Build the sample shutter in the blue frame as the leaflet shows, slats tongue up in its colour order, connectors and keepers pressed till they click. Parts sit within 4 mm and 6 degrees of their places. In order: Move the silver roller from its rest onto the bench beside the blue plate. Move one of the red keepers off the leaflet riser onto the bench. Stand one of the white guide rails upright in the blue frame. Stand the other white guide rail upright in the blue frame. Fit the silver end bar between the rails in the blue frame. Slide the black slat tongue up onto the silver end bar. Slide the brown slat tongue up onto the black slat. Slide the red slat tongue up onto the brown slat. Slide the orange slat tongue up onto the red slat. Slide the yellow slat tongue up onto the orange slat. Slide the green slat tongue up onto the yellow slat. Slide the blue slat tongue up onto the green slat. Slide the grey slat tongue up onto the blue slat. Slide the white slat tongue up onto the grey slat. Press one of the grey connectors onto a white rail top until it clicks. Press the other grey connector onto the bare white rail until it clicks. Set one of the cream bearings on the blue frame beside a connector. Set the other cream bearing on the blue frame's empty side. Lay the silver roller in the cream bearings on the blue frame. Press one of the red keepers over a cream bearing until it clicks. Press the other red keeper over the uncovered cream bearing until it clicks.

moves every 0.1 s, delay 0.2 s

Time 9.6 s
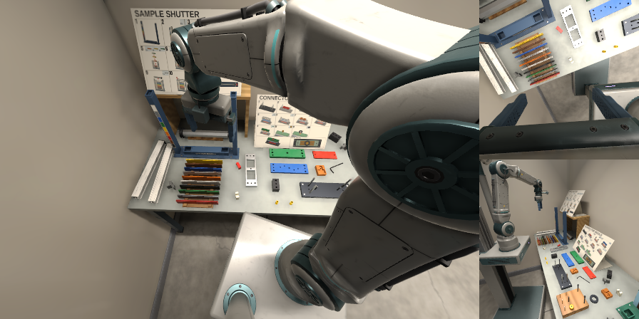C557 R480597333500600499594499467110e534519266 E520557

hold
R501500500
R502500500
R506500501
R510501503501499500500
R514501504501499499500
R518502504501499499500
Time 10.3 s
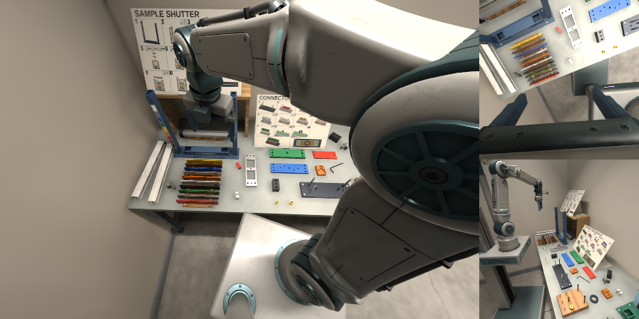C557 R482597333501600500595499468110e535519266 E520557

R522502505501498499500
R526503505501498498500
R529503504501497498500
R532504504501497497500
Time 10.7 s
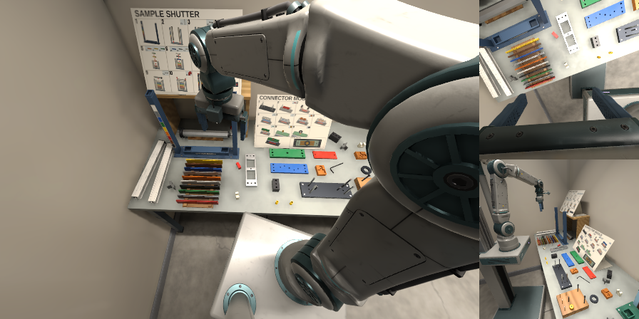C557 R491598335502600501595498470110e537518264 E520557

R536504503501497497500
R539504502501497497500
R542505500501496496500
R544506498501496495500
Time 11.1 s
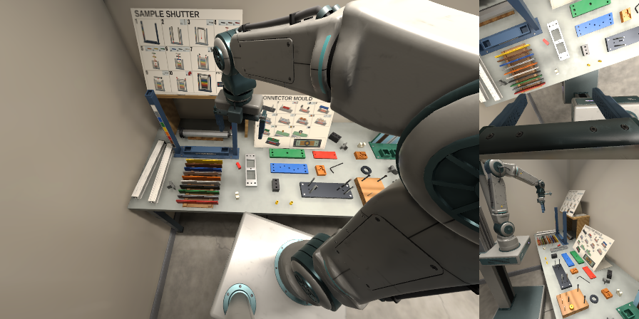C557 R505600337506600503597495474110e542517260 E520557

R546507496501496495500e507499484
R548508497501496495500e504499484
R557513502501497495500e502499490
R565518508500499496500e502500499
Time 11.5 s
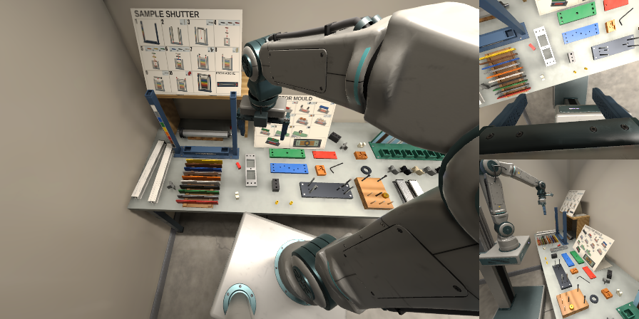C557 R525603336512599505597489480110e545517255 E520557

R566521511e503500508
R566522509499501498500e504501511
R568521502499502498500
R570521496
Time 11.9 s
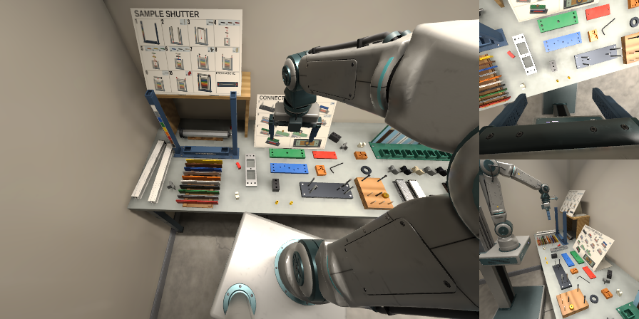C557 R548611339515599504597486480110e546517256 E520557

R570522490499501498500
R569523484499501498500
R567522478499501498500
R565521472499501498500
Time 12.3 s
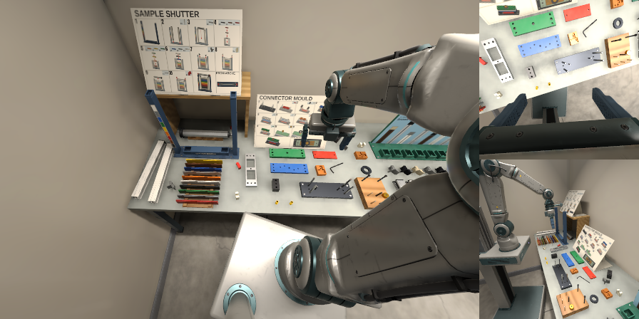C557 R580621335517599502596484479110e550517260 E520557

R564522468499502499500e517501506
R564524464499502499500e522502507
R567527457499503499500e526503507
R564527452499503499500e526505505
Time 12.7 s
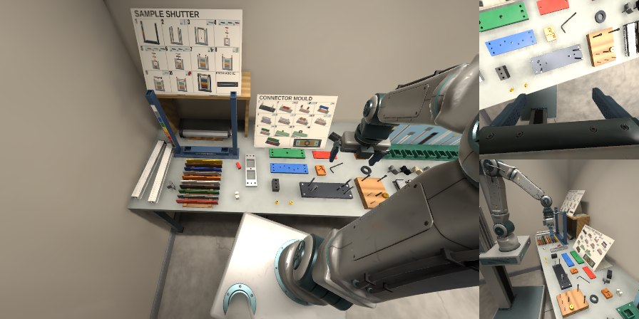C557 R601629325518598501596483478110e556518263 E520557

R553523451499503499500e524505502
R546523447499503499500e525505499
R542522445499503499500e524505496
R537521444499503499500e523505494
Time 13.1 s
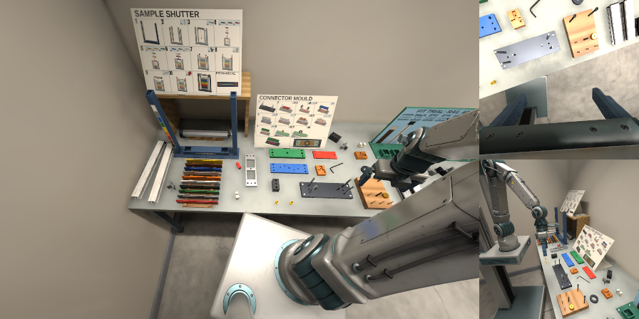C557 R625639305518598499595483474110e566520264 E520557

R530519445498503499500e522505492
R524518446498503499500
R519518447
R514516449499502499500
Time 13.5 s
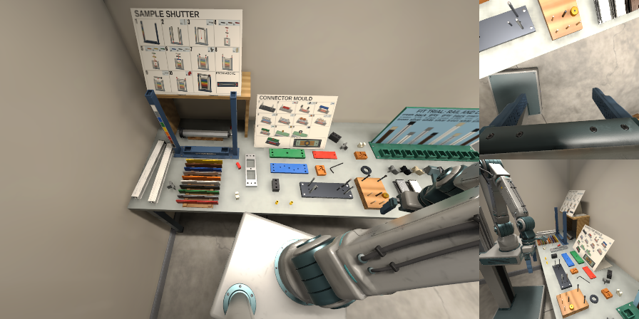C557 R638648280518598497594481470110e576522261 E520557

R510514453499502499500
R508513457498502499500
R505512460
R503510465499501500500
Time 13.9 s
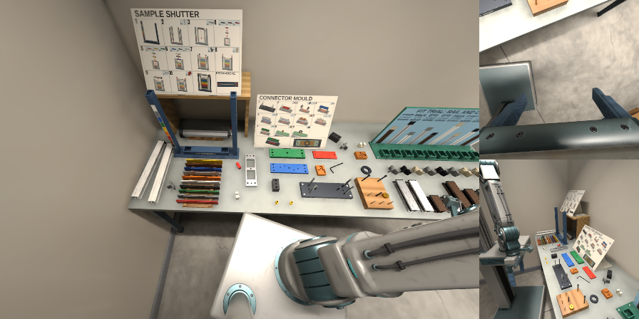C557 R643654261519598495593480468110e582524256 E520557

R500509469499502500500
R500508475
R499506480499501499500
R499504484
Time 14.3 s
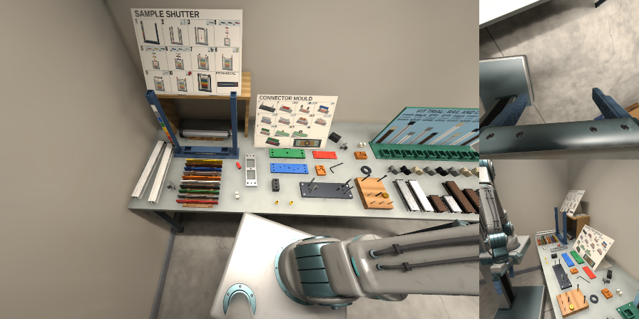C557 R643658250519598494592480467110e586525252 E520557

R499502489
R500501494
hold
hold
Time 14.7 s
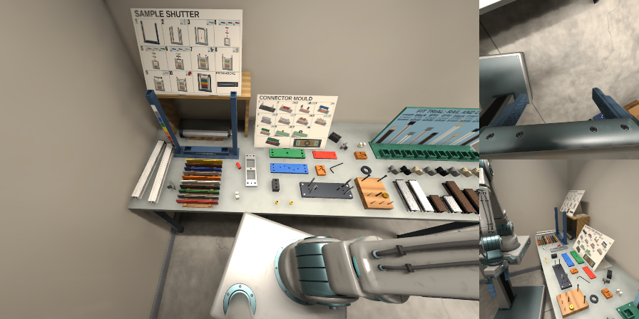C557 R643659245520598493592479467110e587525250 E520557

hold
B500500502
B500500506
B501500513
B502500521
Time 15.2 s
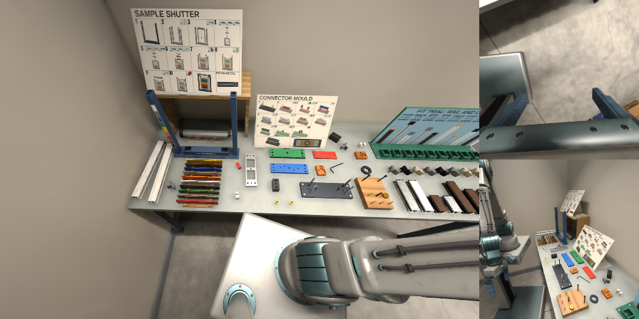C557 R643659245520598493592479467110e587525250 E520557

R500500501 B502500527
B502500533
B502500538
B503500543
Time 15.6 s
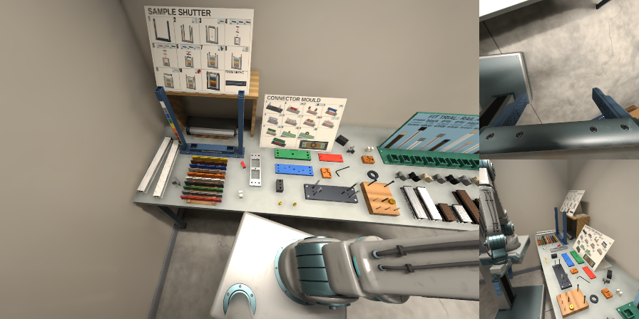C557 R643659246520598493592479467110e587525250 E520557

R500500501 B503500549
B504500554
B504500559
B504500564
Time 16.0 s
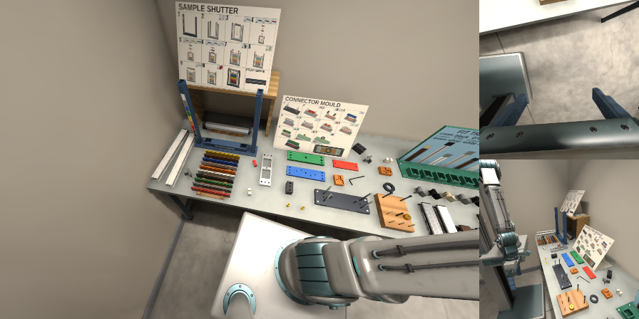C557 R643659246520598493592479467110e587525250 E520557

B504500569
B505500573
B505500576
R500500501 B505500580
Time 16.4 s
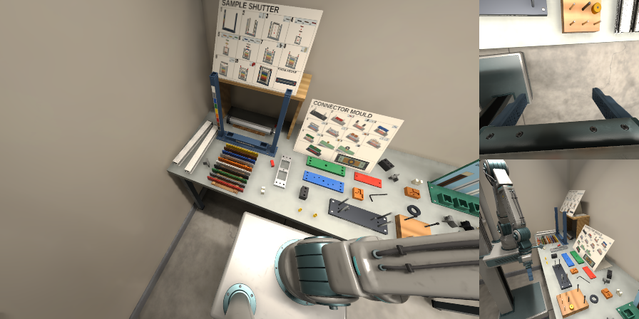C557 R643659246520598493592479467110e587525250 E520557

B505501583
B506501586
B506501588
B506501590
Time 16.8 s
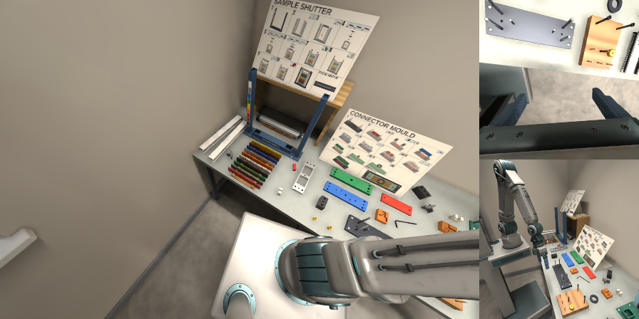C557 R643659246520598493592479467110e587525250 E520557

B506501591
B506501592
B506501592
B506501592
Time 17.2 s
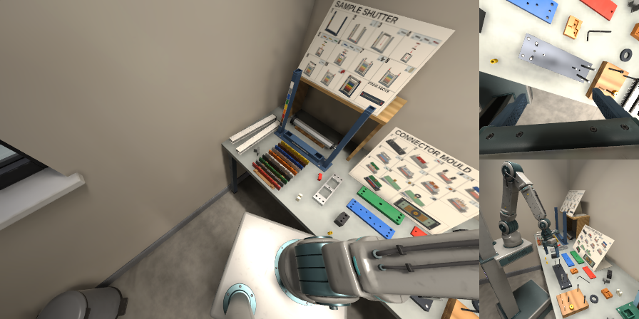C557 R643659246520598493592479467110e587525248 E520557

B506501592
B506501591
B506501589
B505501587
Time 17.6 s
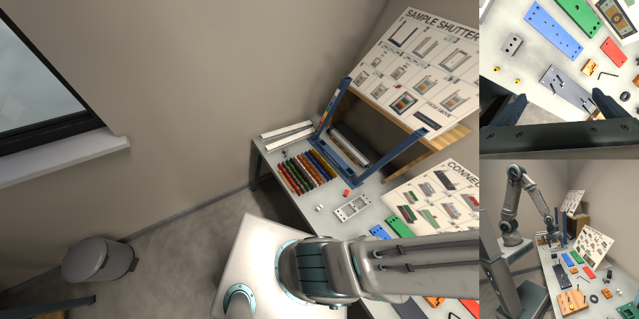C557 R643659246520598493592479467110e587525250 E520557

B505501585
B505501582
B505501579
B505501575
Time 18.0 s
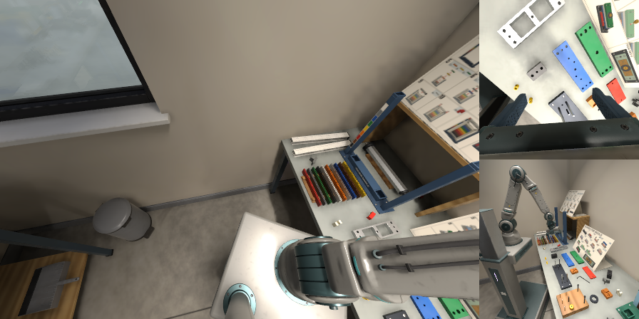C557 R643659246520598493592479467110e587525250 E520557

B505501571
B504501567
B504501562
B503501558
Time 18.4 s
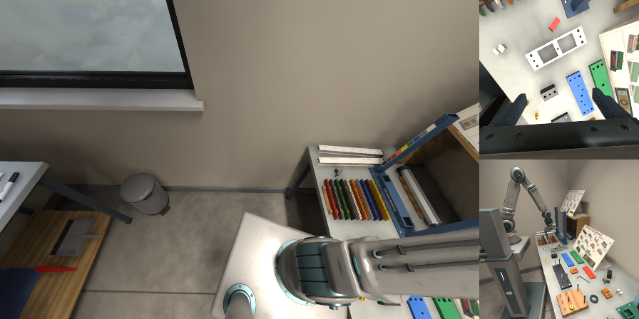C557 R643659246520598493592479467110e587525250 E520557

B503501553
B503501548
R500500499 B503501542
B502501536
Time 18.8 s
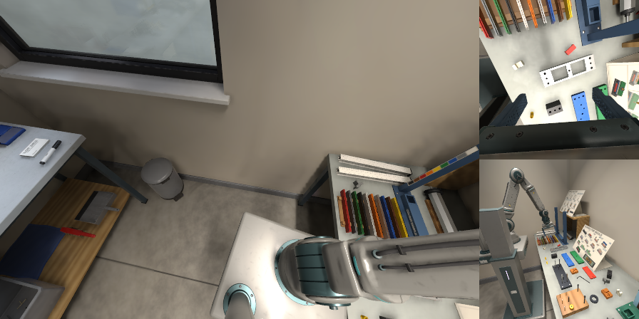C557 R643659246520598493592479467110e587525250 E520557

B501501530
B501501524
B501501518
R500500499 B501501512
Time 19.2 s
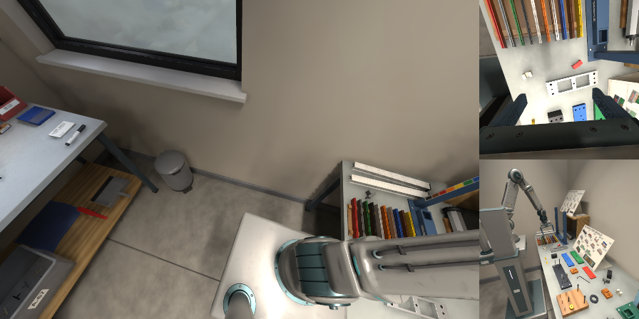C557 R643659246520598493592479467110e587525250 E520557

hold
B507501502
B521501500
B537501498
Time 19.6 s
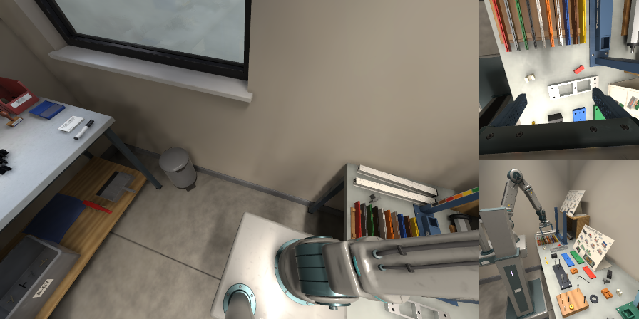C557 R643659246520598493592479467110e587525250 E520557

B549500492
B554499490
B551499491
B539499493
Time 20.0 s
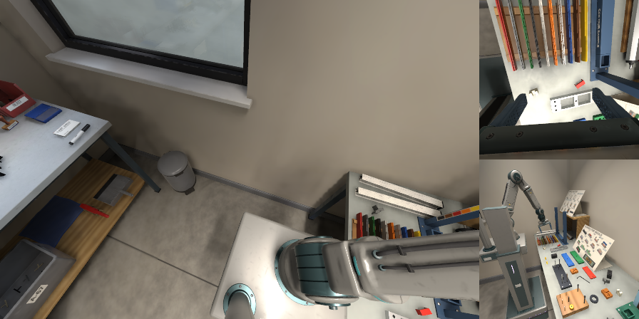C557 R643659245520598493592479467110e587525250 E520557

B523499494
R499500498500500500500
hold
hold
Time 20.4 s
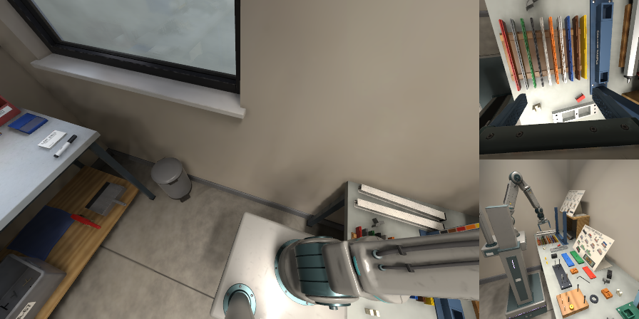C557 R643659245520598493592479467110e587525250 E520557

hold
hold
hold
hold
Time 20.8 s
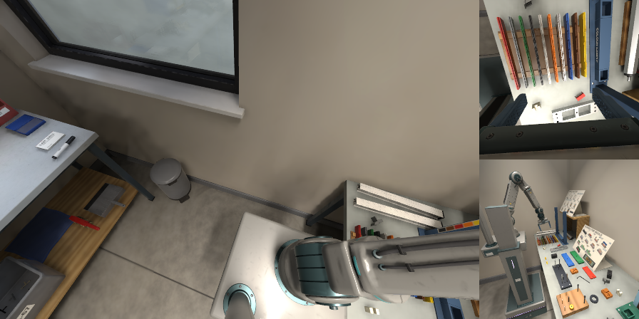C557 R643659245520598493592479467110e587525250 E520557

hold
hold
hold
B500500500 E499500
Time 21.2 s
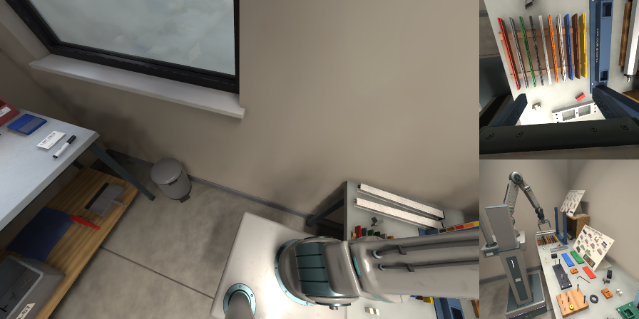C557 R643659245520598493592479467110e587525250 E520557

E488499
E467496
E438493
E408490
E381487
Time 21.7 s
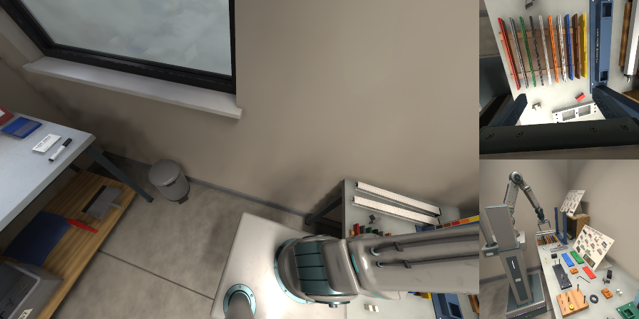C556 R641659260520598495595479476110e584526259 E514556

E357485
E339483
E328482
E324481
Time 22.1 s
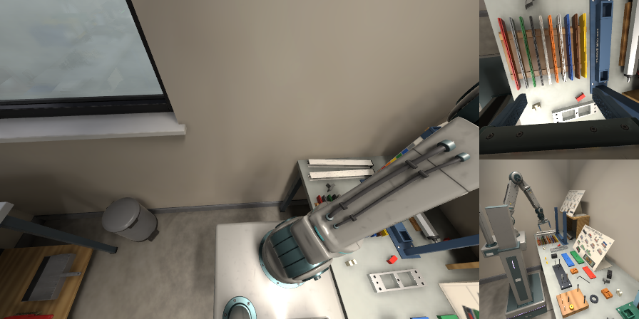C553 R613660318521598504596479520110e564527292 E488553

E326481
E335482
E351484
E373487
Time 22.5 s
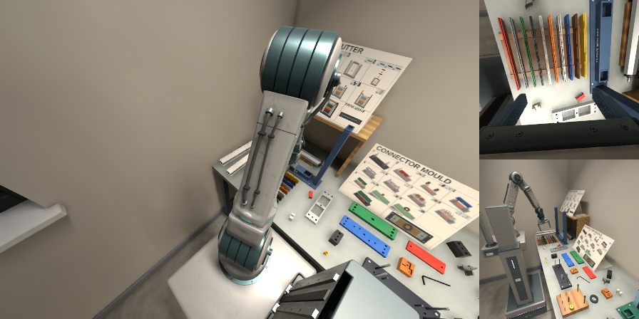C548 R514662371511598518551479583110e499528317 E441548

E400490
E431493
hold
hold
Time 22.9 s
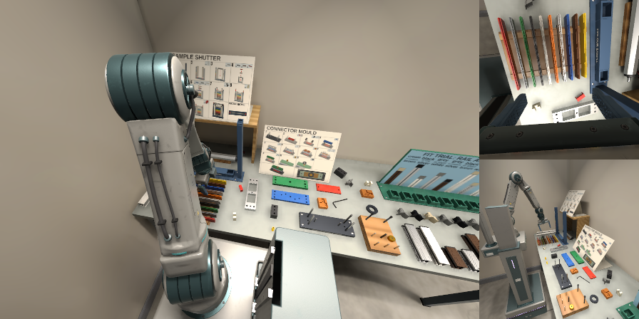C546 R448663361502598521508479597110e458530306 E414545

hold
hold
hold
hold
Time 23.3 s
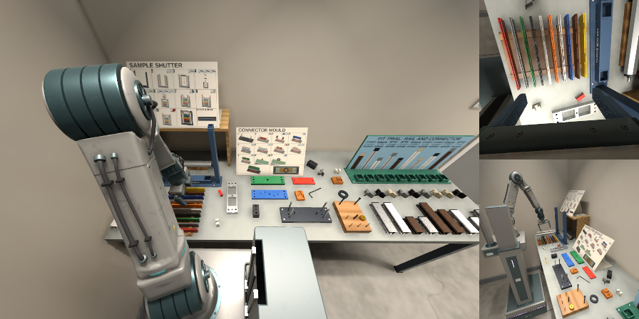C545 R440663358500598521502479598110e454530303 E411545

hold
R498501505
R496503511501500500460
R493507522502500500460
R490510532503500500460
R487513543504500500500
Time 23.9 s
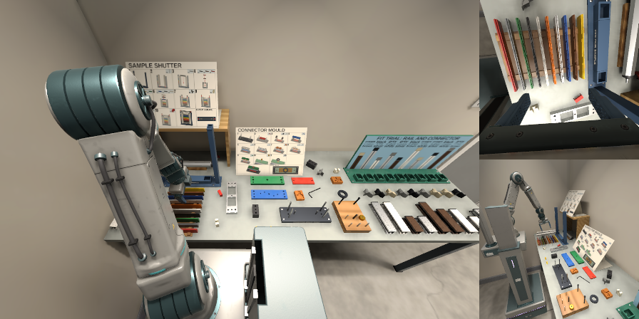C545 R438665362500598522502478597070e452531307 E411545

R485515549504500500500
R484515551504500499500
R484515552505500499500
R484515552505500500500
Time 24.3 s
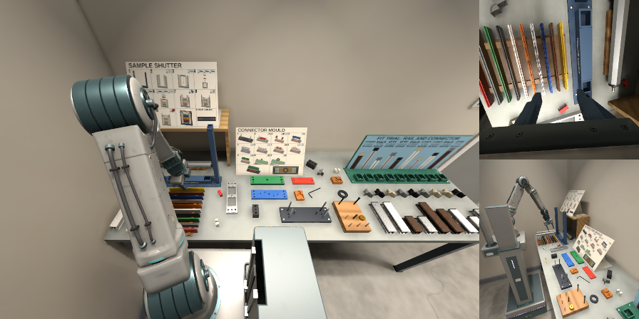C545 R432671384501596528501472596059e446540319 E411545

R484515552505500500500
R484515552505500500500
R483515552505500500500
R484515551505500500500
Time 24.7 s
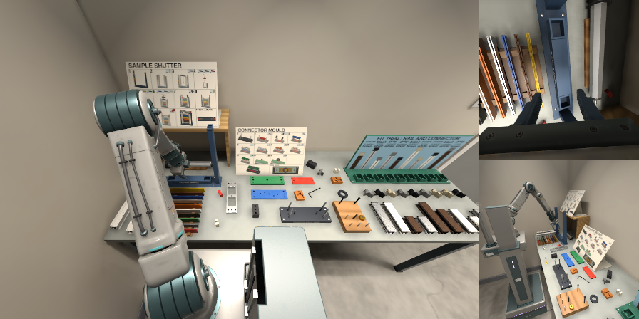C545 R426677402501594533501467594059e440552331 E411545

R484514551505500500500
R486513546505500500500
R488511539504500500500
R492508527503500500500
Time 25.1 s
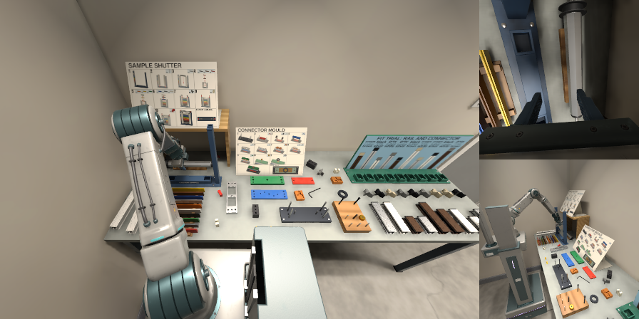C545 R419683423501592539502461592059e437566341 E411545

R495504517
R498501507
R500500502501500500500
R500500500
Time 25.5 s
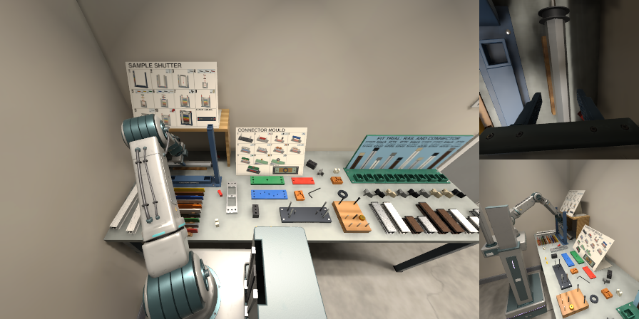C545 R417686431501591541502459591059e436573345 E411545

hold
R500500500
R500503501
R500507503
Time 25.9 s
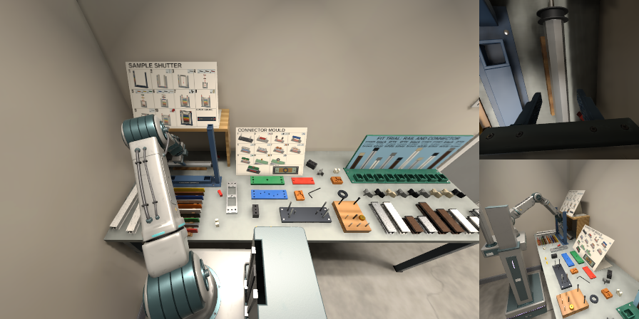C545 R416686431501591541502459591059e435573344 E411545

R500514507
R500520510
R500527512
R500530513
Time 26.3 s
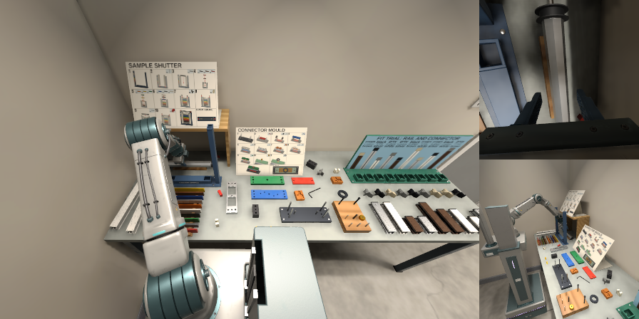C545 R416691433501591541502459591059e435578347 E411545

R500529513500499500500
R499525511
R499517508
R500511505
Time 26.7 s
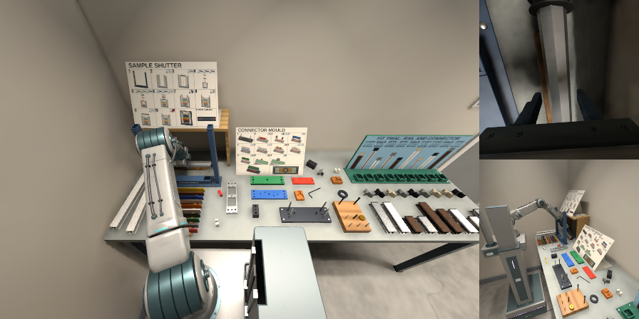C545 R416703439501591541501459591059e435590352 E411545

R500505503
R500503502
hold
hold
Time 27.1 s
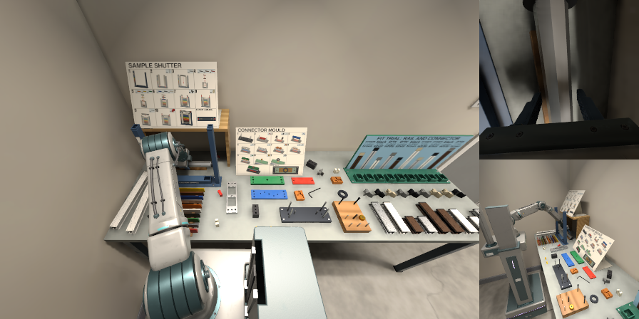C545 R416706440501591541501459591059e435594353 E411545

R500500500500500500460
R500500500500500500460
R500500500500500500460
R500500500500500500490
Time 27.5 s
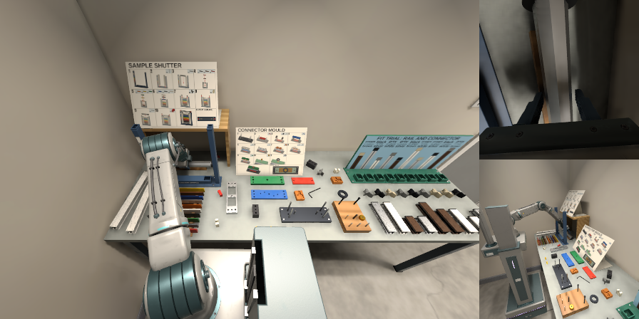C545 R416706440501591541501459591043e436594353 E411545

R500500500500500500490
R500500500500500500490
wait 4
R500490500
R500481500
R500474500
R501474498500502500500
R499477495500510501500
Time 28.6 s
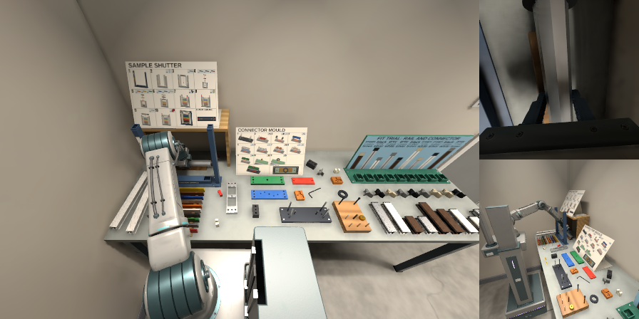C545 R416700440501591541501459591043e436590352 E411545

R498481489499518501500
R497485482499525502500
R497487477498528502500
R499489469497527501500
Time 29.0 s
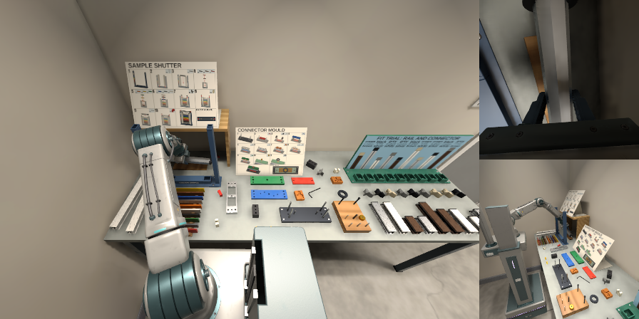C545 R416693437507592540517460590043e430583347 E411545

R501490463497525501500
R503491460497523501500
R504491459497522500500
R504492459499520498500
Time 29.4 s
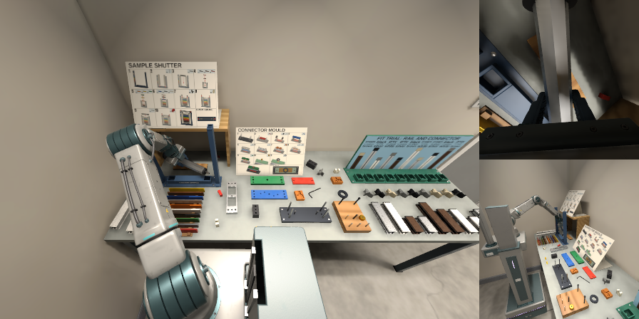C545 R416688422520593530554464576043e421577339 E411545

R504493459502519496500
R505495459503516494500
R506495459504513494500
R506496460503507495500
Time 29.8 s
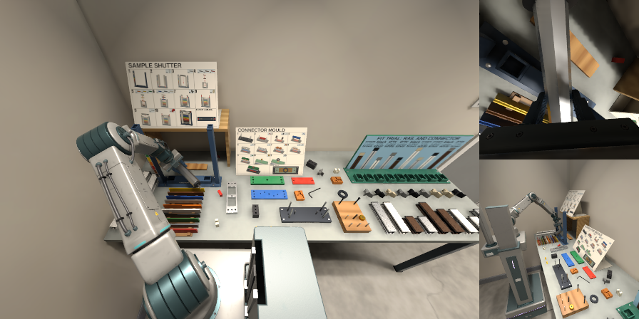C545 R418686408530592525569461561043e411571328 E411545

R505495460502501497500
R505495461500495499500
R505496461499491501500
R505497461499489501500
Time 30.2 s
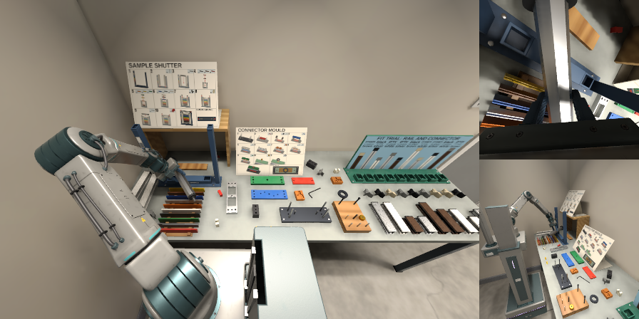C545 R421684391537589526571455554043e404565316 E411545

R505497461499489501500
R509497462499490501500
R515497464499494501500
R530499469499502501500
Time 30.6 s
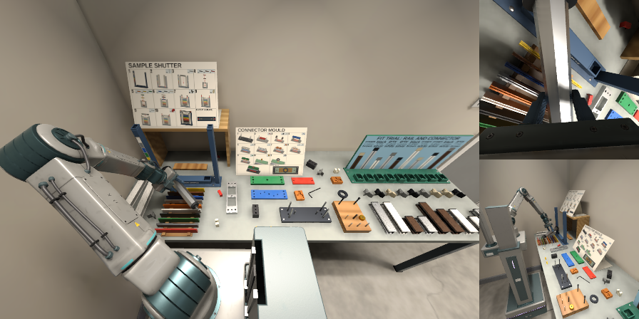C545 R423683376531590530563457564043e405557307 E411545

R543500473500510501500
R552501476500514501500
R554501477500515500500
R553501479501515500500
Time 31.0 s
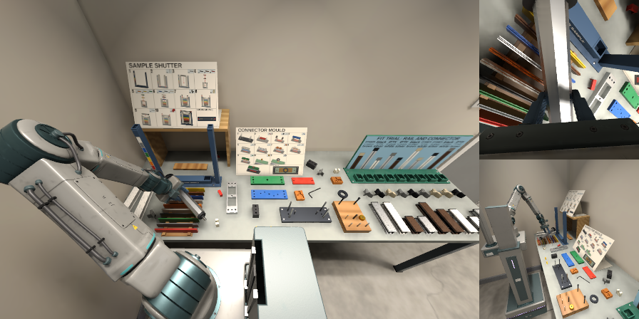C545 R439683362531591528569458559043e408552305 E411545

R553502482501515500500
R552502488500515500500
R552503495500514500500
R551503505501514500500
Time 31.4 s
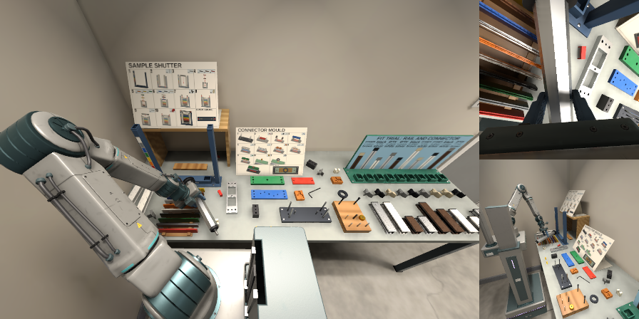C545 R458684355536591522579458545043e414552313 E411545

R550504511501515500500
R549504519501515500500
R549505524500514500500
R548505527500514500500
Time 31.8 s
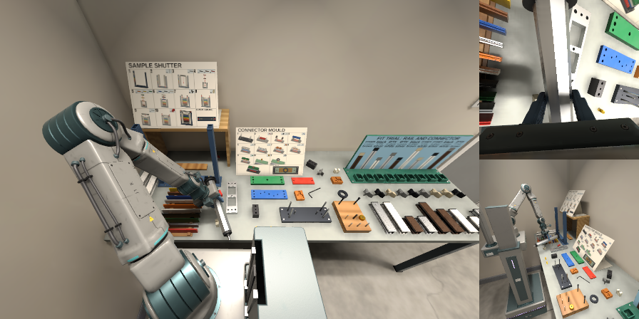C545 R479686358539591515587458528043e427554326 E411545

R548505528501515500500
R547506528501514500500
R543508526501513500500
R529516517501509500500
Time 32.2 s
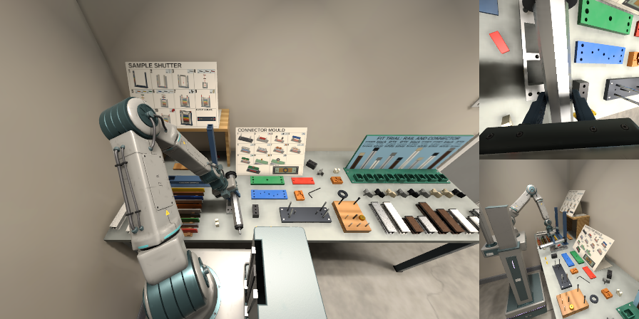C545 R498688369541591507590458509043e443559338 E411545

R513523508
R502523502
R499518501
R499509500
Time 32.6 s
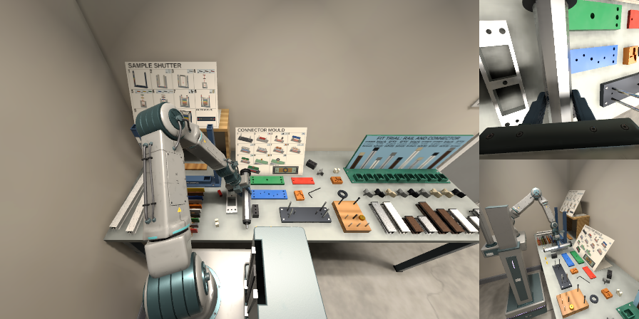C545 R509696375542591503591458499042e450568346 E411545

hold
hold
hold
hold
R500506500
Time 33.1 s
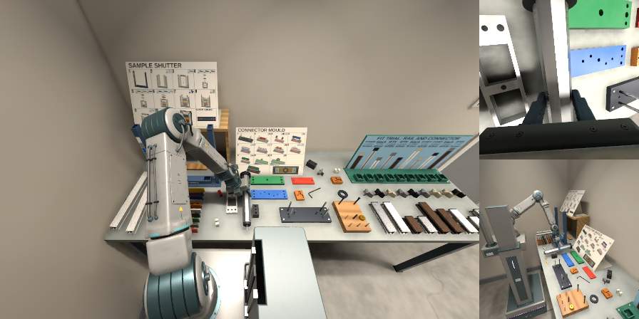C545 R508700375542591503591458499042e449570347 E411545

R500512500
R500515500500501499500
R500514500
R500511500
R500507499
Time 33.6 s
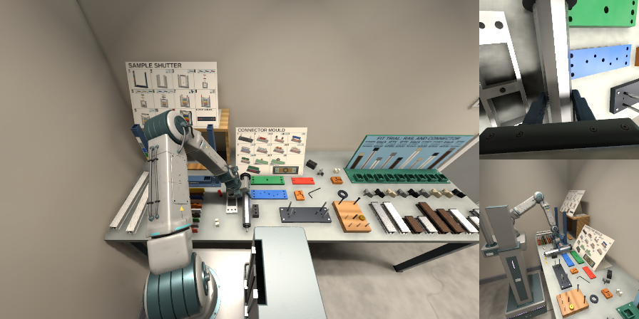C545 R508705375542591503591458498042e448575349 E411545

R500503499
hold
hold
hold
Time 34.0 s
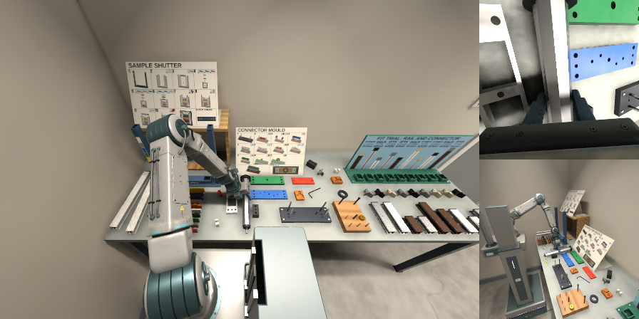C545 R508707375542591503591458499042e448577350 E411545

R500500500500500500514
hold
hold
hold
R499497500
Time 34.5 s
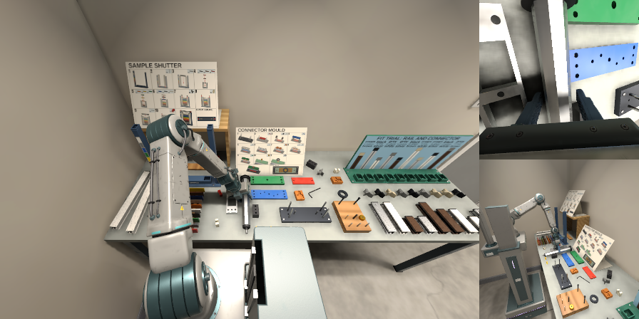C545 R508707375542591503591458499056e448577350 E411545

R499492500
R498483500
R497474499
R493468500500498500473
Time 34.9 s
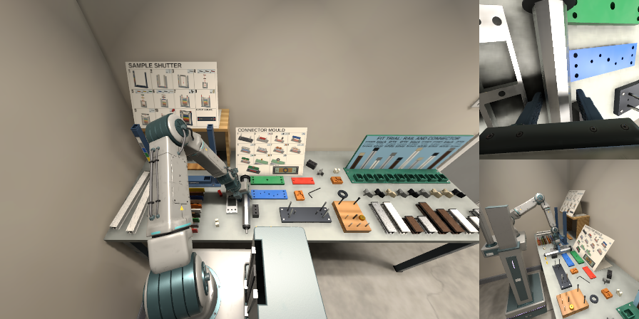C545 R508705375542591503591458499056e448574349 E411545

R489468500499495500500
R480473502497487499500
R467481503494478498500
R457488505492470498500
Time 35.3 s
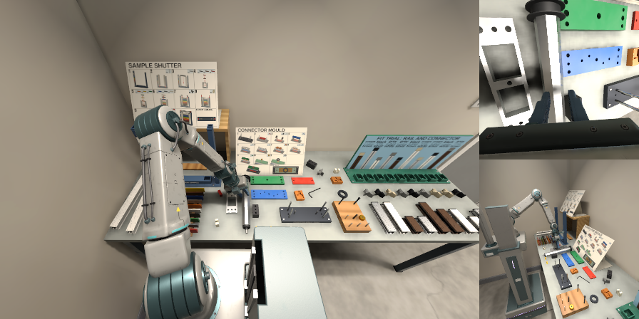C545 R505693375542591504591458503029e445563342 E411545

R452491505490467497500
R452491505490466497500
R452491504491465497500
R453492505491466498500
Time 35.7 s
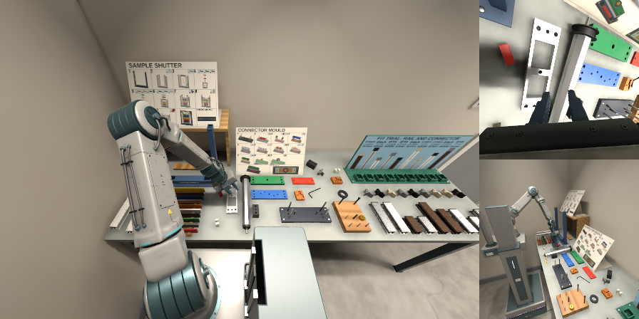C545 R487688377542590511579458545029e434558334 E411545

R455493508491467497500
R459494514492470496500
R464496520493472495500
R471499527494475493500
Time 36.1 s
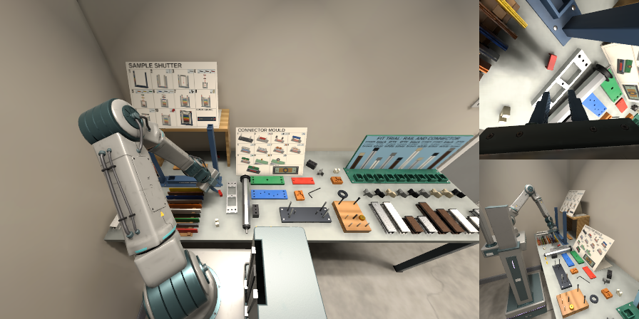C545 R467684380538590520541464584029e429555328 E411545

R477502534495477492500
R482505542497480491500
R488507548498482490500
R492508553499484488500
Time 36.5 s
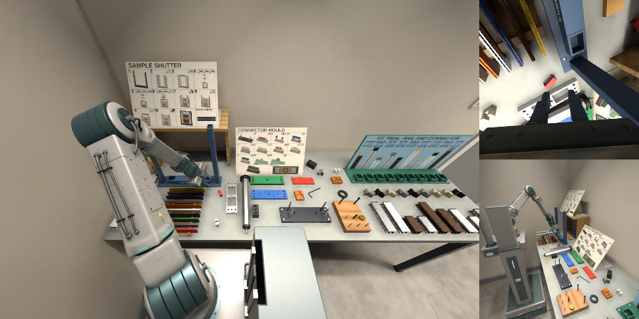C545 R456685394540588527508468594029e426559331 E411545

R494508555500484488500
R494508556500484488500
R494508556500485488500
R494509556500485488500
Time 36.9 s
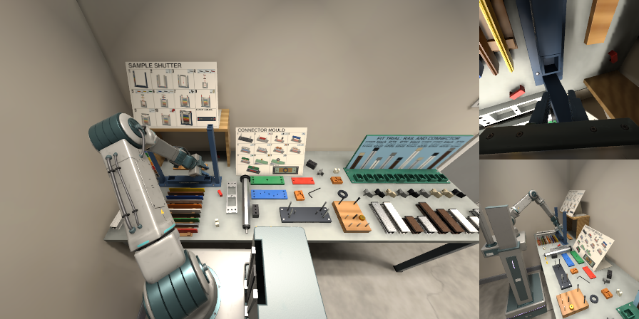C545 R453688416547581535480471594029e424573339 E411545

R494509557500485489500
R494508553500485489500
R495507547500487490500
R495506536501490492500
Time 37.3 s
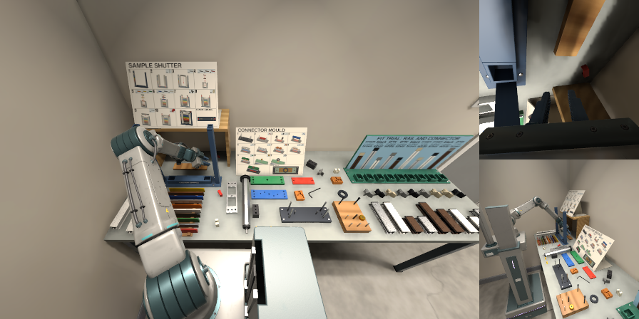C545 R451691436551575543460476588029e425589347 E411545

R497503525501493495500
R499501513501496498500
R500500505
hold
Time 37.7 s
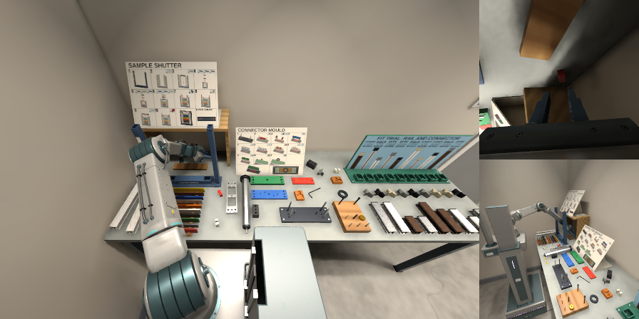C545 R449694450552569550447481582029e427599351 E411545

hold
hold
R502502502
R504505504
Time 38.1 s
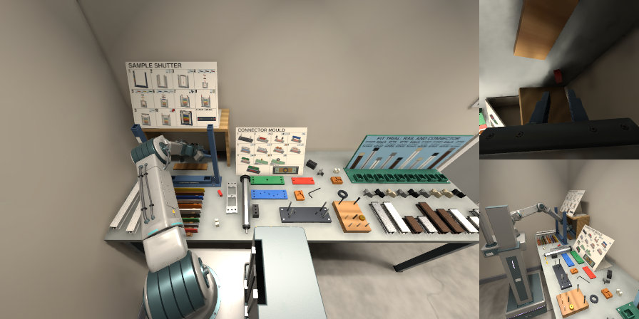C545 R449694450551569551446480582029e427600351 E411545

R508512508
R512516512
R516521515
R517523516
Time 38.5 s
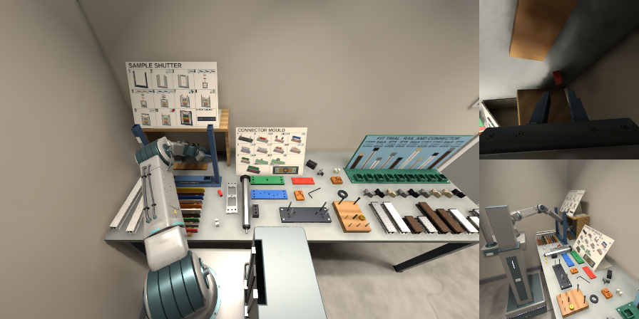C545 R452698453551569551446480582029e430605353 E411545

R517522515
R514519514500500500500
R510514510
R506509506
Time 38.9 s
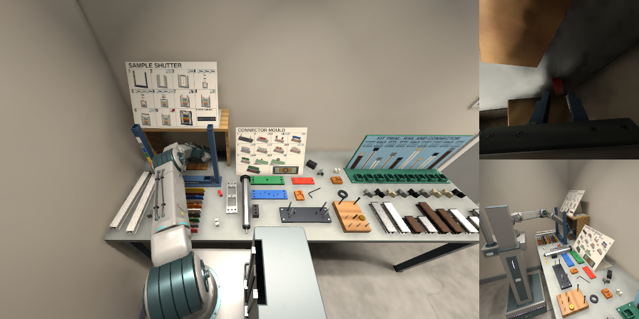C545 R459707460551569550446480582029e438618357 E411545

R503504504
R502502502
hold
hold
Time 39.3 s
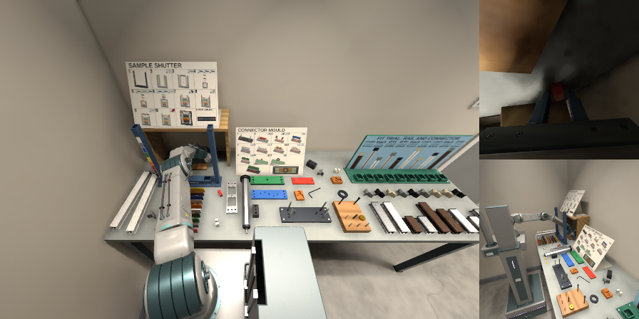C545 R461709462552569550446480582029e441623357 E411545

R499500500500500500481
hold
hold
hold
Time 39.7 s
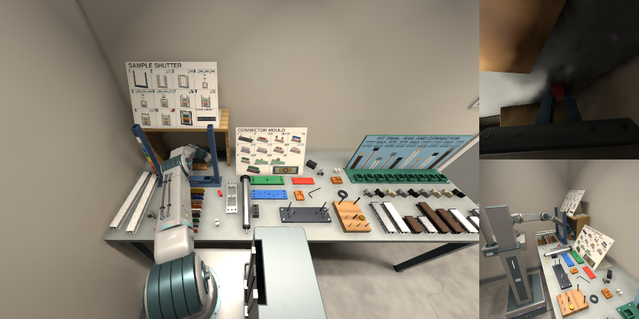C545 R460709462551569550446480582016e441624357 E411545

R500500500500500500494
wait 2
R500491499
R500480499
R500465499500501500500
R500459496499502499500
R497462486498507497500
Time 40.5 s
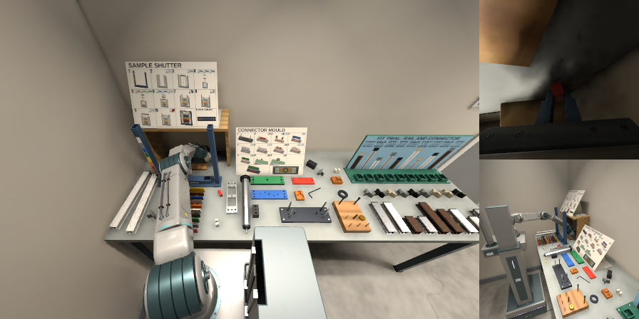C545 R460704462551569551446480582016e439616357 E411545

R494472473497512495500
R491479465496515494500
R492481462496515493500
R491484461496513494500
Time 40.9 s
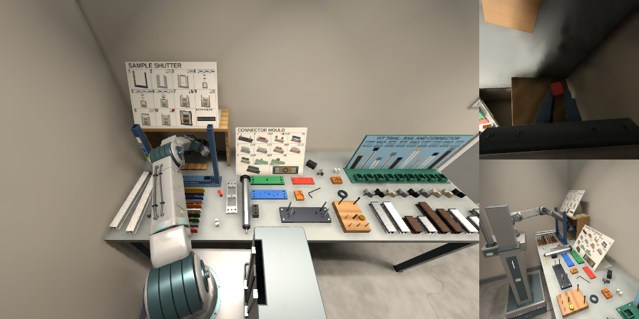C545 R459690454560568542455485588016e433604354 E411545

R489488460496510495500
R488491461496506495500
R487493461496503495500
R487495461496501496500e483477484
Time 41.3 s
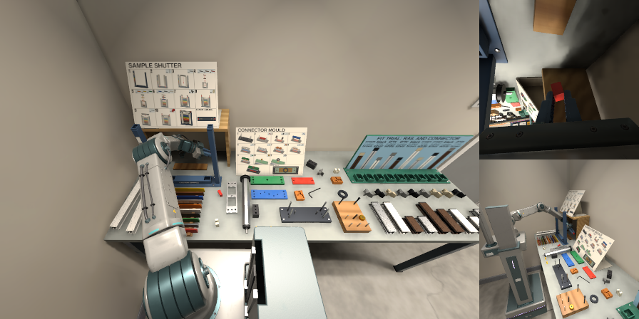C545 R454684437571564528469493595016e425596349 E411545

R487495461497500497500e484476483
R487496461498499498500e483476481
R486496461499498499500e482476479
R486497462500496501500
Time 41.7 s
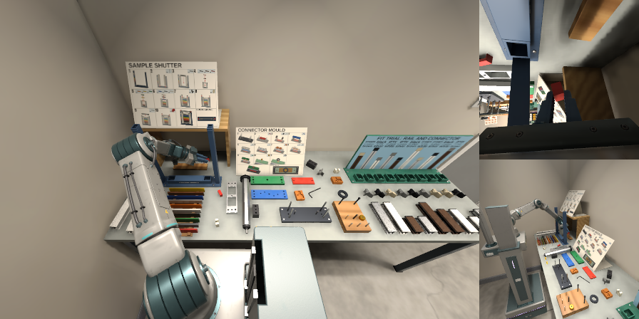C545 R450682423574562525469498595016e417586342 E411545

R487497463501494503500
R487497464503492505500
R487498464505490507500
R486499464506489509500
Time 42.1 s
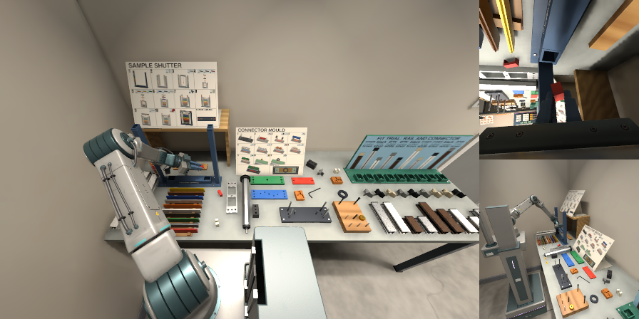C545 R444681407571563531462497592016e411575331 E411545

R487500463505489509500
R490503459502491505500
R493507458499492501500
R497510467500492500500
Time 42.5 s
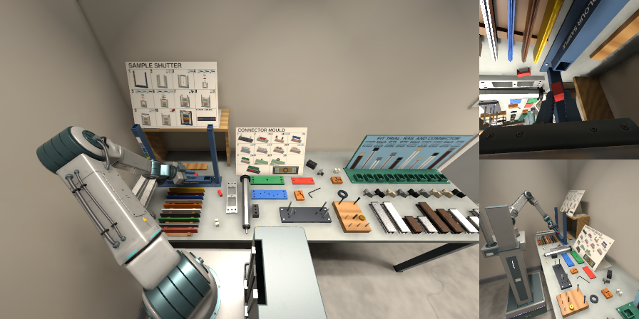C545 R439680392557568546449485585016e402566315 E411545

R501512478502491503500
R502512484503491504500e451542450
R501506489502495503500e462537458
Re483518479
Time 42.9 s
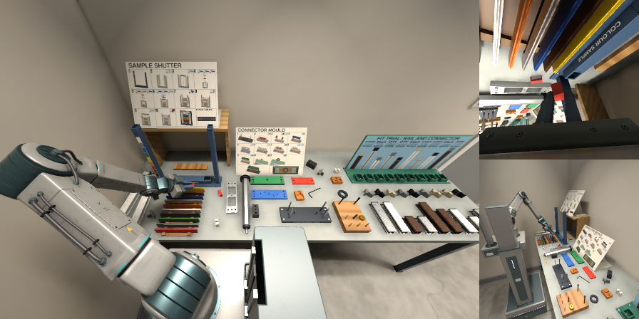C545 R439685380549569553440482578016e387575299 E411545

Re499502498
R501500501500500500500e501499501
Re501499501
Re500500500
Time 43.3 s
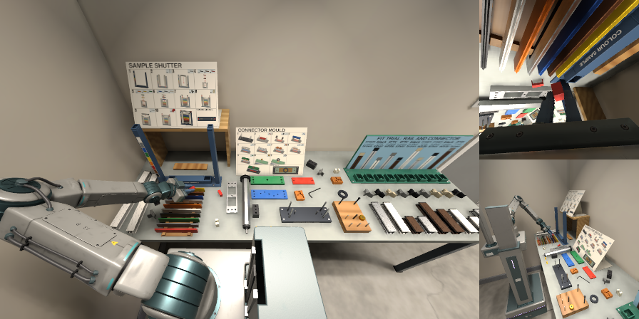C545 R439685378547569555438480576016e383579293 E411545

Re500500501
Re500500500
B499500500
B491500500
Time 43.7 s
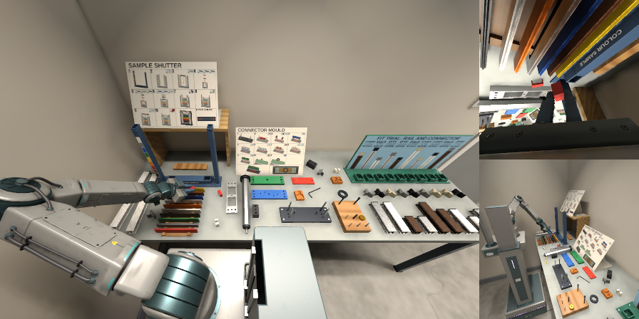C545 R439686378547569556438480576016e383579294 E411545

B476500500
B459500500
B448500500
B446500500
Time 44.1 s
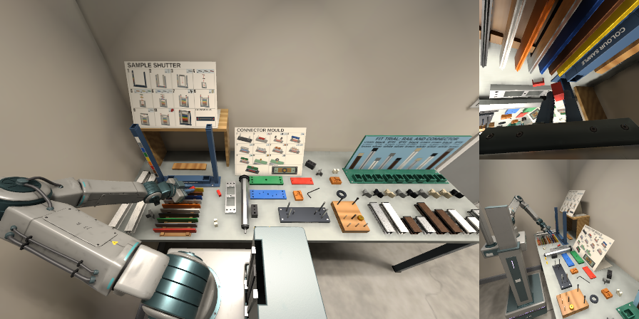C545 R439685378547569556438481576016e387579294 E411545

B451500500
B463500500
B479500500
hold
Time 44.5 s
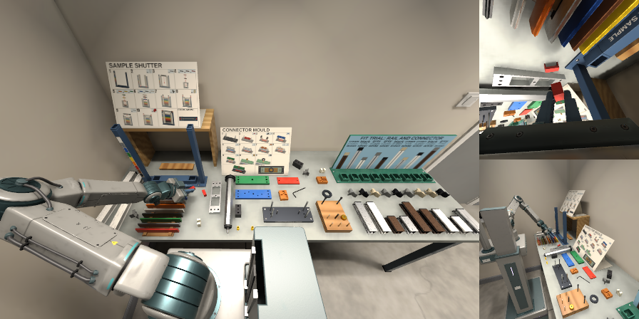C545 R438685378546569556438480576016e382579294 E411545

hold
hold
hold
hold
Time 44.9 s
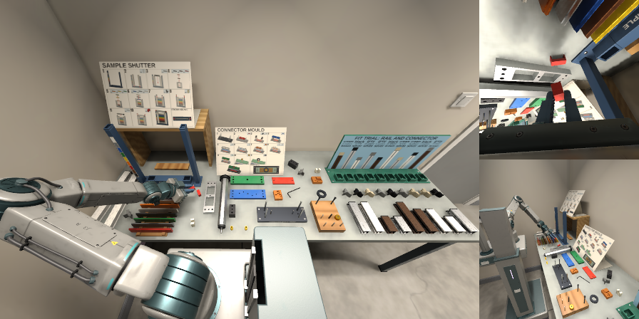C545 R439685378547569556438480576016e383579294 E411545

hold
R501492498499500500500
R503483494497500500500
R505470490494500500500
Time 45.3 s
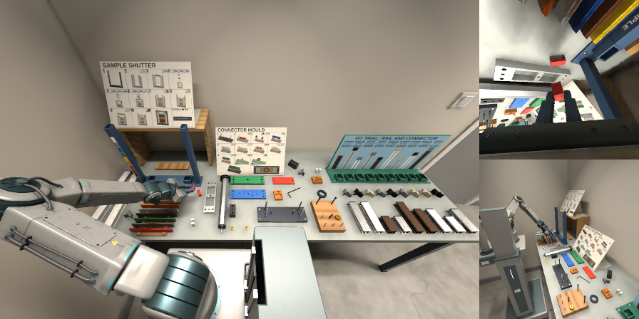C545 R439685378547569556438481576016e384577294 E411545

R507461486491500500500
R507459485489501502500
R507464486487501504500
R505475489484501506500
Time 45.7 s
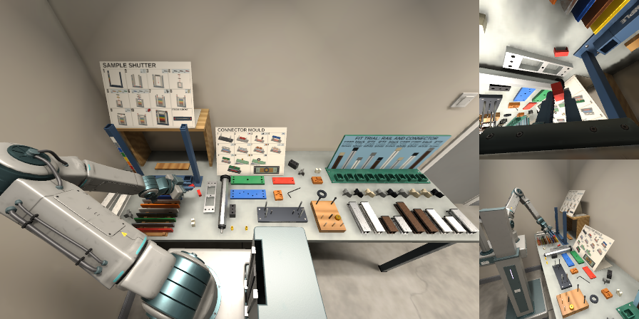C545 R440672373546574549438487577016e408550301 E411545

R505486492483501509500
R506499495485499513500
R509508497488497516500
R514517498494494518500
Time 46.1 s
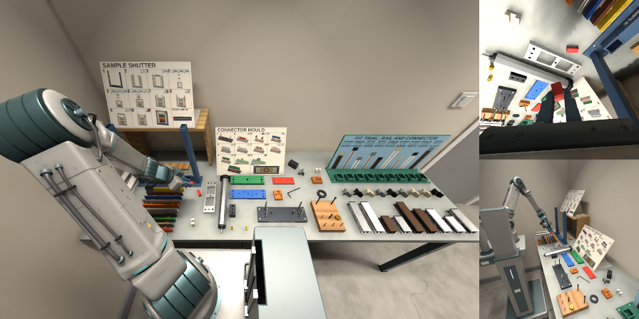C545 R442663369539587532439498580016e433537306 E411545

R517523499499492519500
R516526499503492517500
R512525499504494513500
R505524498506496507500
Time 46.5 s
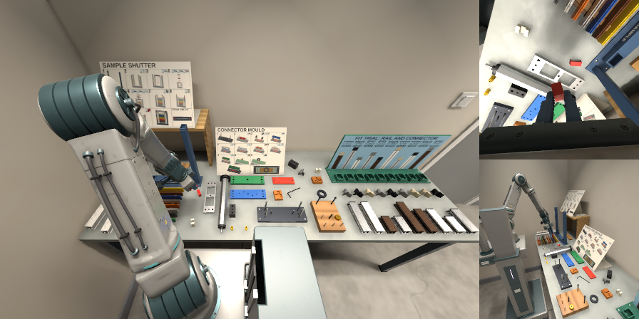C545 R448670368513595527434488574016e445536313 E411545

R499522498508498501500e444524505
R493519499510500494500e424532494
R490516500511502489500e415540483
R487515500513504485500e406550469
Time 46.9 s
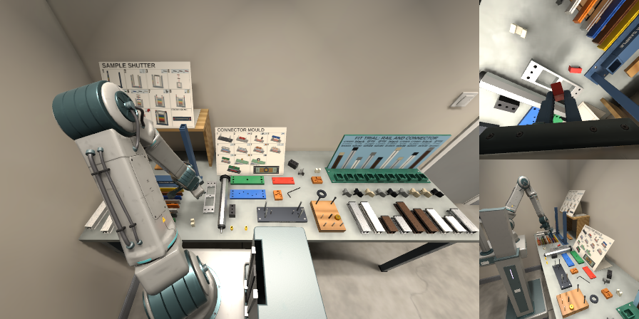C545 R450680368504593536432476570016e428546316 E411545

R484516500514505483500e404563454
R483517499514505482500
R483518499514505483500
R486520498512504486500
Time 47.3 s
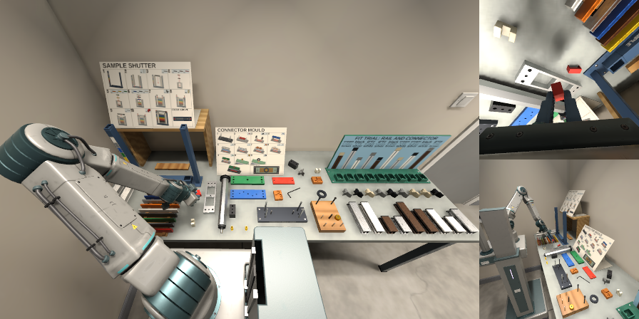C545 R445687368525583551431478569016e391569300 E411545

R491525499507502492500
R497527499503501496500
R500524500
R500516499
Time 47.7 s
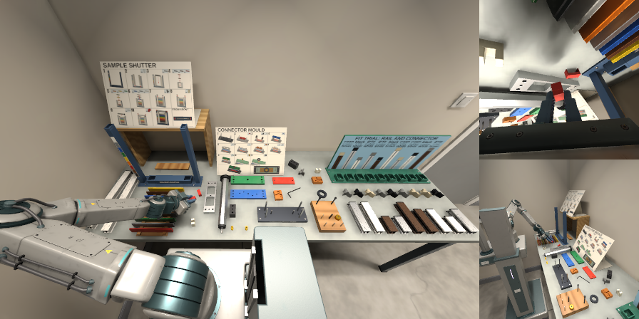C545 R441695368540569560431480569016e376595285 E411545

R500507500
R500502500
hold
hold
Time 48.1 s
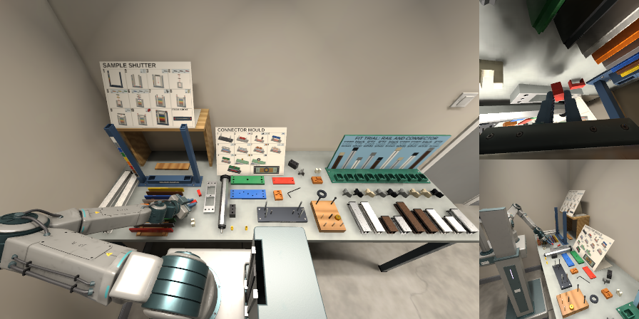C545 R440701367541569560431480569016e375600285 E411545

hold
R500506500
R500512500
R501516500
R500515500
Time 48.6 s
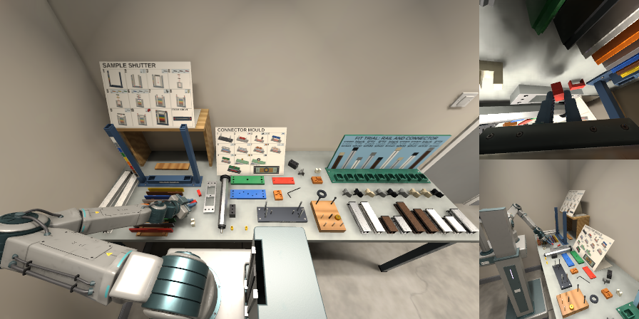C545 R440703367541569560431480569016e374602285 E411545

R500512500
R500508500
R500504500
hold
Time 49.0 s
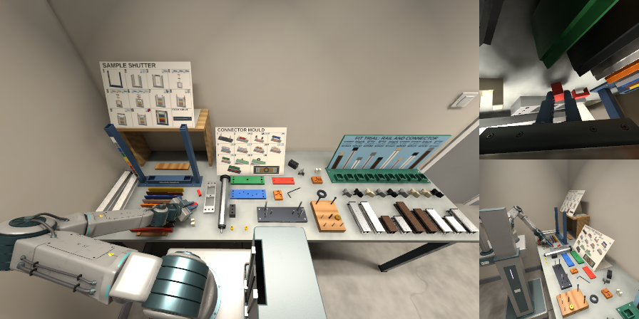C545 R441708367541569560431480569016e374607285 E411545

hold
R500500500500500500513
hold
hold
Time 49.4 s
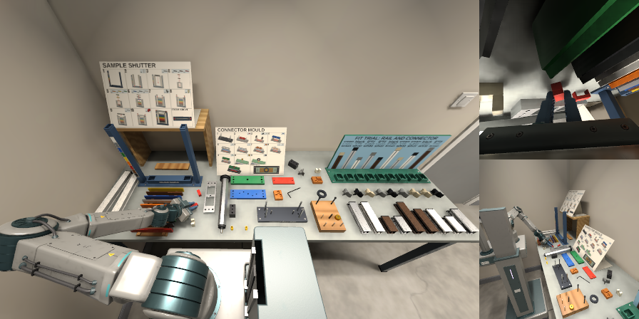C545 R441709367541569560431480569018e374607285 E411545

hold
R499497499
R499492498
R498483496
R497474495
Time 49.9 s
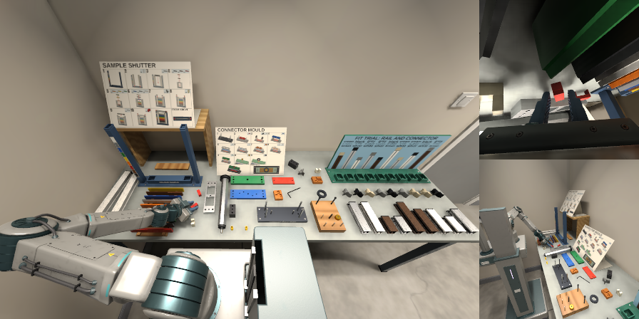C545 R440708367541569560431480569029e374606285 E411545

R492468495499499501523
R486468498497497503500
R474472503495493505500
R460477510491489507500
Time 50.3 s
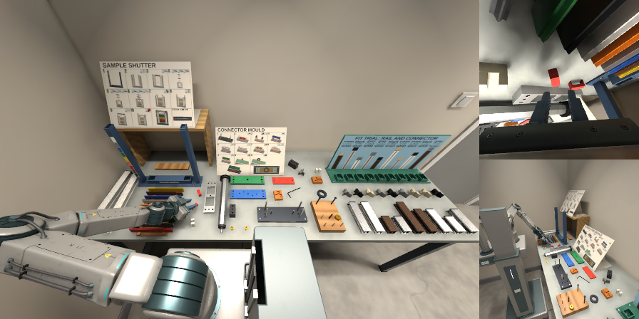C545 R438697365539570560430480569049e376592282 E411545

R449481514489485509500
R447482516488484511500
R447483515488484511500
R446482515489484510500
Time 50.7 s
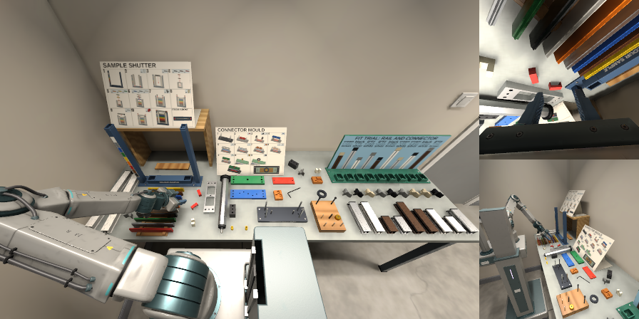C545 R421688369521581555422480559052e389567291 E411545

R446483515490484509500
R446485514492485507500
R446488514494486503500
R445492512497486500500
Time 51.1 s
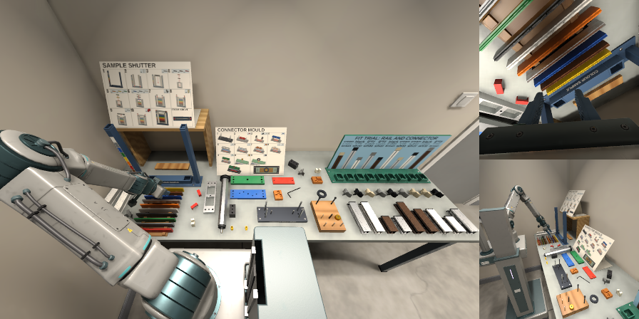C545 R399681375499590545413477543052e408552306 E411545

R445496512499487497500e495511510
R447499512502489494500e481519502
R446501512504489492500e473524496
R446502512506489491500e470528494
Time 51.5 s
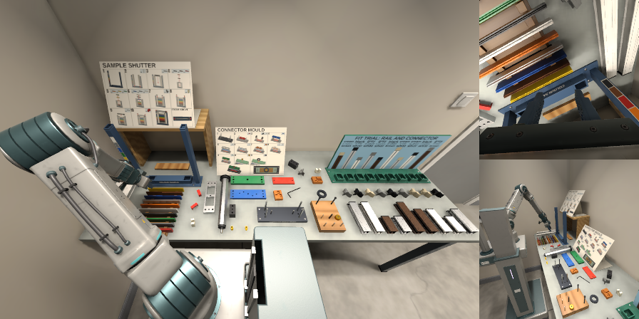C545 R376678380492591540406480527052e408556311 E411545

R446502512507490491500
R446502512507490491500
R450504512506490491500
R456508511506491492500
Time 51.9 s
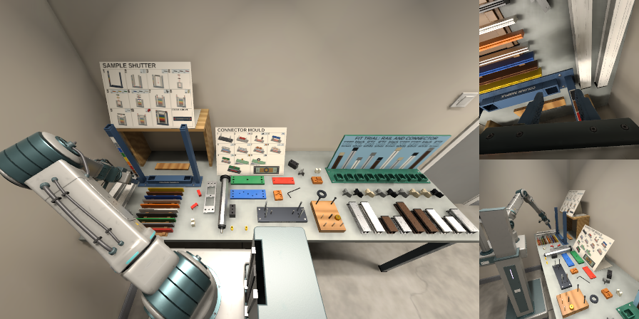C545 R352679386498588548401493509052e396569309 E411545

R469514507504494494500
R484520503
R497518502501499500500
hold
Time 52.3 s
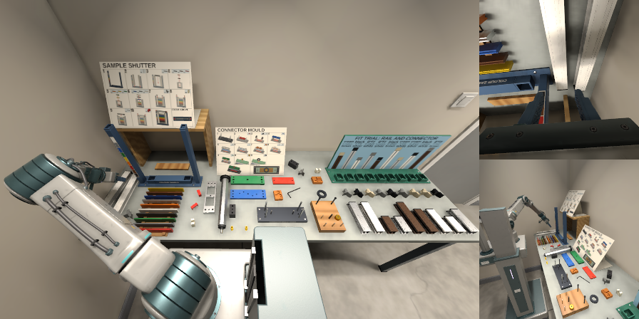C545 R339684389502585552400502501052e389582310 E411545

hold
hold
R500500500
R500505500
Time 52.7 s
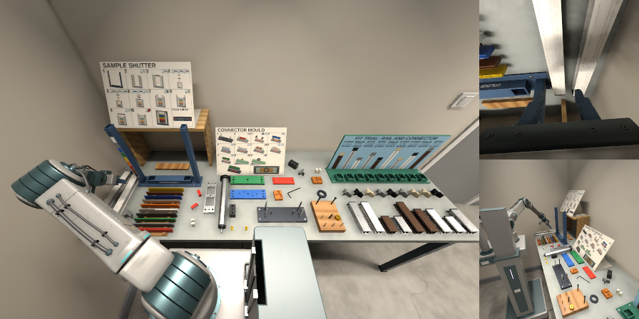C545 R338687389501585553400501500052e389584310 E411545

R501513501
R502523502
R503531503
R502536502
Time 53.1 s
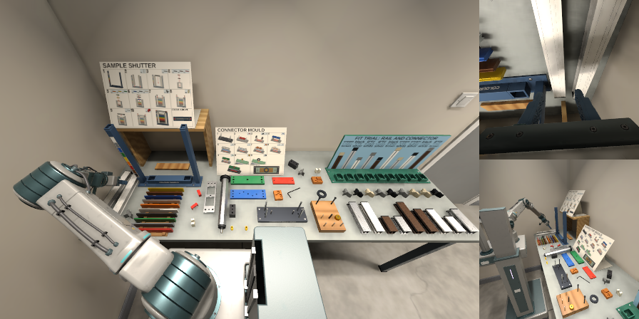C545 R339692390501585553400501500052e388587311 E411545

R501538500
R500533500
R500524499
R500514500
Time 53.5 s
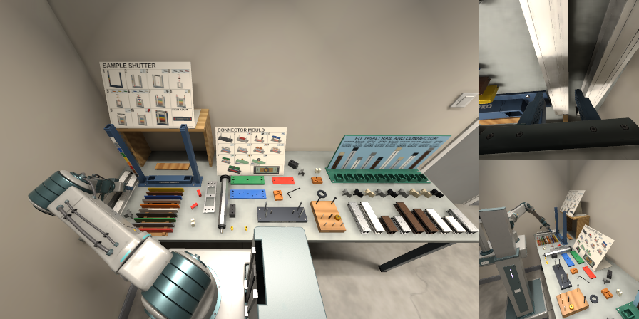C545 R339707390501585553400501500052e385598312 E411545

R500508499
R500503500
hold
R500500500500500500460
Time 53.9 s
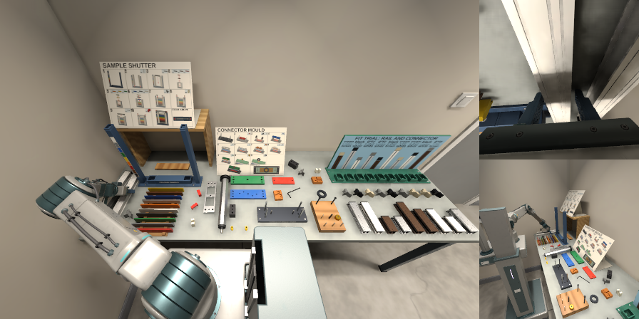C545 R339711390501585553400501500052e385602312 E411545

R500500500500500500460
R500500500500500500463
hold
hold
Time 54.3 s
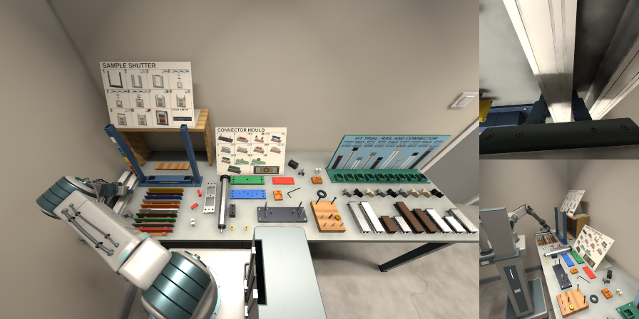C545 R339711390501585553400501500036e385602312 E411545

hold
R500495500
R500488500
R500476500
R500466499
R500458499
R501455498499499500500
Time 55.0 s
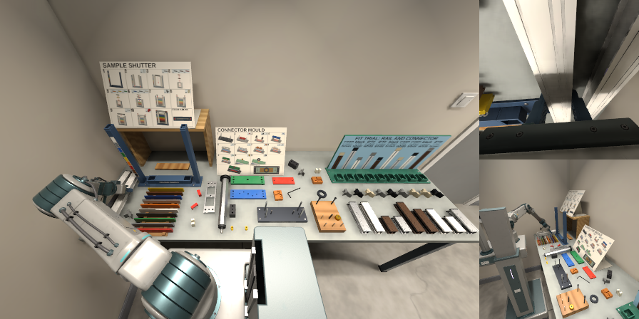C545 R340705390501585553400501500036e386595311 E411545

R504457495498496497500
R508461490497491493500
R513468480495484487500
R518472473493478482500
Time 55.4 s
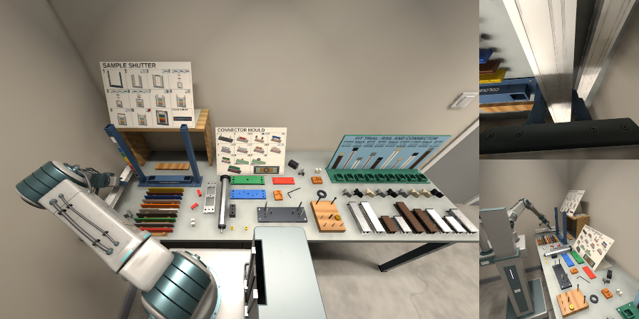C545 R341686388501586551400505493036e391580310 E411545

R522476470493476479500
R524478472493476479500
R527482474495476479500e512474489
R532485478498477479500e509477485
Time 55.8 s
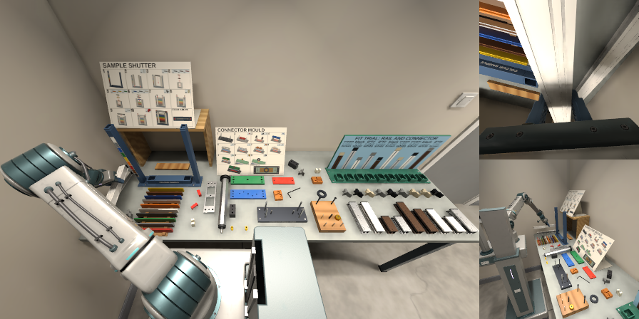C545 R349675377508589545413528460036e398567309 E411545

R536490482501479479500
R540493486503481479500
R544498490506482479500
R547501492509482480500
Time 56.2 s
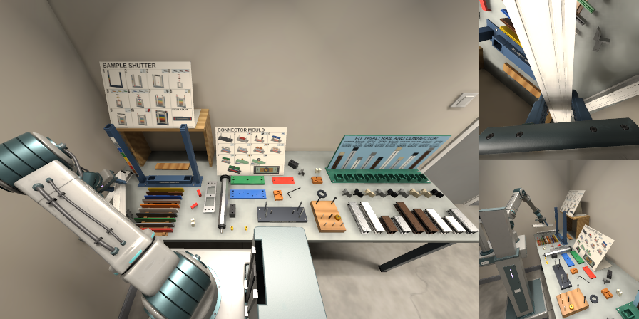C545 R363671369519585550441550437036e401558302 E411545

R549504494511482481500
R548504495511483481500
R544504495510485483500
R536503496508487485500
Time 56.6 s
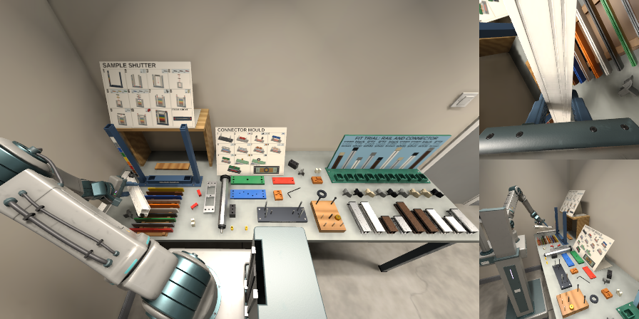C545 R380672367524572565470569434036e397556290 E411545

R526502497506491490500
R516501499504495493500
R507500499502498497500
hold
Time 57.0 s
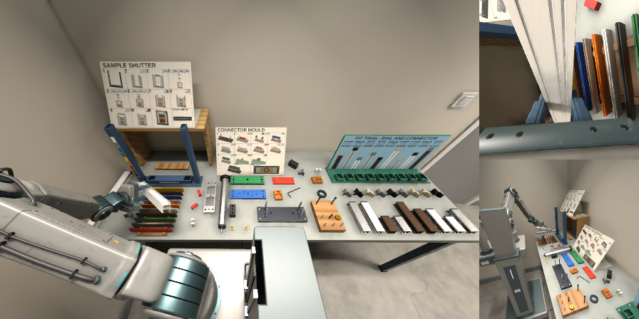C545 R393673366524561576494579439036e392560282 E411545

hold
R501500500500500499500
B501500500
B509500498
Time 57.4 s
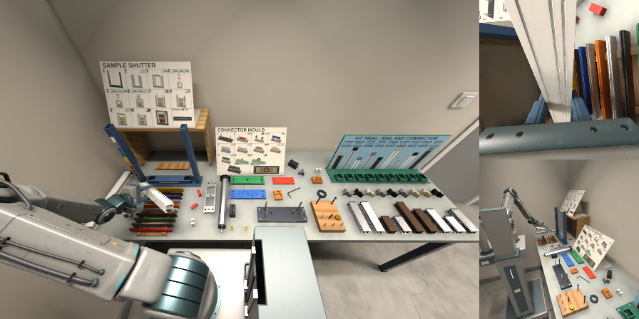C545 R395673366524559577496580440036e391560282 E411545

B524500495
B541500491
B552499489
B555499488
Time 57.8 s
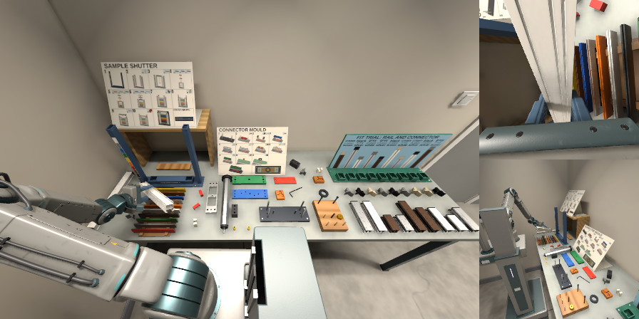C545 R394673366524559577496580440036e391560282 E411545

B549499489
B537500493
B521500497
hold
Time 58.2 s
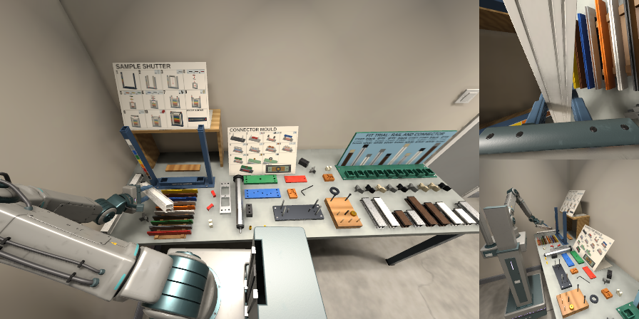C545 R395673366524559577496580440036e392560282 E411545

hold
hold
hold
hold
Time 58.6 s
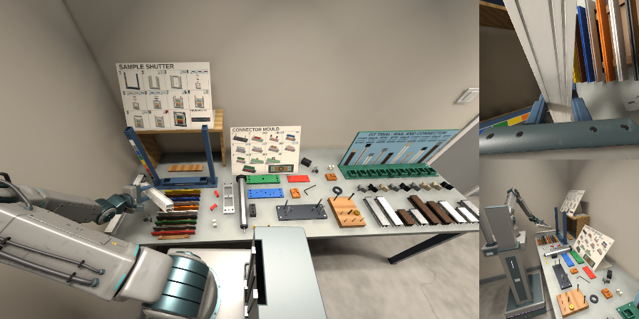C545 R394673366524559577496580440036e391560282 E411545

hold
hold
R500499500500502502500
R500499500499505505500
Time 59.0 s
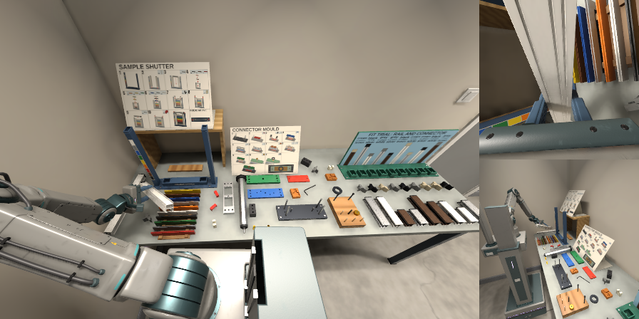C545 R395673366524559577496580440036e391560282 E411545

R499500500499510510500
R499500499498515515500
R498500499498519519500
R499499499497521522500
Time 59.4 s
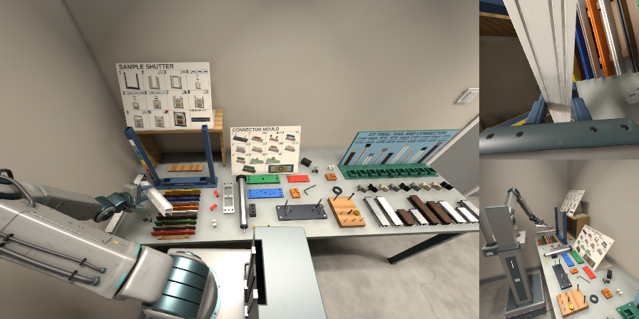C545 R394673366526564573477577441036e393558284 E411545

R497500500497522524500
R497500500497523524500
R496499500497523524500
R496499499497523524500
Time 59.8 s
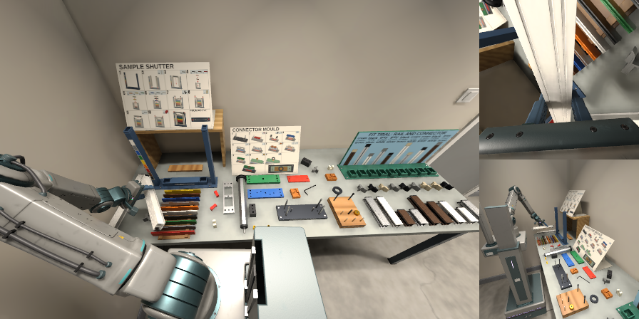C545 R393673366525574562437561452036e399554289 E411545

R496498499497523524500
R496499500497523524500
R495499501497523524500
R495499501497522524500
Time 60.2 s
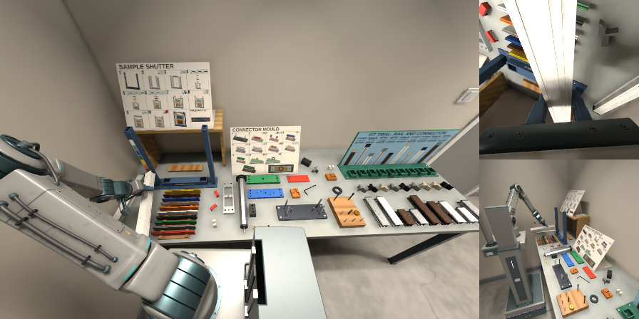C545 R391673365515585551406528481036e405550294 E411545

R495497502498522524500
R496497503498523524500
R496497503497523524500
R496497504497522524500
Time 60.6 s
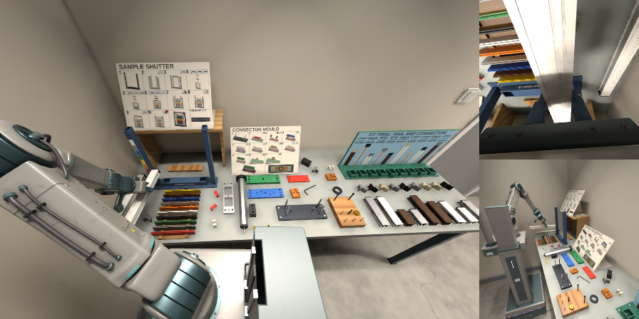C545 R389673366503589546400498509036e409547296 E411545

R496496506498522524500
R496496507498523524500
R497496508498523525500
R498496509498522525500
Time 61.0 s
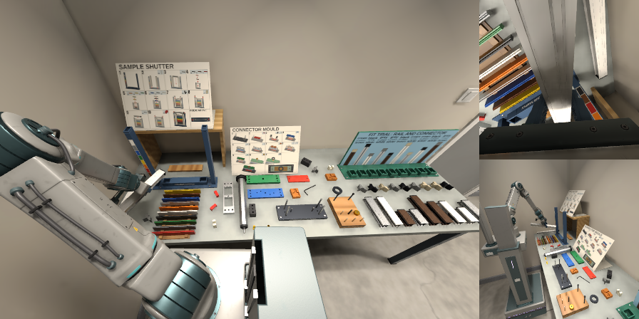C545 R387672369487589545415467541036e412545298 E411545

R499495509499522524500
R499495510499523524500
R499495512498523524500
R500495513498522524500
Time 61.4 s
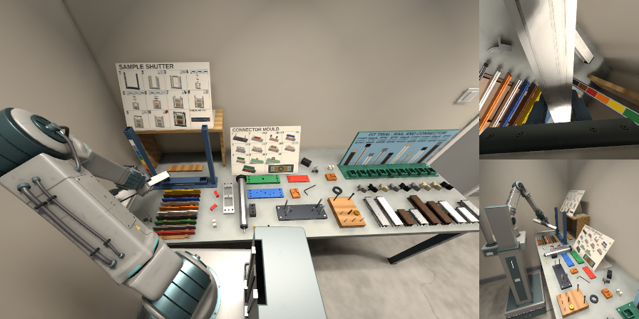C545 R386670373471581551454442567036e413546300 E411545

R501494514499522525500
R501494513499522525500
R502494514499523524500
R503494516499523524500
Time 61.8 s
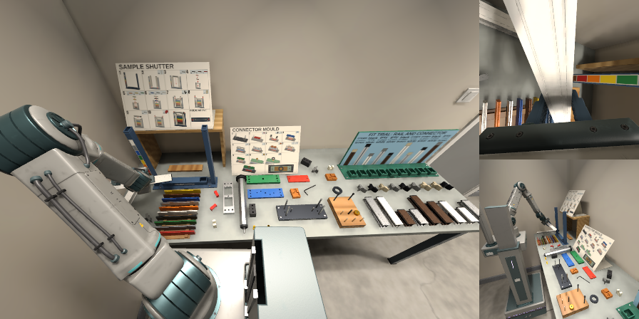C545 R387668378463572558494436576036e415547305 E411545

R503494517500523524500
R504494517500523524500
R505494517500522524500
R506494518499522524500
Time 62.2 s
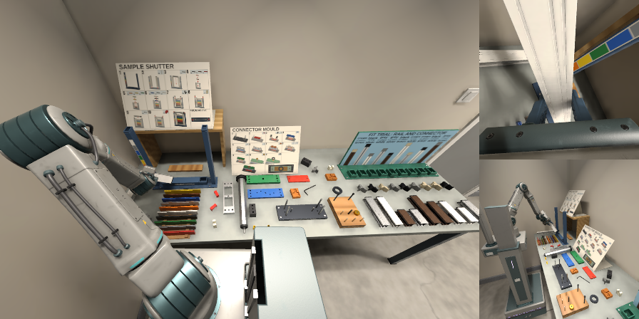C545 R388666385462560570541443571036e415549310 E411545

R507494518499523524500
R506494518500523524500
R506495516500523524500
R507495517499523524500
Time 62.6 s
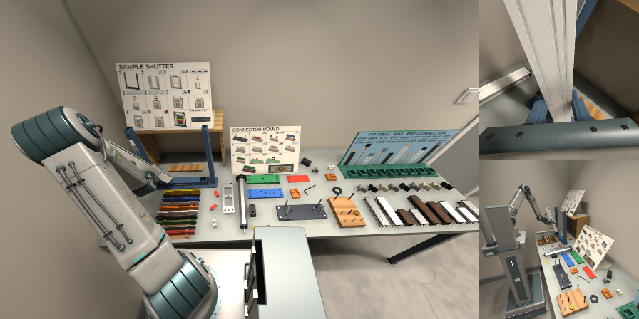C545 R390664393468549581578464552036e415553314 E411545

R507495517499523524500e503506510
R508495516500522523500
R508498514500520521500
R506501512499518518500
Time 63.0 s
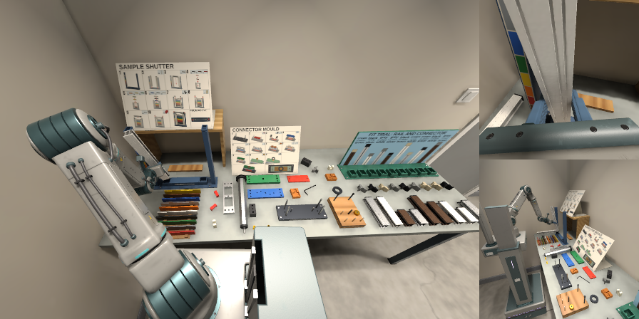C545 R393662400481542589597496523036e416555318 E411545

R504508507499512512500
R501513503500505505500
R501511501
R500504500
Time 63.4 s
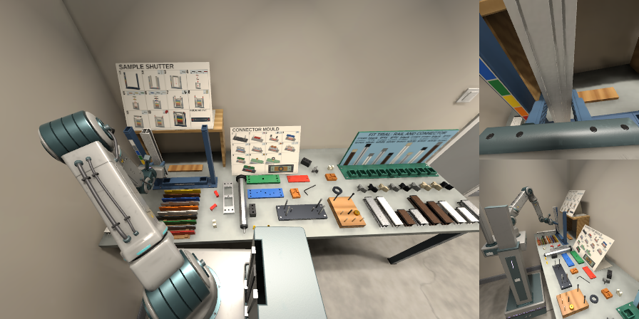C545 R395665403490540591599514505036e415559322 E411545

R500500499500500500500
R500499499
R500500500
R500504500
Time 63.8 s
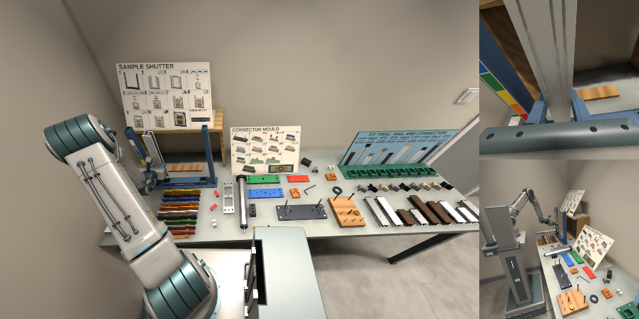C545 R395666403490540591599514505036e414560322 E411545

R501510499
R500513499
R500513499500500501500
R500510499
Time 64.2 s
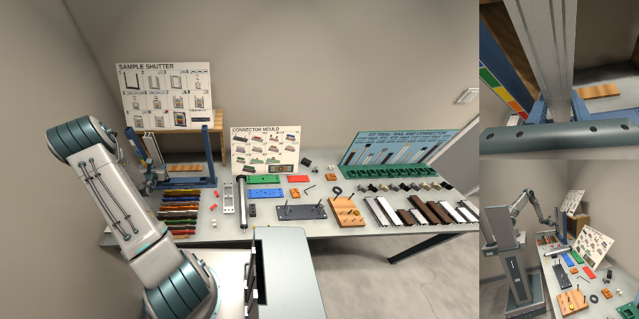C545 R395671403490540591599514505036e413563324 E411545

R501507499
R501504499
R502501498
R504501497
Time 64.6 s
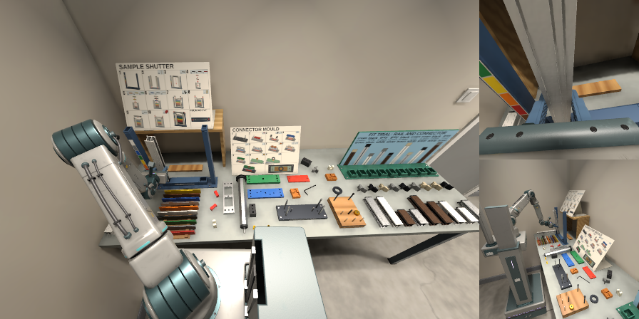C545 R395673403490540591599515505036e412566325 E411545

R505501496
R505502496499500499500
R503501497499500498500
R499502502495500495500
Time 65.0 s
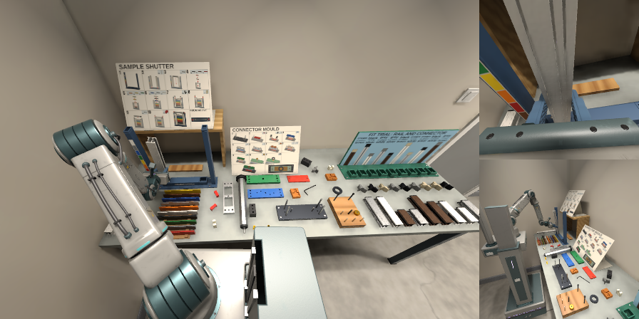C545 R396674402489540591599515505036e412566325 E411545

R494504507492500491500
R491505511491500490500
R491507510492499491500
R494506507
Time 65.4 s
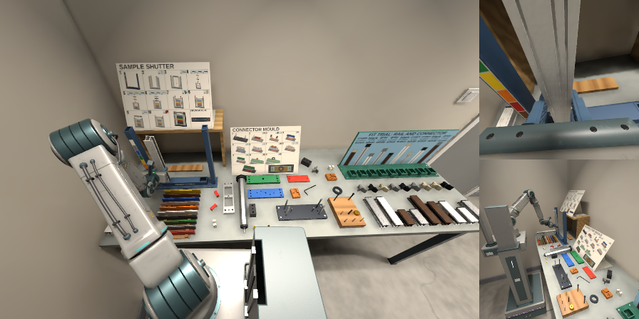C545 R393675405494550587600505504036e411565324 E411545

hold
hold
R500499500500500499500
hold
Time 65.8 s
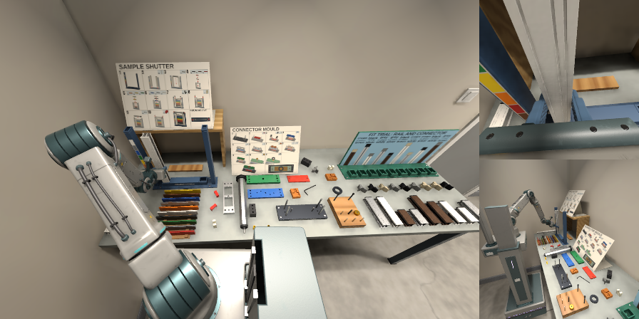C545 R392677405495552585600503505036e410565323 E411545

hold
R500503501
R499507502499500499500
R498510502499500498500
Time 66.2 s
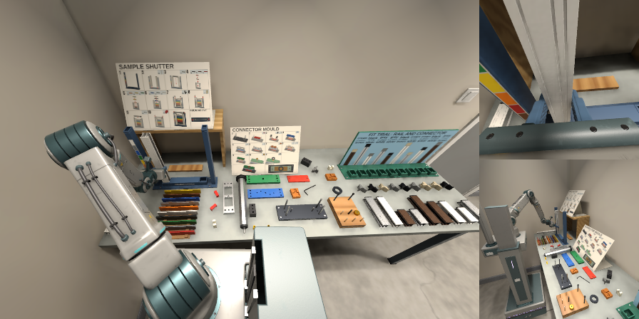C545 R392678406495553585600502505036e410566323 E411545

R498511502499500499513
hold
R499502500
hold
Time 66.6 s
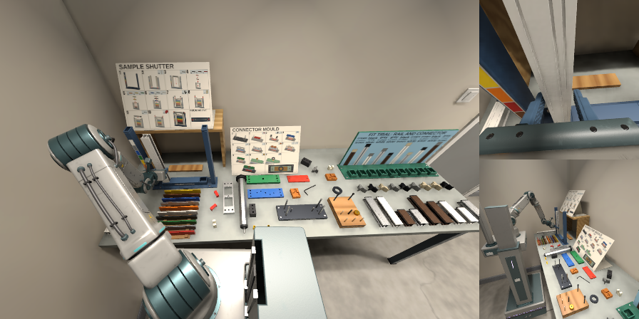C545 R392681407496554584600501504049e408569324 E411545

hold
R500499495e502497500
R501496489e502494497
R501492480e501488491
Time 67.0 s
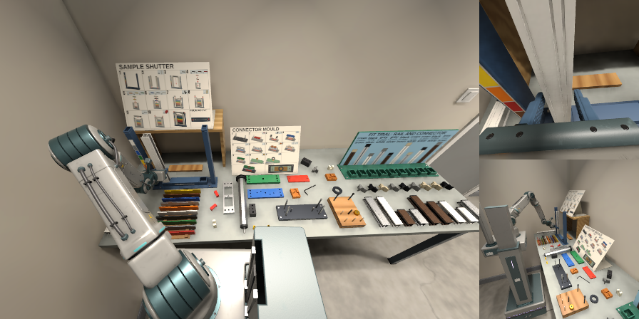C545 R391681406496554584600501505049e409569324 E411545

R501488474500499499495e501484486
R502483474498496497500
R504476480496491495500
R507467488493485491500
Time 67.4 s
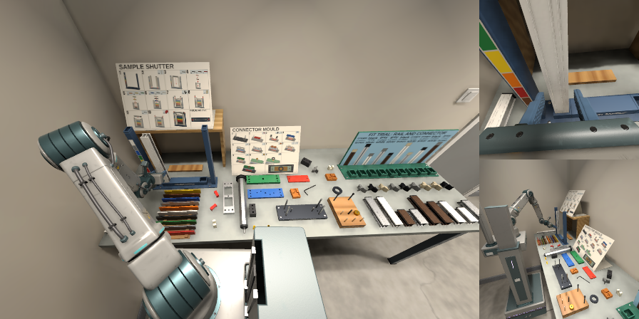C545 R392676397495555584600499507044e410562320 E411545

R509461494490479487500
R511457496488476486500
R512457496487476485500
R512457496488476485500
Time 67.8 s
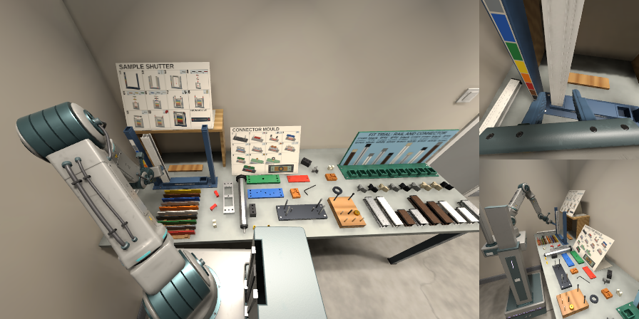C545 R395661393483566573593487534044e423545312 E411545

R511457496488476485500
R512457496488476486500
R511457497488476486500
R508459499487476486500
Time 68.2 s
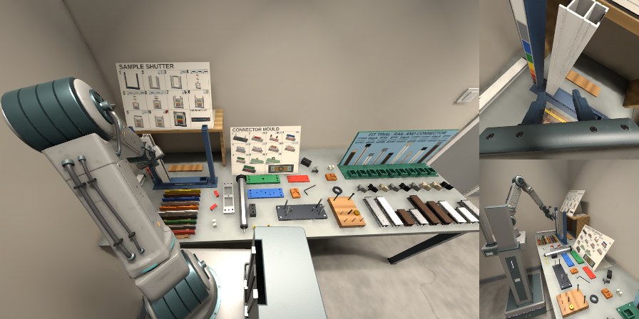C545 R400641391476583551568477570044e439533304 E411545

R503461502487477485500
R497465508487477485500e499505511
R491468513486477486500e490512521
R485471518486478486500
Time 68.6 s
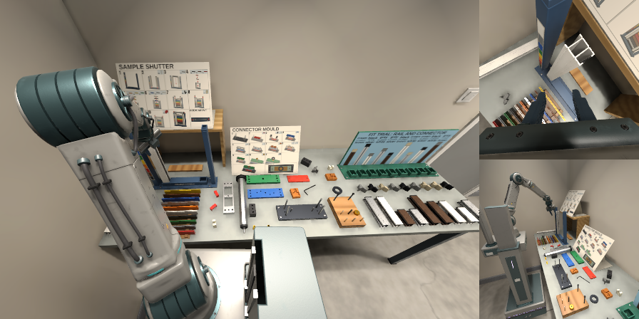C545 R401627392480593531541479589044e446531304 E411545

R481473522486478487500
R480475523487479487500
R481479522488481488500
R486492515491487492500
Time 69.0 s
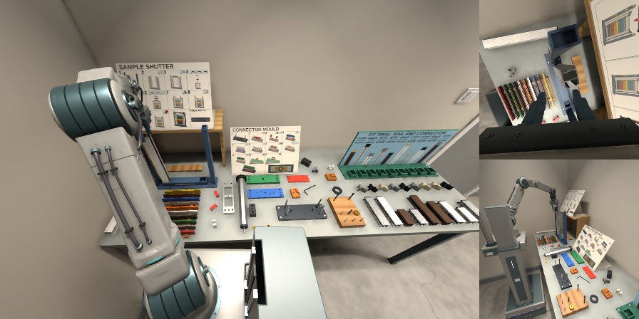C545 R395615401493599508508493599044e438542319 E411545

R493508507496494496500
R499513502
R500507500500500500500
hold
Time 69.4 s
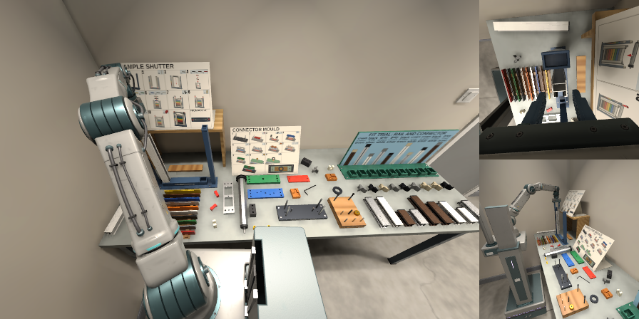C545 R391615405500600499495501600044e432552328 E411545

hold
R500500499
hold
hold
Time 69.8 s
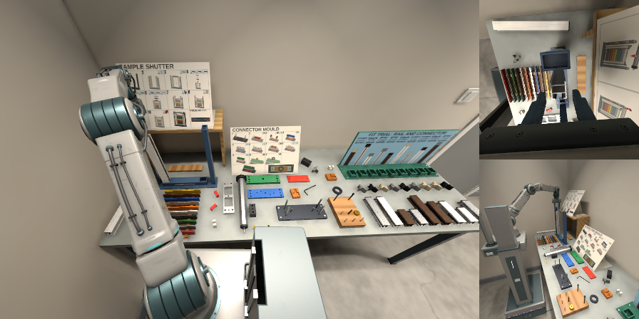C545 R391616405500600499495501600044e432553328 E411545

hold
hold
hold
hold
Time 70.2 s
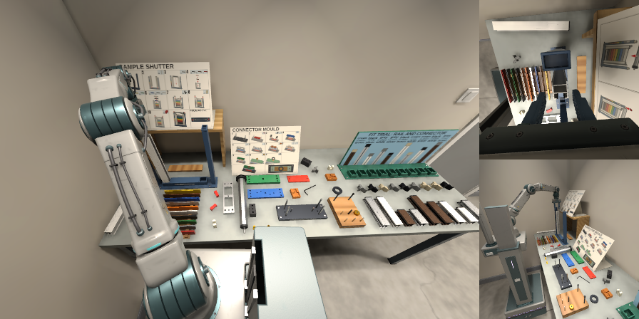C545 R391616405500600499495501600044e432553328 E411545

hold
hold
R500504500
R500509500
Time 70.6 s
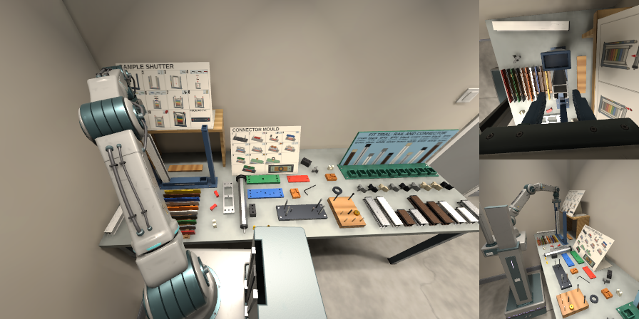C545 R391616405500600499495501600044e432553328 E411545

R500518500
R500524499
R500528499
R500526499
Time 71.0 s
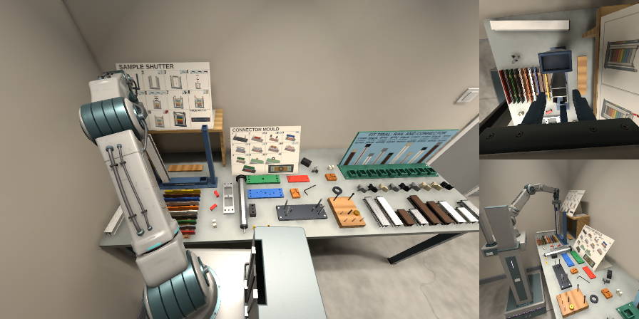C545 R391623405500600499495501600044e432553328 E411545

R500520500
R499513500
R500508500
R500504500
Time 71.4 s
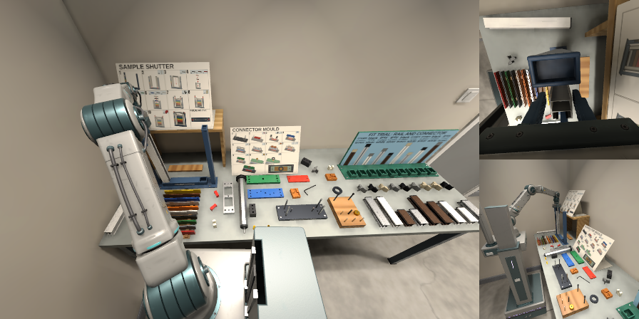C545 R391631405500600499495501600044e432554329 E411545

R500502500
hold
R500500499500500499460
R500499500500500499460
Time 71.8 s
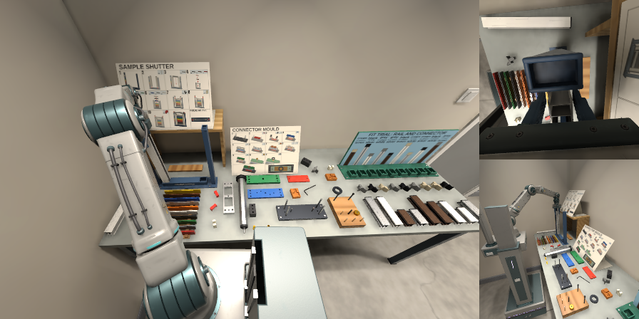C545 R391632405500600499495501600044e431555329 E411545

R500499500500500500460
R500500500500500500490
R500500499500500500490
R500500499500500500490
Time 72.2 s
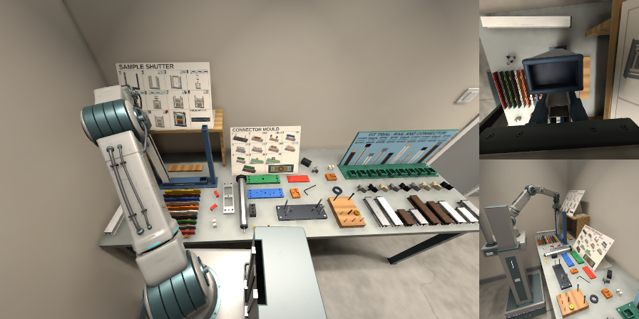C545 R391632405501600499495501600030e431555329 E411545

hold
hold
R500500500
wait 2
R500489500
R500479500
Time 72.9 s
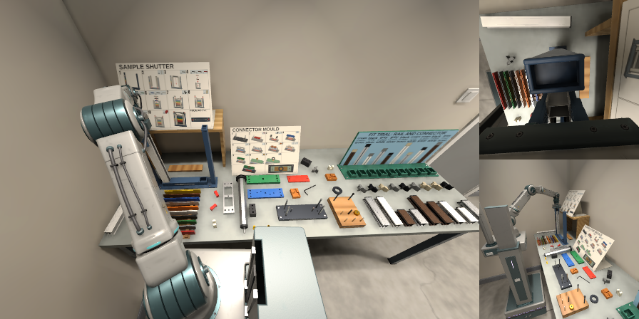C545 R391632405501600500495500600030e431555329 E411545

R500471499
R501472498500501501500
R505474494500506502500
R511477489501513503500
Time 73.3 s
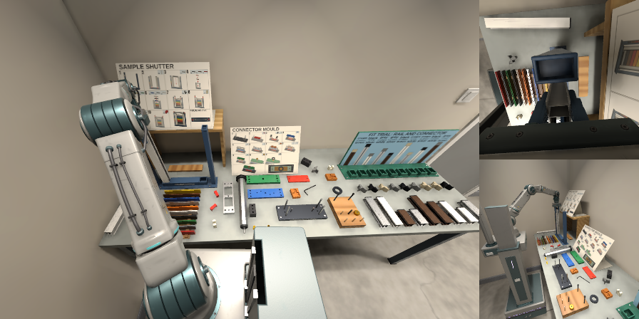C545 R391624405501600499495501600030e432553328 E411545

R520480479502523505500
R526483472503530506500
R530485468502534507500
R530485468502534508500
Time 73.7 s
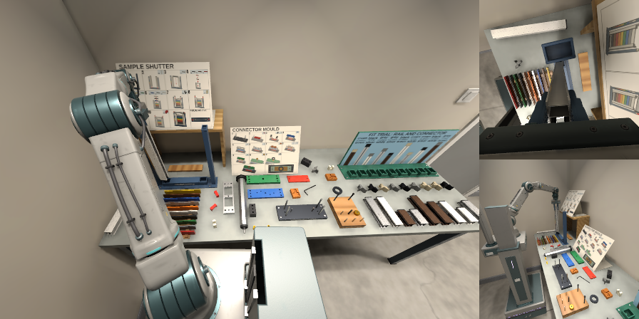C545 R397616399495600502519499598030e439541317 E411545

R530485469502534508500
R530485469502535507500
R531485469502535507500
R530486471502534508500
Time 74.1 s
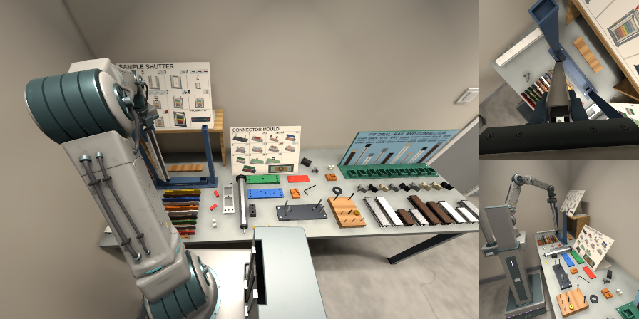C545 R409611386487599511563500578030e449529298 E411545

R529487474502534508500
R528489479501535507500
R524493486501535506500
R522496492500535505500
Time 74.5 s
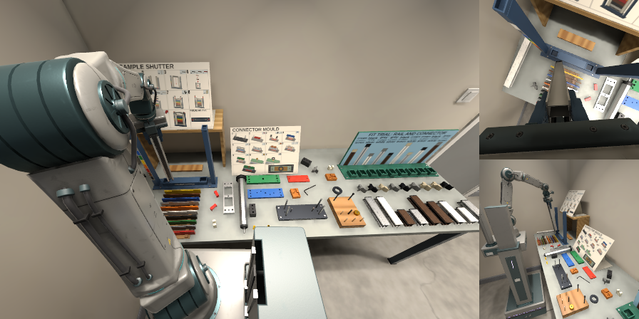C545 R421605375485597521592506539030e459523281 E411545

R519500500500535505500
R516503506499535505500
R512507514498535505500
R510509519497535504500
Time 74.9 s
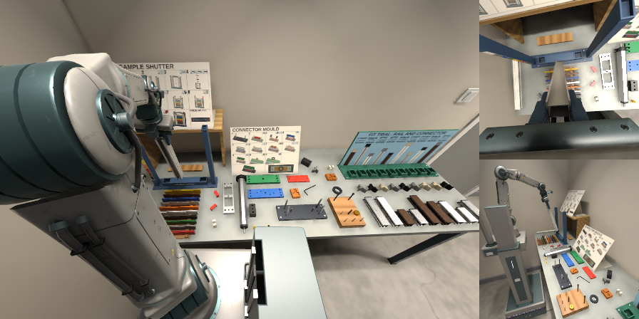C545 R431605373492596528598513484030e462522277 E411545

R508512524497536503500
R507513526497536503500
R506513526497535504500
R506513526497535504500
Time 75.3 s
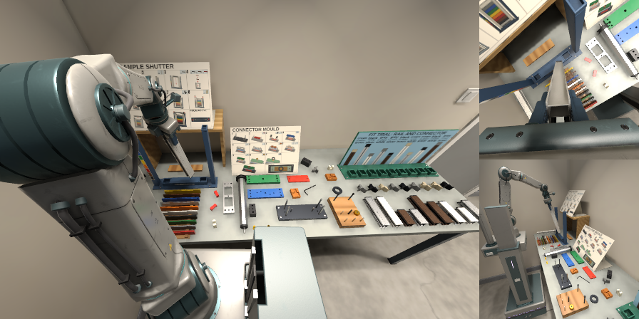C545 R434609381500597525581515443030e455524287 E411545

R507513526496535503500
R506513526496535503500
R505512524497532502500e485516531
R504510519498527502500
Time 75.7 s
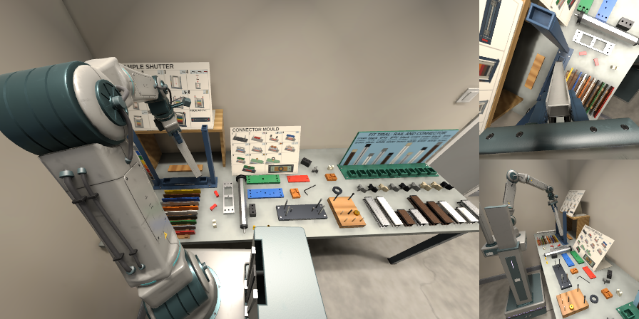C545 R437615392507598517542513410030e446530301 E411545

R502506513499519501500
R502503508500512501500
hold
hold
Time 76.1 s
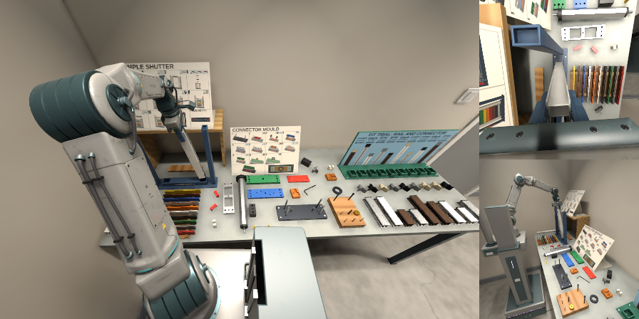C545 R438619399510599511509510401030e442535309 E411545

R500499500
hold
R500500500
R500504500
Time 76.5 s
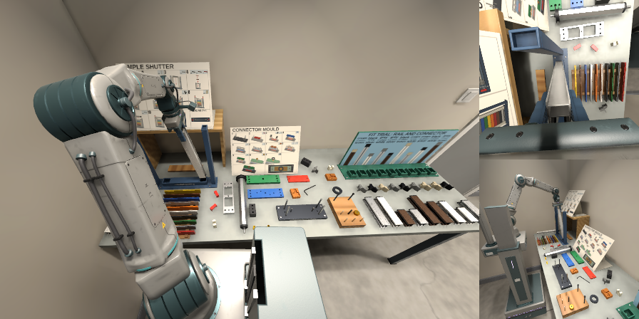C545 R438619399509599511506510401030e442535309 E411545

R499509500
R498512501
R498512501499501499500
R499509500
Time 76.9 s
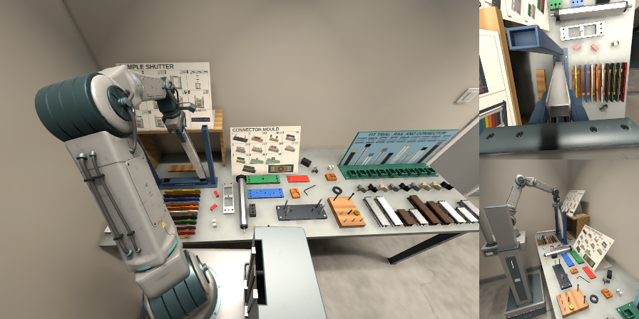C545 R438622399509599511506510401030e442536310 E411545

R499506499500500500500
hold
R500500498
hold
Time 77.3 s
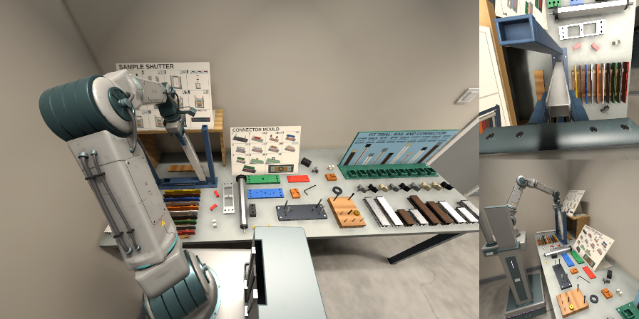C545 R437626400510599510506510401030e441537311 E411545

R499500500499500501500
R502499503498500502500
R507500507496500503500
R512503512494500505500
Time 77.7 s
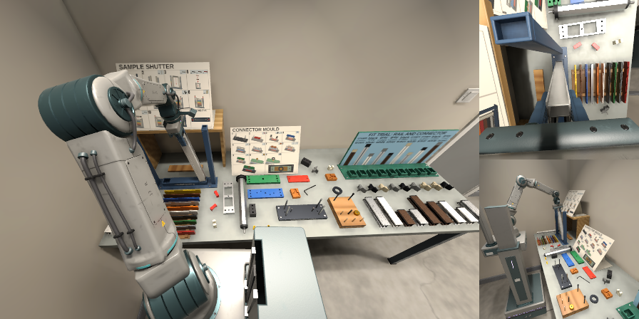C545 R437626400509599510506509401030e441537312 E411545

R515506516493501506500
R515509515494501505500
R512512512496500504500
R507509507498500502500
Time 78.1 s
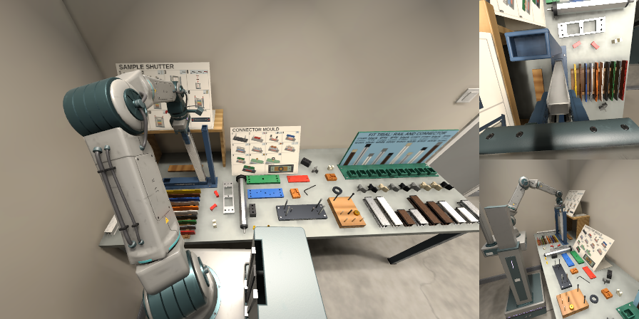C545 R443628406501600501505501400030e444542321 E411545

hold
hold
hold
hold
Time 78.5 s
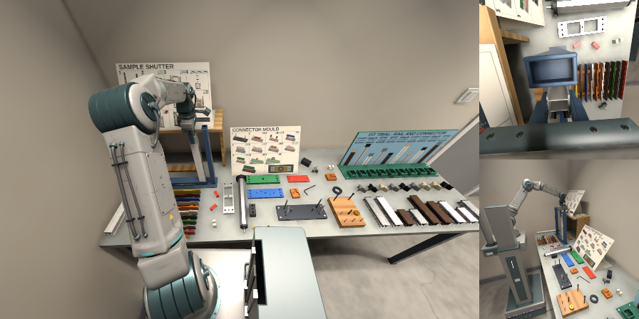C545 R444630408500600499505499400030e445544324 E411545

R501501500
R500503500500500500512
hold
hold
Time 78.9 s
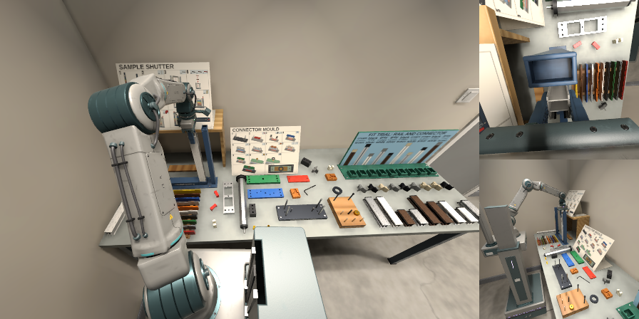C545 R444630408500600499505499400035e445544325 E411545

hold
R500499499
R500495500
R500489500
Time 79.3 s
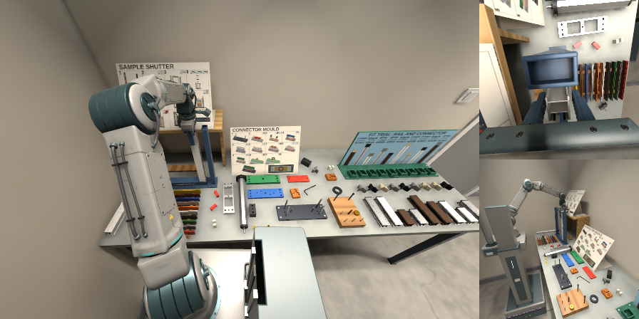C545 R444631408500600499505499400042e445545325 E411545

R500480500
R500473499500499500507
R497472498500495499500
R493474495501489499500
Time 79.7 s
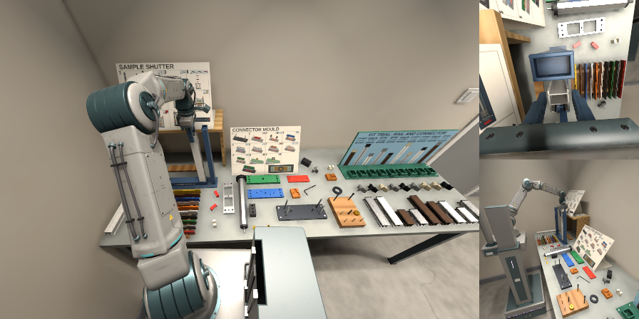C545 R444622408500600499506499400049e446543323 E411545

R486480491502480497500
R481485487502472496500
R476488486502467496500
R476488486503466496500
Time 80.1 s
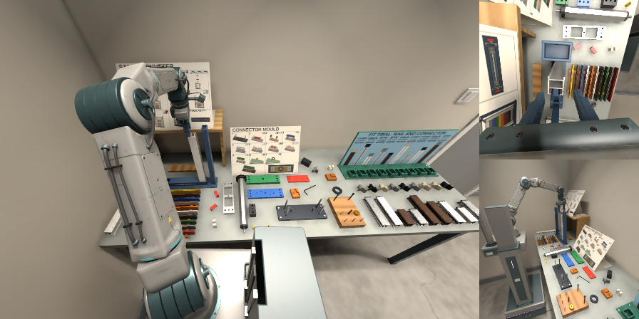C545 R439615404503600502531501405049e445539317 E411545

R475489485503465495500
R475488484503465495500
R474489485503464495500
R475489485503464495500
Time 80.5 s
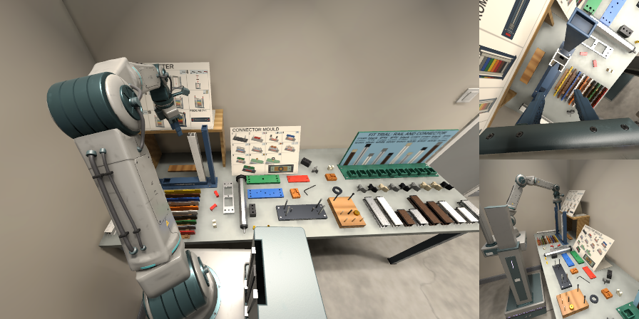C545 R429611398507599509572501431049e445534309 E411545

R474489485503465495500
R474490485502465495500
R474493487502465495500
R474497489502465494500
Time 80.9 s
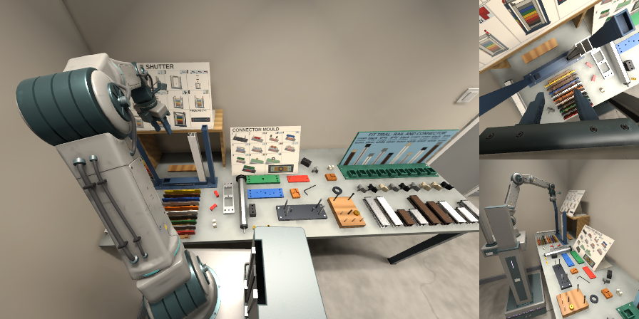C545 R419606392507598516597497475049e445531302 E411545

R473502490502466493500
R473507491502466492500e499500498
R474513494502466491500
R474517496502466490500
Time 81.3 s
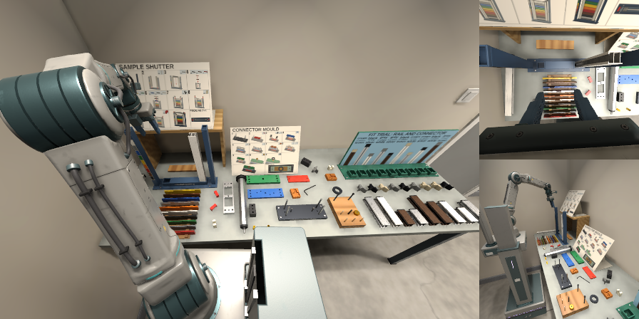C545 R408607388507597523596488524049e445530299 E411545

R473523497502467489500
R473527499502467488500
R474531501502467487500
R473533502503467487500
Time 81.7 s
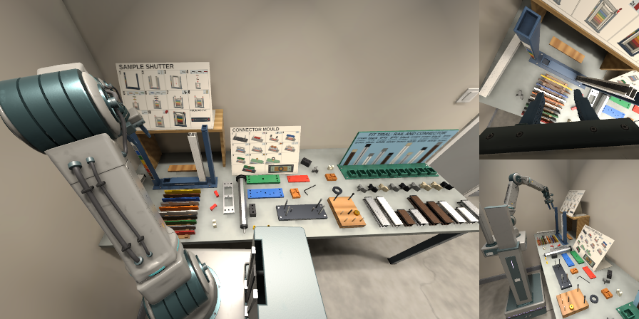C545 R397615387509595529572474565049e441532302 E411545

R472534502503468487500
R472534502503468487500
R473534502503467487500
R473534502503467487500
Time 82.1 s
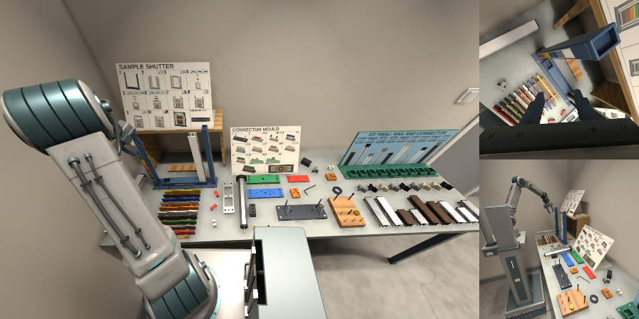C545 R386629387511592537529461587049e433537306 E411545

R472533502503467487500
R471534502503468486500
R472534502503468486500
R472534501502467487500e483520513
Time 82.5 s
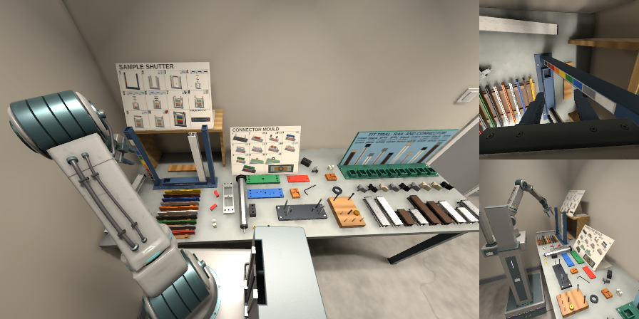C545 R375643388509589546479457588049e424544311 E411545

R472533501502467487500e484520513
R472533502503467487500e482522512
R471534501503467487500e481523510
R471534500503468487500e482524511
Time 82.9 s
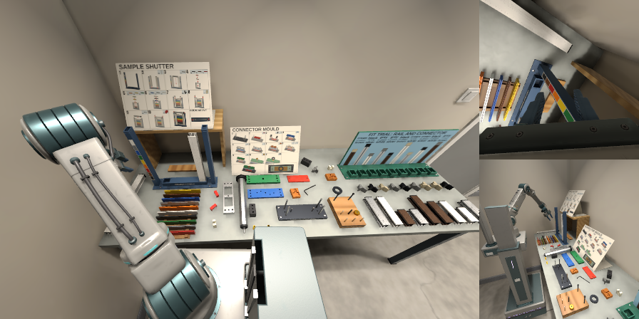C545 R362659389501586552429464561049e417552316 E411545

R471534500503468487500e483526511
R472534501503468487500
R475535500502471489500
R480534500502477491500
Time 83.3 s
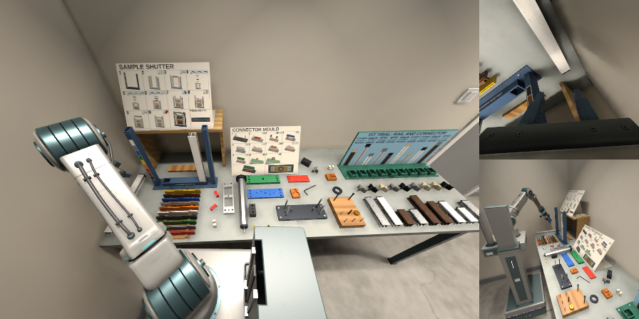C545 R350673389493584554405479521049e410563320 E411545

R488531500501486495500
R495525500501494498500
R500514500
R500505500
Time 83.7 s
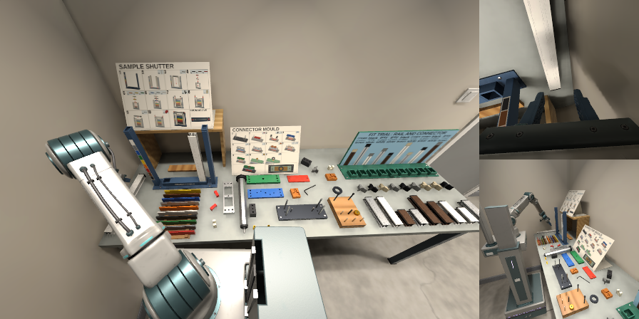C545 R346684389489584553401485504049e405572323 E411545

hold
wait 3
R501505499
R502513499
R503523499
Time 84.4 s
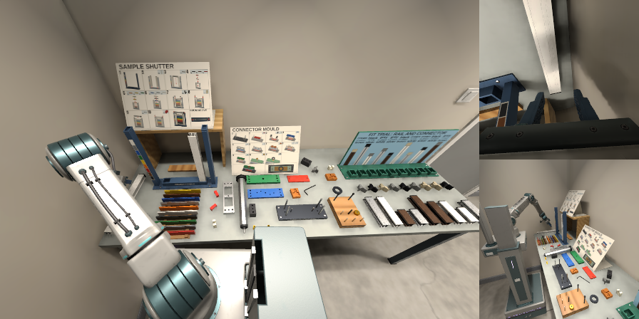C545 R346686389489584553401485504049e403574323 E411545

R504531499
R502536499
R500537499
R498533499
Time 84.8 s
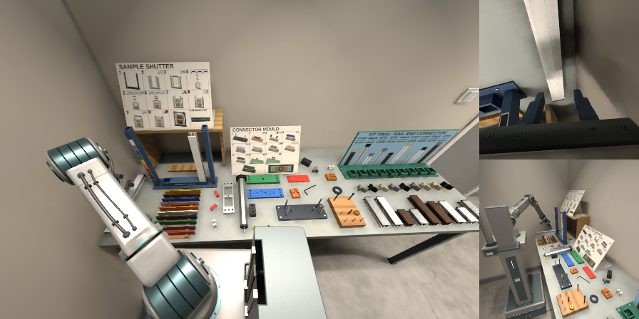C545 R347696388489584553401485504049e399581323 E411545

R497526500
R498516500
R499507500
R500502500499499500500
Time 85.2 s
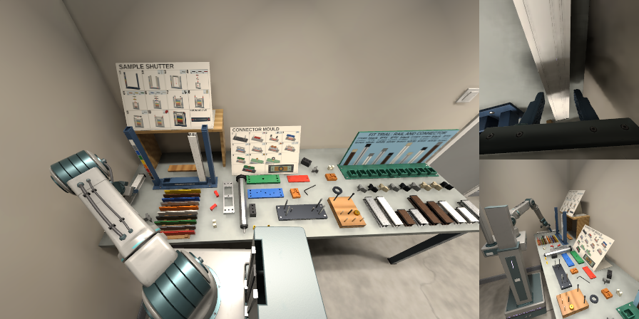C545 R346709388489584553401485504049e395590323 E411545

hold
R500500500500500500500
R499499499500500500460
R500500499500500500460
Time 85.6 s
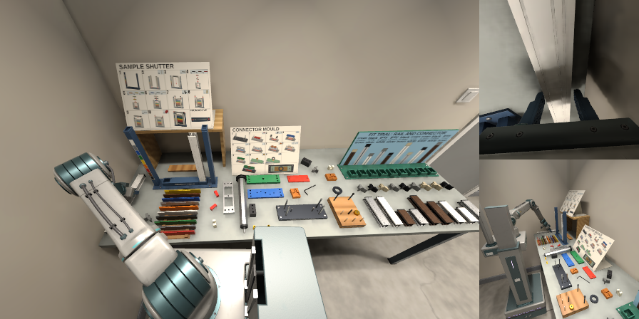C545 R346709388489584553401485504049e395590323 E411545

R501500501500500500460
R500500500500500500490
R500500500500500500490
R500500500500500500490
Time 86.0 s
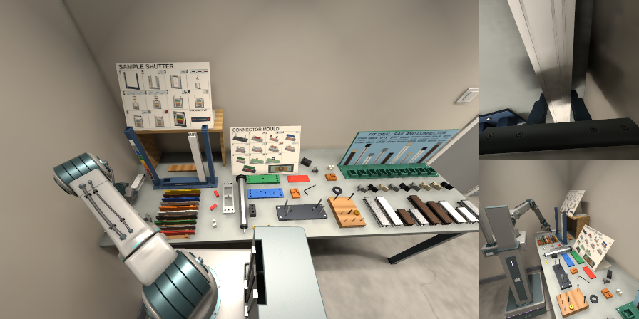C545 R346709388489584553401485504035e395590323 E411545

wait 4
R500494500
R500487500
R500474500
R501464499
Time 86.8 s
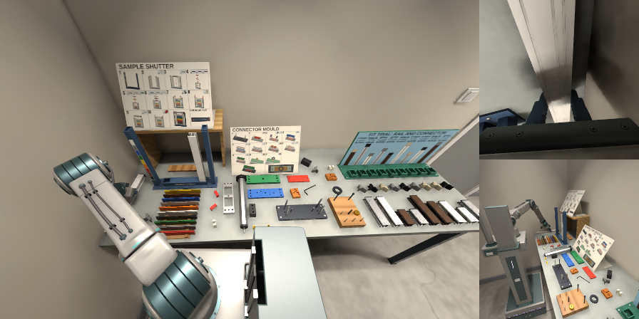C545 R346708388489584553401485504035e396588323 E411545

R500455500
R501454499499501501500e521467503
R504454495496503504500e526464503
R508456489493506510500e530461502
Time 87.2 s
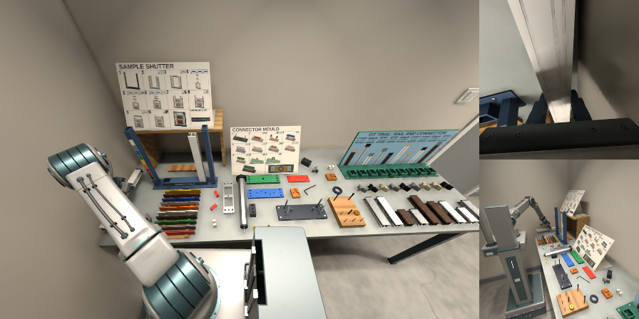C545 R346693388489584553401485503035e402576323 E411545

R512458482489508516500
R515459477486511520500
R517459475484512522500
R516459475484512522500
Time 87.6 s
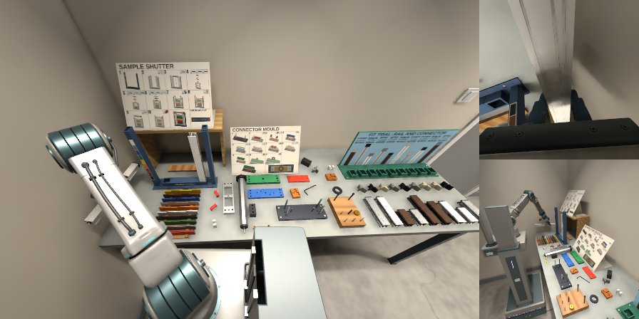C545 R350676383479587545406470515035e416559323 E411545

R516459475484512523500
R516459476484512523500
R516460477485513522500
R514463478485515521500
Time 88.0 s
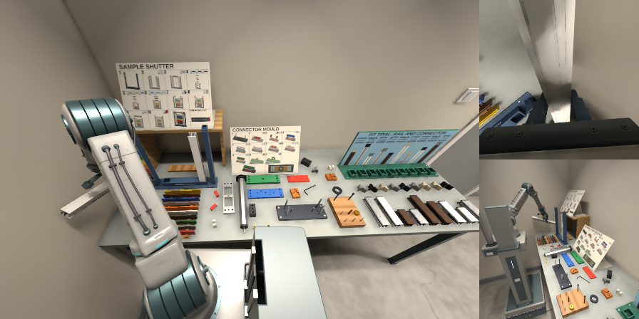C545 R356659373459586531423449539035e438546323 E411545

R511470479486518519500
R509477482487522517500
R506485485488526514500
R505490488489528512500
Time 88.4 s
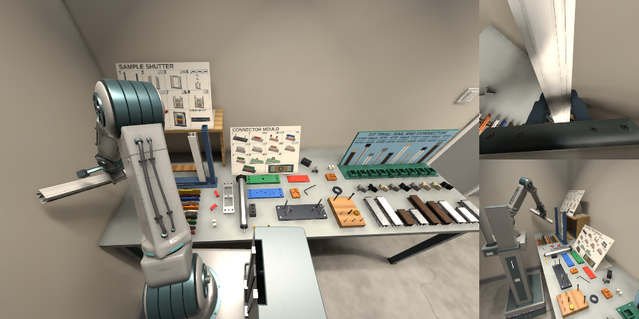C545 R362644363442577527455442568035e451537317 E411545

R506492495491530511500
R510492503492530511500
R513491511494530512500
R517491519495529512500
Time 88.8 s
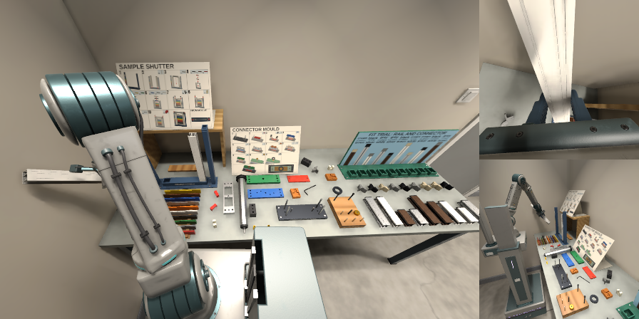C545 R364641361443573539492448585035e443531302 E411545

R519491525496529512500
R521492528497529512500
R520496529498528513500
R520501528499528514500
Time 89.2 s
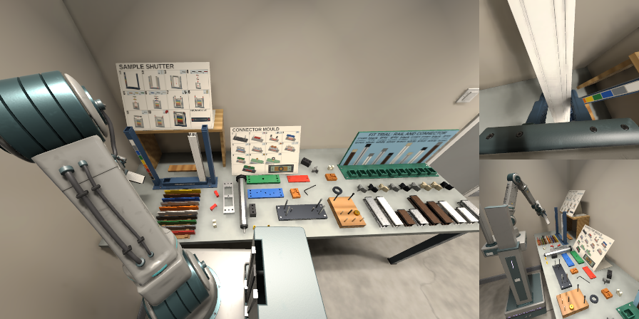C545 R371638369451567556536457583035e438530295 E411545

R520507528500527515500e486509512
R519512527501527515500e485513517
R519518526502526516500e481517522
R517522524503525517500e478522524
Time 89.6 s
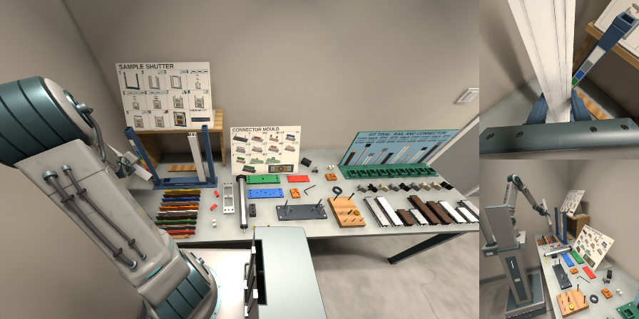C545 R379639381464560572573470562035e432534299 E411545

R517524524504525517500e477525526
R518526524504526517500
R518526523504525517500
R518526522504525517500
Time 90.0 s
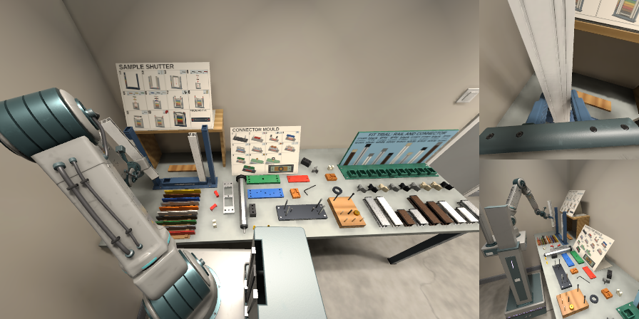C545 R387649391480550584595489529035e423544309 E411545

R517526520503523515500
R515526517503520513500
R510523511502513508500
R504520504
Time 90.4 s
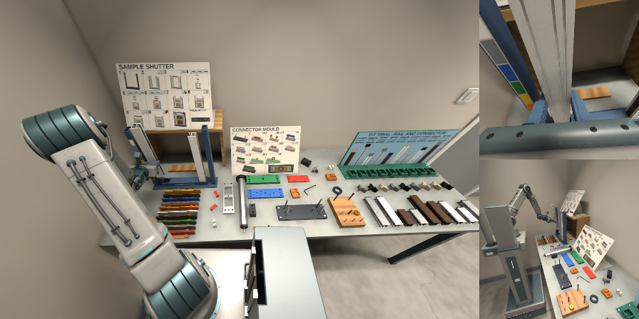C545 R394660400500543590599511495035e415556318 E411545

R501512500500501501500
hold
hold
hold
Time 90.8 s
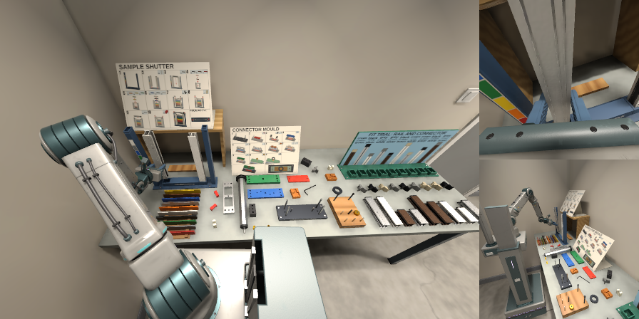C545 R396667402505542590598516487035e413561321 E411545

hold
R499504499
R499509499501500499500
R499513499
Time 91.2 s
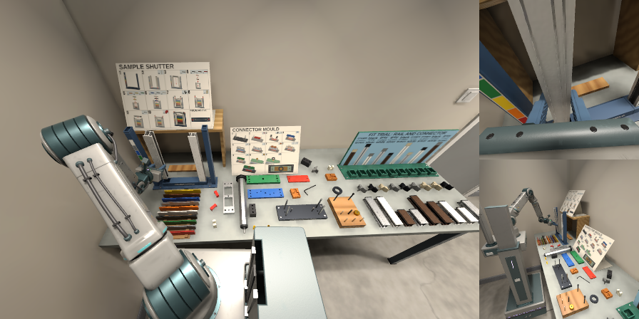C545 R395667402505543590598517487035e413561322 E411545

R500512500e498510507
R501509500
R502507499
R501504498
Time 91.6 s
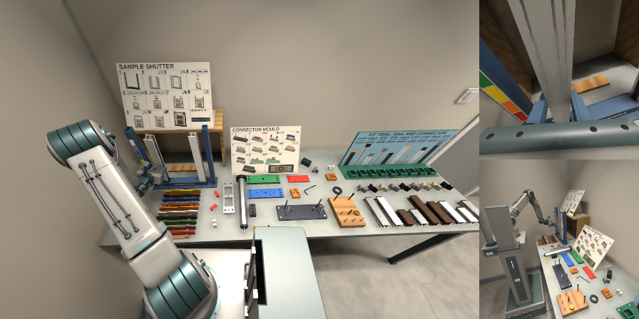C545 R395672402505542591598516487035e411565324 E411545

R501501498
R503501497
R505501495
R505502495499500499500
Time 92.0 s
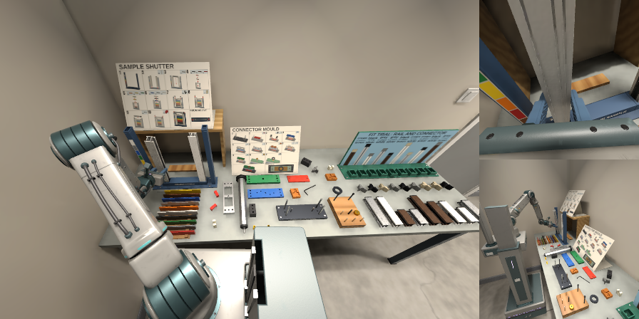C545 R396673401505541591598516487035e411566324 E411545

R503501497498500498500
R499502502495500495500
R495503507492500492500
R492505510491500490500
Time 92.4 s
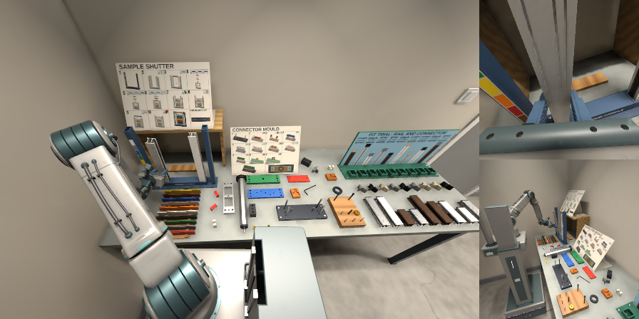C545 R396674401506545589598513487035e411566324 E411545

R491507510492500491500
R494506507495499495500
hold
R500500501
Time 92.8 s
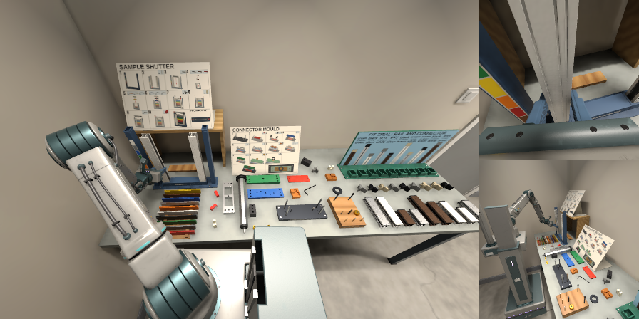C545 R393676404510552585599502487035e410566323 E411545

R500499500500500499500
hold
hold
hold
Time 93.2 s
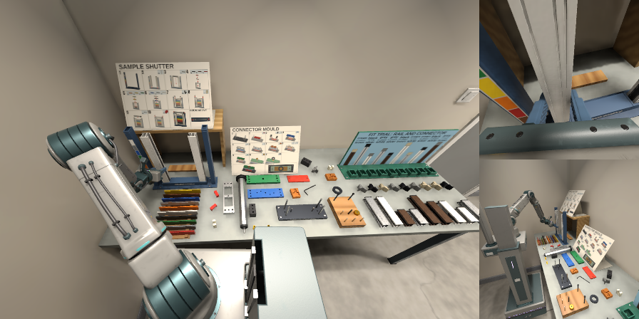C545 R393676404510553584599502487035e410566323 E411545

hold
R500503501500500499500
R499508501
R498511502499500498500
R498511502499500498510
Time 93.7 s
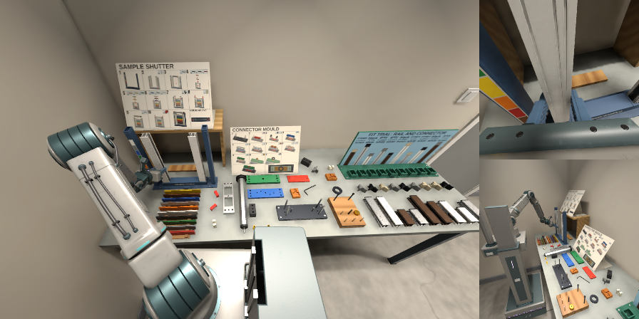C545 R393679405511553584599501487035e409568324 E411545

R499507501
R499503499
R499498495
R498496490
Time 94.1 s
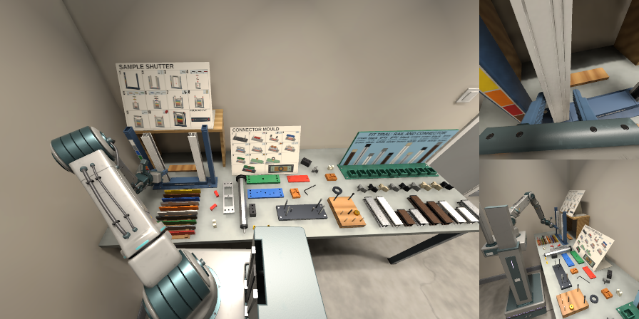C545 R392681405511553584599499487045e408570325 E411545

R497492481
R496491475499499500472
R498491474498496498500
R501495477496492496500
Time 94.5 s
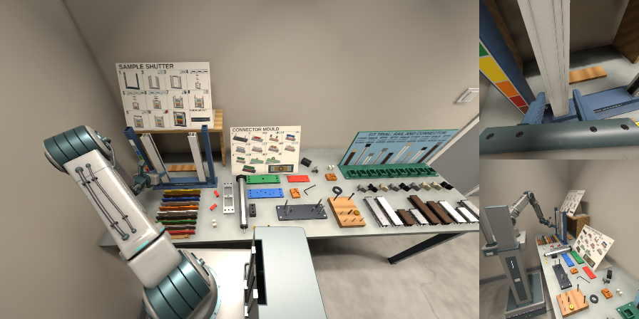C545 R391678397510554584599499488019e407566321 E411545

R504501482492486493500e512484498
R506507485489481491500e518485504
R509510488488478489500
R509511488487477489500
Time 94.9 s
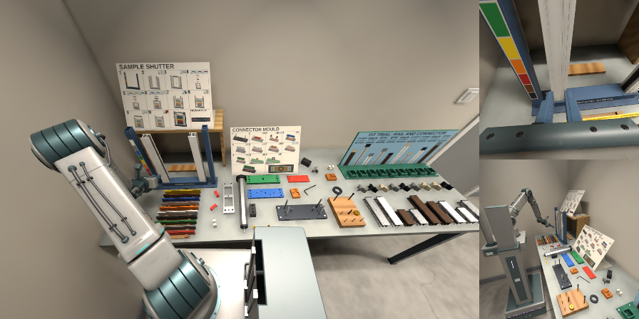C545 R392678390501561579599490506017e411560320 E411545

R510510488487476488500
R511510488487476488500
R511510487487476488500
R511510487487477489500
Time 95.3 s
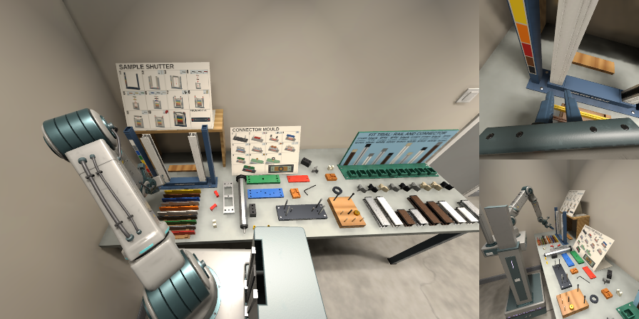C545 R397683384487577563586478546017e419556322 E411545

R512510486486477489500
R512510486486476488500
R512509486487476488500
R513510486487476489500
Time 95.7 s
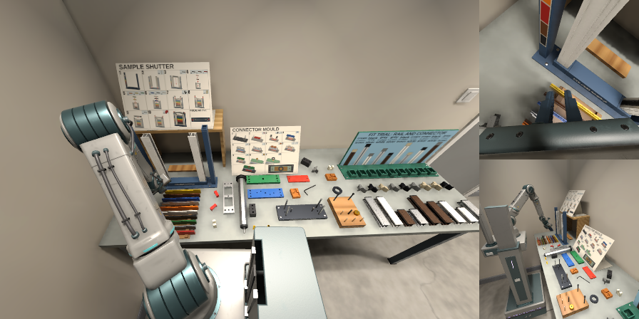C545 R401687379483588544565477572017e427553325 E411545

R514510486487477489500
R514509487487477489500
R513509486487476488500
R513508486487476488500
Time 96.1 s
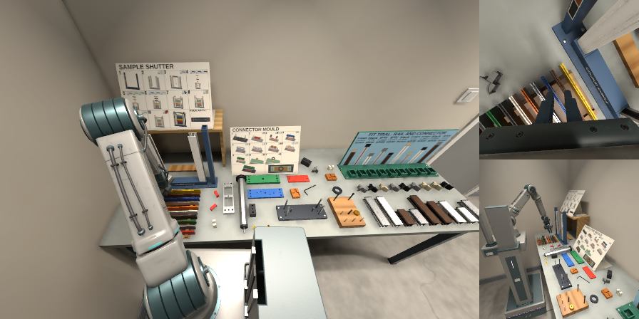C545 R406690374486597522534484593017e433554329 E411545

R513507488488479490500
R512506490490483491500e499507506
R509504493493488494500e496506503
R504503495496492496500e496504501
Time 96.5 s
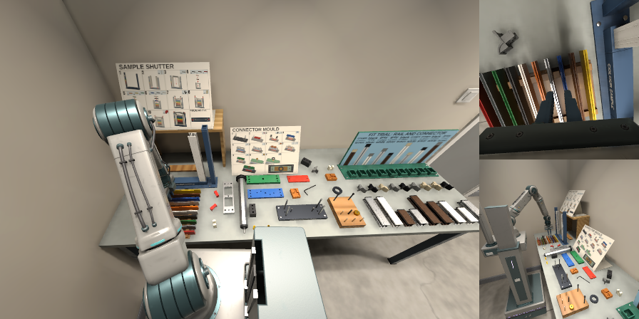C545 R412694368498600502500498600017e434556332 E411545

R502501498498496498500
hold
hold
hold
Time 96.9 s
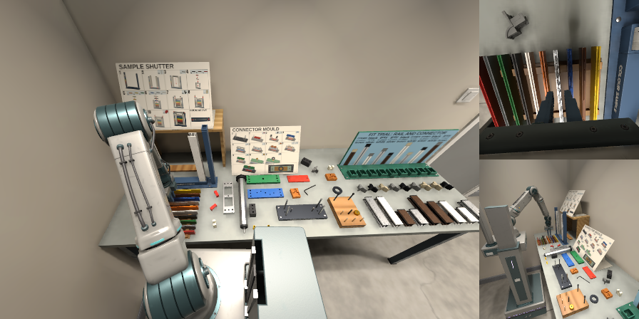C545 R413694368501600499495501600017e434557333 E411545

hold
hold
hold
hold
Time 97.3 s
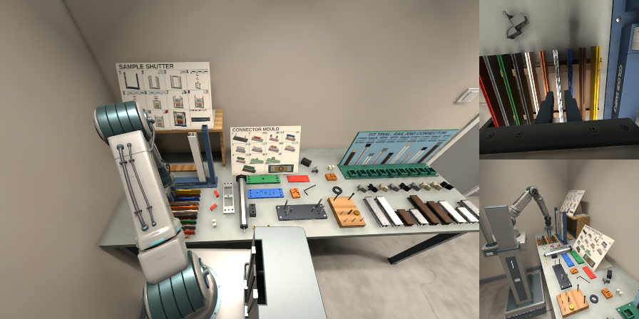C545 R413694368501600499495501600017e434557333 E411545

hold
hold
hold
hold
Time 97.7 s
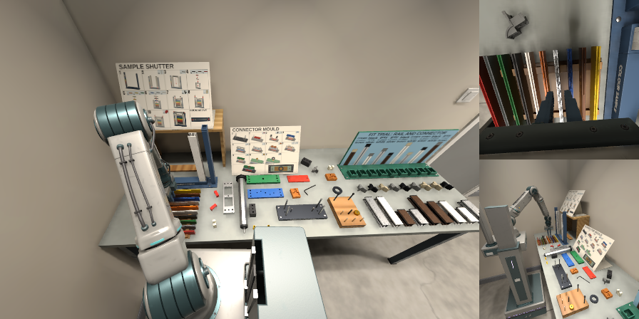C545 R413694368501600499495501600017e434557333 E411545

hold
hold
hold
R500507499
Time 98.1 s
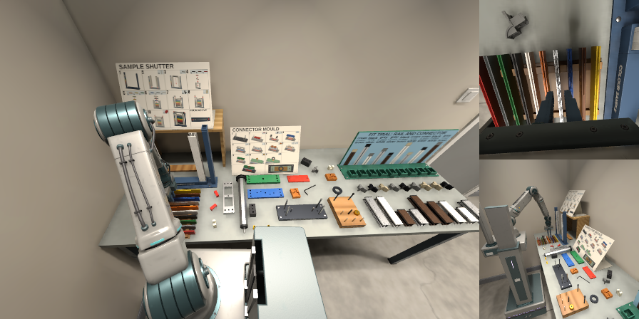C545 R413694368501600499495501600017e434557333 E411545

R500514499
R501525499
R501530500
R501528500
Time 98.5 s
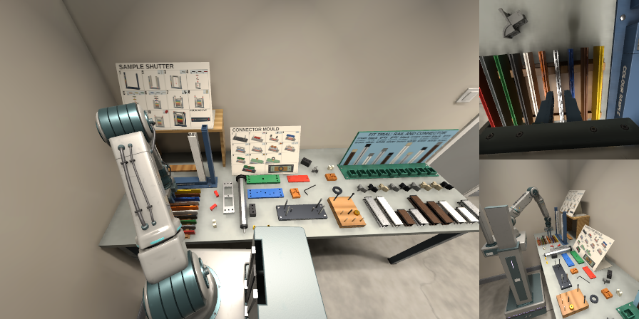C545 R413701367501600499495501600017e432561335 E411545

R500519500
R500509499
hold
R500500500
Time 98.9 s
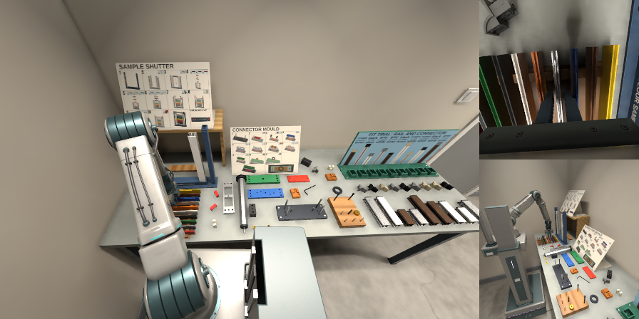C545 R413708367501600499495501600017e430568339 E411545

R500500500500500500489
hold
hold
hold
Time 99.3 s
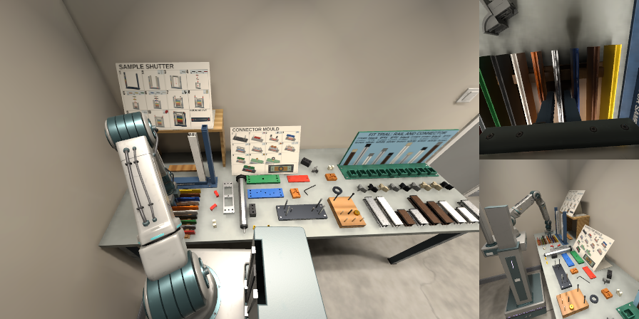C545 R413708367501600499495501600007e430568339 E411545

hold
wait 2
R500498500
R500491500
R500481500
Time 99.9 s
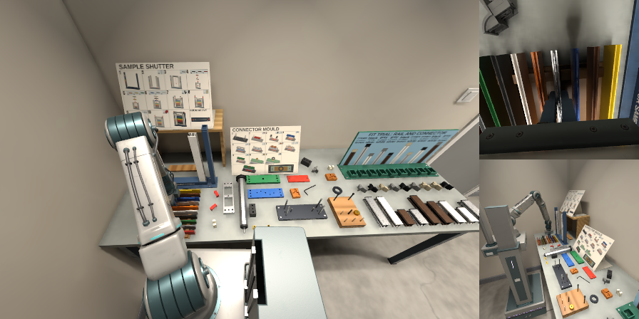C545 R413708367501600499495501600007e430568339 E411545

R500469501
R500459503
R499452509500501500500
R498448515
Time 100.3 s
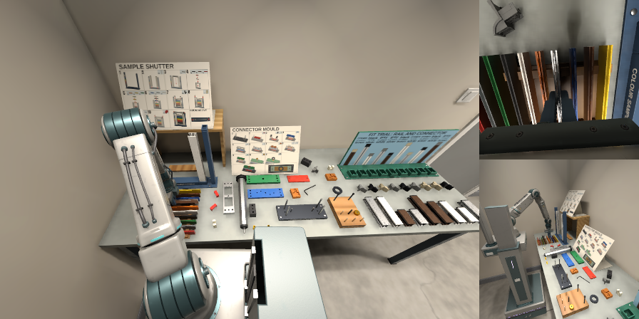C545 R413699368501600499495501600007e433559334 E411545

R497446519
R497446520
R497447520
R498447520
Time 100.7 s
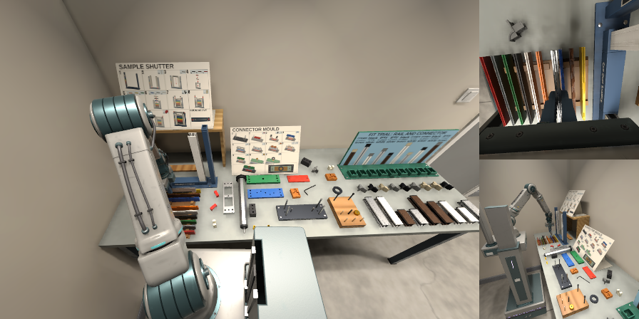C545 R412678374501600499496501600007e439548326 E411545

R497446519500501501500
R497446519
R497447519
R498447520
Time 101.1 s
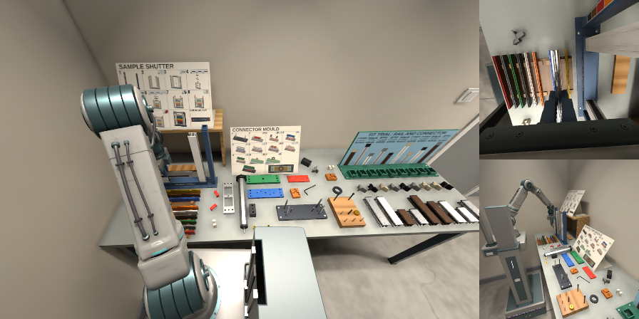C545 R411656382500600499497501600007e444542320 E411545

R497447520
R497447520
R497447519
R498448521501501500500
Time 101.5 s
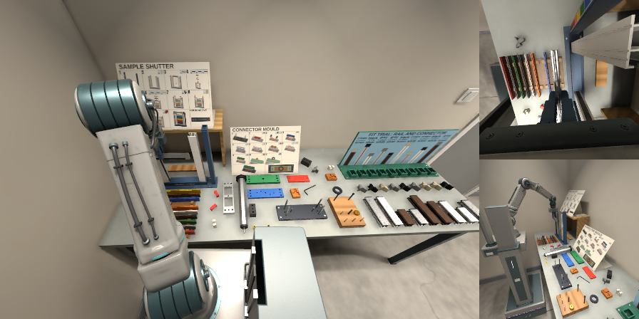C545 R410634390500600499497501600007e446539318 E411545

R500455527500500502500
R501467532500499504500
R502488527499498504500
R502505517
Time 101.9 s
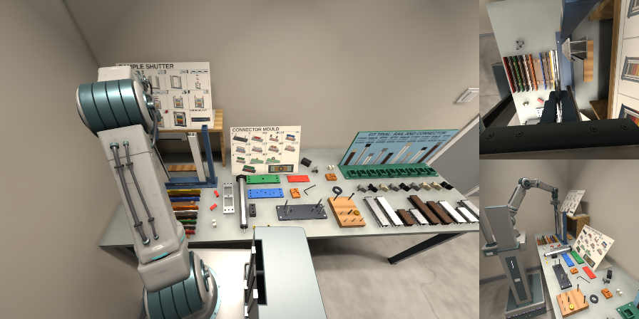C545 R410614400498600499497501600007e446542323 E411545

R500514506
R500515502
R503511500
R505507500
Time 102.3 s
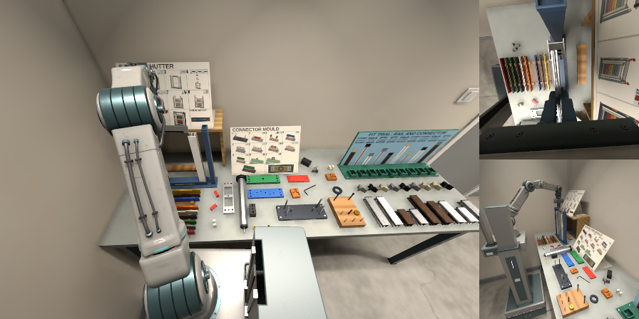C545 R410615406495600498495501600007e446546326 E411545

R506505500
R504505500500500498500
R502506500501500496500
R499507500501500496500
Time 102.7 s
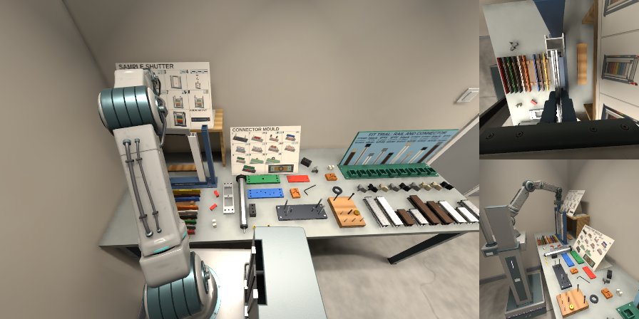C545 R412618406496600498495501600007e447546326 E411545

R500505499500500497500
hold
R500500500
hold
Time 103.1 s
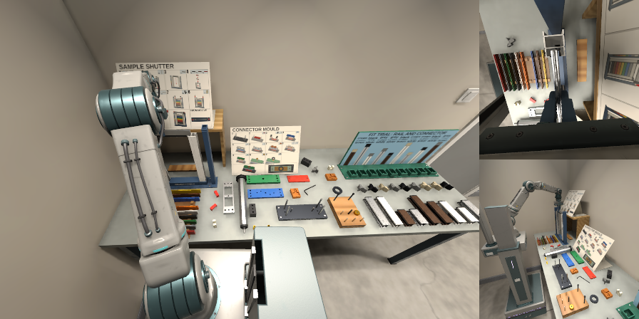C545 R412621406500600499495501600007e445546327 E411545

R500501500
R500506500
R500513500
R500525500
R500537500
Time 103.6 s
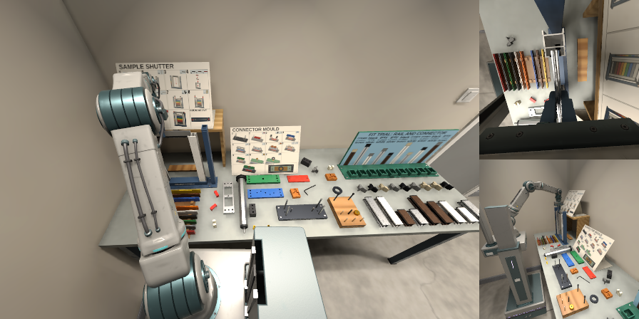C545 R412623406500600499495501600007e445547327 E411545

R500548499
R499554500
R499557500
R500558500
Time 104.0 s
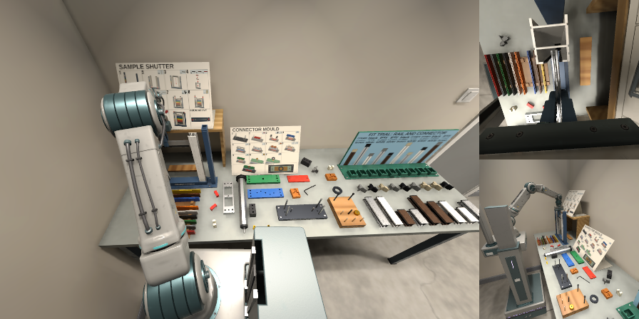C545 R412642406500600499495501600007e443551331 E411545

R500558500
R500557500
R499557500
R499557500
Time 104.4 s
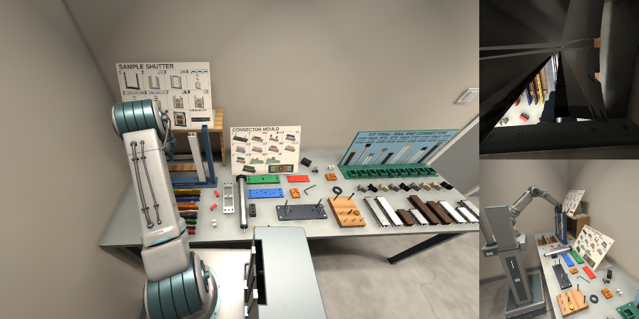C545 R412665406500600499495501600007e440560338 E411545

R499557500
R500556500
R500548499
R500537499
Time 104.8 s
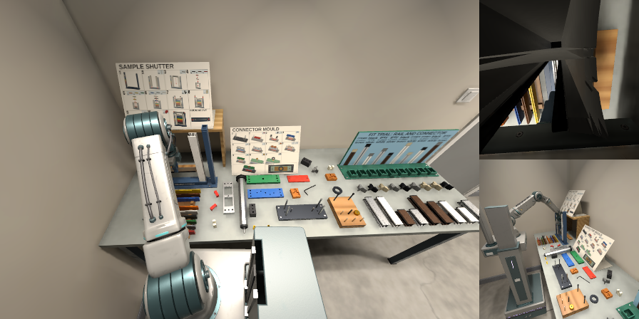C545 R411689406500600499495502600007e437573345 E411545

R500523500
R500513500
R500505500
hold
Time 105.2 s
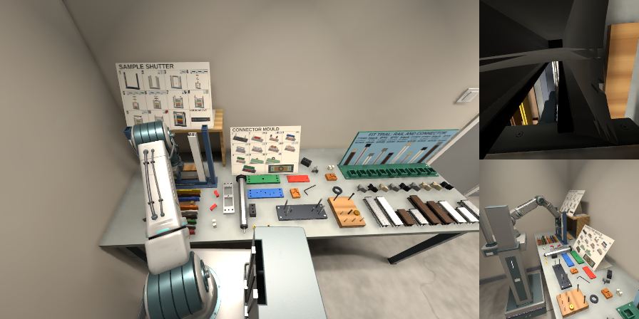C545 R411701406500600499495501600007e436580348 E411545

hold
R500501500500500500510
hold
hold
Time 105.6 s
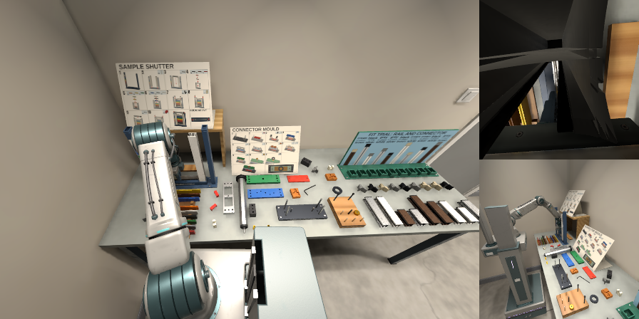C545 R411701406500600499495501600017e436581349 E411545

hold
R500495500
R500488500
R500479495
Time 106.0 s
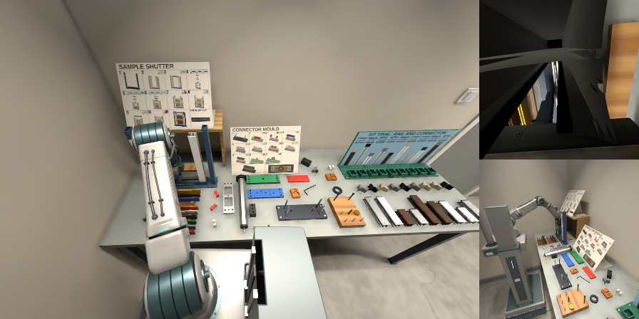C545 R411701406500600499495501600017e436580348 E411545

R501471487
R501471476501500501500
R501478463
R501489453
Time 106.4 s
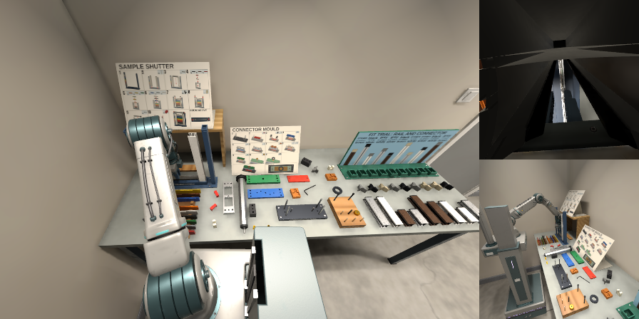C545 R412690401500600500495500600017e437570344 E411545

R501500448
R502507446
R503509445
R503508445
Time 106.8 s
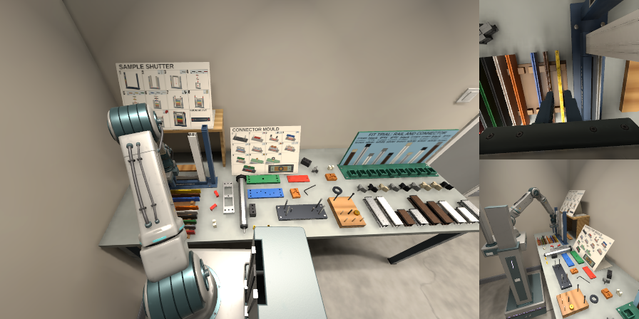C545 R412689381499600500495500600017e436559335 E411545

R503508446499500499500
R503508450
R502508455
R502505465
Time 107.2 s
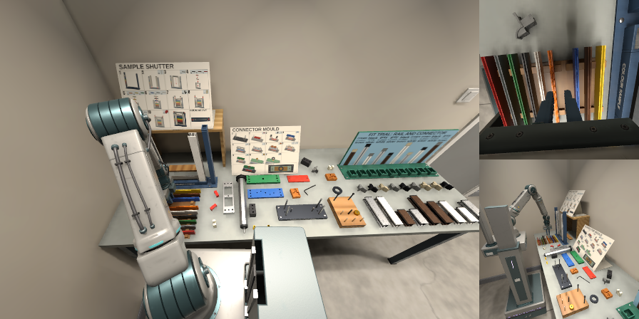C545 R414692359500600500495500600017e432553328 E411545

R501503477
R501502488
R500501495
hold
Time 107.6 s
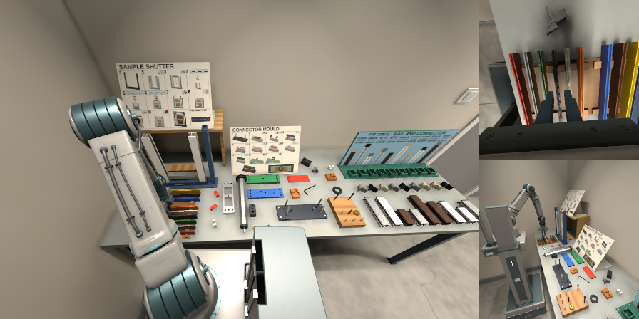C545 R415694348500600500495500600017e430552325 E411545

hold
hold
R500507500
R500514500
R500524500
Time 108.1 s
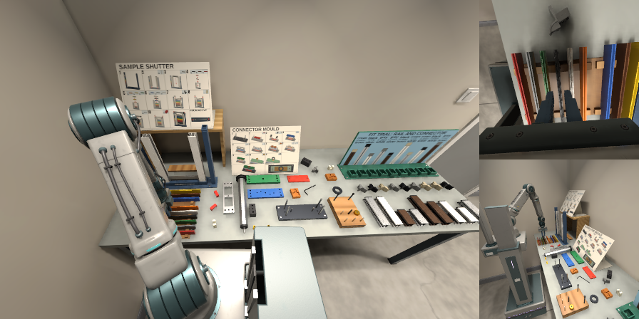C545 R414695348500600499495501600017e429552326 E411545

R500530501
R500527500
R500519500
R500509500500500500500
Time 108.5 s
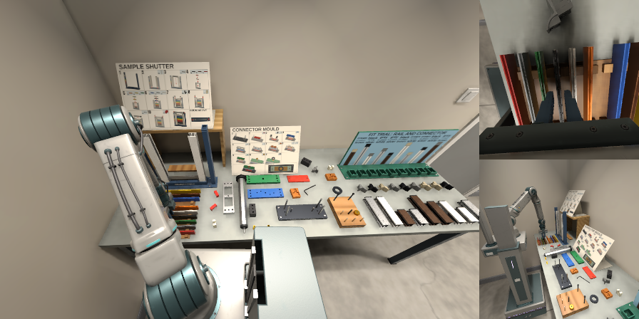C545 R414706348500600499495501600017e426561331 E411545

hold
hold
R500500500500500500489
hold
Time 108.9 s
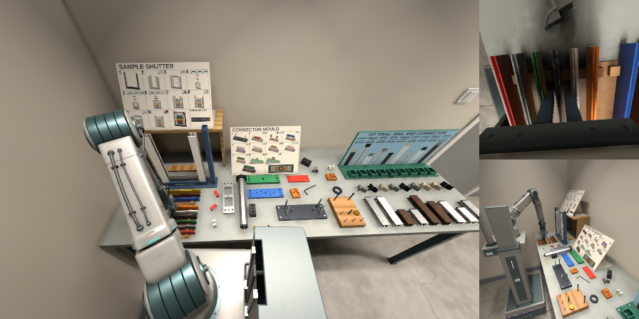C545 R414708348500600499495501600017e425563333 E411545

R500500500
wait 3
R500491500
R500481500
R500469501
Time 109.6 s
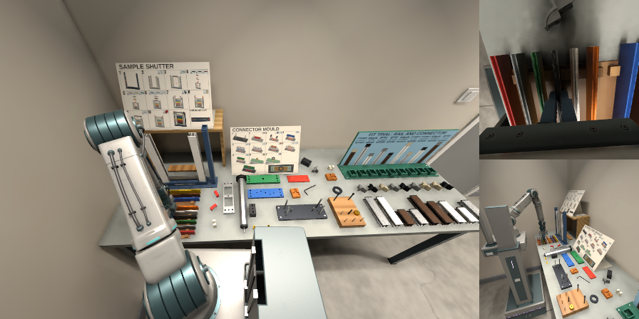C545 R415707348501600499495501600007e425562332 E411545

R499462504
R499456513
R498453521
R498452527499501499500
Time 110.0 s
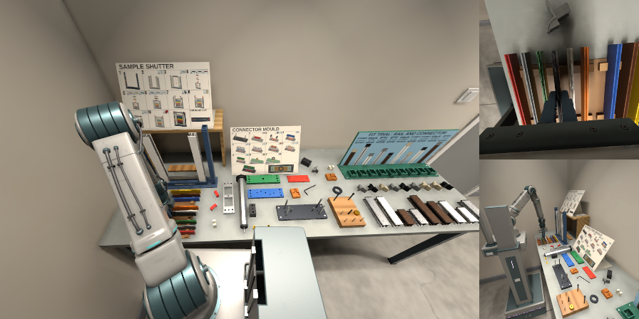C545 R414695349500600499495501600008e431551325 E411545

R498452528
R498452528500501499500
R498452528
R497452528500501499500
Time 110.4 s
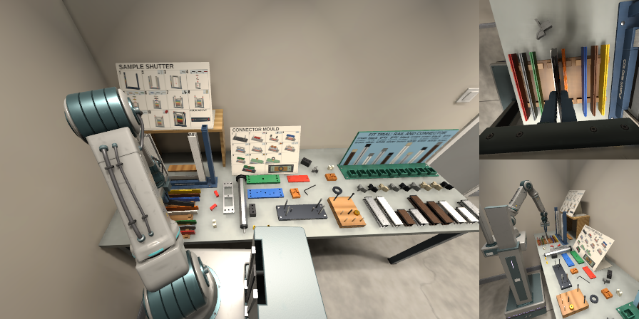C545 R413675360501600498496502600007e439542318 E411545

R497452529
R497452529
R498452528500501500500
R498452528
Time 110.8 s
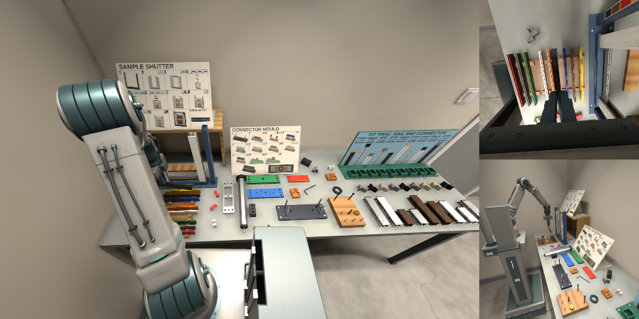C545 R412655372502600499497501600007e443538314 E411545

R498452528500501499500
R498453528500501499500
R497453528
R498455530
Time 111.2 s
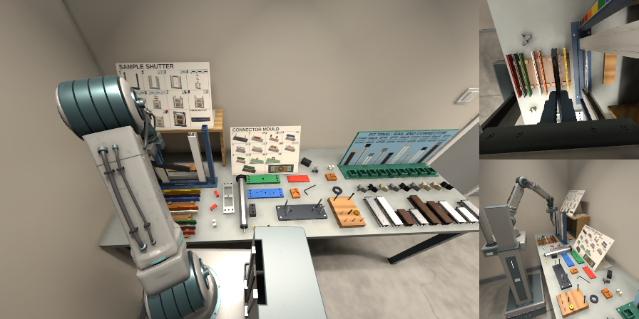C545 R411635383503600498498502600007e444537314 E411545

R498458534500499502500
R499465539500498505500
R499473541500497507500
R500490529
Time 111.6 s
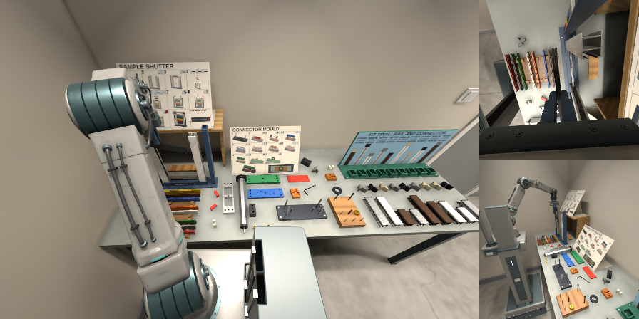C545 R410615399500600498498502600007e445541320 E411545

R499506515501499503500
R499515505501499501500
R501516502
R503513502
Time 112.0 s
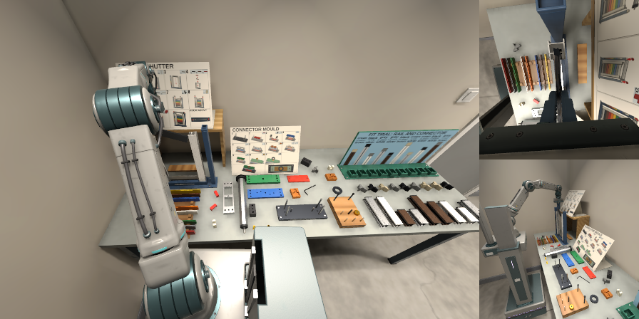C545 R410614406495600498497502600008e445546327 E411545

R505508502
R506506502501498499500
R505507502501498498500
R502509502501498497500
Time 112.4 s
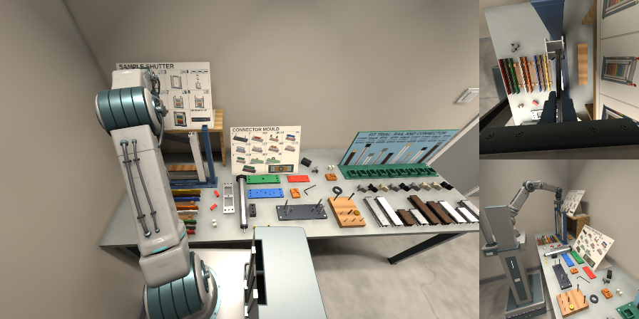C545 R411618406495600498497502600008e445546327 E411545

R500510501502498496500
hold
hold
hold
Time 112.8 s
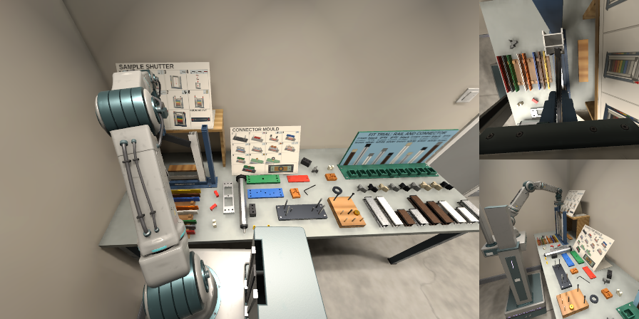C545 R412621406500600498497502600008e444547327 E411545

R500506502
R500513502
R500524502
R500534502
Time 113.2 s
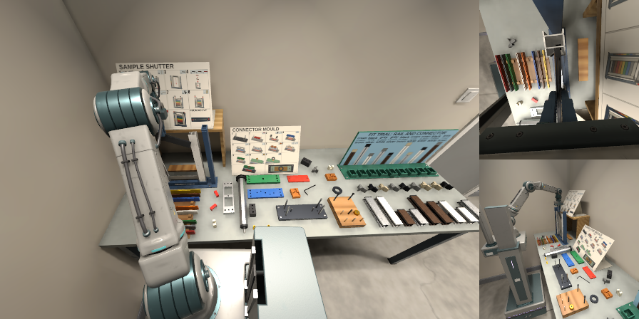C545 R412622406500600498497502600008e444547327 E411545

R500545502
R500552502
R500556502
R499556501
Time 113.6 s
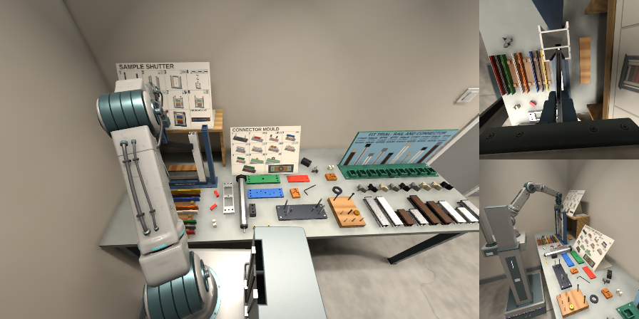C545 R412636406500600498497502600009e442551331 E411545

R499556501
R499556501
R499556500500498500500
R499554499
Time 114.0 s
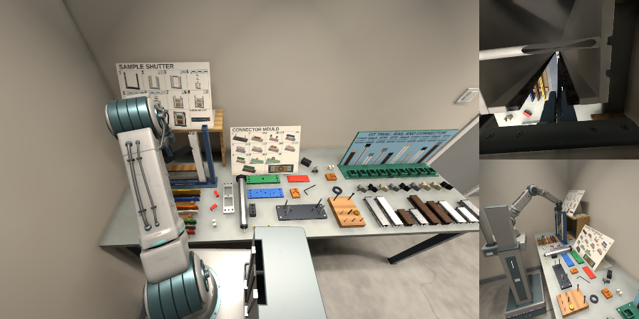C545 R412658406500600499497501600007e440558336 E411545

R499553499
R500551499
R500543499
R500535499
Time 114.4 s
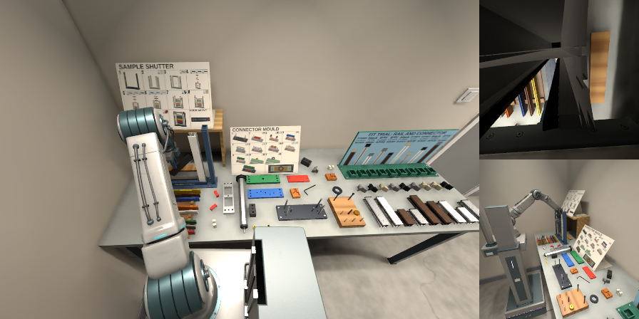C545 R411680406500600498495502600008e437569343 E411545

R501527500
R502519499
hold
R502505499
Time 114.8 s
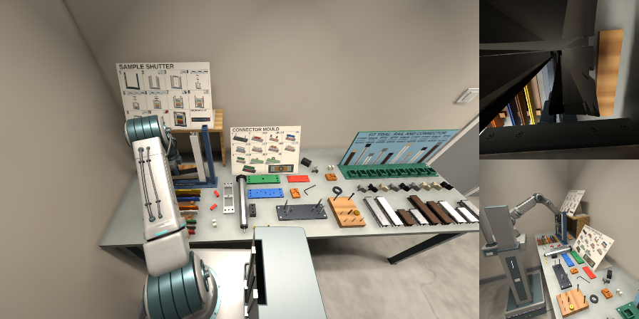C545 R411691406500600499495501600008e436575346 E411545

hold
hold
R502501500500500499510
hold
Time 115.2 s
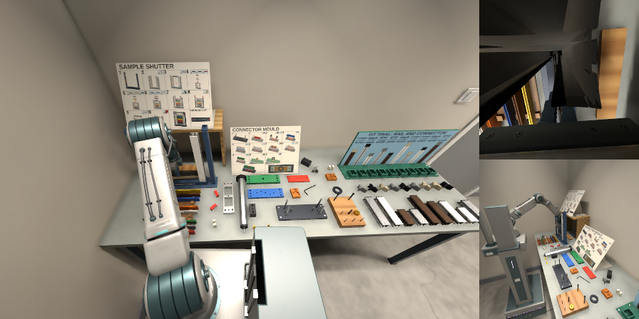C545 R411692406499600499495501600007e436575346 E411545

R501500500
R500499499500500499500
R500498499
R500493500
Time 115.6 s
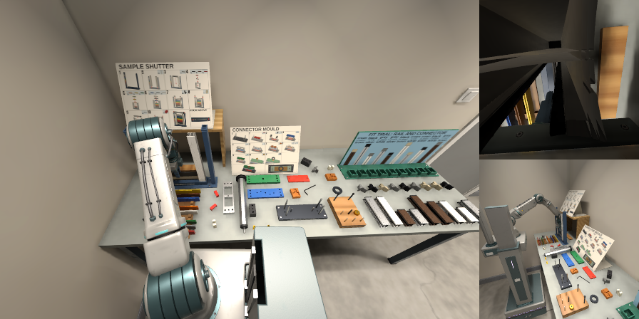C545 R411693406500600499495501600017e436575346 E411545

R500486500
R500477497
R499472492
R499479482501500501500
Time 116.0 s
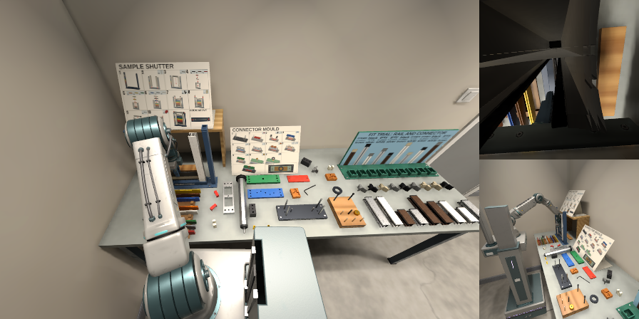C545 R411689406500600499495501600017e436572344 E411545

R500491472
R502509465
R502521462
R503526463499500499500
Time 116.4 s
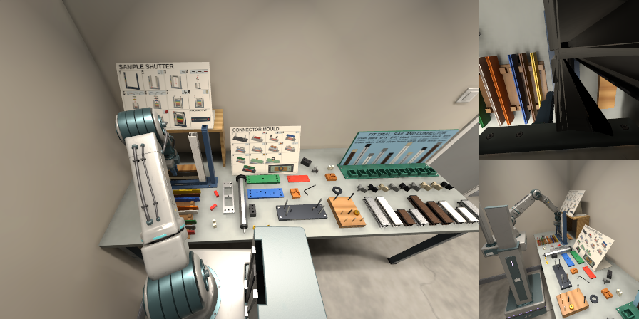C545 R411683396499600500495500600017e437563339 E411545

R502524466
R502518475
R502511484
R501505493
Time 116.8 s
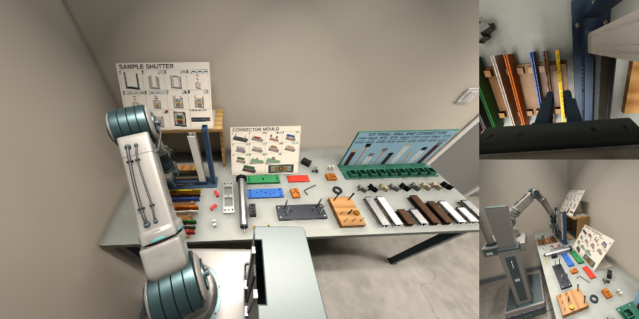C545 R412692383500600499495501600017e434562337 E411545

hold
hold
hold
hold
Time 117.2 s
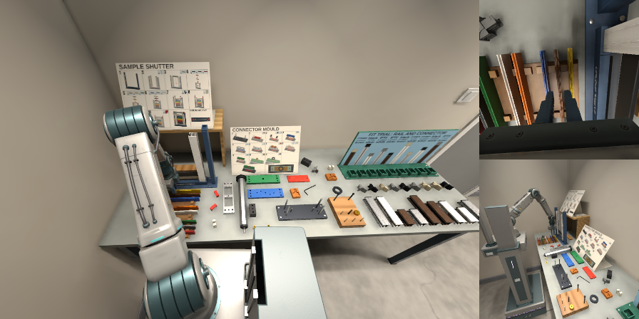C545 R413694380500600499495501600017e434562337 E411545

hold
hold
hold
hold
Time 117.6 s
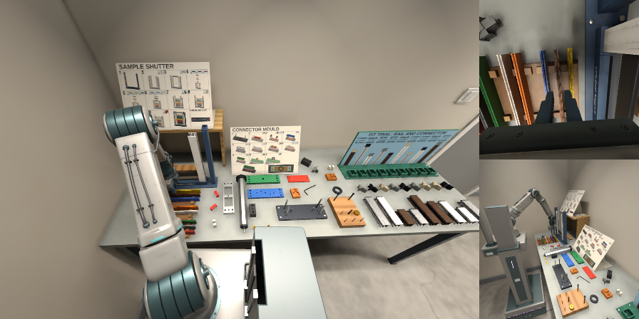C545 R413694380500600499495501600017e434562337 E411545

R500506500
R500514500
R500524500
R500530501
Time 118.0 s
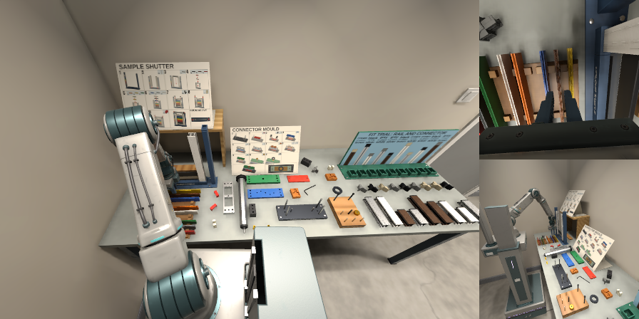C545 R413696380500600499495501600017e433564338 E411545

R500527500
R500519500
R500509500500500500500
hold
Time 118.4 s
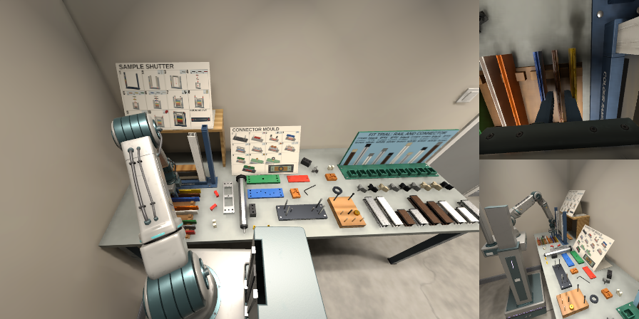C545 R413706380500600499495501600017e432572342 E411545

hold
R500500499500500500489
hold
hold
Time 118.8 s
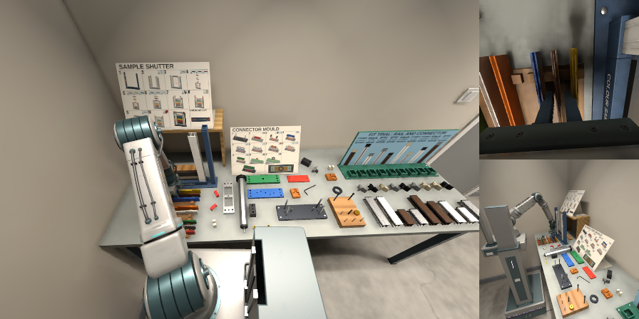C545 R413708380500600499495501600017e431572343 E411545

hold
hold
hold
hold
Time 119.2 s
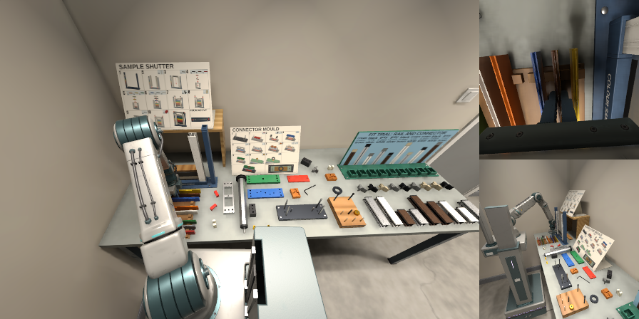C545 R413708380500600499495501600007e431572342 E411545

R500491500
R500480500
R500468501
R500460502
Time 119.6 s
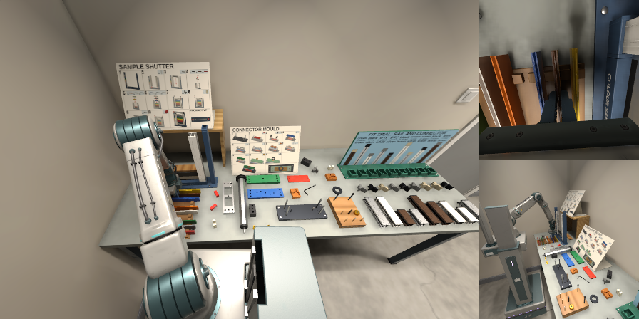C545 R413706380500600499495501600007e432569341 E411545

R499452505
R499447508
R499444511
R499444511500500501500
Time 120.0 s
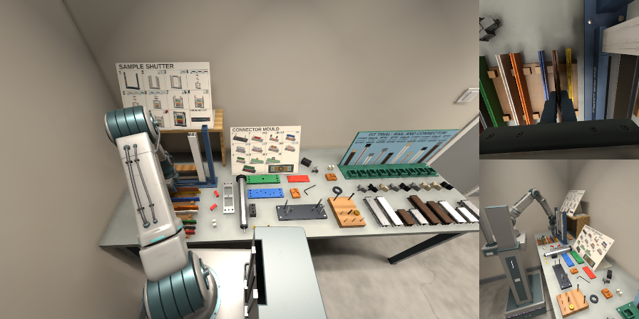C545 R413689382500600499495501600007e436558334 E411545

R499444511
R499445511
R499445511
R499445511
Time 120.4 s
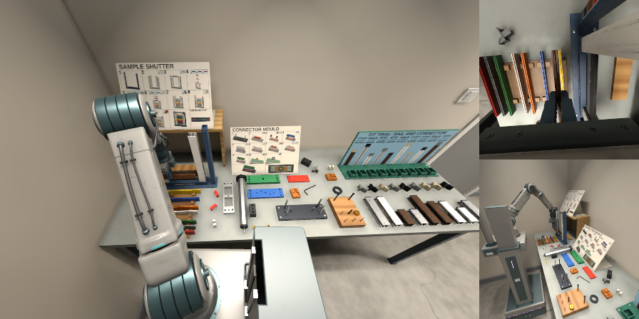C545 R412663387499600499495501600007e441547326 E411545

R499444511499500501500
R499445511
R499445512
R499445511
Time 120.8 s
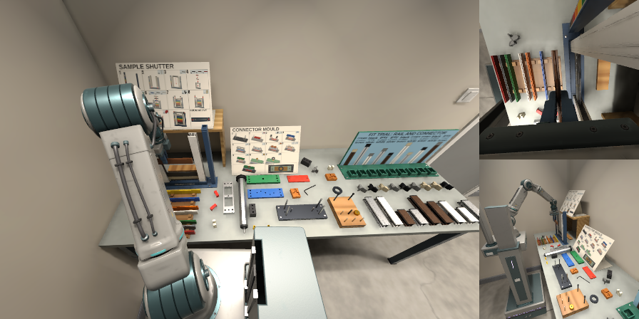C545 R412643391499600499495501600007e444542321 E411545

R499445511
R499448513500500501500
R497459522500500502500
R496474530500500502500
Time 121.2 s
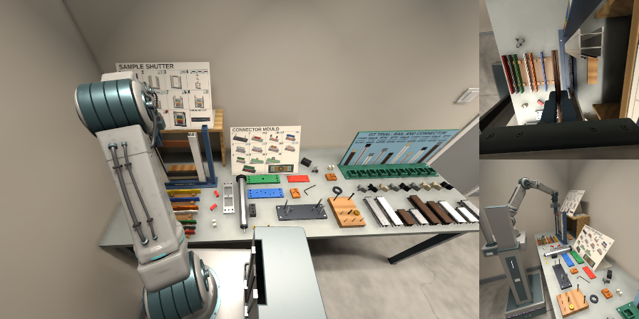C545 R411618397498600499495501600007e446540319 E411545

R497496527500500502500
R498511517
R500517506
R500515501
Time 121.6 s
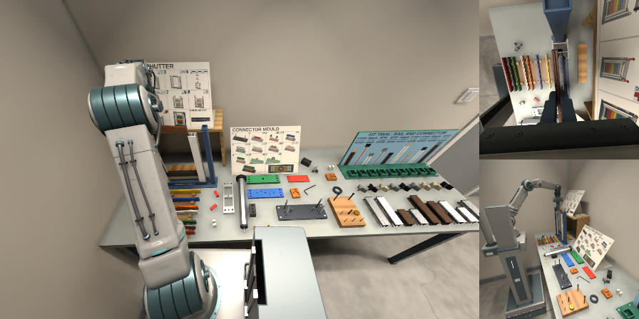C545 R410613406496600498495501600007e445546325 E411545

R503512500
R505507500
R506504500500500499500
R504504500500500498500
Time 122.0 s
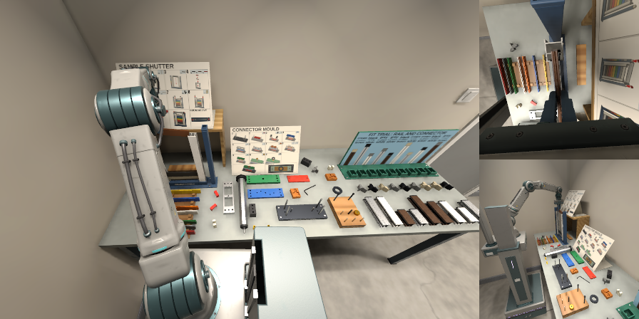C545 R411618407495600499495501600007e445546326 E411545

R501507500500500497500
R500508500500500496500
R500505500
hold
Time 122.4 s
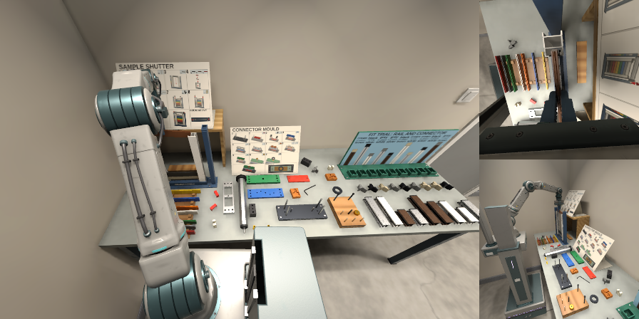C545 R412620407498600499495501600007e444547327 E411545

hold
hold
hold
R500505500
R500512500
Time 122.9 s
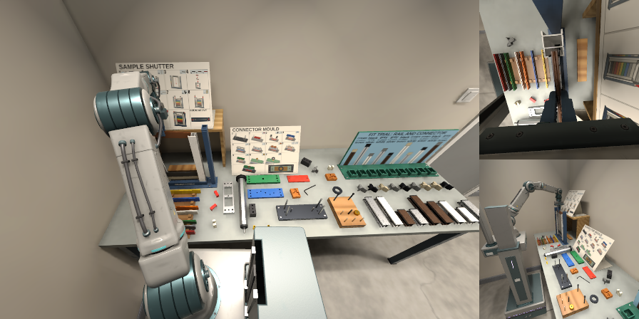C545 R412621407500600499495501600007e444547327 E411545

R499524499
R499535499
R499545500
R500552500
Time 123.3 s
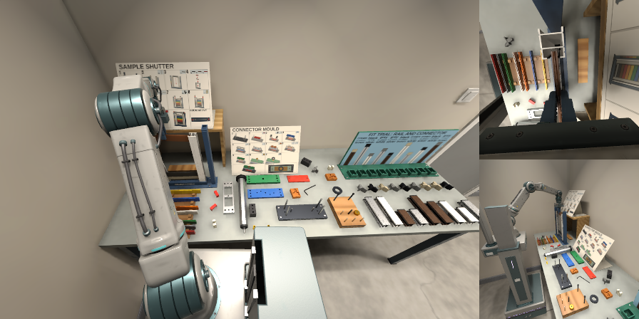C545 R412630407500600499495501600007e443548328 E411545

R500554500
R499555499
R499555500
R499555500
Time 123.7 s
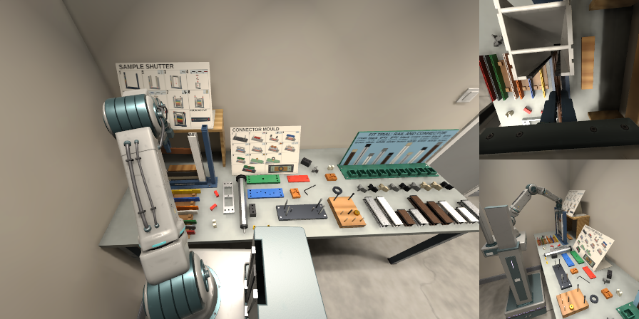C545 R411652407500600498495502600007e441555334 E411545

R500555500
R499553499
R499544499
R499532499
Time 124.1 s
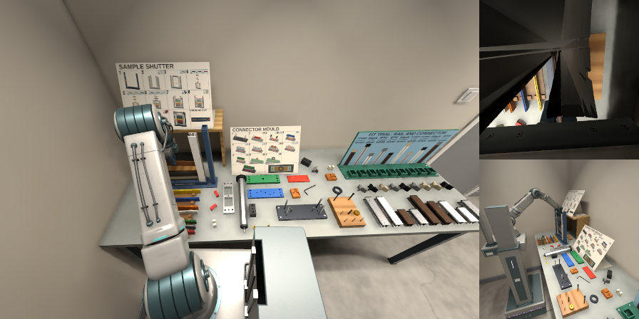C545 R411677406500600498495502600007e438565340 E411545

R500520500
R500512500
R500507500
R500504500500500500500
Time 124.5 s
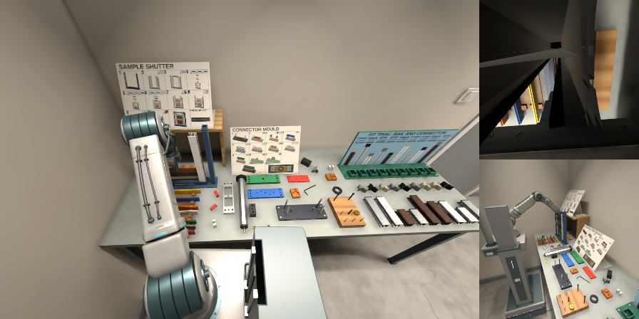C545 R411684406500600499495501600007e437570343 E411545

hold
hold
R500501500
R499498500
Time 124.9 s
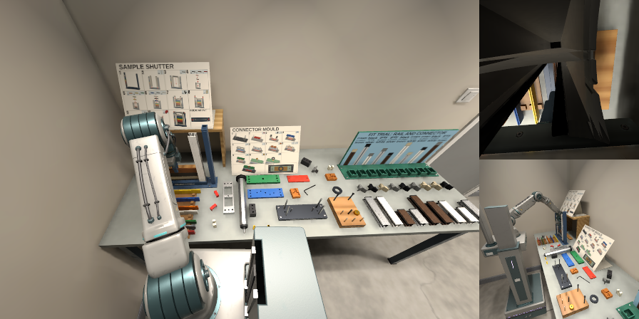C545 R411684407500600499495501600007e436570344 E411545

R497497501
R496498501
R497501501
R498503501
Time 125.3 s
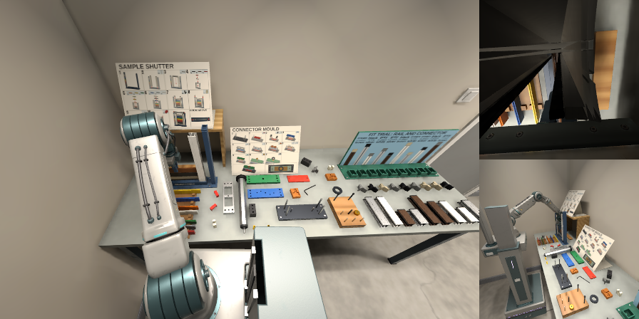C545 R411683407501600499495501600007e436570343 E411545

R499503499
R499503498
hold
R499504499
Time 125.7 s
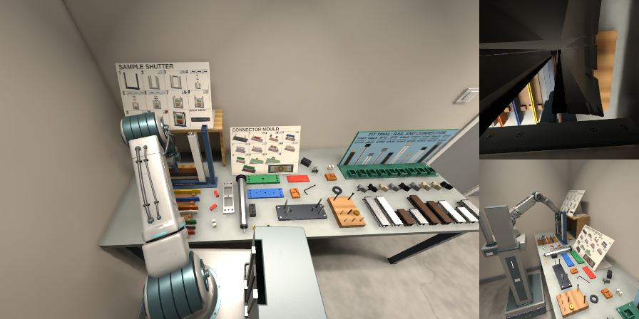C545 R410684406501600499495501600007e436570343 E411545

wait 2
R501501500
R503498500
R505498501
R505498501
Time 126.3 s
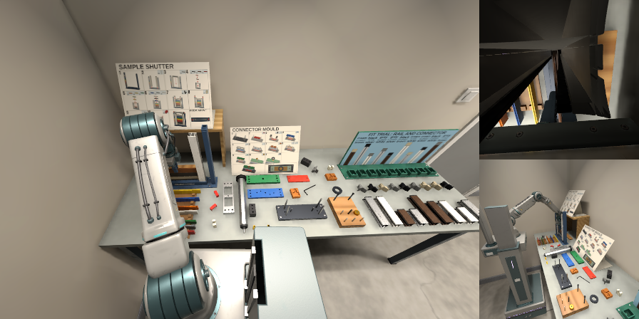C545 R411684406501600499495501600007e437570343 E411545

R503501501
R500503501
R500503499
R499503498
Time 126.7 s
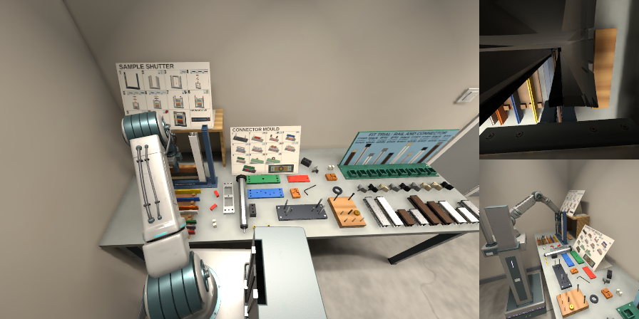C545 R412683407500600499495501600007e437570344 E411545

R499504498
hold
hold
R499504498
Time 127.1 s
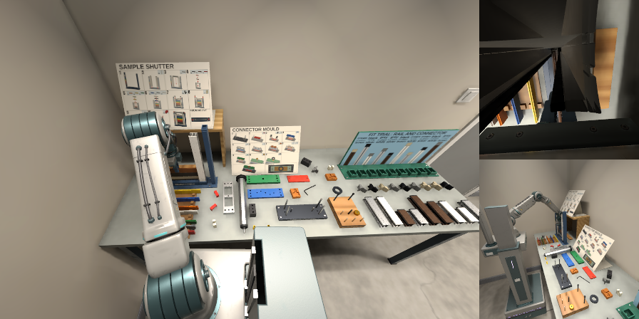C545 R412684407500600499495501600007e437570344 E411545

R498503497
hold
R498503496
hold
R499503496
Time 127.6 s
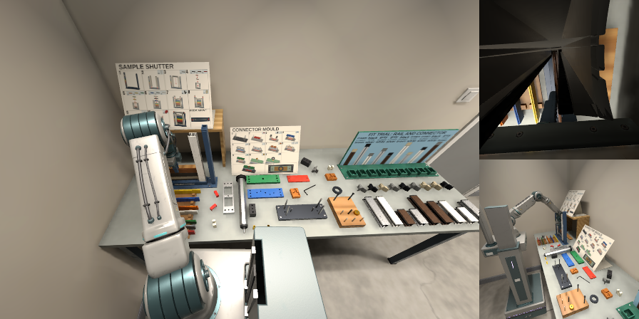C545 R412684406500600499495501600007e437569343 E411545

hold
hold
hold
R499503500
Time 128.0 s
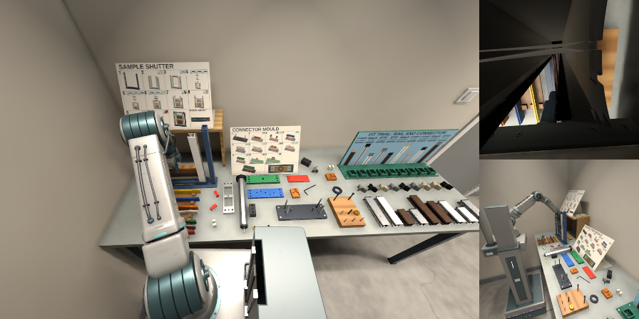C545 R412683405500600499495501600007e437569343 E411545

R499503501
R499503503
R499503503
R498503503
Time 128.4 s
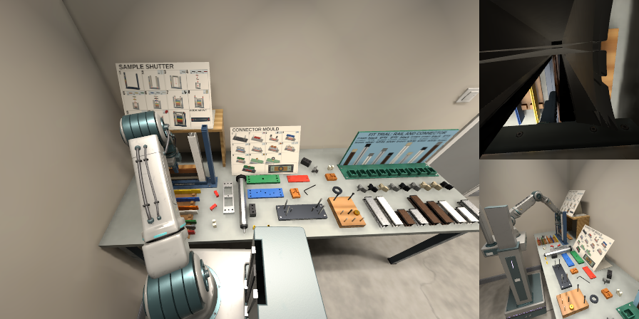C545 R412684406500600499495501600007e437569343 E411545

R498503502
R498503502
R499503503
R499503503
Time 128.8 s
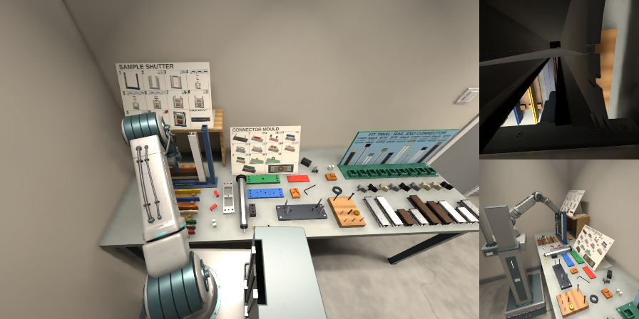C545 R411684407500600499495501600007e437570344 E411545

R498503504
hold
hold
R499502502
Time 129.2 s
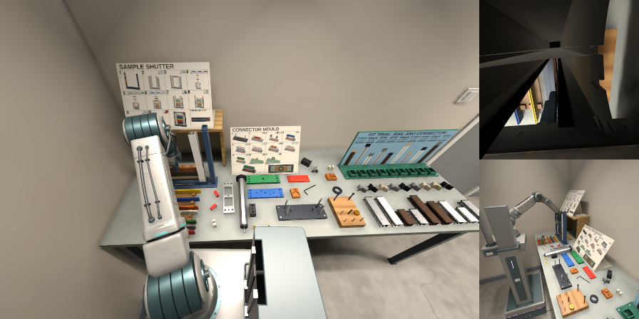C545 R411684408500600498495502600007e437571345 E411545

R499502501
R499501499
R499501498501500500510
R499501498
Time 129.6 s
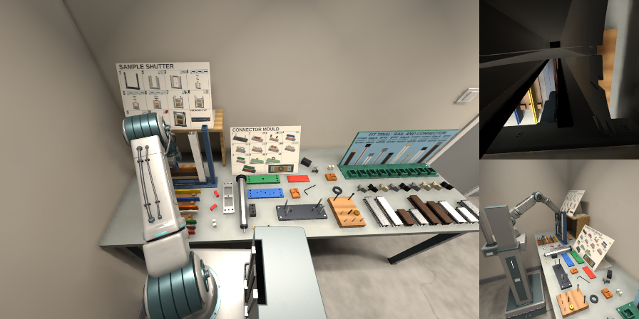C545 R411684407500600498495502600007e437570344 E411545

hold
hold
R500498500
R500492499
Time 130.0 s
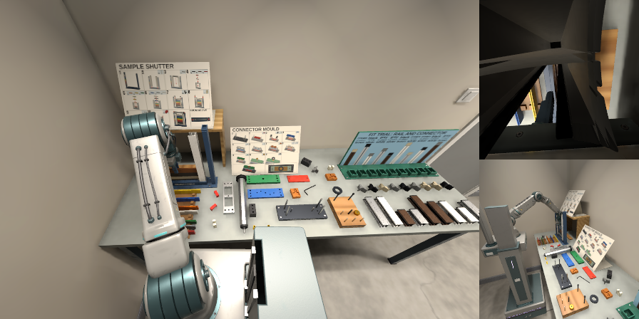C545 R411684406500600499495501600017e437570343 E411545

R500484498
R498476491502500501500
R496472482503500501500
R495477469504500501500
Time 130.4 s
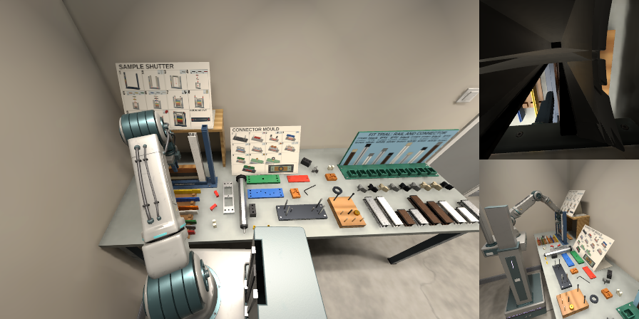C545 R411677404500600500495500600017e437565341 E411545

R496487459504500501500
R500502452
R503512449499500500500
R504518448498500499500
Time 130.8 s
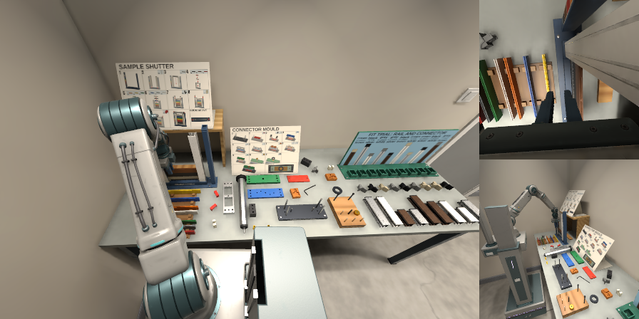C545 R410672390499600505495495600017e437552330 E411545

R504519448498500499500
R504519447
R505519448498500500500
R504519448
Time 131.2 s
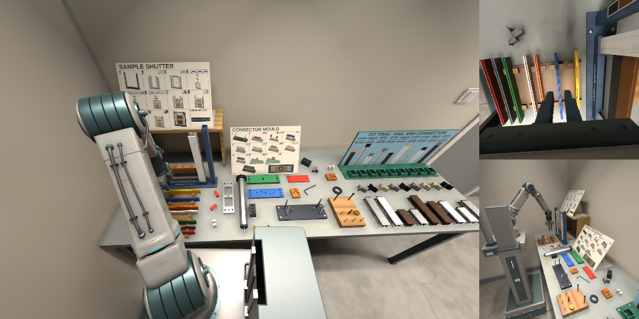C545 R412681366500600503495497600017e435548324 E411545

R504518448498500499500
R504518447
R504518449498500499500
R504516454
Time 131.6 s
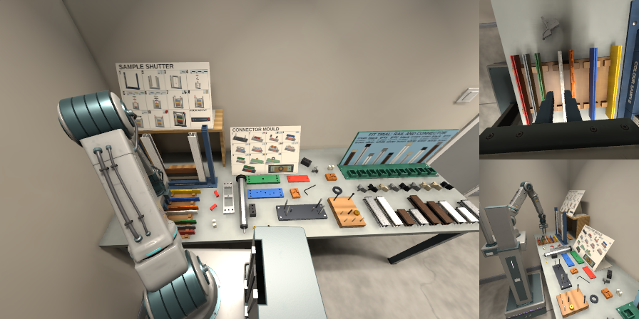C545 R414688344500600501495499600017e431546320 E411545

R503514461
R502510472499500500500
R501506483
R501503493
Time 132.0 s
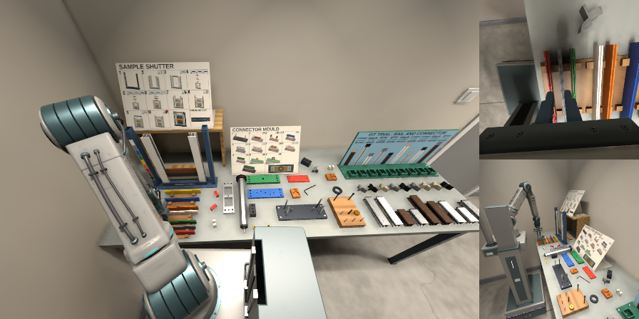C545 R415693331501600499495501600017e425548318 E411545

R501501497
hold
hold
R500506501
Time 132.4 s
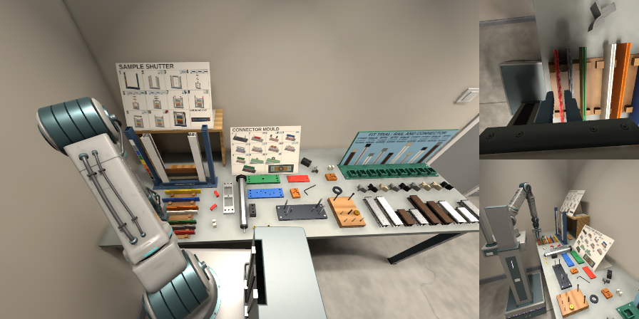C545 R416694328501600499495501600017e424548318 E411545

R500514500
R500524500
R500530500
R500527500
R500519500
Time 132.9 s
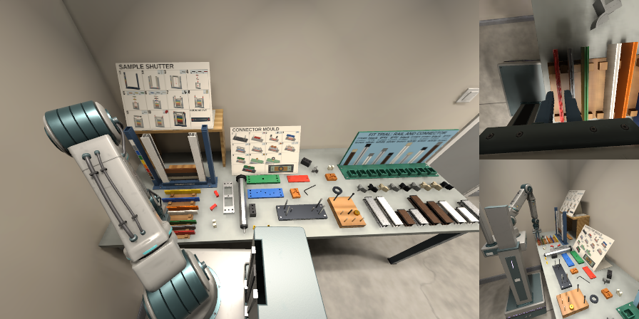C545 R416701329501600499495501600017e420556323 E411545

R500509500
hold
hold
R500500500500500500490
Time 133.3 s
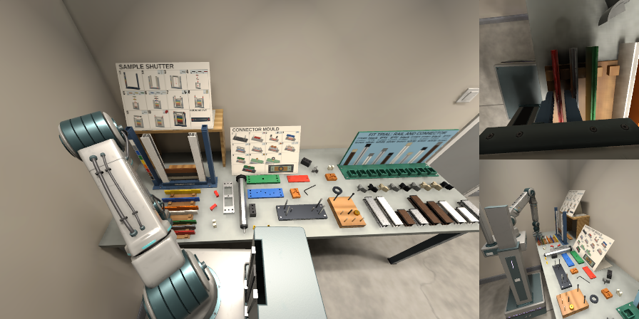C545 R416708328501600499495501600017e418561326 E411545

hold
hold
hold
R500500500500500500497
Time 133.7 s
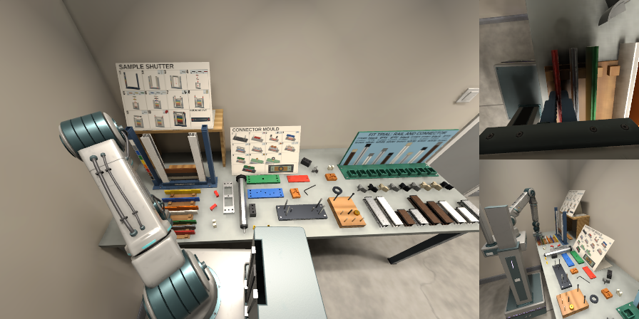C545 R416708328501600499495501600007e418561326 E411545

R500500500500500500505
hold
hold
hold
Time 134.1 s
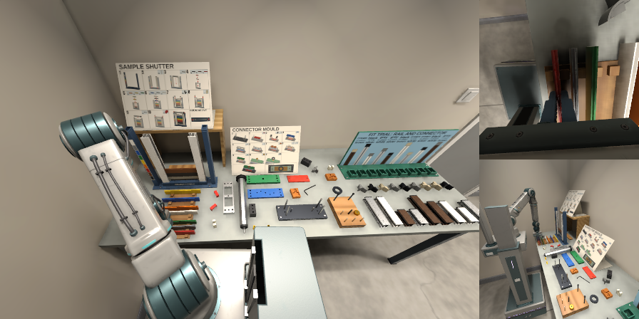C545 R416708329501600499495501600007e418561326 E411545

hold
R500491500
R500481500
R500469501
R500462505
R499458516
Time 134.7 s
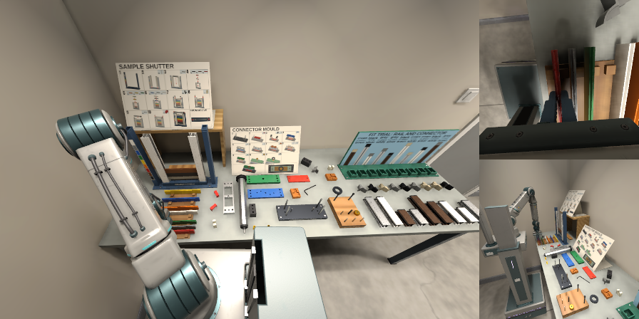C545 R416703329501600499495501600007e421554322 E411545

R499457527500501499500
R499457533500501498500e520475480
R498456534500501498500e517479481
R498456534500501498500e516483484
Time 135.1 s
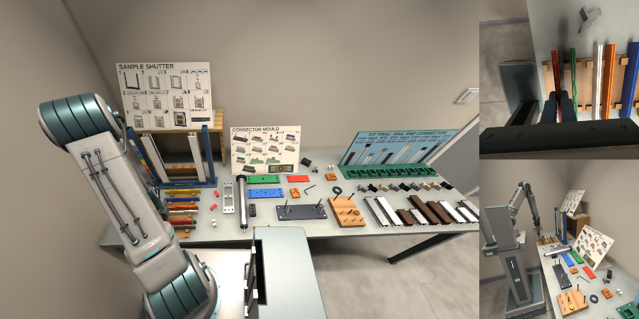C545 R415685336502600499496501600007e431542314 E411545

R499457535500501498500e515487487
R499457535500501498500
R498457535
R498456535500501499500
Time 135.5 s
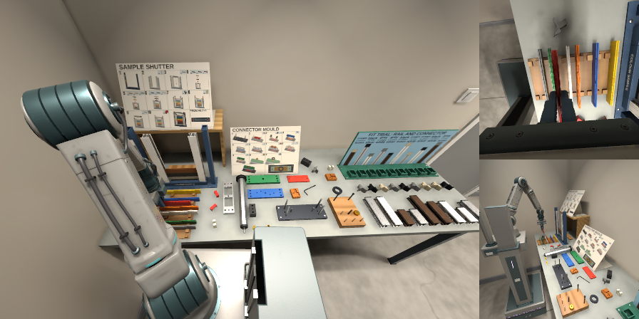C545 R414668350504600499497501600007e437536308 E411545

R499457535500501498500
R499457535500501498500
R498457535500501498500
R498457535
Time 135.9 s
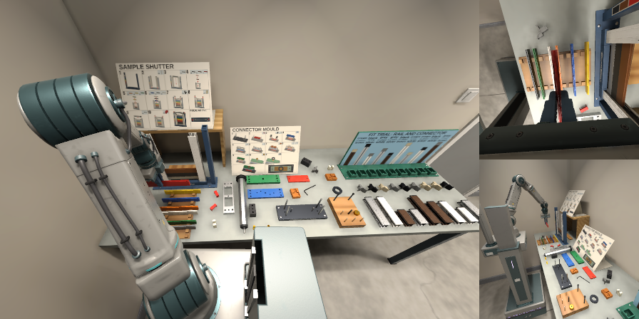C545 R414650365506600499499501600007e441534306 E411545

R498457535500501499500
R498459536
R498460538500500501500
R497464541500499504500
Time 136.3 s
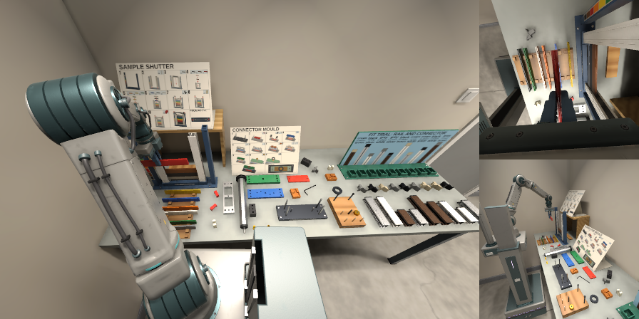C545 R413632379508600498500502600007e441535309 E411545

R497466543501498506500
R496469544501497508500
R496474542500497508500
R497489530500498506500
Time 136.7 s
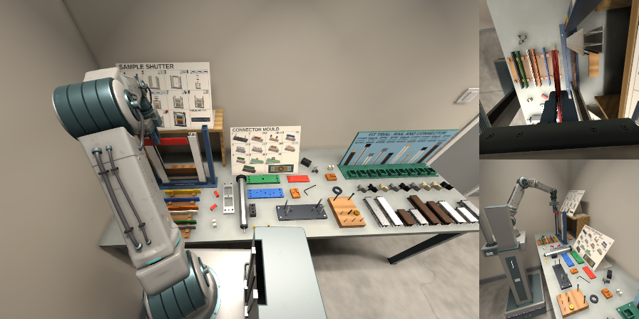C545 R411617396502600499498501600007e442541319 E411545

R498506515
R499514503
R500514499
R503510500
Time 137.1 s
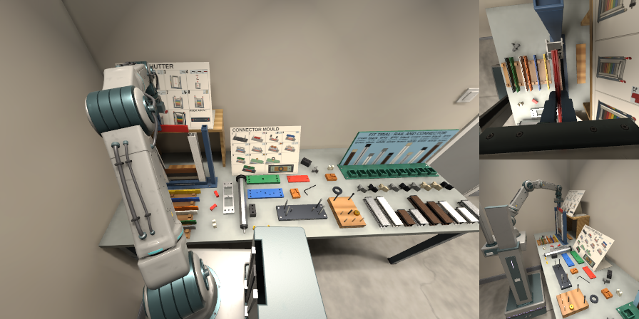C545 R410614407495600498496501600007e442546325 E411545

R505506500
R505505500500499499500
R504505500500499498500
R502507500500500497500
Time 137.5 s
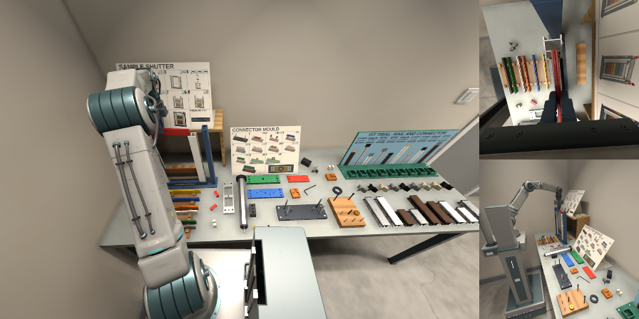C545 R412618407495600499496501600007e443546325 E411545

R500507500500500496500
R500505500
hold
hold
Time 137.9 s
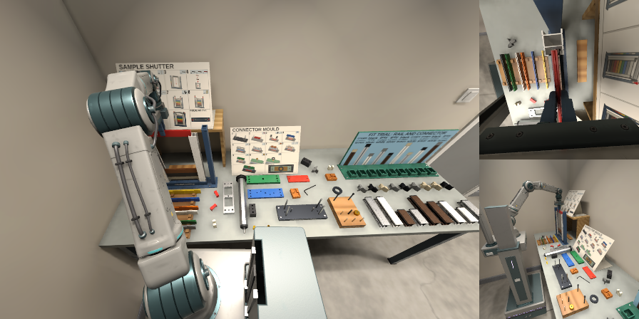C545 R412621407500600498495502600007e441547326 E411545

hold
hold
R499505500
R500513500
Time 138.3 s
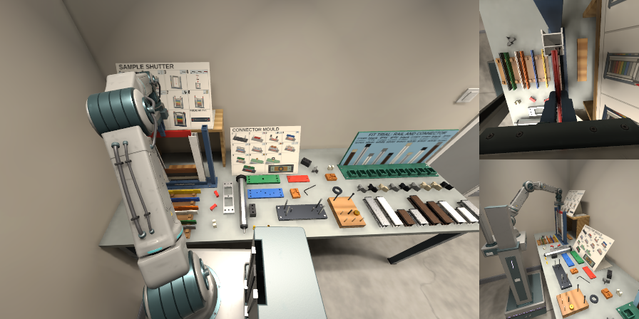C545 R412621407500600498495502600007e441547326 E411545

R499526499
R499537499
R499548500
R499555500
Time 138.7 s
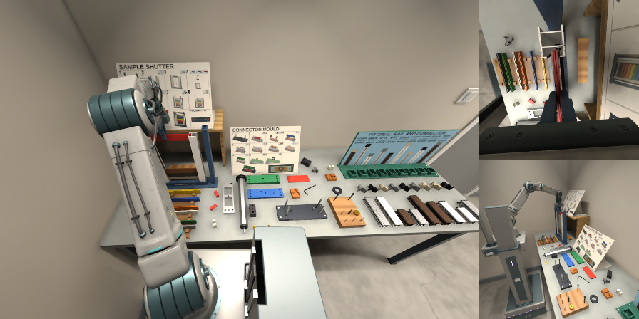C545 R412631407500600498495502600007e440549327 E411545

R499557500
R499557500
R499557500
R500556499
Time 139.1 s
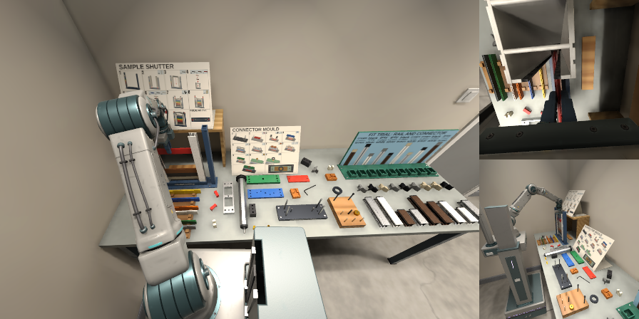C545 R412653407500600498495502600007e438556333 E411545

R500547499
R500536500
R500523500
R500513500
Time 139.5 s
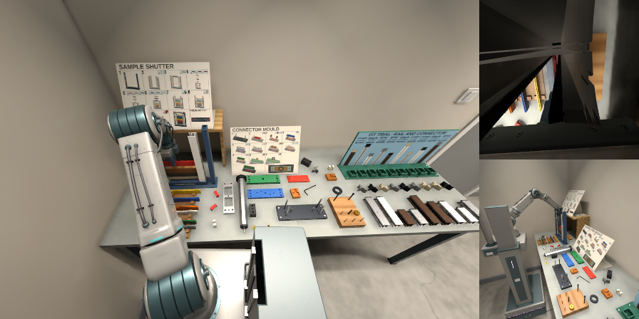C545 R411673406500600498495502600007e435564339 E411545

R500505500
hold
hold
R500502500500500500510
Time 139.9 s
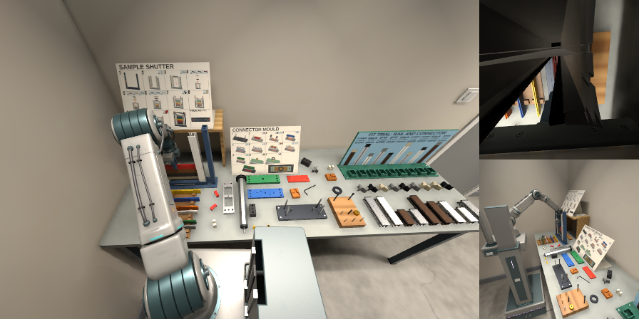C545 R411676407500600499495501600007e435566340 E411545

hold
hold
hold
R500495499
R500488500
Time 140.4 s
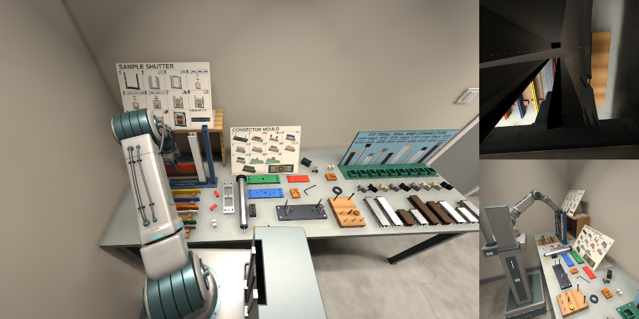C545 R411677406500600499495501600017e435566340 E411545

R500478497
R500469492501500500500
R500475482
R500492471501500500500
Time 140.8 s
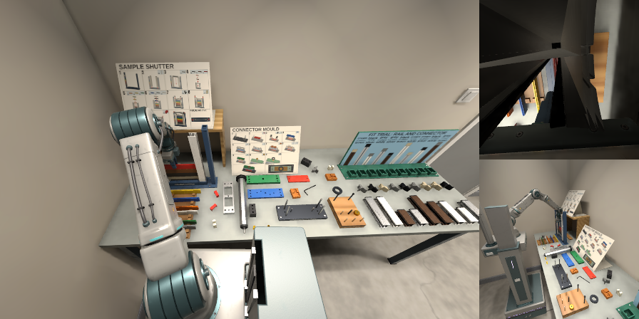C545 R411671406500600499495501600017e436561337 E411545

R501513463
R501525458
R502531457
R502533457
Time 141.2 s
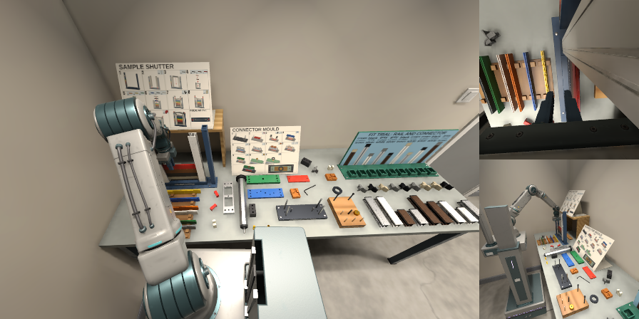C545 R412670394500600500495500600017e436553330 E411545

R502533457499500500500
R502533457
R502530460
R502526465499500499500
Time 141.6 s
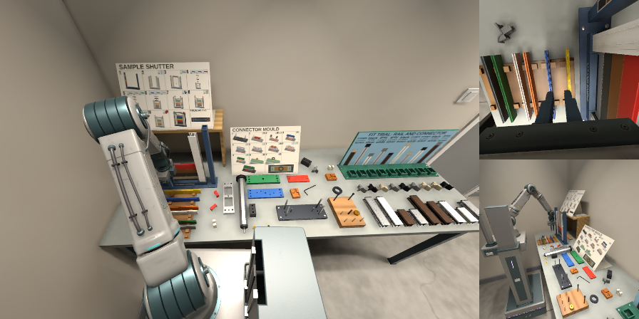C545 R413683376500600500495500600017e433553328 E411545

R501520474
R501514482
R501507490
hold
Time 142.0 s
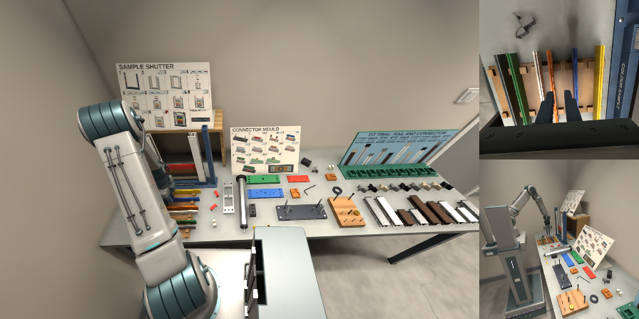C545 R414693363501600499495501600017e429555329 E411545

R499500499
hold
R500500500
R500503500
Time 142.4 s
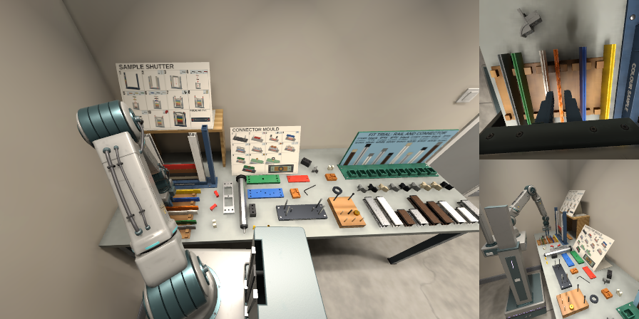C545 R414694361501600499495501600017e429555329 E411545

R500510500
R500519500
R500528501
R500529500
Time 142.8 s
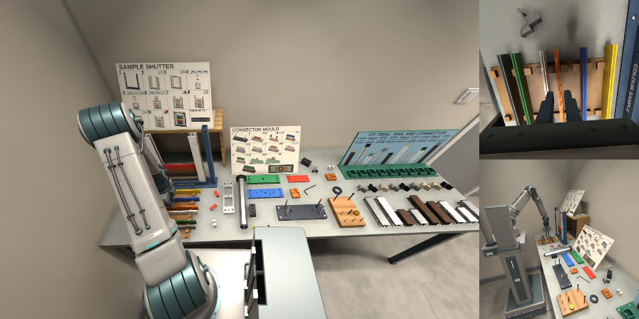C545 R414697361501600499495501600017e428558331 E411545

R500524500
R501514500
R501506500
hold
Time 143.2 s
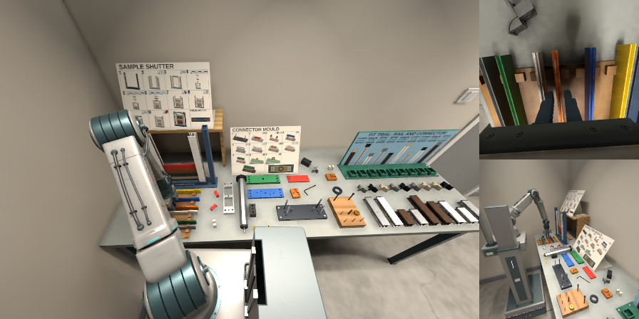C545 R414707361501600499495501600017e426566336 E411545

hold
R500500500500500500490
hold
hold
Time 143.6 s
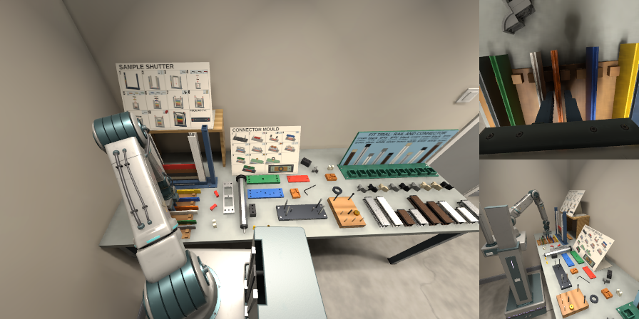C545 R414708361501600499495501600015e426566336 E411545

hold
R500500500500500500497
R500500500500500500505
hold
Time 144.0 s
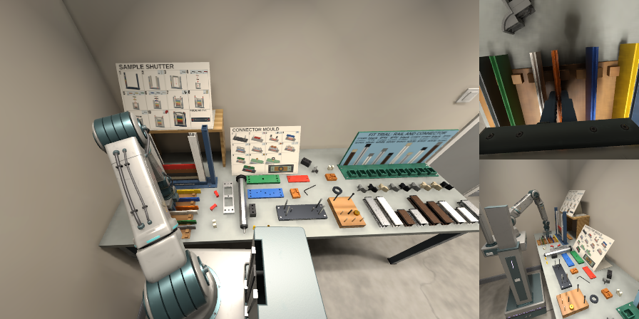C545 R414708361501600499495501600007e426566336 E411545

hold
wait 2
R500490500
R500480500
R500467501
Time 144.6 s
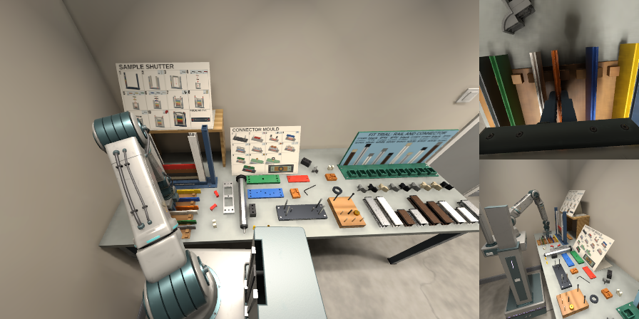C545 R414707361501600499495501600007e426565335 E411545

R499459503
R498452511
R498449518
R497447523
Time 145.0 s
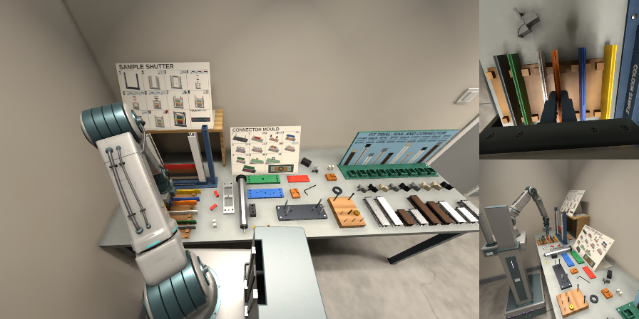C545 R413688364501600499495501600007e430554328 E411545

R497447523500500501500
R497447522e511481482
R497447522
R496447523
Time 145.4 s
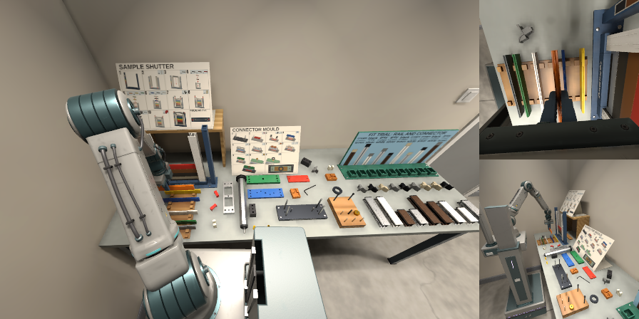C545 R412669372500600499495501600007e436544320 E411545

R496447523
R497447523
R497447523
R497447523
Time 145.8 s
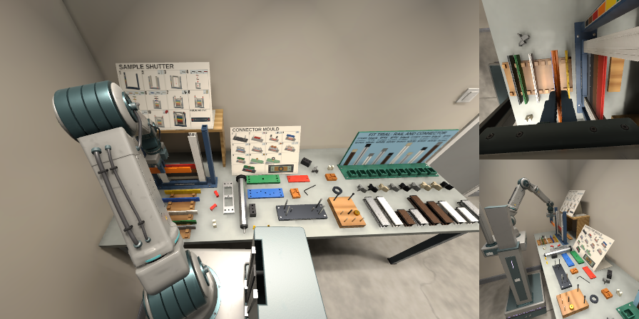C545 R411647382500600499495501600007e440539315 E411545

R497447523
R497447523
R498449524500500501500
R501458531500500502500
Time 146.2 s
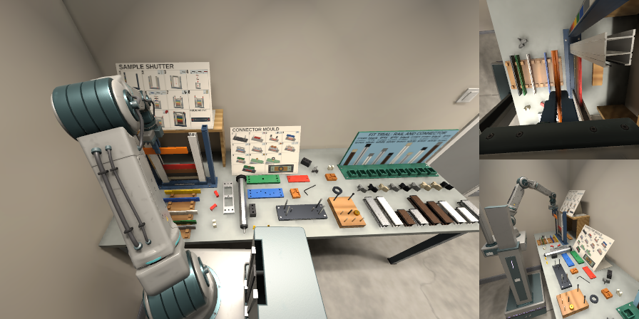C545 R409623393500600499495501600007e441539315 E411545

R503469537500500503500
R504488532500500503500
R503504521500500503500
R501513508
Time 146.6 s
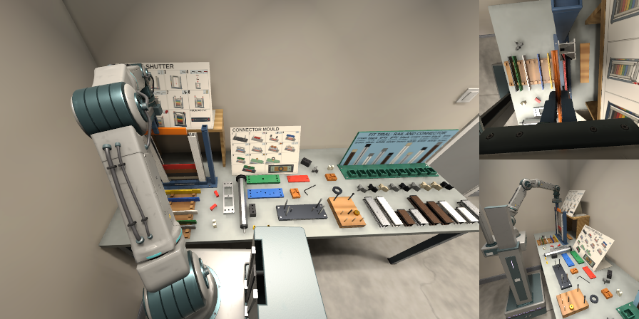C545 R410612404497600499495501600007e442544322 E411545

R501514503
R503512500
R505508500
R506505500500500499500
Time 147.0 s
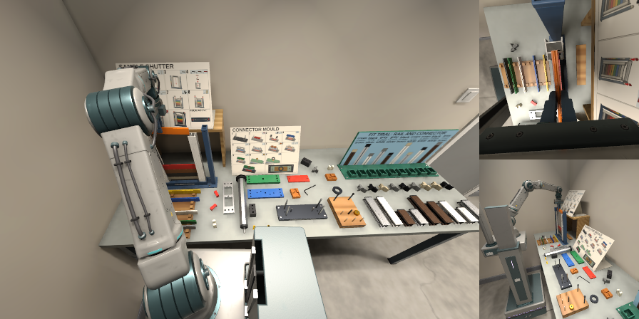C545 R411617407495600499495501600007e442546325 E411545

R504505500500500498500
R502507500500500496500
R500508500500500495500
hold
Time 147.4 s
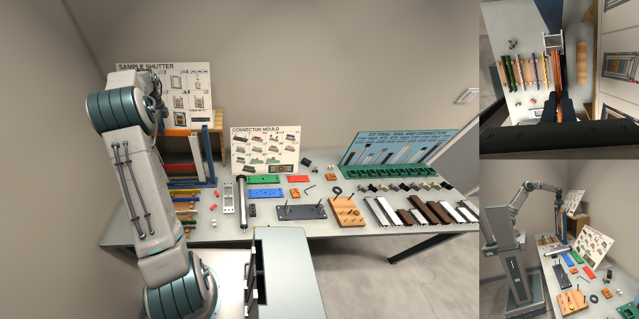C545 R412620407498600499495501600007e442546325 E411545

R500502500
hold
hold
R499504500
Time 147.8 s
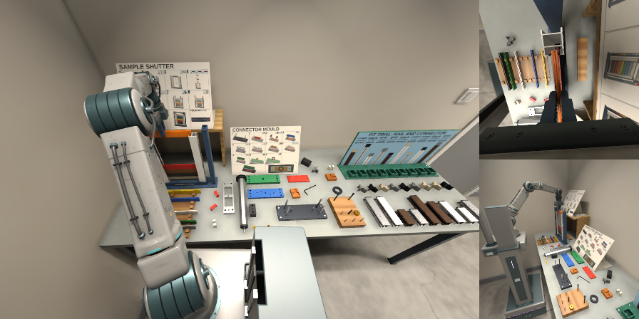C545 R412621407500600499495501600007e440547326 E411545

R499510499
R499521499
R499531500
R499541500
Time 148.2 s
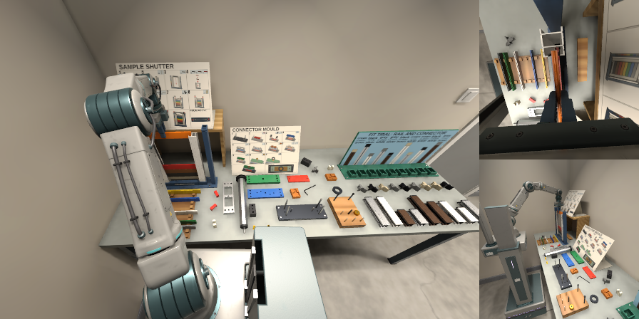C545 R412625407500600499495501600007e440547326 E411545

R499548500
R499551500
R500552500
R500551500
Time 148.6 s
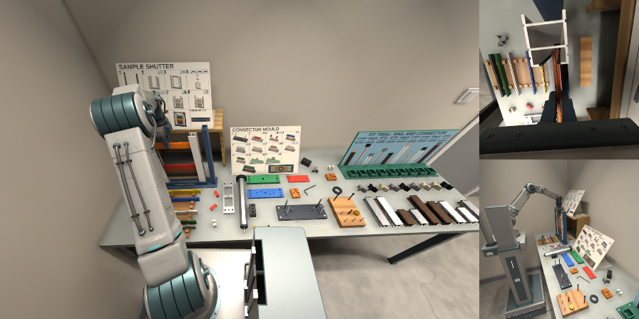C545 R412644407500600498495502600007e438552330 E411545

R500549500
R499540500
R499528500
R500516499
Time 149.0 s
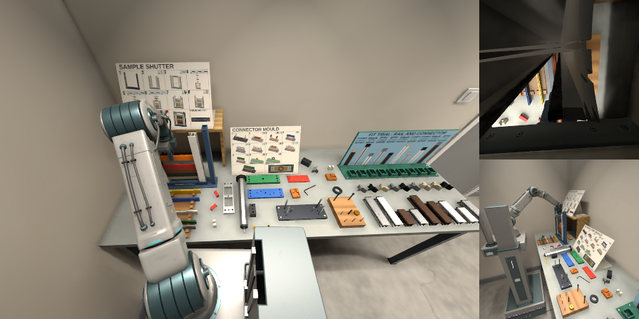C545 R412664406500600498495502600007e436560336 E411545

R500510499
R500505500
R500502500
hold
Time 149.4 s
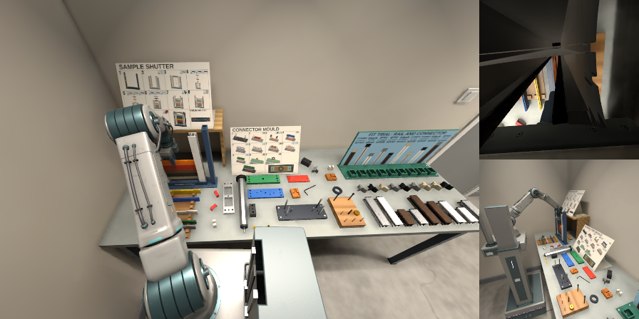C545 R411668407500600499495501600007e435562337 E411545

hold
R500502500500500500510
hold
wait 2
R500494499
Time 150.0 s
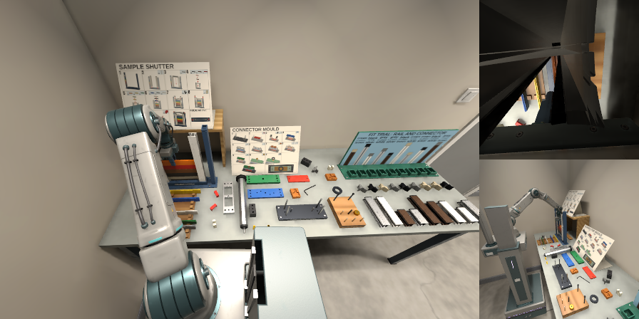C545 R412669406500600499495501600017e435562337 E411545

R500486500
R500477495502500500500
R501471486506500500500
R501476477509500500500
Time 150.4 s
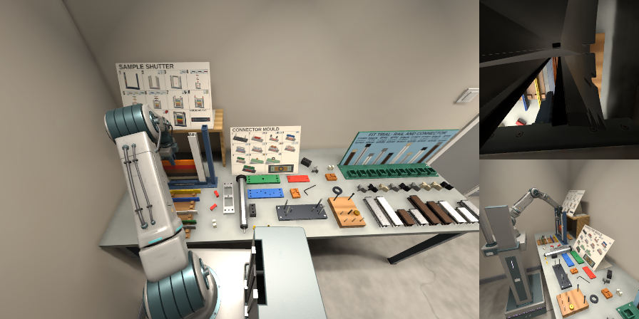C545 R412666406500600499495501600017e436559335 E411545

R502491473509501500500
R501516475
R501539481499500500500
R500553485495499499500
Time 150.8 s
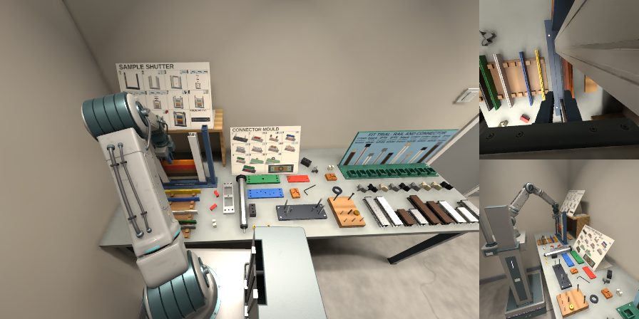C545 R412660396500599511496489599017e436548325 E411545

R500557487494500500500
R499554487494500500500
R501548487495500500500
R500537490496500500500
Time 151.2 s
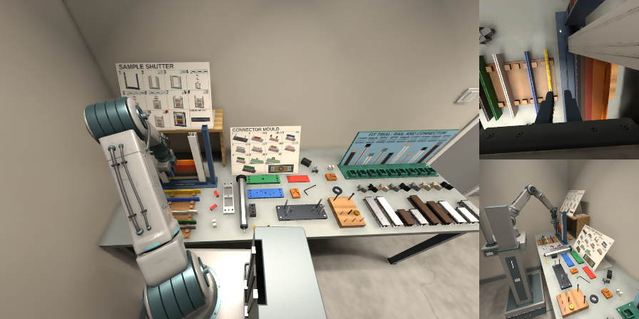C545 R412683390500600503496497600017e433558333 E411545

R500525493
R500513497499500500500
hold
R500501500
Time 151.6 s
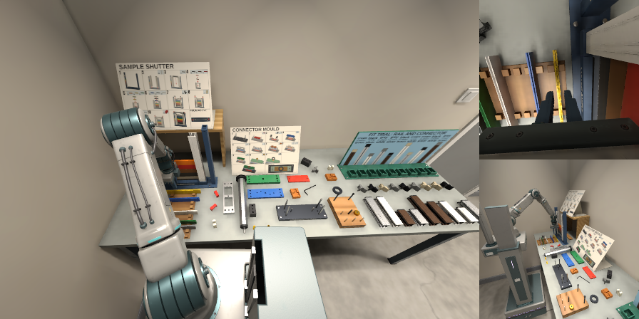C545 R412694387501600499496501600017e431565338 E411545

hold
hold
R500506500
R500513500
R500524500
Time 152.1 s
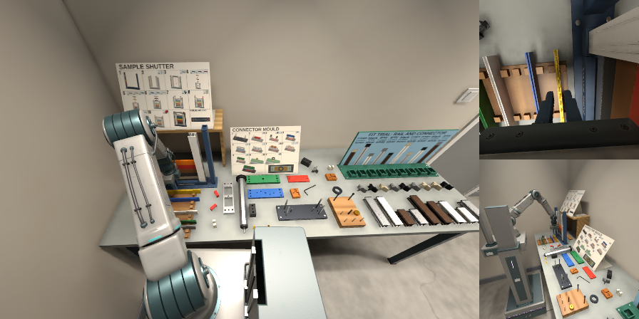C545 R412696387501600499496501600017e431566338 E411545

R500530500
R501527500
R501518500
R500509500
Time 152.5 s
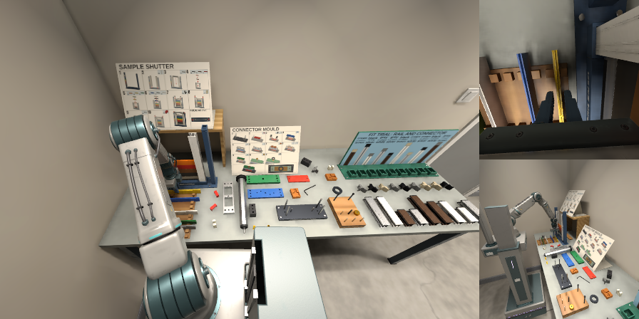C545 R413706387501600499496501600017e430573342 E411545

hold
hold
R500499500500500500490
hold
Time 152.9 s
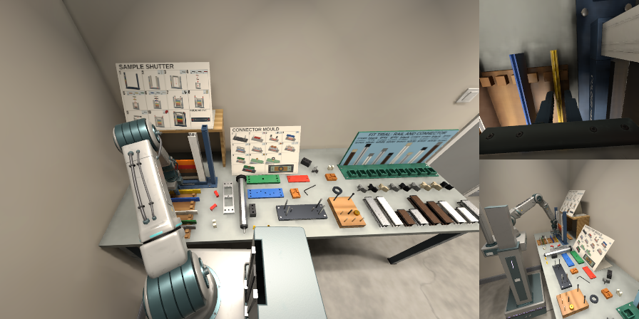C545 R412708387501600499496501600017e429575343 E411545

R500500500
hold
hold
R500500499500500500497
R500500499500500500505
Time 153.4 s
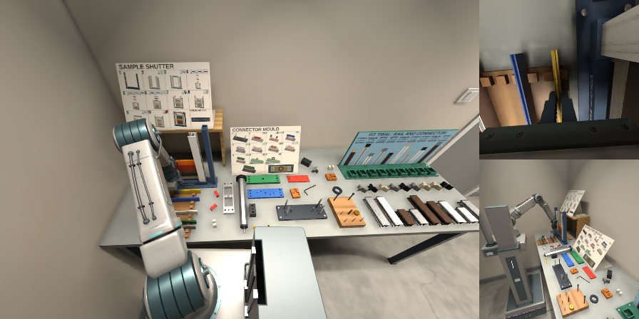C545 R412708387501600499496501600007e429575343 E411545

hold
R500500500
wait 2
R500491500
R500481500
R500468500
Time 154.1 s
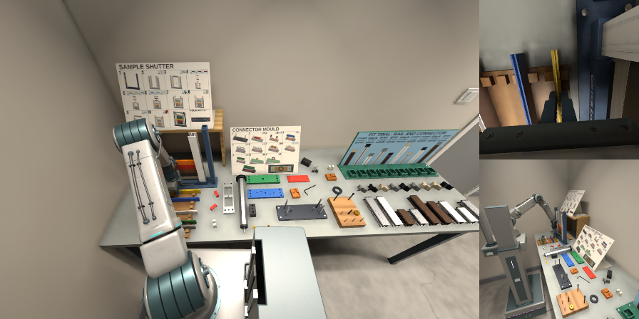C545 R412708387501600499496501600007e430574343 E411545

R500460500
R500451501
R500447501499501499500
R500444501
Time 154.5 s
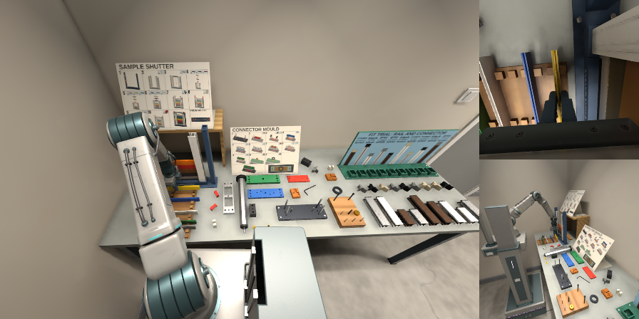C545 R412694387501600499496501600007e432563337 E411545

R499444501499501499500
R500443501499501498500e504473475
R500444501500502498500
R499444500
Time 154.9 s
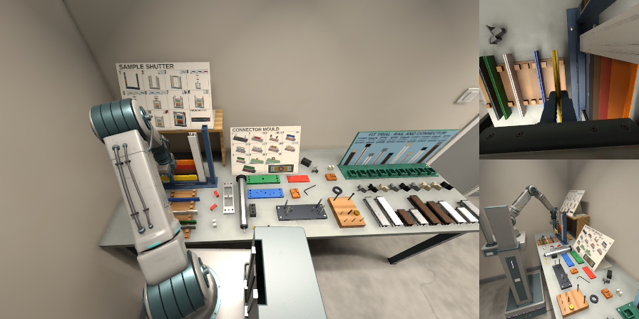C545 R412671388502600498497502600007e435551327 E411545

R499444501499501499500
R500444501499501499500
R499444502499501498500
R499445503500501499500
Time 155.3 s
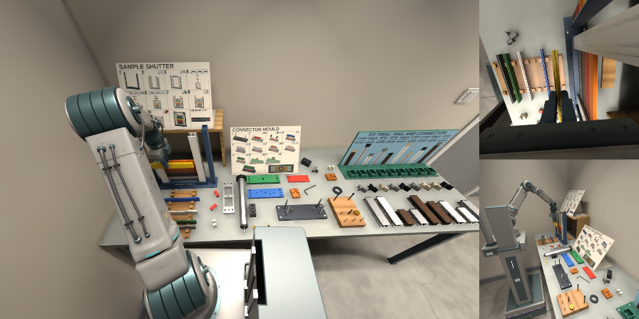C545 R412645388504600498499502600007e438542319 E411545

R499447506
R499452516500500502500
R498457526500498504500
R497465536500497506500
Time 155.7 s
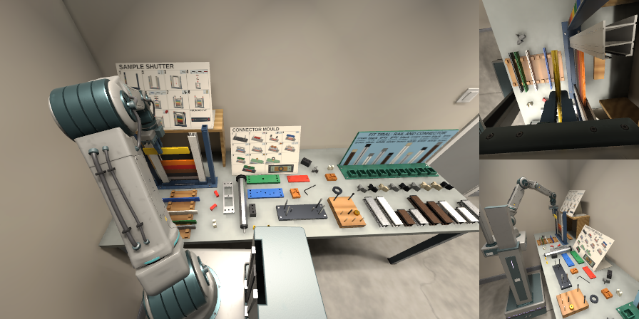C545 R412626390505600498500502600007e440539314 E411545

R497472540501497507500
R498488530501497505500
R499504515
R499514504
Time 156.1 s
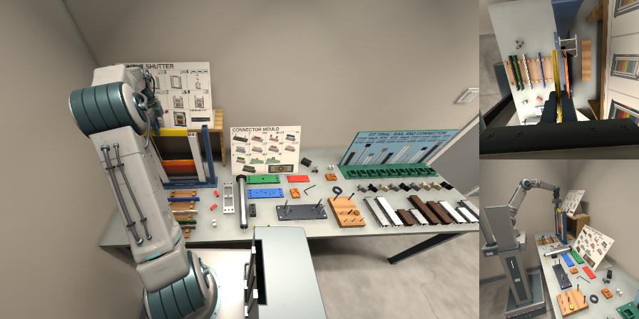C545 R411612404496600498496501600007e442545323 E411545

R500514501
R503511500
R505507500
R506504500
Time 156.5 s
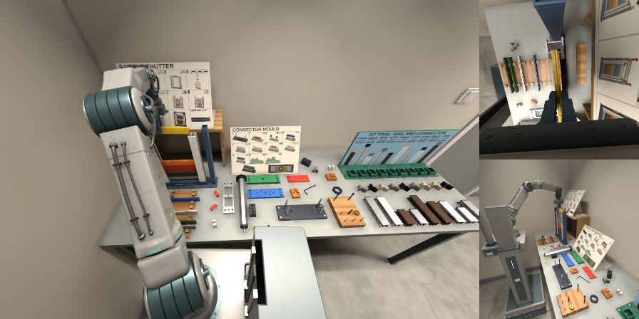C545 R410617407496600499495501600007e441546325 E411545

R505504500500500499500
R502507500500500497500
R500508500500500495500
R499506500
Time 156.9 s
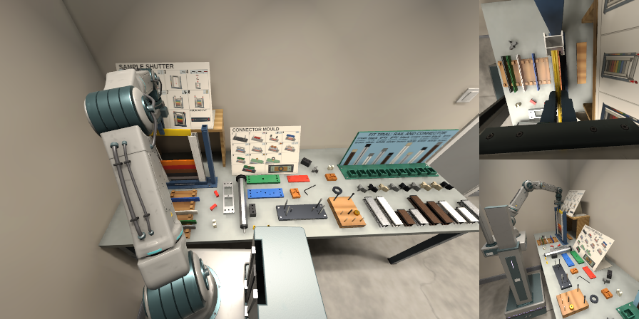C545 R413619407496600499495501600007e441546325 E411545

hold
hold
hold
R500504500
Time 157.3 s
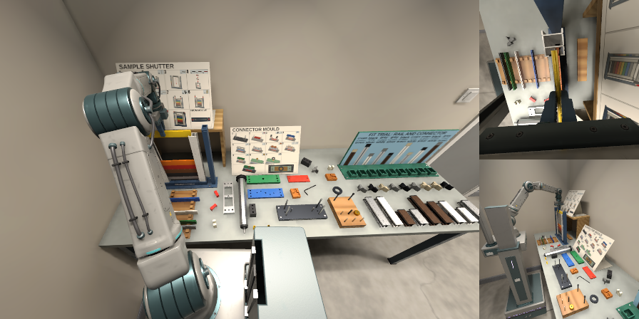C545 R412621407500600499495501600007e440547325 E411545

R500511500
R499523500
R499533500
R499544500
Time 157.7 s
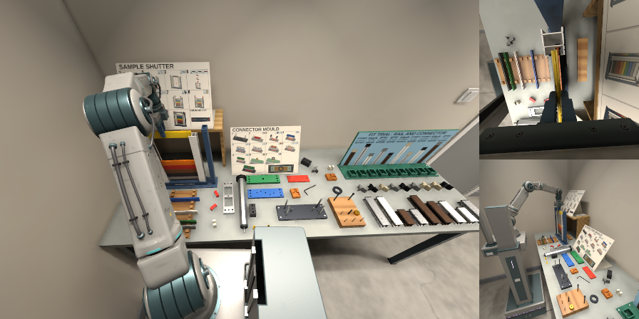C545 R412624407500600499495501600007e440548326 E411545

R499550500
R499553500
R499552500
R499543499
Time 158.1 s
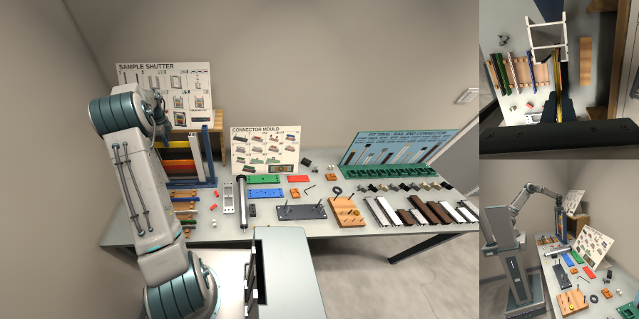C545 R412642407500600498495502600007e438553330 E411545

R499531500
R499519500
R500512500
hold
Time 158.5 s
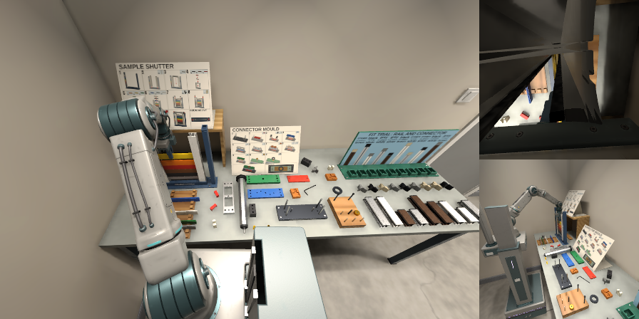C545 R412658406500600499495501600007e436558334 E411545

hold
hold
R500501500500500500510
hold
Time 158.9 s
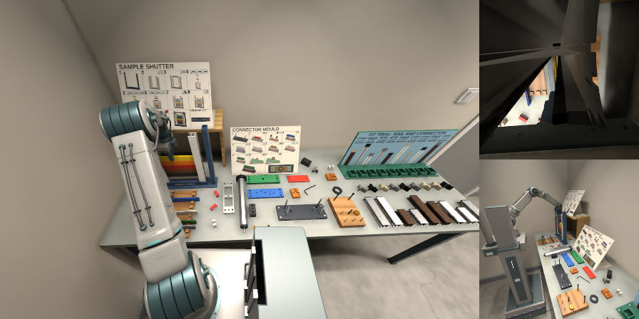C545 R411660407500600499495501600007e436558335 E411545

hold
hold
R500498500
R500491500
R500483499
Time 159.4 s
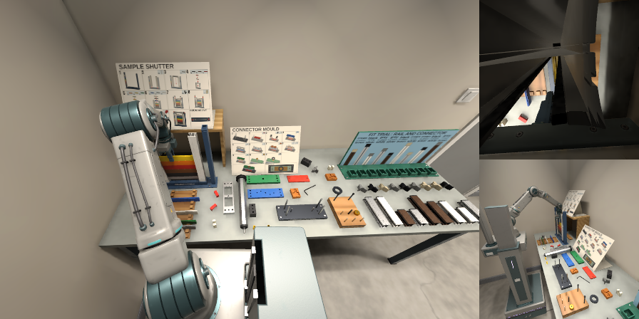C545 R412661406500600499495501600017e436558335 E411545

R497473493
R495470485
R495482473500501499500
R497501464
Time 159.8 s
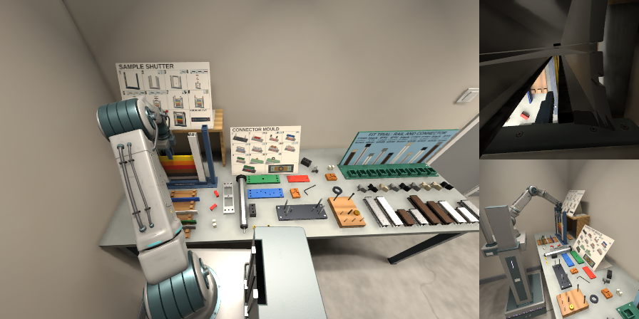C545 R410651404500600499495501600017e437553330 E411545

R500520459
R503530458
R504535457
R503535456
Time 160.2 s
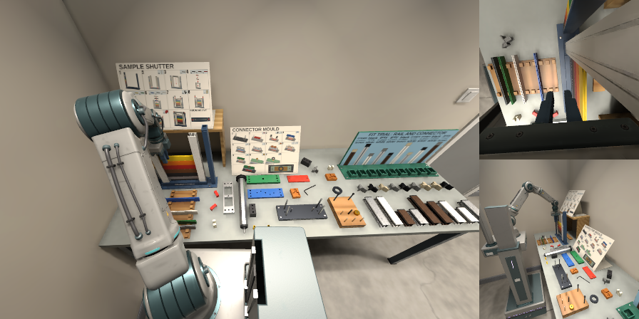C545 R410655390501600499496501600017e436546322 E411545

R503535456
R504535457
R504535457
R503535457
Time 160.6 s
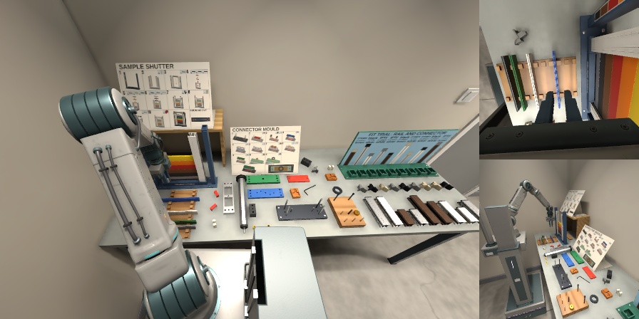C545 R412669372501600499496501600017e434544319 E411545

R504535457
R504534458500499501500
R503531461
R503526467
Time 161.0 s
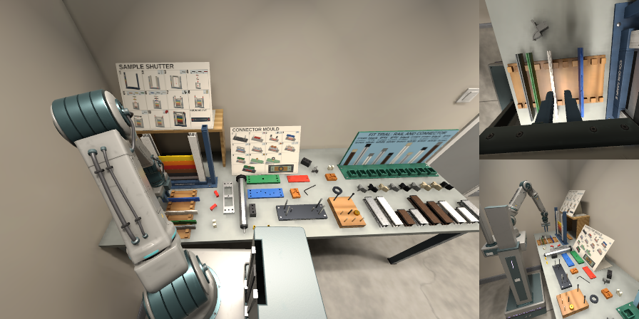C545 R414684355501600499496501600017e430547320 E411545

R502518477
R501511486
R500505494
hold
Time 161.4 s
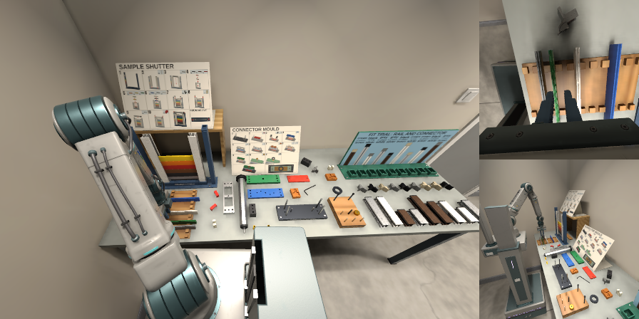C545 R415693343500600499495501600017e427550322 E411545

hold
hold
R501506500
R500514500
R500524500
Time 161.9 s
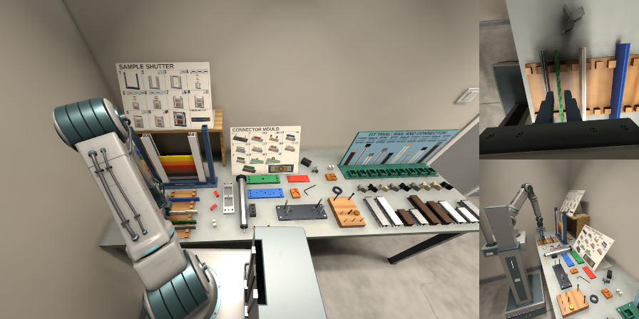C545 R415694342500600499495501600017e426551322 E411545

R500530500
R500527500
R500519500
R500509499
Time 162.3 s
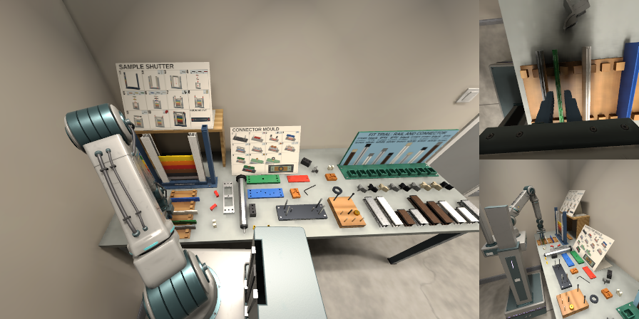C545 R415705341500600499495501600017e423560329 E411545

R500503500500500500500
hold
R500500500500500500490
hold
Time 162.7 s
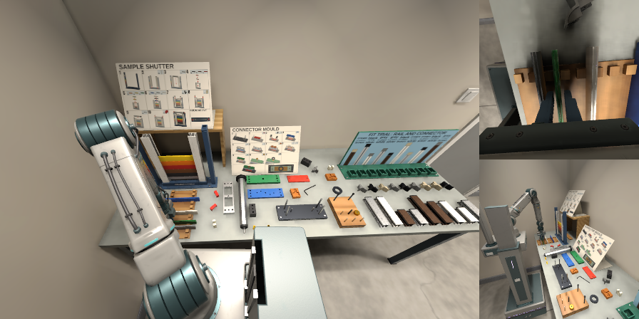C545 R415708341500600499495501600017e422562330 E411545

hold
hold
hold
R500500500500500500497
hold
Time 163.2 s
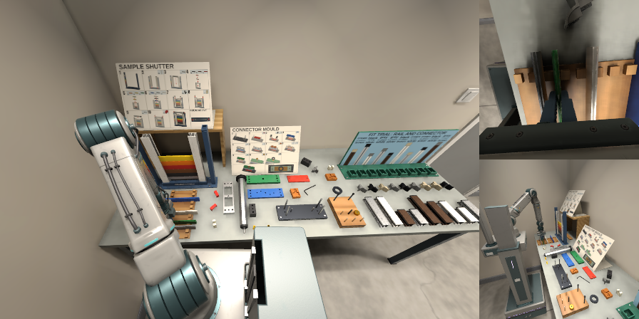C545 R415708341500600499495501600007e422562330 E411545

hold
R500491500
R500480500
R500468502
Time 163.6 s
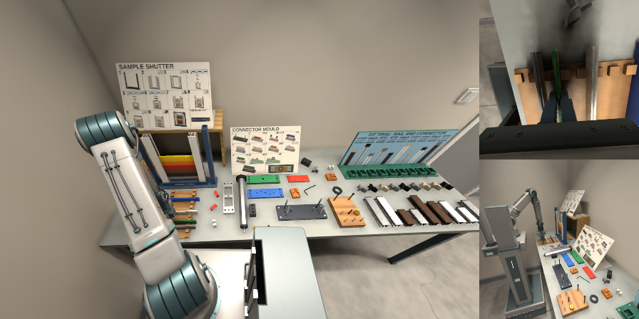C545 R415707341500600499495501600007e423561330 E411545

R500461505
R500456514
R499453524499500499500e515472477
R499452530e514476479
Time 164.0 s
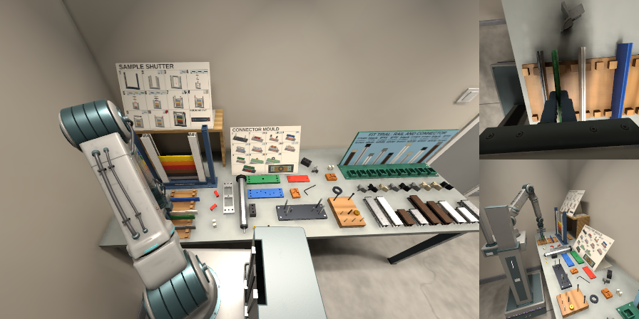C545 R415692344500600499495501600007e428549321 E411545

R498452531499500499500e514480482
R499453531499501499500e515484485
R500453531e514487488
R500453531499500499500e512490490
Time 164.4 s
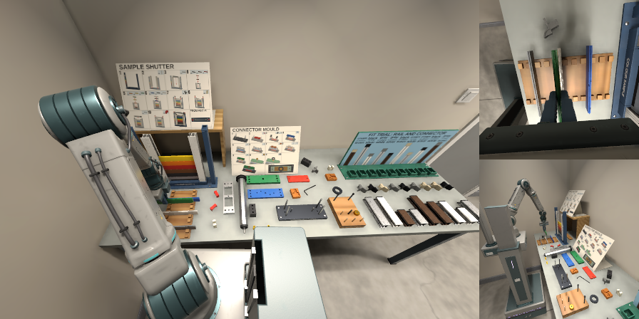C545 R414672357502600498496502600007e434540314 E411545

R499452531
R499453531499500499500
R499453531
R499453531499501499500
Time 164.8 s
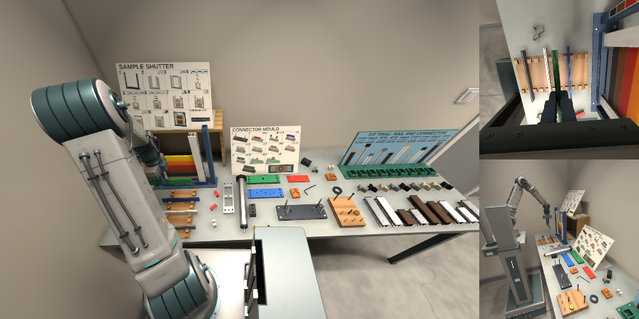C545 R414650371503600496496504600007e439537310 E411545

R499453531
R499453531499500500500
R499454532499500500500
R498456534
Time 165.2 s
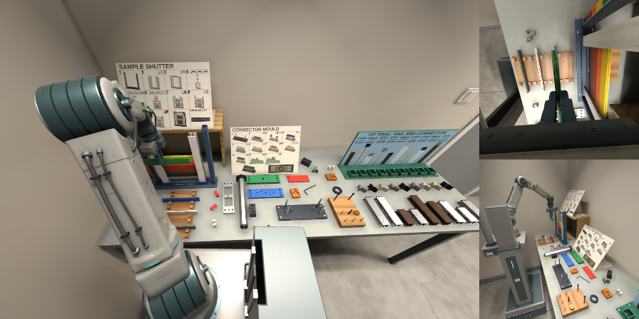C545 R413631384503600495496505600007e441537311 E411545

R497459537501500502500
R494464542502499505500
R494471543503499507500
R495488532503499505500
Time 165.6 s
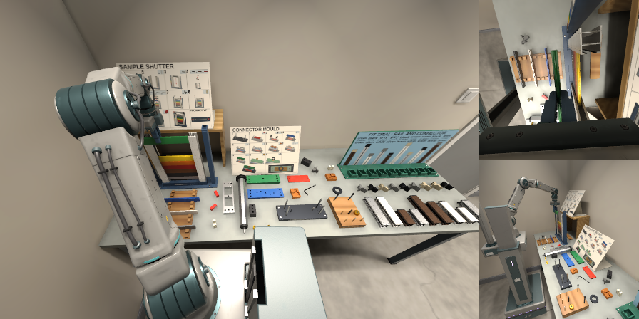C545 R412616398500600496496504600007e441541319 E411545

R497504518502500503500
R498513505
R500514502
R503511500
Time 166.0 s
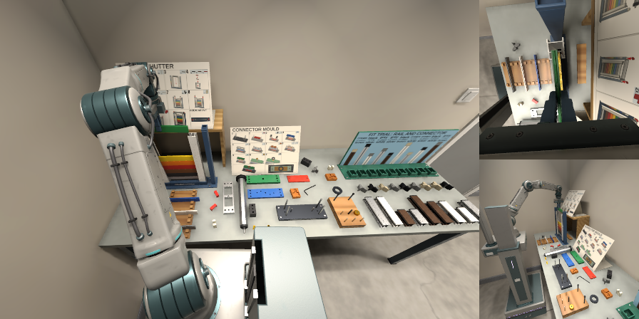C545 R410615407495600498496502600007e441546325 E411545

R505507500
R505505500501500499500
R504505500500500498500
R502506500500500497500
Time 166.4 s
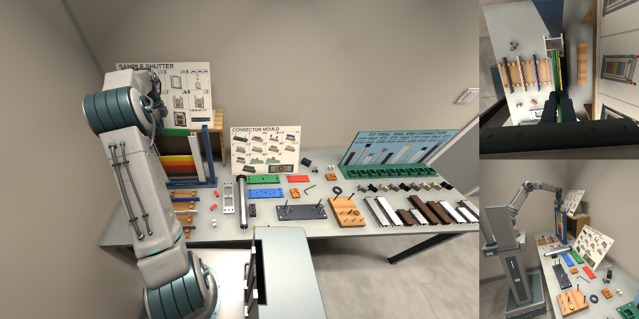C545 R412618407496600499496501600007e441546325 E411545

R500507500500500496500
R500505499
hold
R501500500
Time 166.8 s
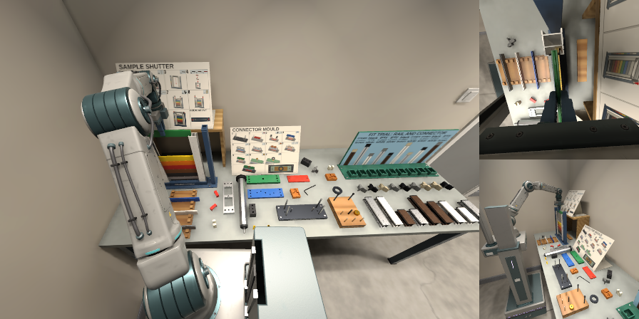C545 R412621407500600498495502600007e440547325 E411545

hold
hold
R499506500
R499514500
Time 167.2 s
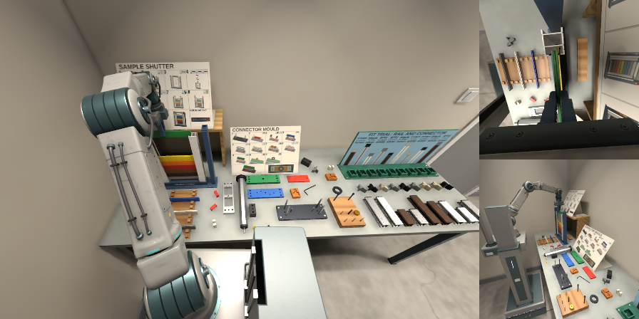C545 R412621407500600499496501600007e440547325 E411545

R499529500
R499541500
R499550499
R498551500
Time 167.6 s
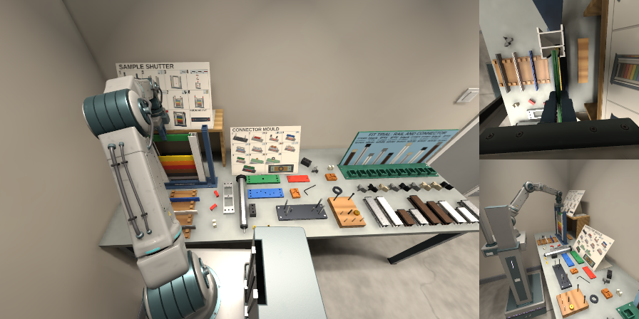C545 R412632407500600499496501600007e438549327 E411545

R499543500
R499532500
R500520499
R500512500
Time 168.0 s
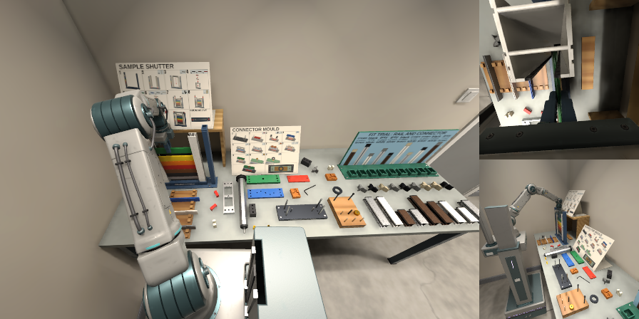C545 R412649406500600498495502600007e436554331 E411545

R500506500
hold
hold
R500502500500500500510
hold
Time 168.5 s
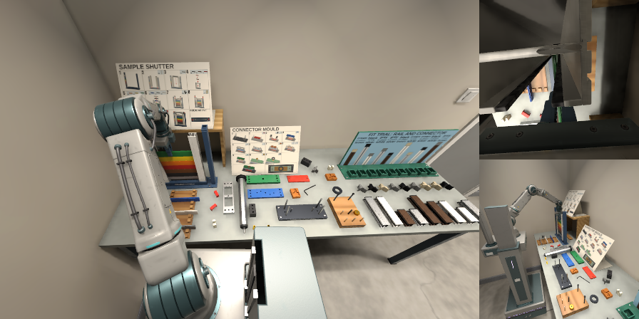C545 R411652407500600499495501600007e436555332 E411545

R500501500
hold
R500494499
R500488500
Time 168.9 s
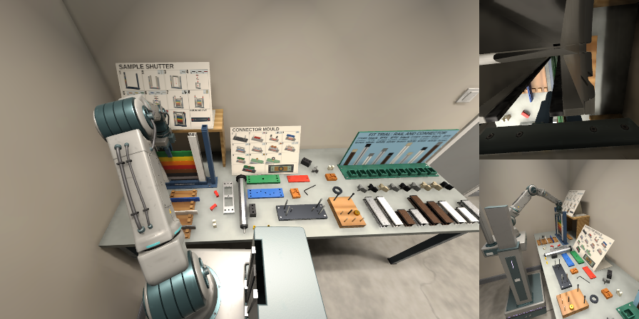C545 R411653406500600499495501600017e436555332 E411545

R501479496
R501471490501500499500
R501476483
R501494477501500499500
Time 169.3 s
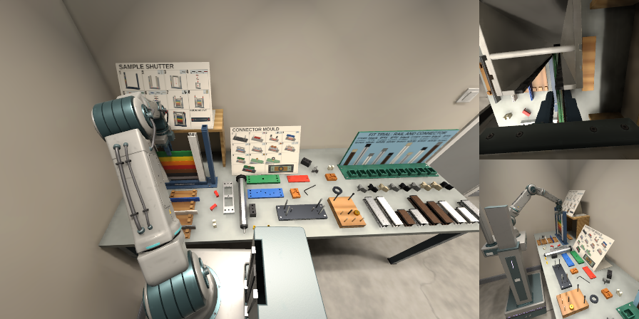C545 R412647405500600499496501600017e437551328 E411545

R501518475
R501536475
R500546476
R501549477499500500500
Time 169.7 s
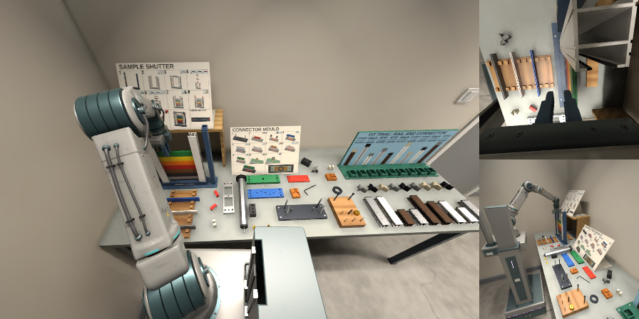C545 R412647397501600500496500600017e437546323 E411545

R501549477
R501549477
R501549477
R501549477500500501500
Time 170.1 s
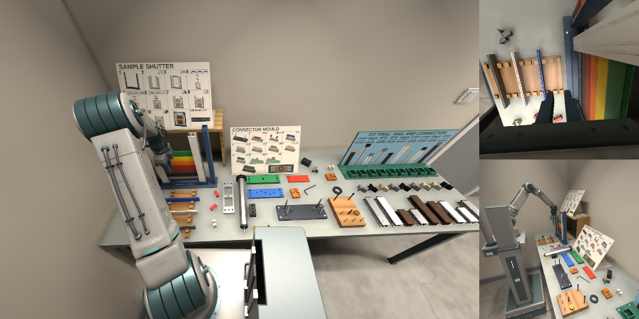C545 R413667387501600499496501600017e434550326 E411545

R501545478
R501539481
R500530485499499500500
R500520490
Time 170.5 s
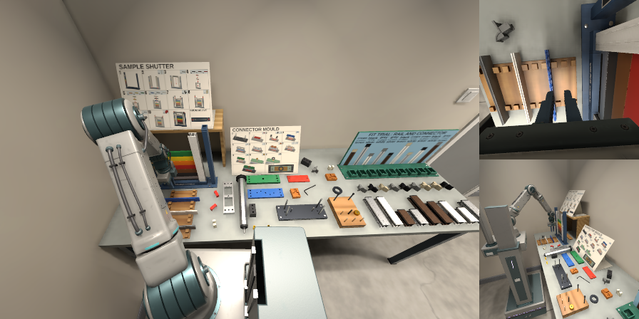C545 R413688377500600499496501600017e431557331 E411545

R500511495
R500504498
hold
hold
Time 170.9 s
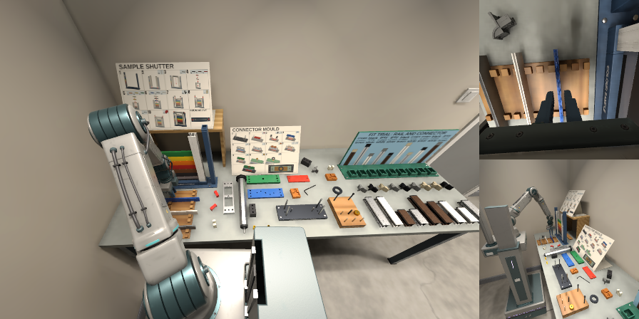C545 R413694374500600498495502600017e429560333 E411545

R500506500
R500514500
R500524500500501500500
R501530500
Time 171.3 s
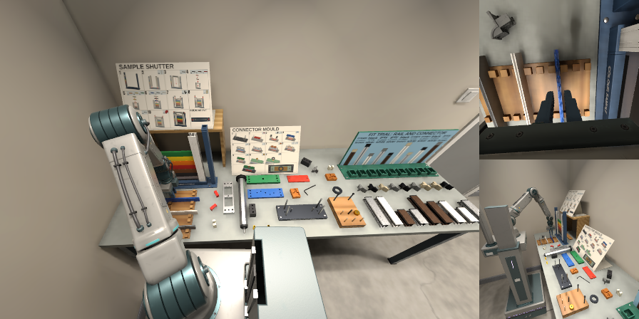C545 R413697374500600498495502600017e429562334 E411545

R501527500
R500519500
R500509500
hold
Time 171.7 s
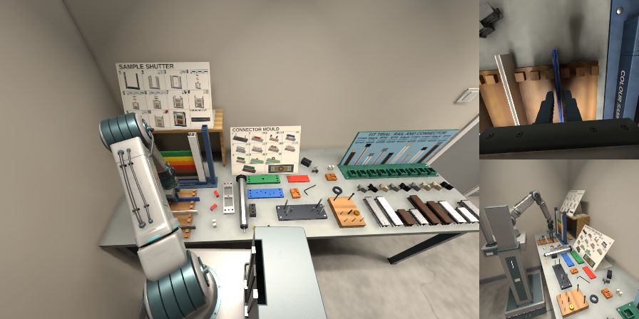C545 R413707374500600498496502600017e427569339 E411545

hold
R500500500500500500490
hold
hold
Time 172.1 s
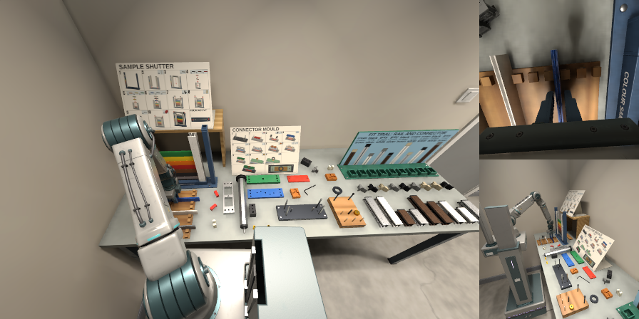C545 R413708374500600499496501600012e427570339 E411545

hold
hold
R500500500500500500497
hold
hold
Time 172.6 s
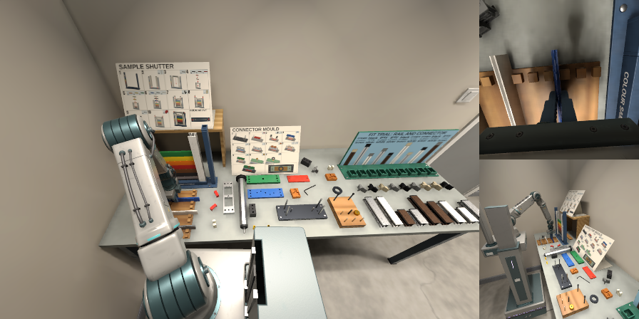C545 R413708374500600498496502600007e427570339 E411545

R500491500
R500480500
R500468501
R500459502e504472481
R499452507
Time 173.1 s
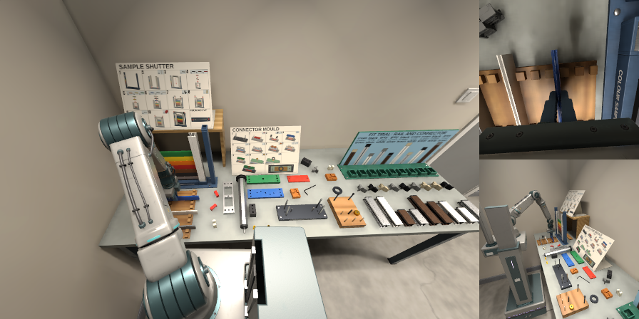C545 R413701374500600499496501600007e429565336 E411545

R499447510
R499445513500500501500
R499445514
R499445515
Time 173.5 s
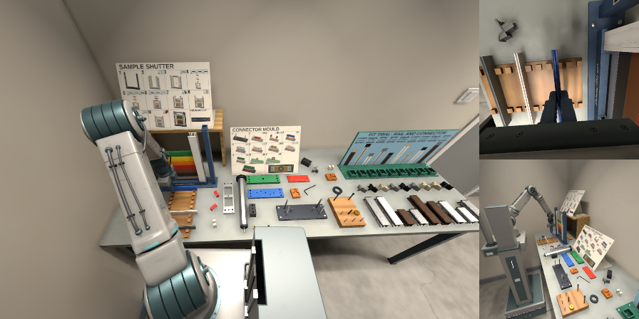C545 R413680378500600499496501600007e432552327 E411545

R499445515
R499445515500500501500
R499446514
R499446514499500501500
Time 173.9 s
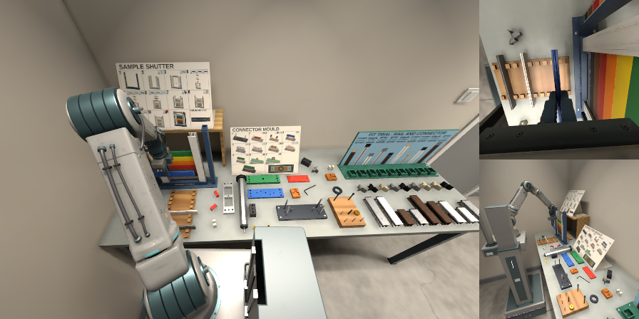C545 R412657384499600499495501600007e437544320 E411545

R498445514
R499445515
R499445514500500501500
R499446515
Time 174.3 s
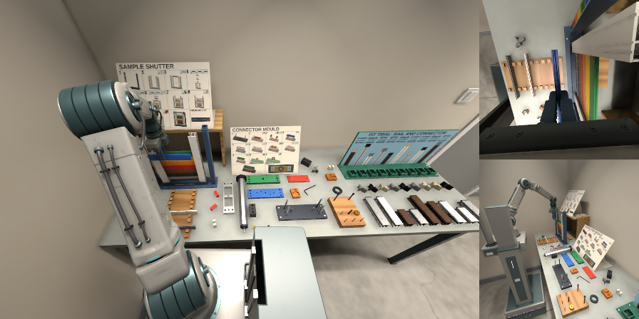C545 R412635390498600498495502600007e441539316 E411545

R499448517
R498460527500500501500
R497474535
R497494531500500501500
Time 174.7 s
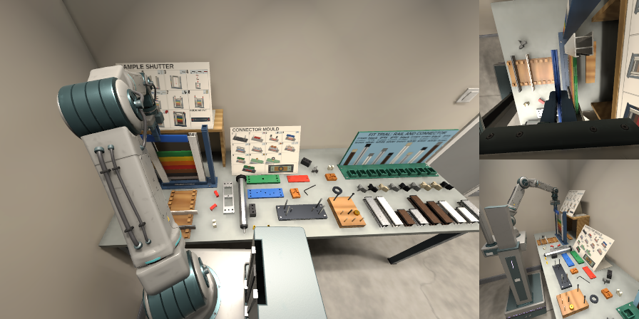C545 R411614398496600499495501600007e442540318 E411545

R498508518
R499515506
R500514501
R503512500
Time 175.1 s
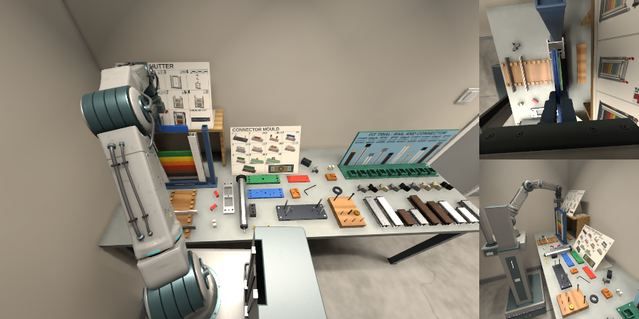C545 R410615407496600498495501600007e441546325 E411545

R505508500
R506505500
R504504500500500498500
R502506500500500497500
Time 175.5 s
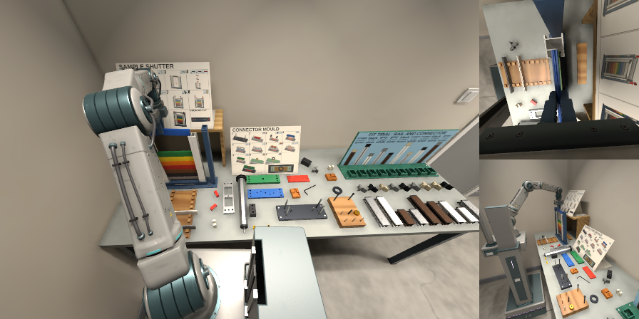C545 R412618407495600498495501600007e441546325 E411545

R500508500501500496500
R500506500501500497500
hold
hold
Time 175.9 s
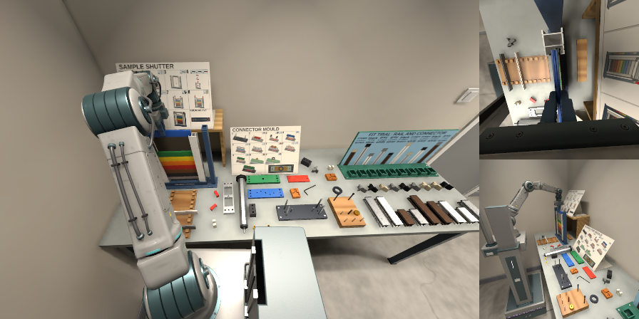C545 R412621407500600499495501600007e440546325 E411545

hold
R499509500
R499520500
R498536500
R498545500
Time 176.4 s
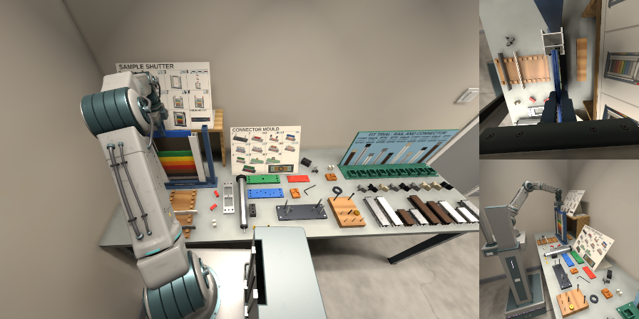C545 R412625407500600499495501600007e439547326 E411545

R499544499
R499534500
R500521500500500500500
R500512500
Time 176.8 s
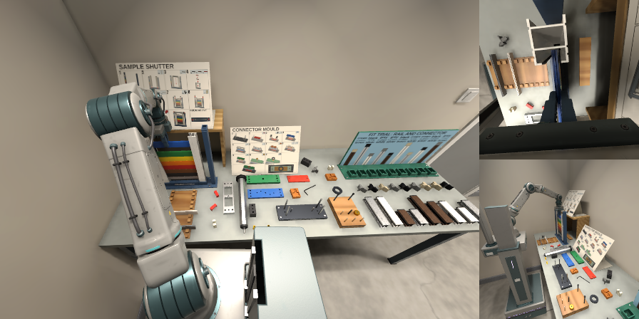C545 R412640406500600499495501600007e438551329 E411545

R500505500
hold
hold
R500501500500500500510
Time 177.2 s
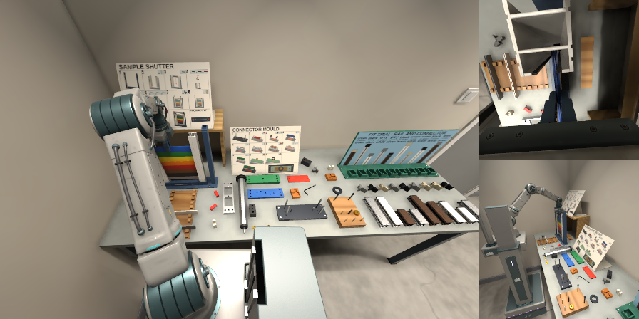C545 R412644407500600499495501600007e437552330 E411545

hold
hold
hold
R500498500
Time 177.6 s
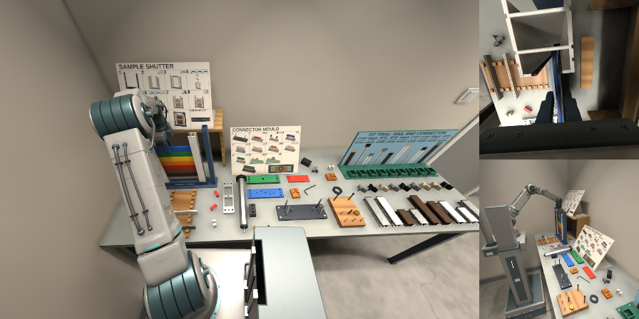C545 R412645406500600499495501600017e437552330 E411545

R500491500
R500482499
R500472492
R500470483501500500500
R501486471
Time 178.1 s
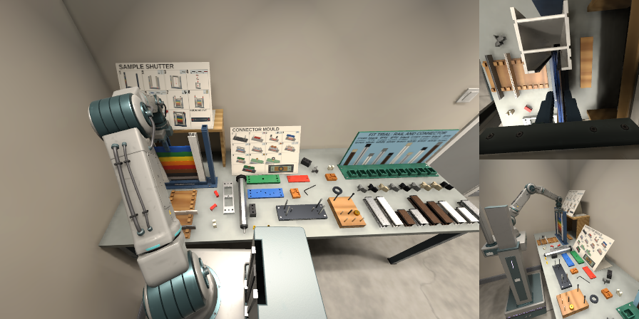C545 R412640406500600499495501600017e438550327 E411545

R501508464
R502528460
R501536460
R502539458
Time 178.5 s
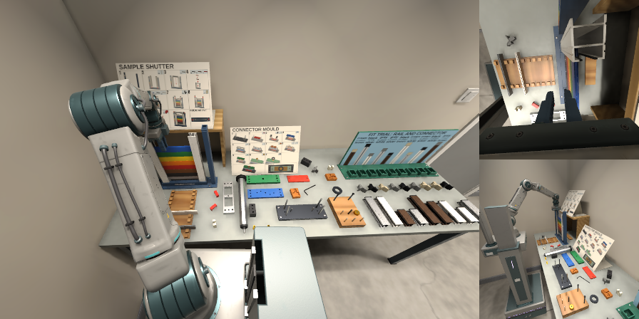C545 R412637394500600500495500600017e439541318 E411545

R502539459
R502540459
R501540459
R501540459
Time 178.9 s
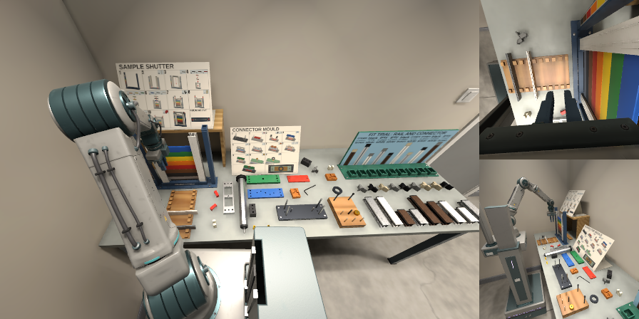C545 R413653377500600500495500600017e438539314 E411545

R502540459499500500500
R502539459
R501539459
R502540459
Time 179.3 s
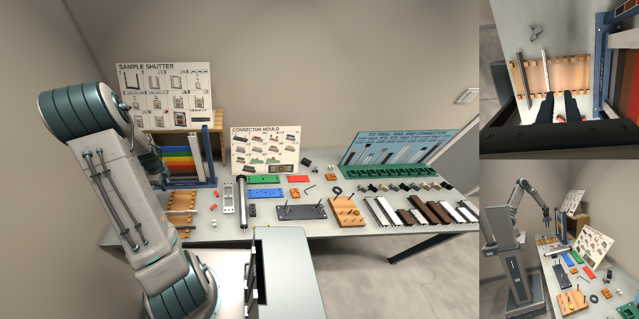C545 R414670360500600500495501600017e435540314 E411545

R502539460
R502535463
R501530468
R501521477
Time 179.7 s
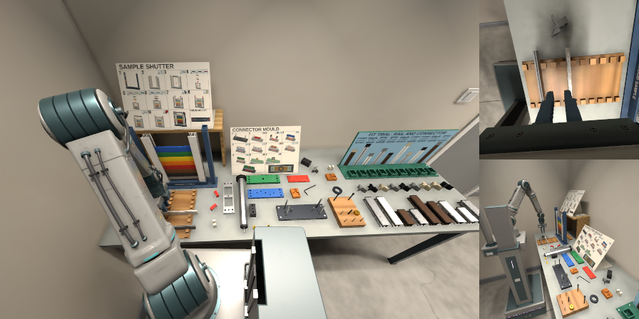C545 R415686344500600499495501600017e429545317 E411545

R500513486
R500506494
hold
hold
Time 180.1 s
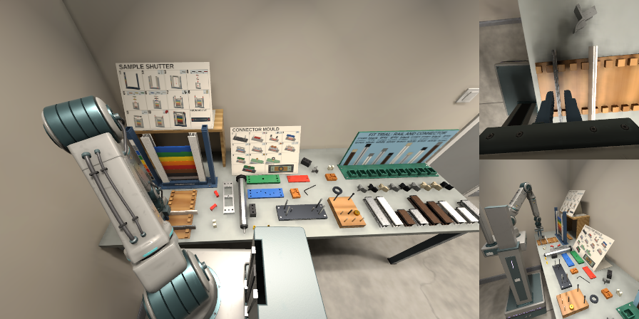C545 R415694335500600499495501600017e425549319 E411545

hold
R500506500
R500514500
R501524500
R501530500
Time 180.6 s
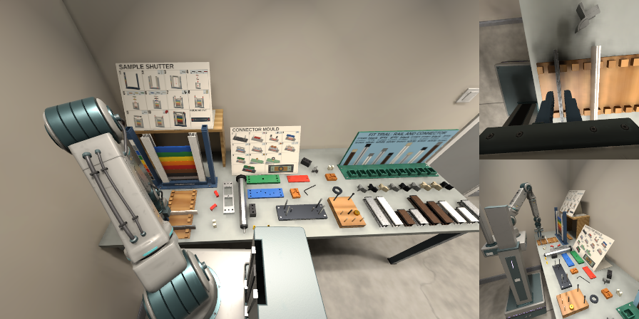C545 R415695335500600499495501600017e424551321 E411545

R500527500
R499519500
R500509500
R501503500500500500500
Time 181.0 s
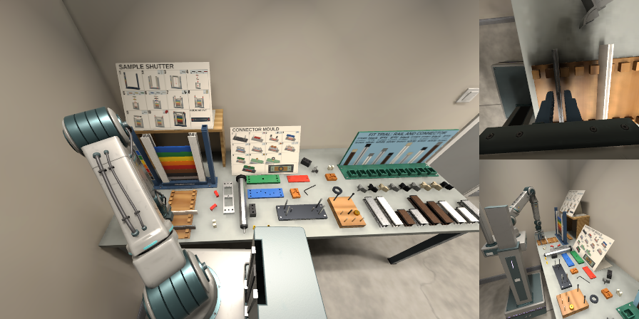C545 R415706335500600499495501600017e421560328 E411545

hold
R500500500500500500490
hold
hold
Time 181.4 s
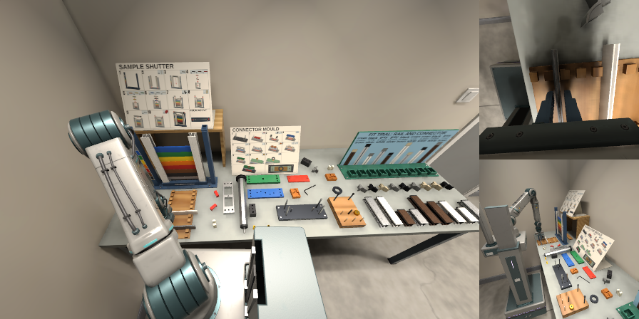C545 R415708335500600499495501600017e421561329 E411545

hold
hold
R500500500500500500497
hold
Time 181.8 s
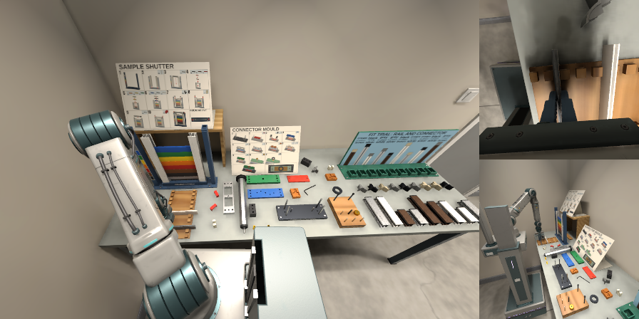C545 R415708335500600499495501600007e421561329 E411545

hold
R500491500
R500481500
R500470501
R500463503
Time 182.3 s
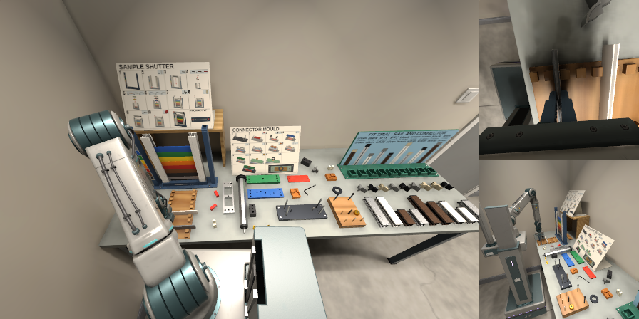C545 R415705335500600499495501600007e422558326 E411545

R497457513
R496455523e517470475
R495454530499500500500e518475478
R495454530499500501500e517479481
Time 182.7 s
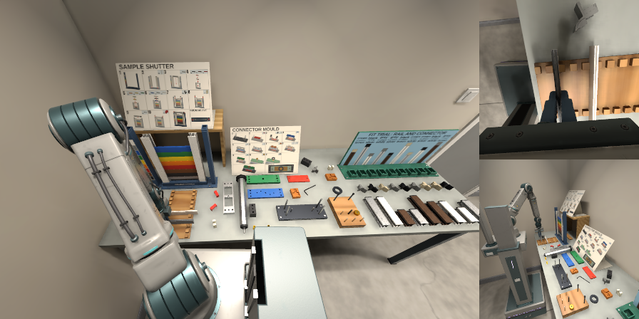C545 R415690339500600499495501600007e428545317 E411545

R495454531e517482483
R495455530
R495455531
R495454531500499500500
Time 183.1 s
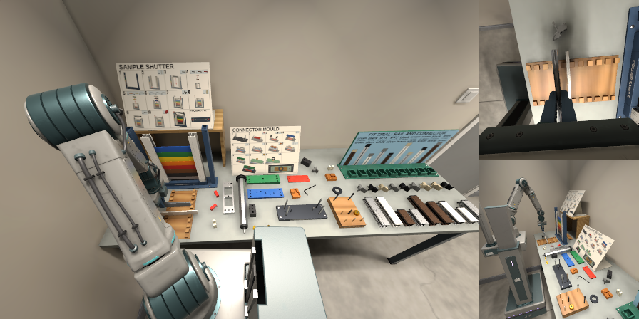C545 R412671351499600499495501600007e435538309 E411545

R495454531
R495455531500500501500
R494455530
R494455530
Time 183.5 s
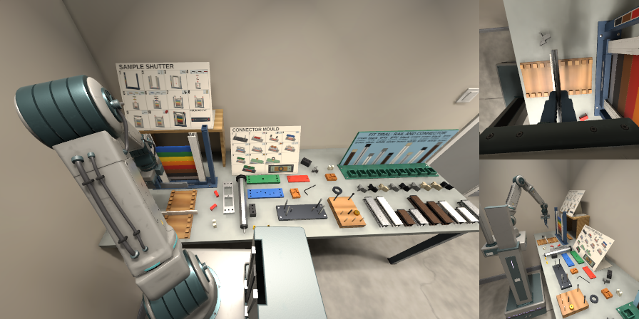C545 R410652364499600498494502600007e440534306 E411545

R495455530
R496455531499500501500
R497457533
R498460535
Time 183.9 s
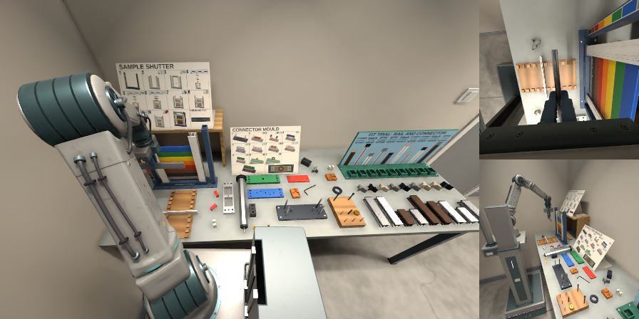C545 R408634376498600498495502600007e441534307 E411545

R501465539501500501500
R504470543
R508476546
R509482544500501501500
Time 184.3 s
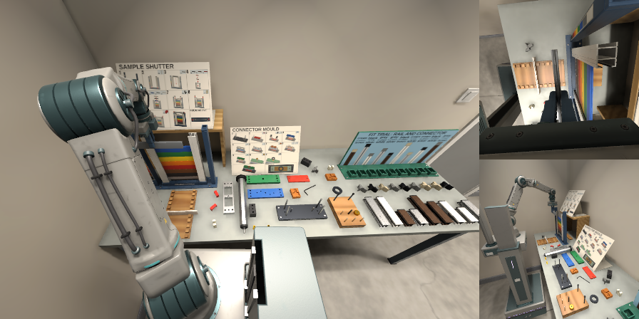C545 R408616394497600498495502600007e441539315 E411545

R506495529
R503508513501500501500
R500515502
R501515500
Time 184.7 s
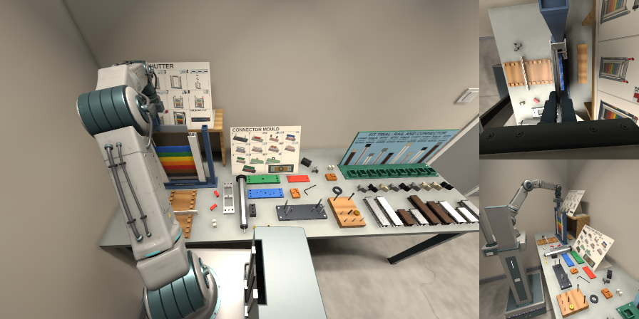C545 R410613406496600498496502600007e440546324 E411545

R503510501
R505506500
R505504500500500499500
R505504500500500498500
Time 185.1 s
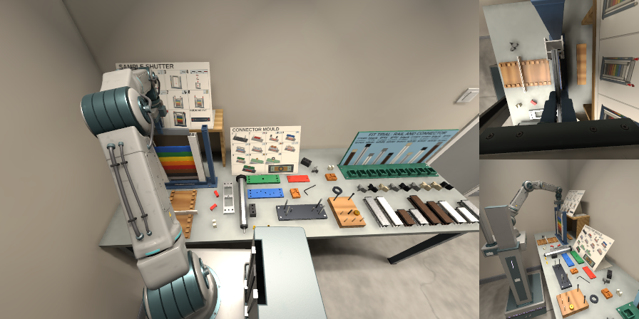C545 R411618407495600498495501600007e441546324 E411545

R502506500500500497500
R500507500500500496500
R499505500
R500502500
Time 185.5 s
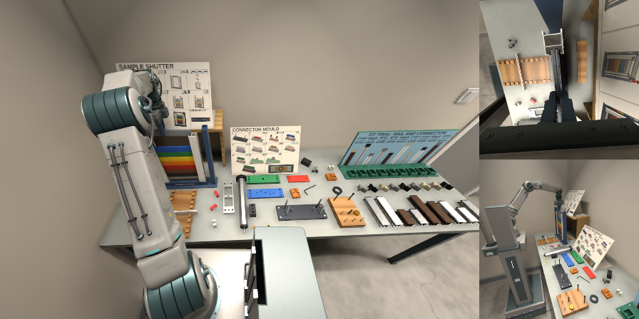C545 R412620407499600498495502600007e439547325 E411545

hold
hold
hold
R499505500
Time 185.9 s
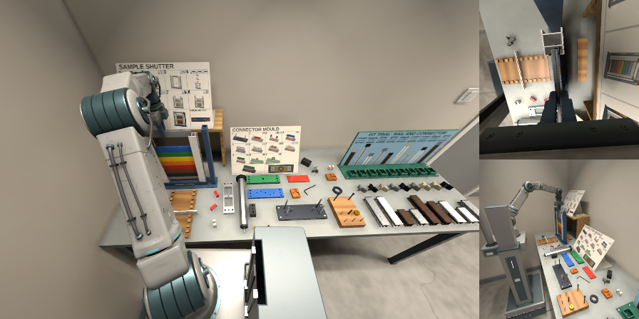C545 R413621407500600498495502600007e439547325 E411545

R499512500
R498522500
R498528500
R499528500
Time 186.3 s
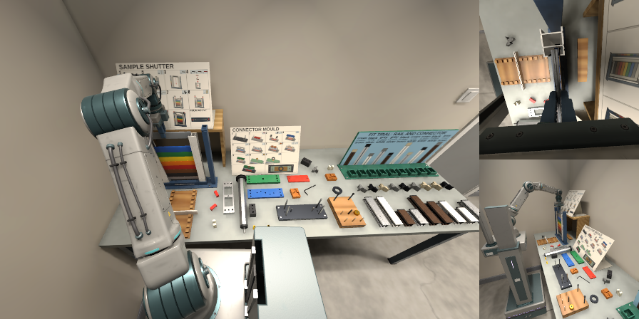C545 R412627407500600498495502600007e439548326 E411545

R499523499
R500516499
R500511500
hold
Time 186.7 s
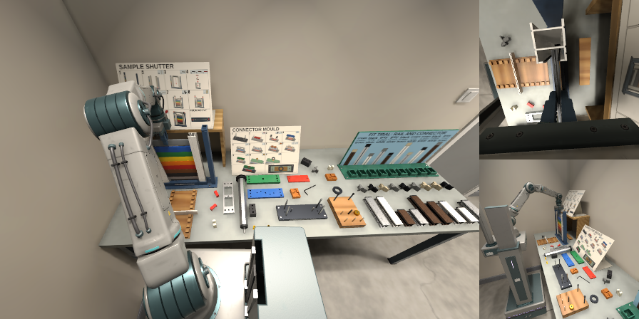C545 R412636406500600498495502600007e437550328 E411545

R500502500
hold
hold
R500501500500500500510
hold
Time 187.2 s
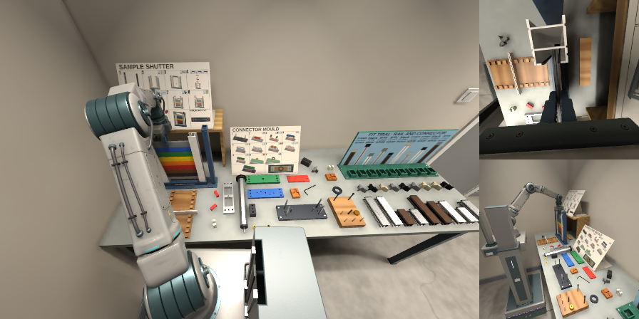C545 R412636407500600499495501600007e437550328 E411545

hold
hold
R500499500
R500492500
R500484498
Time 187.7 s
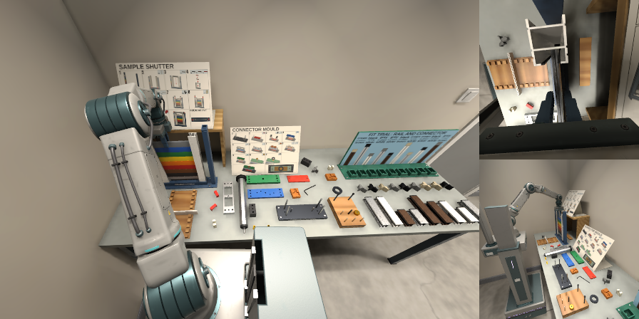C545 R412637407500600499495501600017e437550328 E411545

R501474493501501499500
R501471485
R501483476501501499500
R501503471501501500500
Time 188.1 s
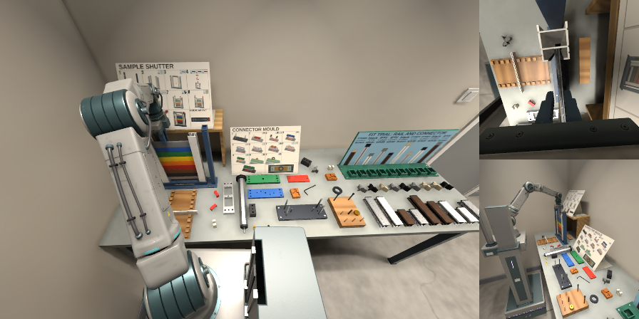C545 R412628404501600499496501600017e438546323 E411545

R500525470501500500500
R501539470
R501546470
R501547471499500500500
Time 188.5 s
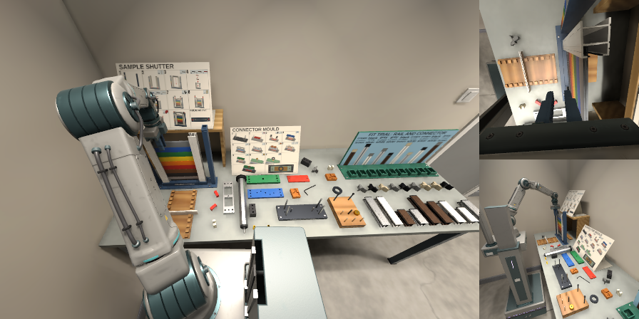C545 R412635392501600501496499600017e439540316 E411545

R501546471
R501546471
R501546471
R501546471499499500500
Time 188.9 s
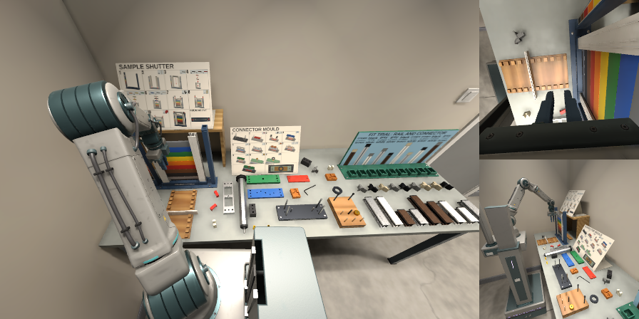C545 R413654380501600500496500600017e437541315 E411545

R501546471
R501546471
R501546471500500501500
R501545471
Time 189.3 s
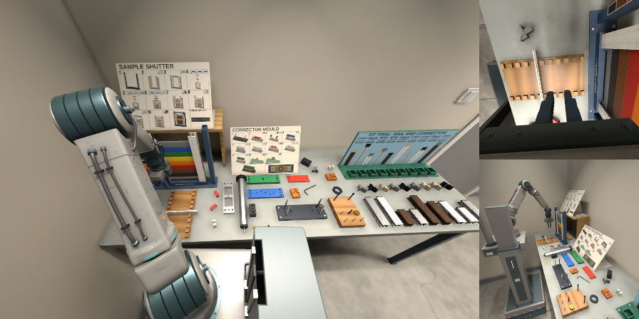C545 R413673368501600499495501600017e433545319 E411545

R501540474
R501534478
R501524485
R501515491
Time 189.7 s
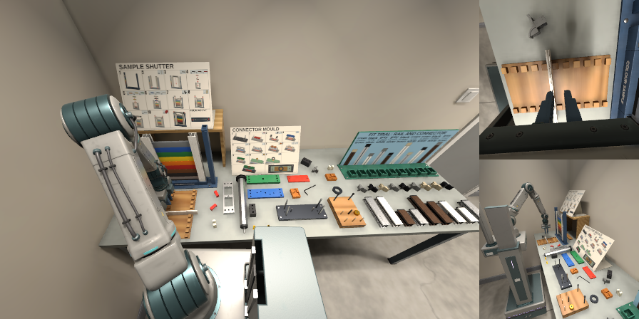C545 R414690357501600499496501600017e429551324 E411545

R500506496
R500502498
hold
hold
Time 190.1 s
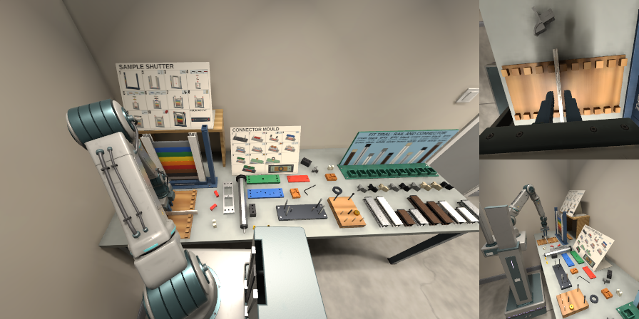C545 R414694354500600499496501600017e428553326 E411545

R500506501
R500513501
R500524500
R500530499
R500527499499499500500
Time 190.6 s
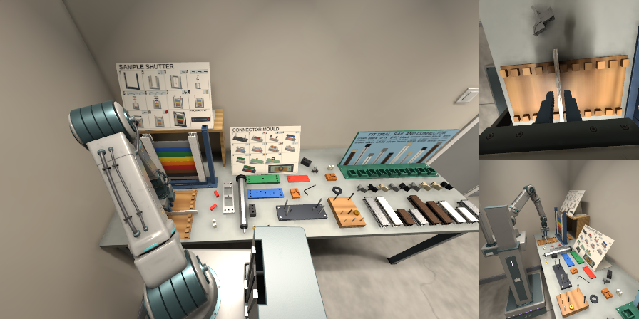C545 R414699355500600499496501600017e426557329 E411545

R500519500
R500509500500500500500
R500503500
hold
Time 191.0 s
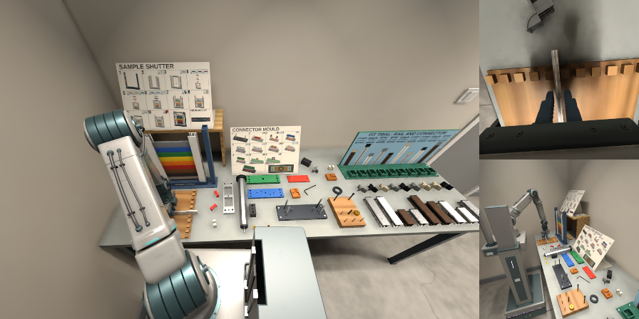C545 R414707354500600498495502600017e425564334 E411545

R501500500500500500490
hold
hold
hold
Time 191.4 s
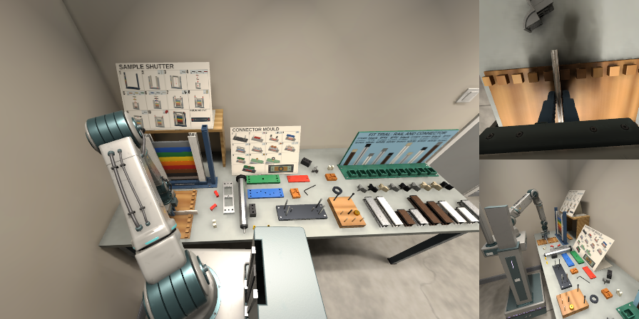C545 R414708354501600499495501600007e425564334 E411545

R500500500500500500497
hold
hold
R500492500
R500482500
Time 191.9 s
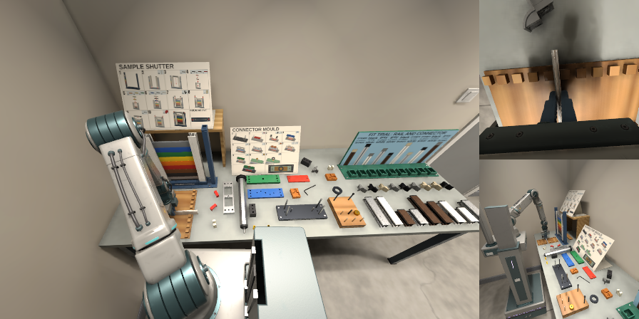C545 R414708354501600498495502600007e425564334 E411545

R499469501
R499461503
R498455511
R498452518e511473477
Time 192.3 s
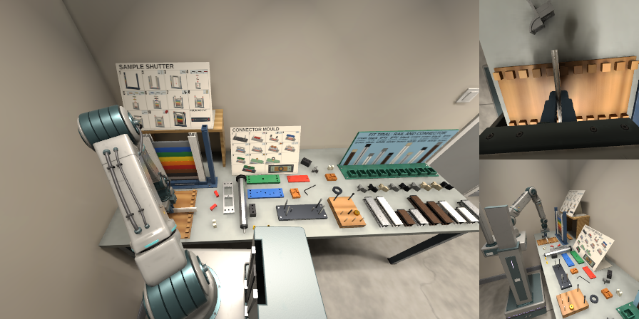C545 R414697355500600499495501600007e427556328 E411545

R497451523e511476479
R496451524e512479481
R496450525e512482484
R496450525500500501500e512484485
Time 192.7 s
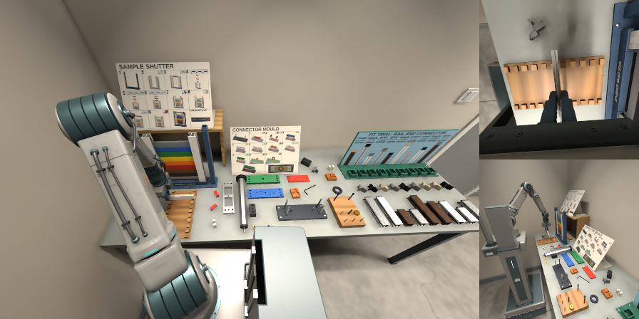C545 R413674365501600499495501600007e432545319 E411545

R496450524
R497451524
R497451524
R496451524
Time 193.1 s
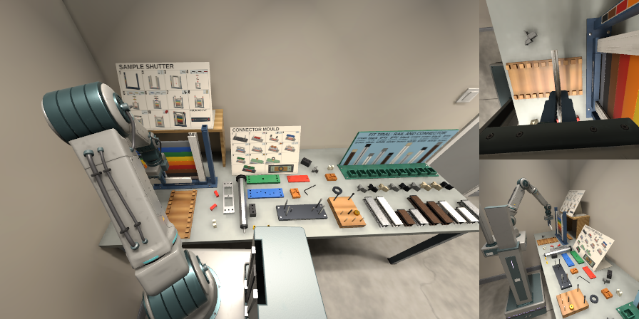C545 R411654375500600499495501600007e437539314 E411545

R496451524
R497451525
R497451525
R497451525
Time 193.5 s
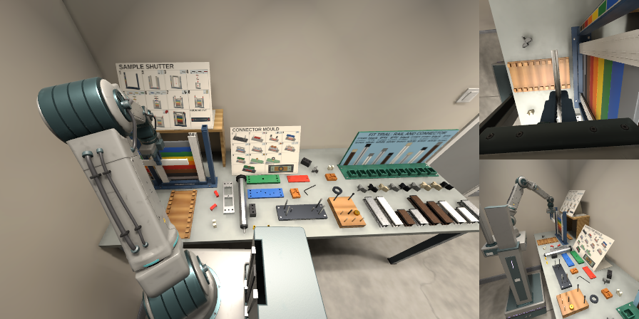C545 R410636384500600499495501600007e440537312 E411545

R497454526500499501500
R499458530500500502500
R503468537500501503500
R506479540500501503500
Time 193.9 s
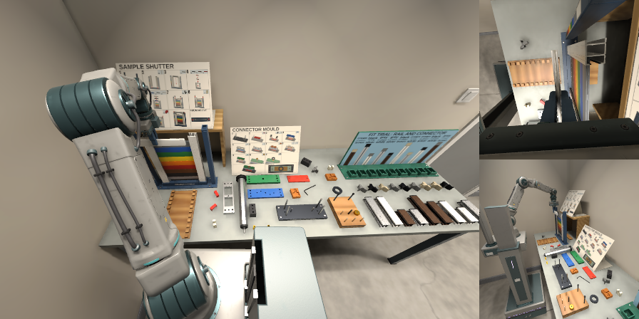C545 R409617395498600499495501600007e440539315 E411545

R505496530
R502509514500500501500
R500515503
R501515500
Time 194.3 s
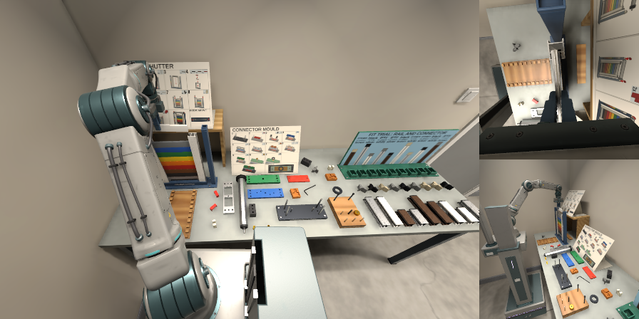C545 R410613406495600498495502600007e440546324 E411545

R503511500
R505506500
R506503500500500499500
R505504500500500498500
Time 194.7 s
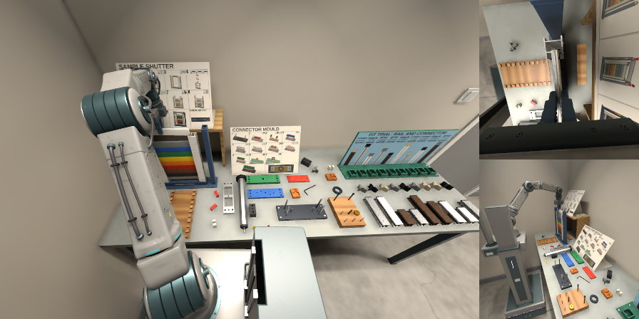C545 R411618407495600498495501600007e441546325 E411545

R502507500500500497500
R500508500500500496500
R499505500
R499502500
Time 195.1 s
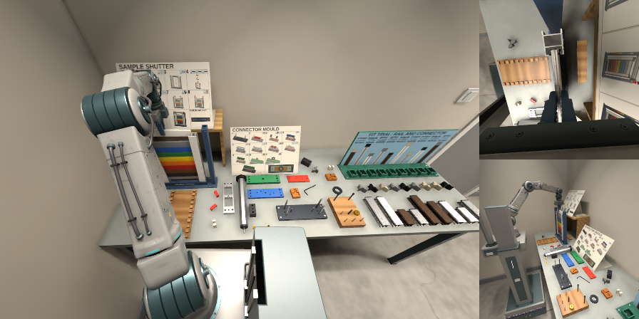C545 R412620407499600498495502600007e439547325 E411545

hold
hold
R500503500
R499507500
R499510500
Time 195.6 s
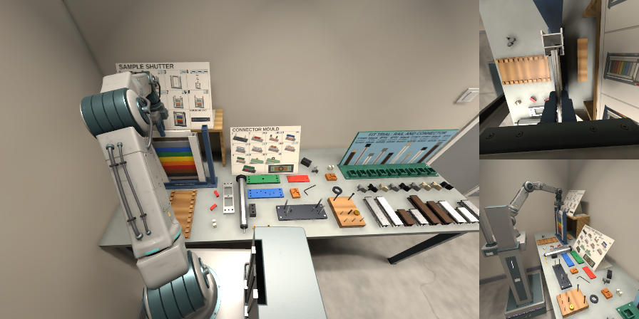C545 R412621407500600498495502600007e439547325 E411545

R499510500
R499509500
R499509500
R499509500
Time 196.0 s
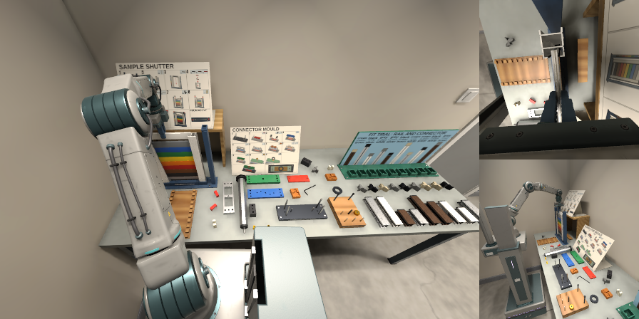C545 R412625407500600498495502600007e438548326 E411545

R500509500
R500506500
hold
hold
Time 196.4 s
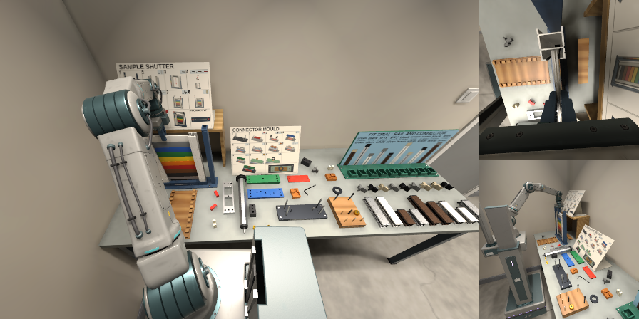C545 R412628407500600498495502600007e438549326 E411545

R500501500500500500510
hold
hold
hold
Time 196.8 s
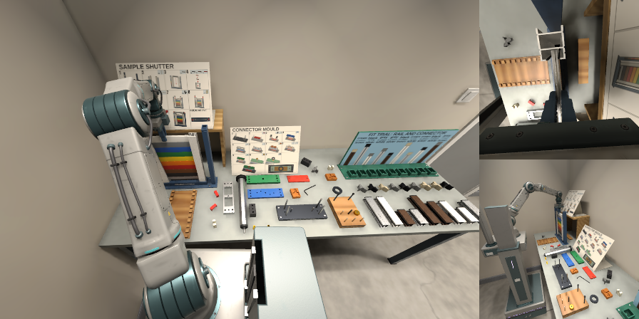C545 R412629407500600498495502600017e438549326 E411545

R500495500
R500487500
R496478498501504500528
R490471494502511499500
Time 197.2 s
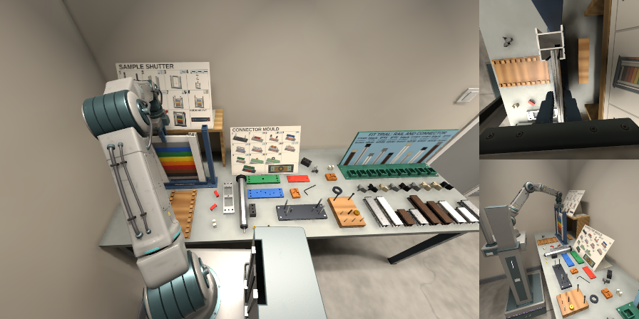C545 R412627407500600499495501600017e438548326 E411545

R481470488504519499500
R476475482505525499500
R476491476505526500500
R480512472503523500500
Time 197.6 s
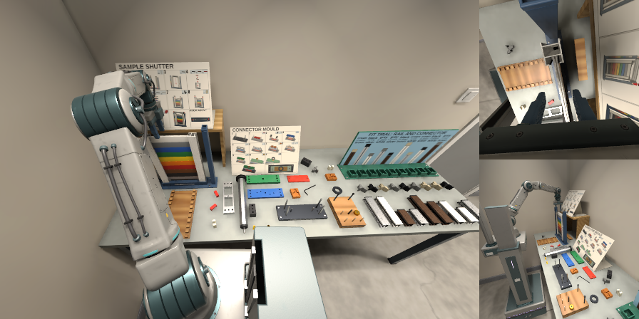C545 R406617404501600502514498599045e435544319 E411545

R485530468500519501500
R488539467499516501500
R488542466499514501500
R488543465499514501500
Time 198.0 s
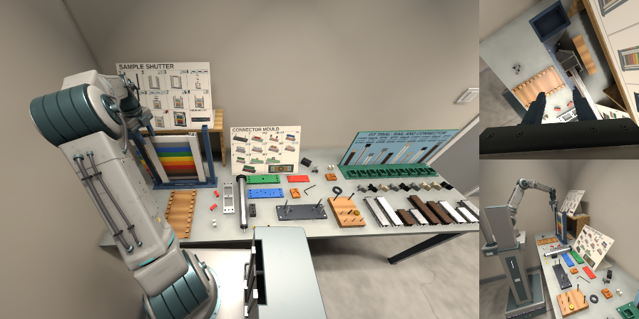C545 R399623392502600505544495590045e432540311 E411545

R488544465498514501500
R489543465498514501500
R489543465499514500500
R488543465499515501500
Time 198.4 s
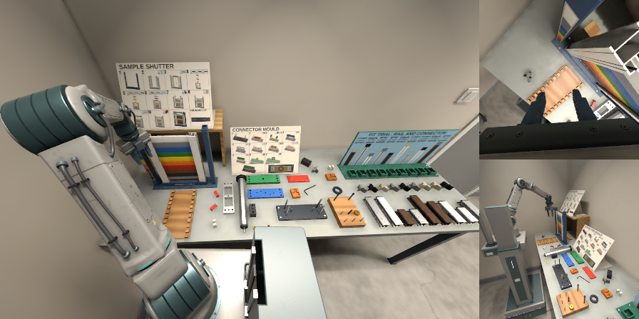C545 R394643376502600502563497577045e427540306 E411545

R488544465499515501500
R489544466499514501500
R488543465499514501500
R488543465498514501500
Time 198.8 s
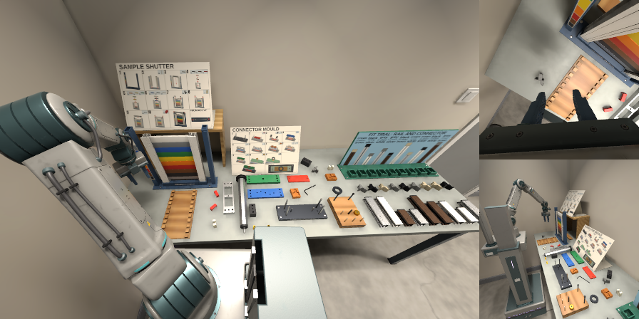C545 R389661361502600501578498563045e420542304 E411545

R489543467498513501500
R490543472499512501500
R493538480500508501500
R497532490500504500500
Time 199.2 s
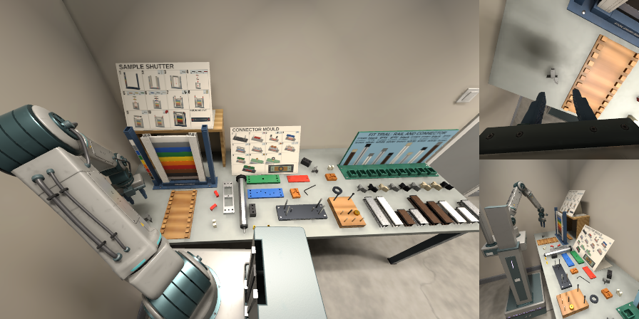C545 R385676349501600499587500549045e411549304 E411545

R500521497
R500510500
hold
hold
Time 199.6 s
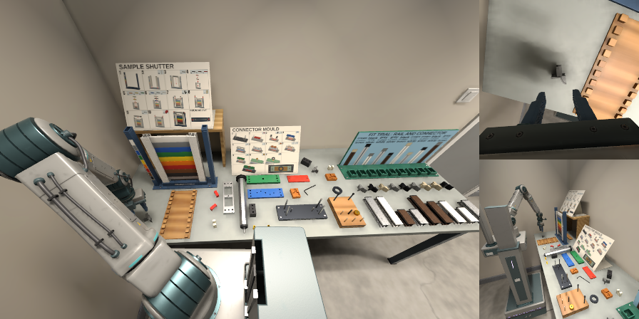C545 R384688345501600499590500543045e407554306 E411545

R500503500
R500508500
R500517500
R500525500
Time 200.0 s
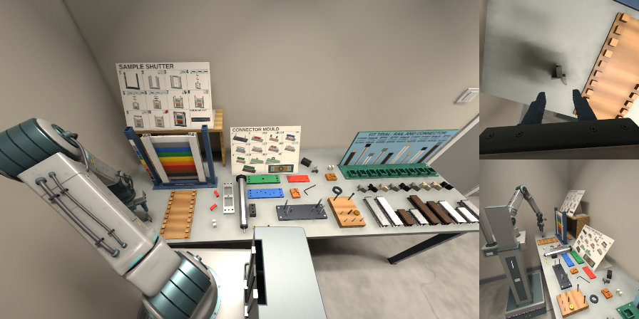C545 R384689345501600499590500544045e407555307 E411545

R500531500
R500534500
R500533500
R500529500
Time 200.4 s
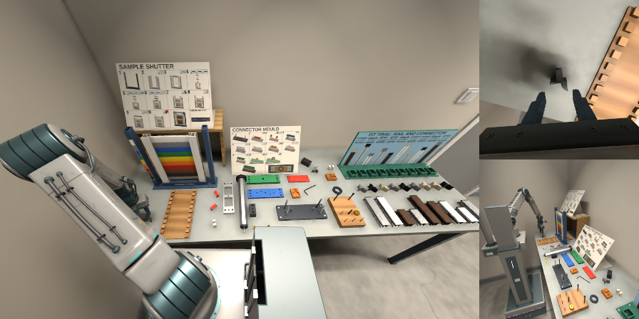C545 R384701345501600499590500544045e403563313 E411545

R500520500
R500513499
R500507500
R500504500
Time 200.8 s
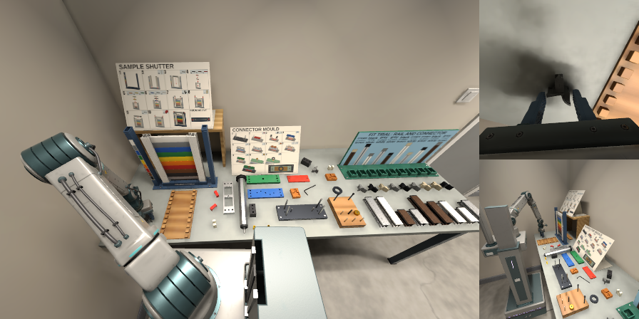C545 R384710345501600499590500544045e401570317 E411545

hold
R500500500
R500500500500500500460
R500500500500500500460
R500500500500500500460
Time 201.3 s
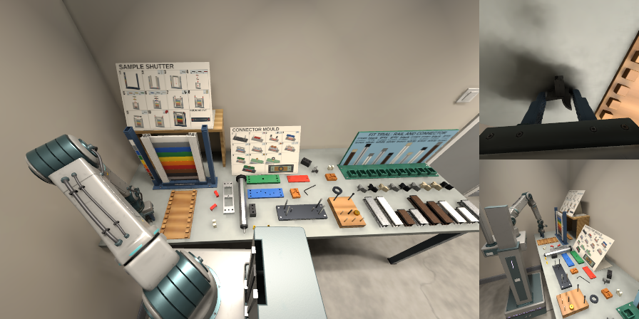C545 R384711345501600499590500544045e401571318 E411545

R500500500500500500490
R500500500500500500490
R500500500500500500490
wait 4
R500494500
R500486500
R500474500
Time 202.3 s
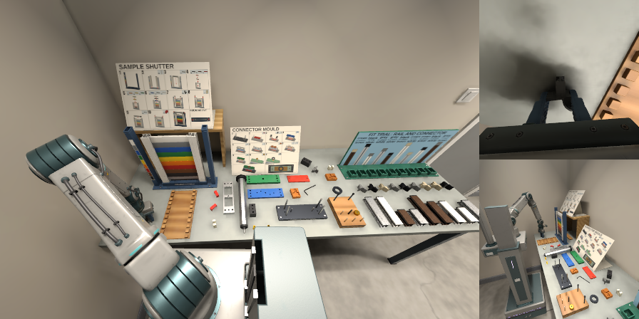C545 R384711345501600499590500544035e401571317 E411545

R501464499
R500456500
R500453500500502501500
R499453500501507504500
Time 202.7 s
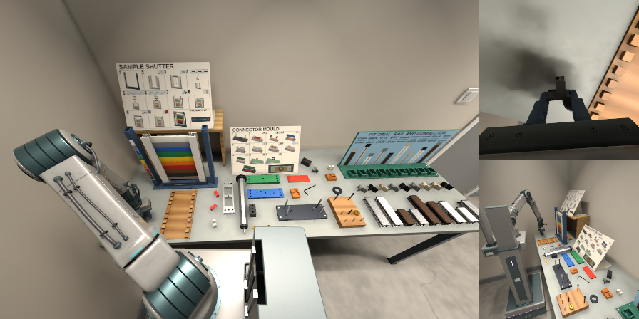C545 R384700345500600499590500544035e404560311 E411545

R497454501504514508500
R495455502506521512500
R494455502507525514500
R495455503507527515500
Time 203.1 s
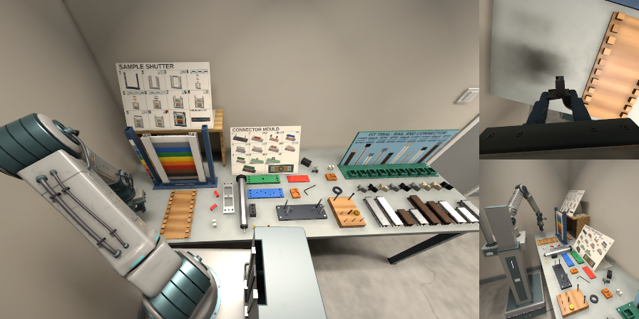C545 R383681345493600503595506531034e414546303 E411545

R495455503507527515500
R495456503507527515500
R495456504507526515500
R496456505507526516500
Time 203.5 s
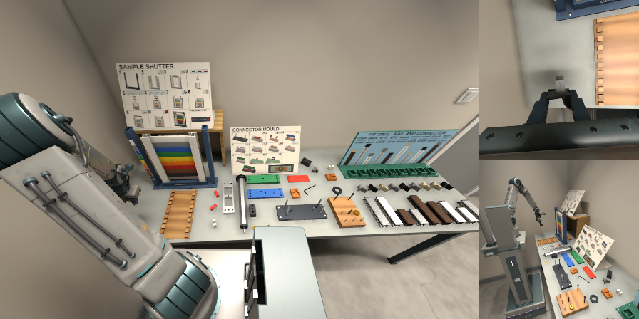C545 R381662347476595519597525495034e426534292 E411545

R497456505507527516500
R498459506506526517500
R497463508506525518500
R500467513505524519500
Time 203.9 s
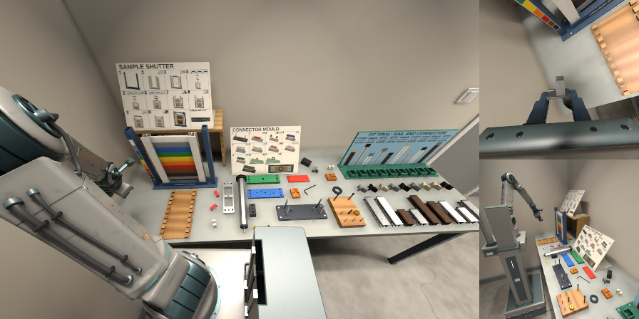C545 R379644348467586539581547464034e435527278 E411545

R501471515504522520500
R502475518503521522500
R502478520503520523500
R502481522502519525500
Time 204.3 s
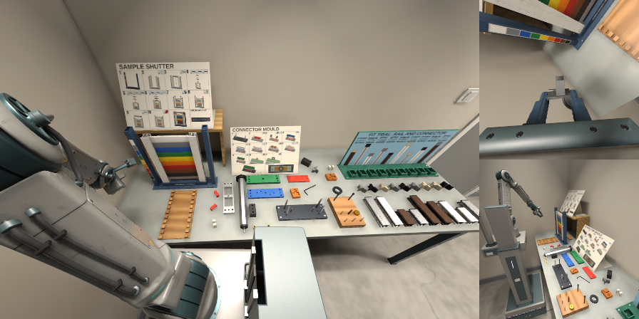C545 R379631354461573556549568446034e445524278 E411545

R502484523502517526500
R504487526502517528500
R504489527502517528500
R505489527502516528500
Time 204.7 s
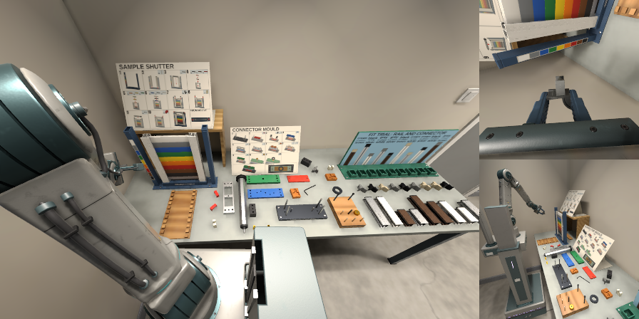C545 R380623364454553571502580440034e447524282 E411545

R506488526502516528500
R507488526502517528500
R507488527502517528500
R507489527502517527500
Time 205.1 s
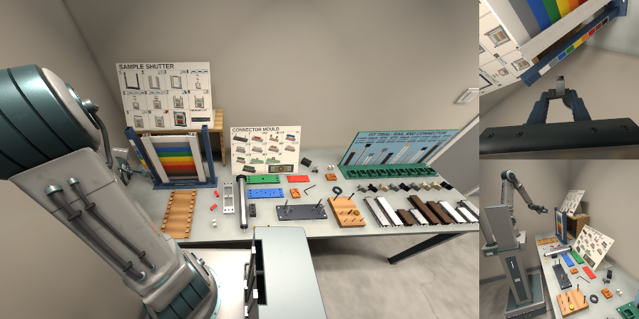C545 R383619375455533583457573447034e443527289 E411545

R508489527502516527500
R508489526502516527500
R509489526502517528500e483511515
R509489526502517528500
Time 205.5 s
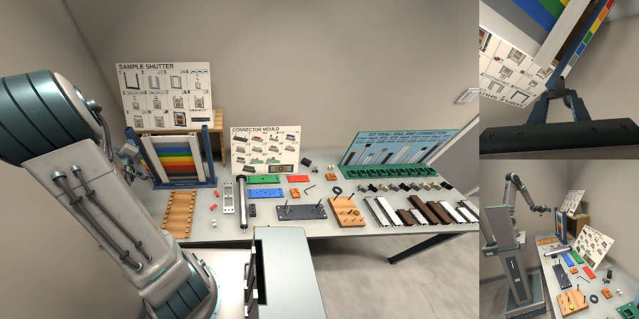C545 R385614385464518592426554460034e438531297 E411545

R509490525503517527500
R510491525503516526500
R509493524502514524500
R506498522501510517500
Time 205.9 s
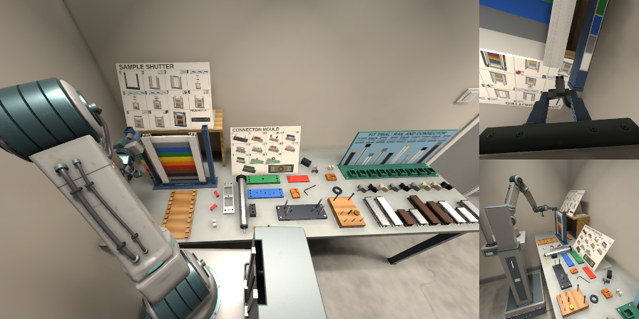C545 R389610396483504598404521483034e432536303 E411545

R503503519500506509500
R501504512500502503500
R500502505
hold
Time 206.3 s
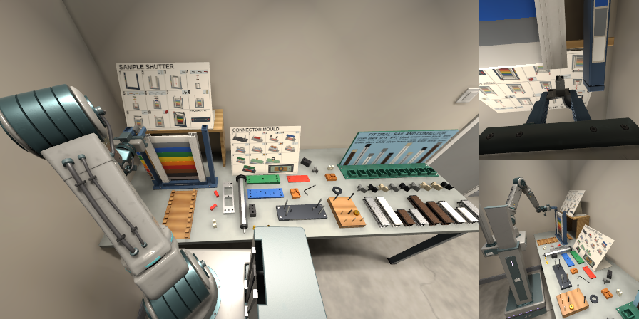C545 R391610405495501600400500495034e429539307 E411545

hold
R500501505500499499500
R500502509499499499500
R501505508
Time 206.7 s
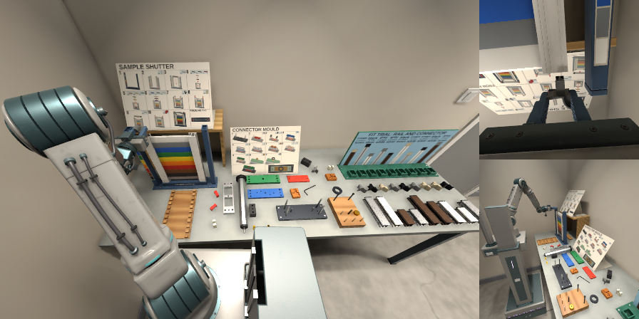C545 R391610405495501600400500495034e429539308 E411545

R500508503
R500510500
R499510500
R500508500
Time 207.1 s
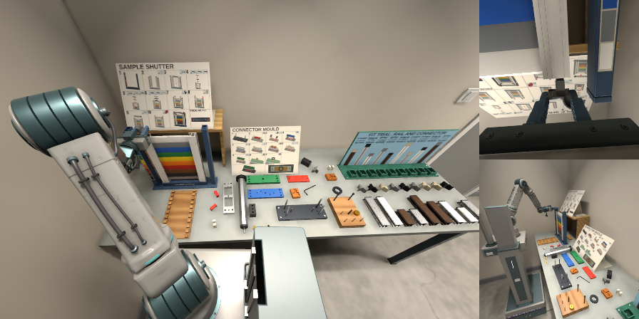C545 R391613408494501600400501494034e428541310 E411545

R500508500498500499500
hold
hold
R499503500
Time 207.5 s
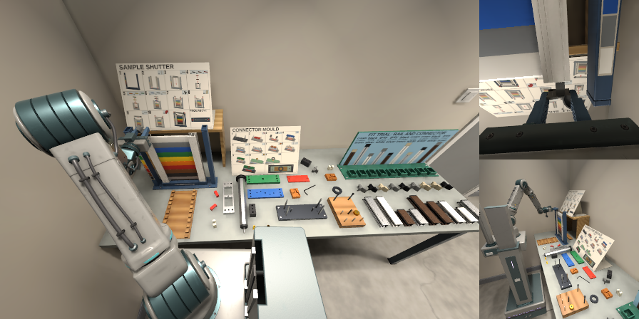C545 R391613408494499600400501494034e427542311 E411545

R499498499
R500494497
R500492495
R500494491
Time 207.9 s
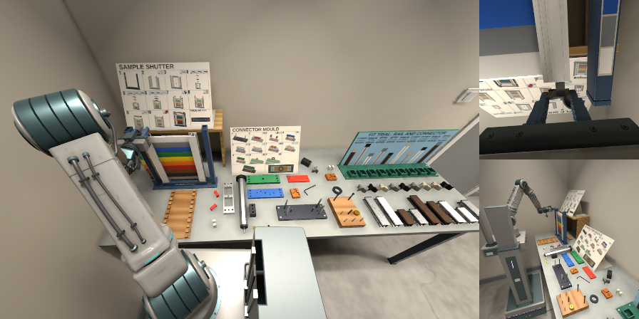C545 R391613408494502600400501494034e429540309 E411545

R500498489
hold
R501500497
hold
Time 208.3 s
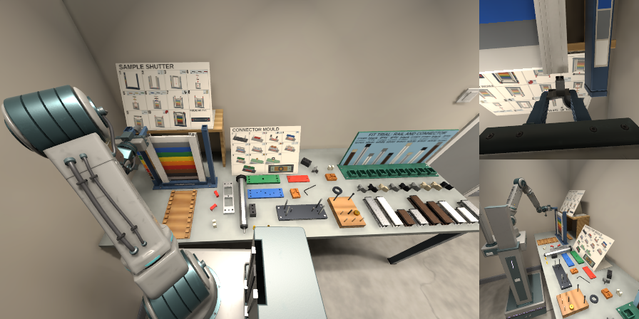C545 R391611404494502600400501494034e430539307 E411545

hold
R500500507
R499501512500499500500
R500505511
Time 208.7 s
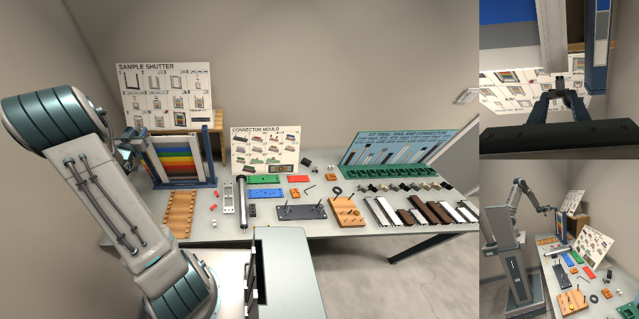C545 R391611404494502600400501494034e429539307 E411545

R500507504
R500509500500499500500
R499509499
R500506500
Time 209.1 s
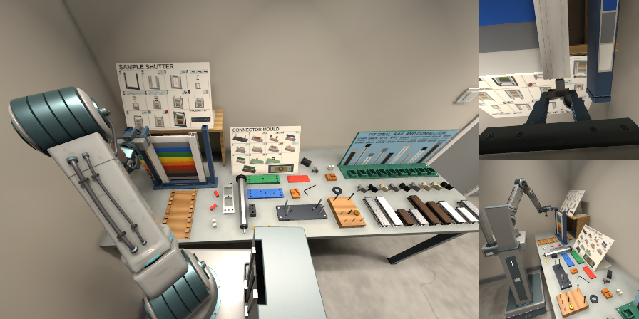C545 R391613407493502600400501493034e428541310 E411545

hold
hold
R500504500500501500500
R500509500
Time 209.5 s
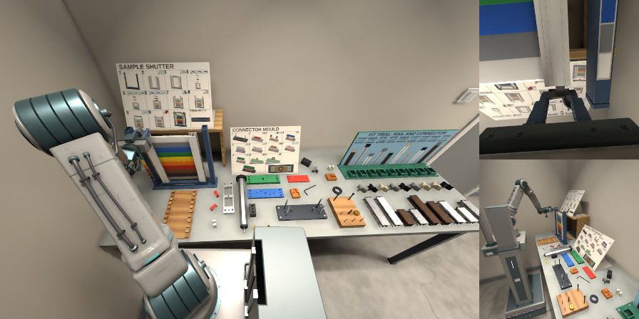C545 R391615407493502600400501493034e428541310 E411545

R499512500499501500500
R499514500
R499514500498501500500
R499518500497500499500
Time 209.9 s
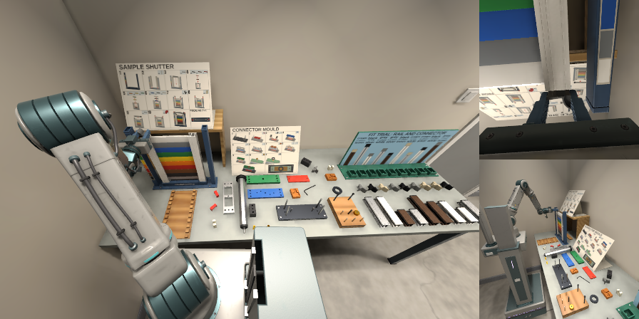C545 R391617408494501600400501494034e426543312 E411545

R499521500496500499500
R499521500
R499522500
hold
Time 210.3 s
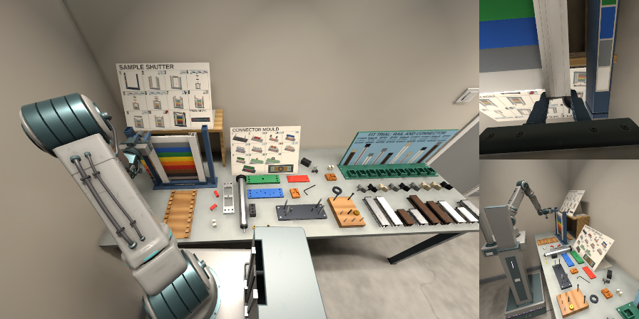C545 R390619408495500600400501495034e424545314 E411545

R499522501
hold
R499521501
R499515501
R499508501496500500500
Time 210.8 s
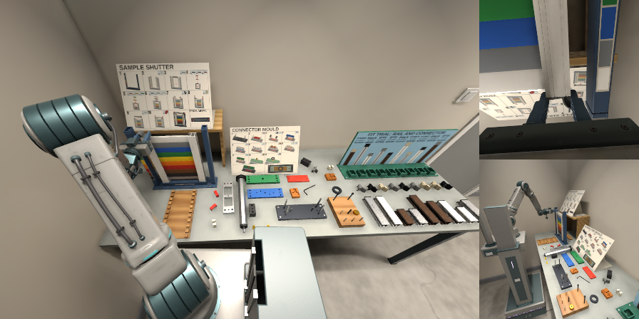C545 R390619408495500600400501495034e424545315 E411545

R500501500498499500500
R500495500499499500500
R501493500
R501494499500500501500
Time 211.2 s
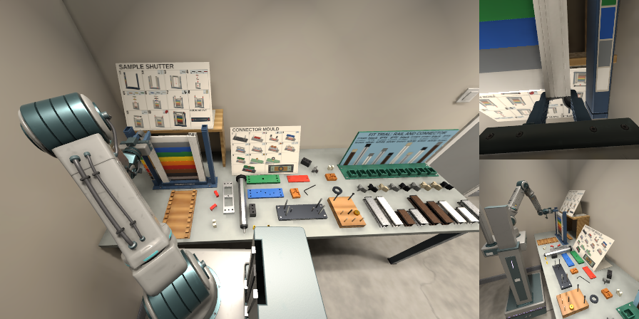C545 R391618407494501600400501494034e426544312 E411545

hold
hold
R499499500
hold
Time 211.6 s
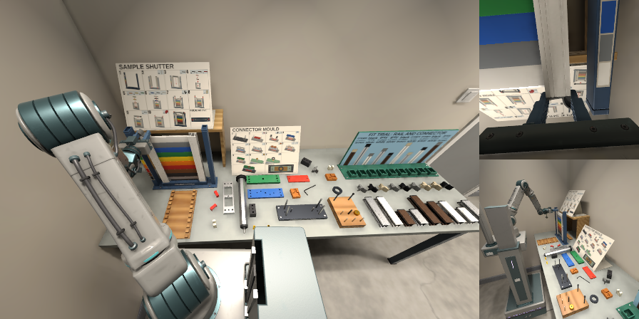C545 R391617407494501600400501494034e427543312 E411545

R500501500
R500503500
R500504500
R500504500500500500510
hold
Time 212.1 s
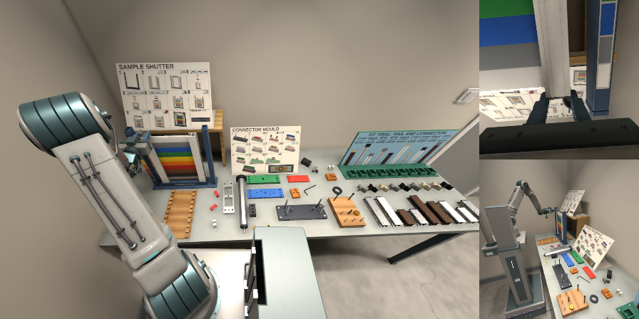C545 R391618407494501600400501494034e426544312 E411545

hold
hold
R500501499
R500500494
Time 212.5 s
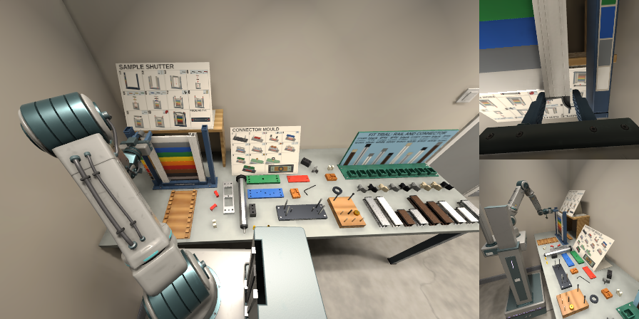C545 R391619407494501600400501494044e426544313 E411545

R501498487
R502496479500500499500
R503494475500499497500
R504490479498496491500
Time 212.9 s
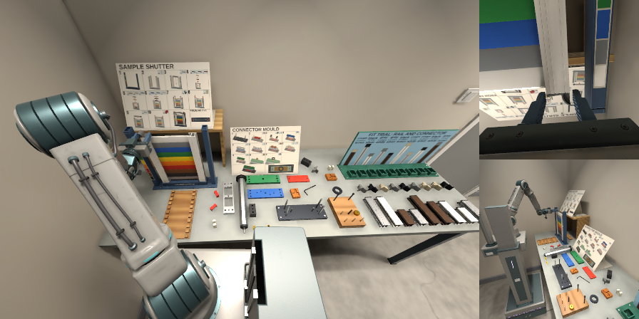C545 R391618403494501600400501494044e426542310 E411545

R506485486496493484500
R510480494495491477500
R511478498494489473500
R512477500493488471500
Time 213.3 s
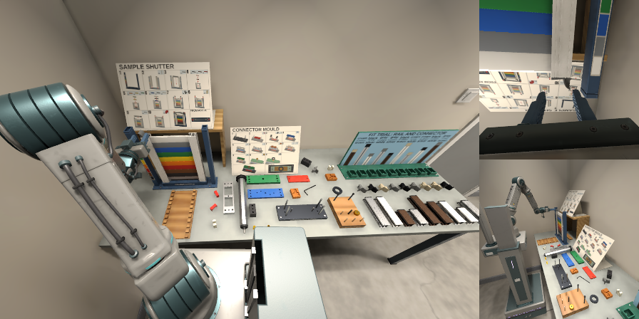C545 R394611396485509598405526483044e433534302 E411545

R512478499493488470500
R513478499493488470500
R513478500493487471500
R515480500493487471500
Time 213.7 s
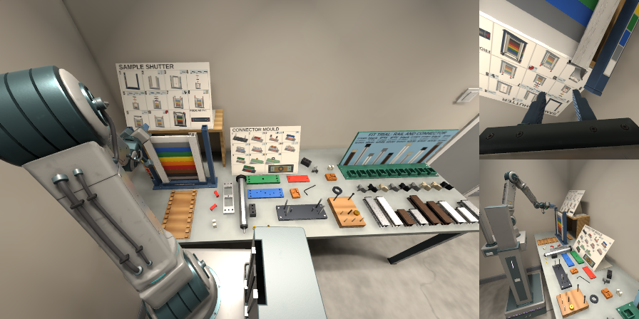C545 R399603396476525594424556466044e447526290 E411545

R517484499494487471500
R519489499494485472500
R521493499495484473500
R521498500496485476500
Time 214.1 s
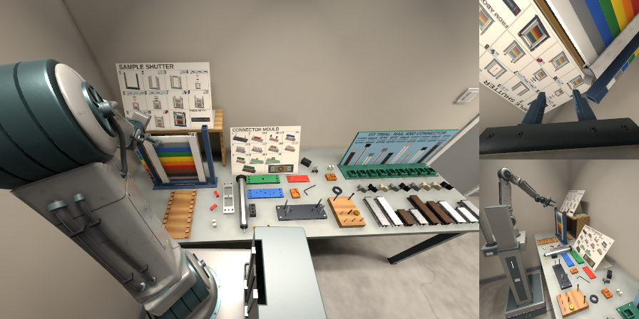C545 R405597396472543586460576449044e456523281 E411545

R519502499497487480500
R519504500497488482500
R524507500497485480500
R531511500496482477500e501500501
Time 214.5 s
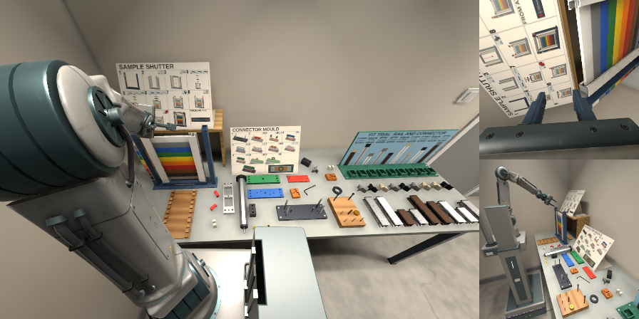C545 R415597396471557577499580441044e460522278 E411545

R536517500496480476500
R535519499496478477500
R526514500498485484500
R511506500
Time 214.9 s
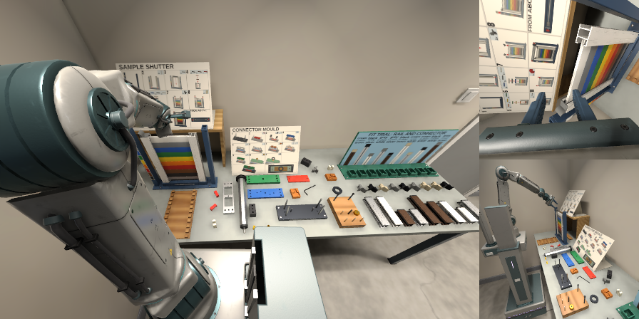C545 R427602395471569567537572442044e460522279 E411545

R500502499500499498500
hold
hold
R516509500498491491500
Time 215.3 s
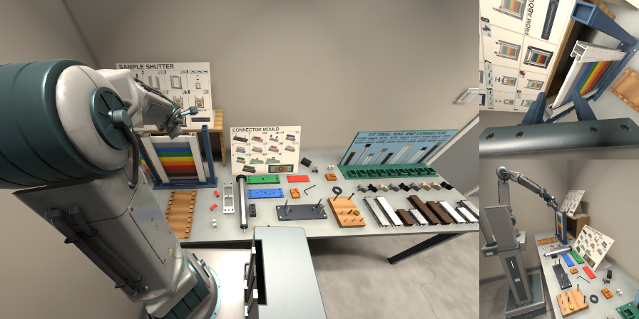C545 R430604395471571565545570444044e460522280 E411545

R532518499497482481500
R542522500496478476500
R541521500496477476500
R541521500496477476500
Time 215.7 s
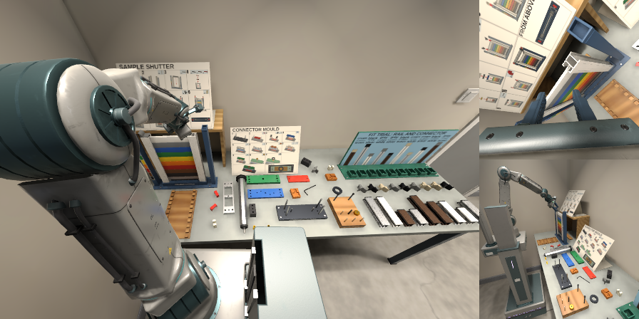C545 R440610395475578557568556453044e459523284 E411545

R541522500496477476500
R542523502496476477500
R542524503497475479500
R542525506497473482500
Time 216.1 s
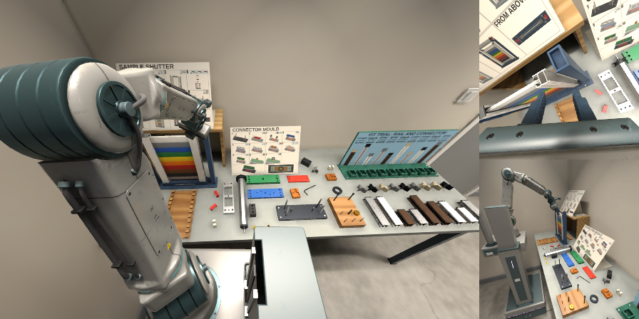C545 R457619395485588546594527479044e457525292 E411545

R542527508497472484500
R542529511497470487500
R542530512496468489500
R543531513496467490500
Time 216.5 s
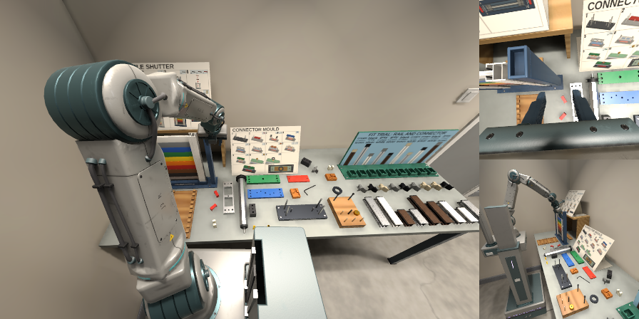C545 R476631399488593536597503523044e460530305 E411545

R542532514496466491500
R543532514496466492500
R544532514496466492500
R544532514496466492500
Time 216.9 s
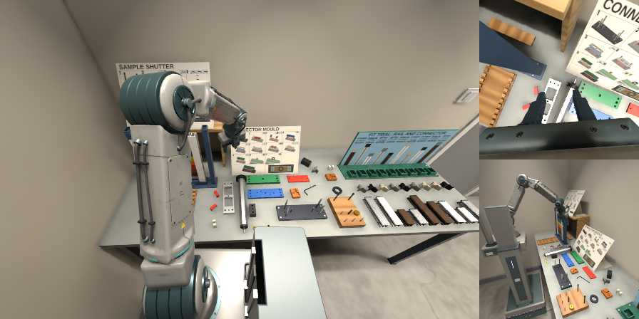C545 R491643404486596525579496561044e469539322 E411545

R543532514496466491500
R544532515496466491500
R545532515495467491500
R545532514495467492500
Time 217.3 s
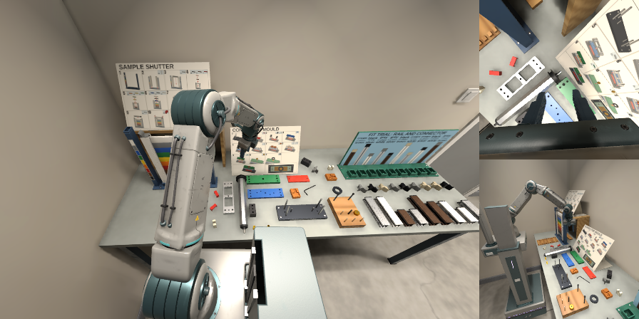C545 R509656411487598513541494591044e481554336 E411545

R544531514496467492500
R540528513497470493500
R535524511497474493500
R525517508498482495500
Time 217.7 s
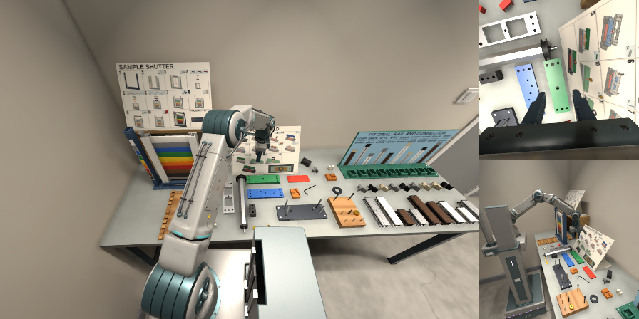C545 R529670417495600501491498600044e492571346 E411545

R515510505499489497500
R507504502500495498500
R502501501500498499500
hold
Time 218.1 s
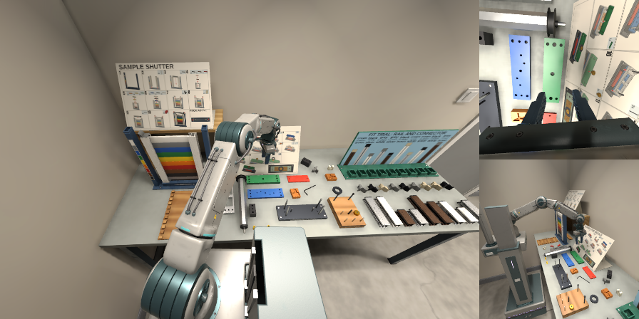C545 R535674419500600499477501597044e496580348 E411545

hold
B499500500
B495500501
B487500502
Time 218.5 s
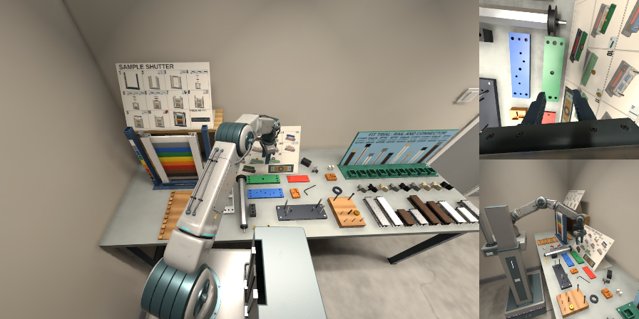C545 R535674419500600499477501597044e496580349 E411545

B477500505
B467500507
B458500510
B450499511
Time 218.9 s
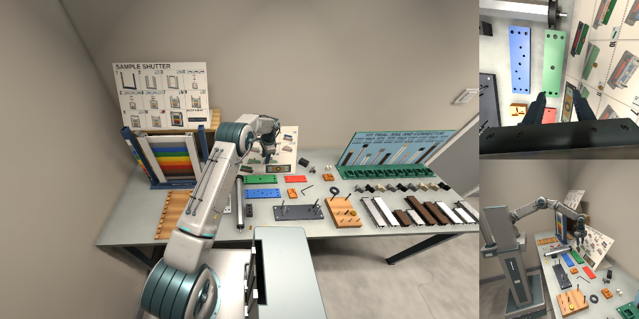C545 R535674419500600499477501597044e497580349 E411545

B443499513
B437499513
B433499511
B429499512
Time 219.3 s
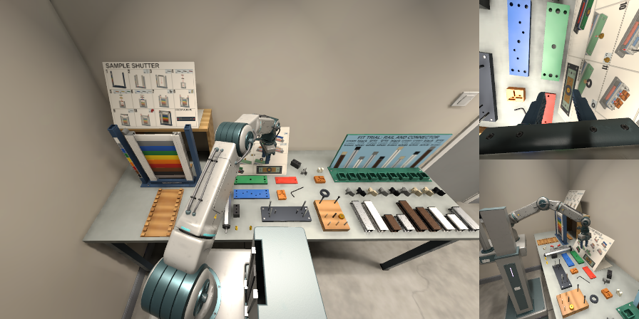C545 R535674419500600499477501597044e493580349 E411545

B427499513
B426499514
B428499514
B430499513
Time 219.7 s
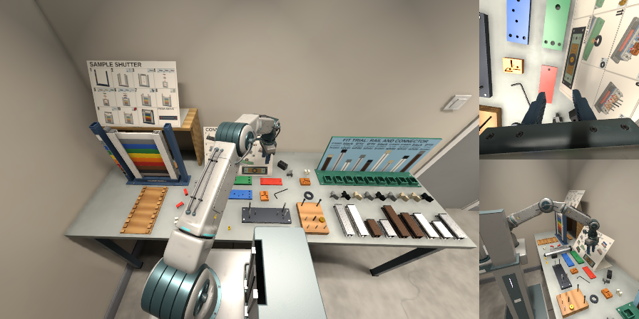C545 R535674419499600499477501597044e496580349 E411545

B433499512
B437499511
B443499510
B450499508
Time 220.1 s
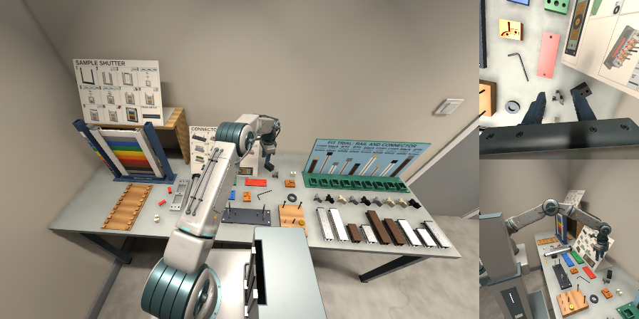C545 R535674419499600499477501597044e496580349 E411545

B458499507
B467500505
B477500503
B487500502
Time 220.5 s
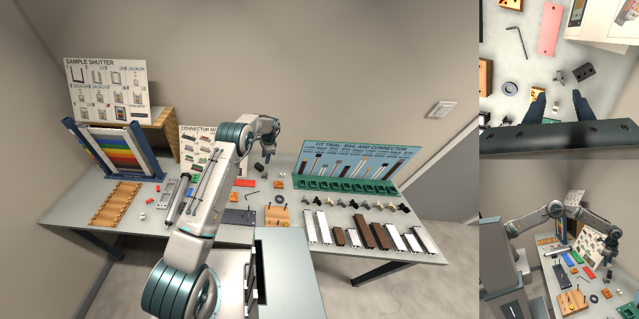C545 R535674419499600499477501597044e496580349 E411545

hold
hold
hold
hold
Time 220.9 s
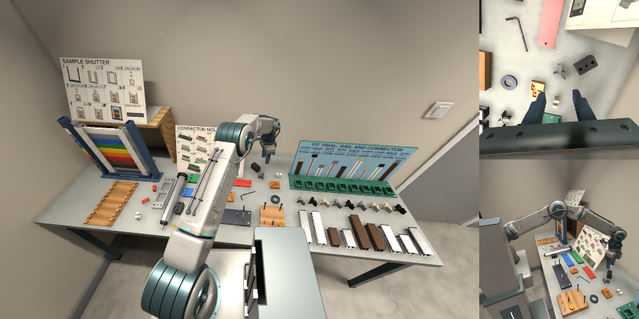C545 R535674419499600499477501597044e496580349 E411545

hold
R501511500
R502522500
R503530500
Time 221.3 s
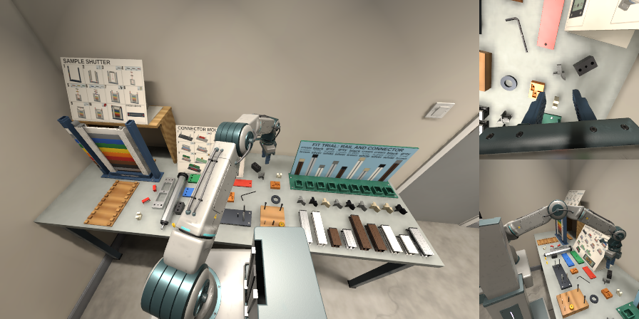C545 R535676419499600499477501597044e497581349 E411545

R502528500
R501524500
R500517500
R500509500
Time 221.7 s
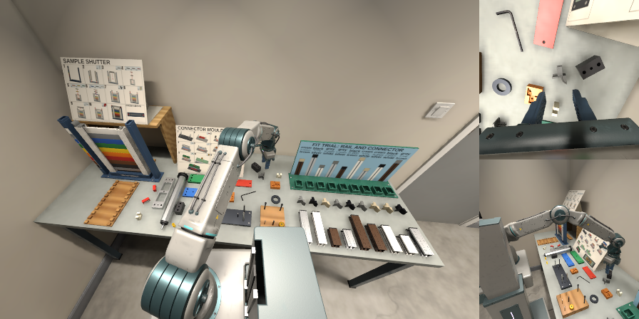C545 R536686419499600499477501597044e498587351 E411545

hold
hold
hold
R500503500
R500508500
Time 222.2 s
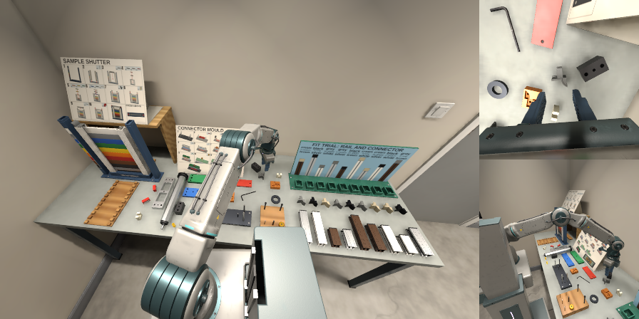C545 R536689419499600499477501597044e498589351 E411545

R501517500
R501524501500499500500
R501531500
R501534500500499500500
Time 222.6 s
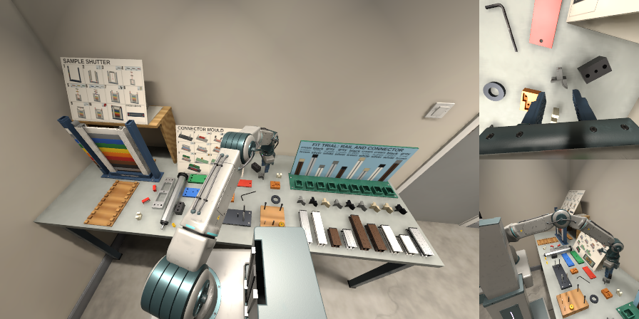C545 R536695419499600499476501597044e499593352 E411545

R501534500
R501529501
R500521500501499500500
R500512500
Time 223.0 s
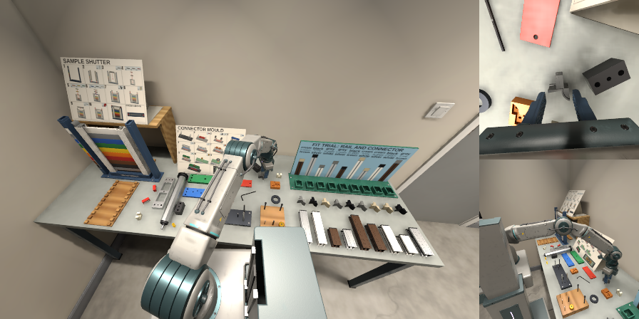C545 R536708419499600499476501597044e501604354 E411545

R500506500
R500504501
hold
hold
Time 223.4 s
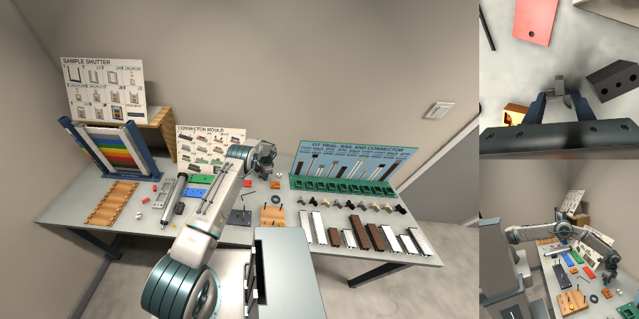C545 R537712419499600500475500597044e501606354 E411545

hold
R500500499500500500460
R500500500500500500460
R500500500500500500490
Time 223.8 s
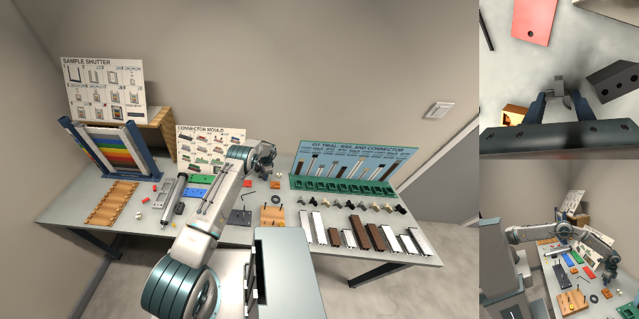C545 R537712419499600500475500597036e502606354 E411545

R500500500499500500490
R500500499500500500490
R500500500500500500500
hold
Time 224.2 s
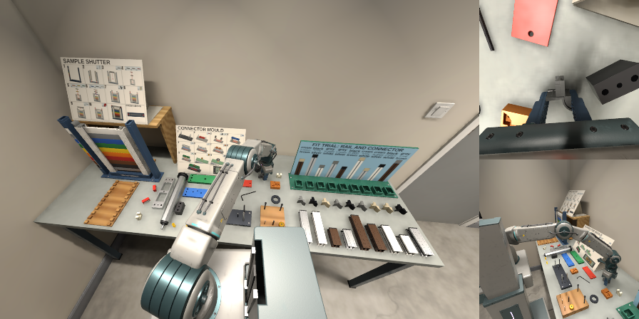C545 R537712419499600499475500597035e501607354 E411545

hold
hold
hold
R500494500
R500487500
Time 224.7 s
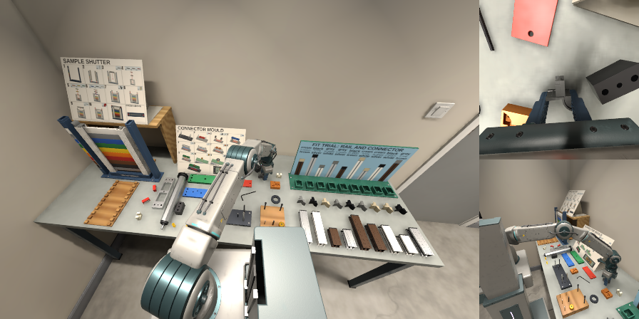C545 R537712419499600499475500597035e502607354 E411545

R500474500
R499464499
R500455500
R498453499500501500500
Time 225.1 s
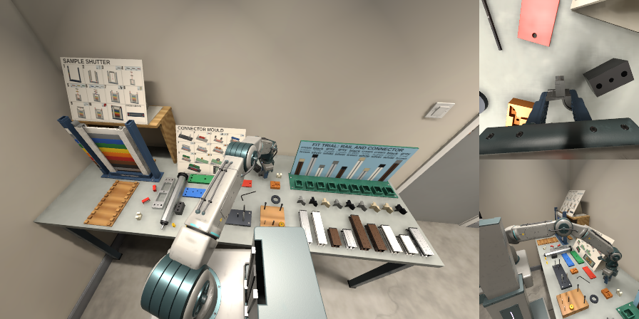C545 R536701419499600500475500597035e501599353 E411545

R488455498500506502500
R474459496500512505500e484463493
R462462495500518507500
R455464494500522509500
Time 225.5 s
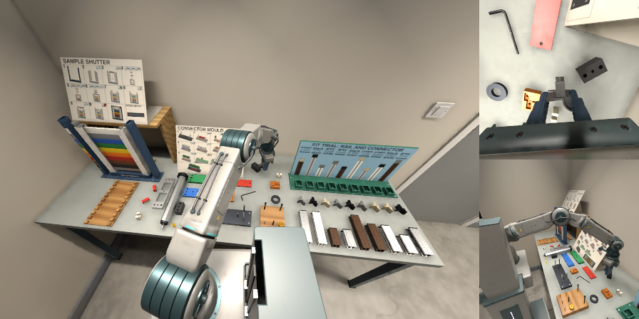C545 R532685419496600500483499599035e497584350 E411545

R452465493500524510500
R451466493500524510500
R451466494501523509500
R451466494501523509500
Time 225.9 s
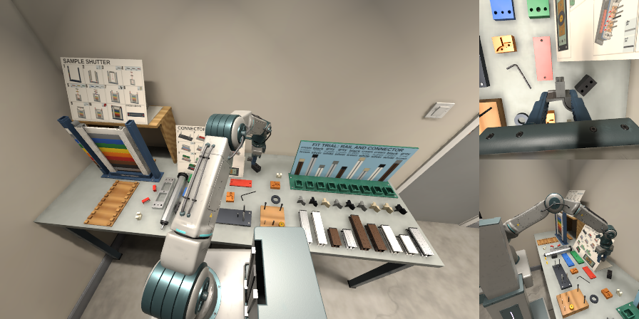C545 R513670416485599504515499599035e488568345 E411545

R451465494501523510500
R452465495500524510500
R452465495500524510500
R452466495500523510500
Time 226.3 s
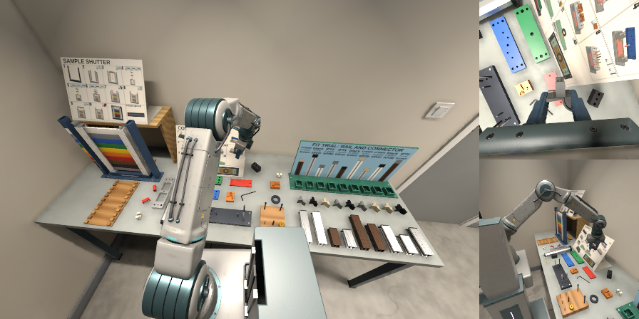C545 R493656414475596512547502588035e480554337 E411545

R452466495501523509500
R453465495501523509500
R453465495501524509500
R453465495501524510500
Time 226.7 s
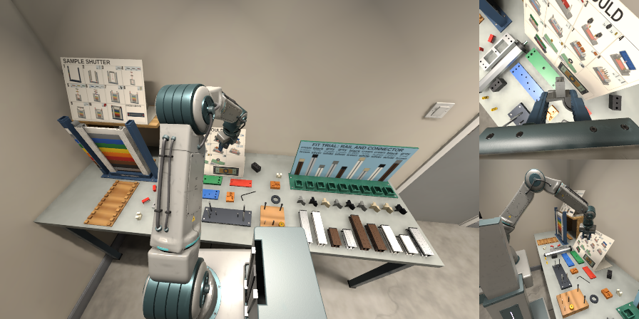C545 R473642411468592522573509568035e471542326 E411545

R453465495500523510500
R454465495500523510500
R454465495501523509500
R454465495501523509500
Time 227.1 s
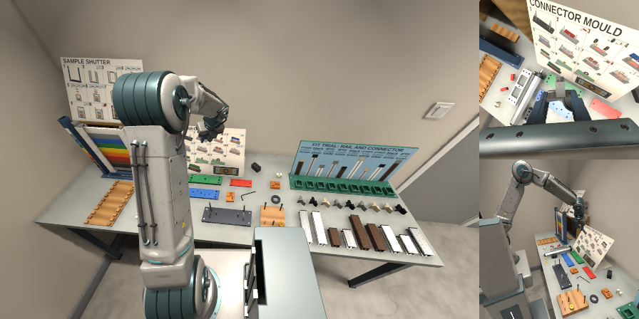C545 R452626409466587535591521536035e463534313 E411545

R454465495501524509500
R457468495500522509500
R473479497500514506500
R490492499500506503500
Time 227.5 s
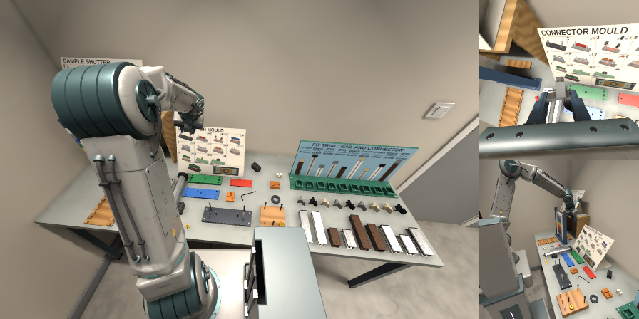C545 R434612407469583546595532507035e456528300 E411545

hold
hold
R482486497501509503500
R464473495501519507500
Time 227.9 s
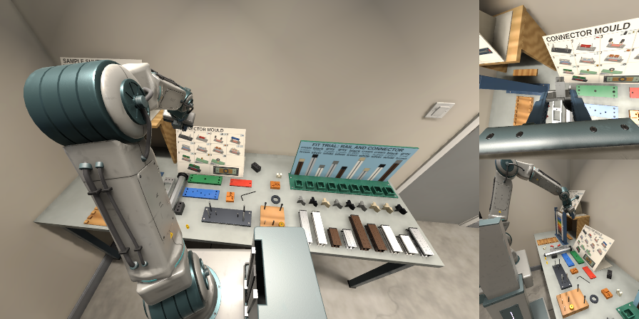C545 R433612407469582547594533504035e455528299 E411545

R454466493501523509500
R455468492500523510500
R459473491500523513500
R461478488500522516500
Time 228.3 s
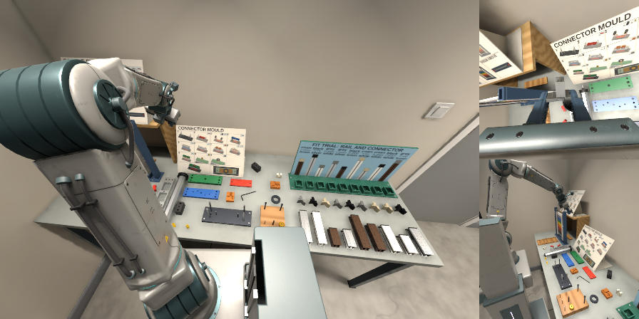C545 R417600404475579556588543478035e450526290 E411545

R465486483499520519500
R468492480498518522500
R471499476498516526500
R473503473498515528500
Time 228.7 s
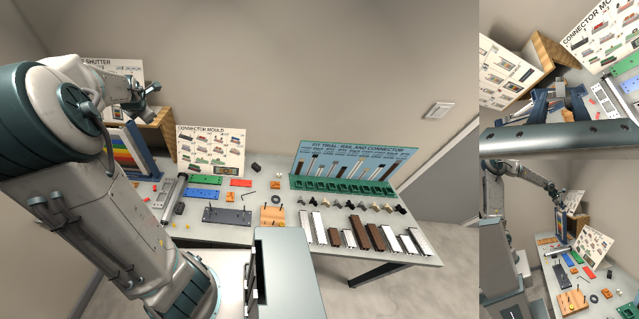C545 R403594398473573562565562455035e449524283 E411545

R475507472498514529500
R476508473499513528500
R483506480499510521500
R491503487499506513500
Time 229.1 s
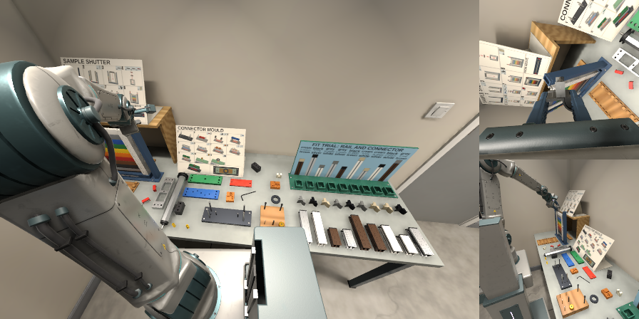C545 R392596387459561568526579444035e454522277 E411545

R495502492499504509500
R495502493500503508500e508499502
R494502492500503508500e507500502
R494502492500503509500
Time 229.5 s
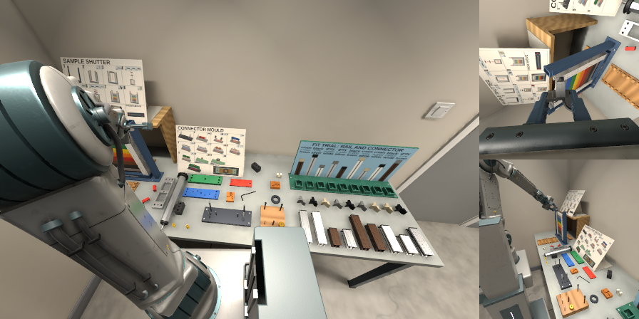C545 R389597382455556570509581442035e457522277 E411545

R492502491500503509500
R488503488500505512500
R484506481499509520500
R480507474499512526500
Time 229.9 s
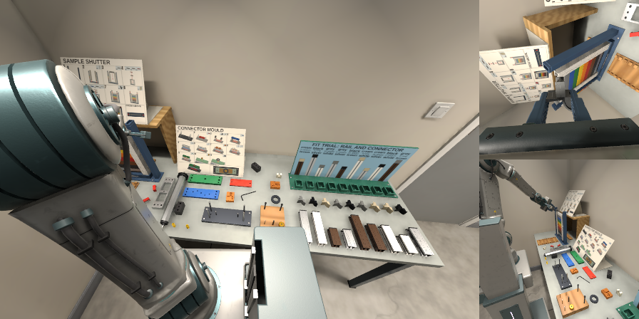C545 R386598379452549573494581442035e458522277 E411545

R478507471499513529500
R479508471499514530500
R480508472498514530500
R480508472499514530500
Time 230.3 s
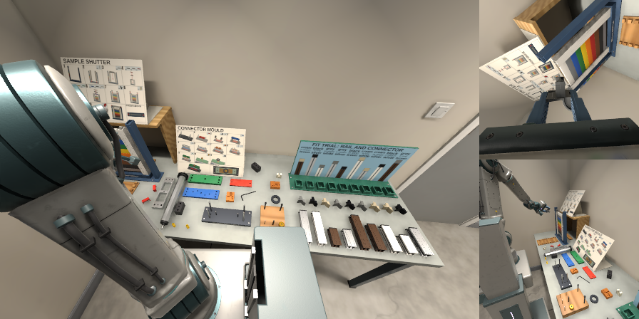C545 R378601368450531581454569445035e455522277 E411545

R480508472499514530500
R481509473499514530500e465511519
R482508473499514530500e463514521
R483508474499513529500e462517520
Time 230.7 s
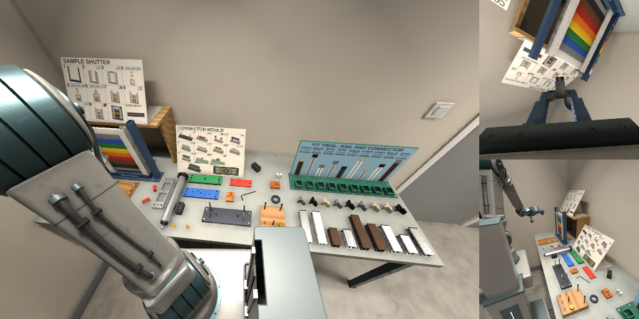C545 R369605355460512591417536458035e443526283 E411545

R484507475500512526500
R487506480500510520500
R492503486500507514500
R496502493500504508500
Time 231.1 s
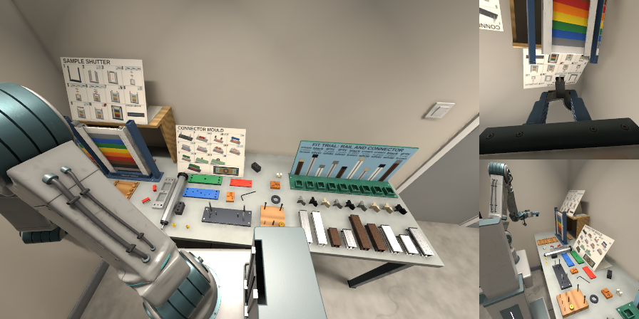C545 R363608345472502596404505472035e429532289 E411545

hold
hold
hold
hold
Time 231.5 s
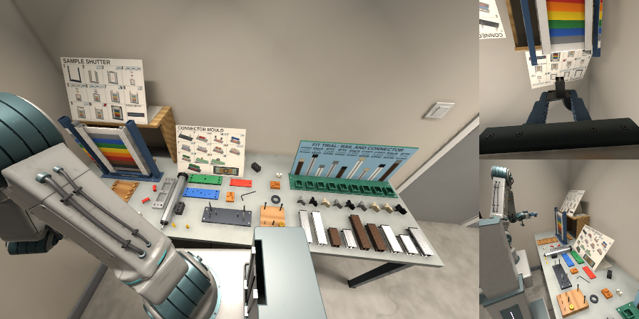C545 R362608344475500597403501475035e425534290 E411545

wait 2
B493500495
B480500486
R502499500 B463501473
B450502463
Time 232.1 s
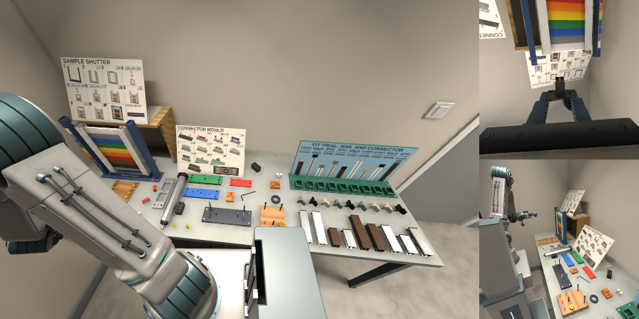C545 R363608344475500597403501475035e428534290 E411545

R503499501 B442502457
B440502457
B442502459
B448502463
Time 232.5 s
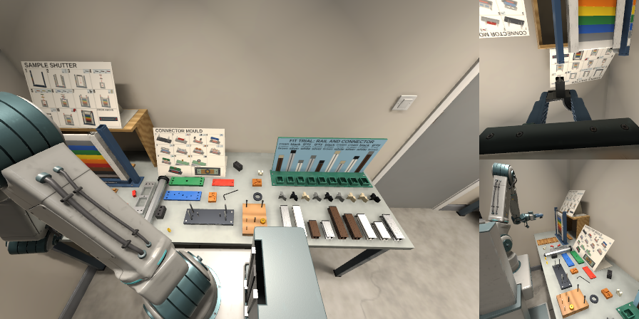C545 R363608344475500597403501475035e425534290 E411545

B459501472
B475501483
R497501498 B492500494
B508500498
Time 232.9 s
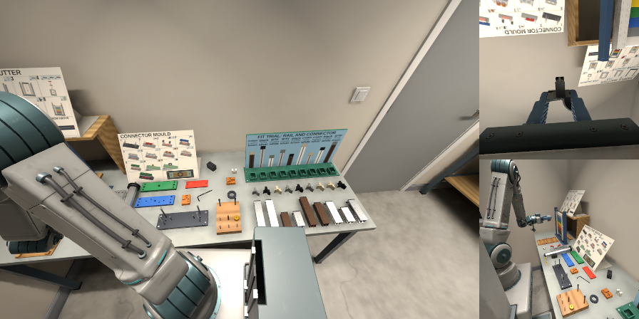C545 R362607344474500597403501474035e424534290 E411545

B522500496
B534500491
B545500486
B554499483
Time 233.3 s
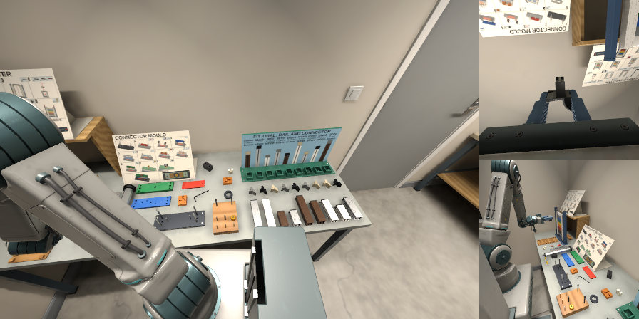C545 R362608344474500597403501474035e423534290 E411545

B561499480
B566499479
R500500501 B568499481
B568499480
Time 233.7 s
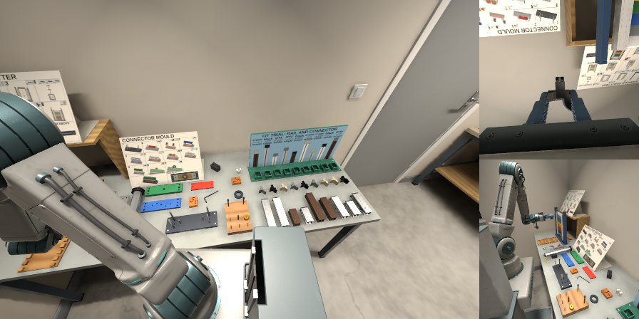C545 R362608344474500597403501474035e425534290 E411545

B564499481
B558499483
B550499486
B540499489
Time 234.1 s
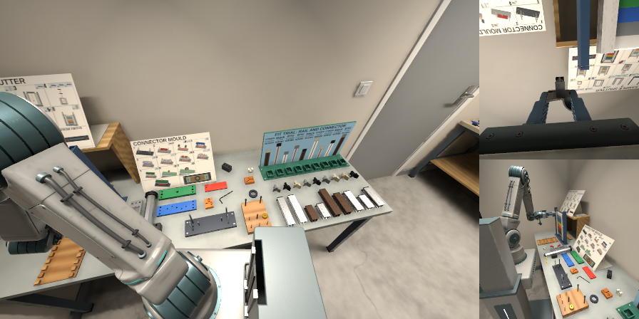C545 R363608344475500597403501475035e423534290 E411545

B528500492
B514500497
hold
hold
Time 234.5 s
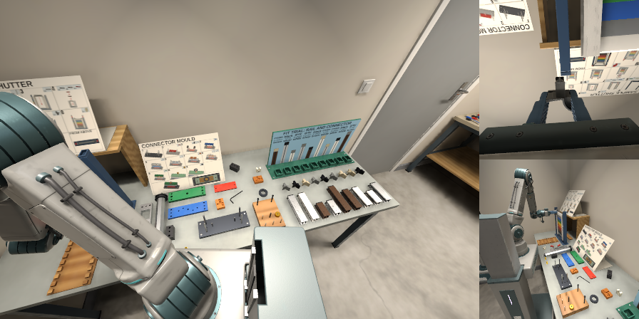C545 R363608344475500597403501475035e426534290 E411545

hold
hold
hold
hold
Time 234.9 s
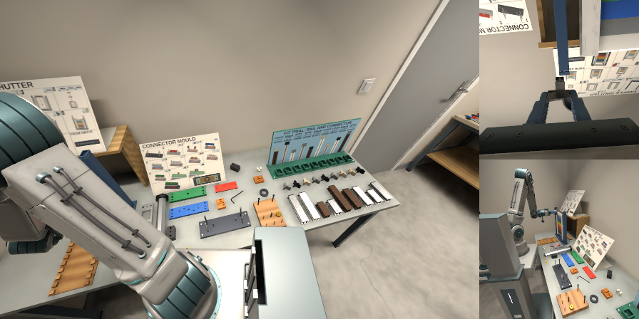C545 R362608344474500597403501474035e425534290 E411545

R490500506502497501500
R478501513504493501500
R466501521504492502500
R461501524503493501500
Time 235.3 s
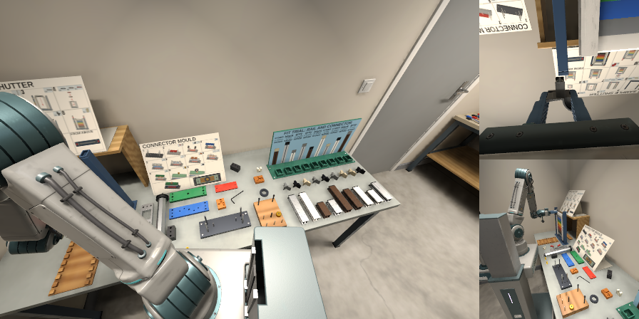C545 R360608346472498596404500472035e423535292 E411545

R462500525499501500500
R467500524495508499500
R478502521495508499500
R489505517
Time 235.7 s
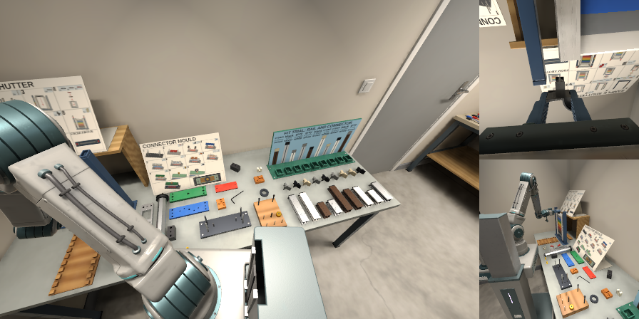C545 R345608355469497595405500469035e416541297 E411545

R497505511
hold
hold
hold
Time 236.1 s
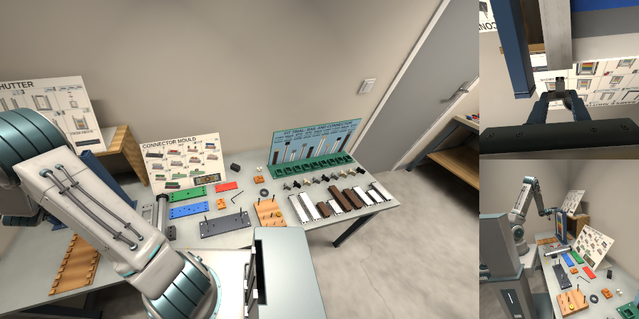C545 R340610361474500597403500474035e414544299 E411545

hold
hold
R500501503500501499500
R499501507
R499502510500501499500
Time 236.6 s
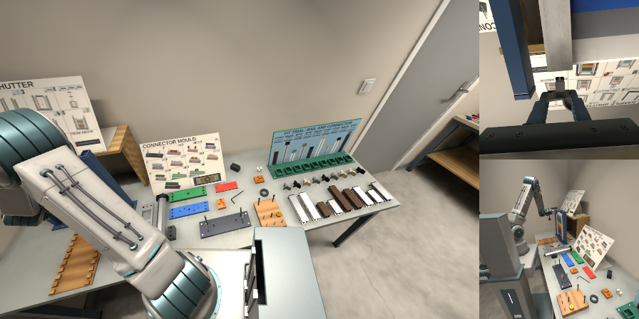C545 R340610362474500597403500474035e414544299 E411545

R499502510500500499500
R500505506500500499500
R500507502
R500509500
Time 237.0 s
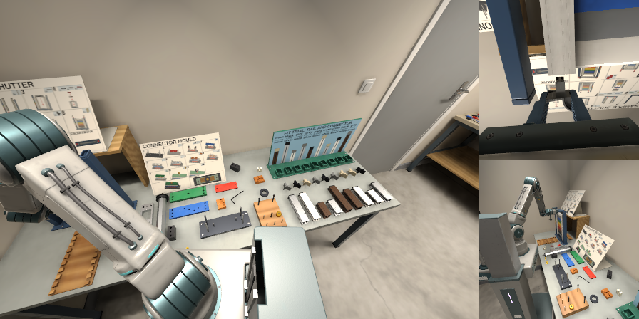C545 R340611365475501597403501475035e413545301 E411545

R500509499
R500506500
hold
R500500500
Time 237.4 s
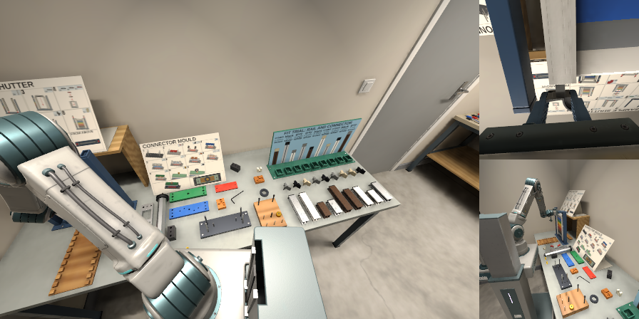C545 R340614365475501597403502475035e412547301 E411545

hold
R500501500
R500504500
R500507500
R500510500
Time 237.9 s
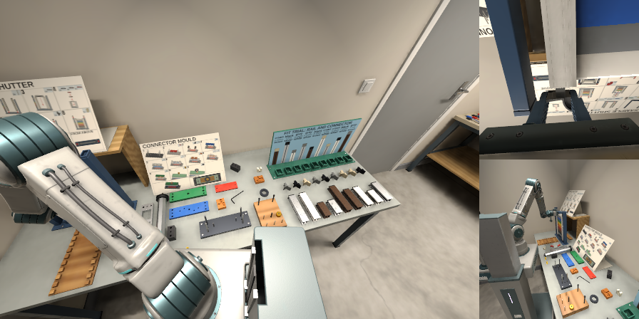C545 R340615365475501597403502475035e411547302 E411545

R500510500
R500506500
hold
hold
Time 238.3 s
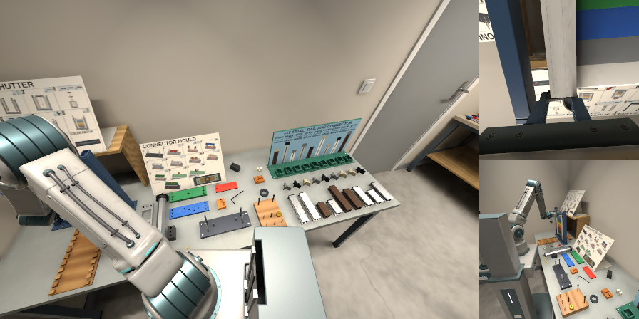C545 R340619365475501597403502475035e410549303 E411545

R500500500500500500510
R500500500500500500509
hold
hold
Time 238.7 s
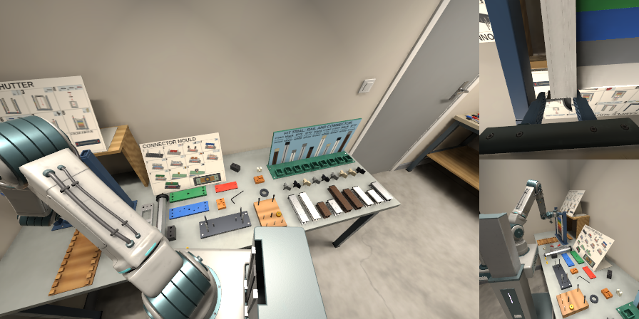C545 R340619365475501597403502475044e409549303 E411545

R501500497
R503499491
R504498483
R505496476500499499500
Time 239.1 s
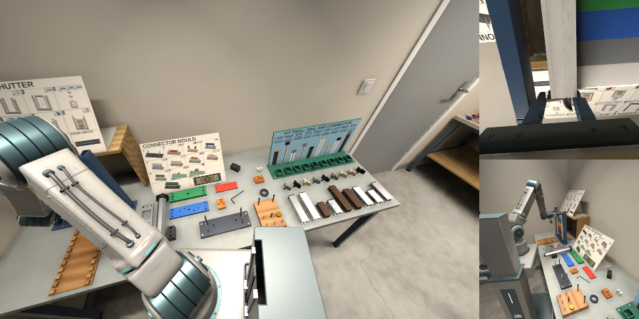C545 R341618363475501597403502475044e410549302 E411545

R504493476499495496497
R503492484497490493500
R500490493496485490500
R498489498496482487500
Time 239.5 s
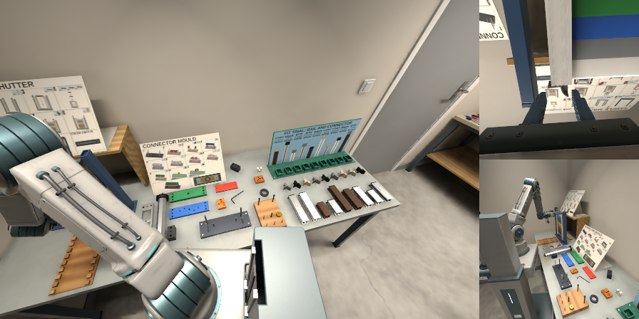C545 R342616355468504595405506468041e414544298 E411545

R496489500495480485500
R497489500495479485500
R497490500495479485500
R498491499495479485500
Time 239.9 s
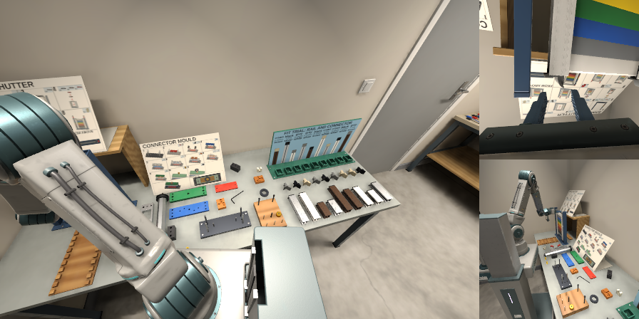C545 R341612354446518582420520443041e428534294 E411545

R497491500494480484500
R498492500494481484500
R498494500493482483500
R499496501493483483500
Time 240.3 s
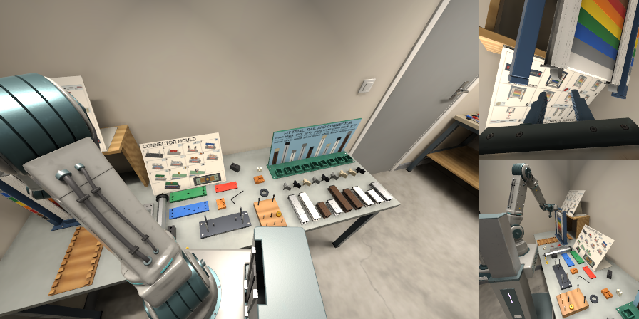C545 R340608354431537563445531422041e440528291 E411545

R499496502493485482500
R499498502492486481500
R497499501492486481500
R499500502491488481500
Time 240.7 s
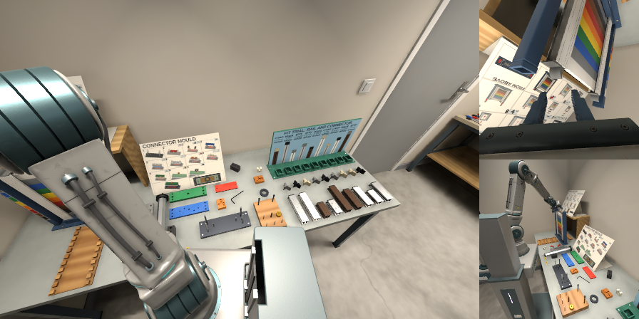C545 R339607355432559543472533410041e443527289 E411545

R500501504491490480500
R500501505491491478500
R500502505492491478500
R500502506492492478500
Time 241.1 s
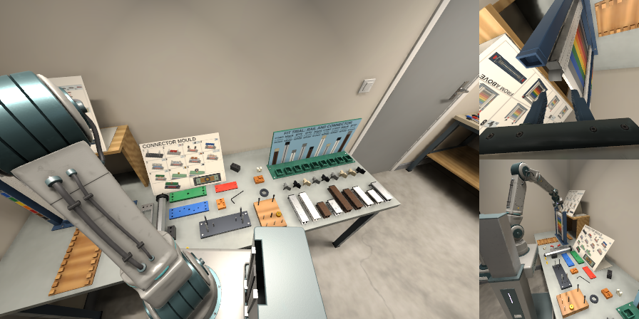C545 R339607357447581525495526404041e436530292 E411545

R501502506492492478500
R501502506492493477500
R501502506492493477500
R501501506492493478500
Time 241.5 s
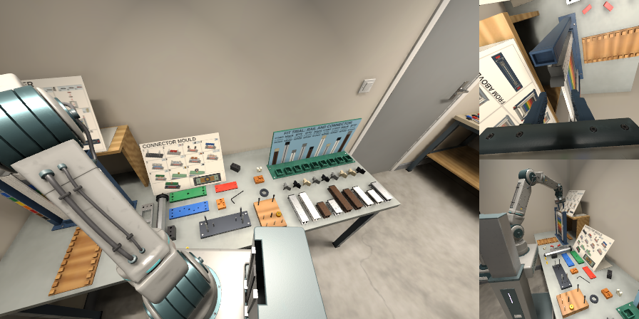C545 R339607359473596510513514402041e424538299 E411545

R501504505493493482500
R501510503496495487500
R501511501498498493500
hold
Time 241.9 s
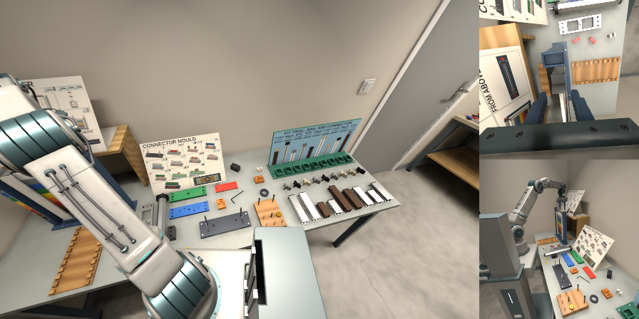C545 R340609362498600500524501403041e411551308 E411545

hold
R500500500
hold
R500505500500499500500
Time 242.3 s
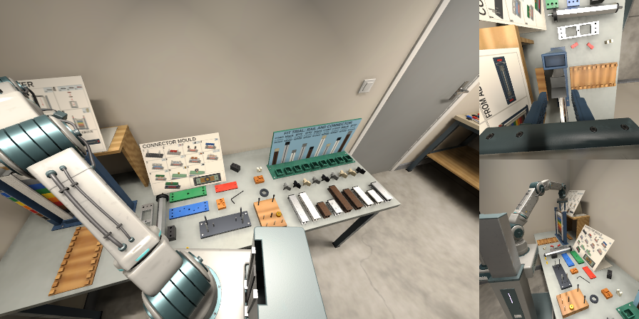C545 R340611362500600500524500403041e410553308 E411545

R500513500
R500520500500498500500
R499523500
R500519500500499500500
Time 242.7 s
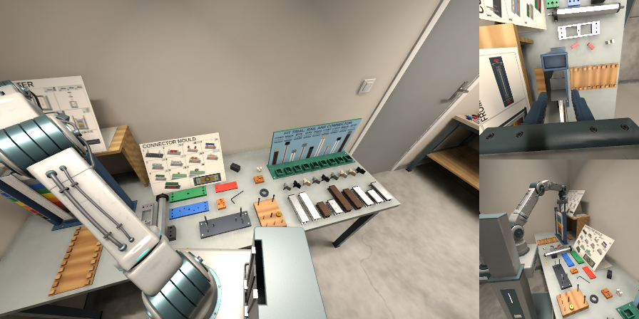C545 R340615362500600500525500403041e409553308 E411545

R500511500
hold
hold
R500500500500500500460
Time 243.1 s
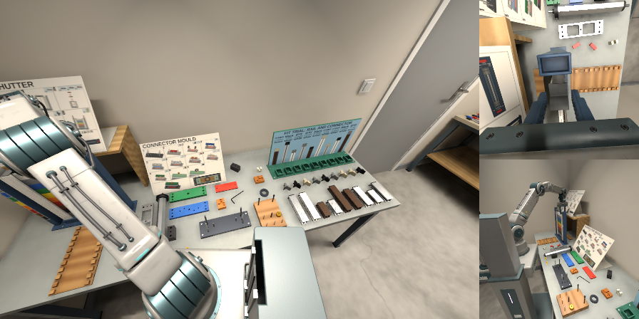C545 R339621362500600499526499403041e409554309 E411545

hold
hold
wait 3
R500491500
R500482500
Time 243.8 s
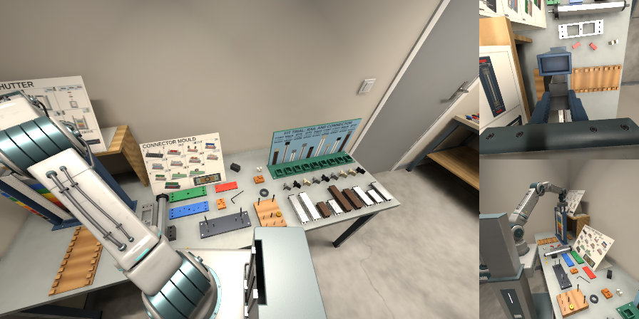C545 R339621362500600499526499403029e409554309 E411545

R500477500500498500500
R501480499500494500500
R500487500500483500500
R500494500500472500500
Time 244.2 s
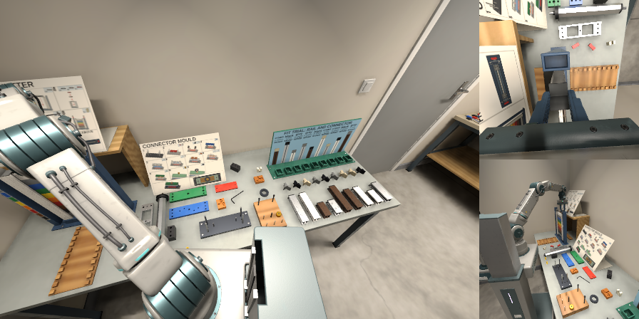C545 R340613362500600499530499405029e409553308 E411545

R501498501500465499500e505501508
R501499501500464499500
R501498501500464500500
R500499500499464500500
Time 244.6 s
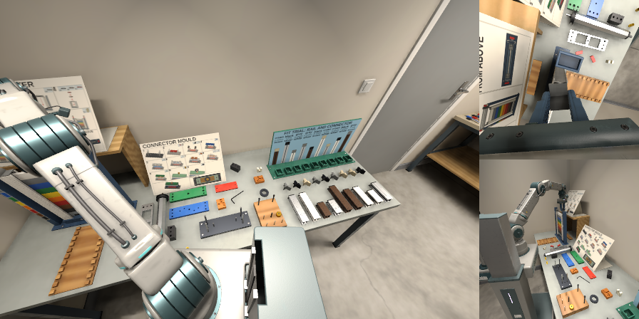C545 R340611362501600500572499431029e411553311 E411545

R500498499500463500500
R501499500500463500500
R501498500500464500500
R500499500499464500500
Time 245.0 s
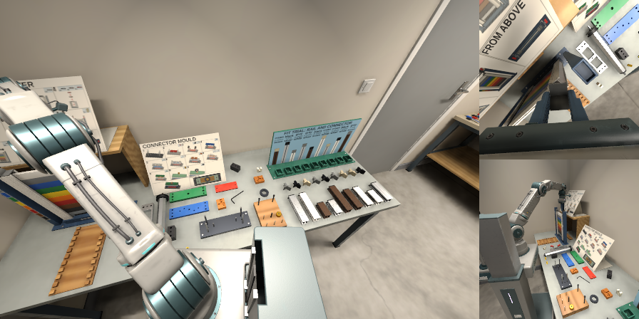C545 R340611362501600500595499470029e412553312 E411545

R500499501500464500500
R501499501500463500500
R501498499500463500500
R500498500500464500500
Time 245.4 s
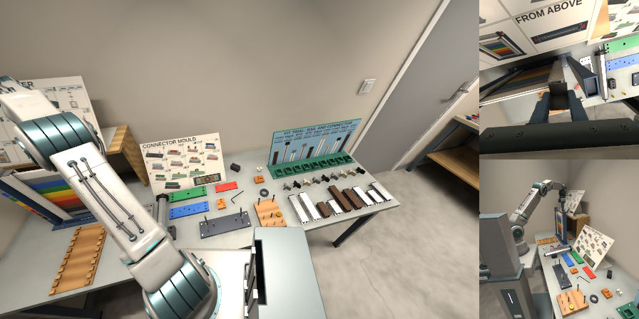C545 R340610362500600499598500521029e413554314 E411545

R500499500500464500500
R501499500500464500500
R501499500500463500500e504503507
R500498500500463500500
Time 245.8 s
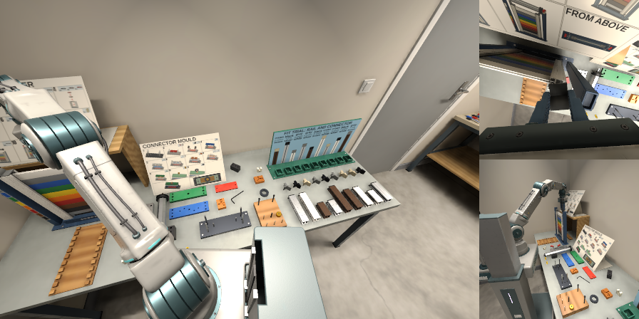C545 R340610362500600499574500567029e415554316 E411545

R500499500500464500500
R500499500500464500500
R501499500500464500500
R501498500500464500500
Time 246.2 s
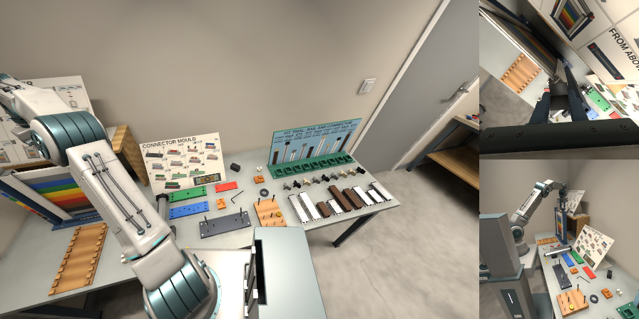C545 R340609362500600500531500595029e416555318 E411545

R501499499500468500500
R500499499500473500500
R500499500500480500500
R500499501500487500500
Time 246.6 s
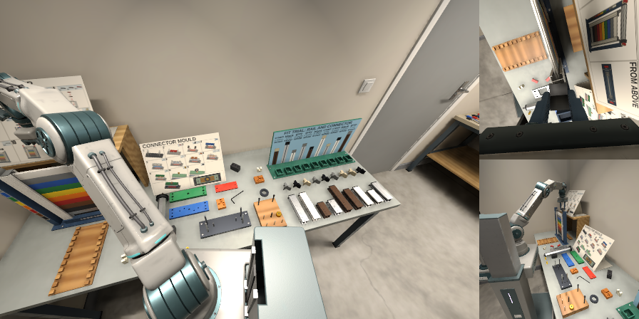C545 R340608362500600499486501599029e417555319 E411545

hold
R500500499
hold
hold
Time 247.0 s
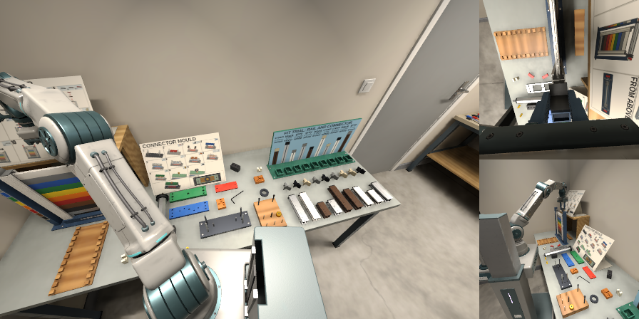C545 R340608362500600499475501597029e417555320 E411545

R500504500500500500500
R500508500
R500510500500499500500
R499510500
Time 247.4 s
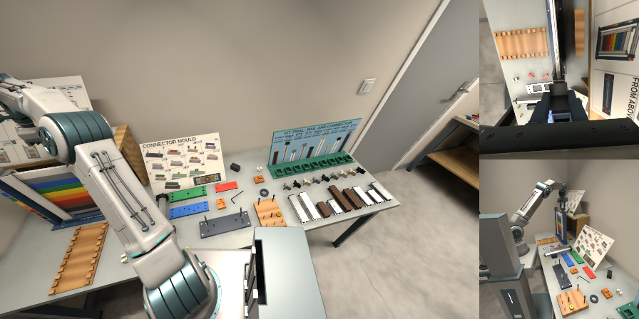C545 R340610362500600499475501597029e417555320 E411545

R499510500
R500510500
R501509500
R501508500
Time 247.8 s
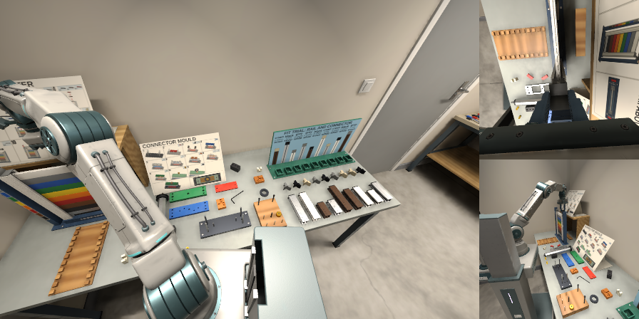C545 R340614362500600499474501597029e418555320 E411545

R500505500
hold
hold
R500505499
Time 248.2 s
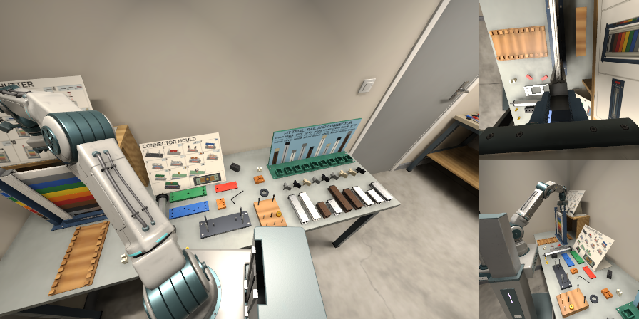C545 R340616362500600499474501597029e418555321 E411545

R500509499e502502505
R500512500
R500513501499500500500
R499514500
R499518500499500499500
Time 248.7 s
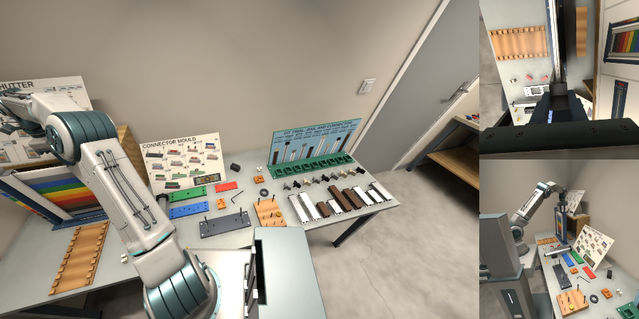C545 R340619362500600499474500597029e418556322 E411545

R498521501499500498500
R498520501
R498521501
hold
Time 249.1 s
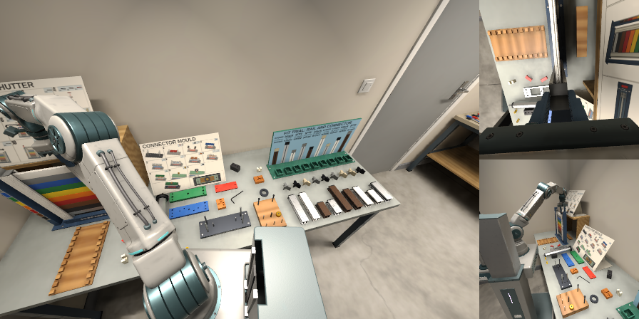C545 R339620362500600499474501597029e417557323 E411545

hold
R498515501
R499508500499500500500
R500501500
R500496499
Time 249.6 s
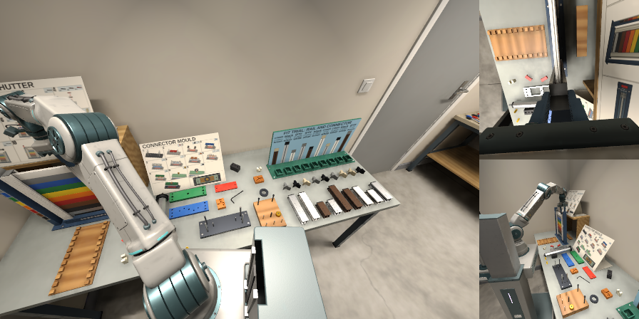C545 R340620362500600499474501597029e417557322 E411545

R500494499
hold
hold
hold
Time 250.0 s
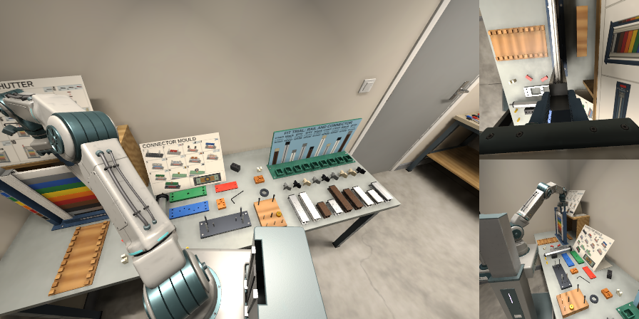C545 R340619362500600499474501597029e418556322 E411545

R500501499
R500502499
R500503500
R501503500500500501511
R501502500
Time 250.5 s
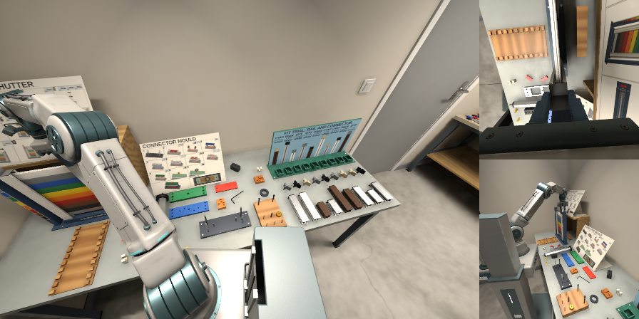C545 R340620362500600499474501597029e418556322 E411545

R501501499
hold
R500500500
R500493500
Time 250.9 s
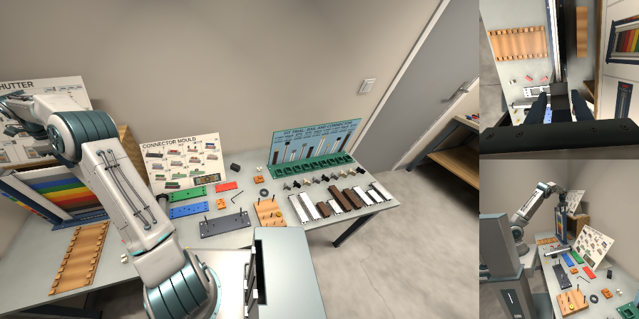C545 R340620362499600499474501597040e419556322 E411545

R500486500
R502477501500501500500
R507471504500504501500
R521470511500511504500
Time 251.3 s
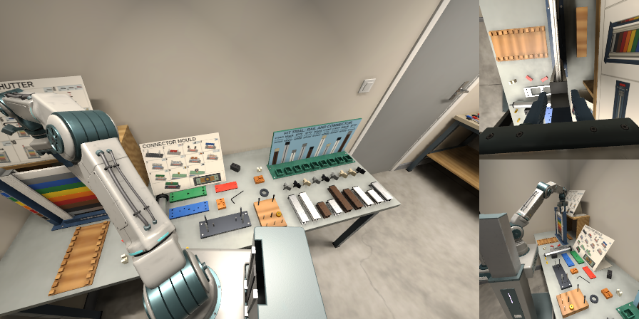C545 R340617362499600499474501597040e419555321 E411545

R534472518500517507500
R544475522500521509500
R545478522500522509500
R545485522500520508500
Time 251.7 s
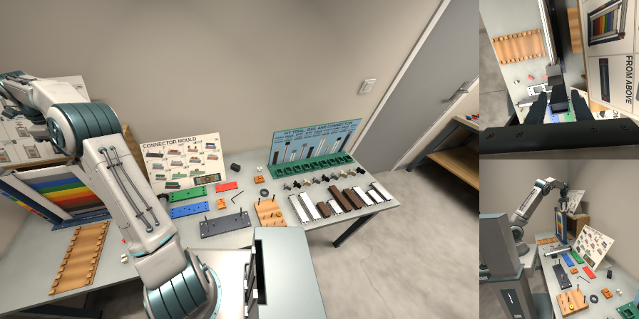C545 R350605367493600500491500600040e431546319 E411545

R546493522500518507500
R548503521500516505500e534484492
R549510519500514503500
R549517517500512501500
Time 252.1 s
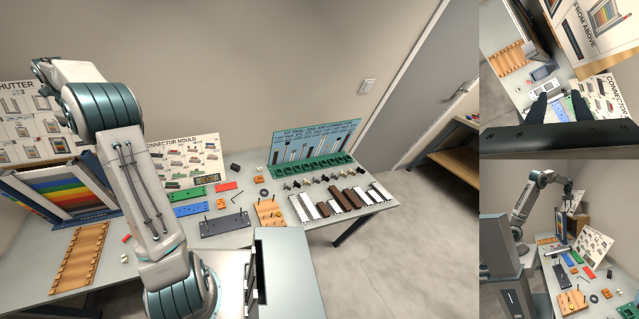C545 R371601377481598504522500598040e446537315 E411545

R549522517500510500500
R550524517500509500500
R551524518500510500500
R551524517501510500500
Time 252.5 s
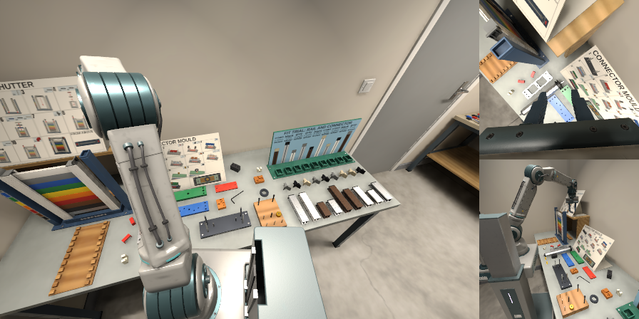C545 R389608384481598507535501594040e456534312 E411545

R549524516501510500500
R549524517501510500500
R547523516500509500500e517502506
R531515510500506500500
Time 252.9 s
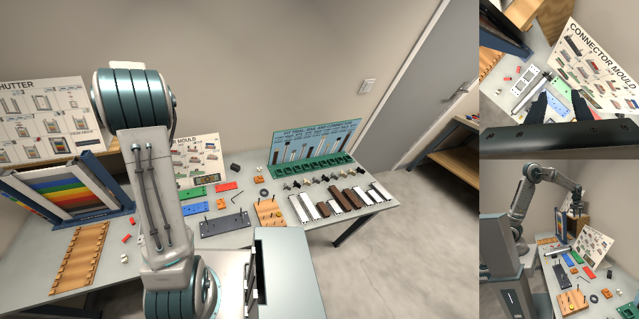C545 R409618391482598510548500588040e462533312 E411545

hold
hold
hold
R520510507500504500500
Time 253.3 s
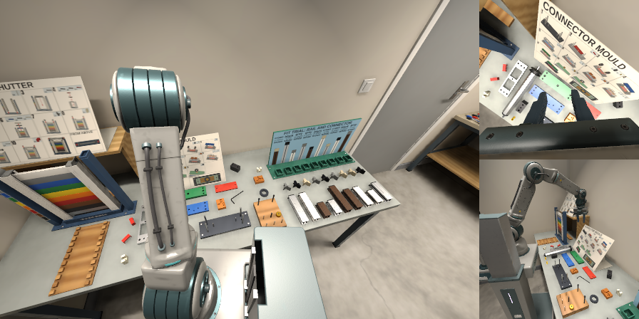C545 R420623394482598512554500584040e465534313 E411545

R540519514500508501500
R552525518500510501500
R551524518501509500500
R550525517501509500500
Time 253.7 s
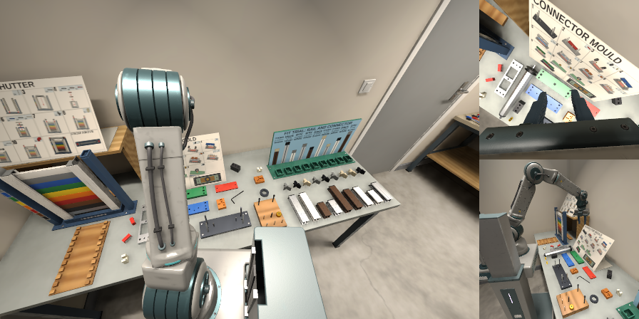C545 R432629399482598513562500579040e469535315 E411545

R550524516501510500500
R551525516500510500500
R550524517500510500500
R550524517500510500500e523516515
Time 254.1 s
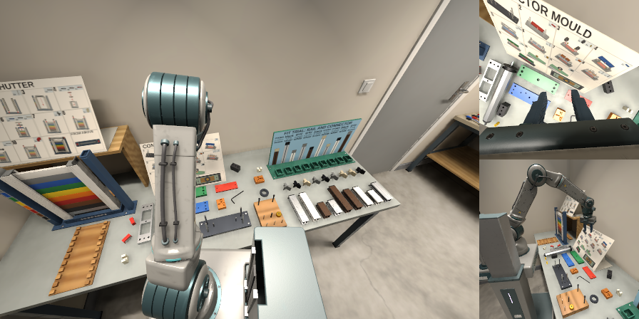C545 R450638405484597516571500571040e475539320 E411545

R550524517501510500500e523517515
R551524517501510501500
R550524517501510501500
R551524517501510500500
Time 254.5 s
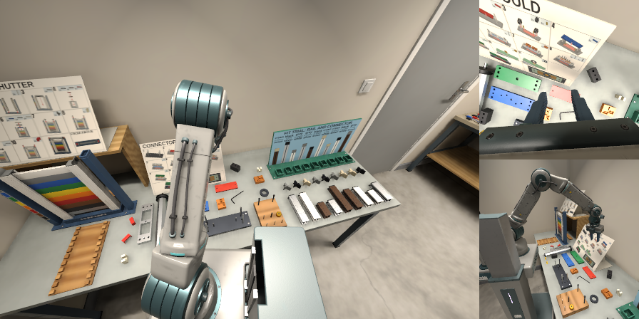C545 R471648412486597518580500560040e484546327 E411545

R551524517501510500500
R550524517501510500500
R550524517500510500500
R550524517500510500500
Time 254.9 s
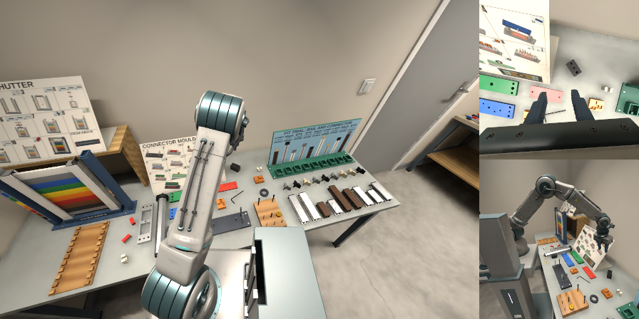C545 R491658419488597521588501548040e493555334 E411545

R550524516501510500500
R550524516501510500500
R550524516501509500500
R545526515501508500500
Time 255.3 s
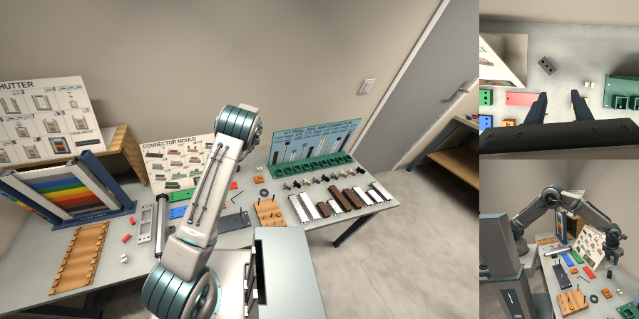C545 R512668426491597523594501535040e502568340 E411545

R538528512501507500500
R522527508500505500500
R508524503
R501515501
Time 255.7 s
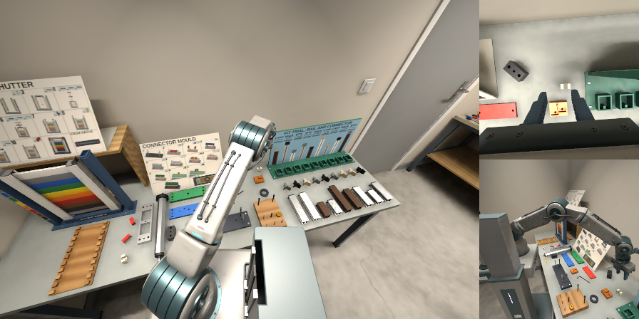C545 R530680432493597524597501524040e508583345 E411545

hold
R500500500
hold
hold
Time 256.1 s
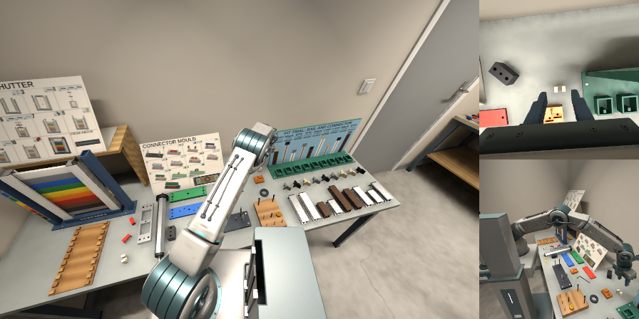C545 R530684433493597524597501524040e508585346 E411545

R500503500
R500509500
R500518500
R500525500
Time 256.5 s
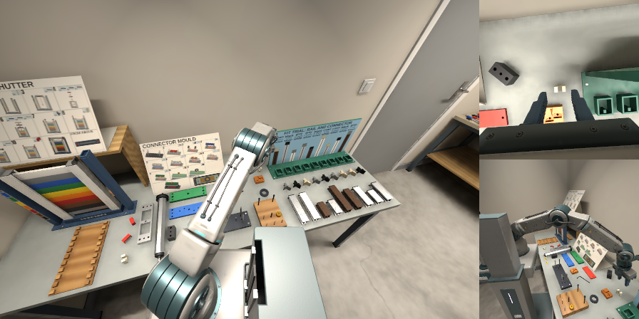C545 R530685433493597524597501524040e508586346 E411545

R500531500
R500535500
R500535500
R500530500
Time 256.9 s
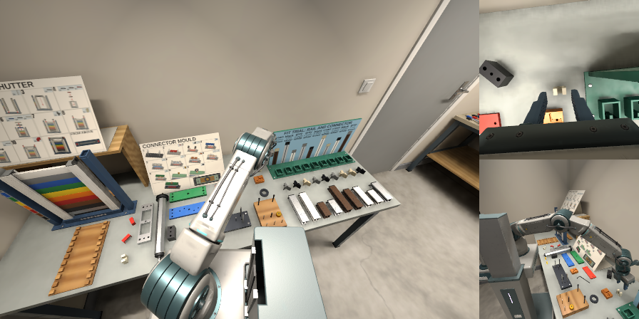C545 R530696433493597524597501524040e509594348 E411545

R500521500
R500513500
R500507499
R499504499
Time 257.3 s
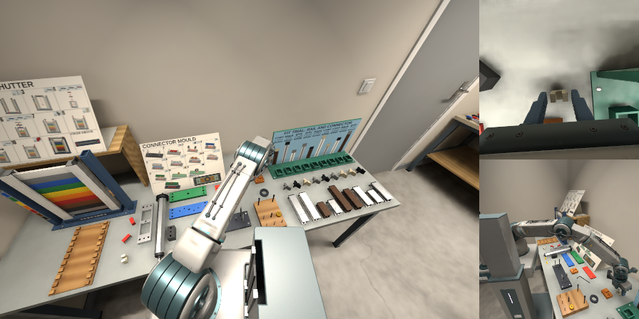C545 R530707433493597524597501524040e510602349 E411545

hold
hold
R500499500500499500484
hold
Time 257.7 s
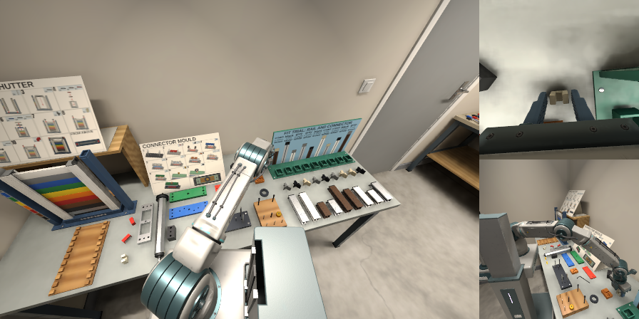C545 R530708433493597524597501524040e510602349 E411545

hold
R500500500
hold
hold
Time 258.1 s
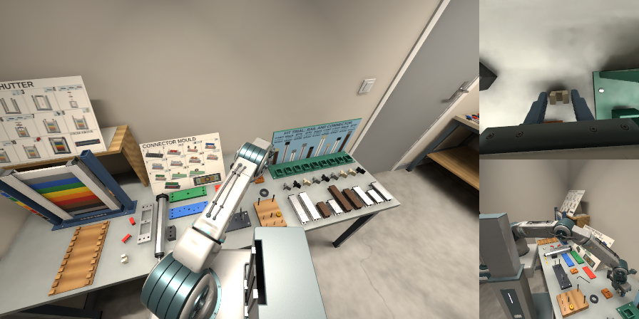C545 R530708433493597524597501525029e510602349 E411545

hold
R500500500500501500495
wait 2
R500495500
R500487500
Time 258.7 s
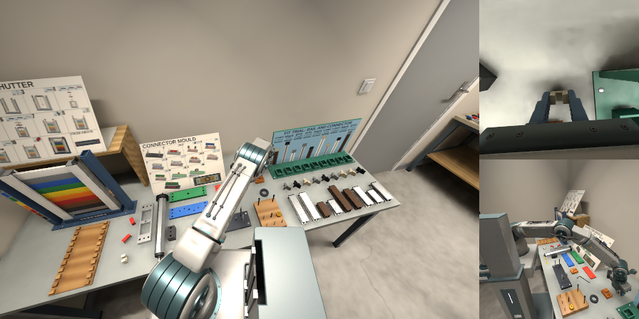C545 R530708433493597524597501524029e510602350 E411545

R500474500
R500464499
R500457500
R498455499500499500500
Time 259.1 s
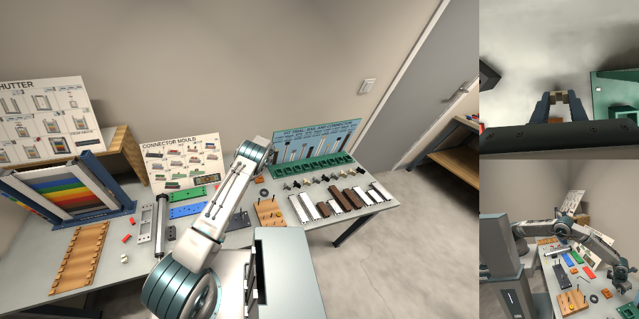C545 R530699433493597524597501524029e509595348 E411545

R488458496500497500500
R476463491500494500500e494463488
R463470487500490500500
R455474484500488500500
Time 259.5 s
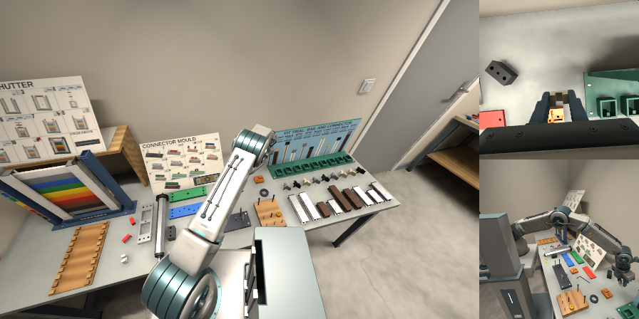C545 R527684432492597524596501526029e507581344 E411545

R450476482500487500500
R450477482499488500500
R450477482499487501500
R450477482500487501500
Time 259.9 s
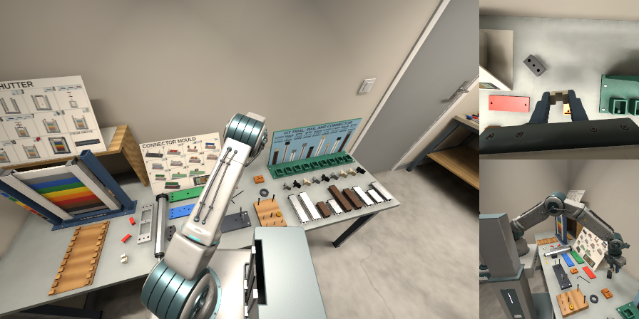C545 R509673425489597523591500542029e501565339 E411545

R450476482500487500500
R450476482500488500500
R450476482499488500500
R450477481499487500500
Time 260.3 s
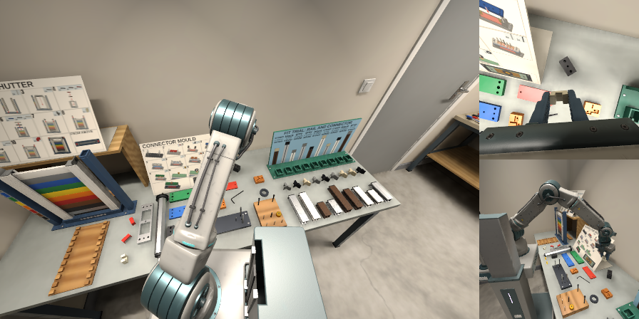C545 R488663417485597521582500558029e493554333 E411545

R451476481499487500500
R450476482500487501500
R451476483500488501500
R450477482500488500500e485485487
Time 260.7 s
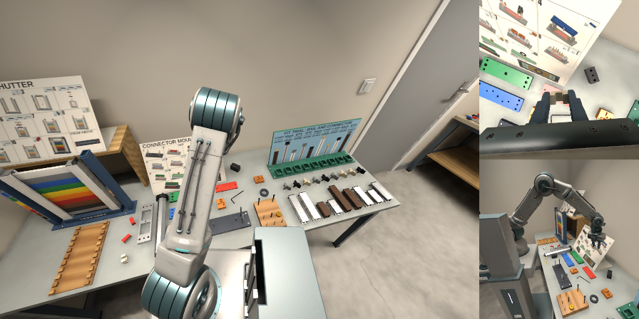C545 R468653409482597517570501571029e485545327 E411545

R450477481500487500500
R451476482500487500500
R451477482499488500500
R450477482499488500500
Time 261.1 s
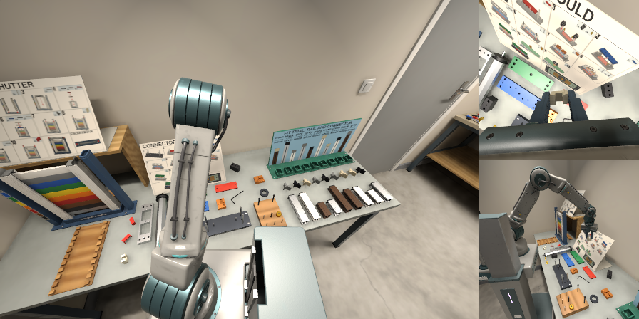C545 R448644402479597514556500583029e479540321 E411545

R450476481500487500500
R452476481500487501500
R451476482500488501500
R451477482500488500500
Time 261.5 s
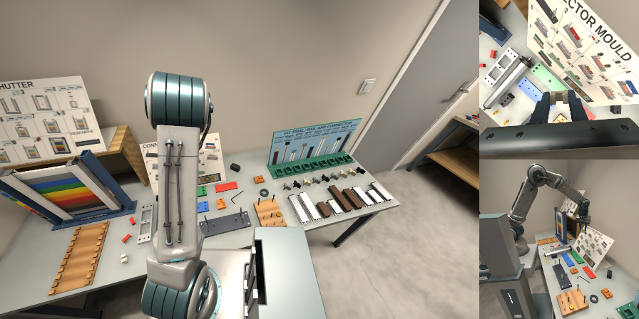C545 R428634394477597510540500592029e471536316 E411545

R450476482500487500500
R451476481500487500500
R451477482500487500500e487500500
R451477482500487500500e487502502
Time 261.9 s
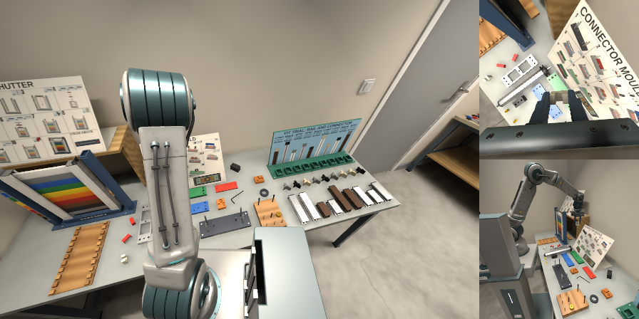C545 R405623385475597505521501598029e465534314 E411545

R451477481500488500500
R451477481500488500500
R451477481500488500500
R451477482499487501500
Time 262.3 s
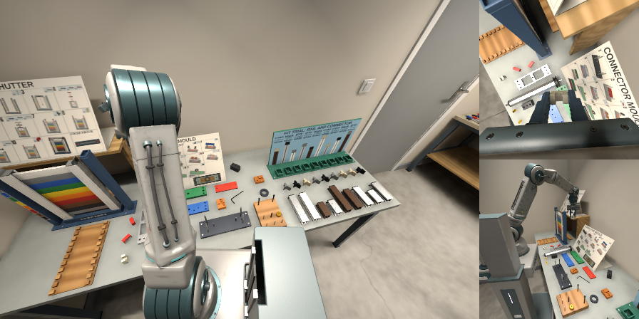C545 R388615379475597501506500600029e458535315 E411545

R451476482499487501500
R451477482500487500500
R452477481500488500500
R455481483500489500500
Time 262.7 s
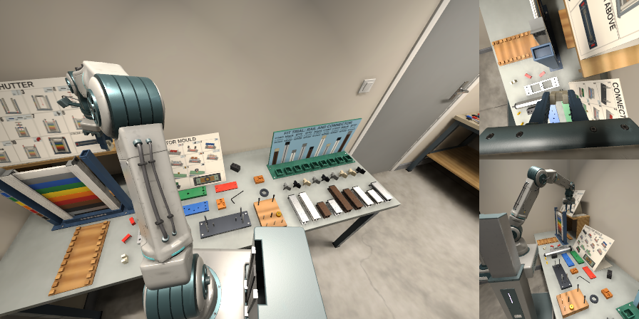C545 R365604370476597495485501599029e448539318 E411545

R471494489500493501500
R487508495
R498509499500499501500
hold
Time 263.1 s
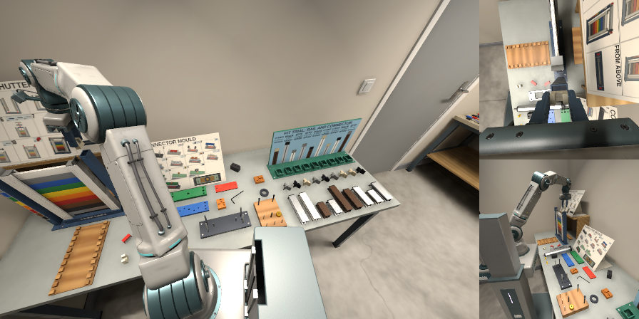C545 R353600365476597493475501597029e440543320 E411545

R500501500
hold
R501501500
R501505500500500501500
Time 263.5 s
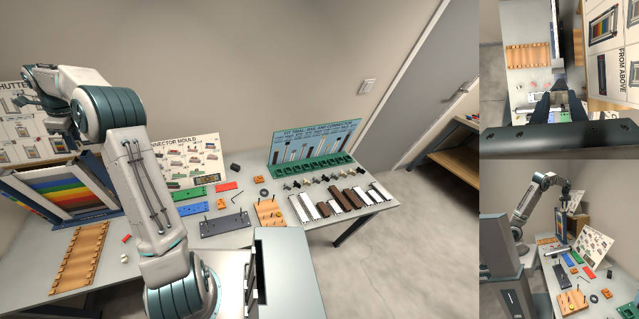C545 R353602365476597492474501597029e440543320 E411545

R502510500500500502500
R502510500
R501508500
R499508500e502502504
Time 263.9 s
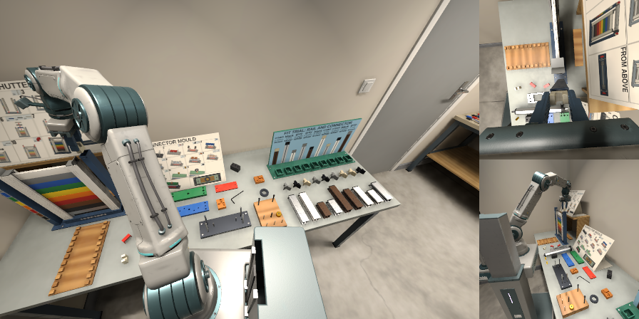C545 R353605365474596492474501597029e441542320 E411545

R500508501
R500507501
R500507500
R500504499
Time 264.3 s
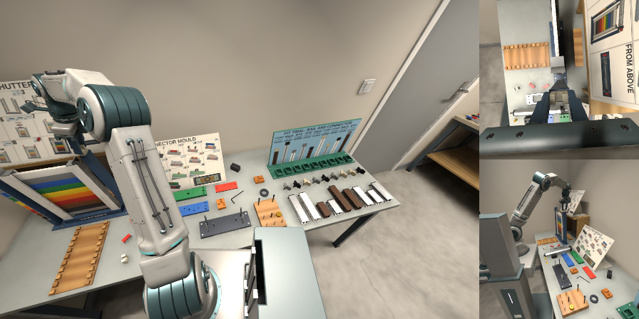C545 R353608365474596492474500597029e442543322 E411545

hold
hold
R500502500500500500511
hold
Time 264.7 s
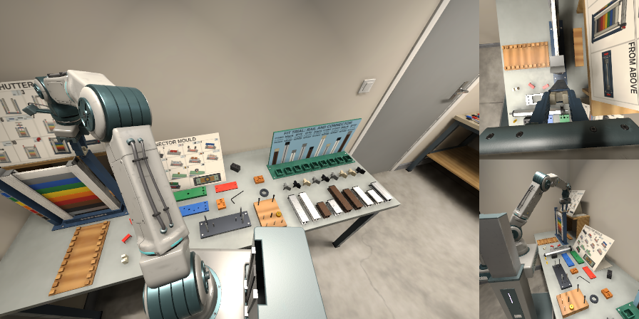C545 R353609365474596493474500597029e442543322 E411545

hold
hold
R500498500
R500493500
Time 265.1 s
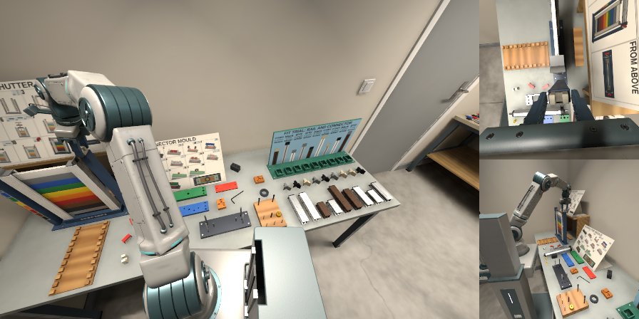C545 R353610365474596492474500597040e442543322 E411545

R500487499
R501479497501500499500
R503476493502501497500
R509481480504503493500
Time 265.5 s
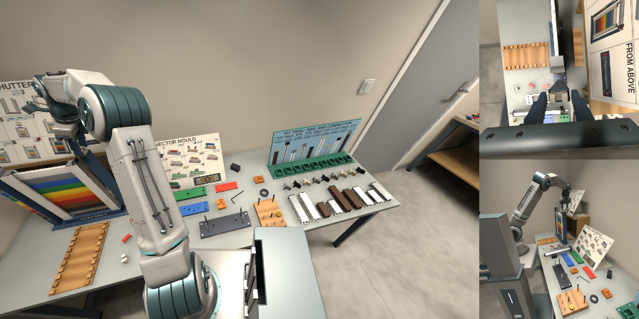C545 R353605365474596493474500597040e442542320 E411545

R516492466507504489500
R519507459507503488500
R517519461505501490500
R514533467503499493500
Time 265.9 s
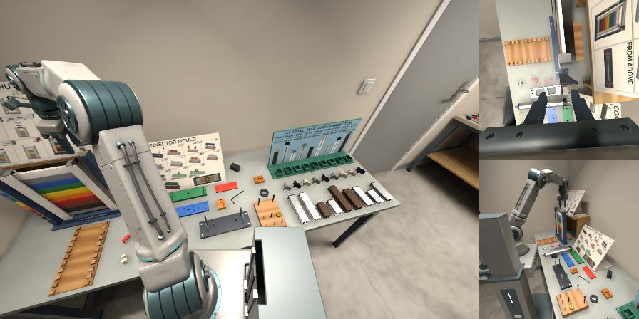C545 R358600356484599501478496597040e443535309 E411545

R511541470501497496500
R509545470499495497500e503498496
R509546471499495498500e501500500
R509547471499495498500
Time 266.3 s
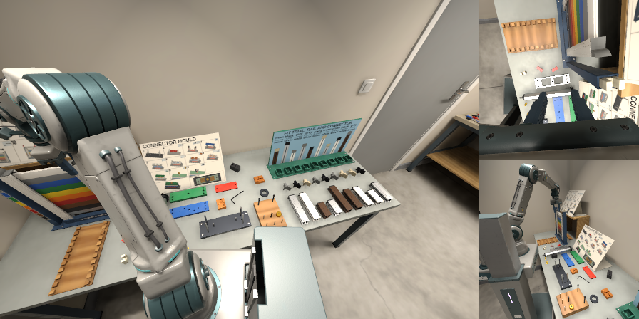C545 R363614342493600504475494597040e444531303 E411545

R509546470499495498500
R509546470499495498500
R509546472499495499500
R509546471499495499500
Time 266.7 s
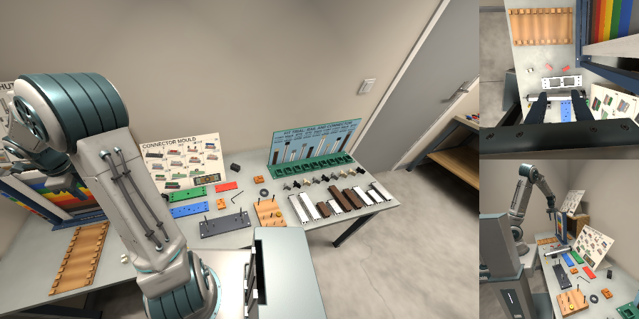C545 R367633330496600503468496595040e442532303 E411545

R509546471499495498500
R509546471499495498500
R509545471499495498500
R509545471499495498500e476514507
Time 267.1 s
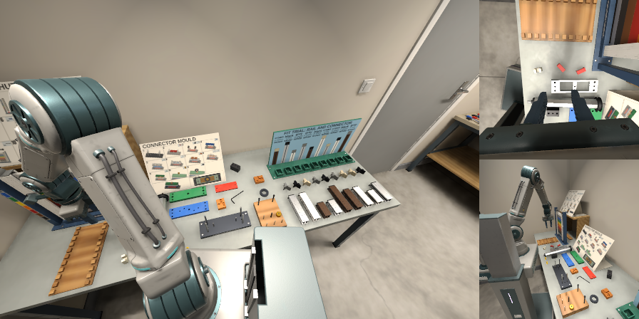C545 R372655316498600501460498592040e436535305 E411545

R509546471499495498500e472516506
R508545475500495499500e469518503
R506542479500496499500
R504535488
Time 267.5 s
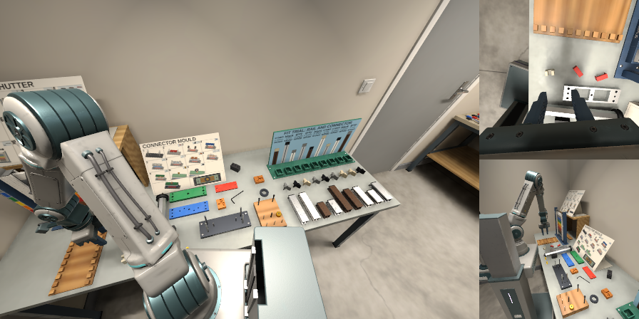C545 R375671306500600500455500589040e424542307 E411545

R502527496
R500515500
hold
hold
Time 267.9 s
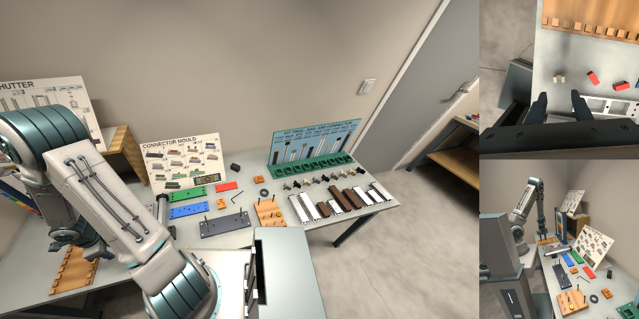C545 R377685302501600500452501588040e415548307 E411545

hold
hold
R500503500
R500508500
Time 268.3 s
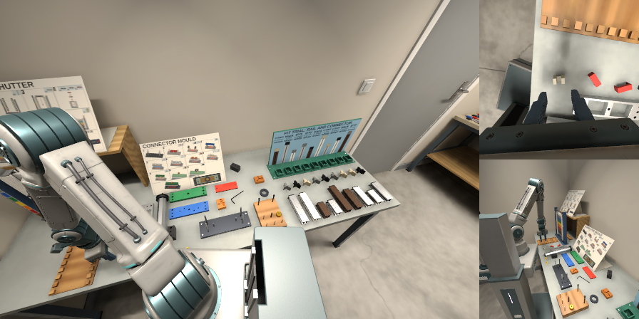C545 R376685302501600500452501588040e415548307 E411545

R500517500500501500500
R500525501500502500500
R501531500500502500500
R501534500500502500500
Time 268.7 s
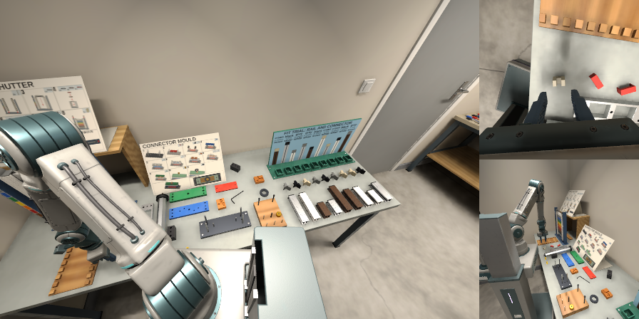C545 R376691302501600500454501589040e410552307 E411545

R501533500500502500500
R500529501
R500520501500501500500
R500512500
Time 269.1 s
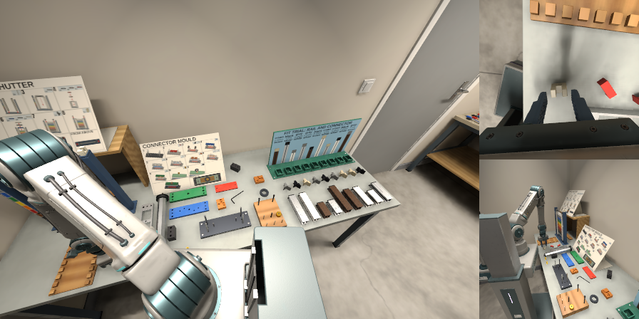C545 R377706302501600499456501590040e400561306 E411545

R500507500
R500504500
R500502500
hold
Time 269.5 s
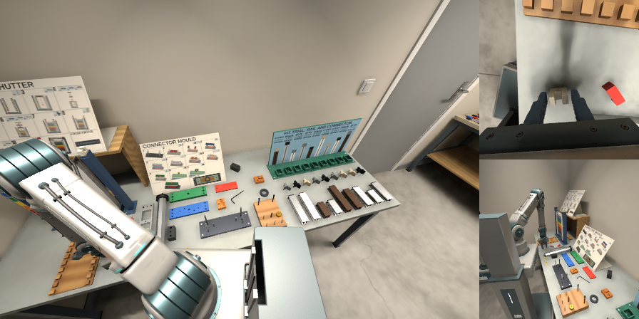C545 R377709302501600499456501590040e397564305 E411545

hold
R500500500500500500484
hold
hold
hold
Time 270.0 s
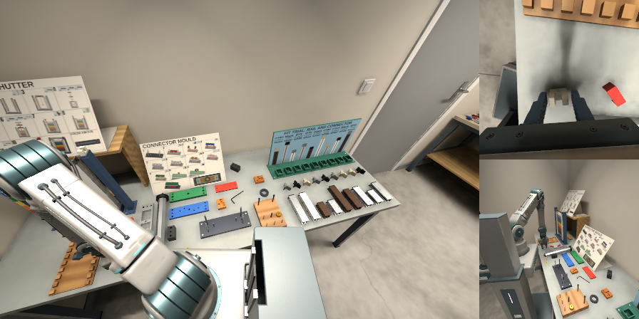C545 R377709302501600499456501590029e397564305 E411545

R500500500500500500494
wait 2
R500495500
R500488500
R500476500
R500467500
R500459500
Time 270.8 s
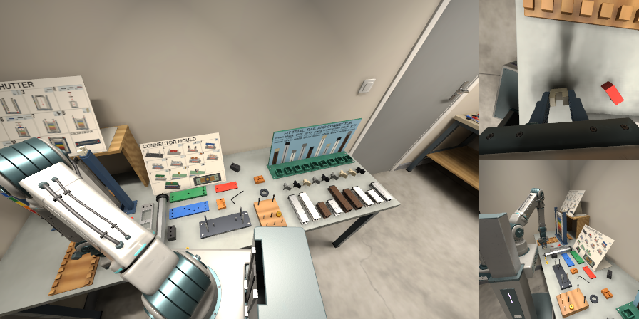C545 R377706302501600499456501590029e400561305 E411545

R501456501500501500500
R503456506500502500500
R507458513500503500500
R510459523500504500500
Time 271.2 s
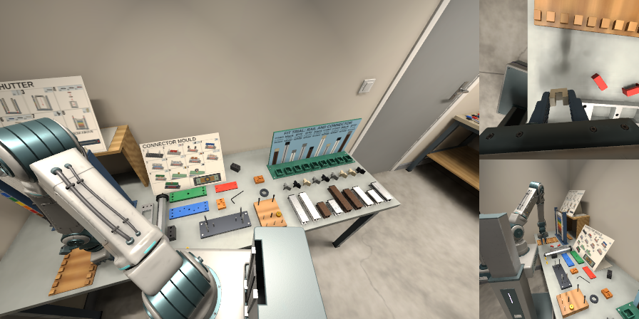C545 R377689302501600500457501590029e414548307 E411545

R513460531499506500500
R515462535499507500500
R516462536500508500500
R516462536500507500500e537485498
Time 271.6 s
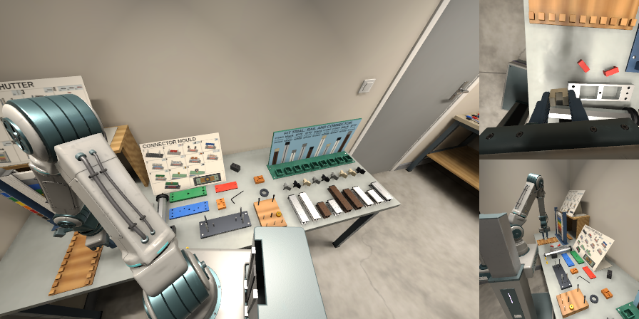C545 R382670314501600499464501593029e432539309 E411545

R516462536500507499500e534487496
R516462536500507499500e530489494
R515463535500507500500
R513466531500507500500
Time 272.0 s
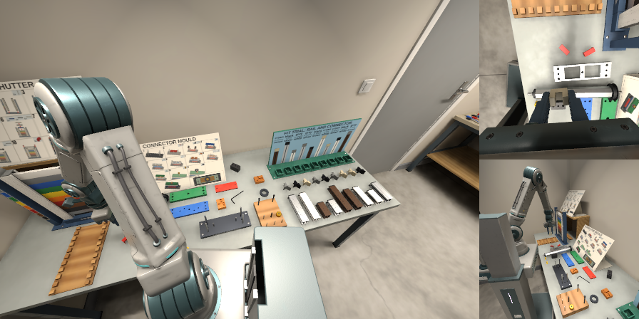C545 R387656327501600499473501596029e446533307 E411545

R511472526500506500500
R507480518500504500500
R505488512
R502494506
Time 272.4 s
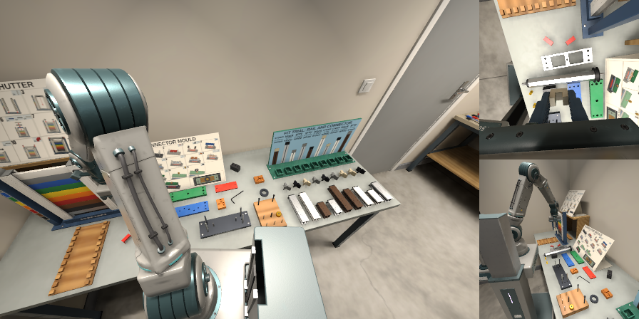C545 R393643340501600499482501598029e452530304 E411545

R501499502
hold
hold
hold
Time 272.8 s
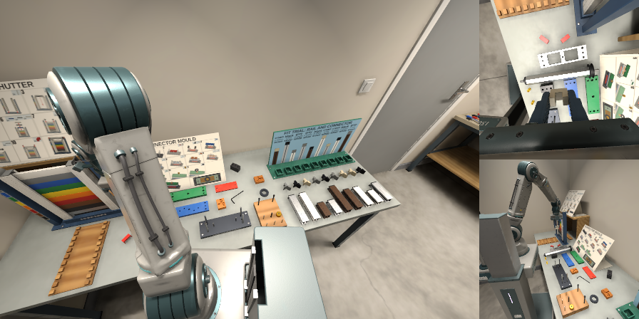C545 R393641341501600499482501598029e453530304 E411545

B506500503
B516500510
B529500519
B540501527
R498500499 B550502533
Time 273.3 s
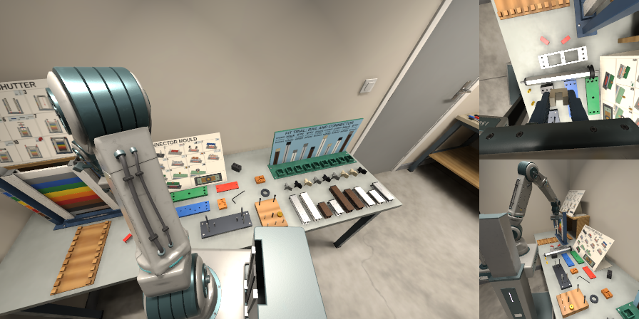C545 R393641341500600499482501598029e450530304 E411545

B558502538
B564502540
B568503543
B570503546
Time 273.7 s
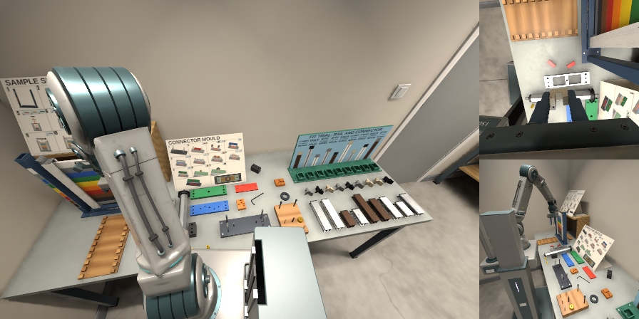C545 R393641341501600499482501598029e449530304 E411545

B570503546
B567503542
B562503540
B556502535
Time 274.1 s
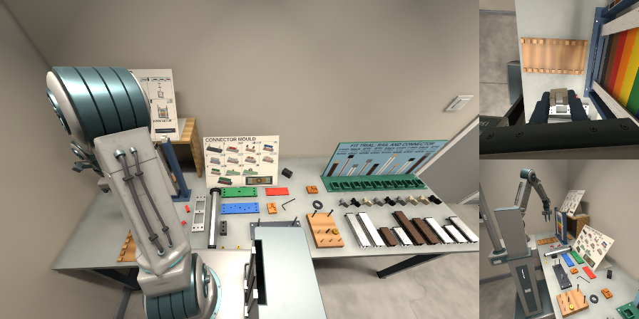C545 R393641341501600499482501598029e449530304 E411545

B547501529
B537501523
B525501517
R502499500 B513501509
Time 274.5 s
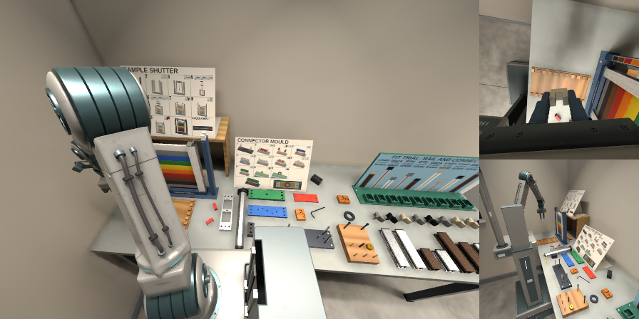C545 R393641341501600499482501598029e452530304 E411545

hold
hold
hold
hold
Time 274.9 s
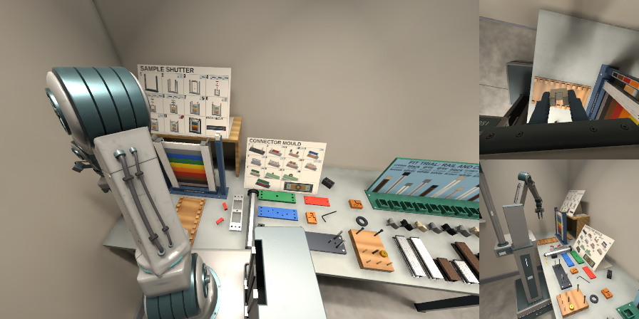C545 R393641341501600499482501598029e453530304 E411545

hold
hold
R500496504 B500500500
R500491510500501500500
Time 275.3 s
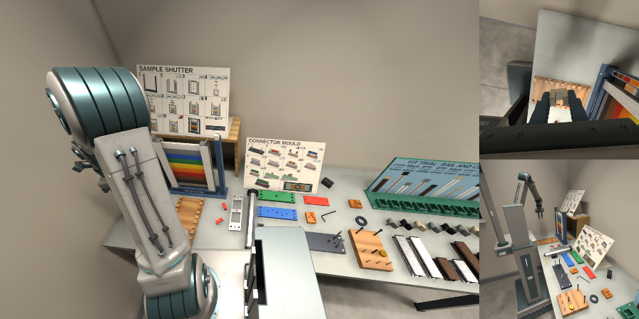C545 R393641341501600499482501598029e453530304 E411545

R500483520500503500500
R500476528500504500500
R500469536500505500500
R500465541500505500500
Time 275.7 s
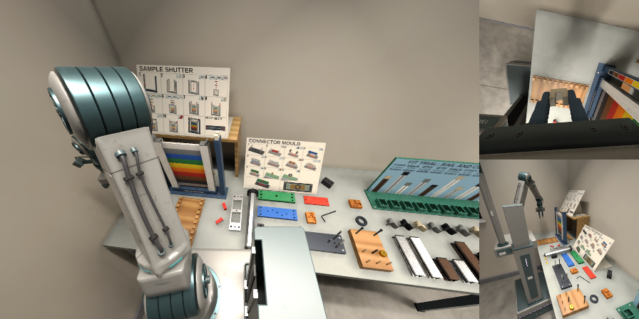C545 R393635348501600499486501599029e454530305 E411545

R500462544500505500500
R500462544500505500500
R500464545500506499500
R500466546501507499500
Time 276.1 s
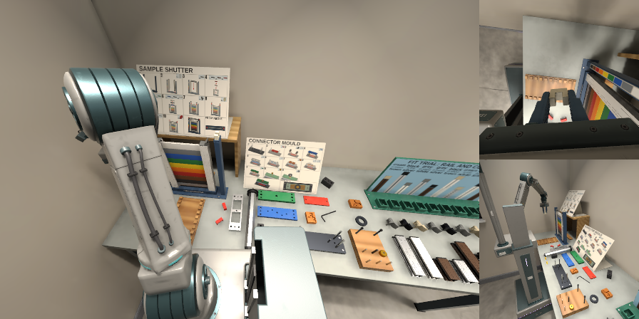C545 R393622364501600499492501600029e454533310 E411545

R500468547501507500500e494518527
R500469548501507500500
R501471549500508500500
R499476546500508500500
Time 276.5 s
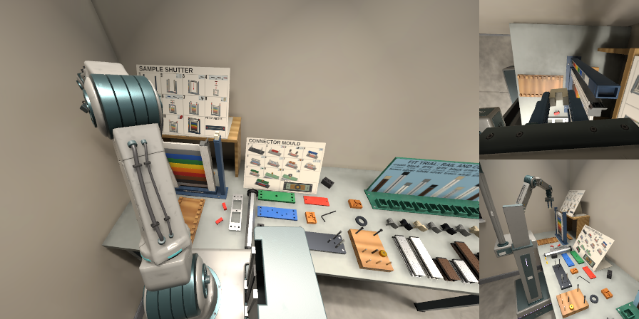C545 R393607383501600499501501600029e451540321 E411545

R499493531
R500507514501502500500
R500510503
hold
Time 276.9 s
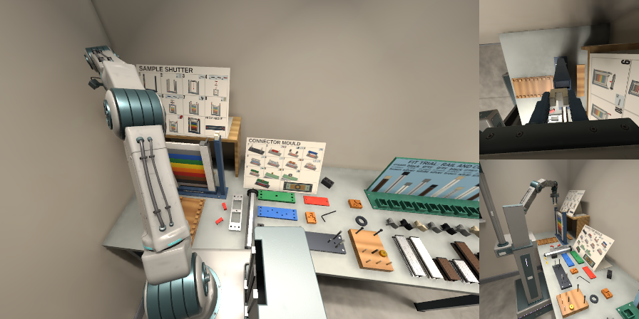C545 R393602398501600499510501599029e446549329 E411545

hold
hold
R500505499501500502500
R500511498501500503500
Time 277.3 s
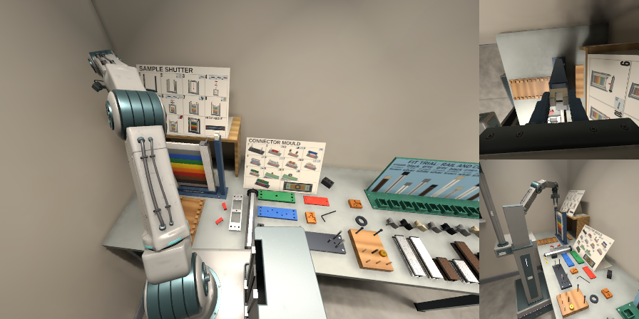C545 R393603399501600499510501599029e446549329 E411545

R500512499
R500509500
R499508500
R500507499
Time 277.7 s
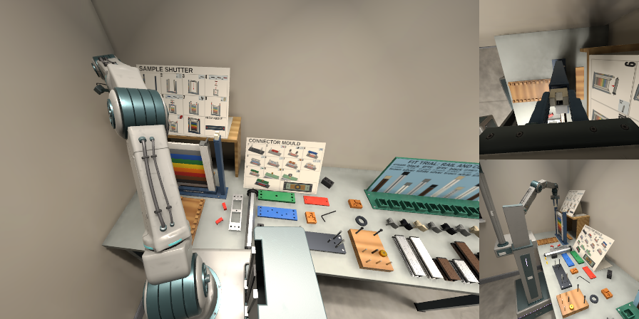C545 R392606398498600500510500599029e448547329 E411545

R500507499
R500507500
hold
hold
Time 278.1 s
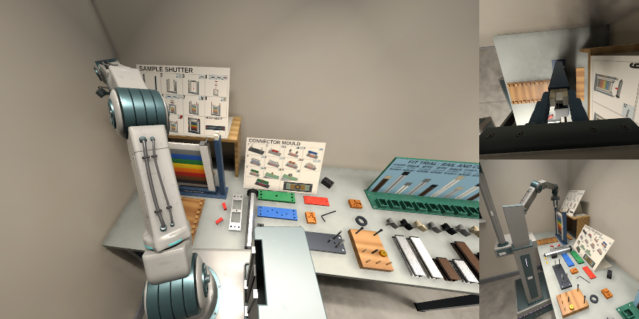C545 R392609398498600500510500599029e448547329 E411545

R500502500500500500511
hold
hold
hold
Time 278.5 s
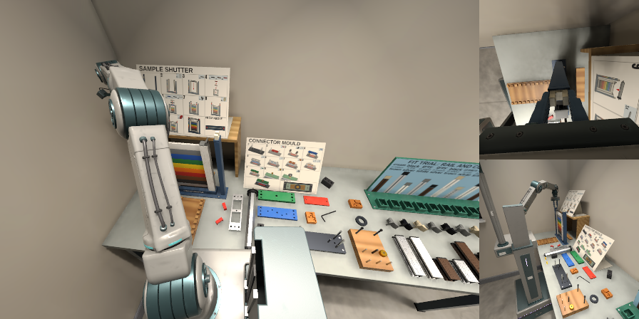C545 R392610398498600500510500599041e448548329 E411545

R500498499
R500493499
R500486500
R502479499
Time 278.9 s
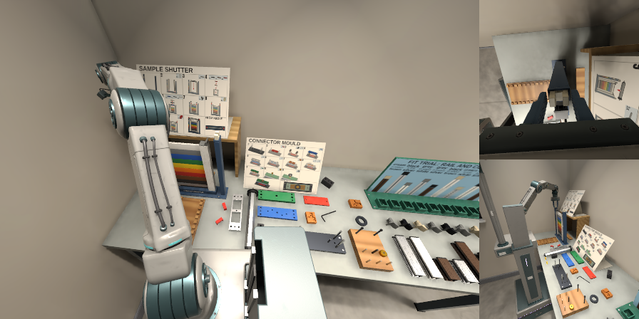C545 R392610398498600500510500599040e448547329 E411545

R506477497500502501515
R520485491501506504500
R534496484501510507500
R545505479502513508500
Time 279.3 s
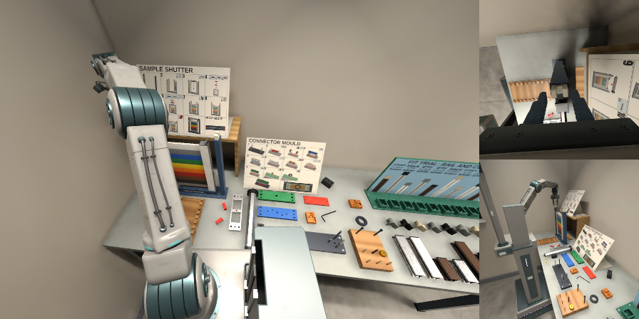C545 R394602397497600500512500599056e451544325 E411545

R547508478502514509500e537470460
R547509478502514509500
R547509479501514509500
R547509478501515509500
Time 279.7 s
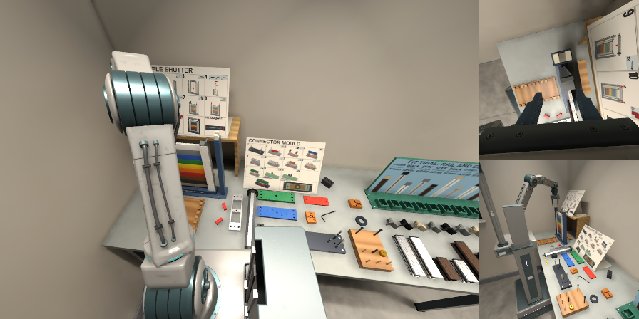C545 R412604389486599505530500595055e465531309 E411545

R547509479501515509500
R548509479502514508500
R548509479502514508500
R547509479501514508500
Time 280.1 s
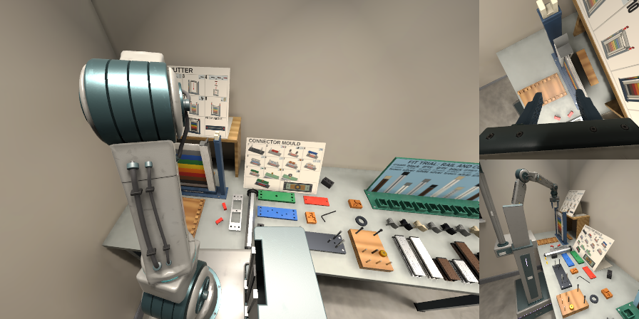C545 R434609380474596512551503586055e470525292 E411545

R547511481500514508500
R546515485498514506500
R545519488496514504500
R543524493494514501500
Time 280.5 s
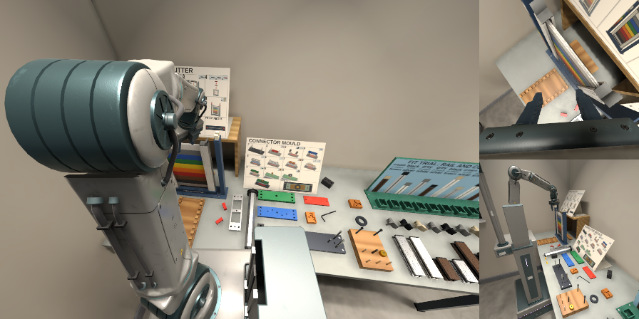C545 R451613373467593518565509575055e470522282 E411545

R542529496492514499500
R540534501489514496500
R538538504487514494500e524511534
R537541507485513493500
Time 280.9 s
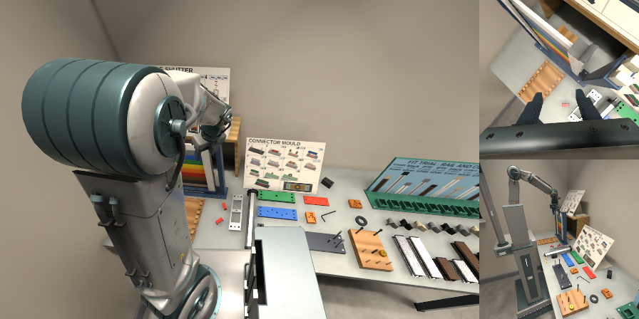C545 R468623370469594516579516560055e476524287 E411545

R537542509484514493500
R536542509484514492500
R535542509484513492500
R536542508484513492500
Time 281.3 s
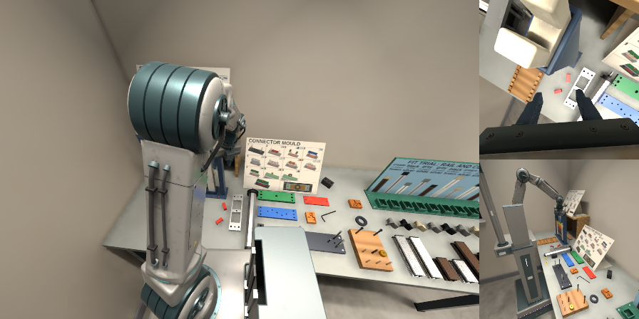C545 R483640373480598500590519539055e485531305 E411545

R536542508484514492500
R535541508484514492500
R535540507484513492500
R535540507484513492500
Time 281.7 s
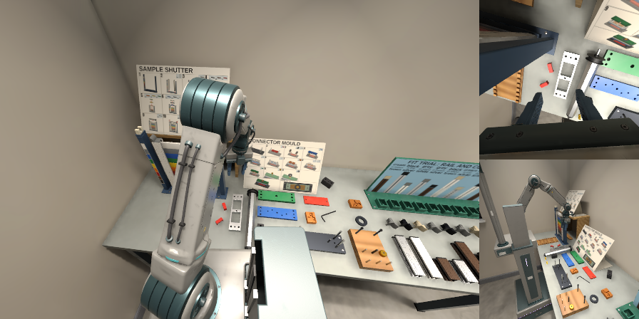C545 R500659377490597478598514514055e490545325 E411545

R534541508484513492500
R530540507486512493500e513552535
R524539506489509494500
R514533503494506497500
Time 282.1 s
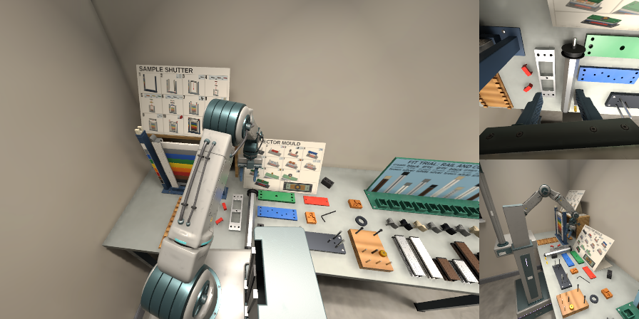C545 R512674380494591460600505496055e494566341 E411545

R505526501498502499500
R500514500
hold
hold
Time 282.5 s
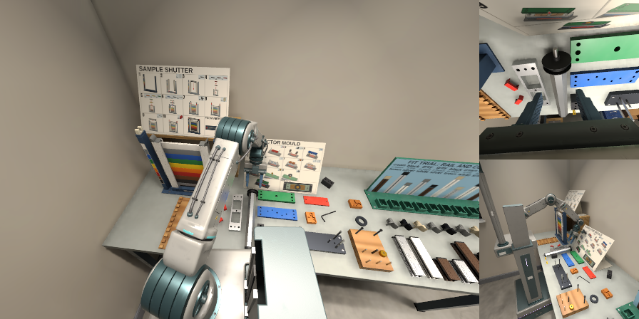C545 R517686381494588453599501489055e497577347 E411545

R500500500
R500500499
R499502494
R498505488
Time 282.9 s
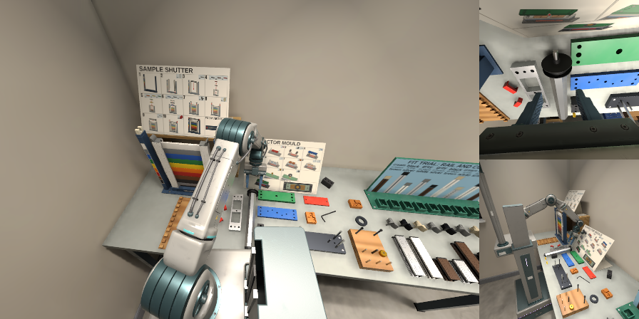C545 R517687381494588453599501489055e497577347 E411545

R497510477
R496515468
R495518460
R495519459
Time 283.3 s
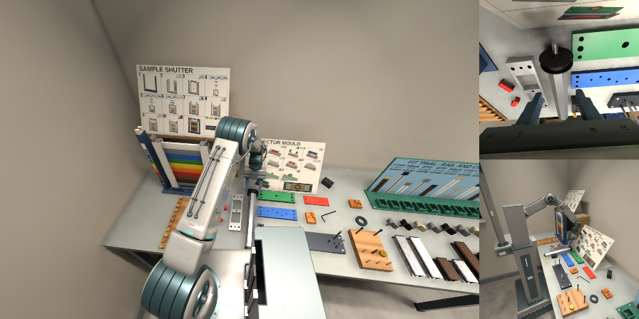C545 R516691373494588453599501489055e497573345 E411545

R496519462
R497520469
R497521475
R497520479
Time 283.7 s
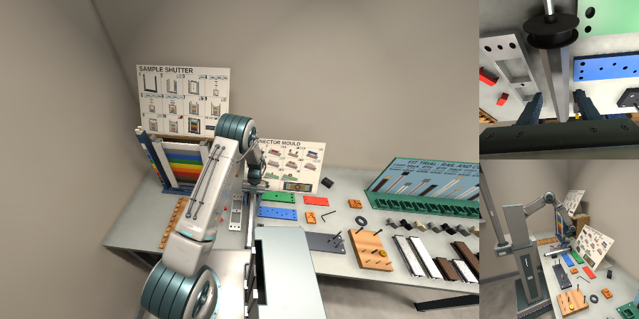C545 R514700356494588454599501489055e497571344 E411545

R498518483e506507501
R499514487
R499510492
R499506495
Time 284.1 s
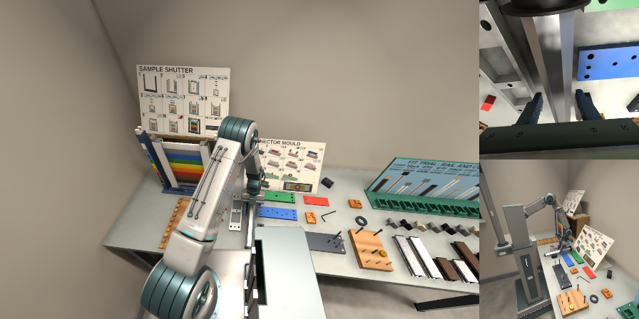C545 R513706350494588453599501489055e499574345 E411545

hold
R500501499
R500500500500500500460
R500500500500500500460
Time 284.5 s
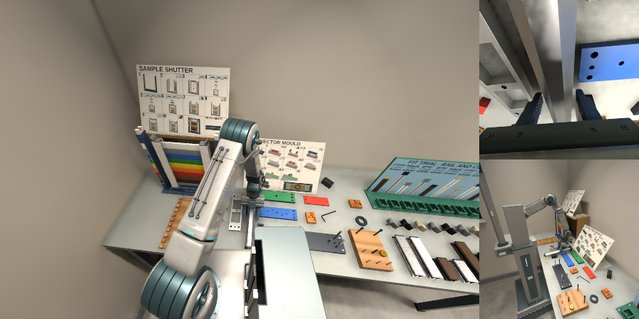C545 R513708349494588453599501489055e500575345 E411545

R500500500500500500460
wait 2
R500500500500500500460
R500500500500500500490
R500500500500500500490
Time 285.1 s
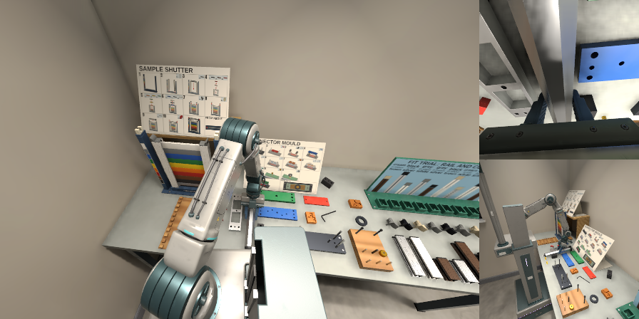C545 R513708349494588453599501489040e500575345 E411545

R500500500500500500490
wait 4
R500495500
R500488500
R500476500
R500465500
R500457500
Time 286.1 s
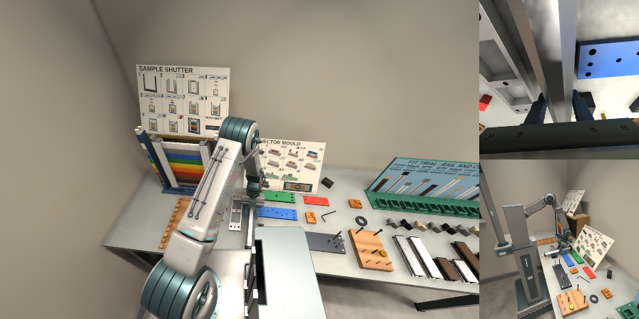C545 R513703349494588454599501489040e499571343 E411545

R499454500
R496453503501503499500
R492452507502506497500
R487451511505511496500e484466474
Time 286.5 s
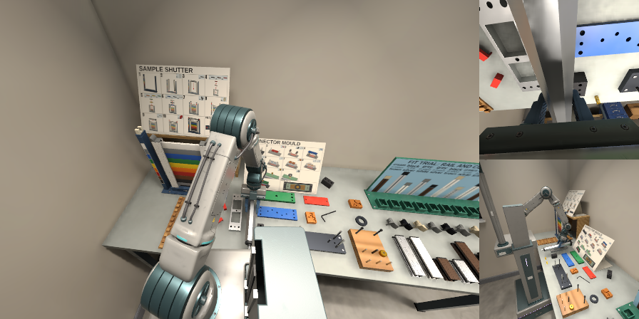C545 R513685349494589454599500488040e495558335 E411545

R483451514506514495500e483466471
R481451515507515494500
R481451516507515494500
R481451516508516494500
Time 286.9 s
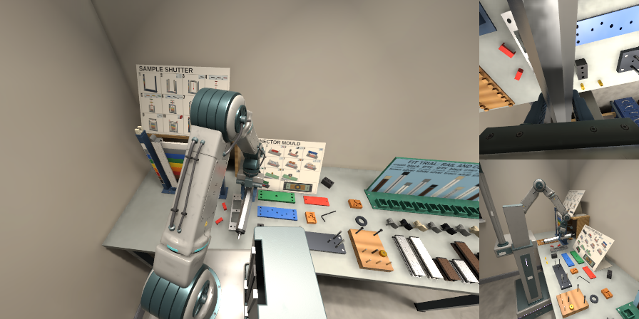C545 R506665354493593463595495471040e487544324 E411545

R482450516508516494500
R481450516507515494500
R481450517507515494500
R482451517507516494500
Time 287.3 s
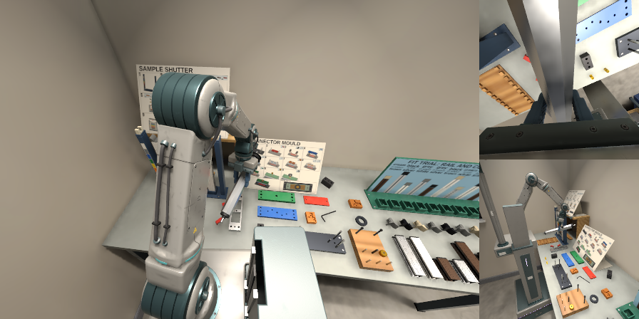C545 R499645361495597474586491449040e478533311 E411545

R482451516507516494500
R482451515507515494500
R480452515507515494500
R477455514506516496500
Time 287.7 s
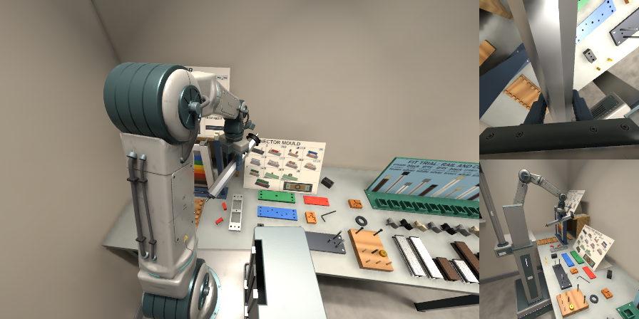C545 R490623368500599486569491428040e472528300 E411545

R473459512505517499500
R468465509503518503500
R463470507502518506500
R457476505501519510500
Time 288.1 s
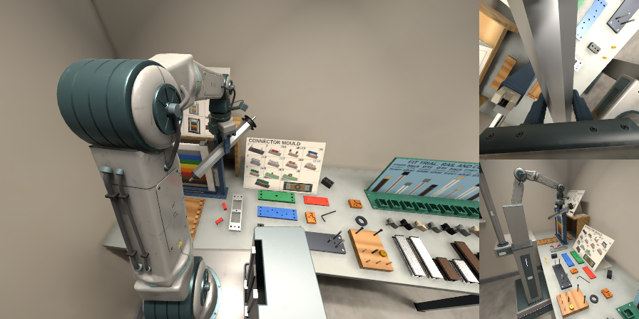C545 R480608372499600493552494415040e468525293 E411545

R451479503500519513500
R447483501498520515500
R445486500498520517500
R444488501498520518500
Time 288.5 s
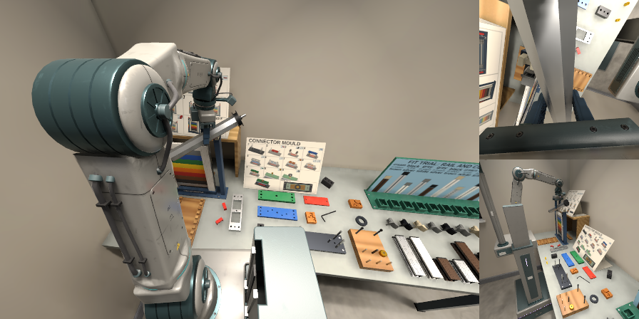C545 R461600374481598495527500404040e466524291 E411545

R445487501498520518500
R449487502498519517500
R457490505499516515500
R474496511500510509500e502501504
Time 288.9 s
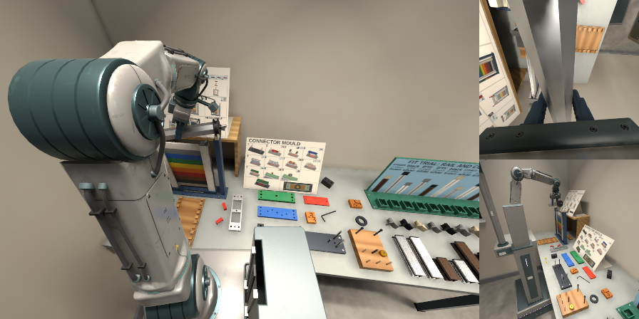C545 R437594374455589502495500400040e465523287 E411545

R492502516
R502503513
hold
R500499499
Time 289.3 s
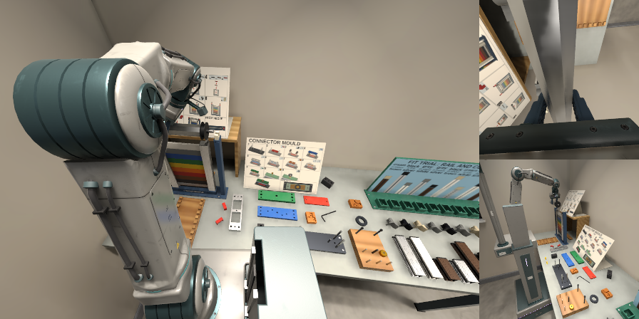C545 R433594379450587505489499401040e465524290 E411545

hold
R501500502
R501503511500500501500
R501507520500500502500
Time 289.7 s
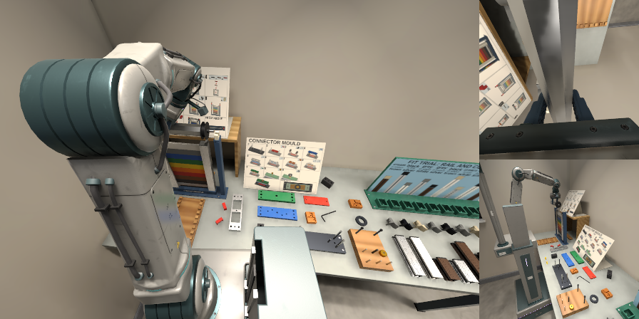C545 R433594380450587505489500401040e465524290 E411545

R502510526500500503500
R502510526
R502509523501500502500
R501508519501500502500
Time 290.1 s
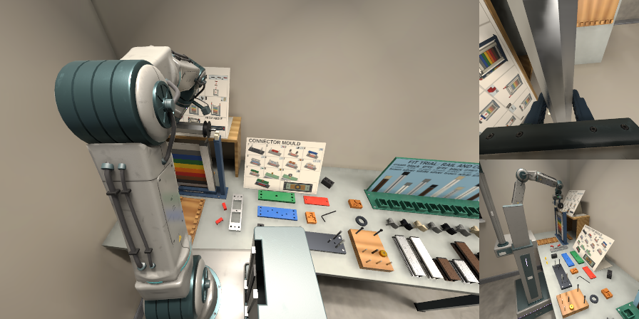C545 R433598389448585505490499401040e465527300 E411545

R501509512
R500510504
R500511500
R500511499
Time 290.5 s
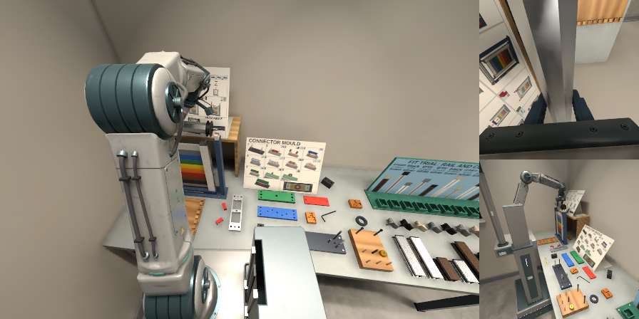C545 R433602394446584505489499401040e465530306 E411545

R501510500
R501508500
R502505499
R503503499
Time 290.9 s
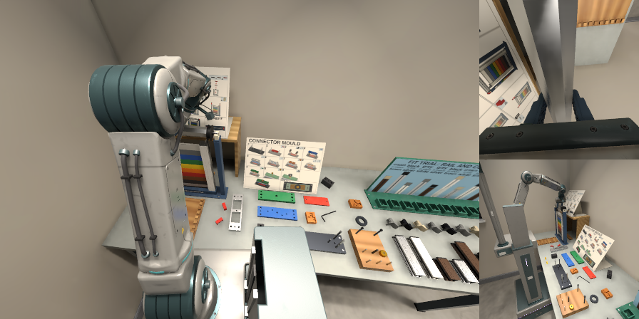C545 R434607394446584505489499401040e465530307 E411545

R503503499500500499500
R502504500500500498500
R500505500499500497500
R500505500
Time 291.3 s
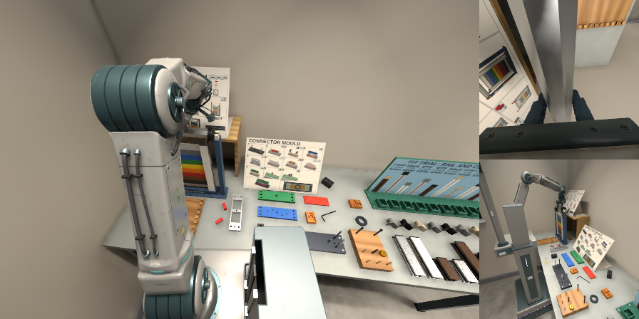C545 R435608394447585505490500401040e465531307 E411545

R500505499500500498500
R500504499
hold
R500501500
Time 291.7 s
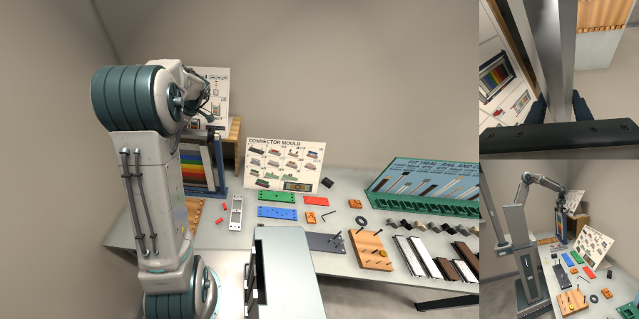C545 R434610394450586505489500401040e464531307 E411545

hold
hold
R500501500500500500517
hold
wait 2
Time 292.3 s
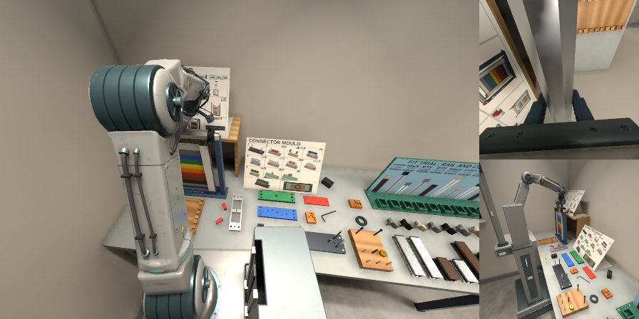C545 R434611394450586505489500401057e464531308 E411545

R501498500
R502493500
R505486500
R508478499
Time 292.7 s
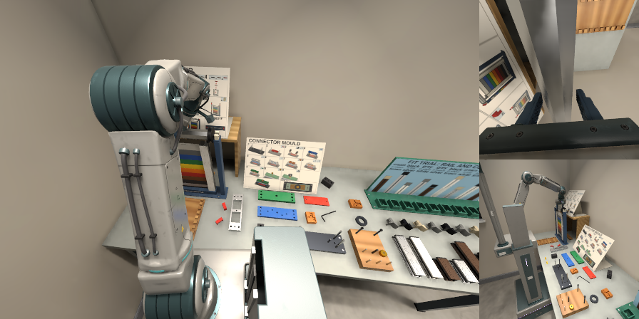C545 R435610394450586505490500401057e464531307 E411545

R510473495501499499493
R510472489504498498500
R510476477510497496500
R511480464517495494500
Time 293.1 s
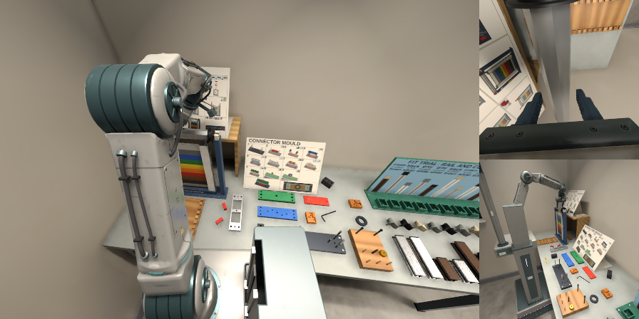C545 R438601393451587506490501400050e465528302 E411545

R512485457521494492500
R513491457520494491500
R513501465516494491500
R514512473511494491500
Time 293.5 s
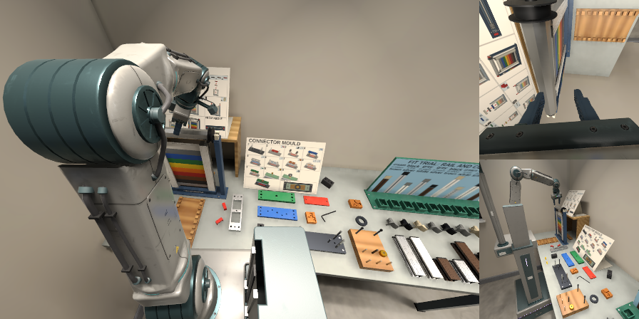C545 R443594379457587524498525403050e467521276 E411545

R516525482505494492500
R518538489500495492500
R519547495496496493500
R519551498494497493500
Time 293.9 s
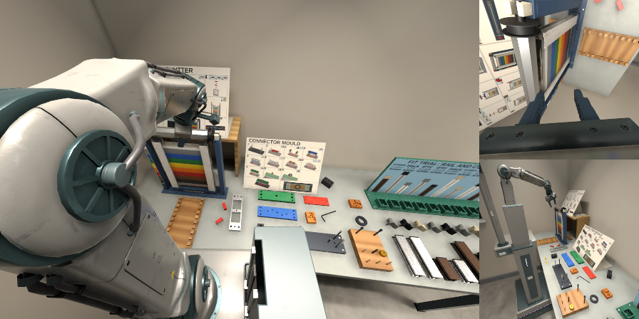C545 R449600368465588532510538408050e468521267 E411545

R520553500494497492500
R520553500494496492500
R519553499494496492500
R519553500494497493500e502508542
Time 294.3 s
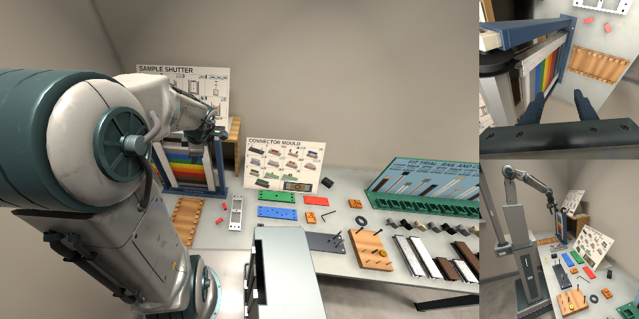C545 R458624367474594523520528406050e467522279 E411545

R519553499494497493500
R521552499494497493500
R520552499494496492500
R520552500494496492500
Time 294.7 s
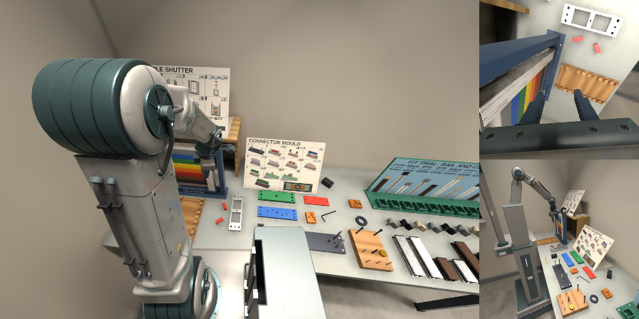C545 R465643367481597515526519405050e468526297 E411545

R520552500494496492500
R520552500494497492500
R518551499495497493500
R516549499495497494500
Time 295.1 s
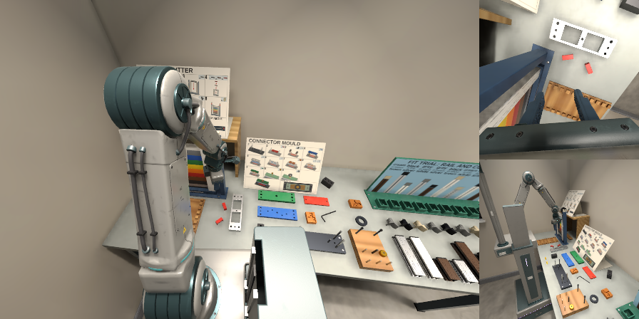C545 R474668367493600504533506406050e467536317 E411545

R512542500497498496500
R505533500
R501521500500500499500e506514514
R500509499
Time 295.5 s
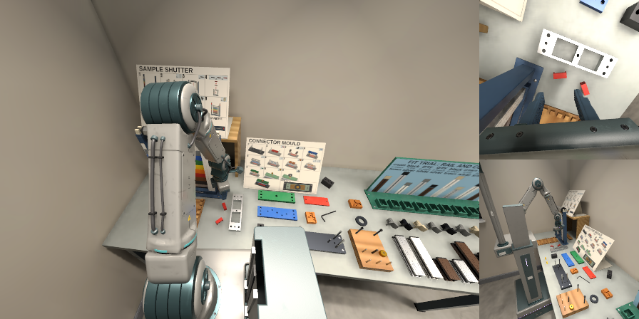C545 R479684366499600499536500407050e468547331 E411545

hold
hold
hold
R500504501
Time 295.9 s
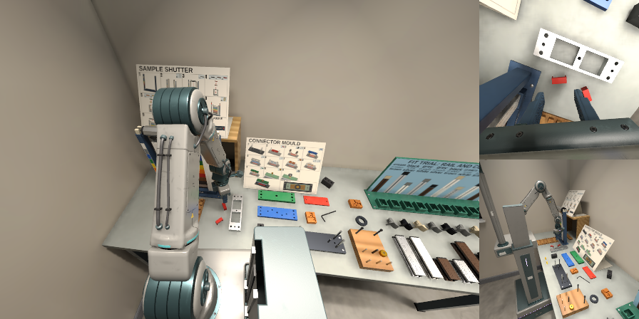C545 R479687366499600499536500407050e469548332 E411545

R500509500
R500517500
R500524500
R500531500
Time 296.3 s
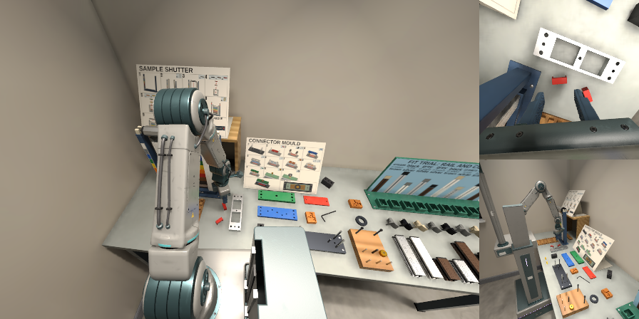C545 R479690366499600499536500407050e469551335 E411545

R500535500500499500500
R501533499
R501529499
R500520500
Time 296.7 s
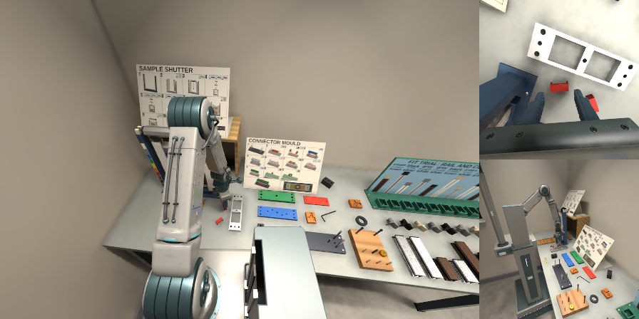C545 R479704366499600499537499407050e472561343 E411545

R500513500
R500507500
R500504500
hold
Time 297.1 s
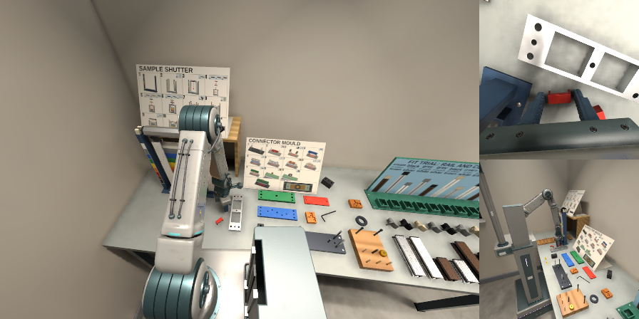C545 R479710366499600499537500407050e474566346 E411545

hold
R500500499500500500460
R500500499500500500460
R500500500500500500460
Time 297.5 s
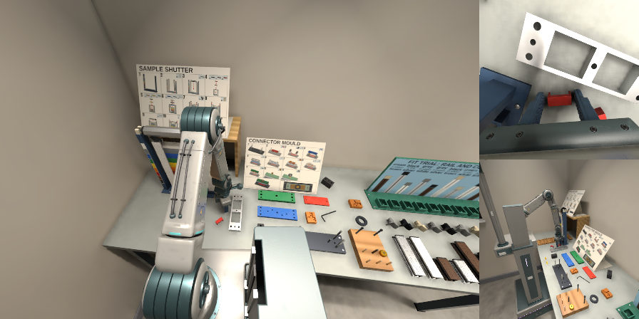C545 R479711366499600499537500407050e474567347 E411545

R500500500500500500490
R500500500500500500490
R500500500500500500490
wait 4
R500494500
R500487499
R500476499
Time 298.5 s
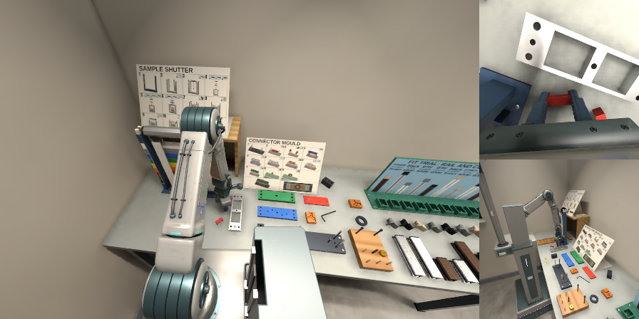C545 R479711366499600499537500407036e474566346 E411545

R500466500
R500458501
R499454500
R494453500500501501500
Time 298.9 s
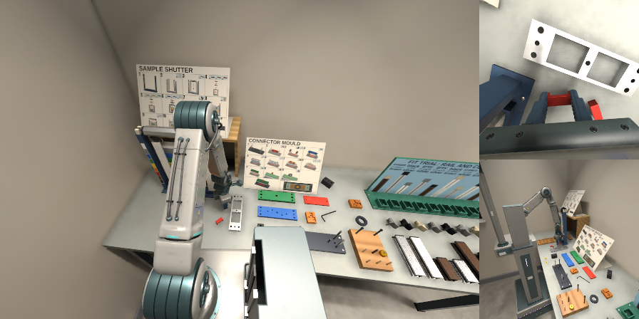C545 R479700366499600500537500407036e471556339 E411545

R486453500
R478453501500502502500
R472453502501502503500
R470453502501503503500e489474464
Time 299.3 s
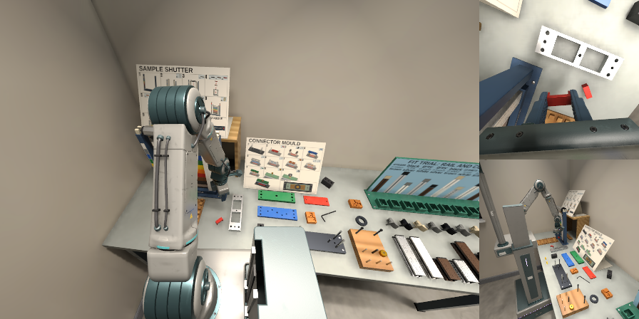C545 R475681366498600500536501407036e464542326 E411545

R470453501501503503500
R469453502501503503500
R469453502501503503500
R469452502500503503500
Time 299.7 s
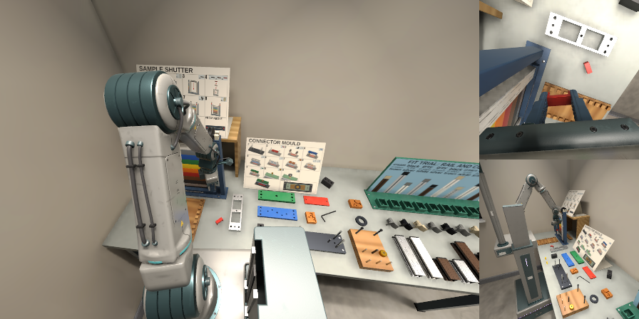C545 R463662367494600502532503405036e460532310 E411545

R470452502500503503500
R470453502501502503500
R469453502501502503500
R469453502501503503500
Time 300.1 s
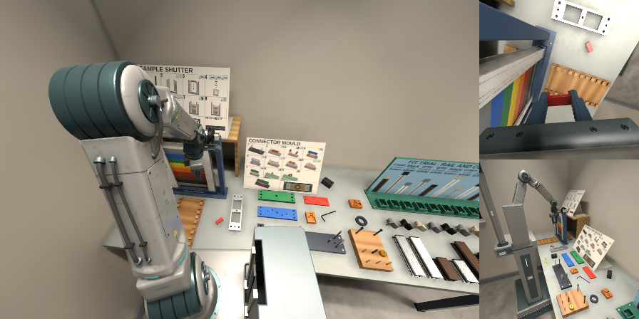C545 R451642368490600503527505404036e458527297 E411545

R469453502501503503500
R469454503501503503500
R469456505500503503500
R468460509500504502500
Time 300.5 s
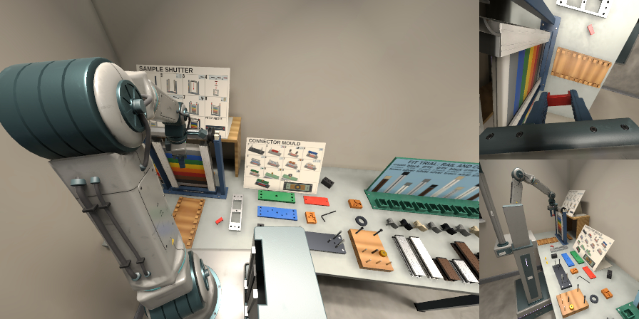C545 R438623369487599505524508403036e459524288 E411545

R466465513500506500500
R464471518499507499500
R463476523498508498500
R463481528497508497500
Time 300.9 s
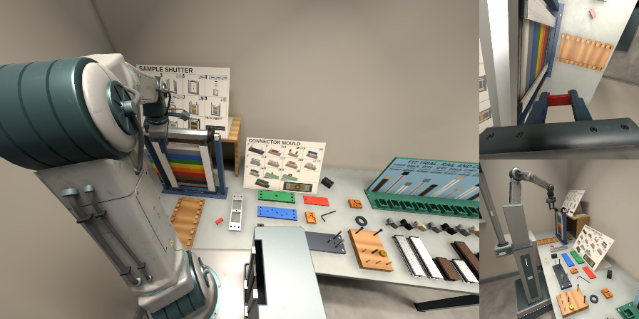C545 R425607373486599506517508402036e456524289 E411545

R461485531497509496500e475517537
R460488533497510495500
R460489535497511494500
R461490535497511495500
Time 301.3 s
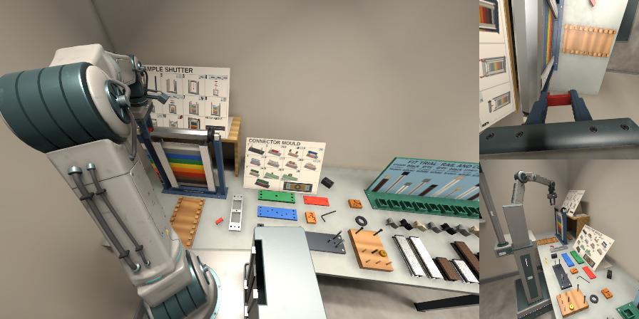C545 R409599384492600503505504400036e445531304 E411545

R464493531497509495500
R478503520499506497500
R491513509
R500510501
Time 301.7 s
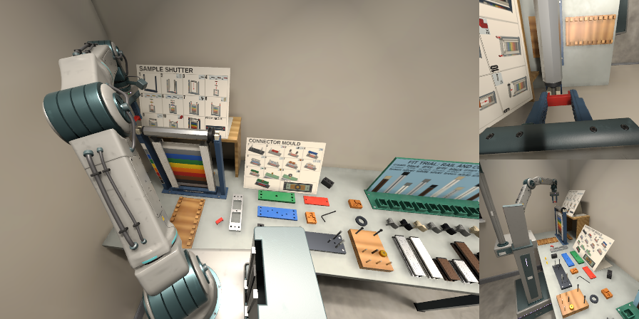C545 R394595397500600499491499400036e432546319 E411545

R501504500
hold
hold
R500506500
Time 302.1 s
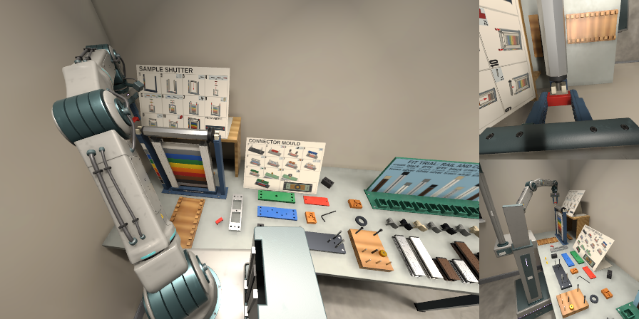C545 R393599398500600500489500401036e432546319 E411545

R500513500
R499516500
R499513500
R500511500
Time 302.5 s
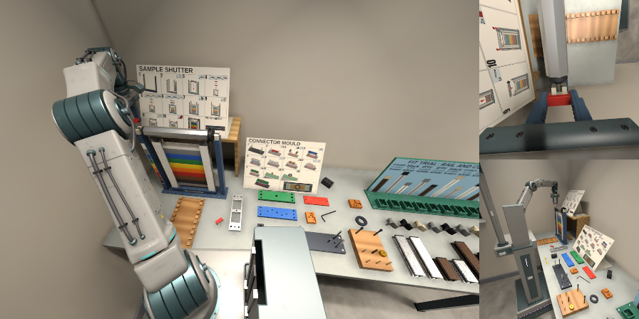C545 R393603398500600500489500401036e432546319 E411545

R500511500
R500512501499500500500
R499513501
R499516501
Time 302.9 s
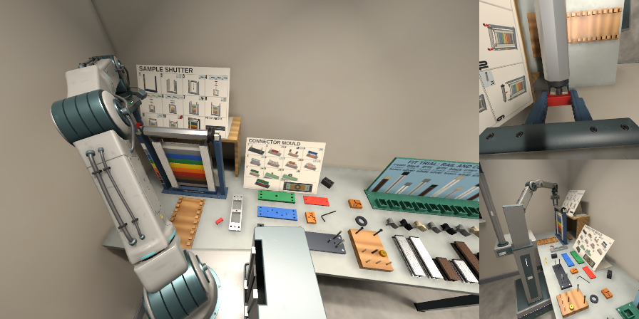C545 R393608399500600499489499401036e431546320 E411545

R499521502499500499500
R499522502
hold
hold
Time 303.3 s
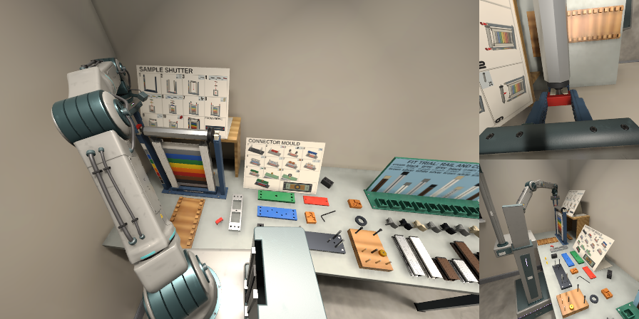C545 R392608399499600500490500401036e430547321 E411545

R499515502
R499508501
R499501501
R500496500
R500495500
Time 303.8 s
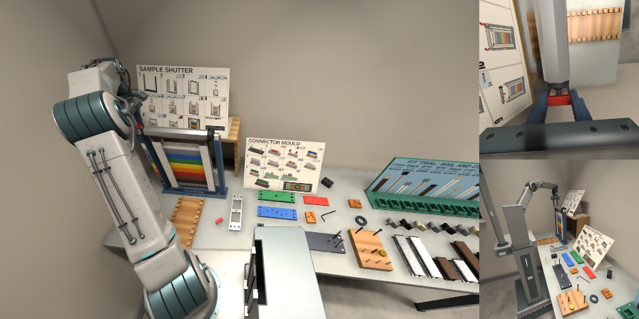C545 R393608399500600499489499401036e431547320 E411545

R500495499501500500500
hold
R500499500
hold
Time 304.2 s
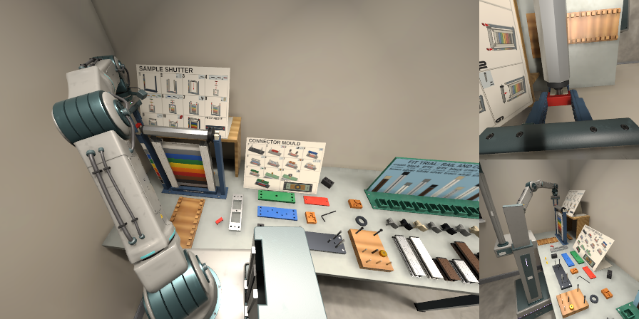C545 R393606398500600499489499401036e431546320 E411545

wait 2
R500501500
R500502500
R500503500
R500503500500500500513
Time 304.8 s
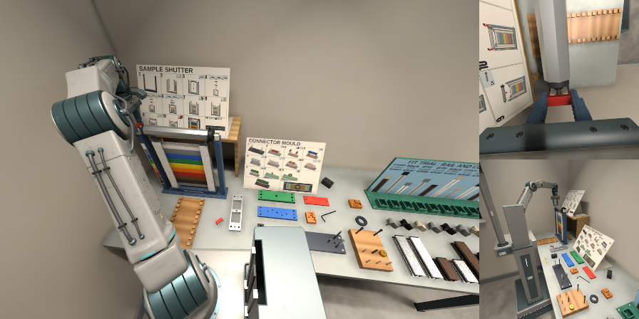C545 R393607399500600499489499401036e431546320 E411545

hold
hold
R500500499
R500499499
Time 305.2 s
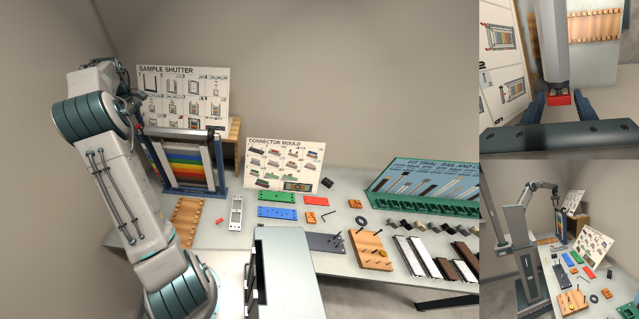C545 R393608399500600499489499401049e431546320 E411545

R500493500
R500486500
R503478498500498500500
R509475494500495500500
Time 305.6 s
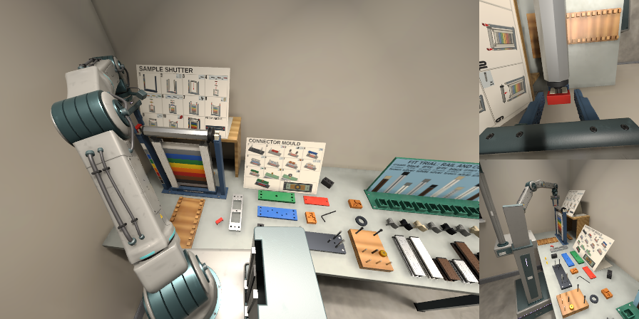C545 R393604398501600499490499401049e431546320 E411545

R523480486500485501500
R538488477500474501500
R548493471501468501500
R549496470501467501500
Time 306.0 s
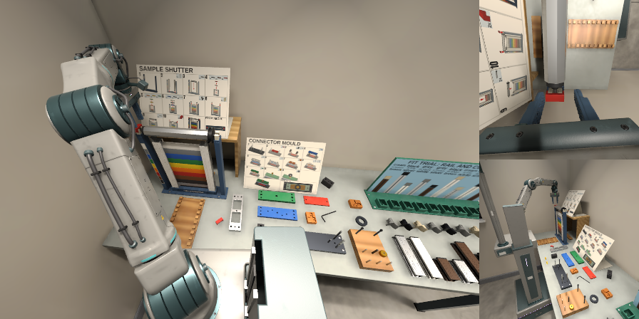C545 R401597393500600499510499400049e438539313 E411545

R546502471500467500500
R543508473499468500500
R540516474498469501500
R537523475497471501500
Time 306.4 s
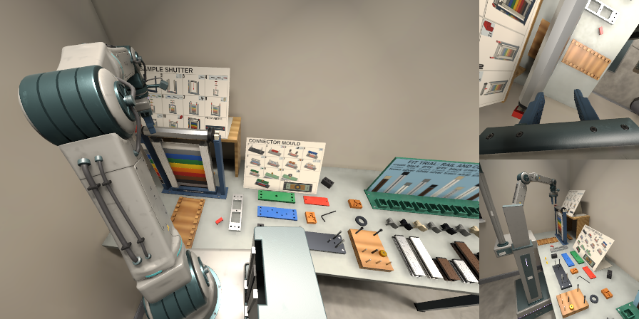C545 R420598382498600500553501415049e451529299 E411545

R533532478496472500500
R530539480496473500500
R528545480496474500500e510499501
R527547480495474500500
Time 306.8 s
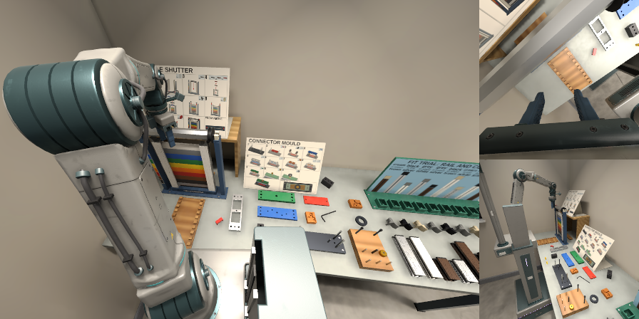C545 R434610372498600494582498443049e457526294 E411545

R527548481495475500500
R526548482495475500500
R527548481496475500500
R528548481496474500500
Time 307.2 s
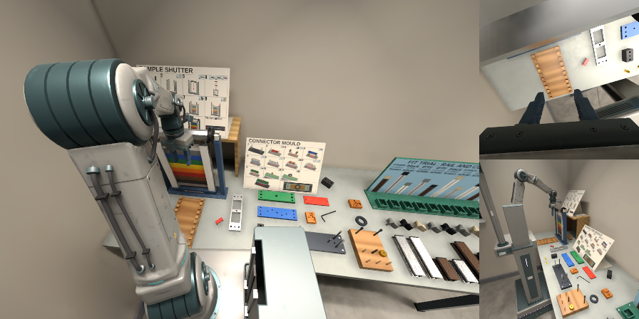C545 R445630364501599487597496476049e459527297 E411545

R527548481495474500500
R527548482495475500500
R527548482496475500500
R527548481496475500500e507514527
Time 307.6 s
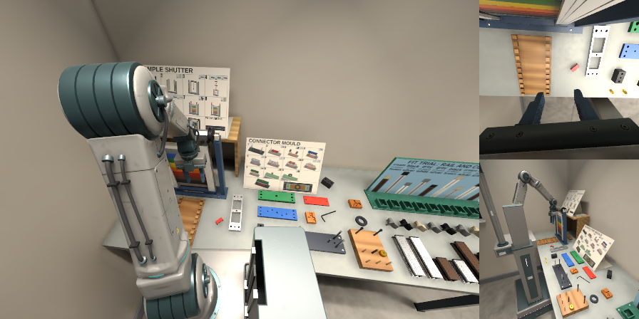C545 R457650357505598482599497513049e460530305 E411545

R527548481495475500500e508516530
R527548482495475500500e507519532
R525547484496477500500e505521533
R520545486497481500500e503524532
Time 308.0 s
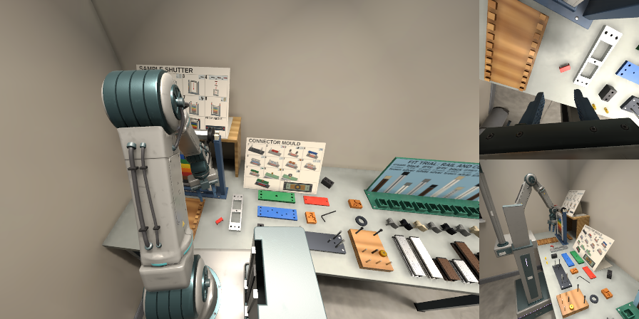C545 R468669349512597479588500547049e463536317 E411545

R512538492499489500500e499522528
R505529497e497519522
R501515500500499499500e497511513
Re498504505
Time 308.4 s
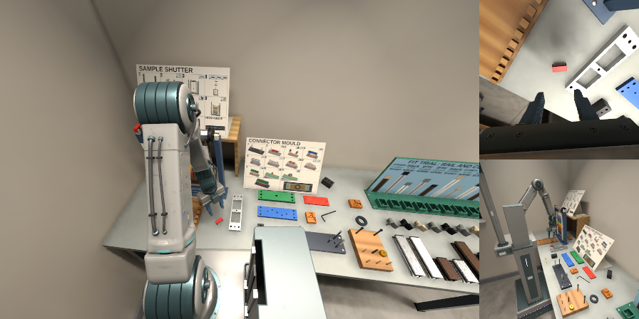C545 R474685345515596478579501562049e464545329 E411545

hold
R500500500
R500501500
R500504500
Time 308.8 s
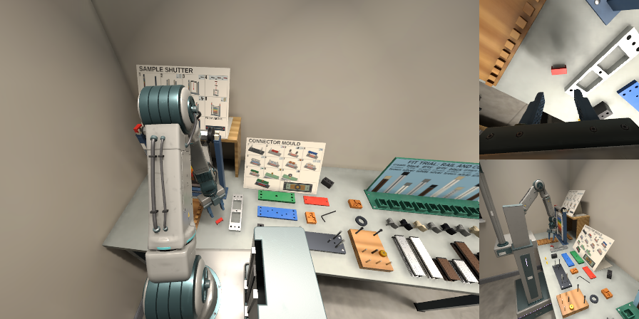C545 R474687345516596478578501562049e463547331 E411545

R500508500
R500516500
R500524500
R501532500
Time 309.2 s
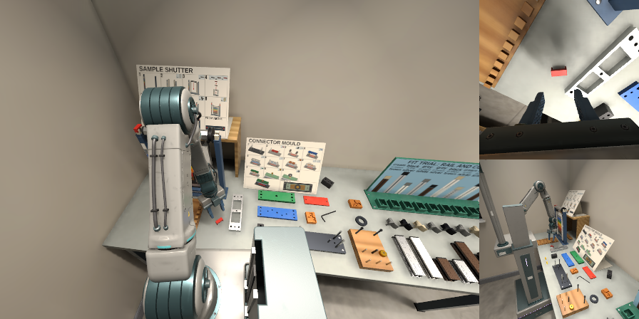C545 R474690345516596478578501562049e462549333 E411545

R501535500500499500500
R501533500
R500528500501499500500
R500520500
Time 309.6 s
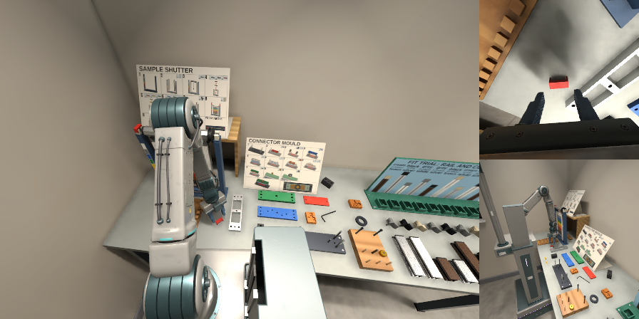C545 R474704345516596478578501563049e460561343 E411545

R500513500
R500507500
R500504500
hold
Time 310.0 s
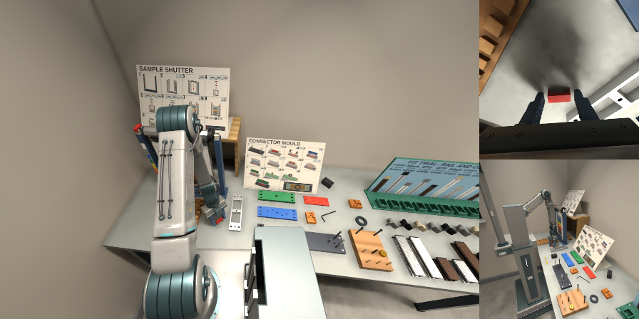C545 R474710345516596479578501563049e459566346 E411545

hold
R500500500500500500460
R500500500500500500460
R500500500500500500463
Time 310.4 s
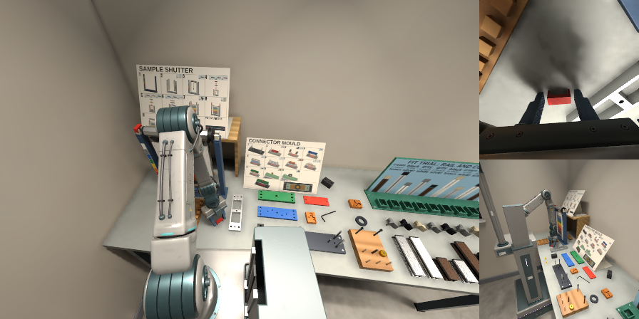C545 R474710345516596479578501563037e458567347 E411545

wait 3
R500495499
R500487499
R500475500
R500465500
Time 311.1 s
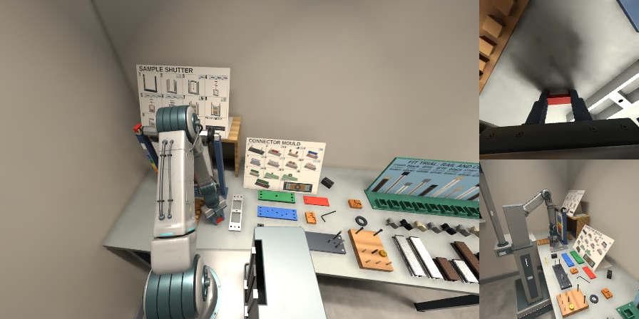C545 R474708345516596479578501563036e459565345 E411545

R500457500
R501454500500501500500
R502451503500508501500
R503449505501516502500
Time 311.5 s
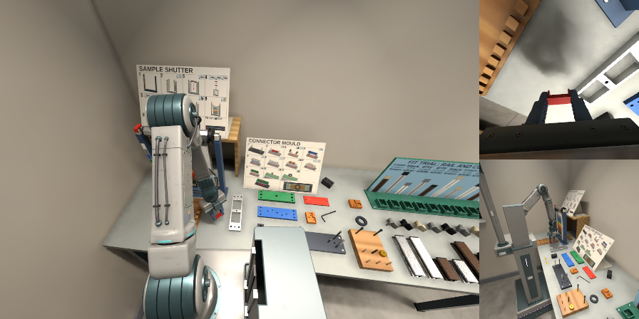C545 R474692345516597480578500563036e462550334 E411545

R505447508502525503500
R506446509502531503500
R507446511502533504500
R507446512503534504500
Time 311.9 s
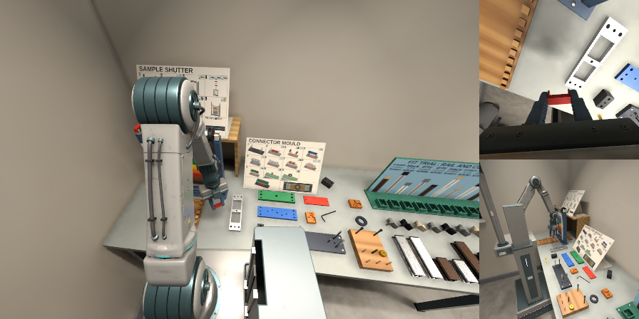C545 R476668349505598478595502530036e469537318 E411545

R507445512503534504500
R506445512503534504500
R507445513502534504500
R507446513502534503500
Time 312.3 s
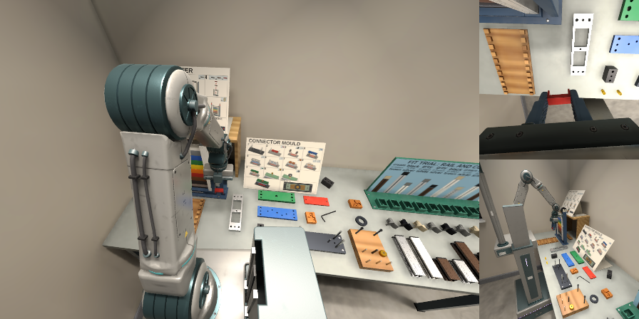C545 R478648353492598483599506489036e471528302 E411545

R507446514502534503500
R506447515502534503500
R505450519501534503500
R502454523500534503500
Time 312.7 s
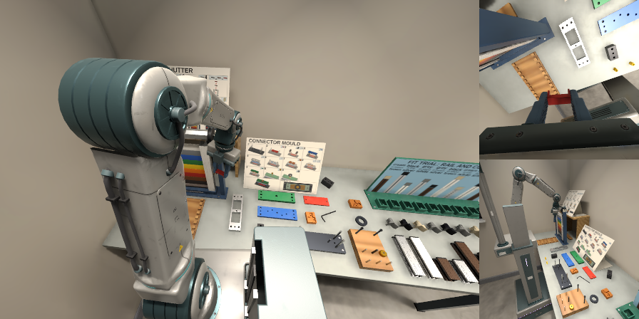C545 R481623360481598494578512439036e471524290 E411545

R498458528498535503500
R495462533496535503500
R492466538493535502500e502506520
R490470542492535502500
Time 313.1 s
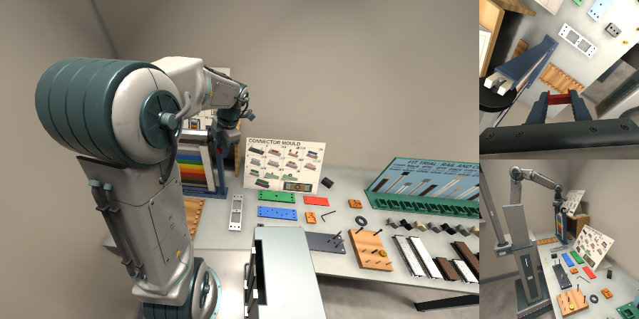C545 R481608370476597501545512411036e470524290 E411545

R489473543492535503500
R488477539493532503500
R492492526495522502500
R497508511
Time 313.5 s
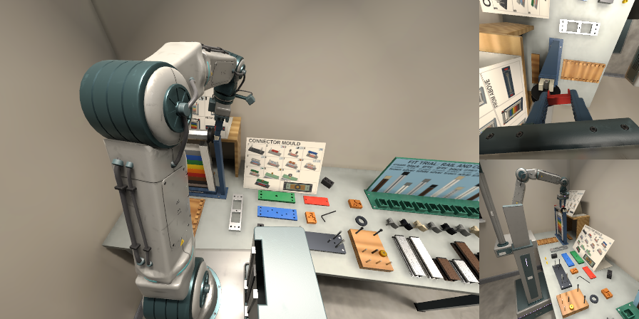C545 R476595388474597502494500400036e470528301 E411545

R500511502500502500500
hold
hold
hold
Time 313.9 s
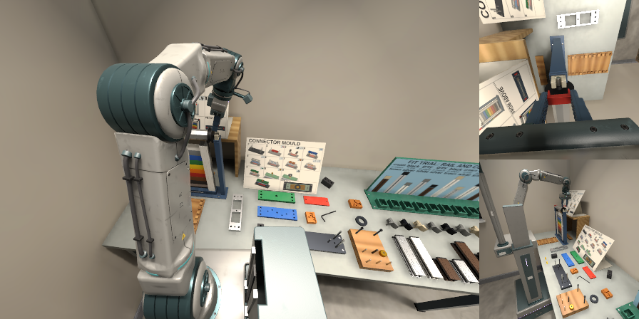C545 R476598390474596502490499401036e470529304 E411545

R500507499
R499513499
R499515499
R500513499
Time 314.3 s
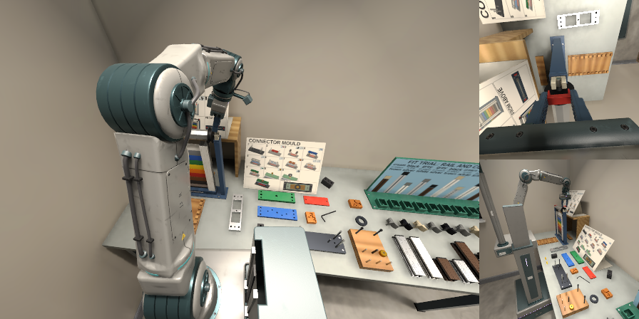C545 R475601390474596502490499401036e470529304 E411545

R500511500
R500511500
R500513501
R500514501
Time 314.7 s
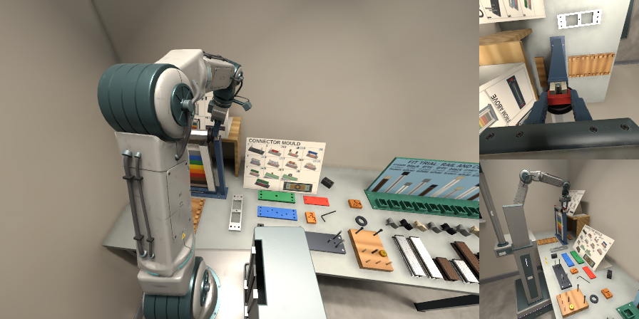C545 R475606389474596502490499401036e470529305 E411545

R500516501499500500500
R500521502
R500522502
hold
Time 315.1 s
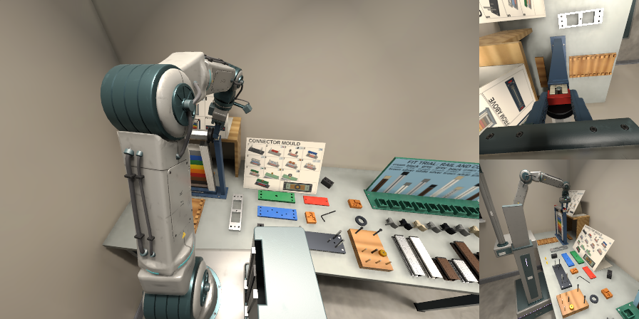C545 R475607391473596503490500401036e470530307 E411545

hold
R499515501
R499508501
R499502500499500498500
R499496500
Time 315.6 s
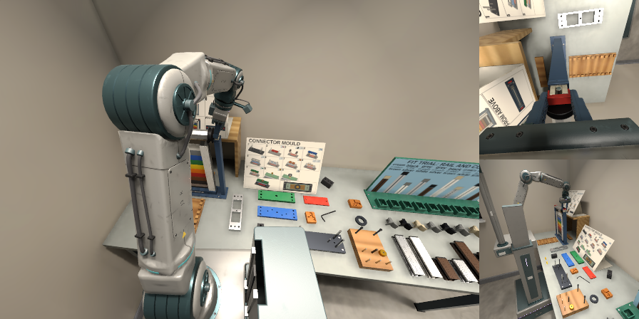C545 R475607390473596502490500401036e470530307 E411545

R499495499
hold
R500498500
hold
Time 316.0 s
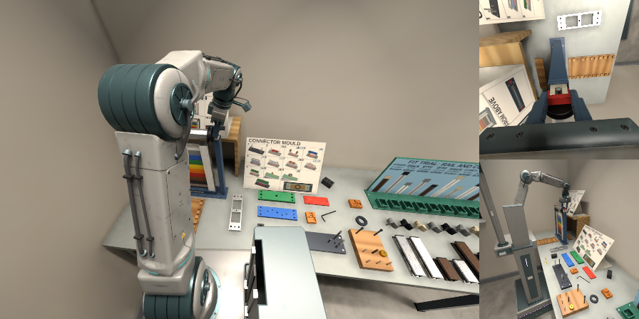C545 R475606389475597502490499401036e469529305 E411545

hold
R500501500
R500502500
R500503499
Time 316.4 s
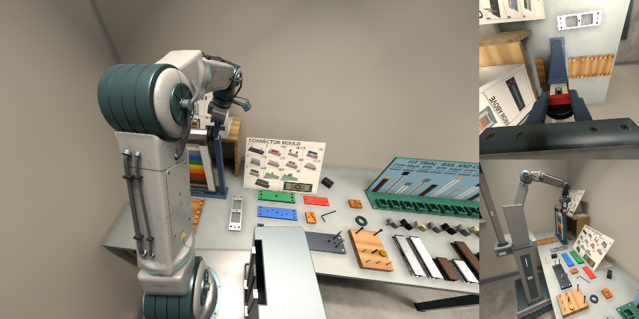C545 R475606390475597502490499401036e469530305 E411545

R500503499500500500513
R500502500
hold
hold
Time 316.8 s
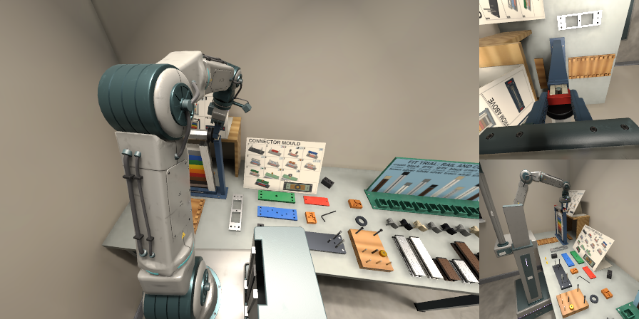C545 R475607389475597502490499401049e469530305 E411545

R500499499
R500495499
R500488499
R499480500
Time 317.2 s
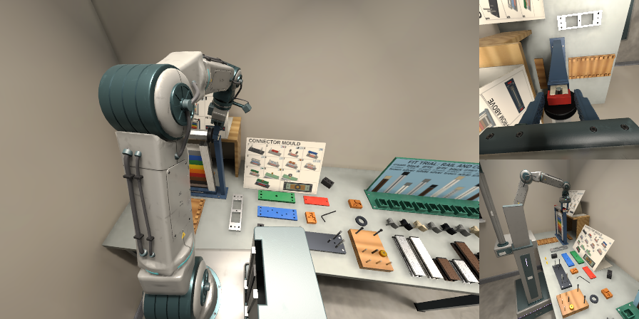C545 R475607389475597502490499401049e469530305 E411545

R497474498501500499513
R490470490501500497500
R482469482501500494500
R475471475501501491500
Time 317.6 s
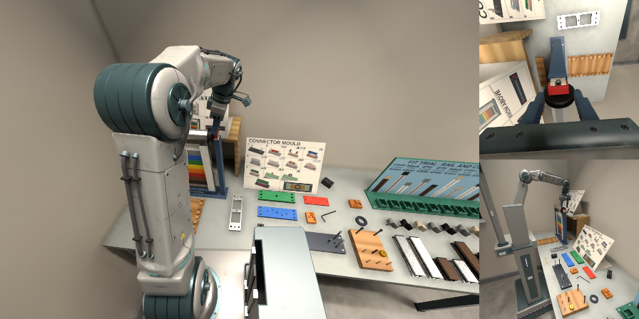C545 R474598389475597502490500401062e468528301 E411545

R471474472500500490500
R469479470498500489500
R468483470497500489500
R473488475497500491500
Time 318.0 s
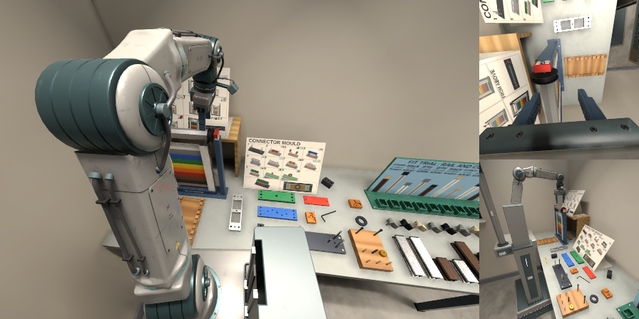C545 R464587379488599503490502401062e465524288 E411545

R481492482498500494500
R491497491
hold
R499500500499500500500
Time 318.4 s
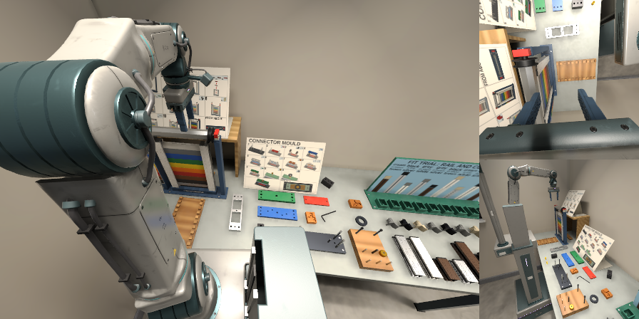C545 R455582369500600500490500401062e464522281 E411545

hold
hold
R500503505499500500494
R501508511498500500500
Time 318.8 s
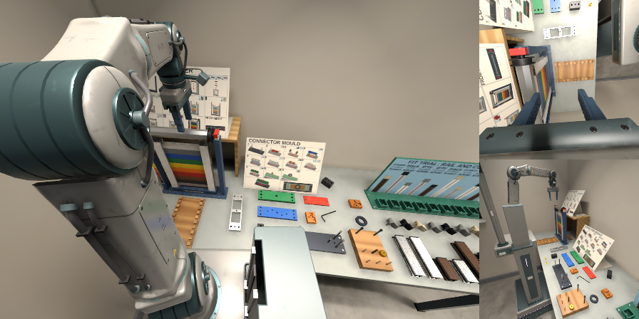C545 R454582369500600500490500401062e464522282 E411545

R501516522495500501500
R502522531493500501500e496512543
R502527538491500501500
R503530540491500501500
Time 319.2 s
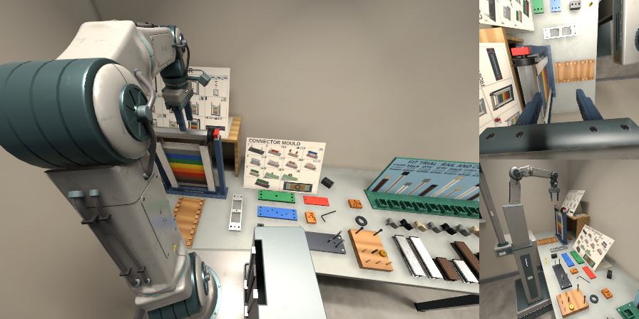C545 R454586375499600495490495401056e462525293 E411545

R502532536492500501500
R501532529494500501500
R501531515497500501500
R500530502499500500500
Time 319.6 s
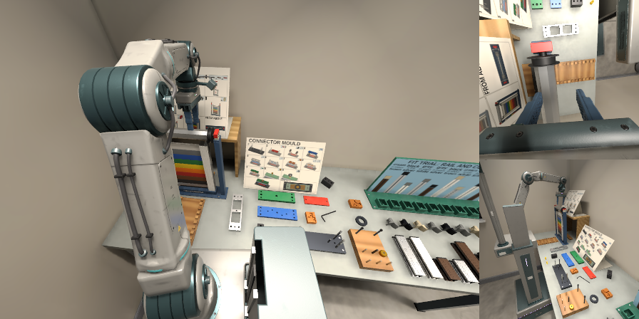C545 R455600391498598482490481402056e460535314 E411545

R500525494
R499519495
R500511498
hold
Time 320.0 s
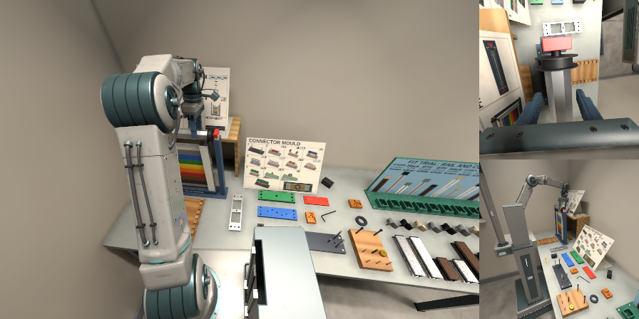C545 R455611391498598480490480402056e460536317 E411545

hold
R500500499500500500480
R500500500
hold
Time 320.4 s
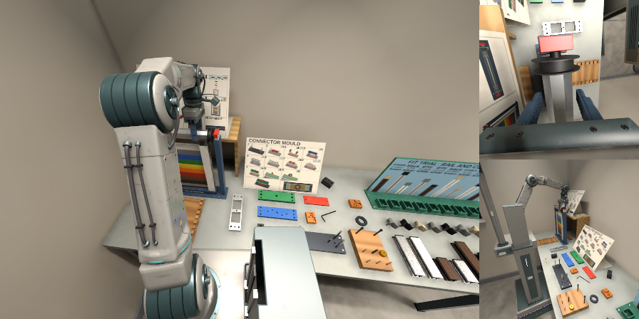C545 R455612391498598481490481402056e459536316 E411545

hold
hold
R500500500504500500496
R500500501509500499500
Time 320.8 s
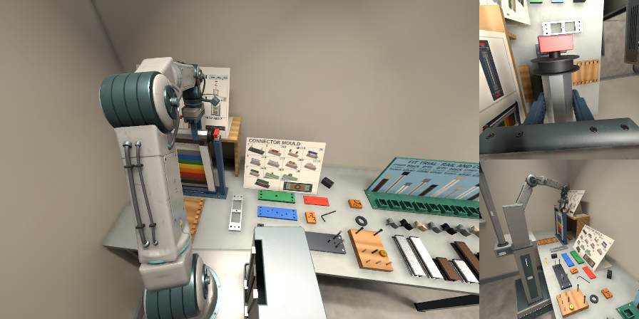C545 R455612391498598481490480402040e459536316 E411545

R500500501511500499500
R500500501511500499500
R500499502511500499500
R500499501511500499500
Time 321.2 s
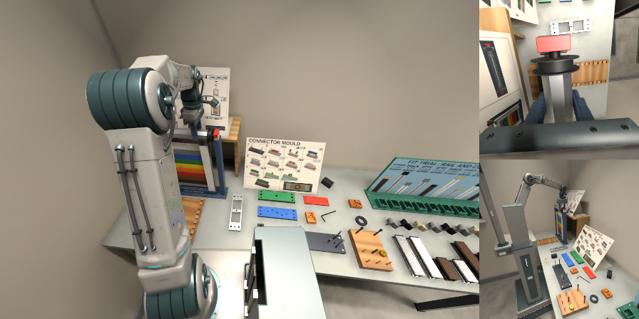C545 R455612392499600494490494401040e459532310 E411545

R500500500
hold
R500501499
hold
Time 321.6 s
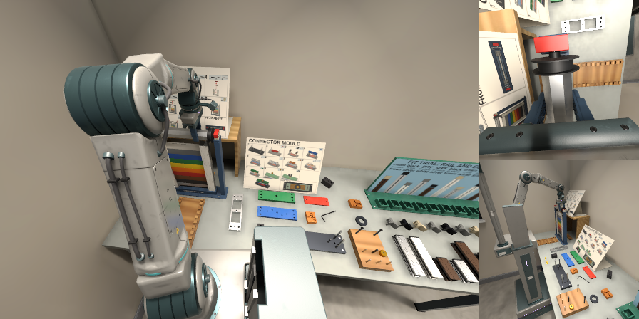C545 R455612392500600504490504401040e460530305 E411545

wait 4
R500501500
R500501500500500500514
hold
hold
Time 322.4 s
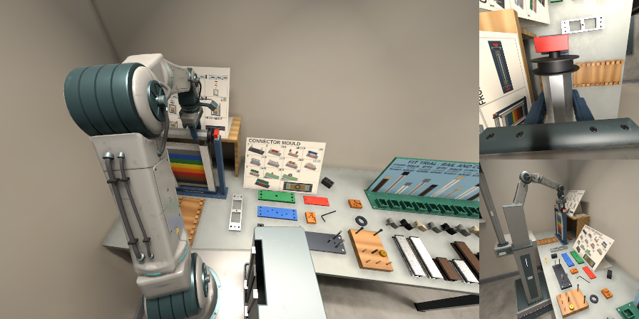C545 R455613392500600504490504401054e460530305 E411545

hold
R500499501
R500495501
R500489500
R500480499
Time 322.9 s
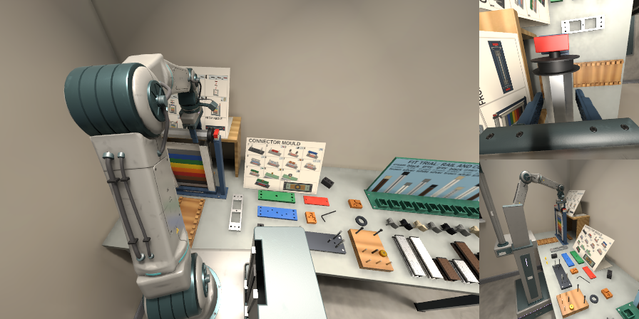C545 R455612392500600504490504401054e460530305 E411545

R500473498500500500508
R499469493
R499468484499500500500
R498467472498500501500
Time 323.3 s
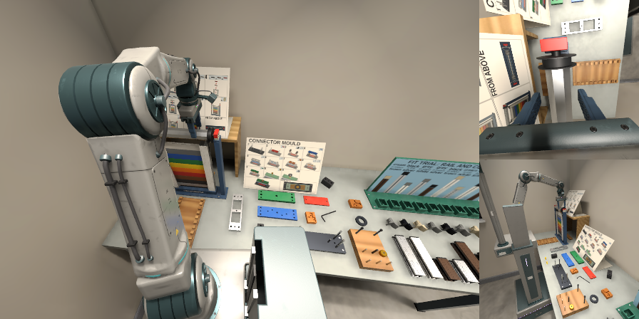C545 R455602391500600504490504401062e460528302 E411545

R498466462498500501500
R498468460498500500500
R498471463497500500500
R498479473
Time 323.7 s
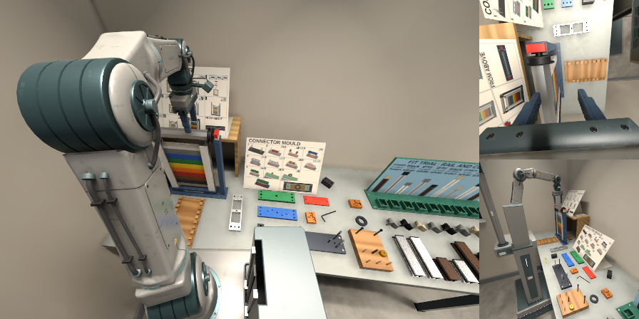C545 R455588378500600502490502401062e462524289 E411545

R499487483
R499494492
hold
hold
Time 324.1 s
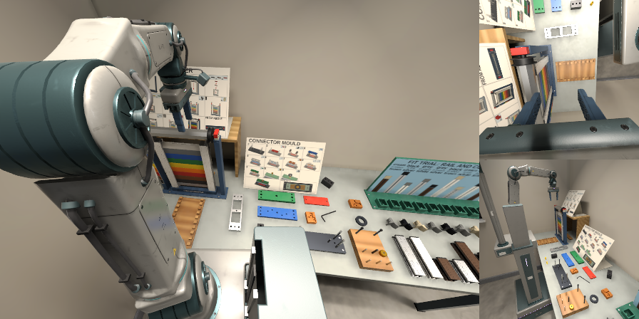C545 R454582369499600500490500401062e464522282 E411545

hold
hold
hold
hold
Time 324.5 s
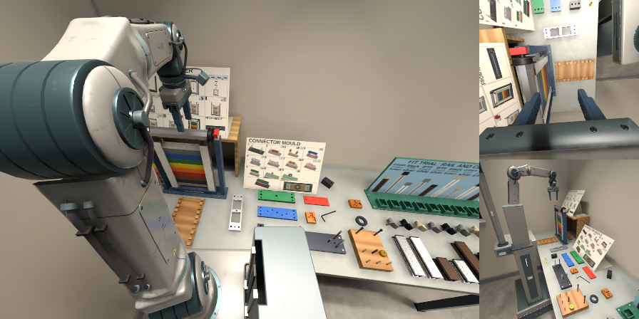C545 R454582369500600500490500401062e464522282 E411545

hold
hold
hold
hold
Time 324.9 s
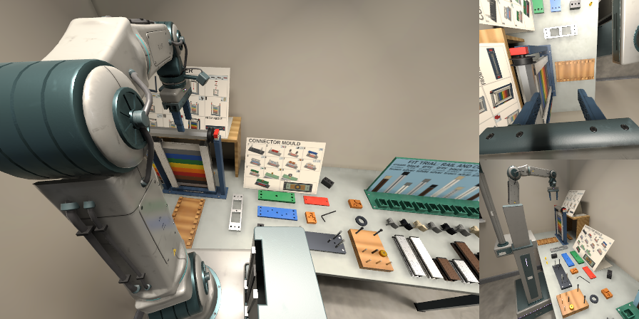C545 R454582369500600500489500401062e464522282 E411545

hold
hold
hold
hold
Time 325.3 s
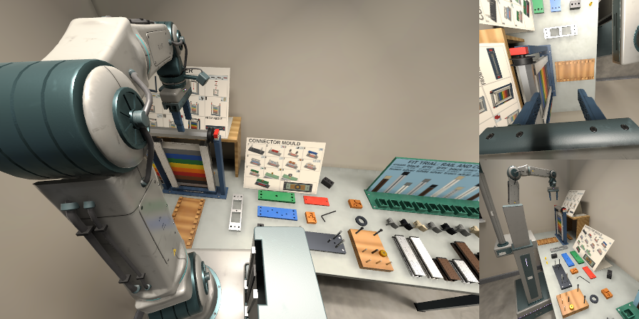C545 R454582369500600500489500401062e464522282 E411545

done
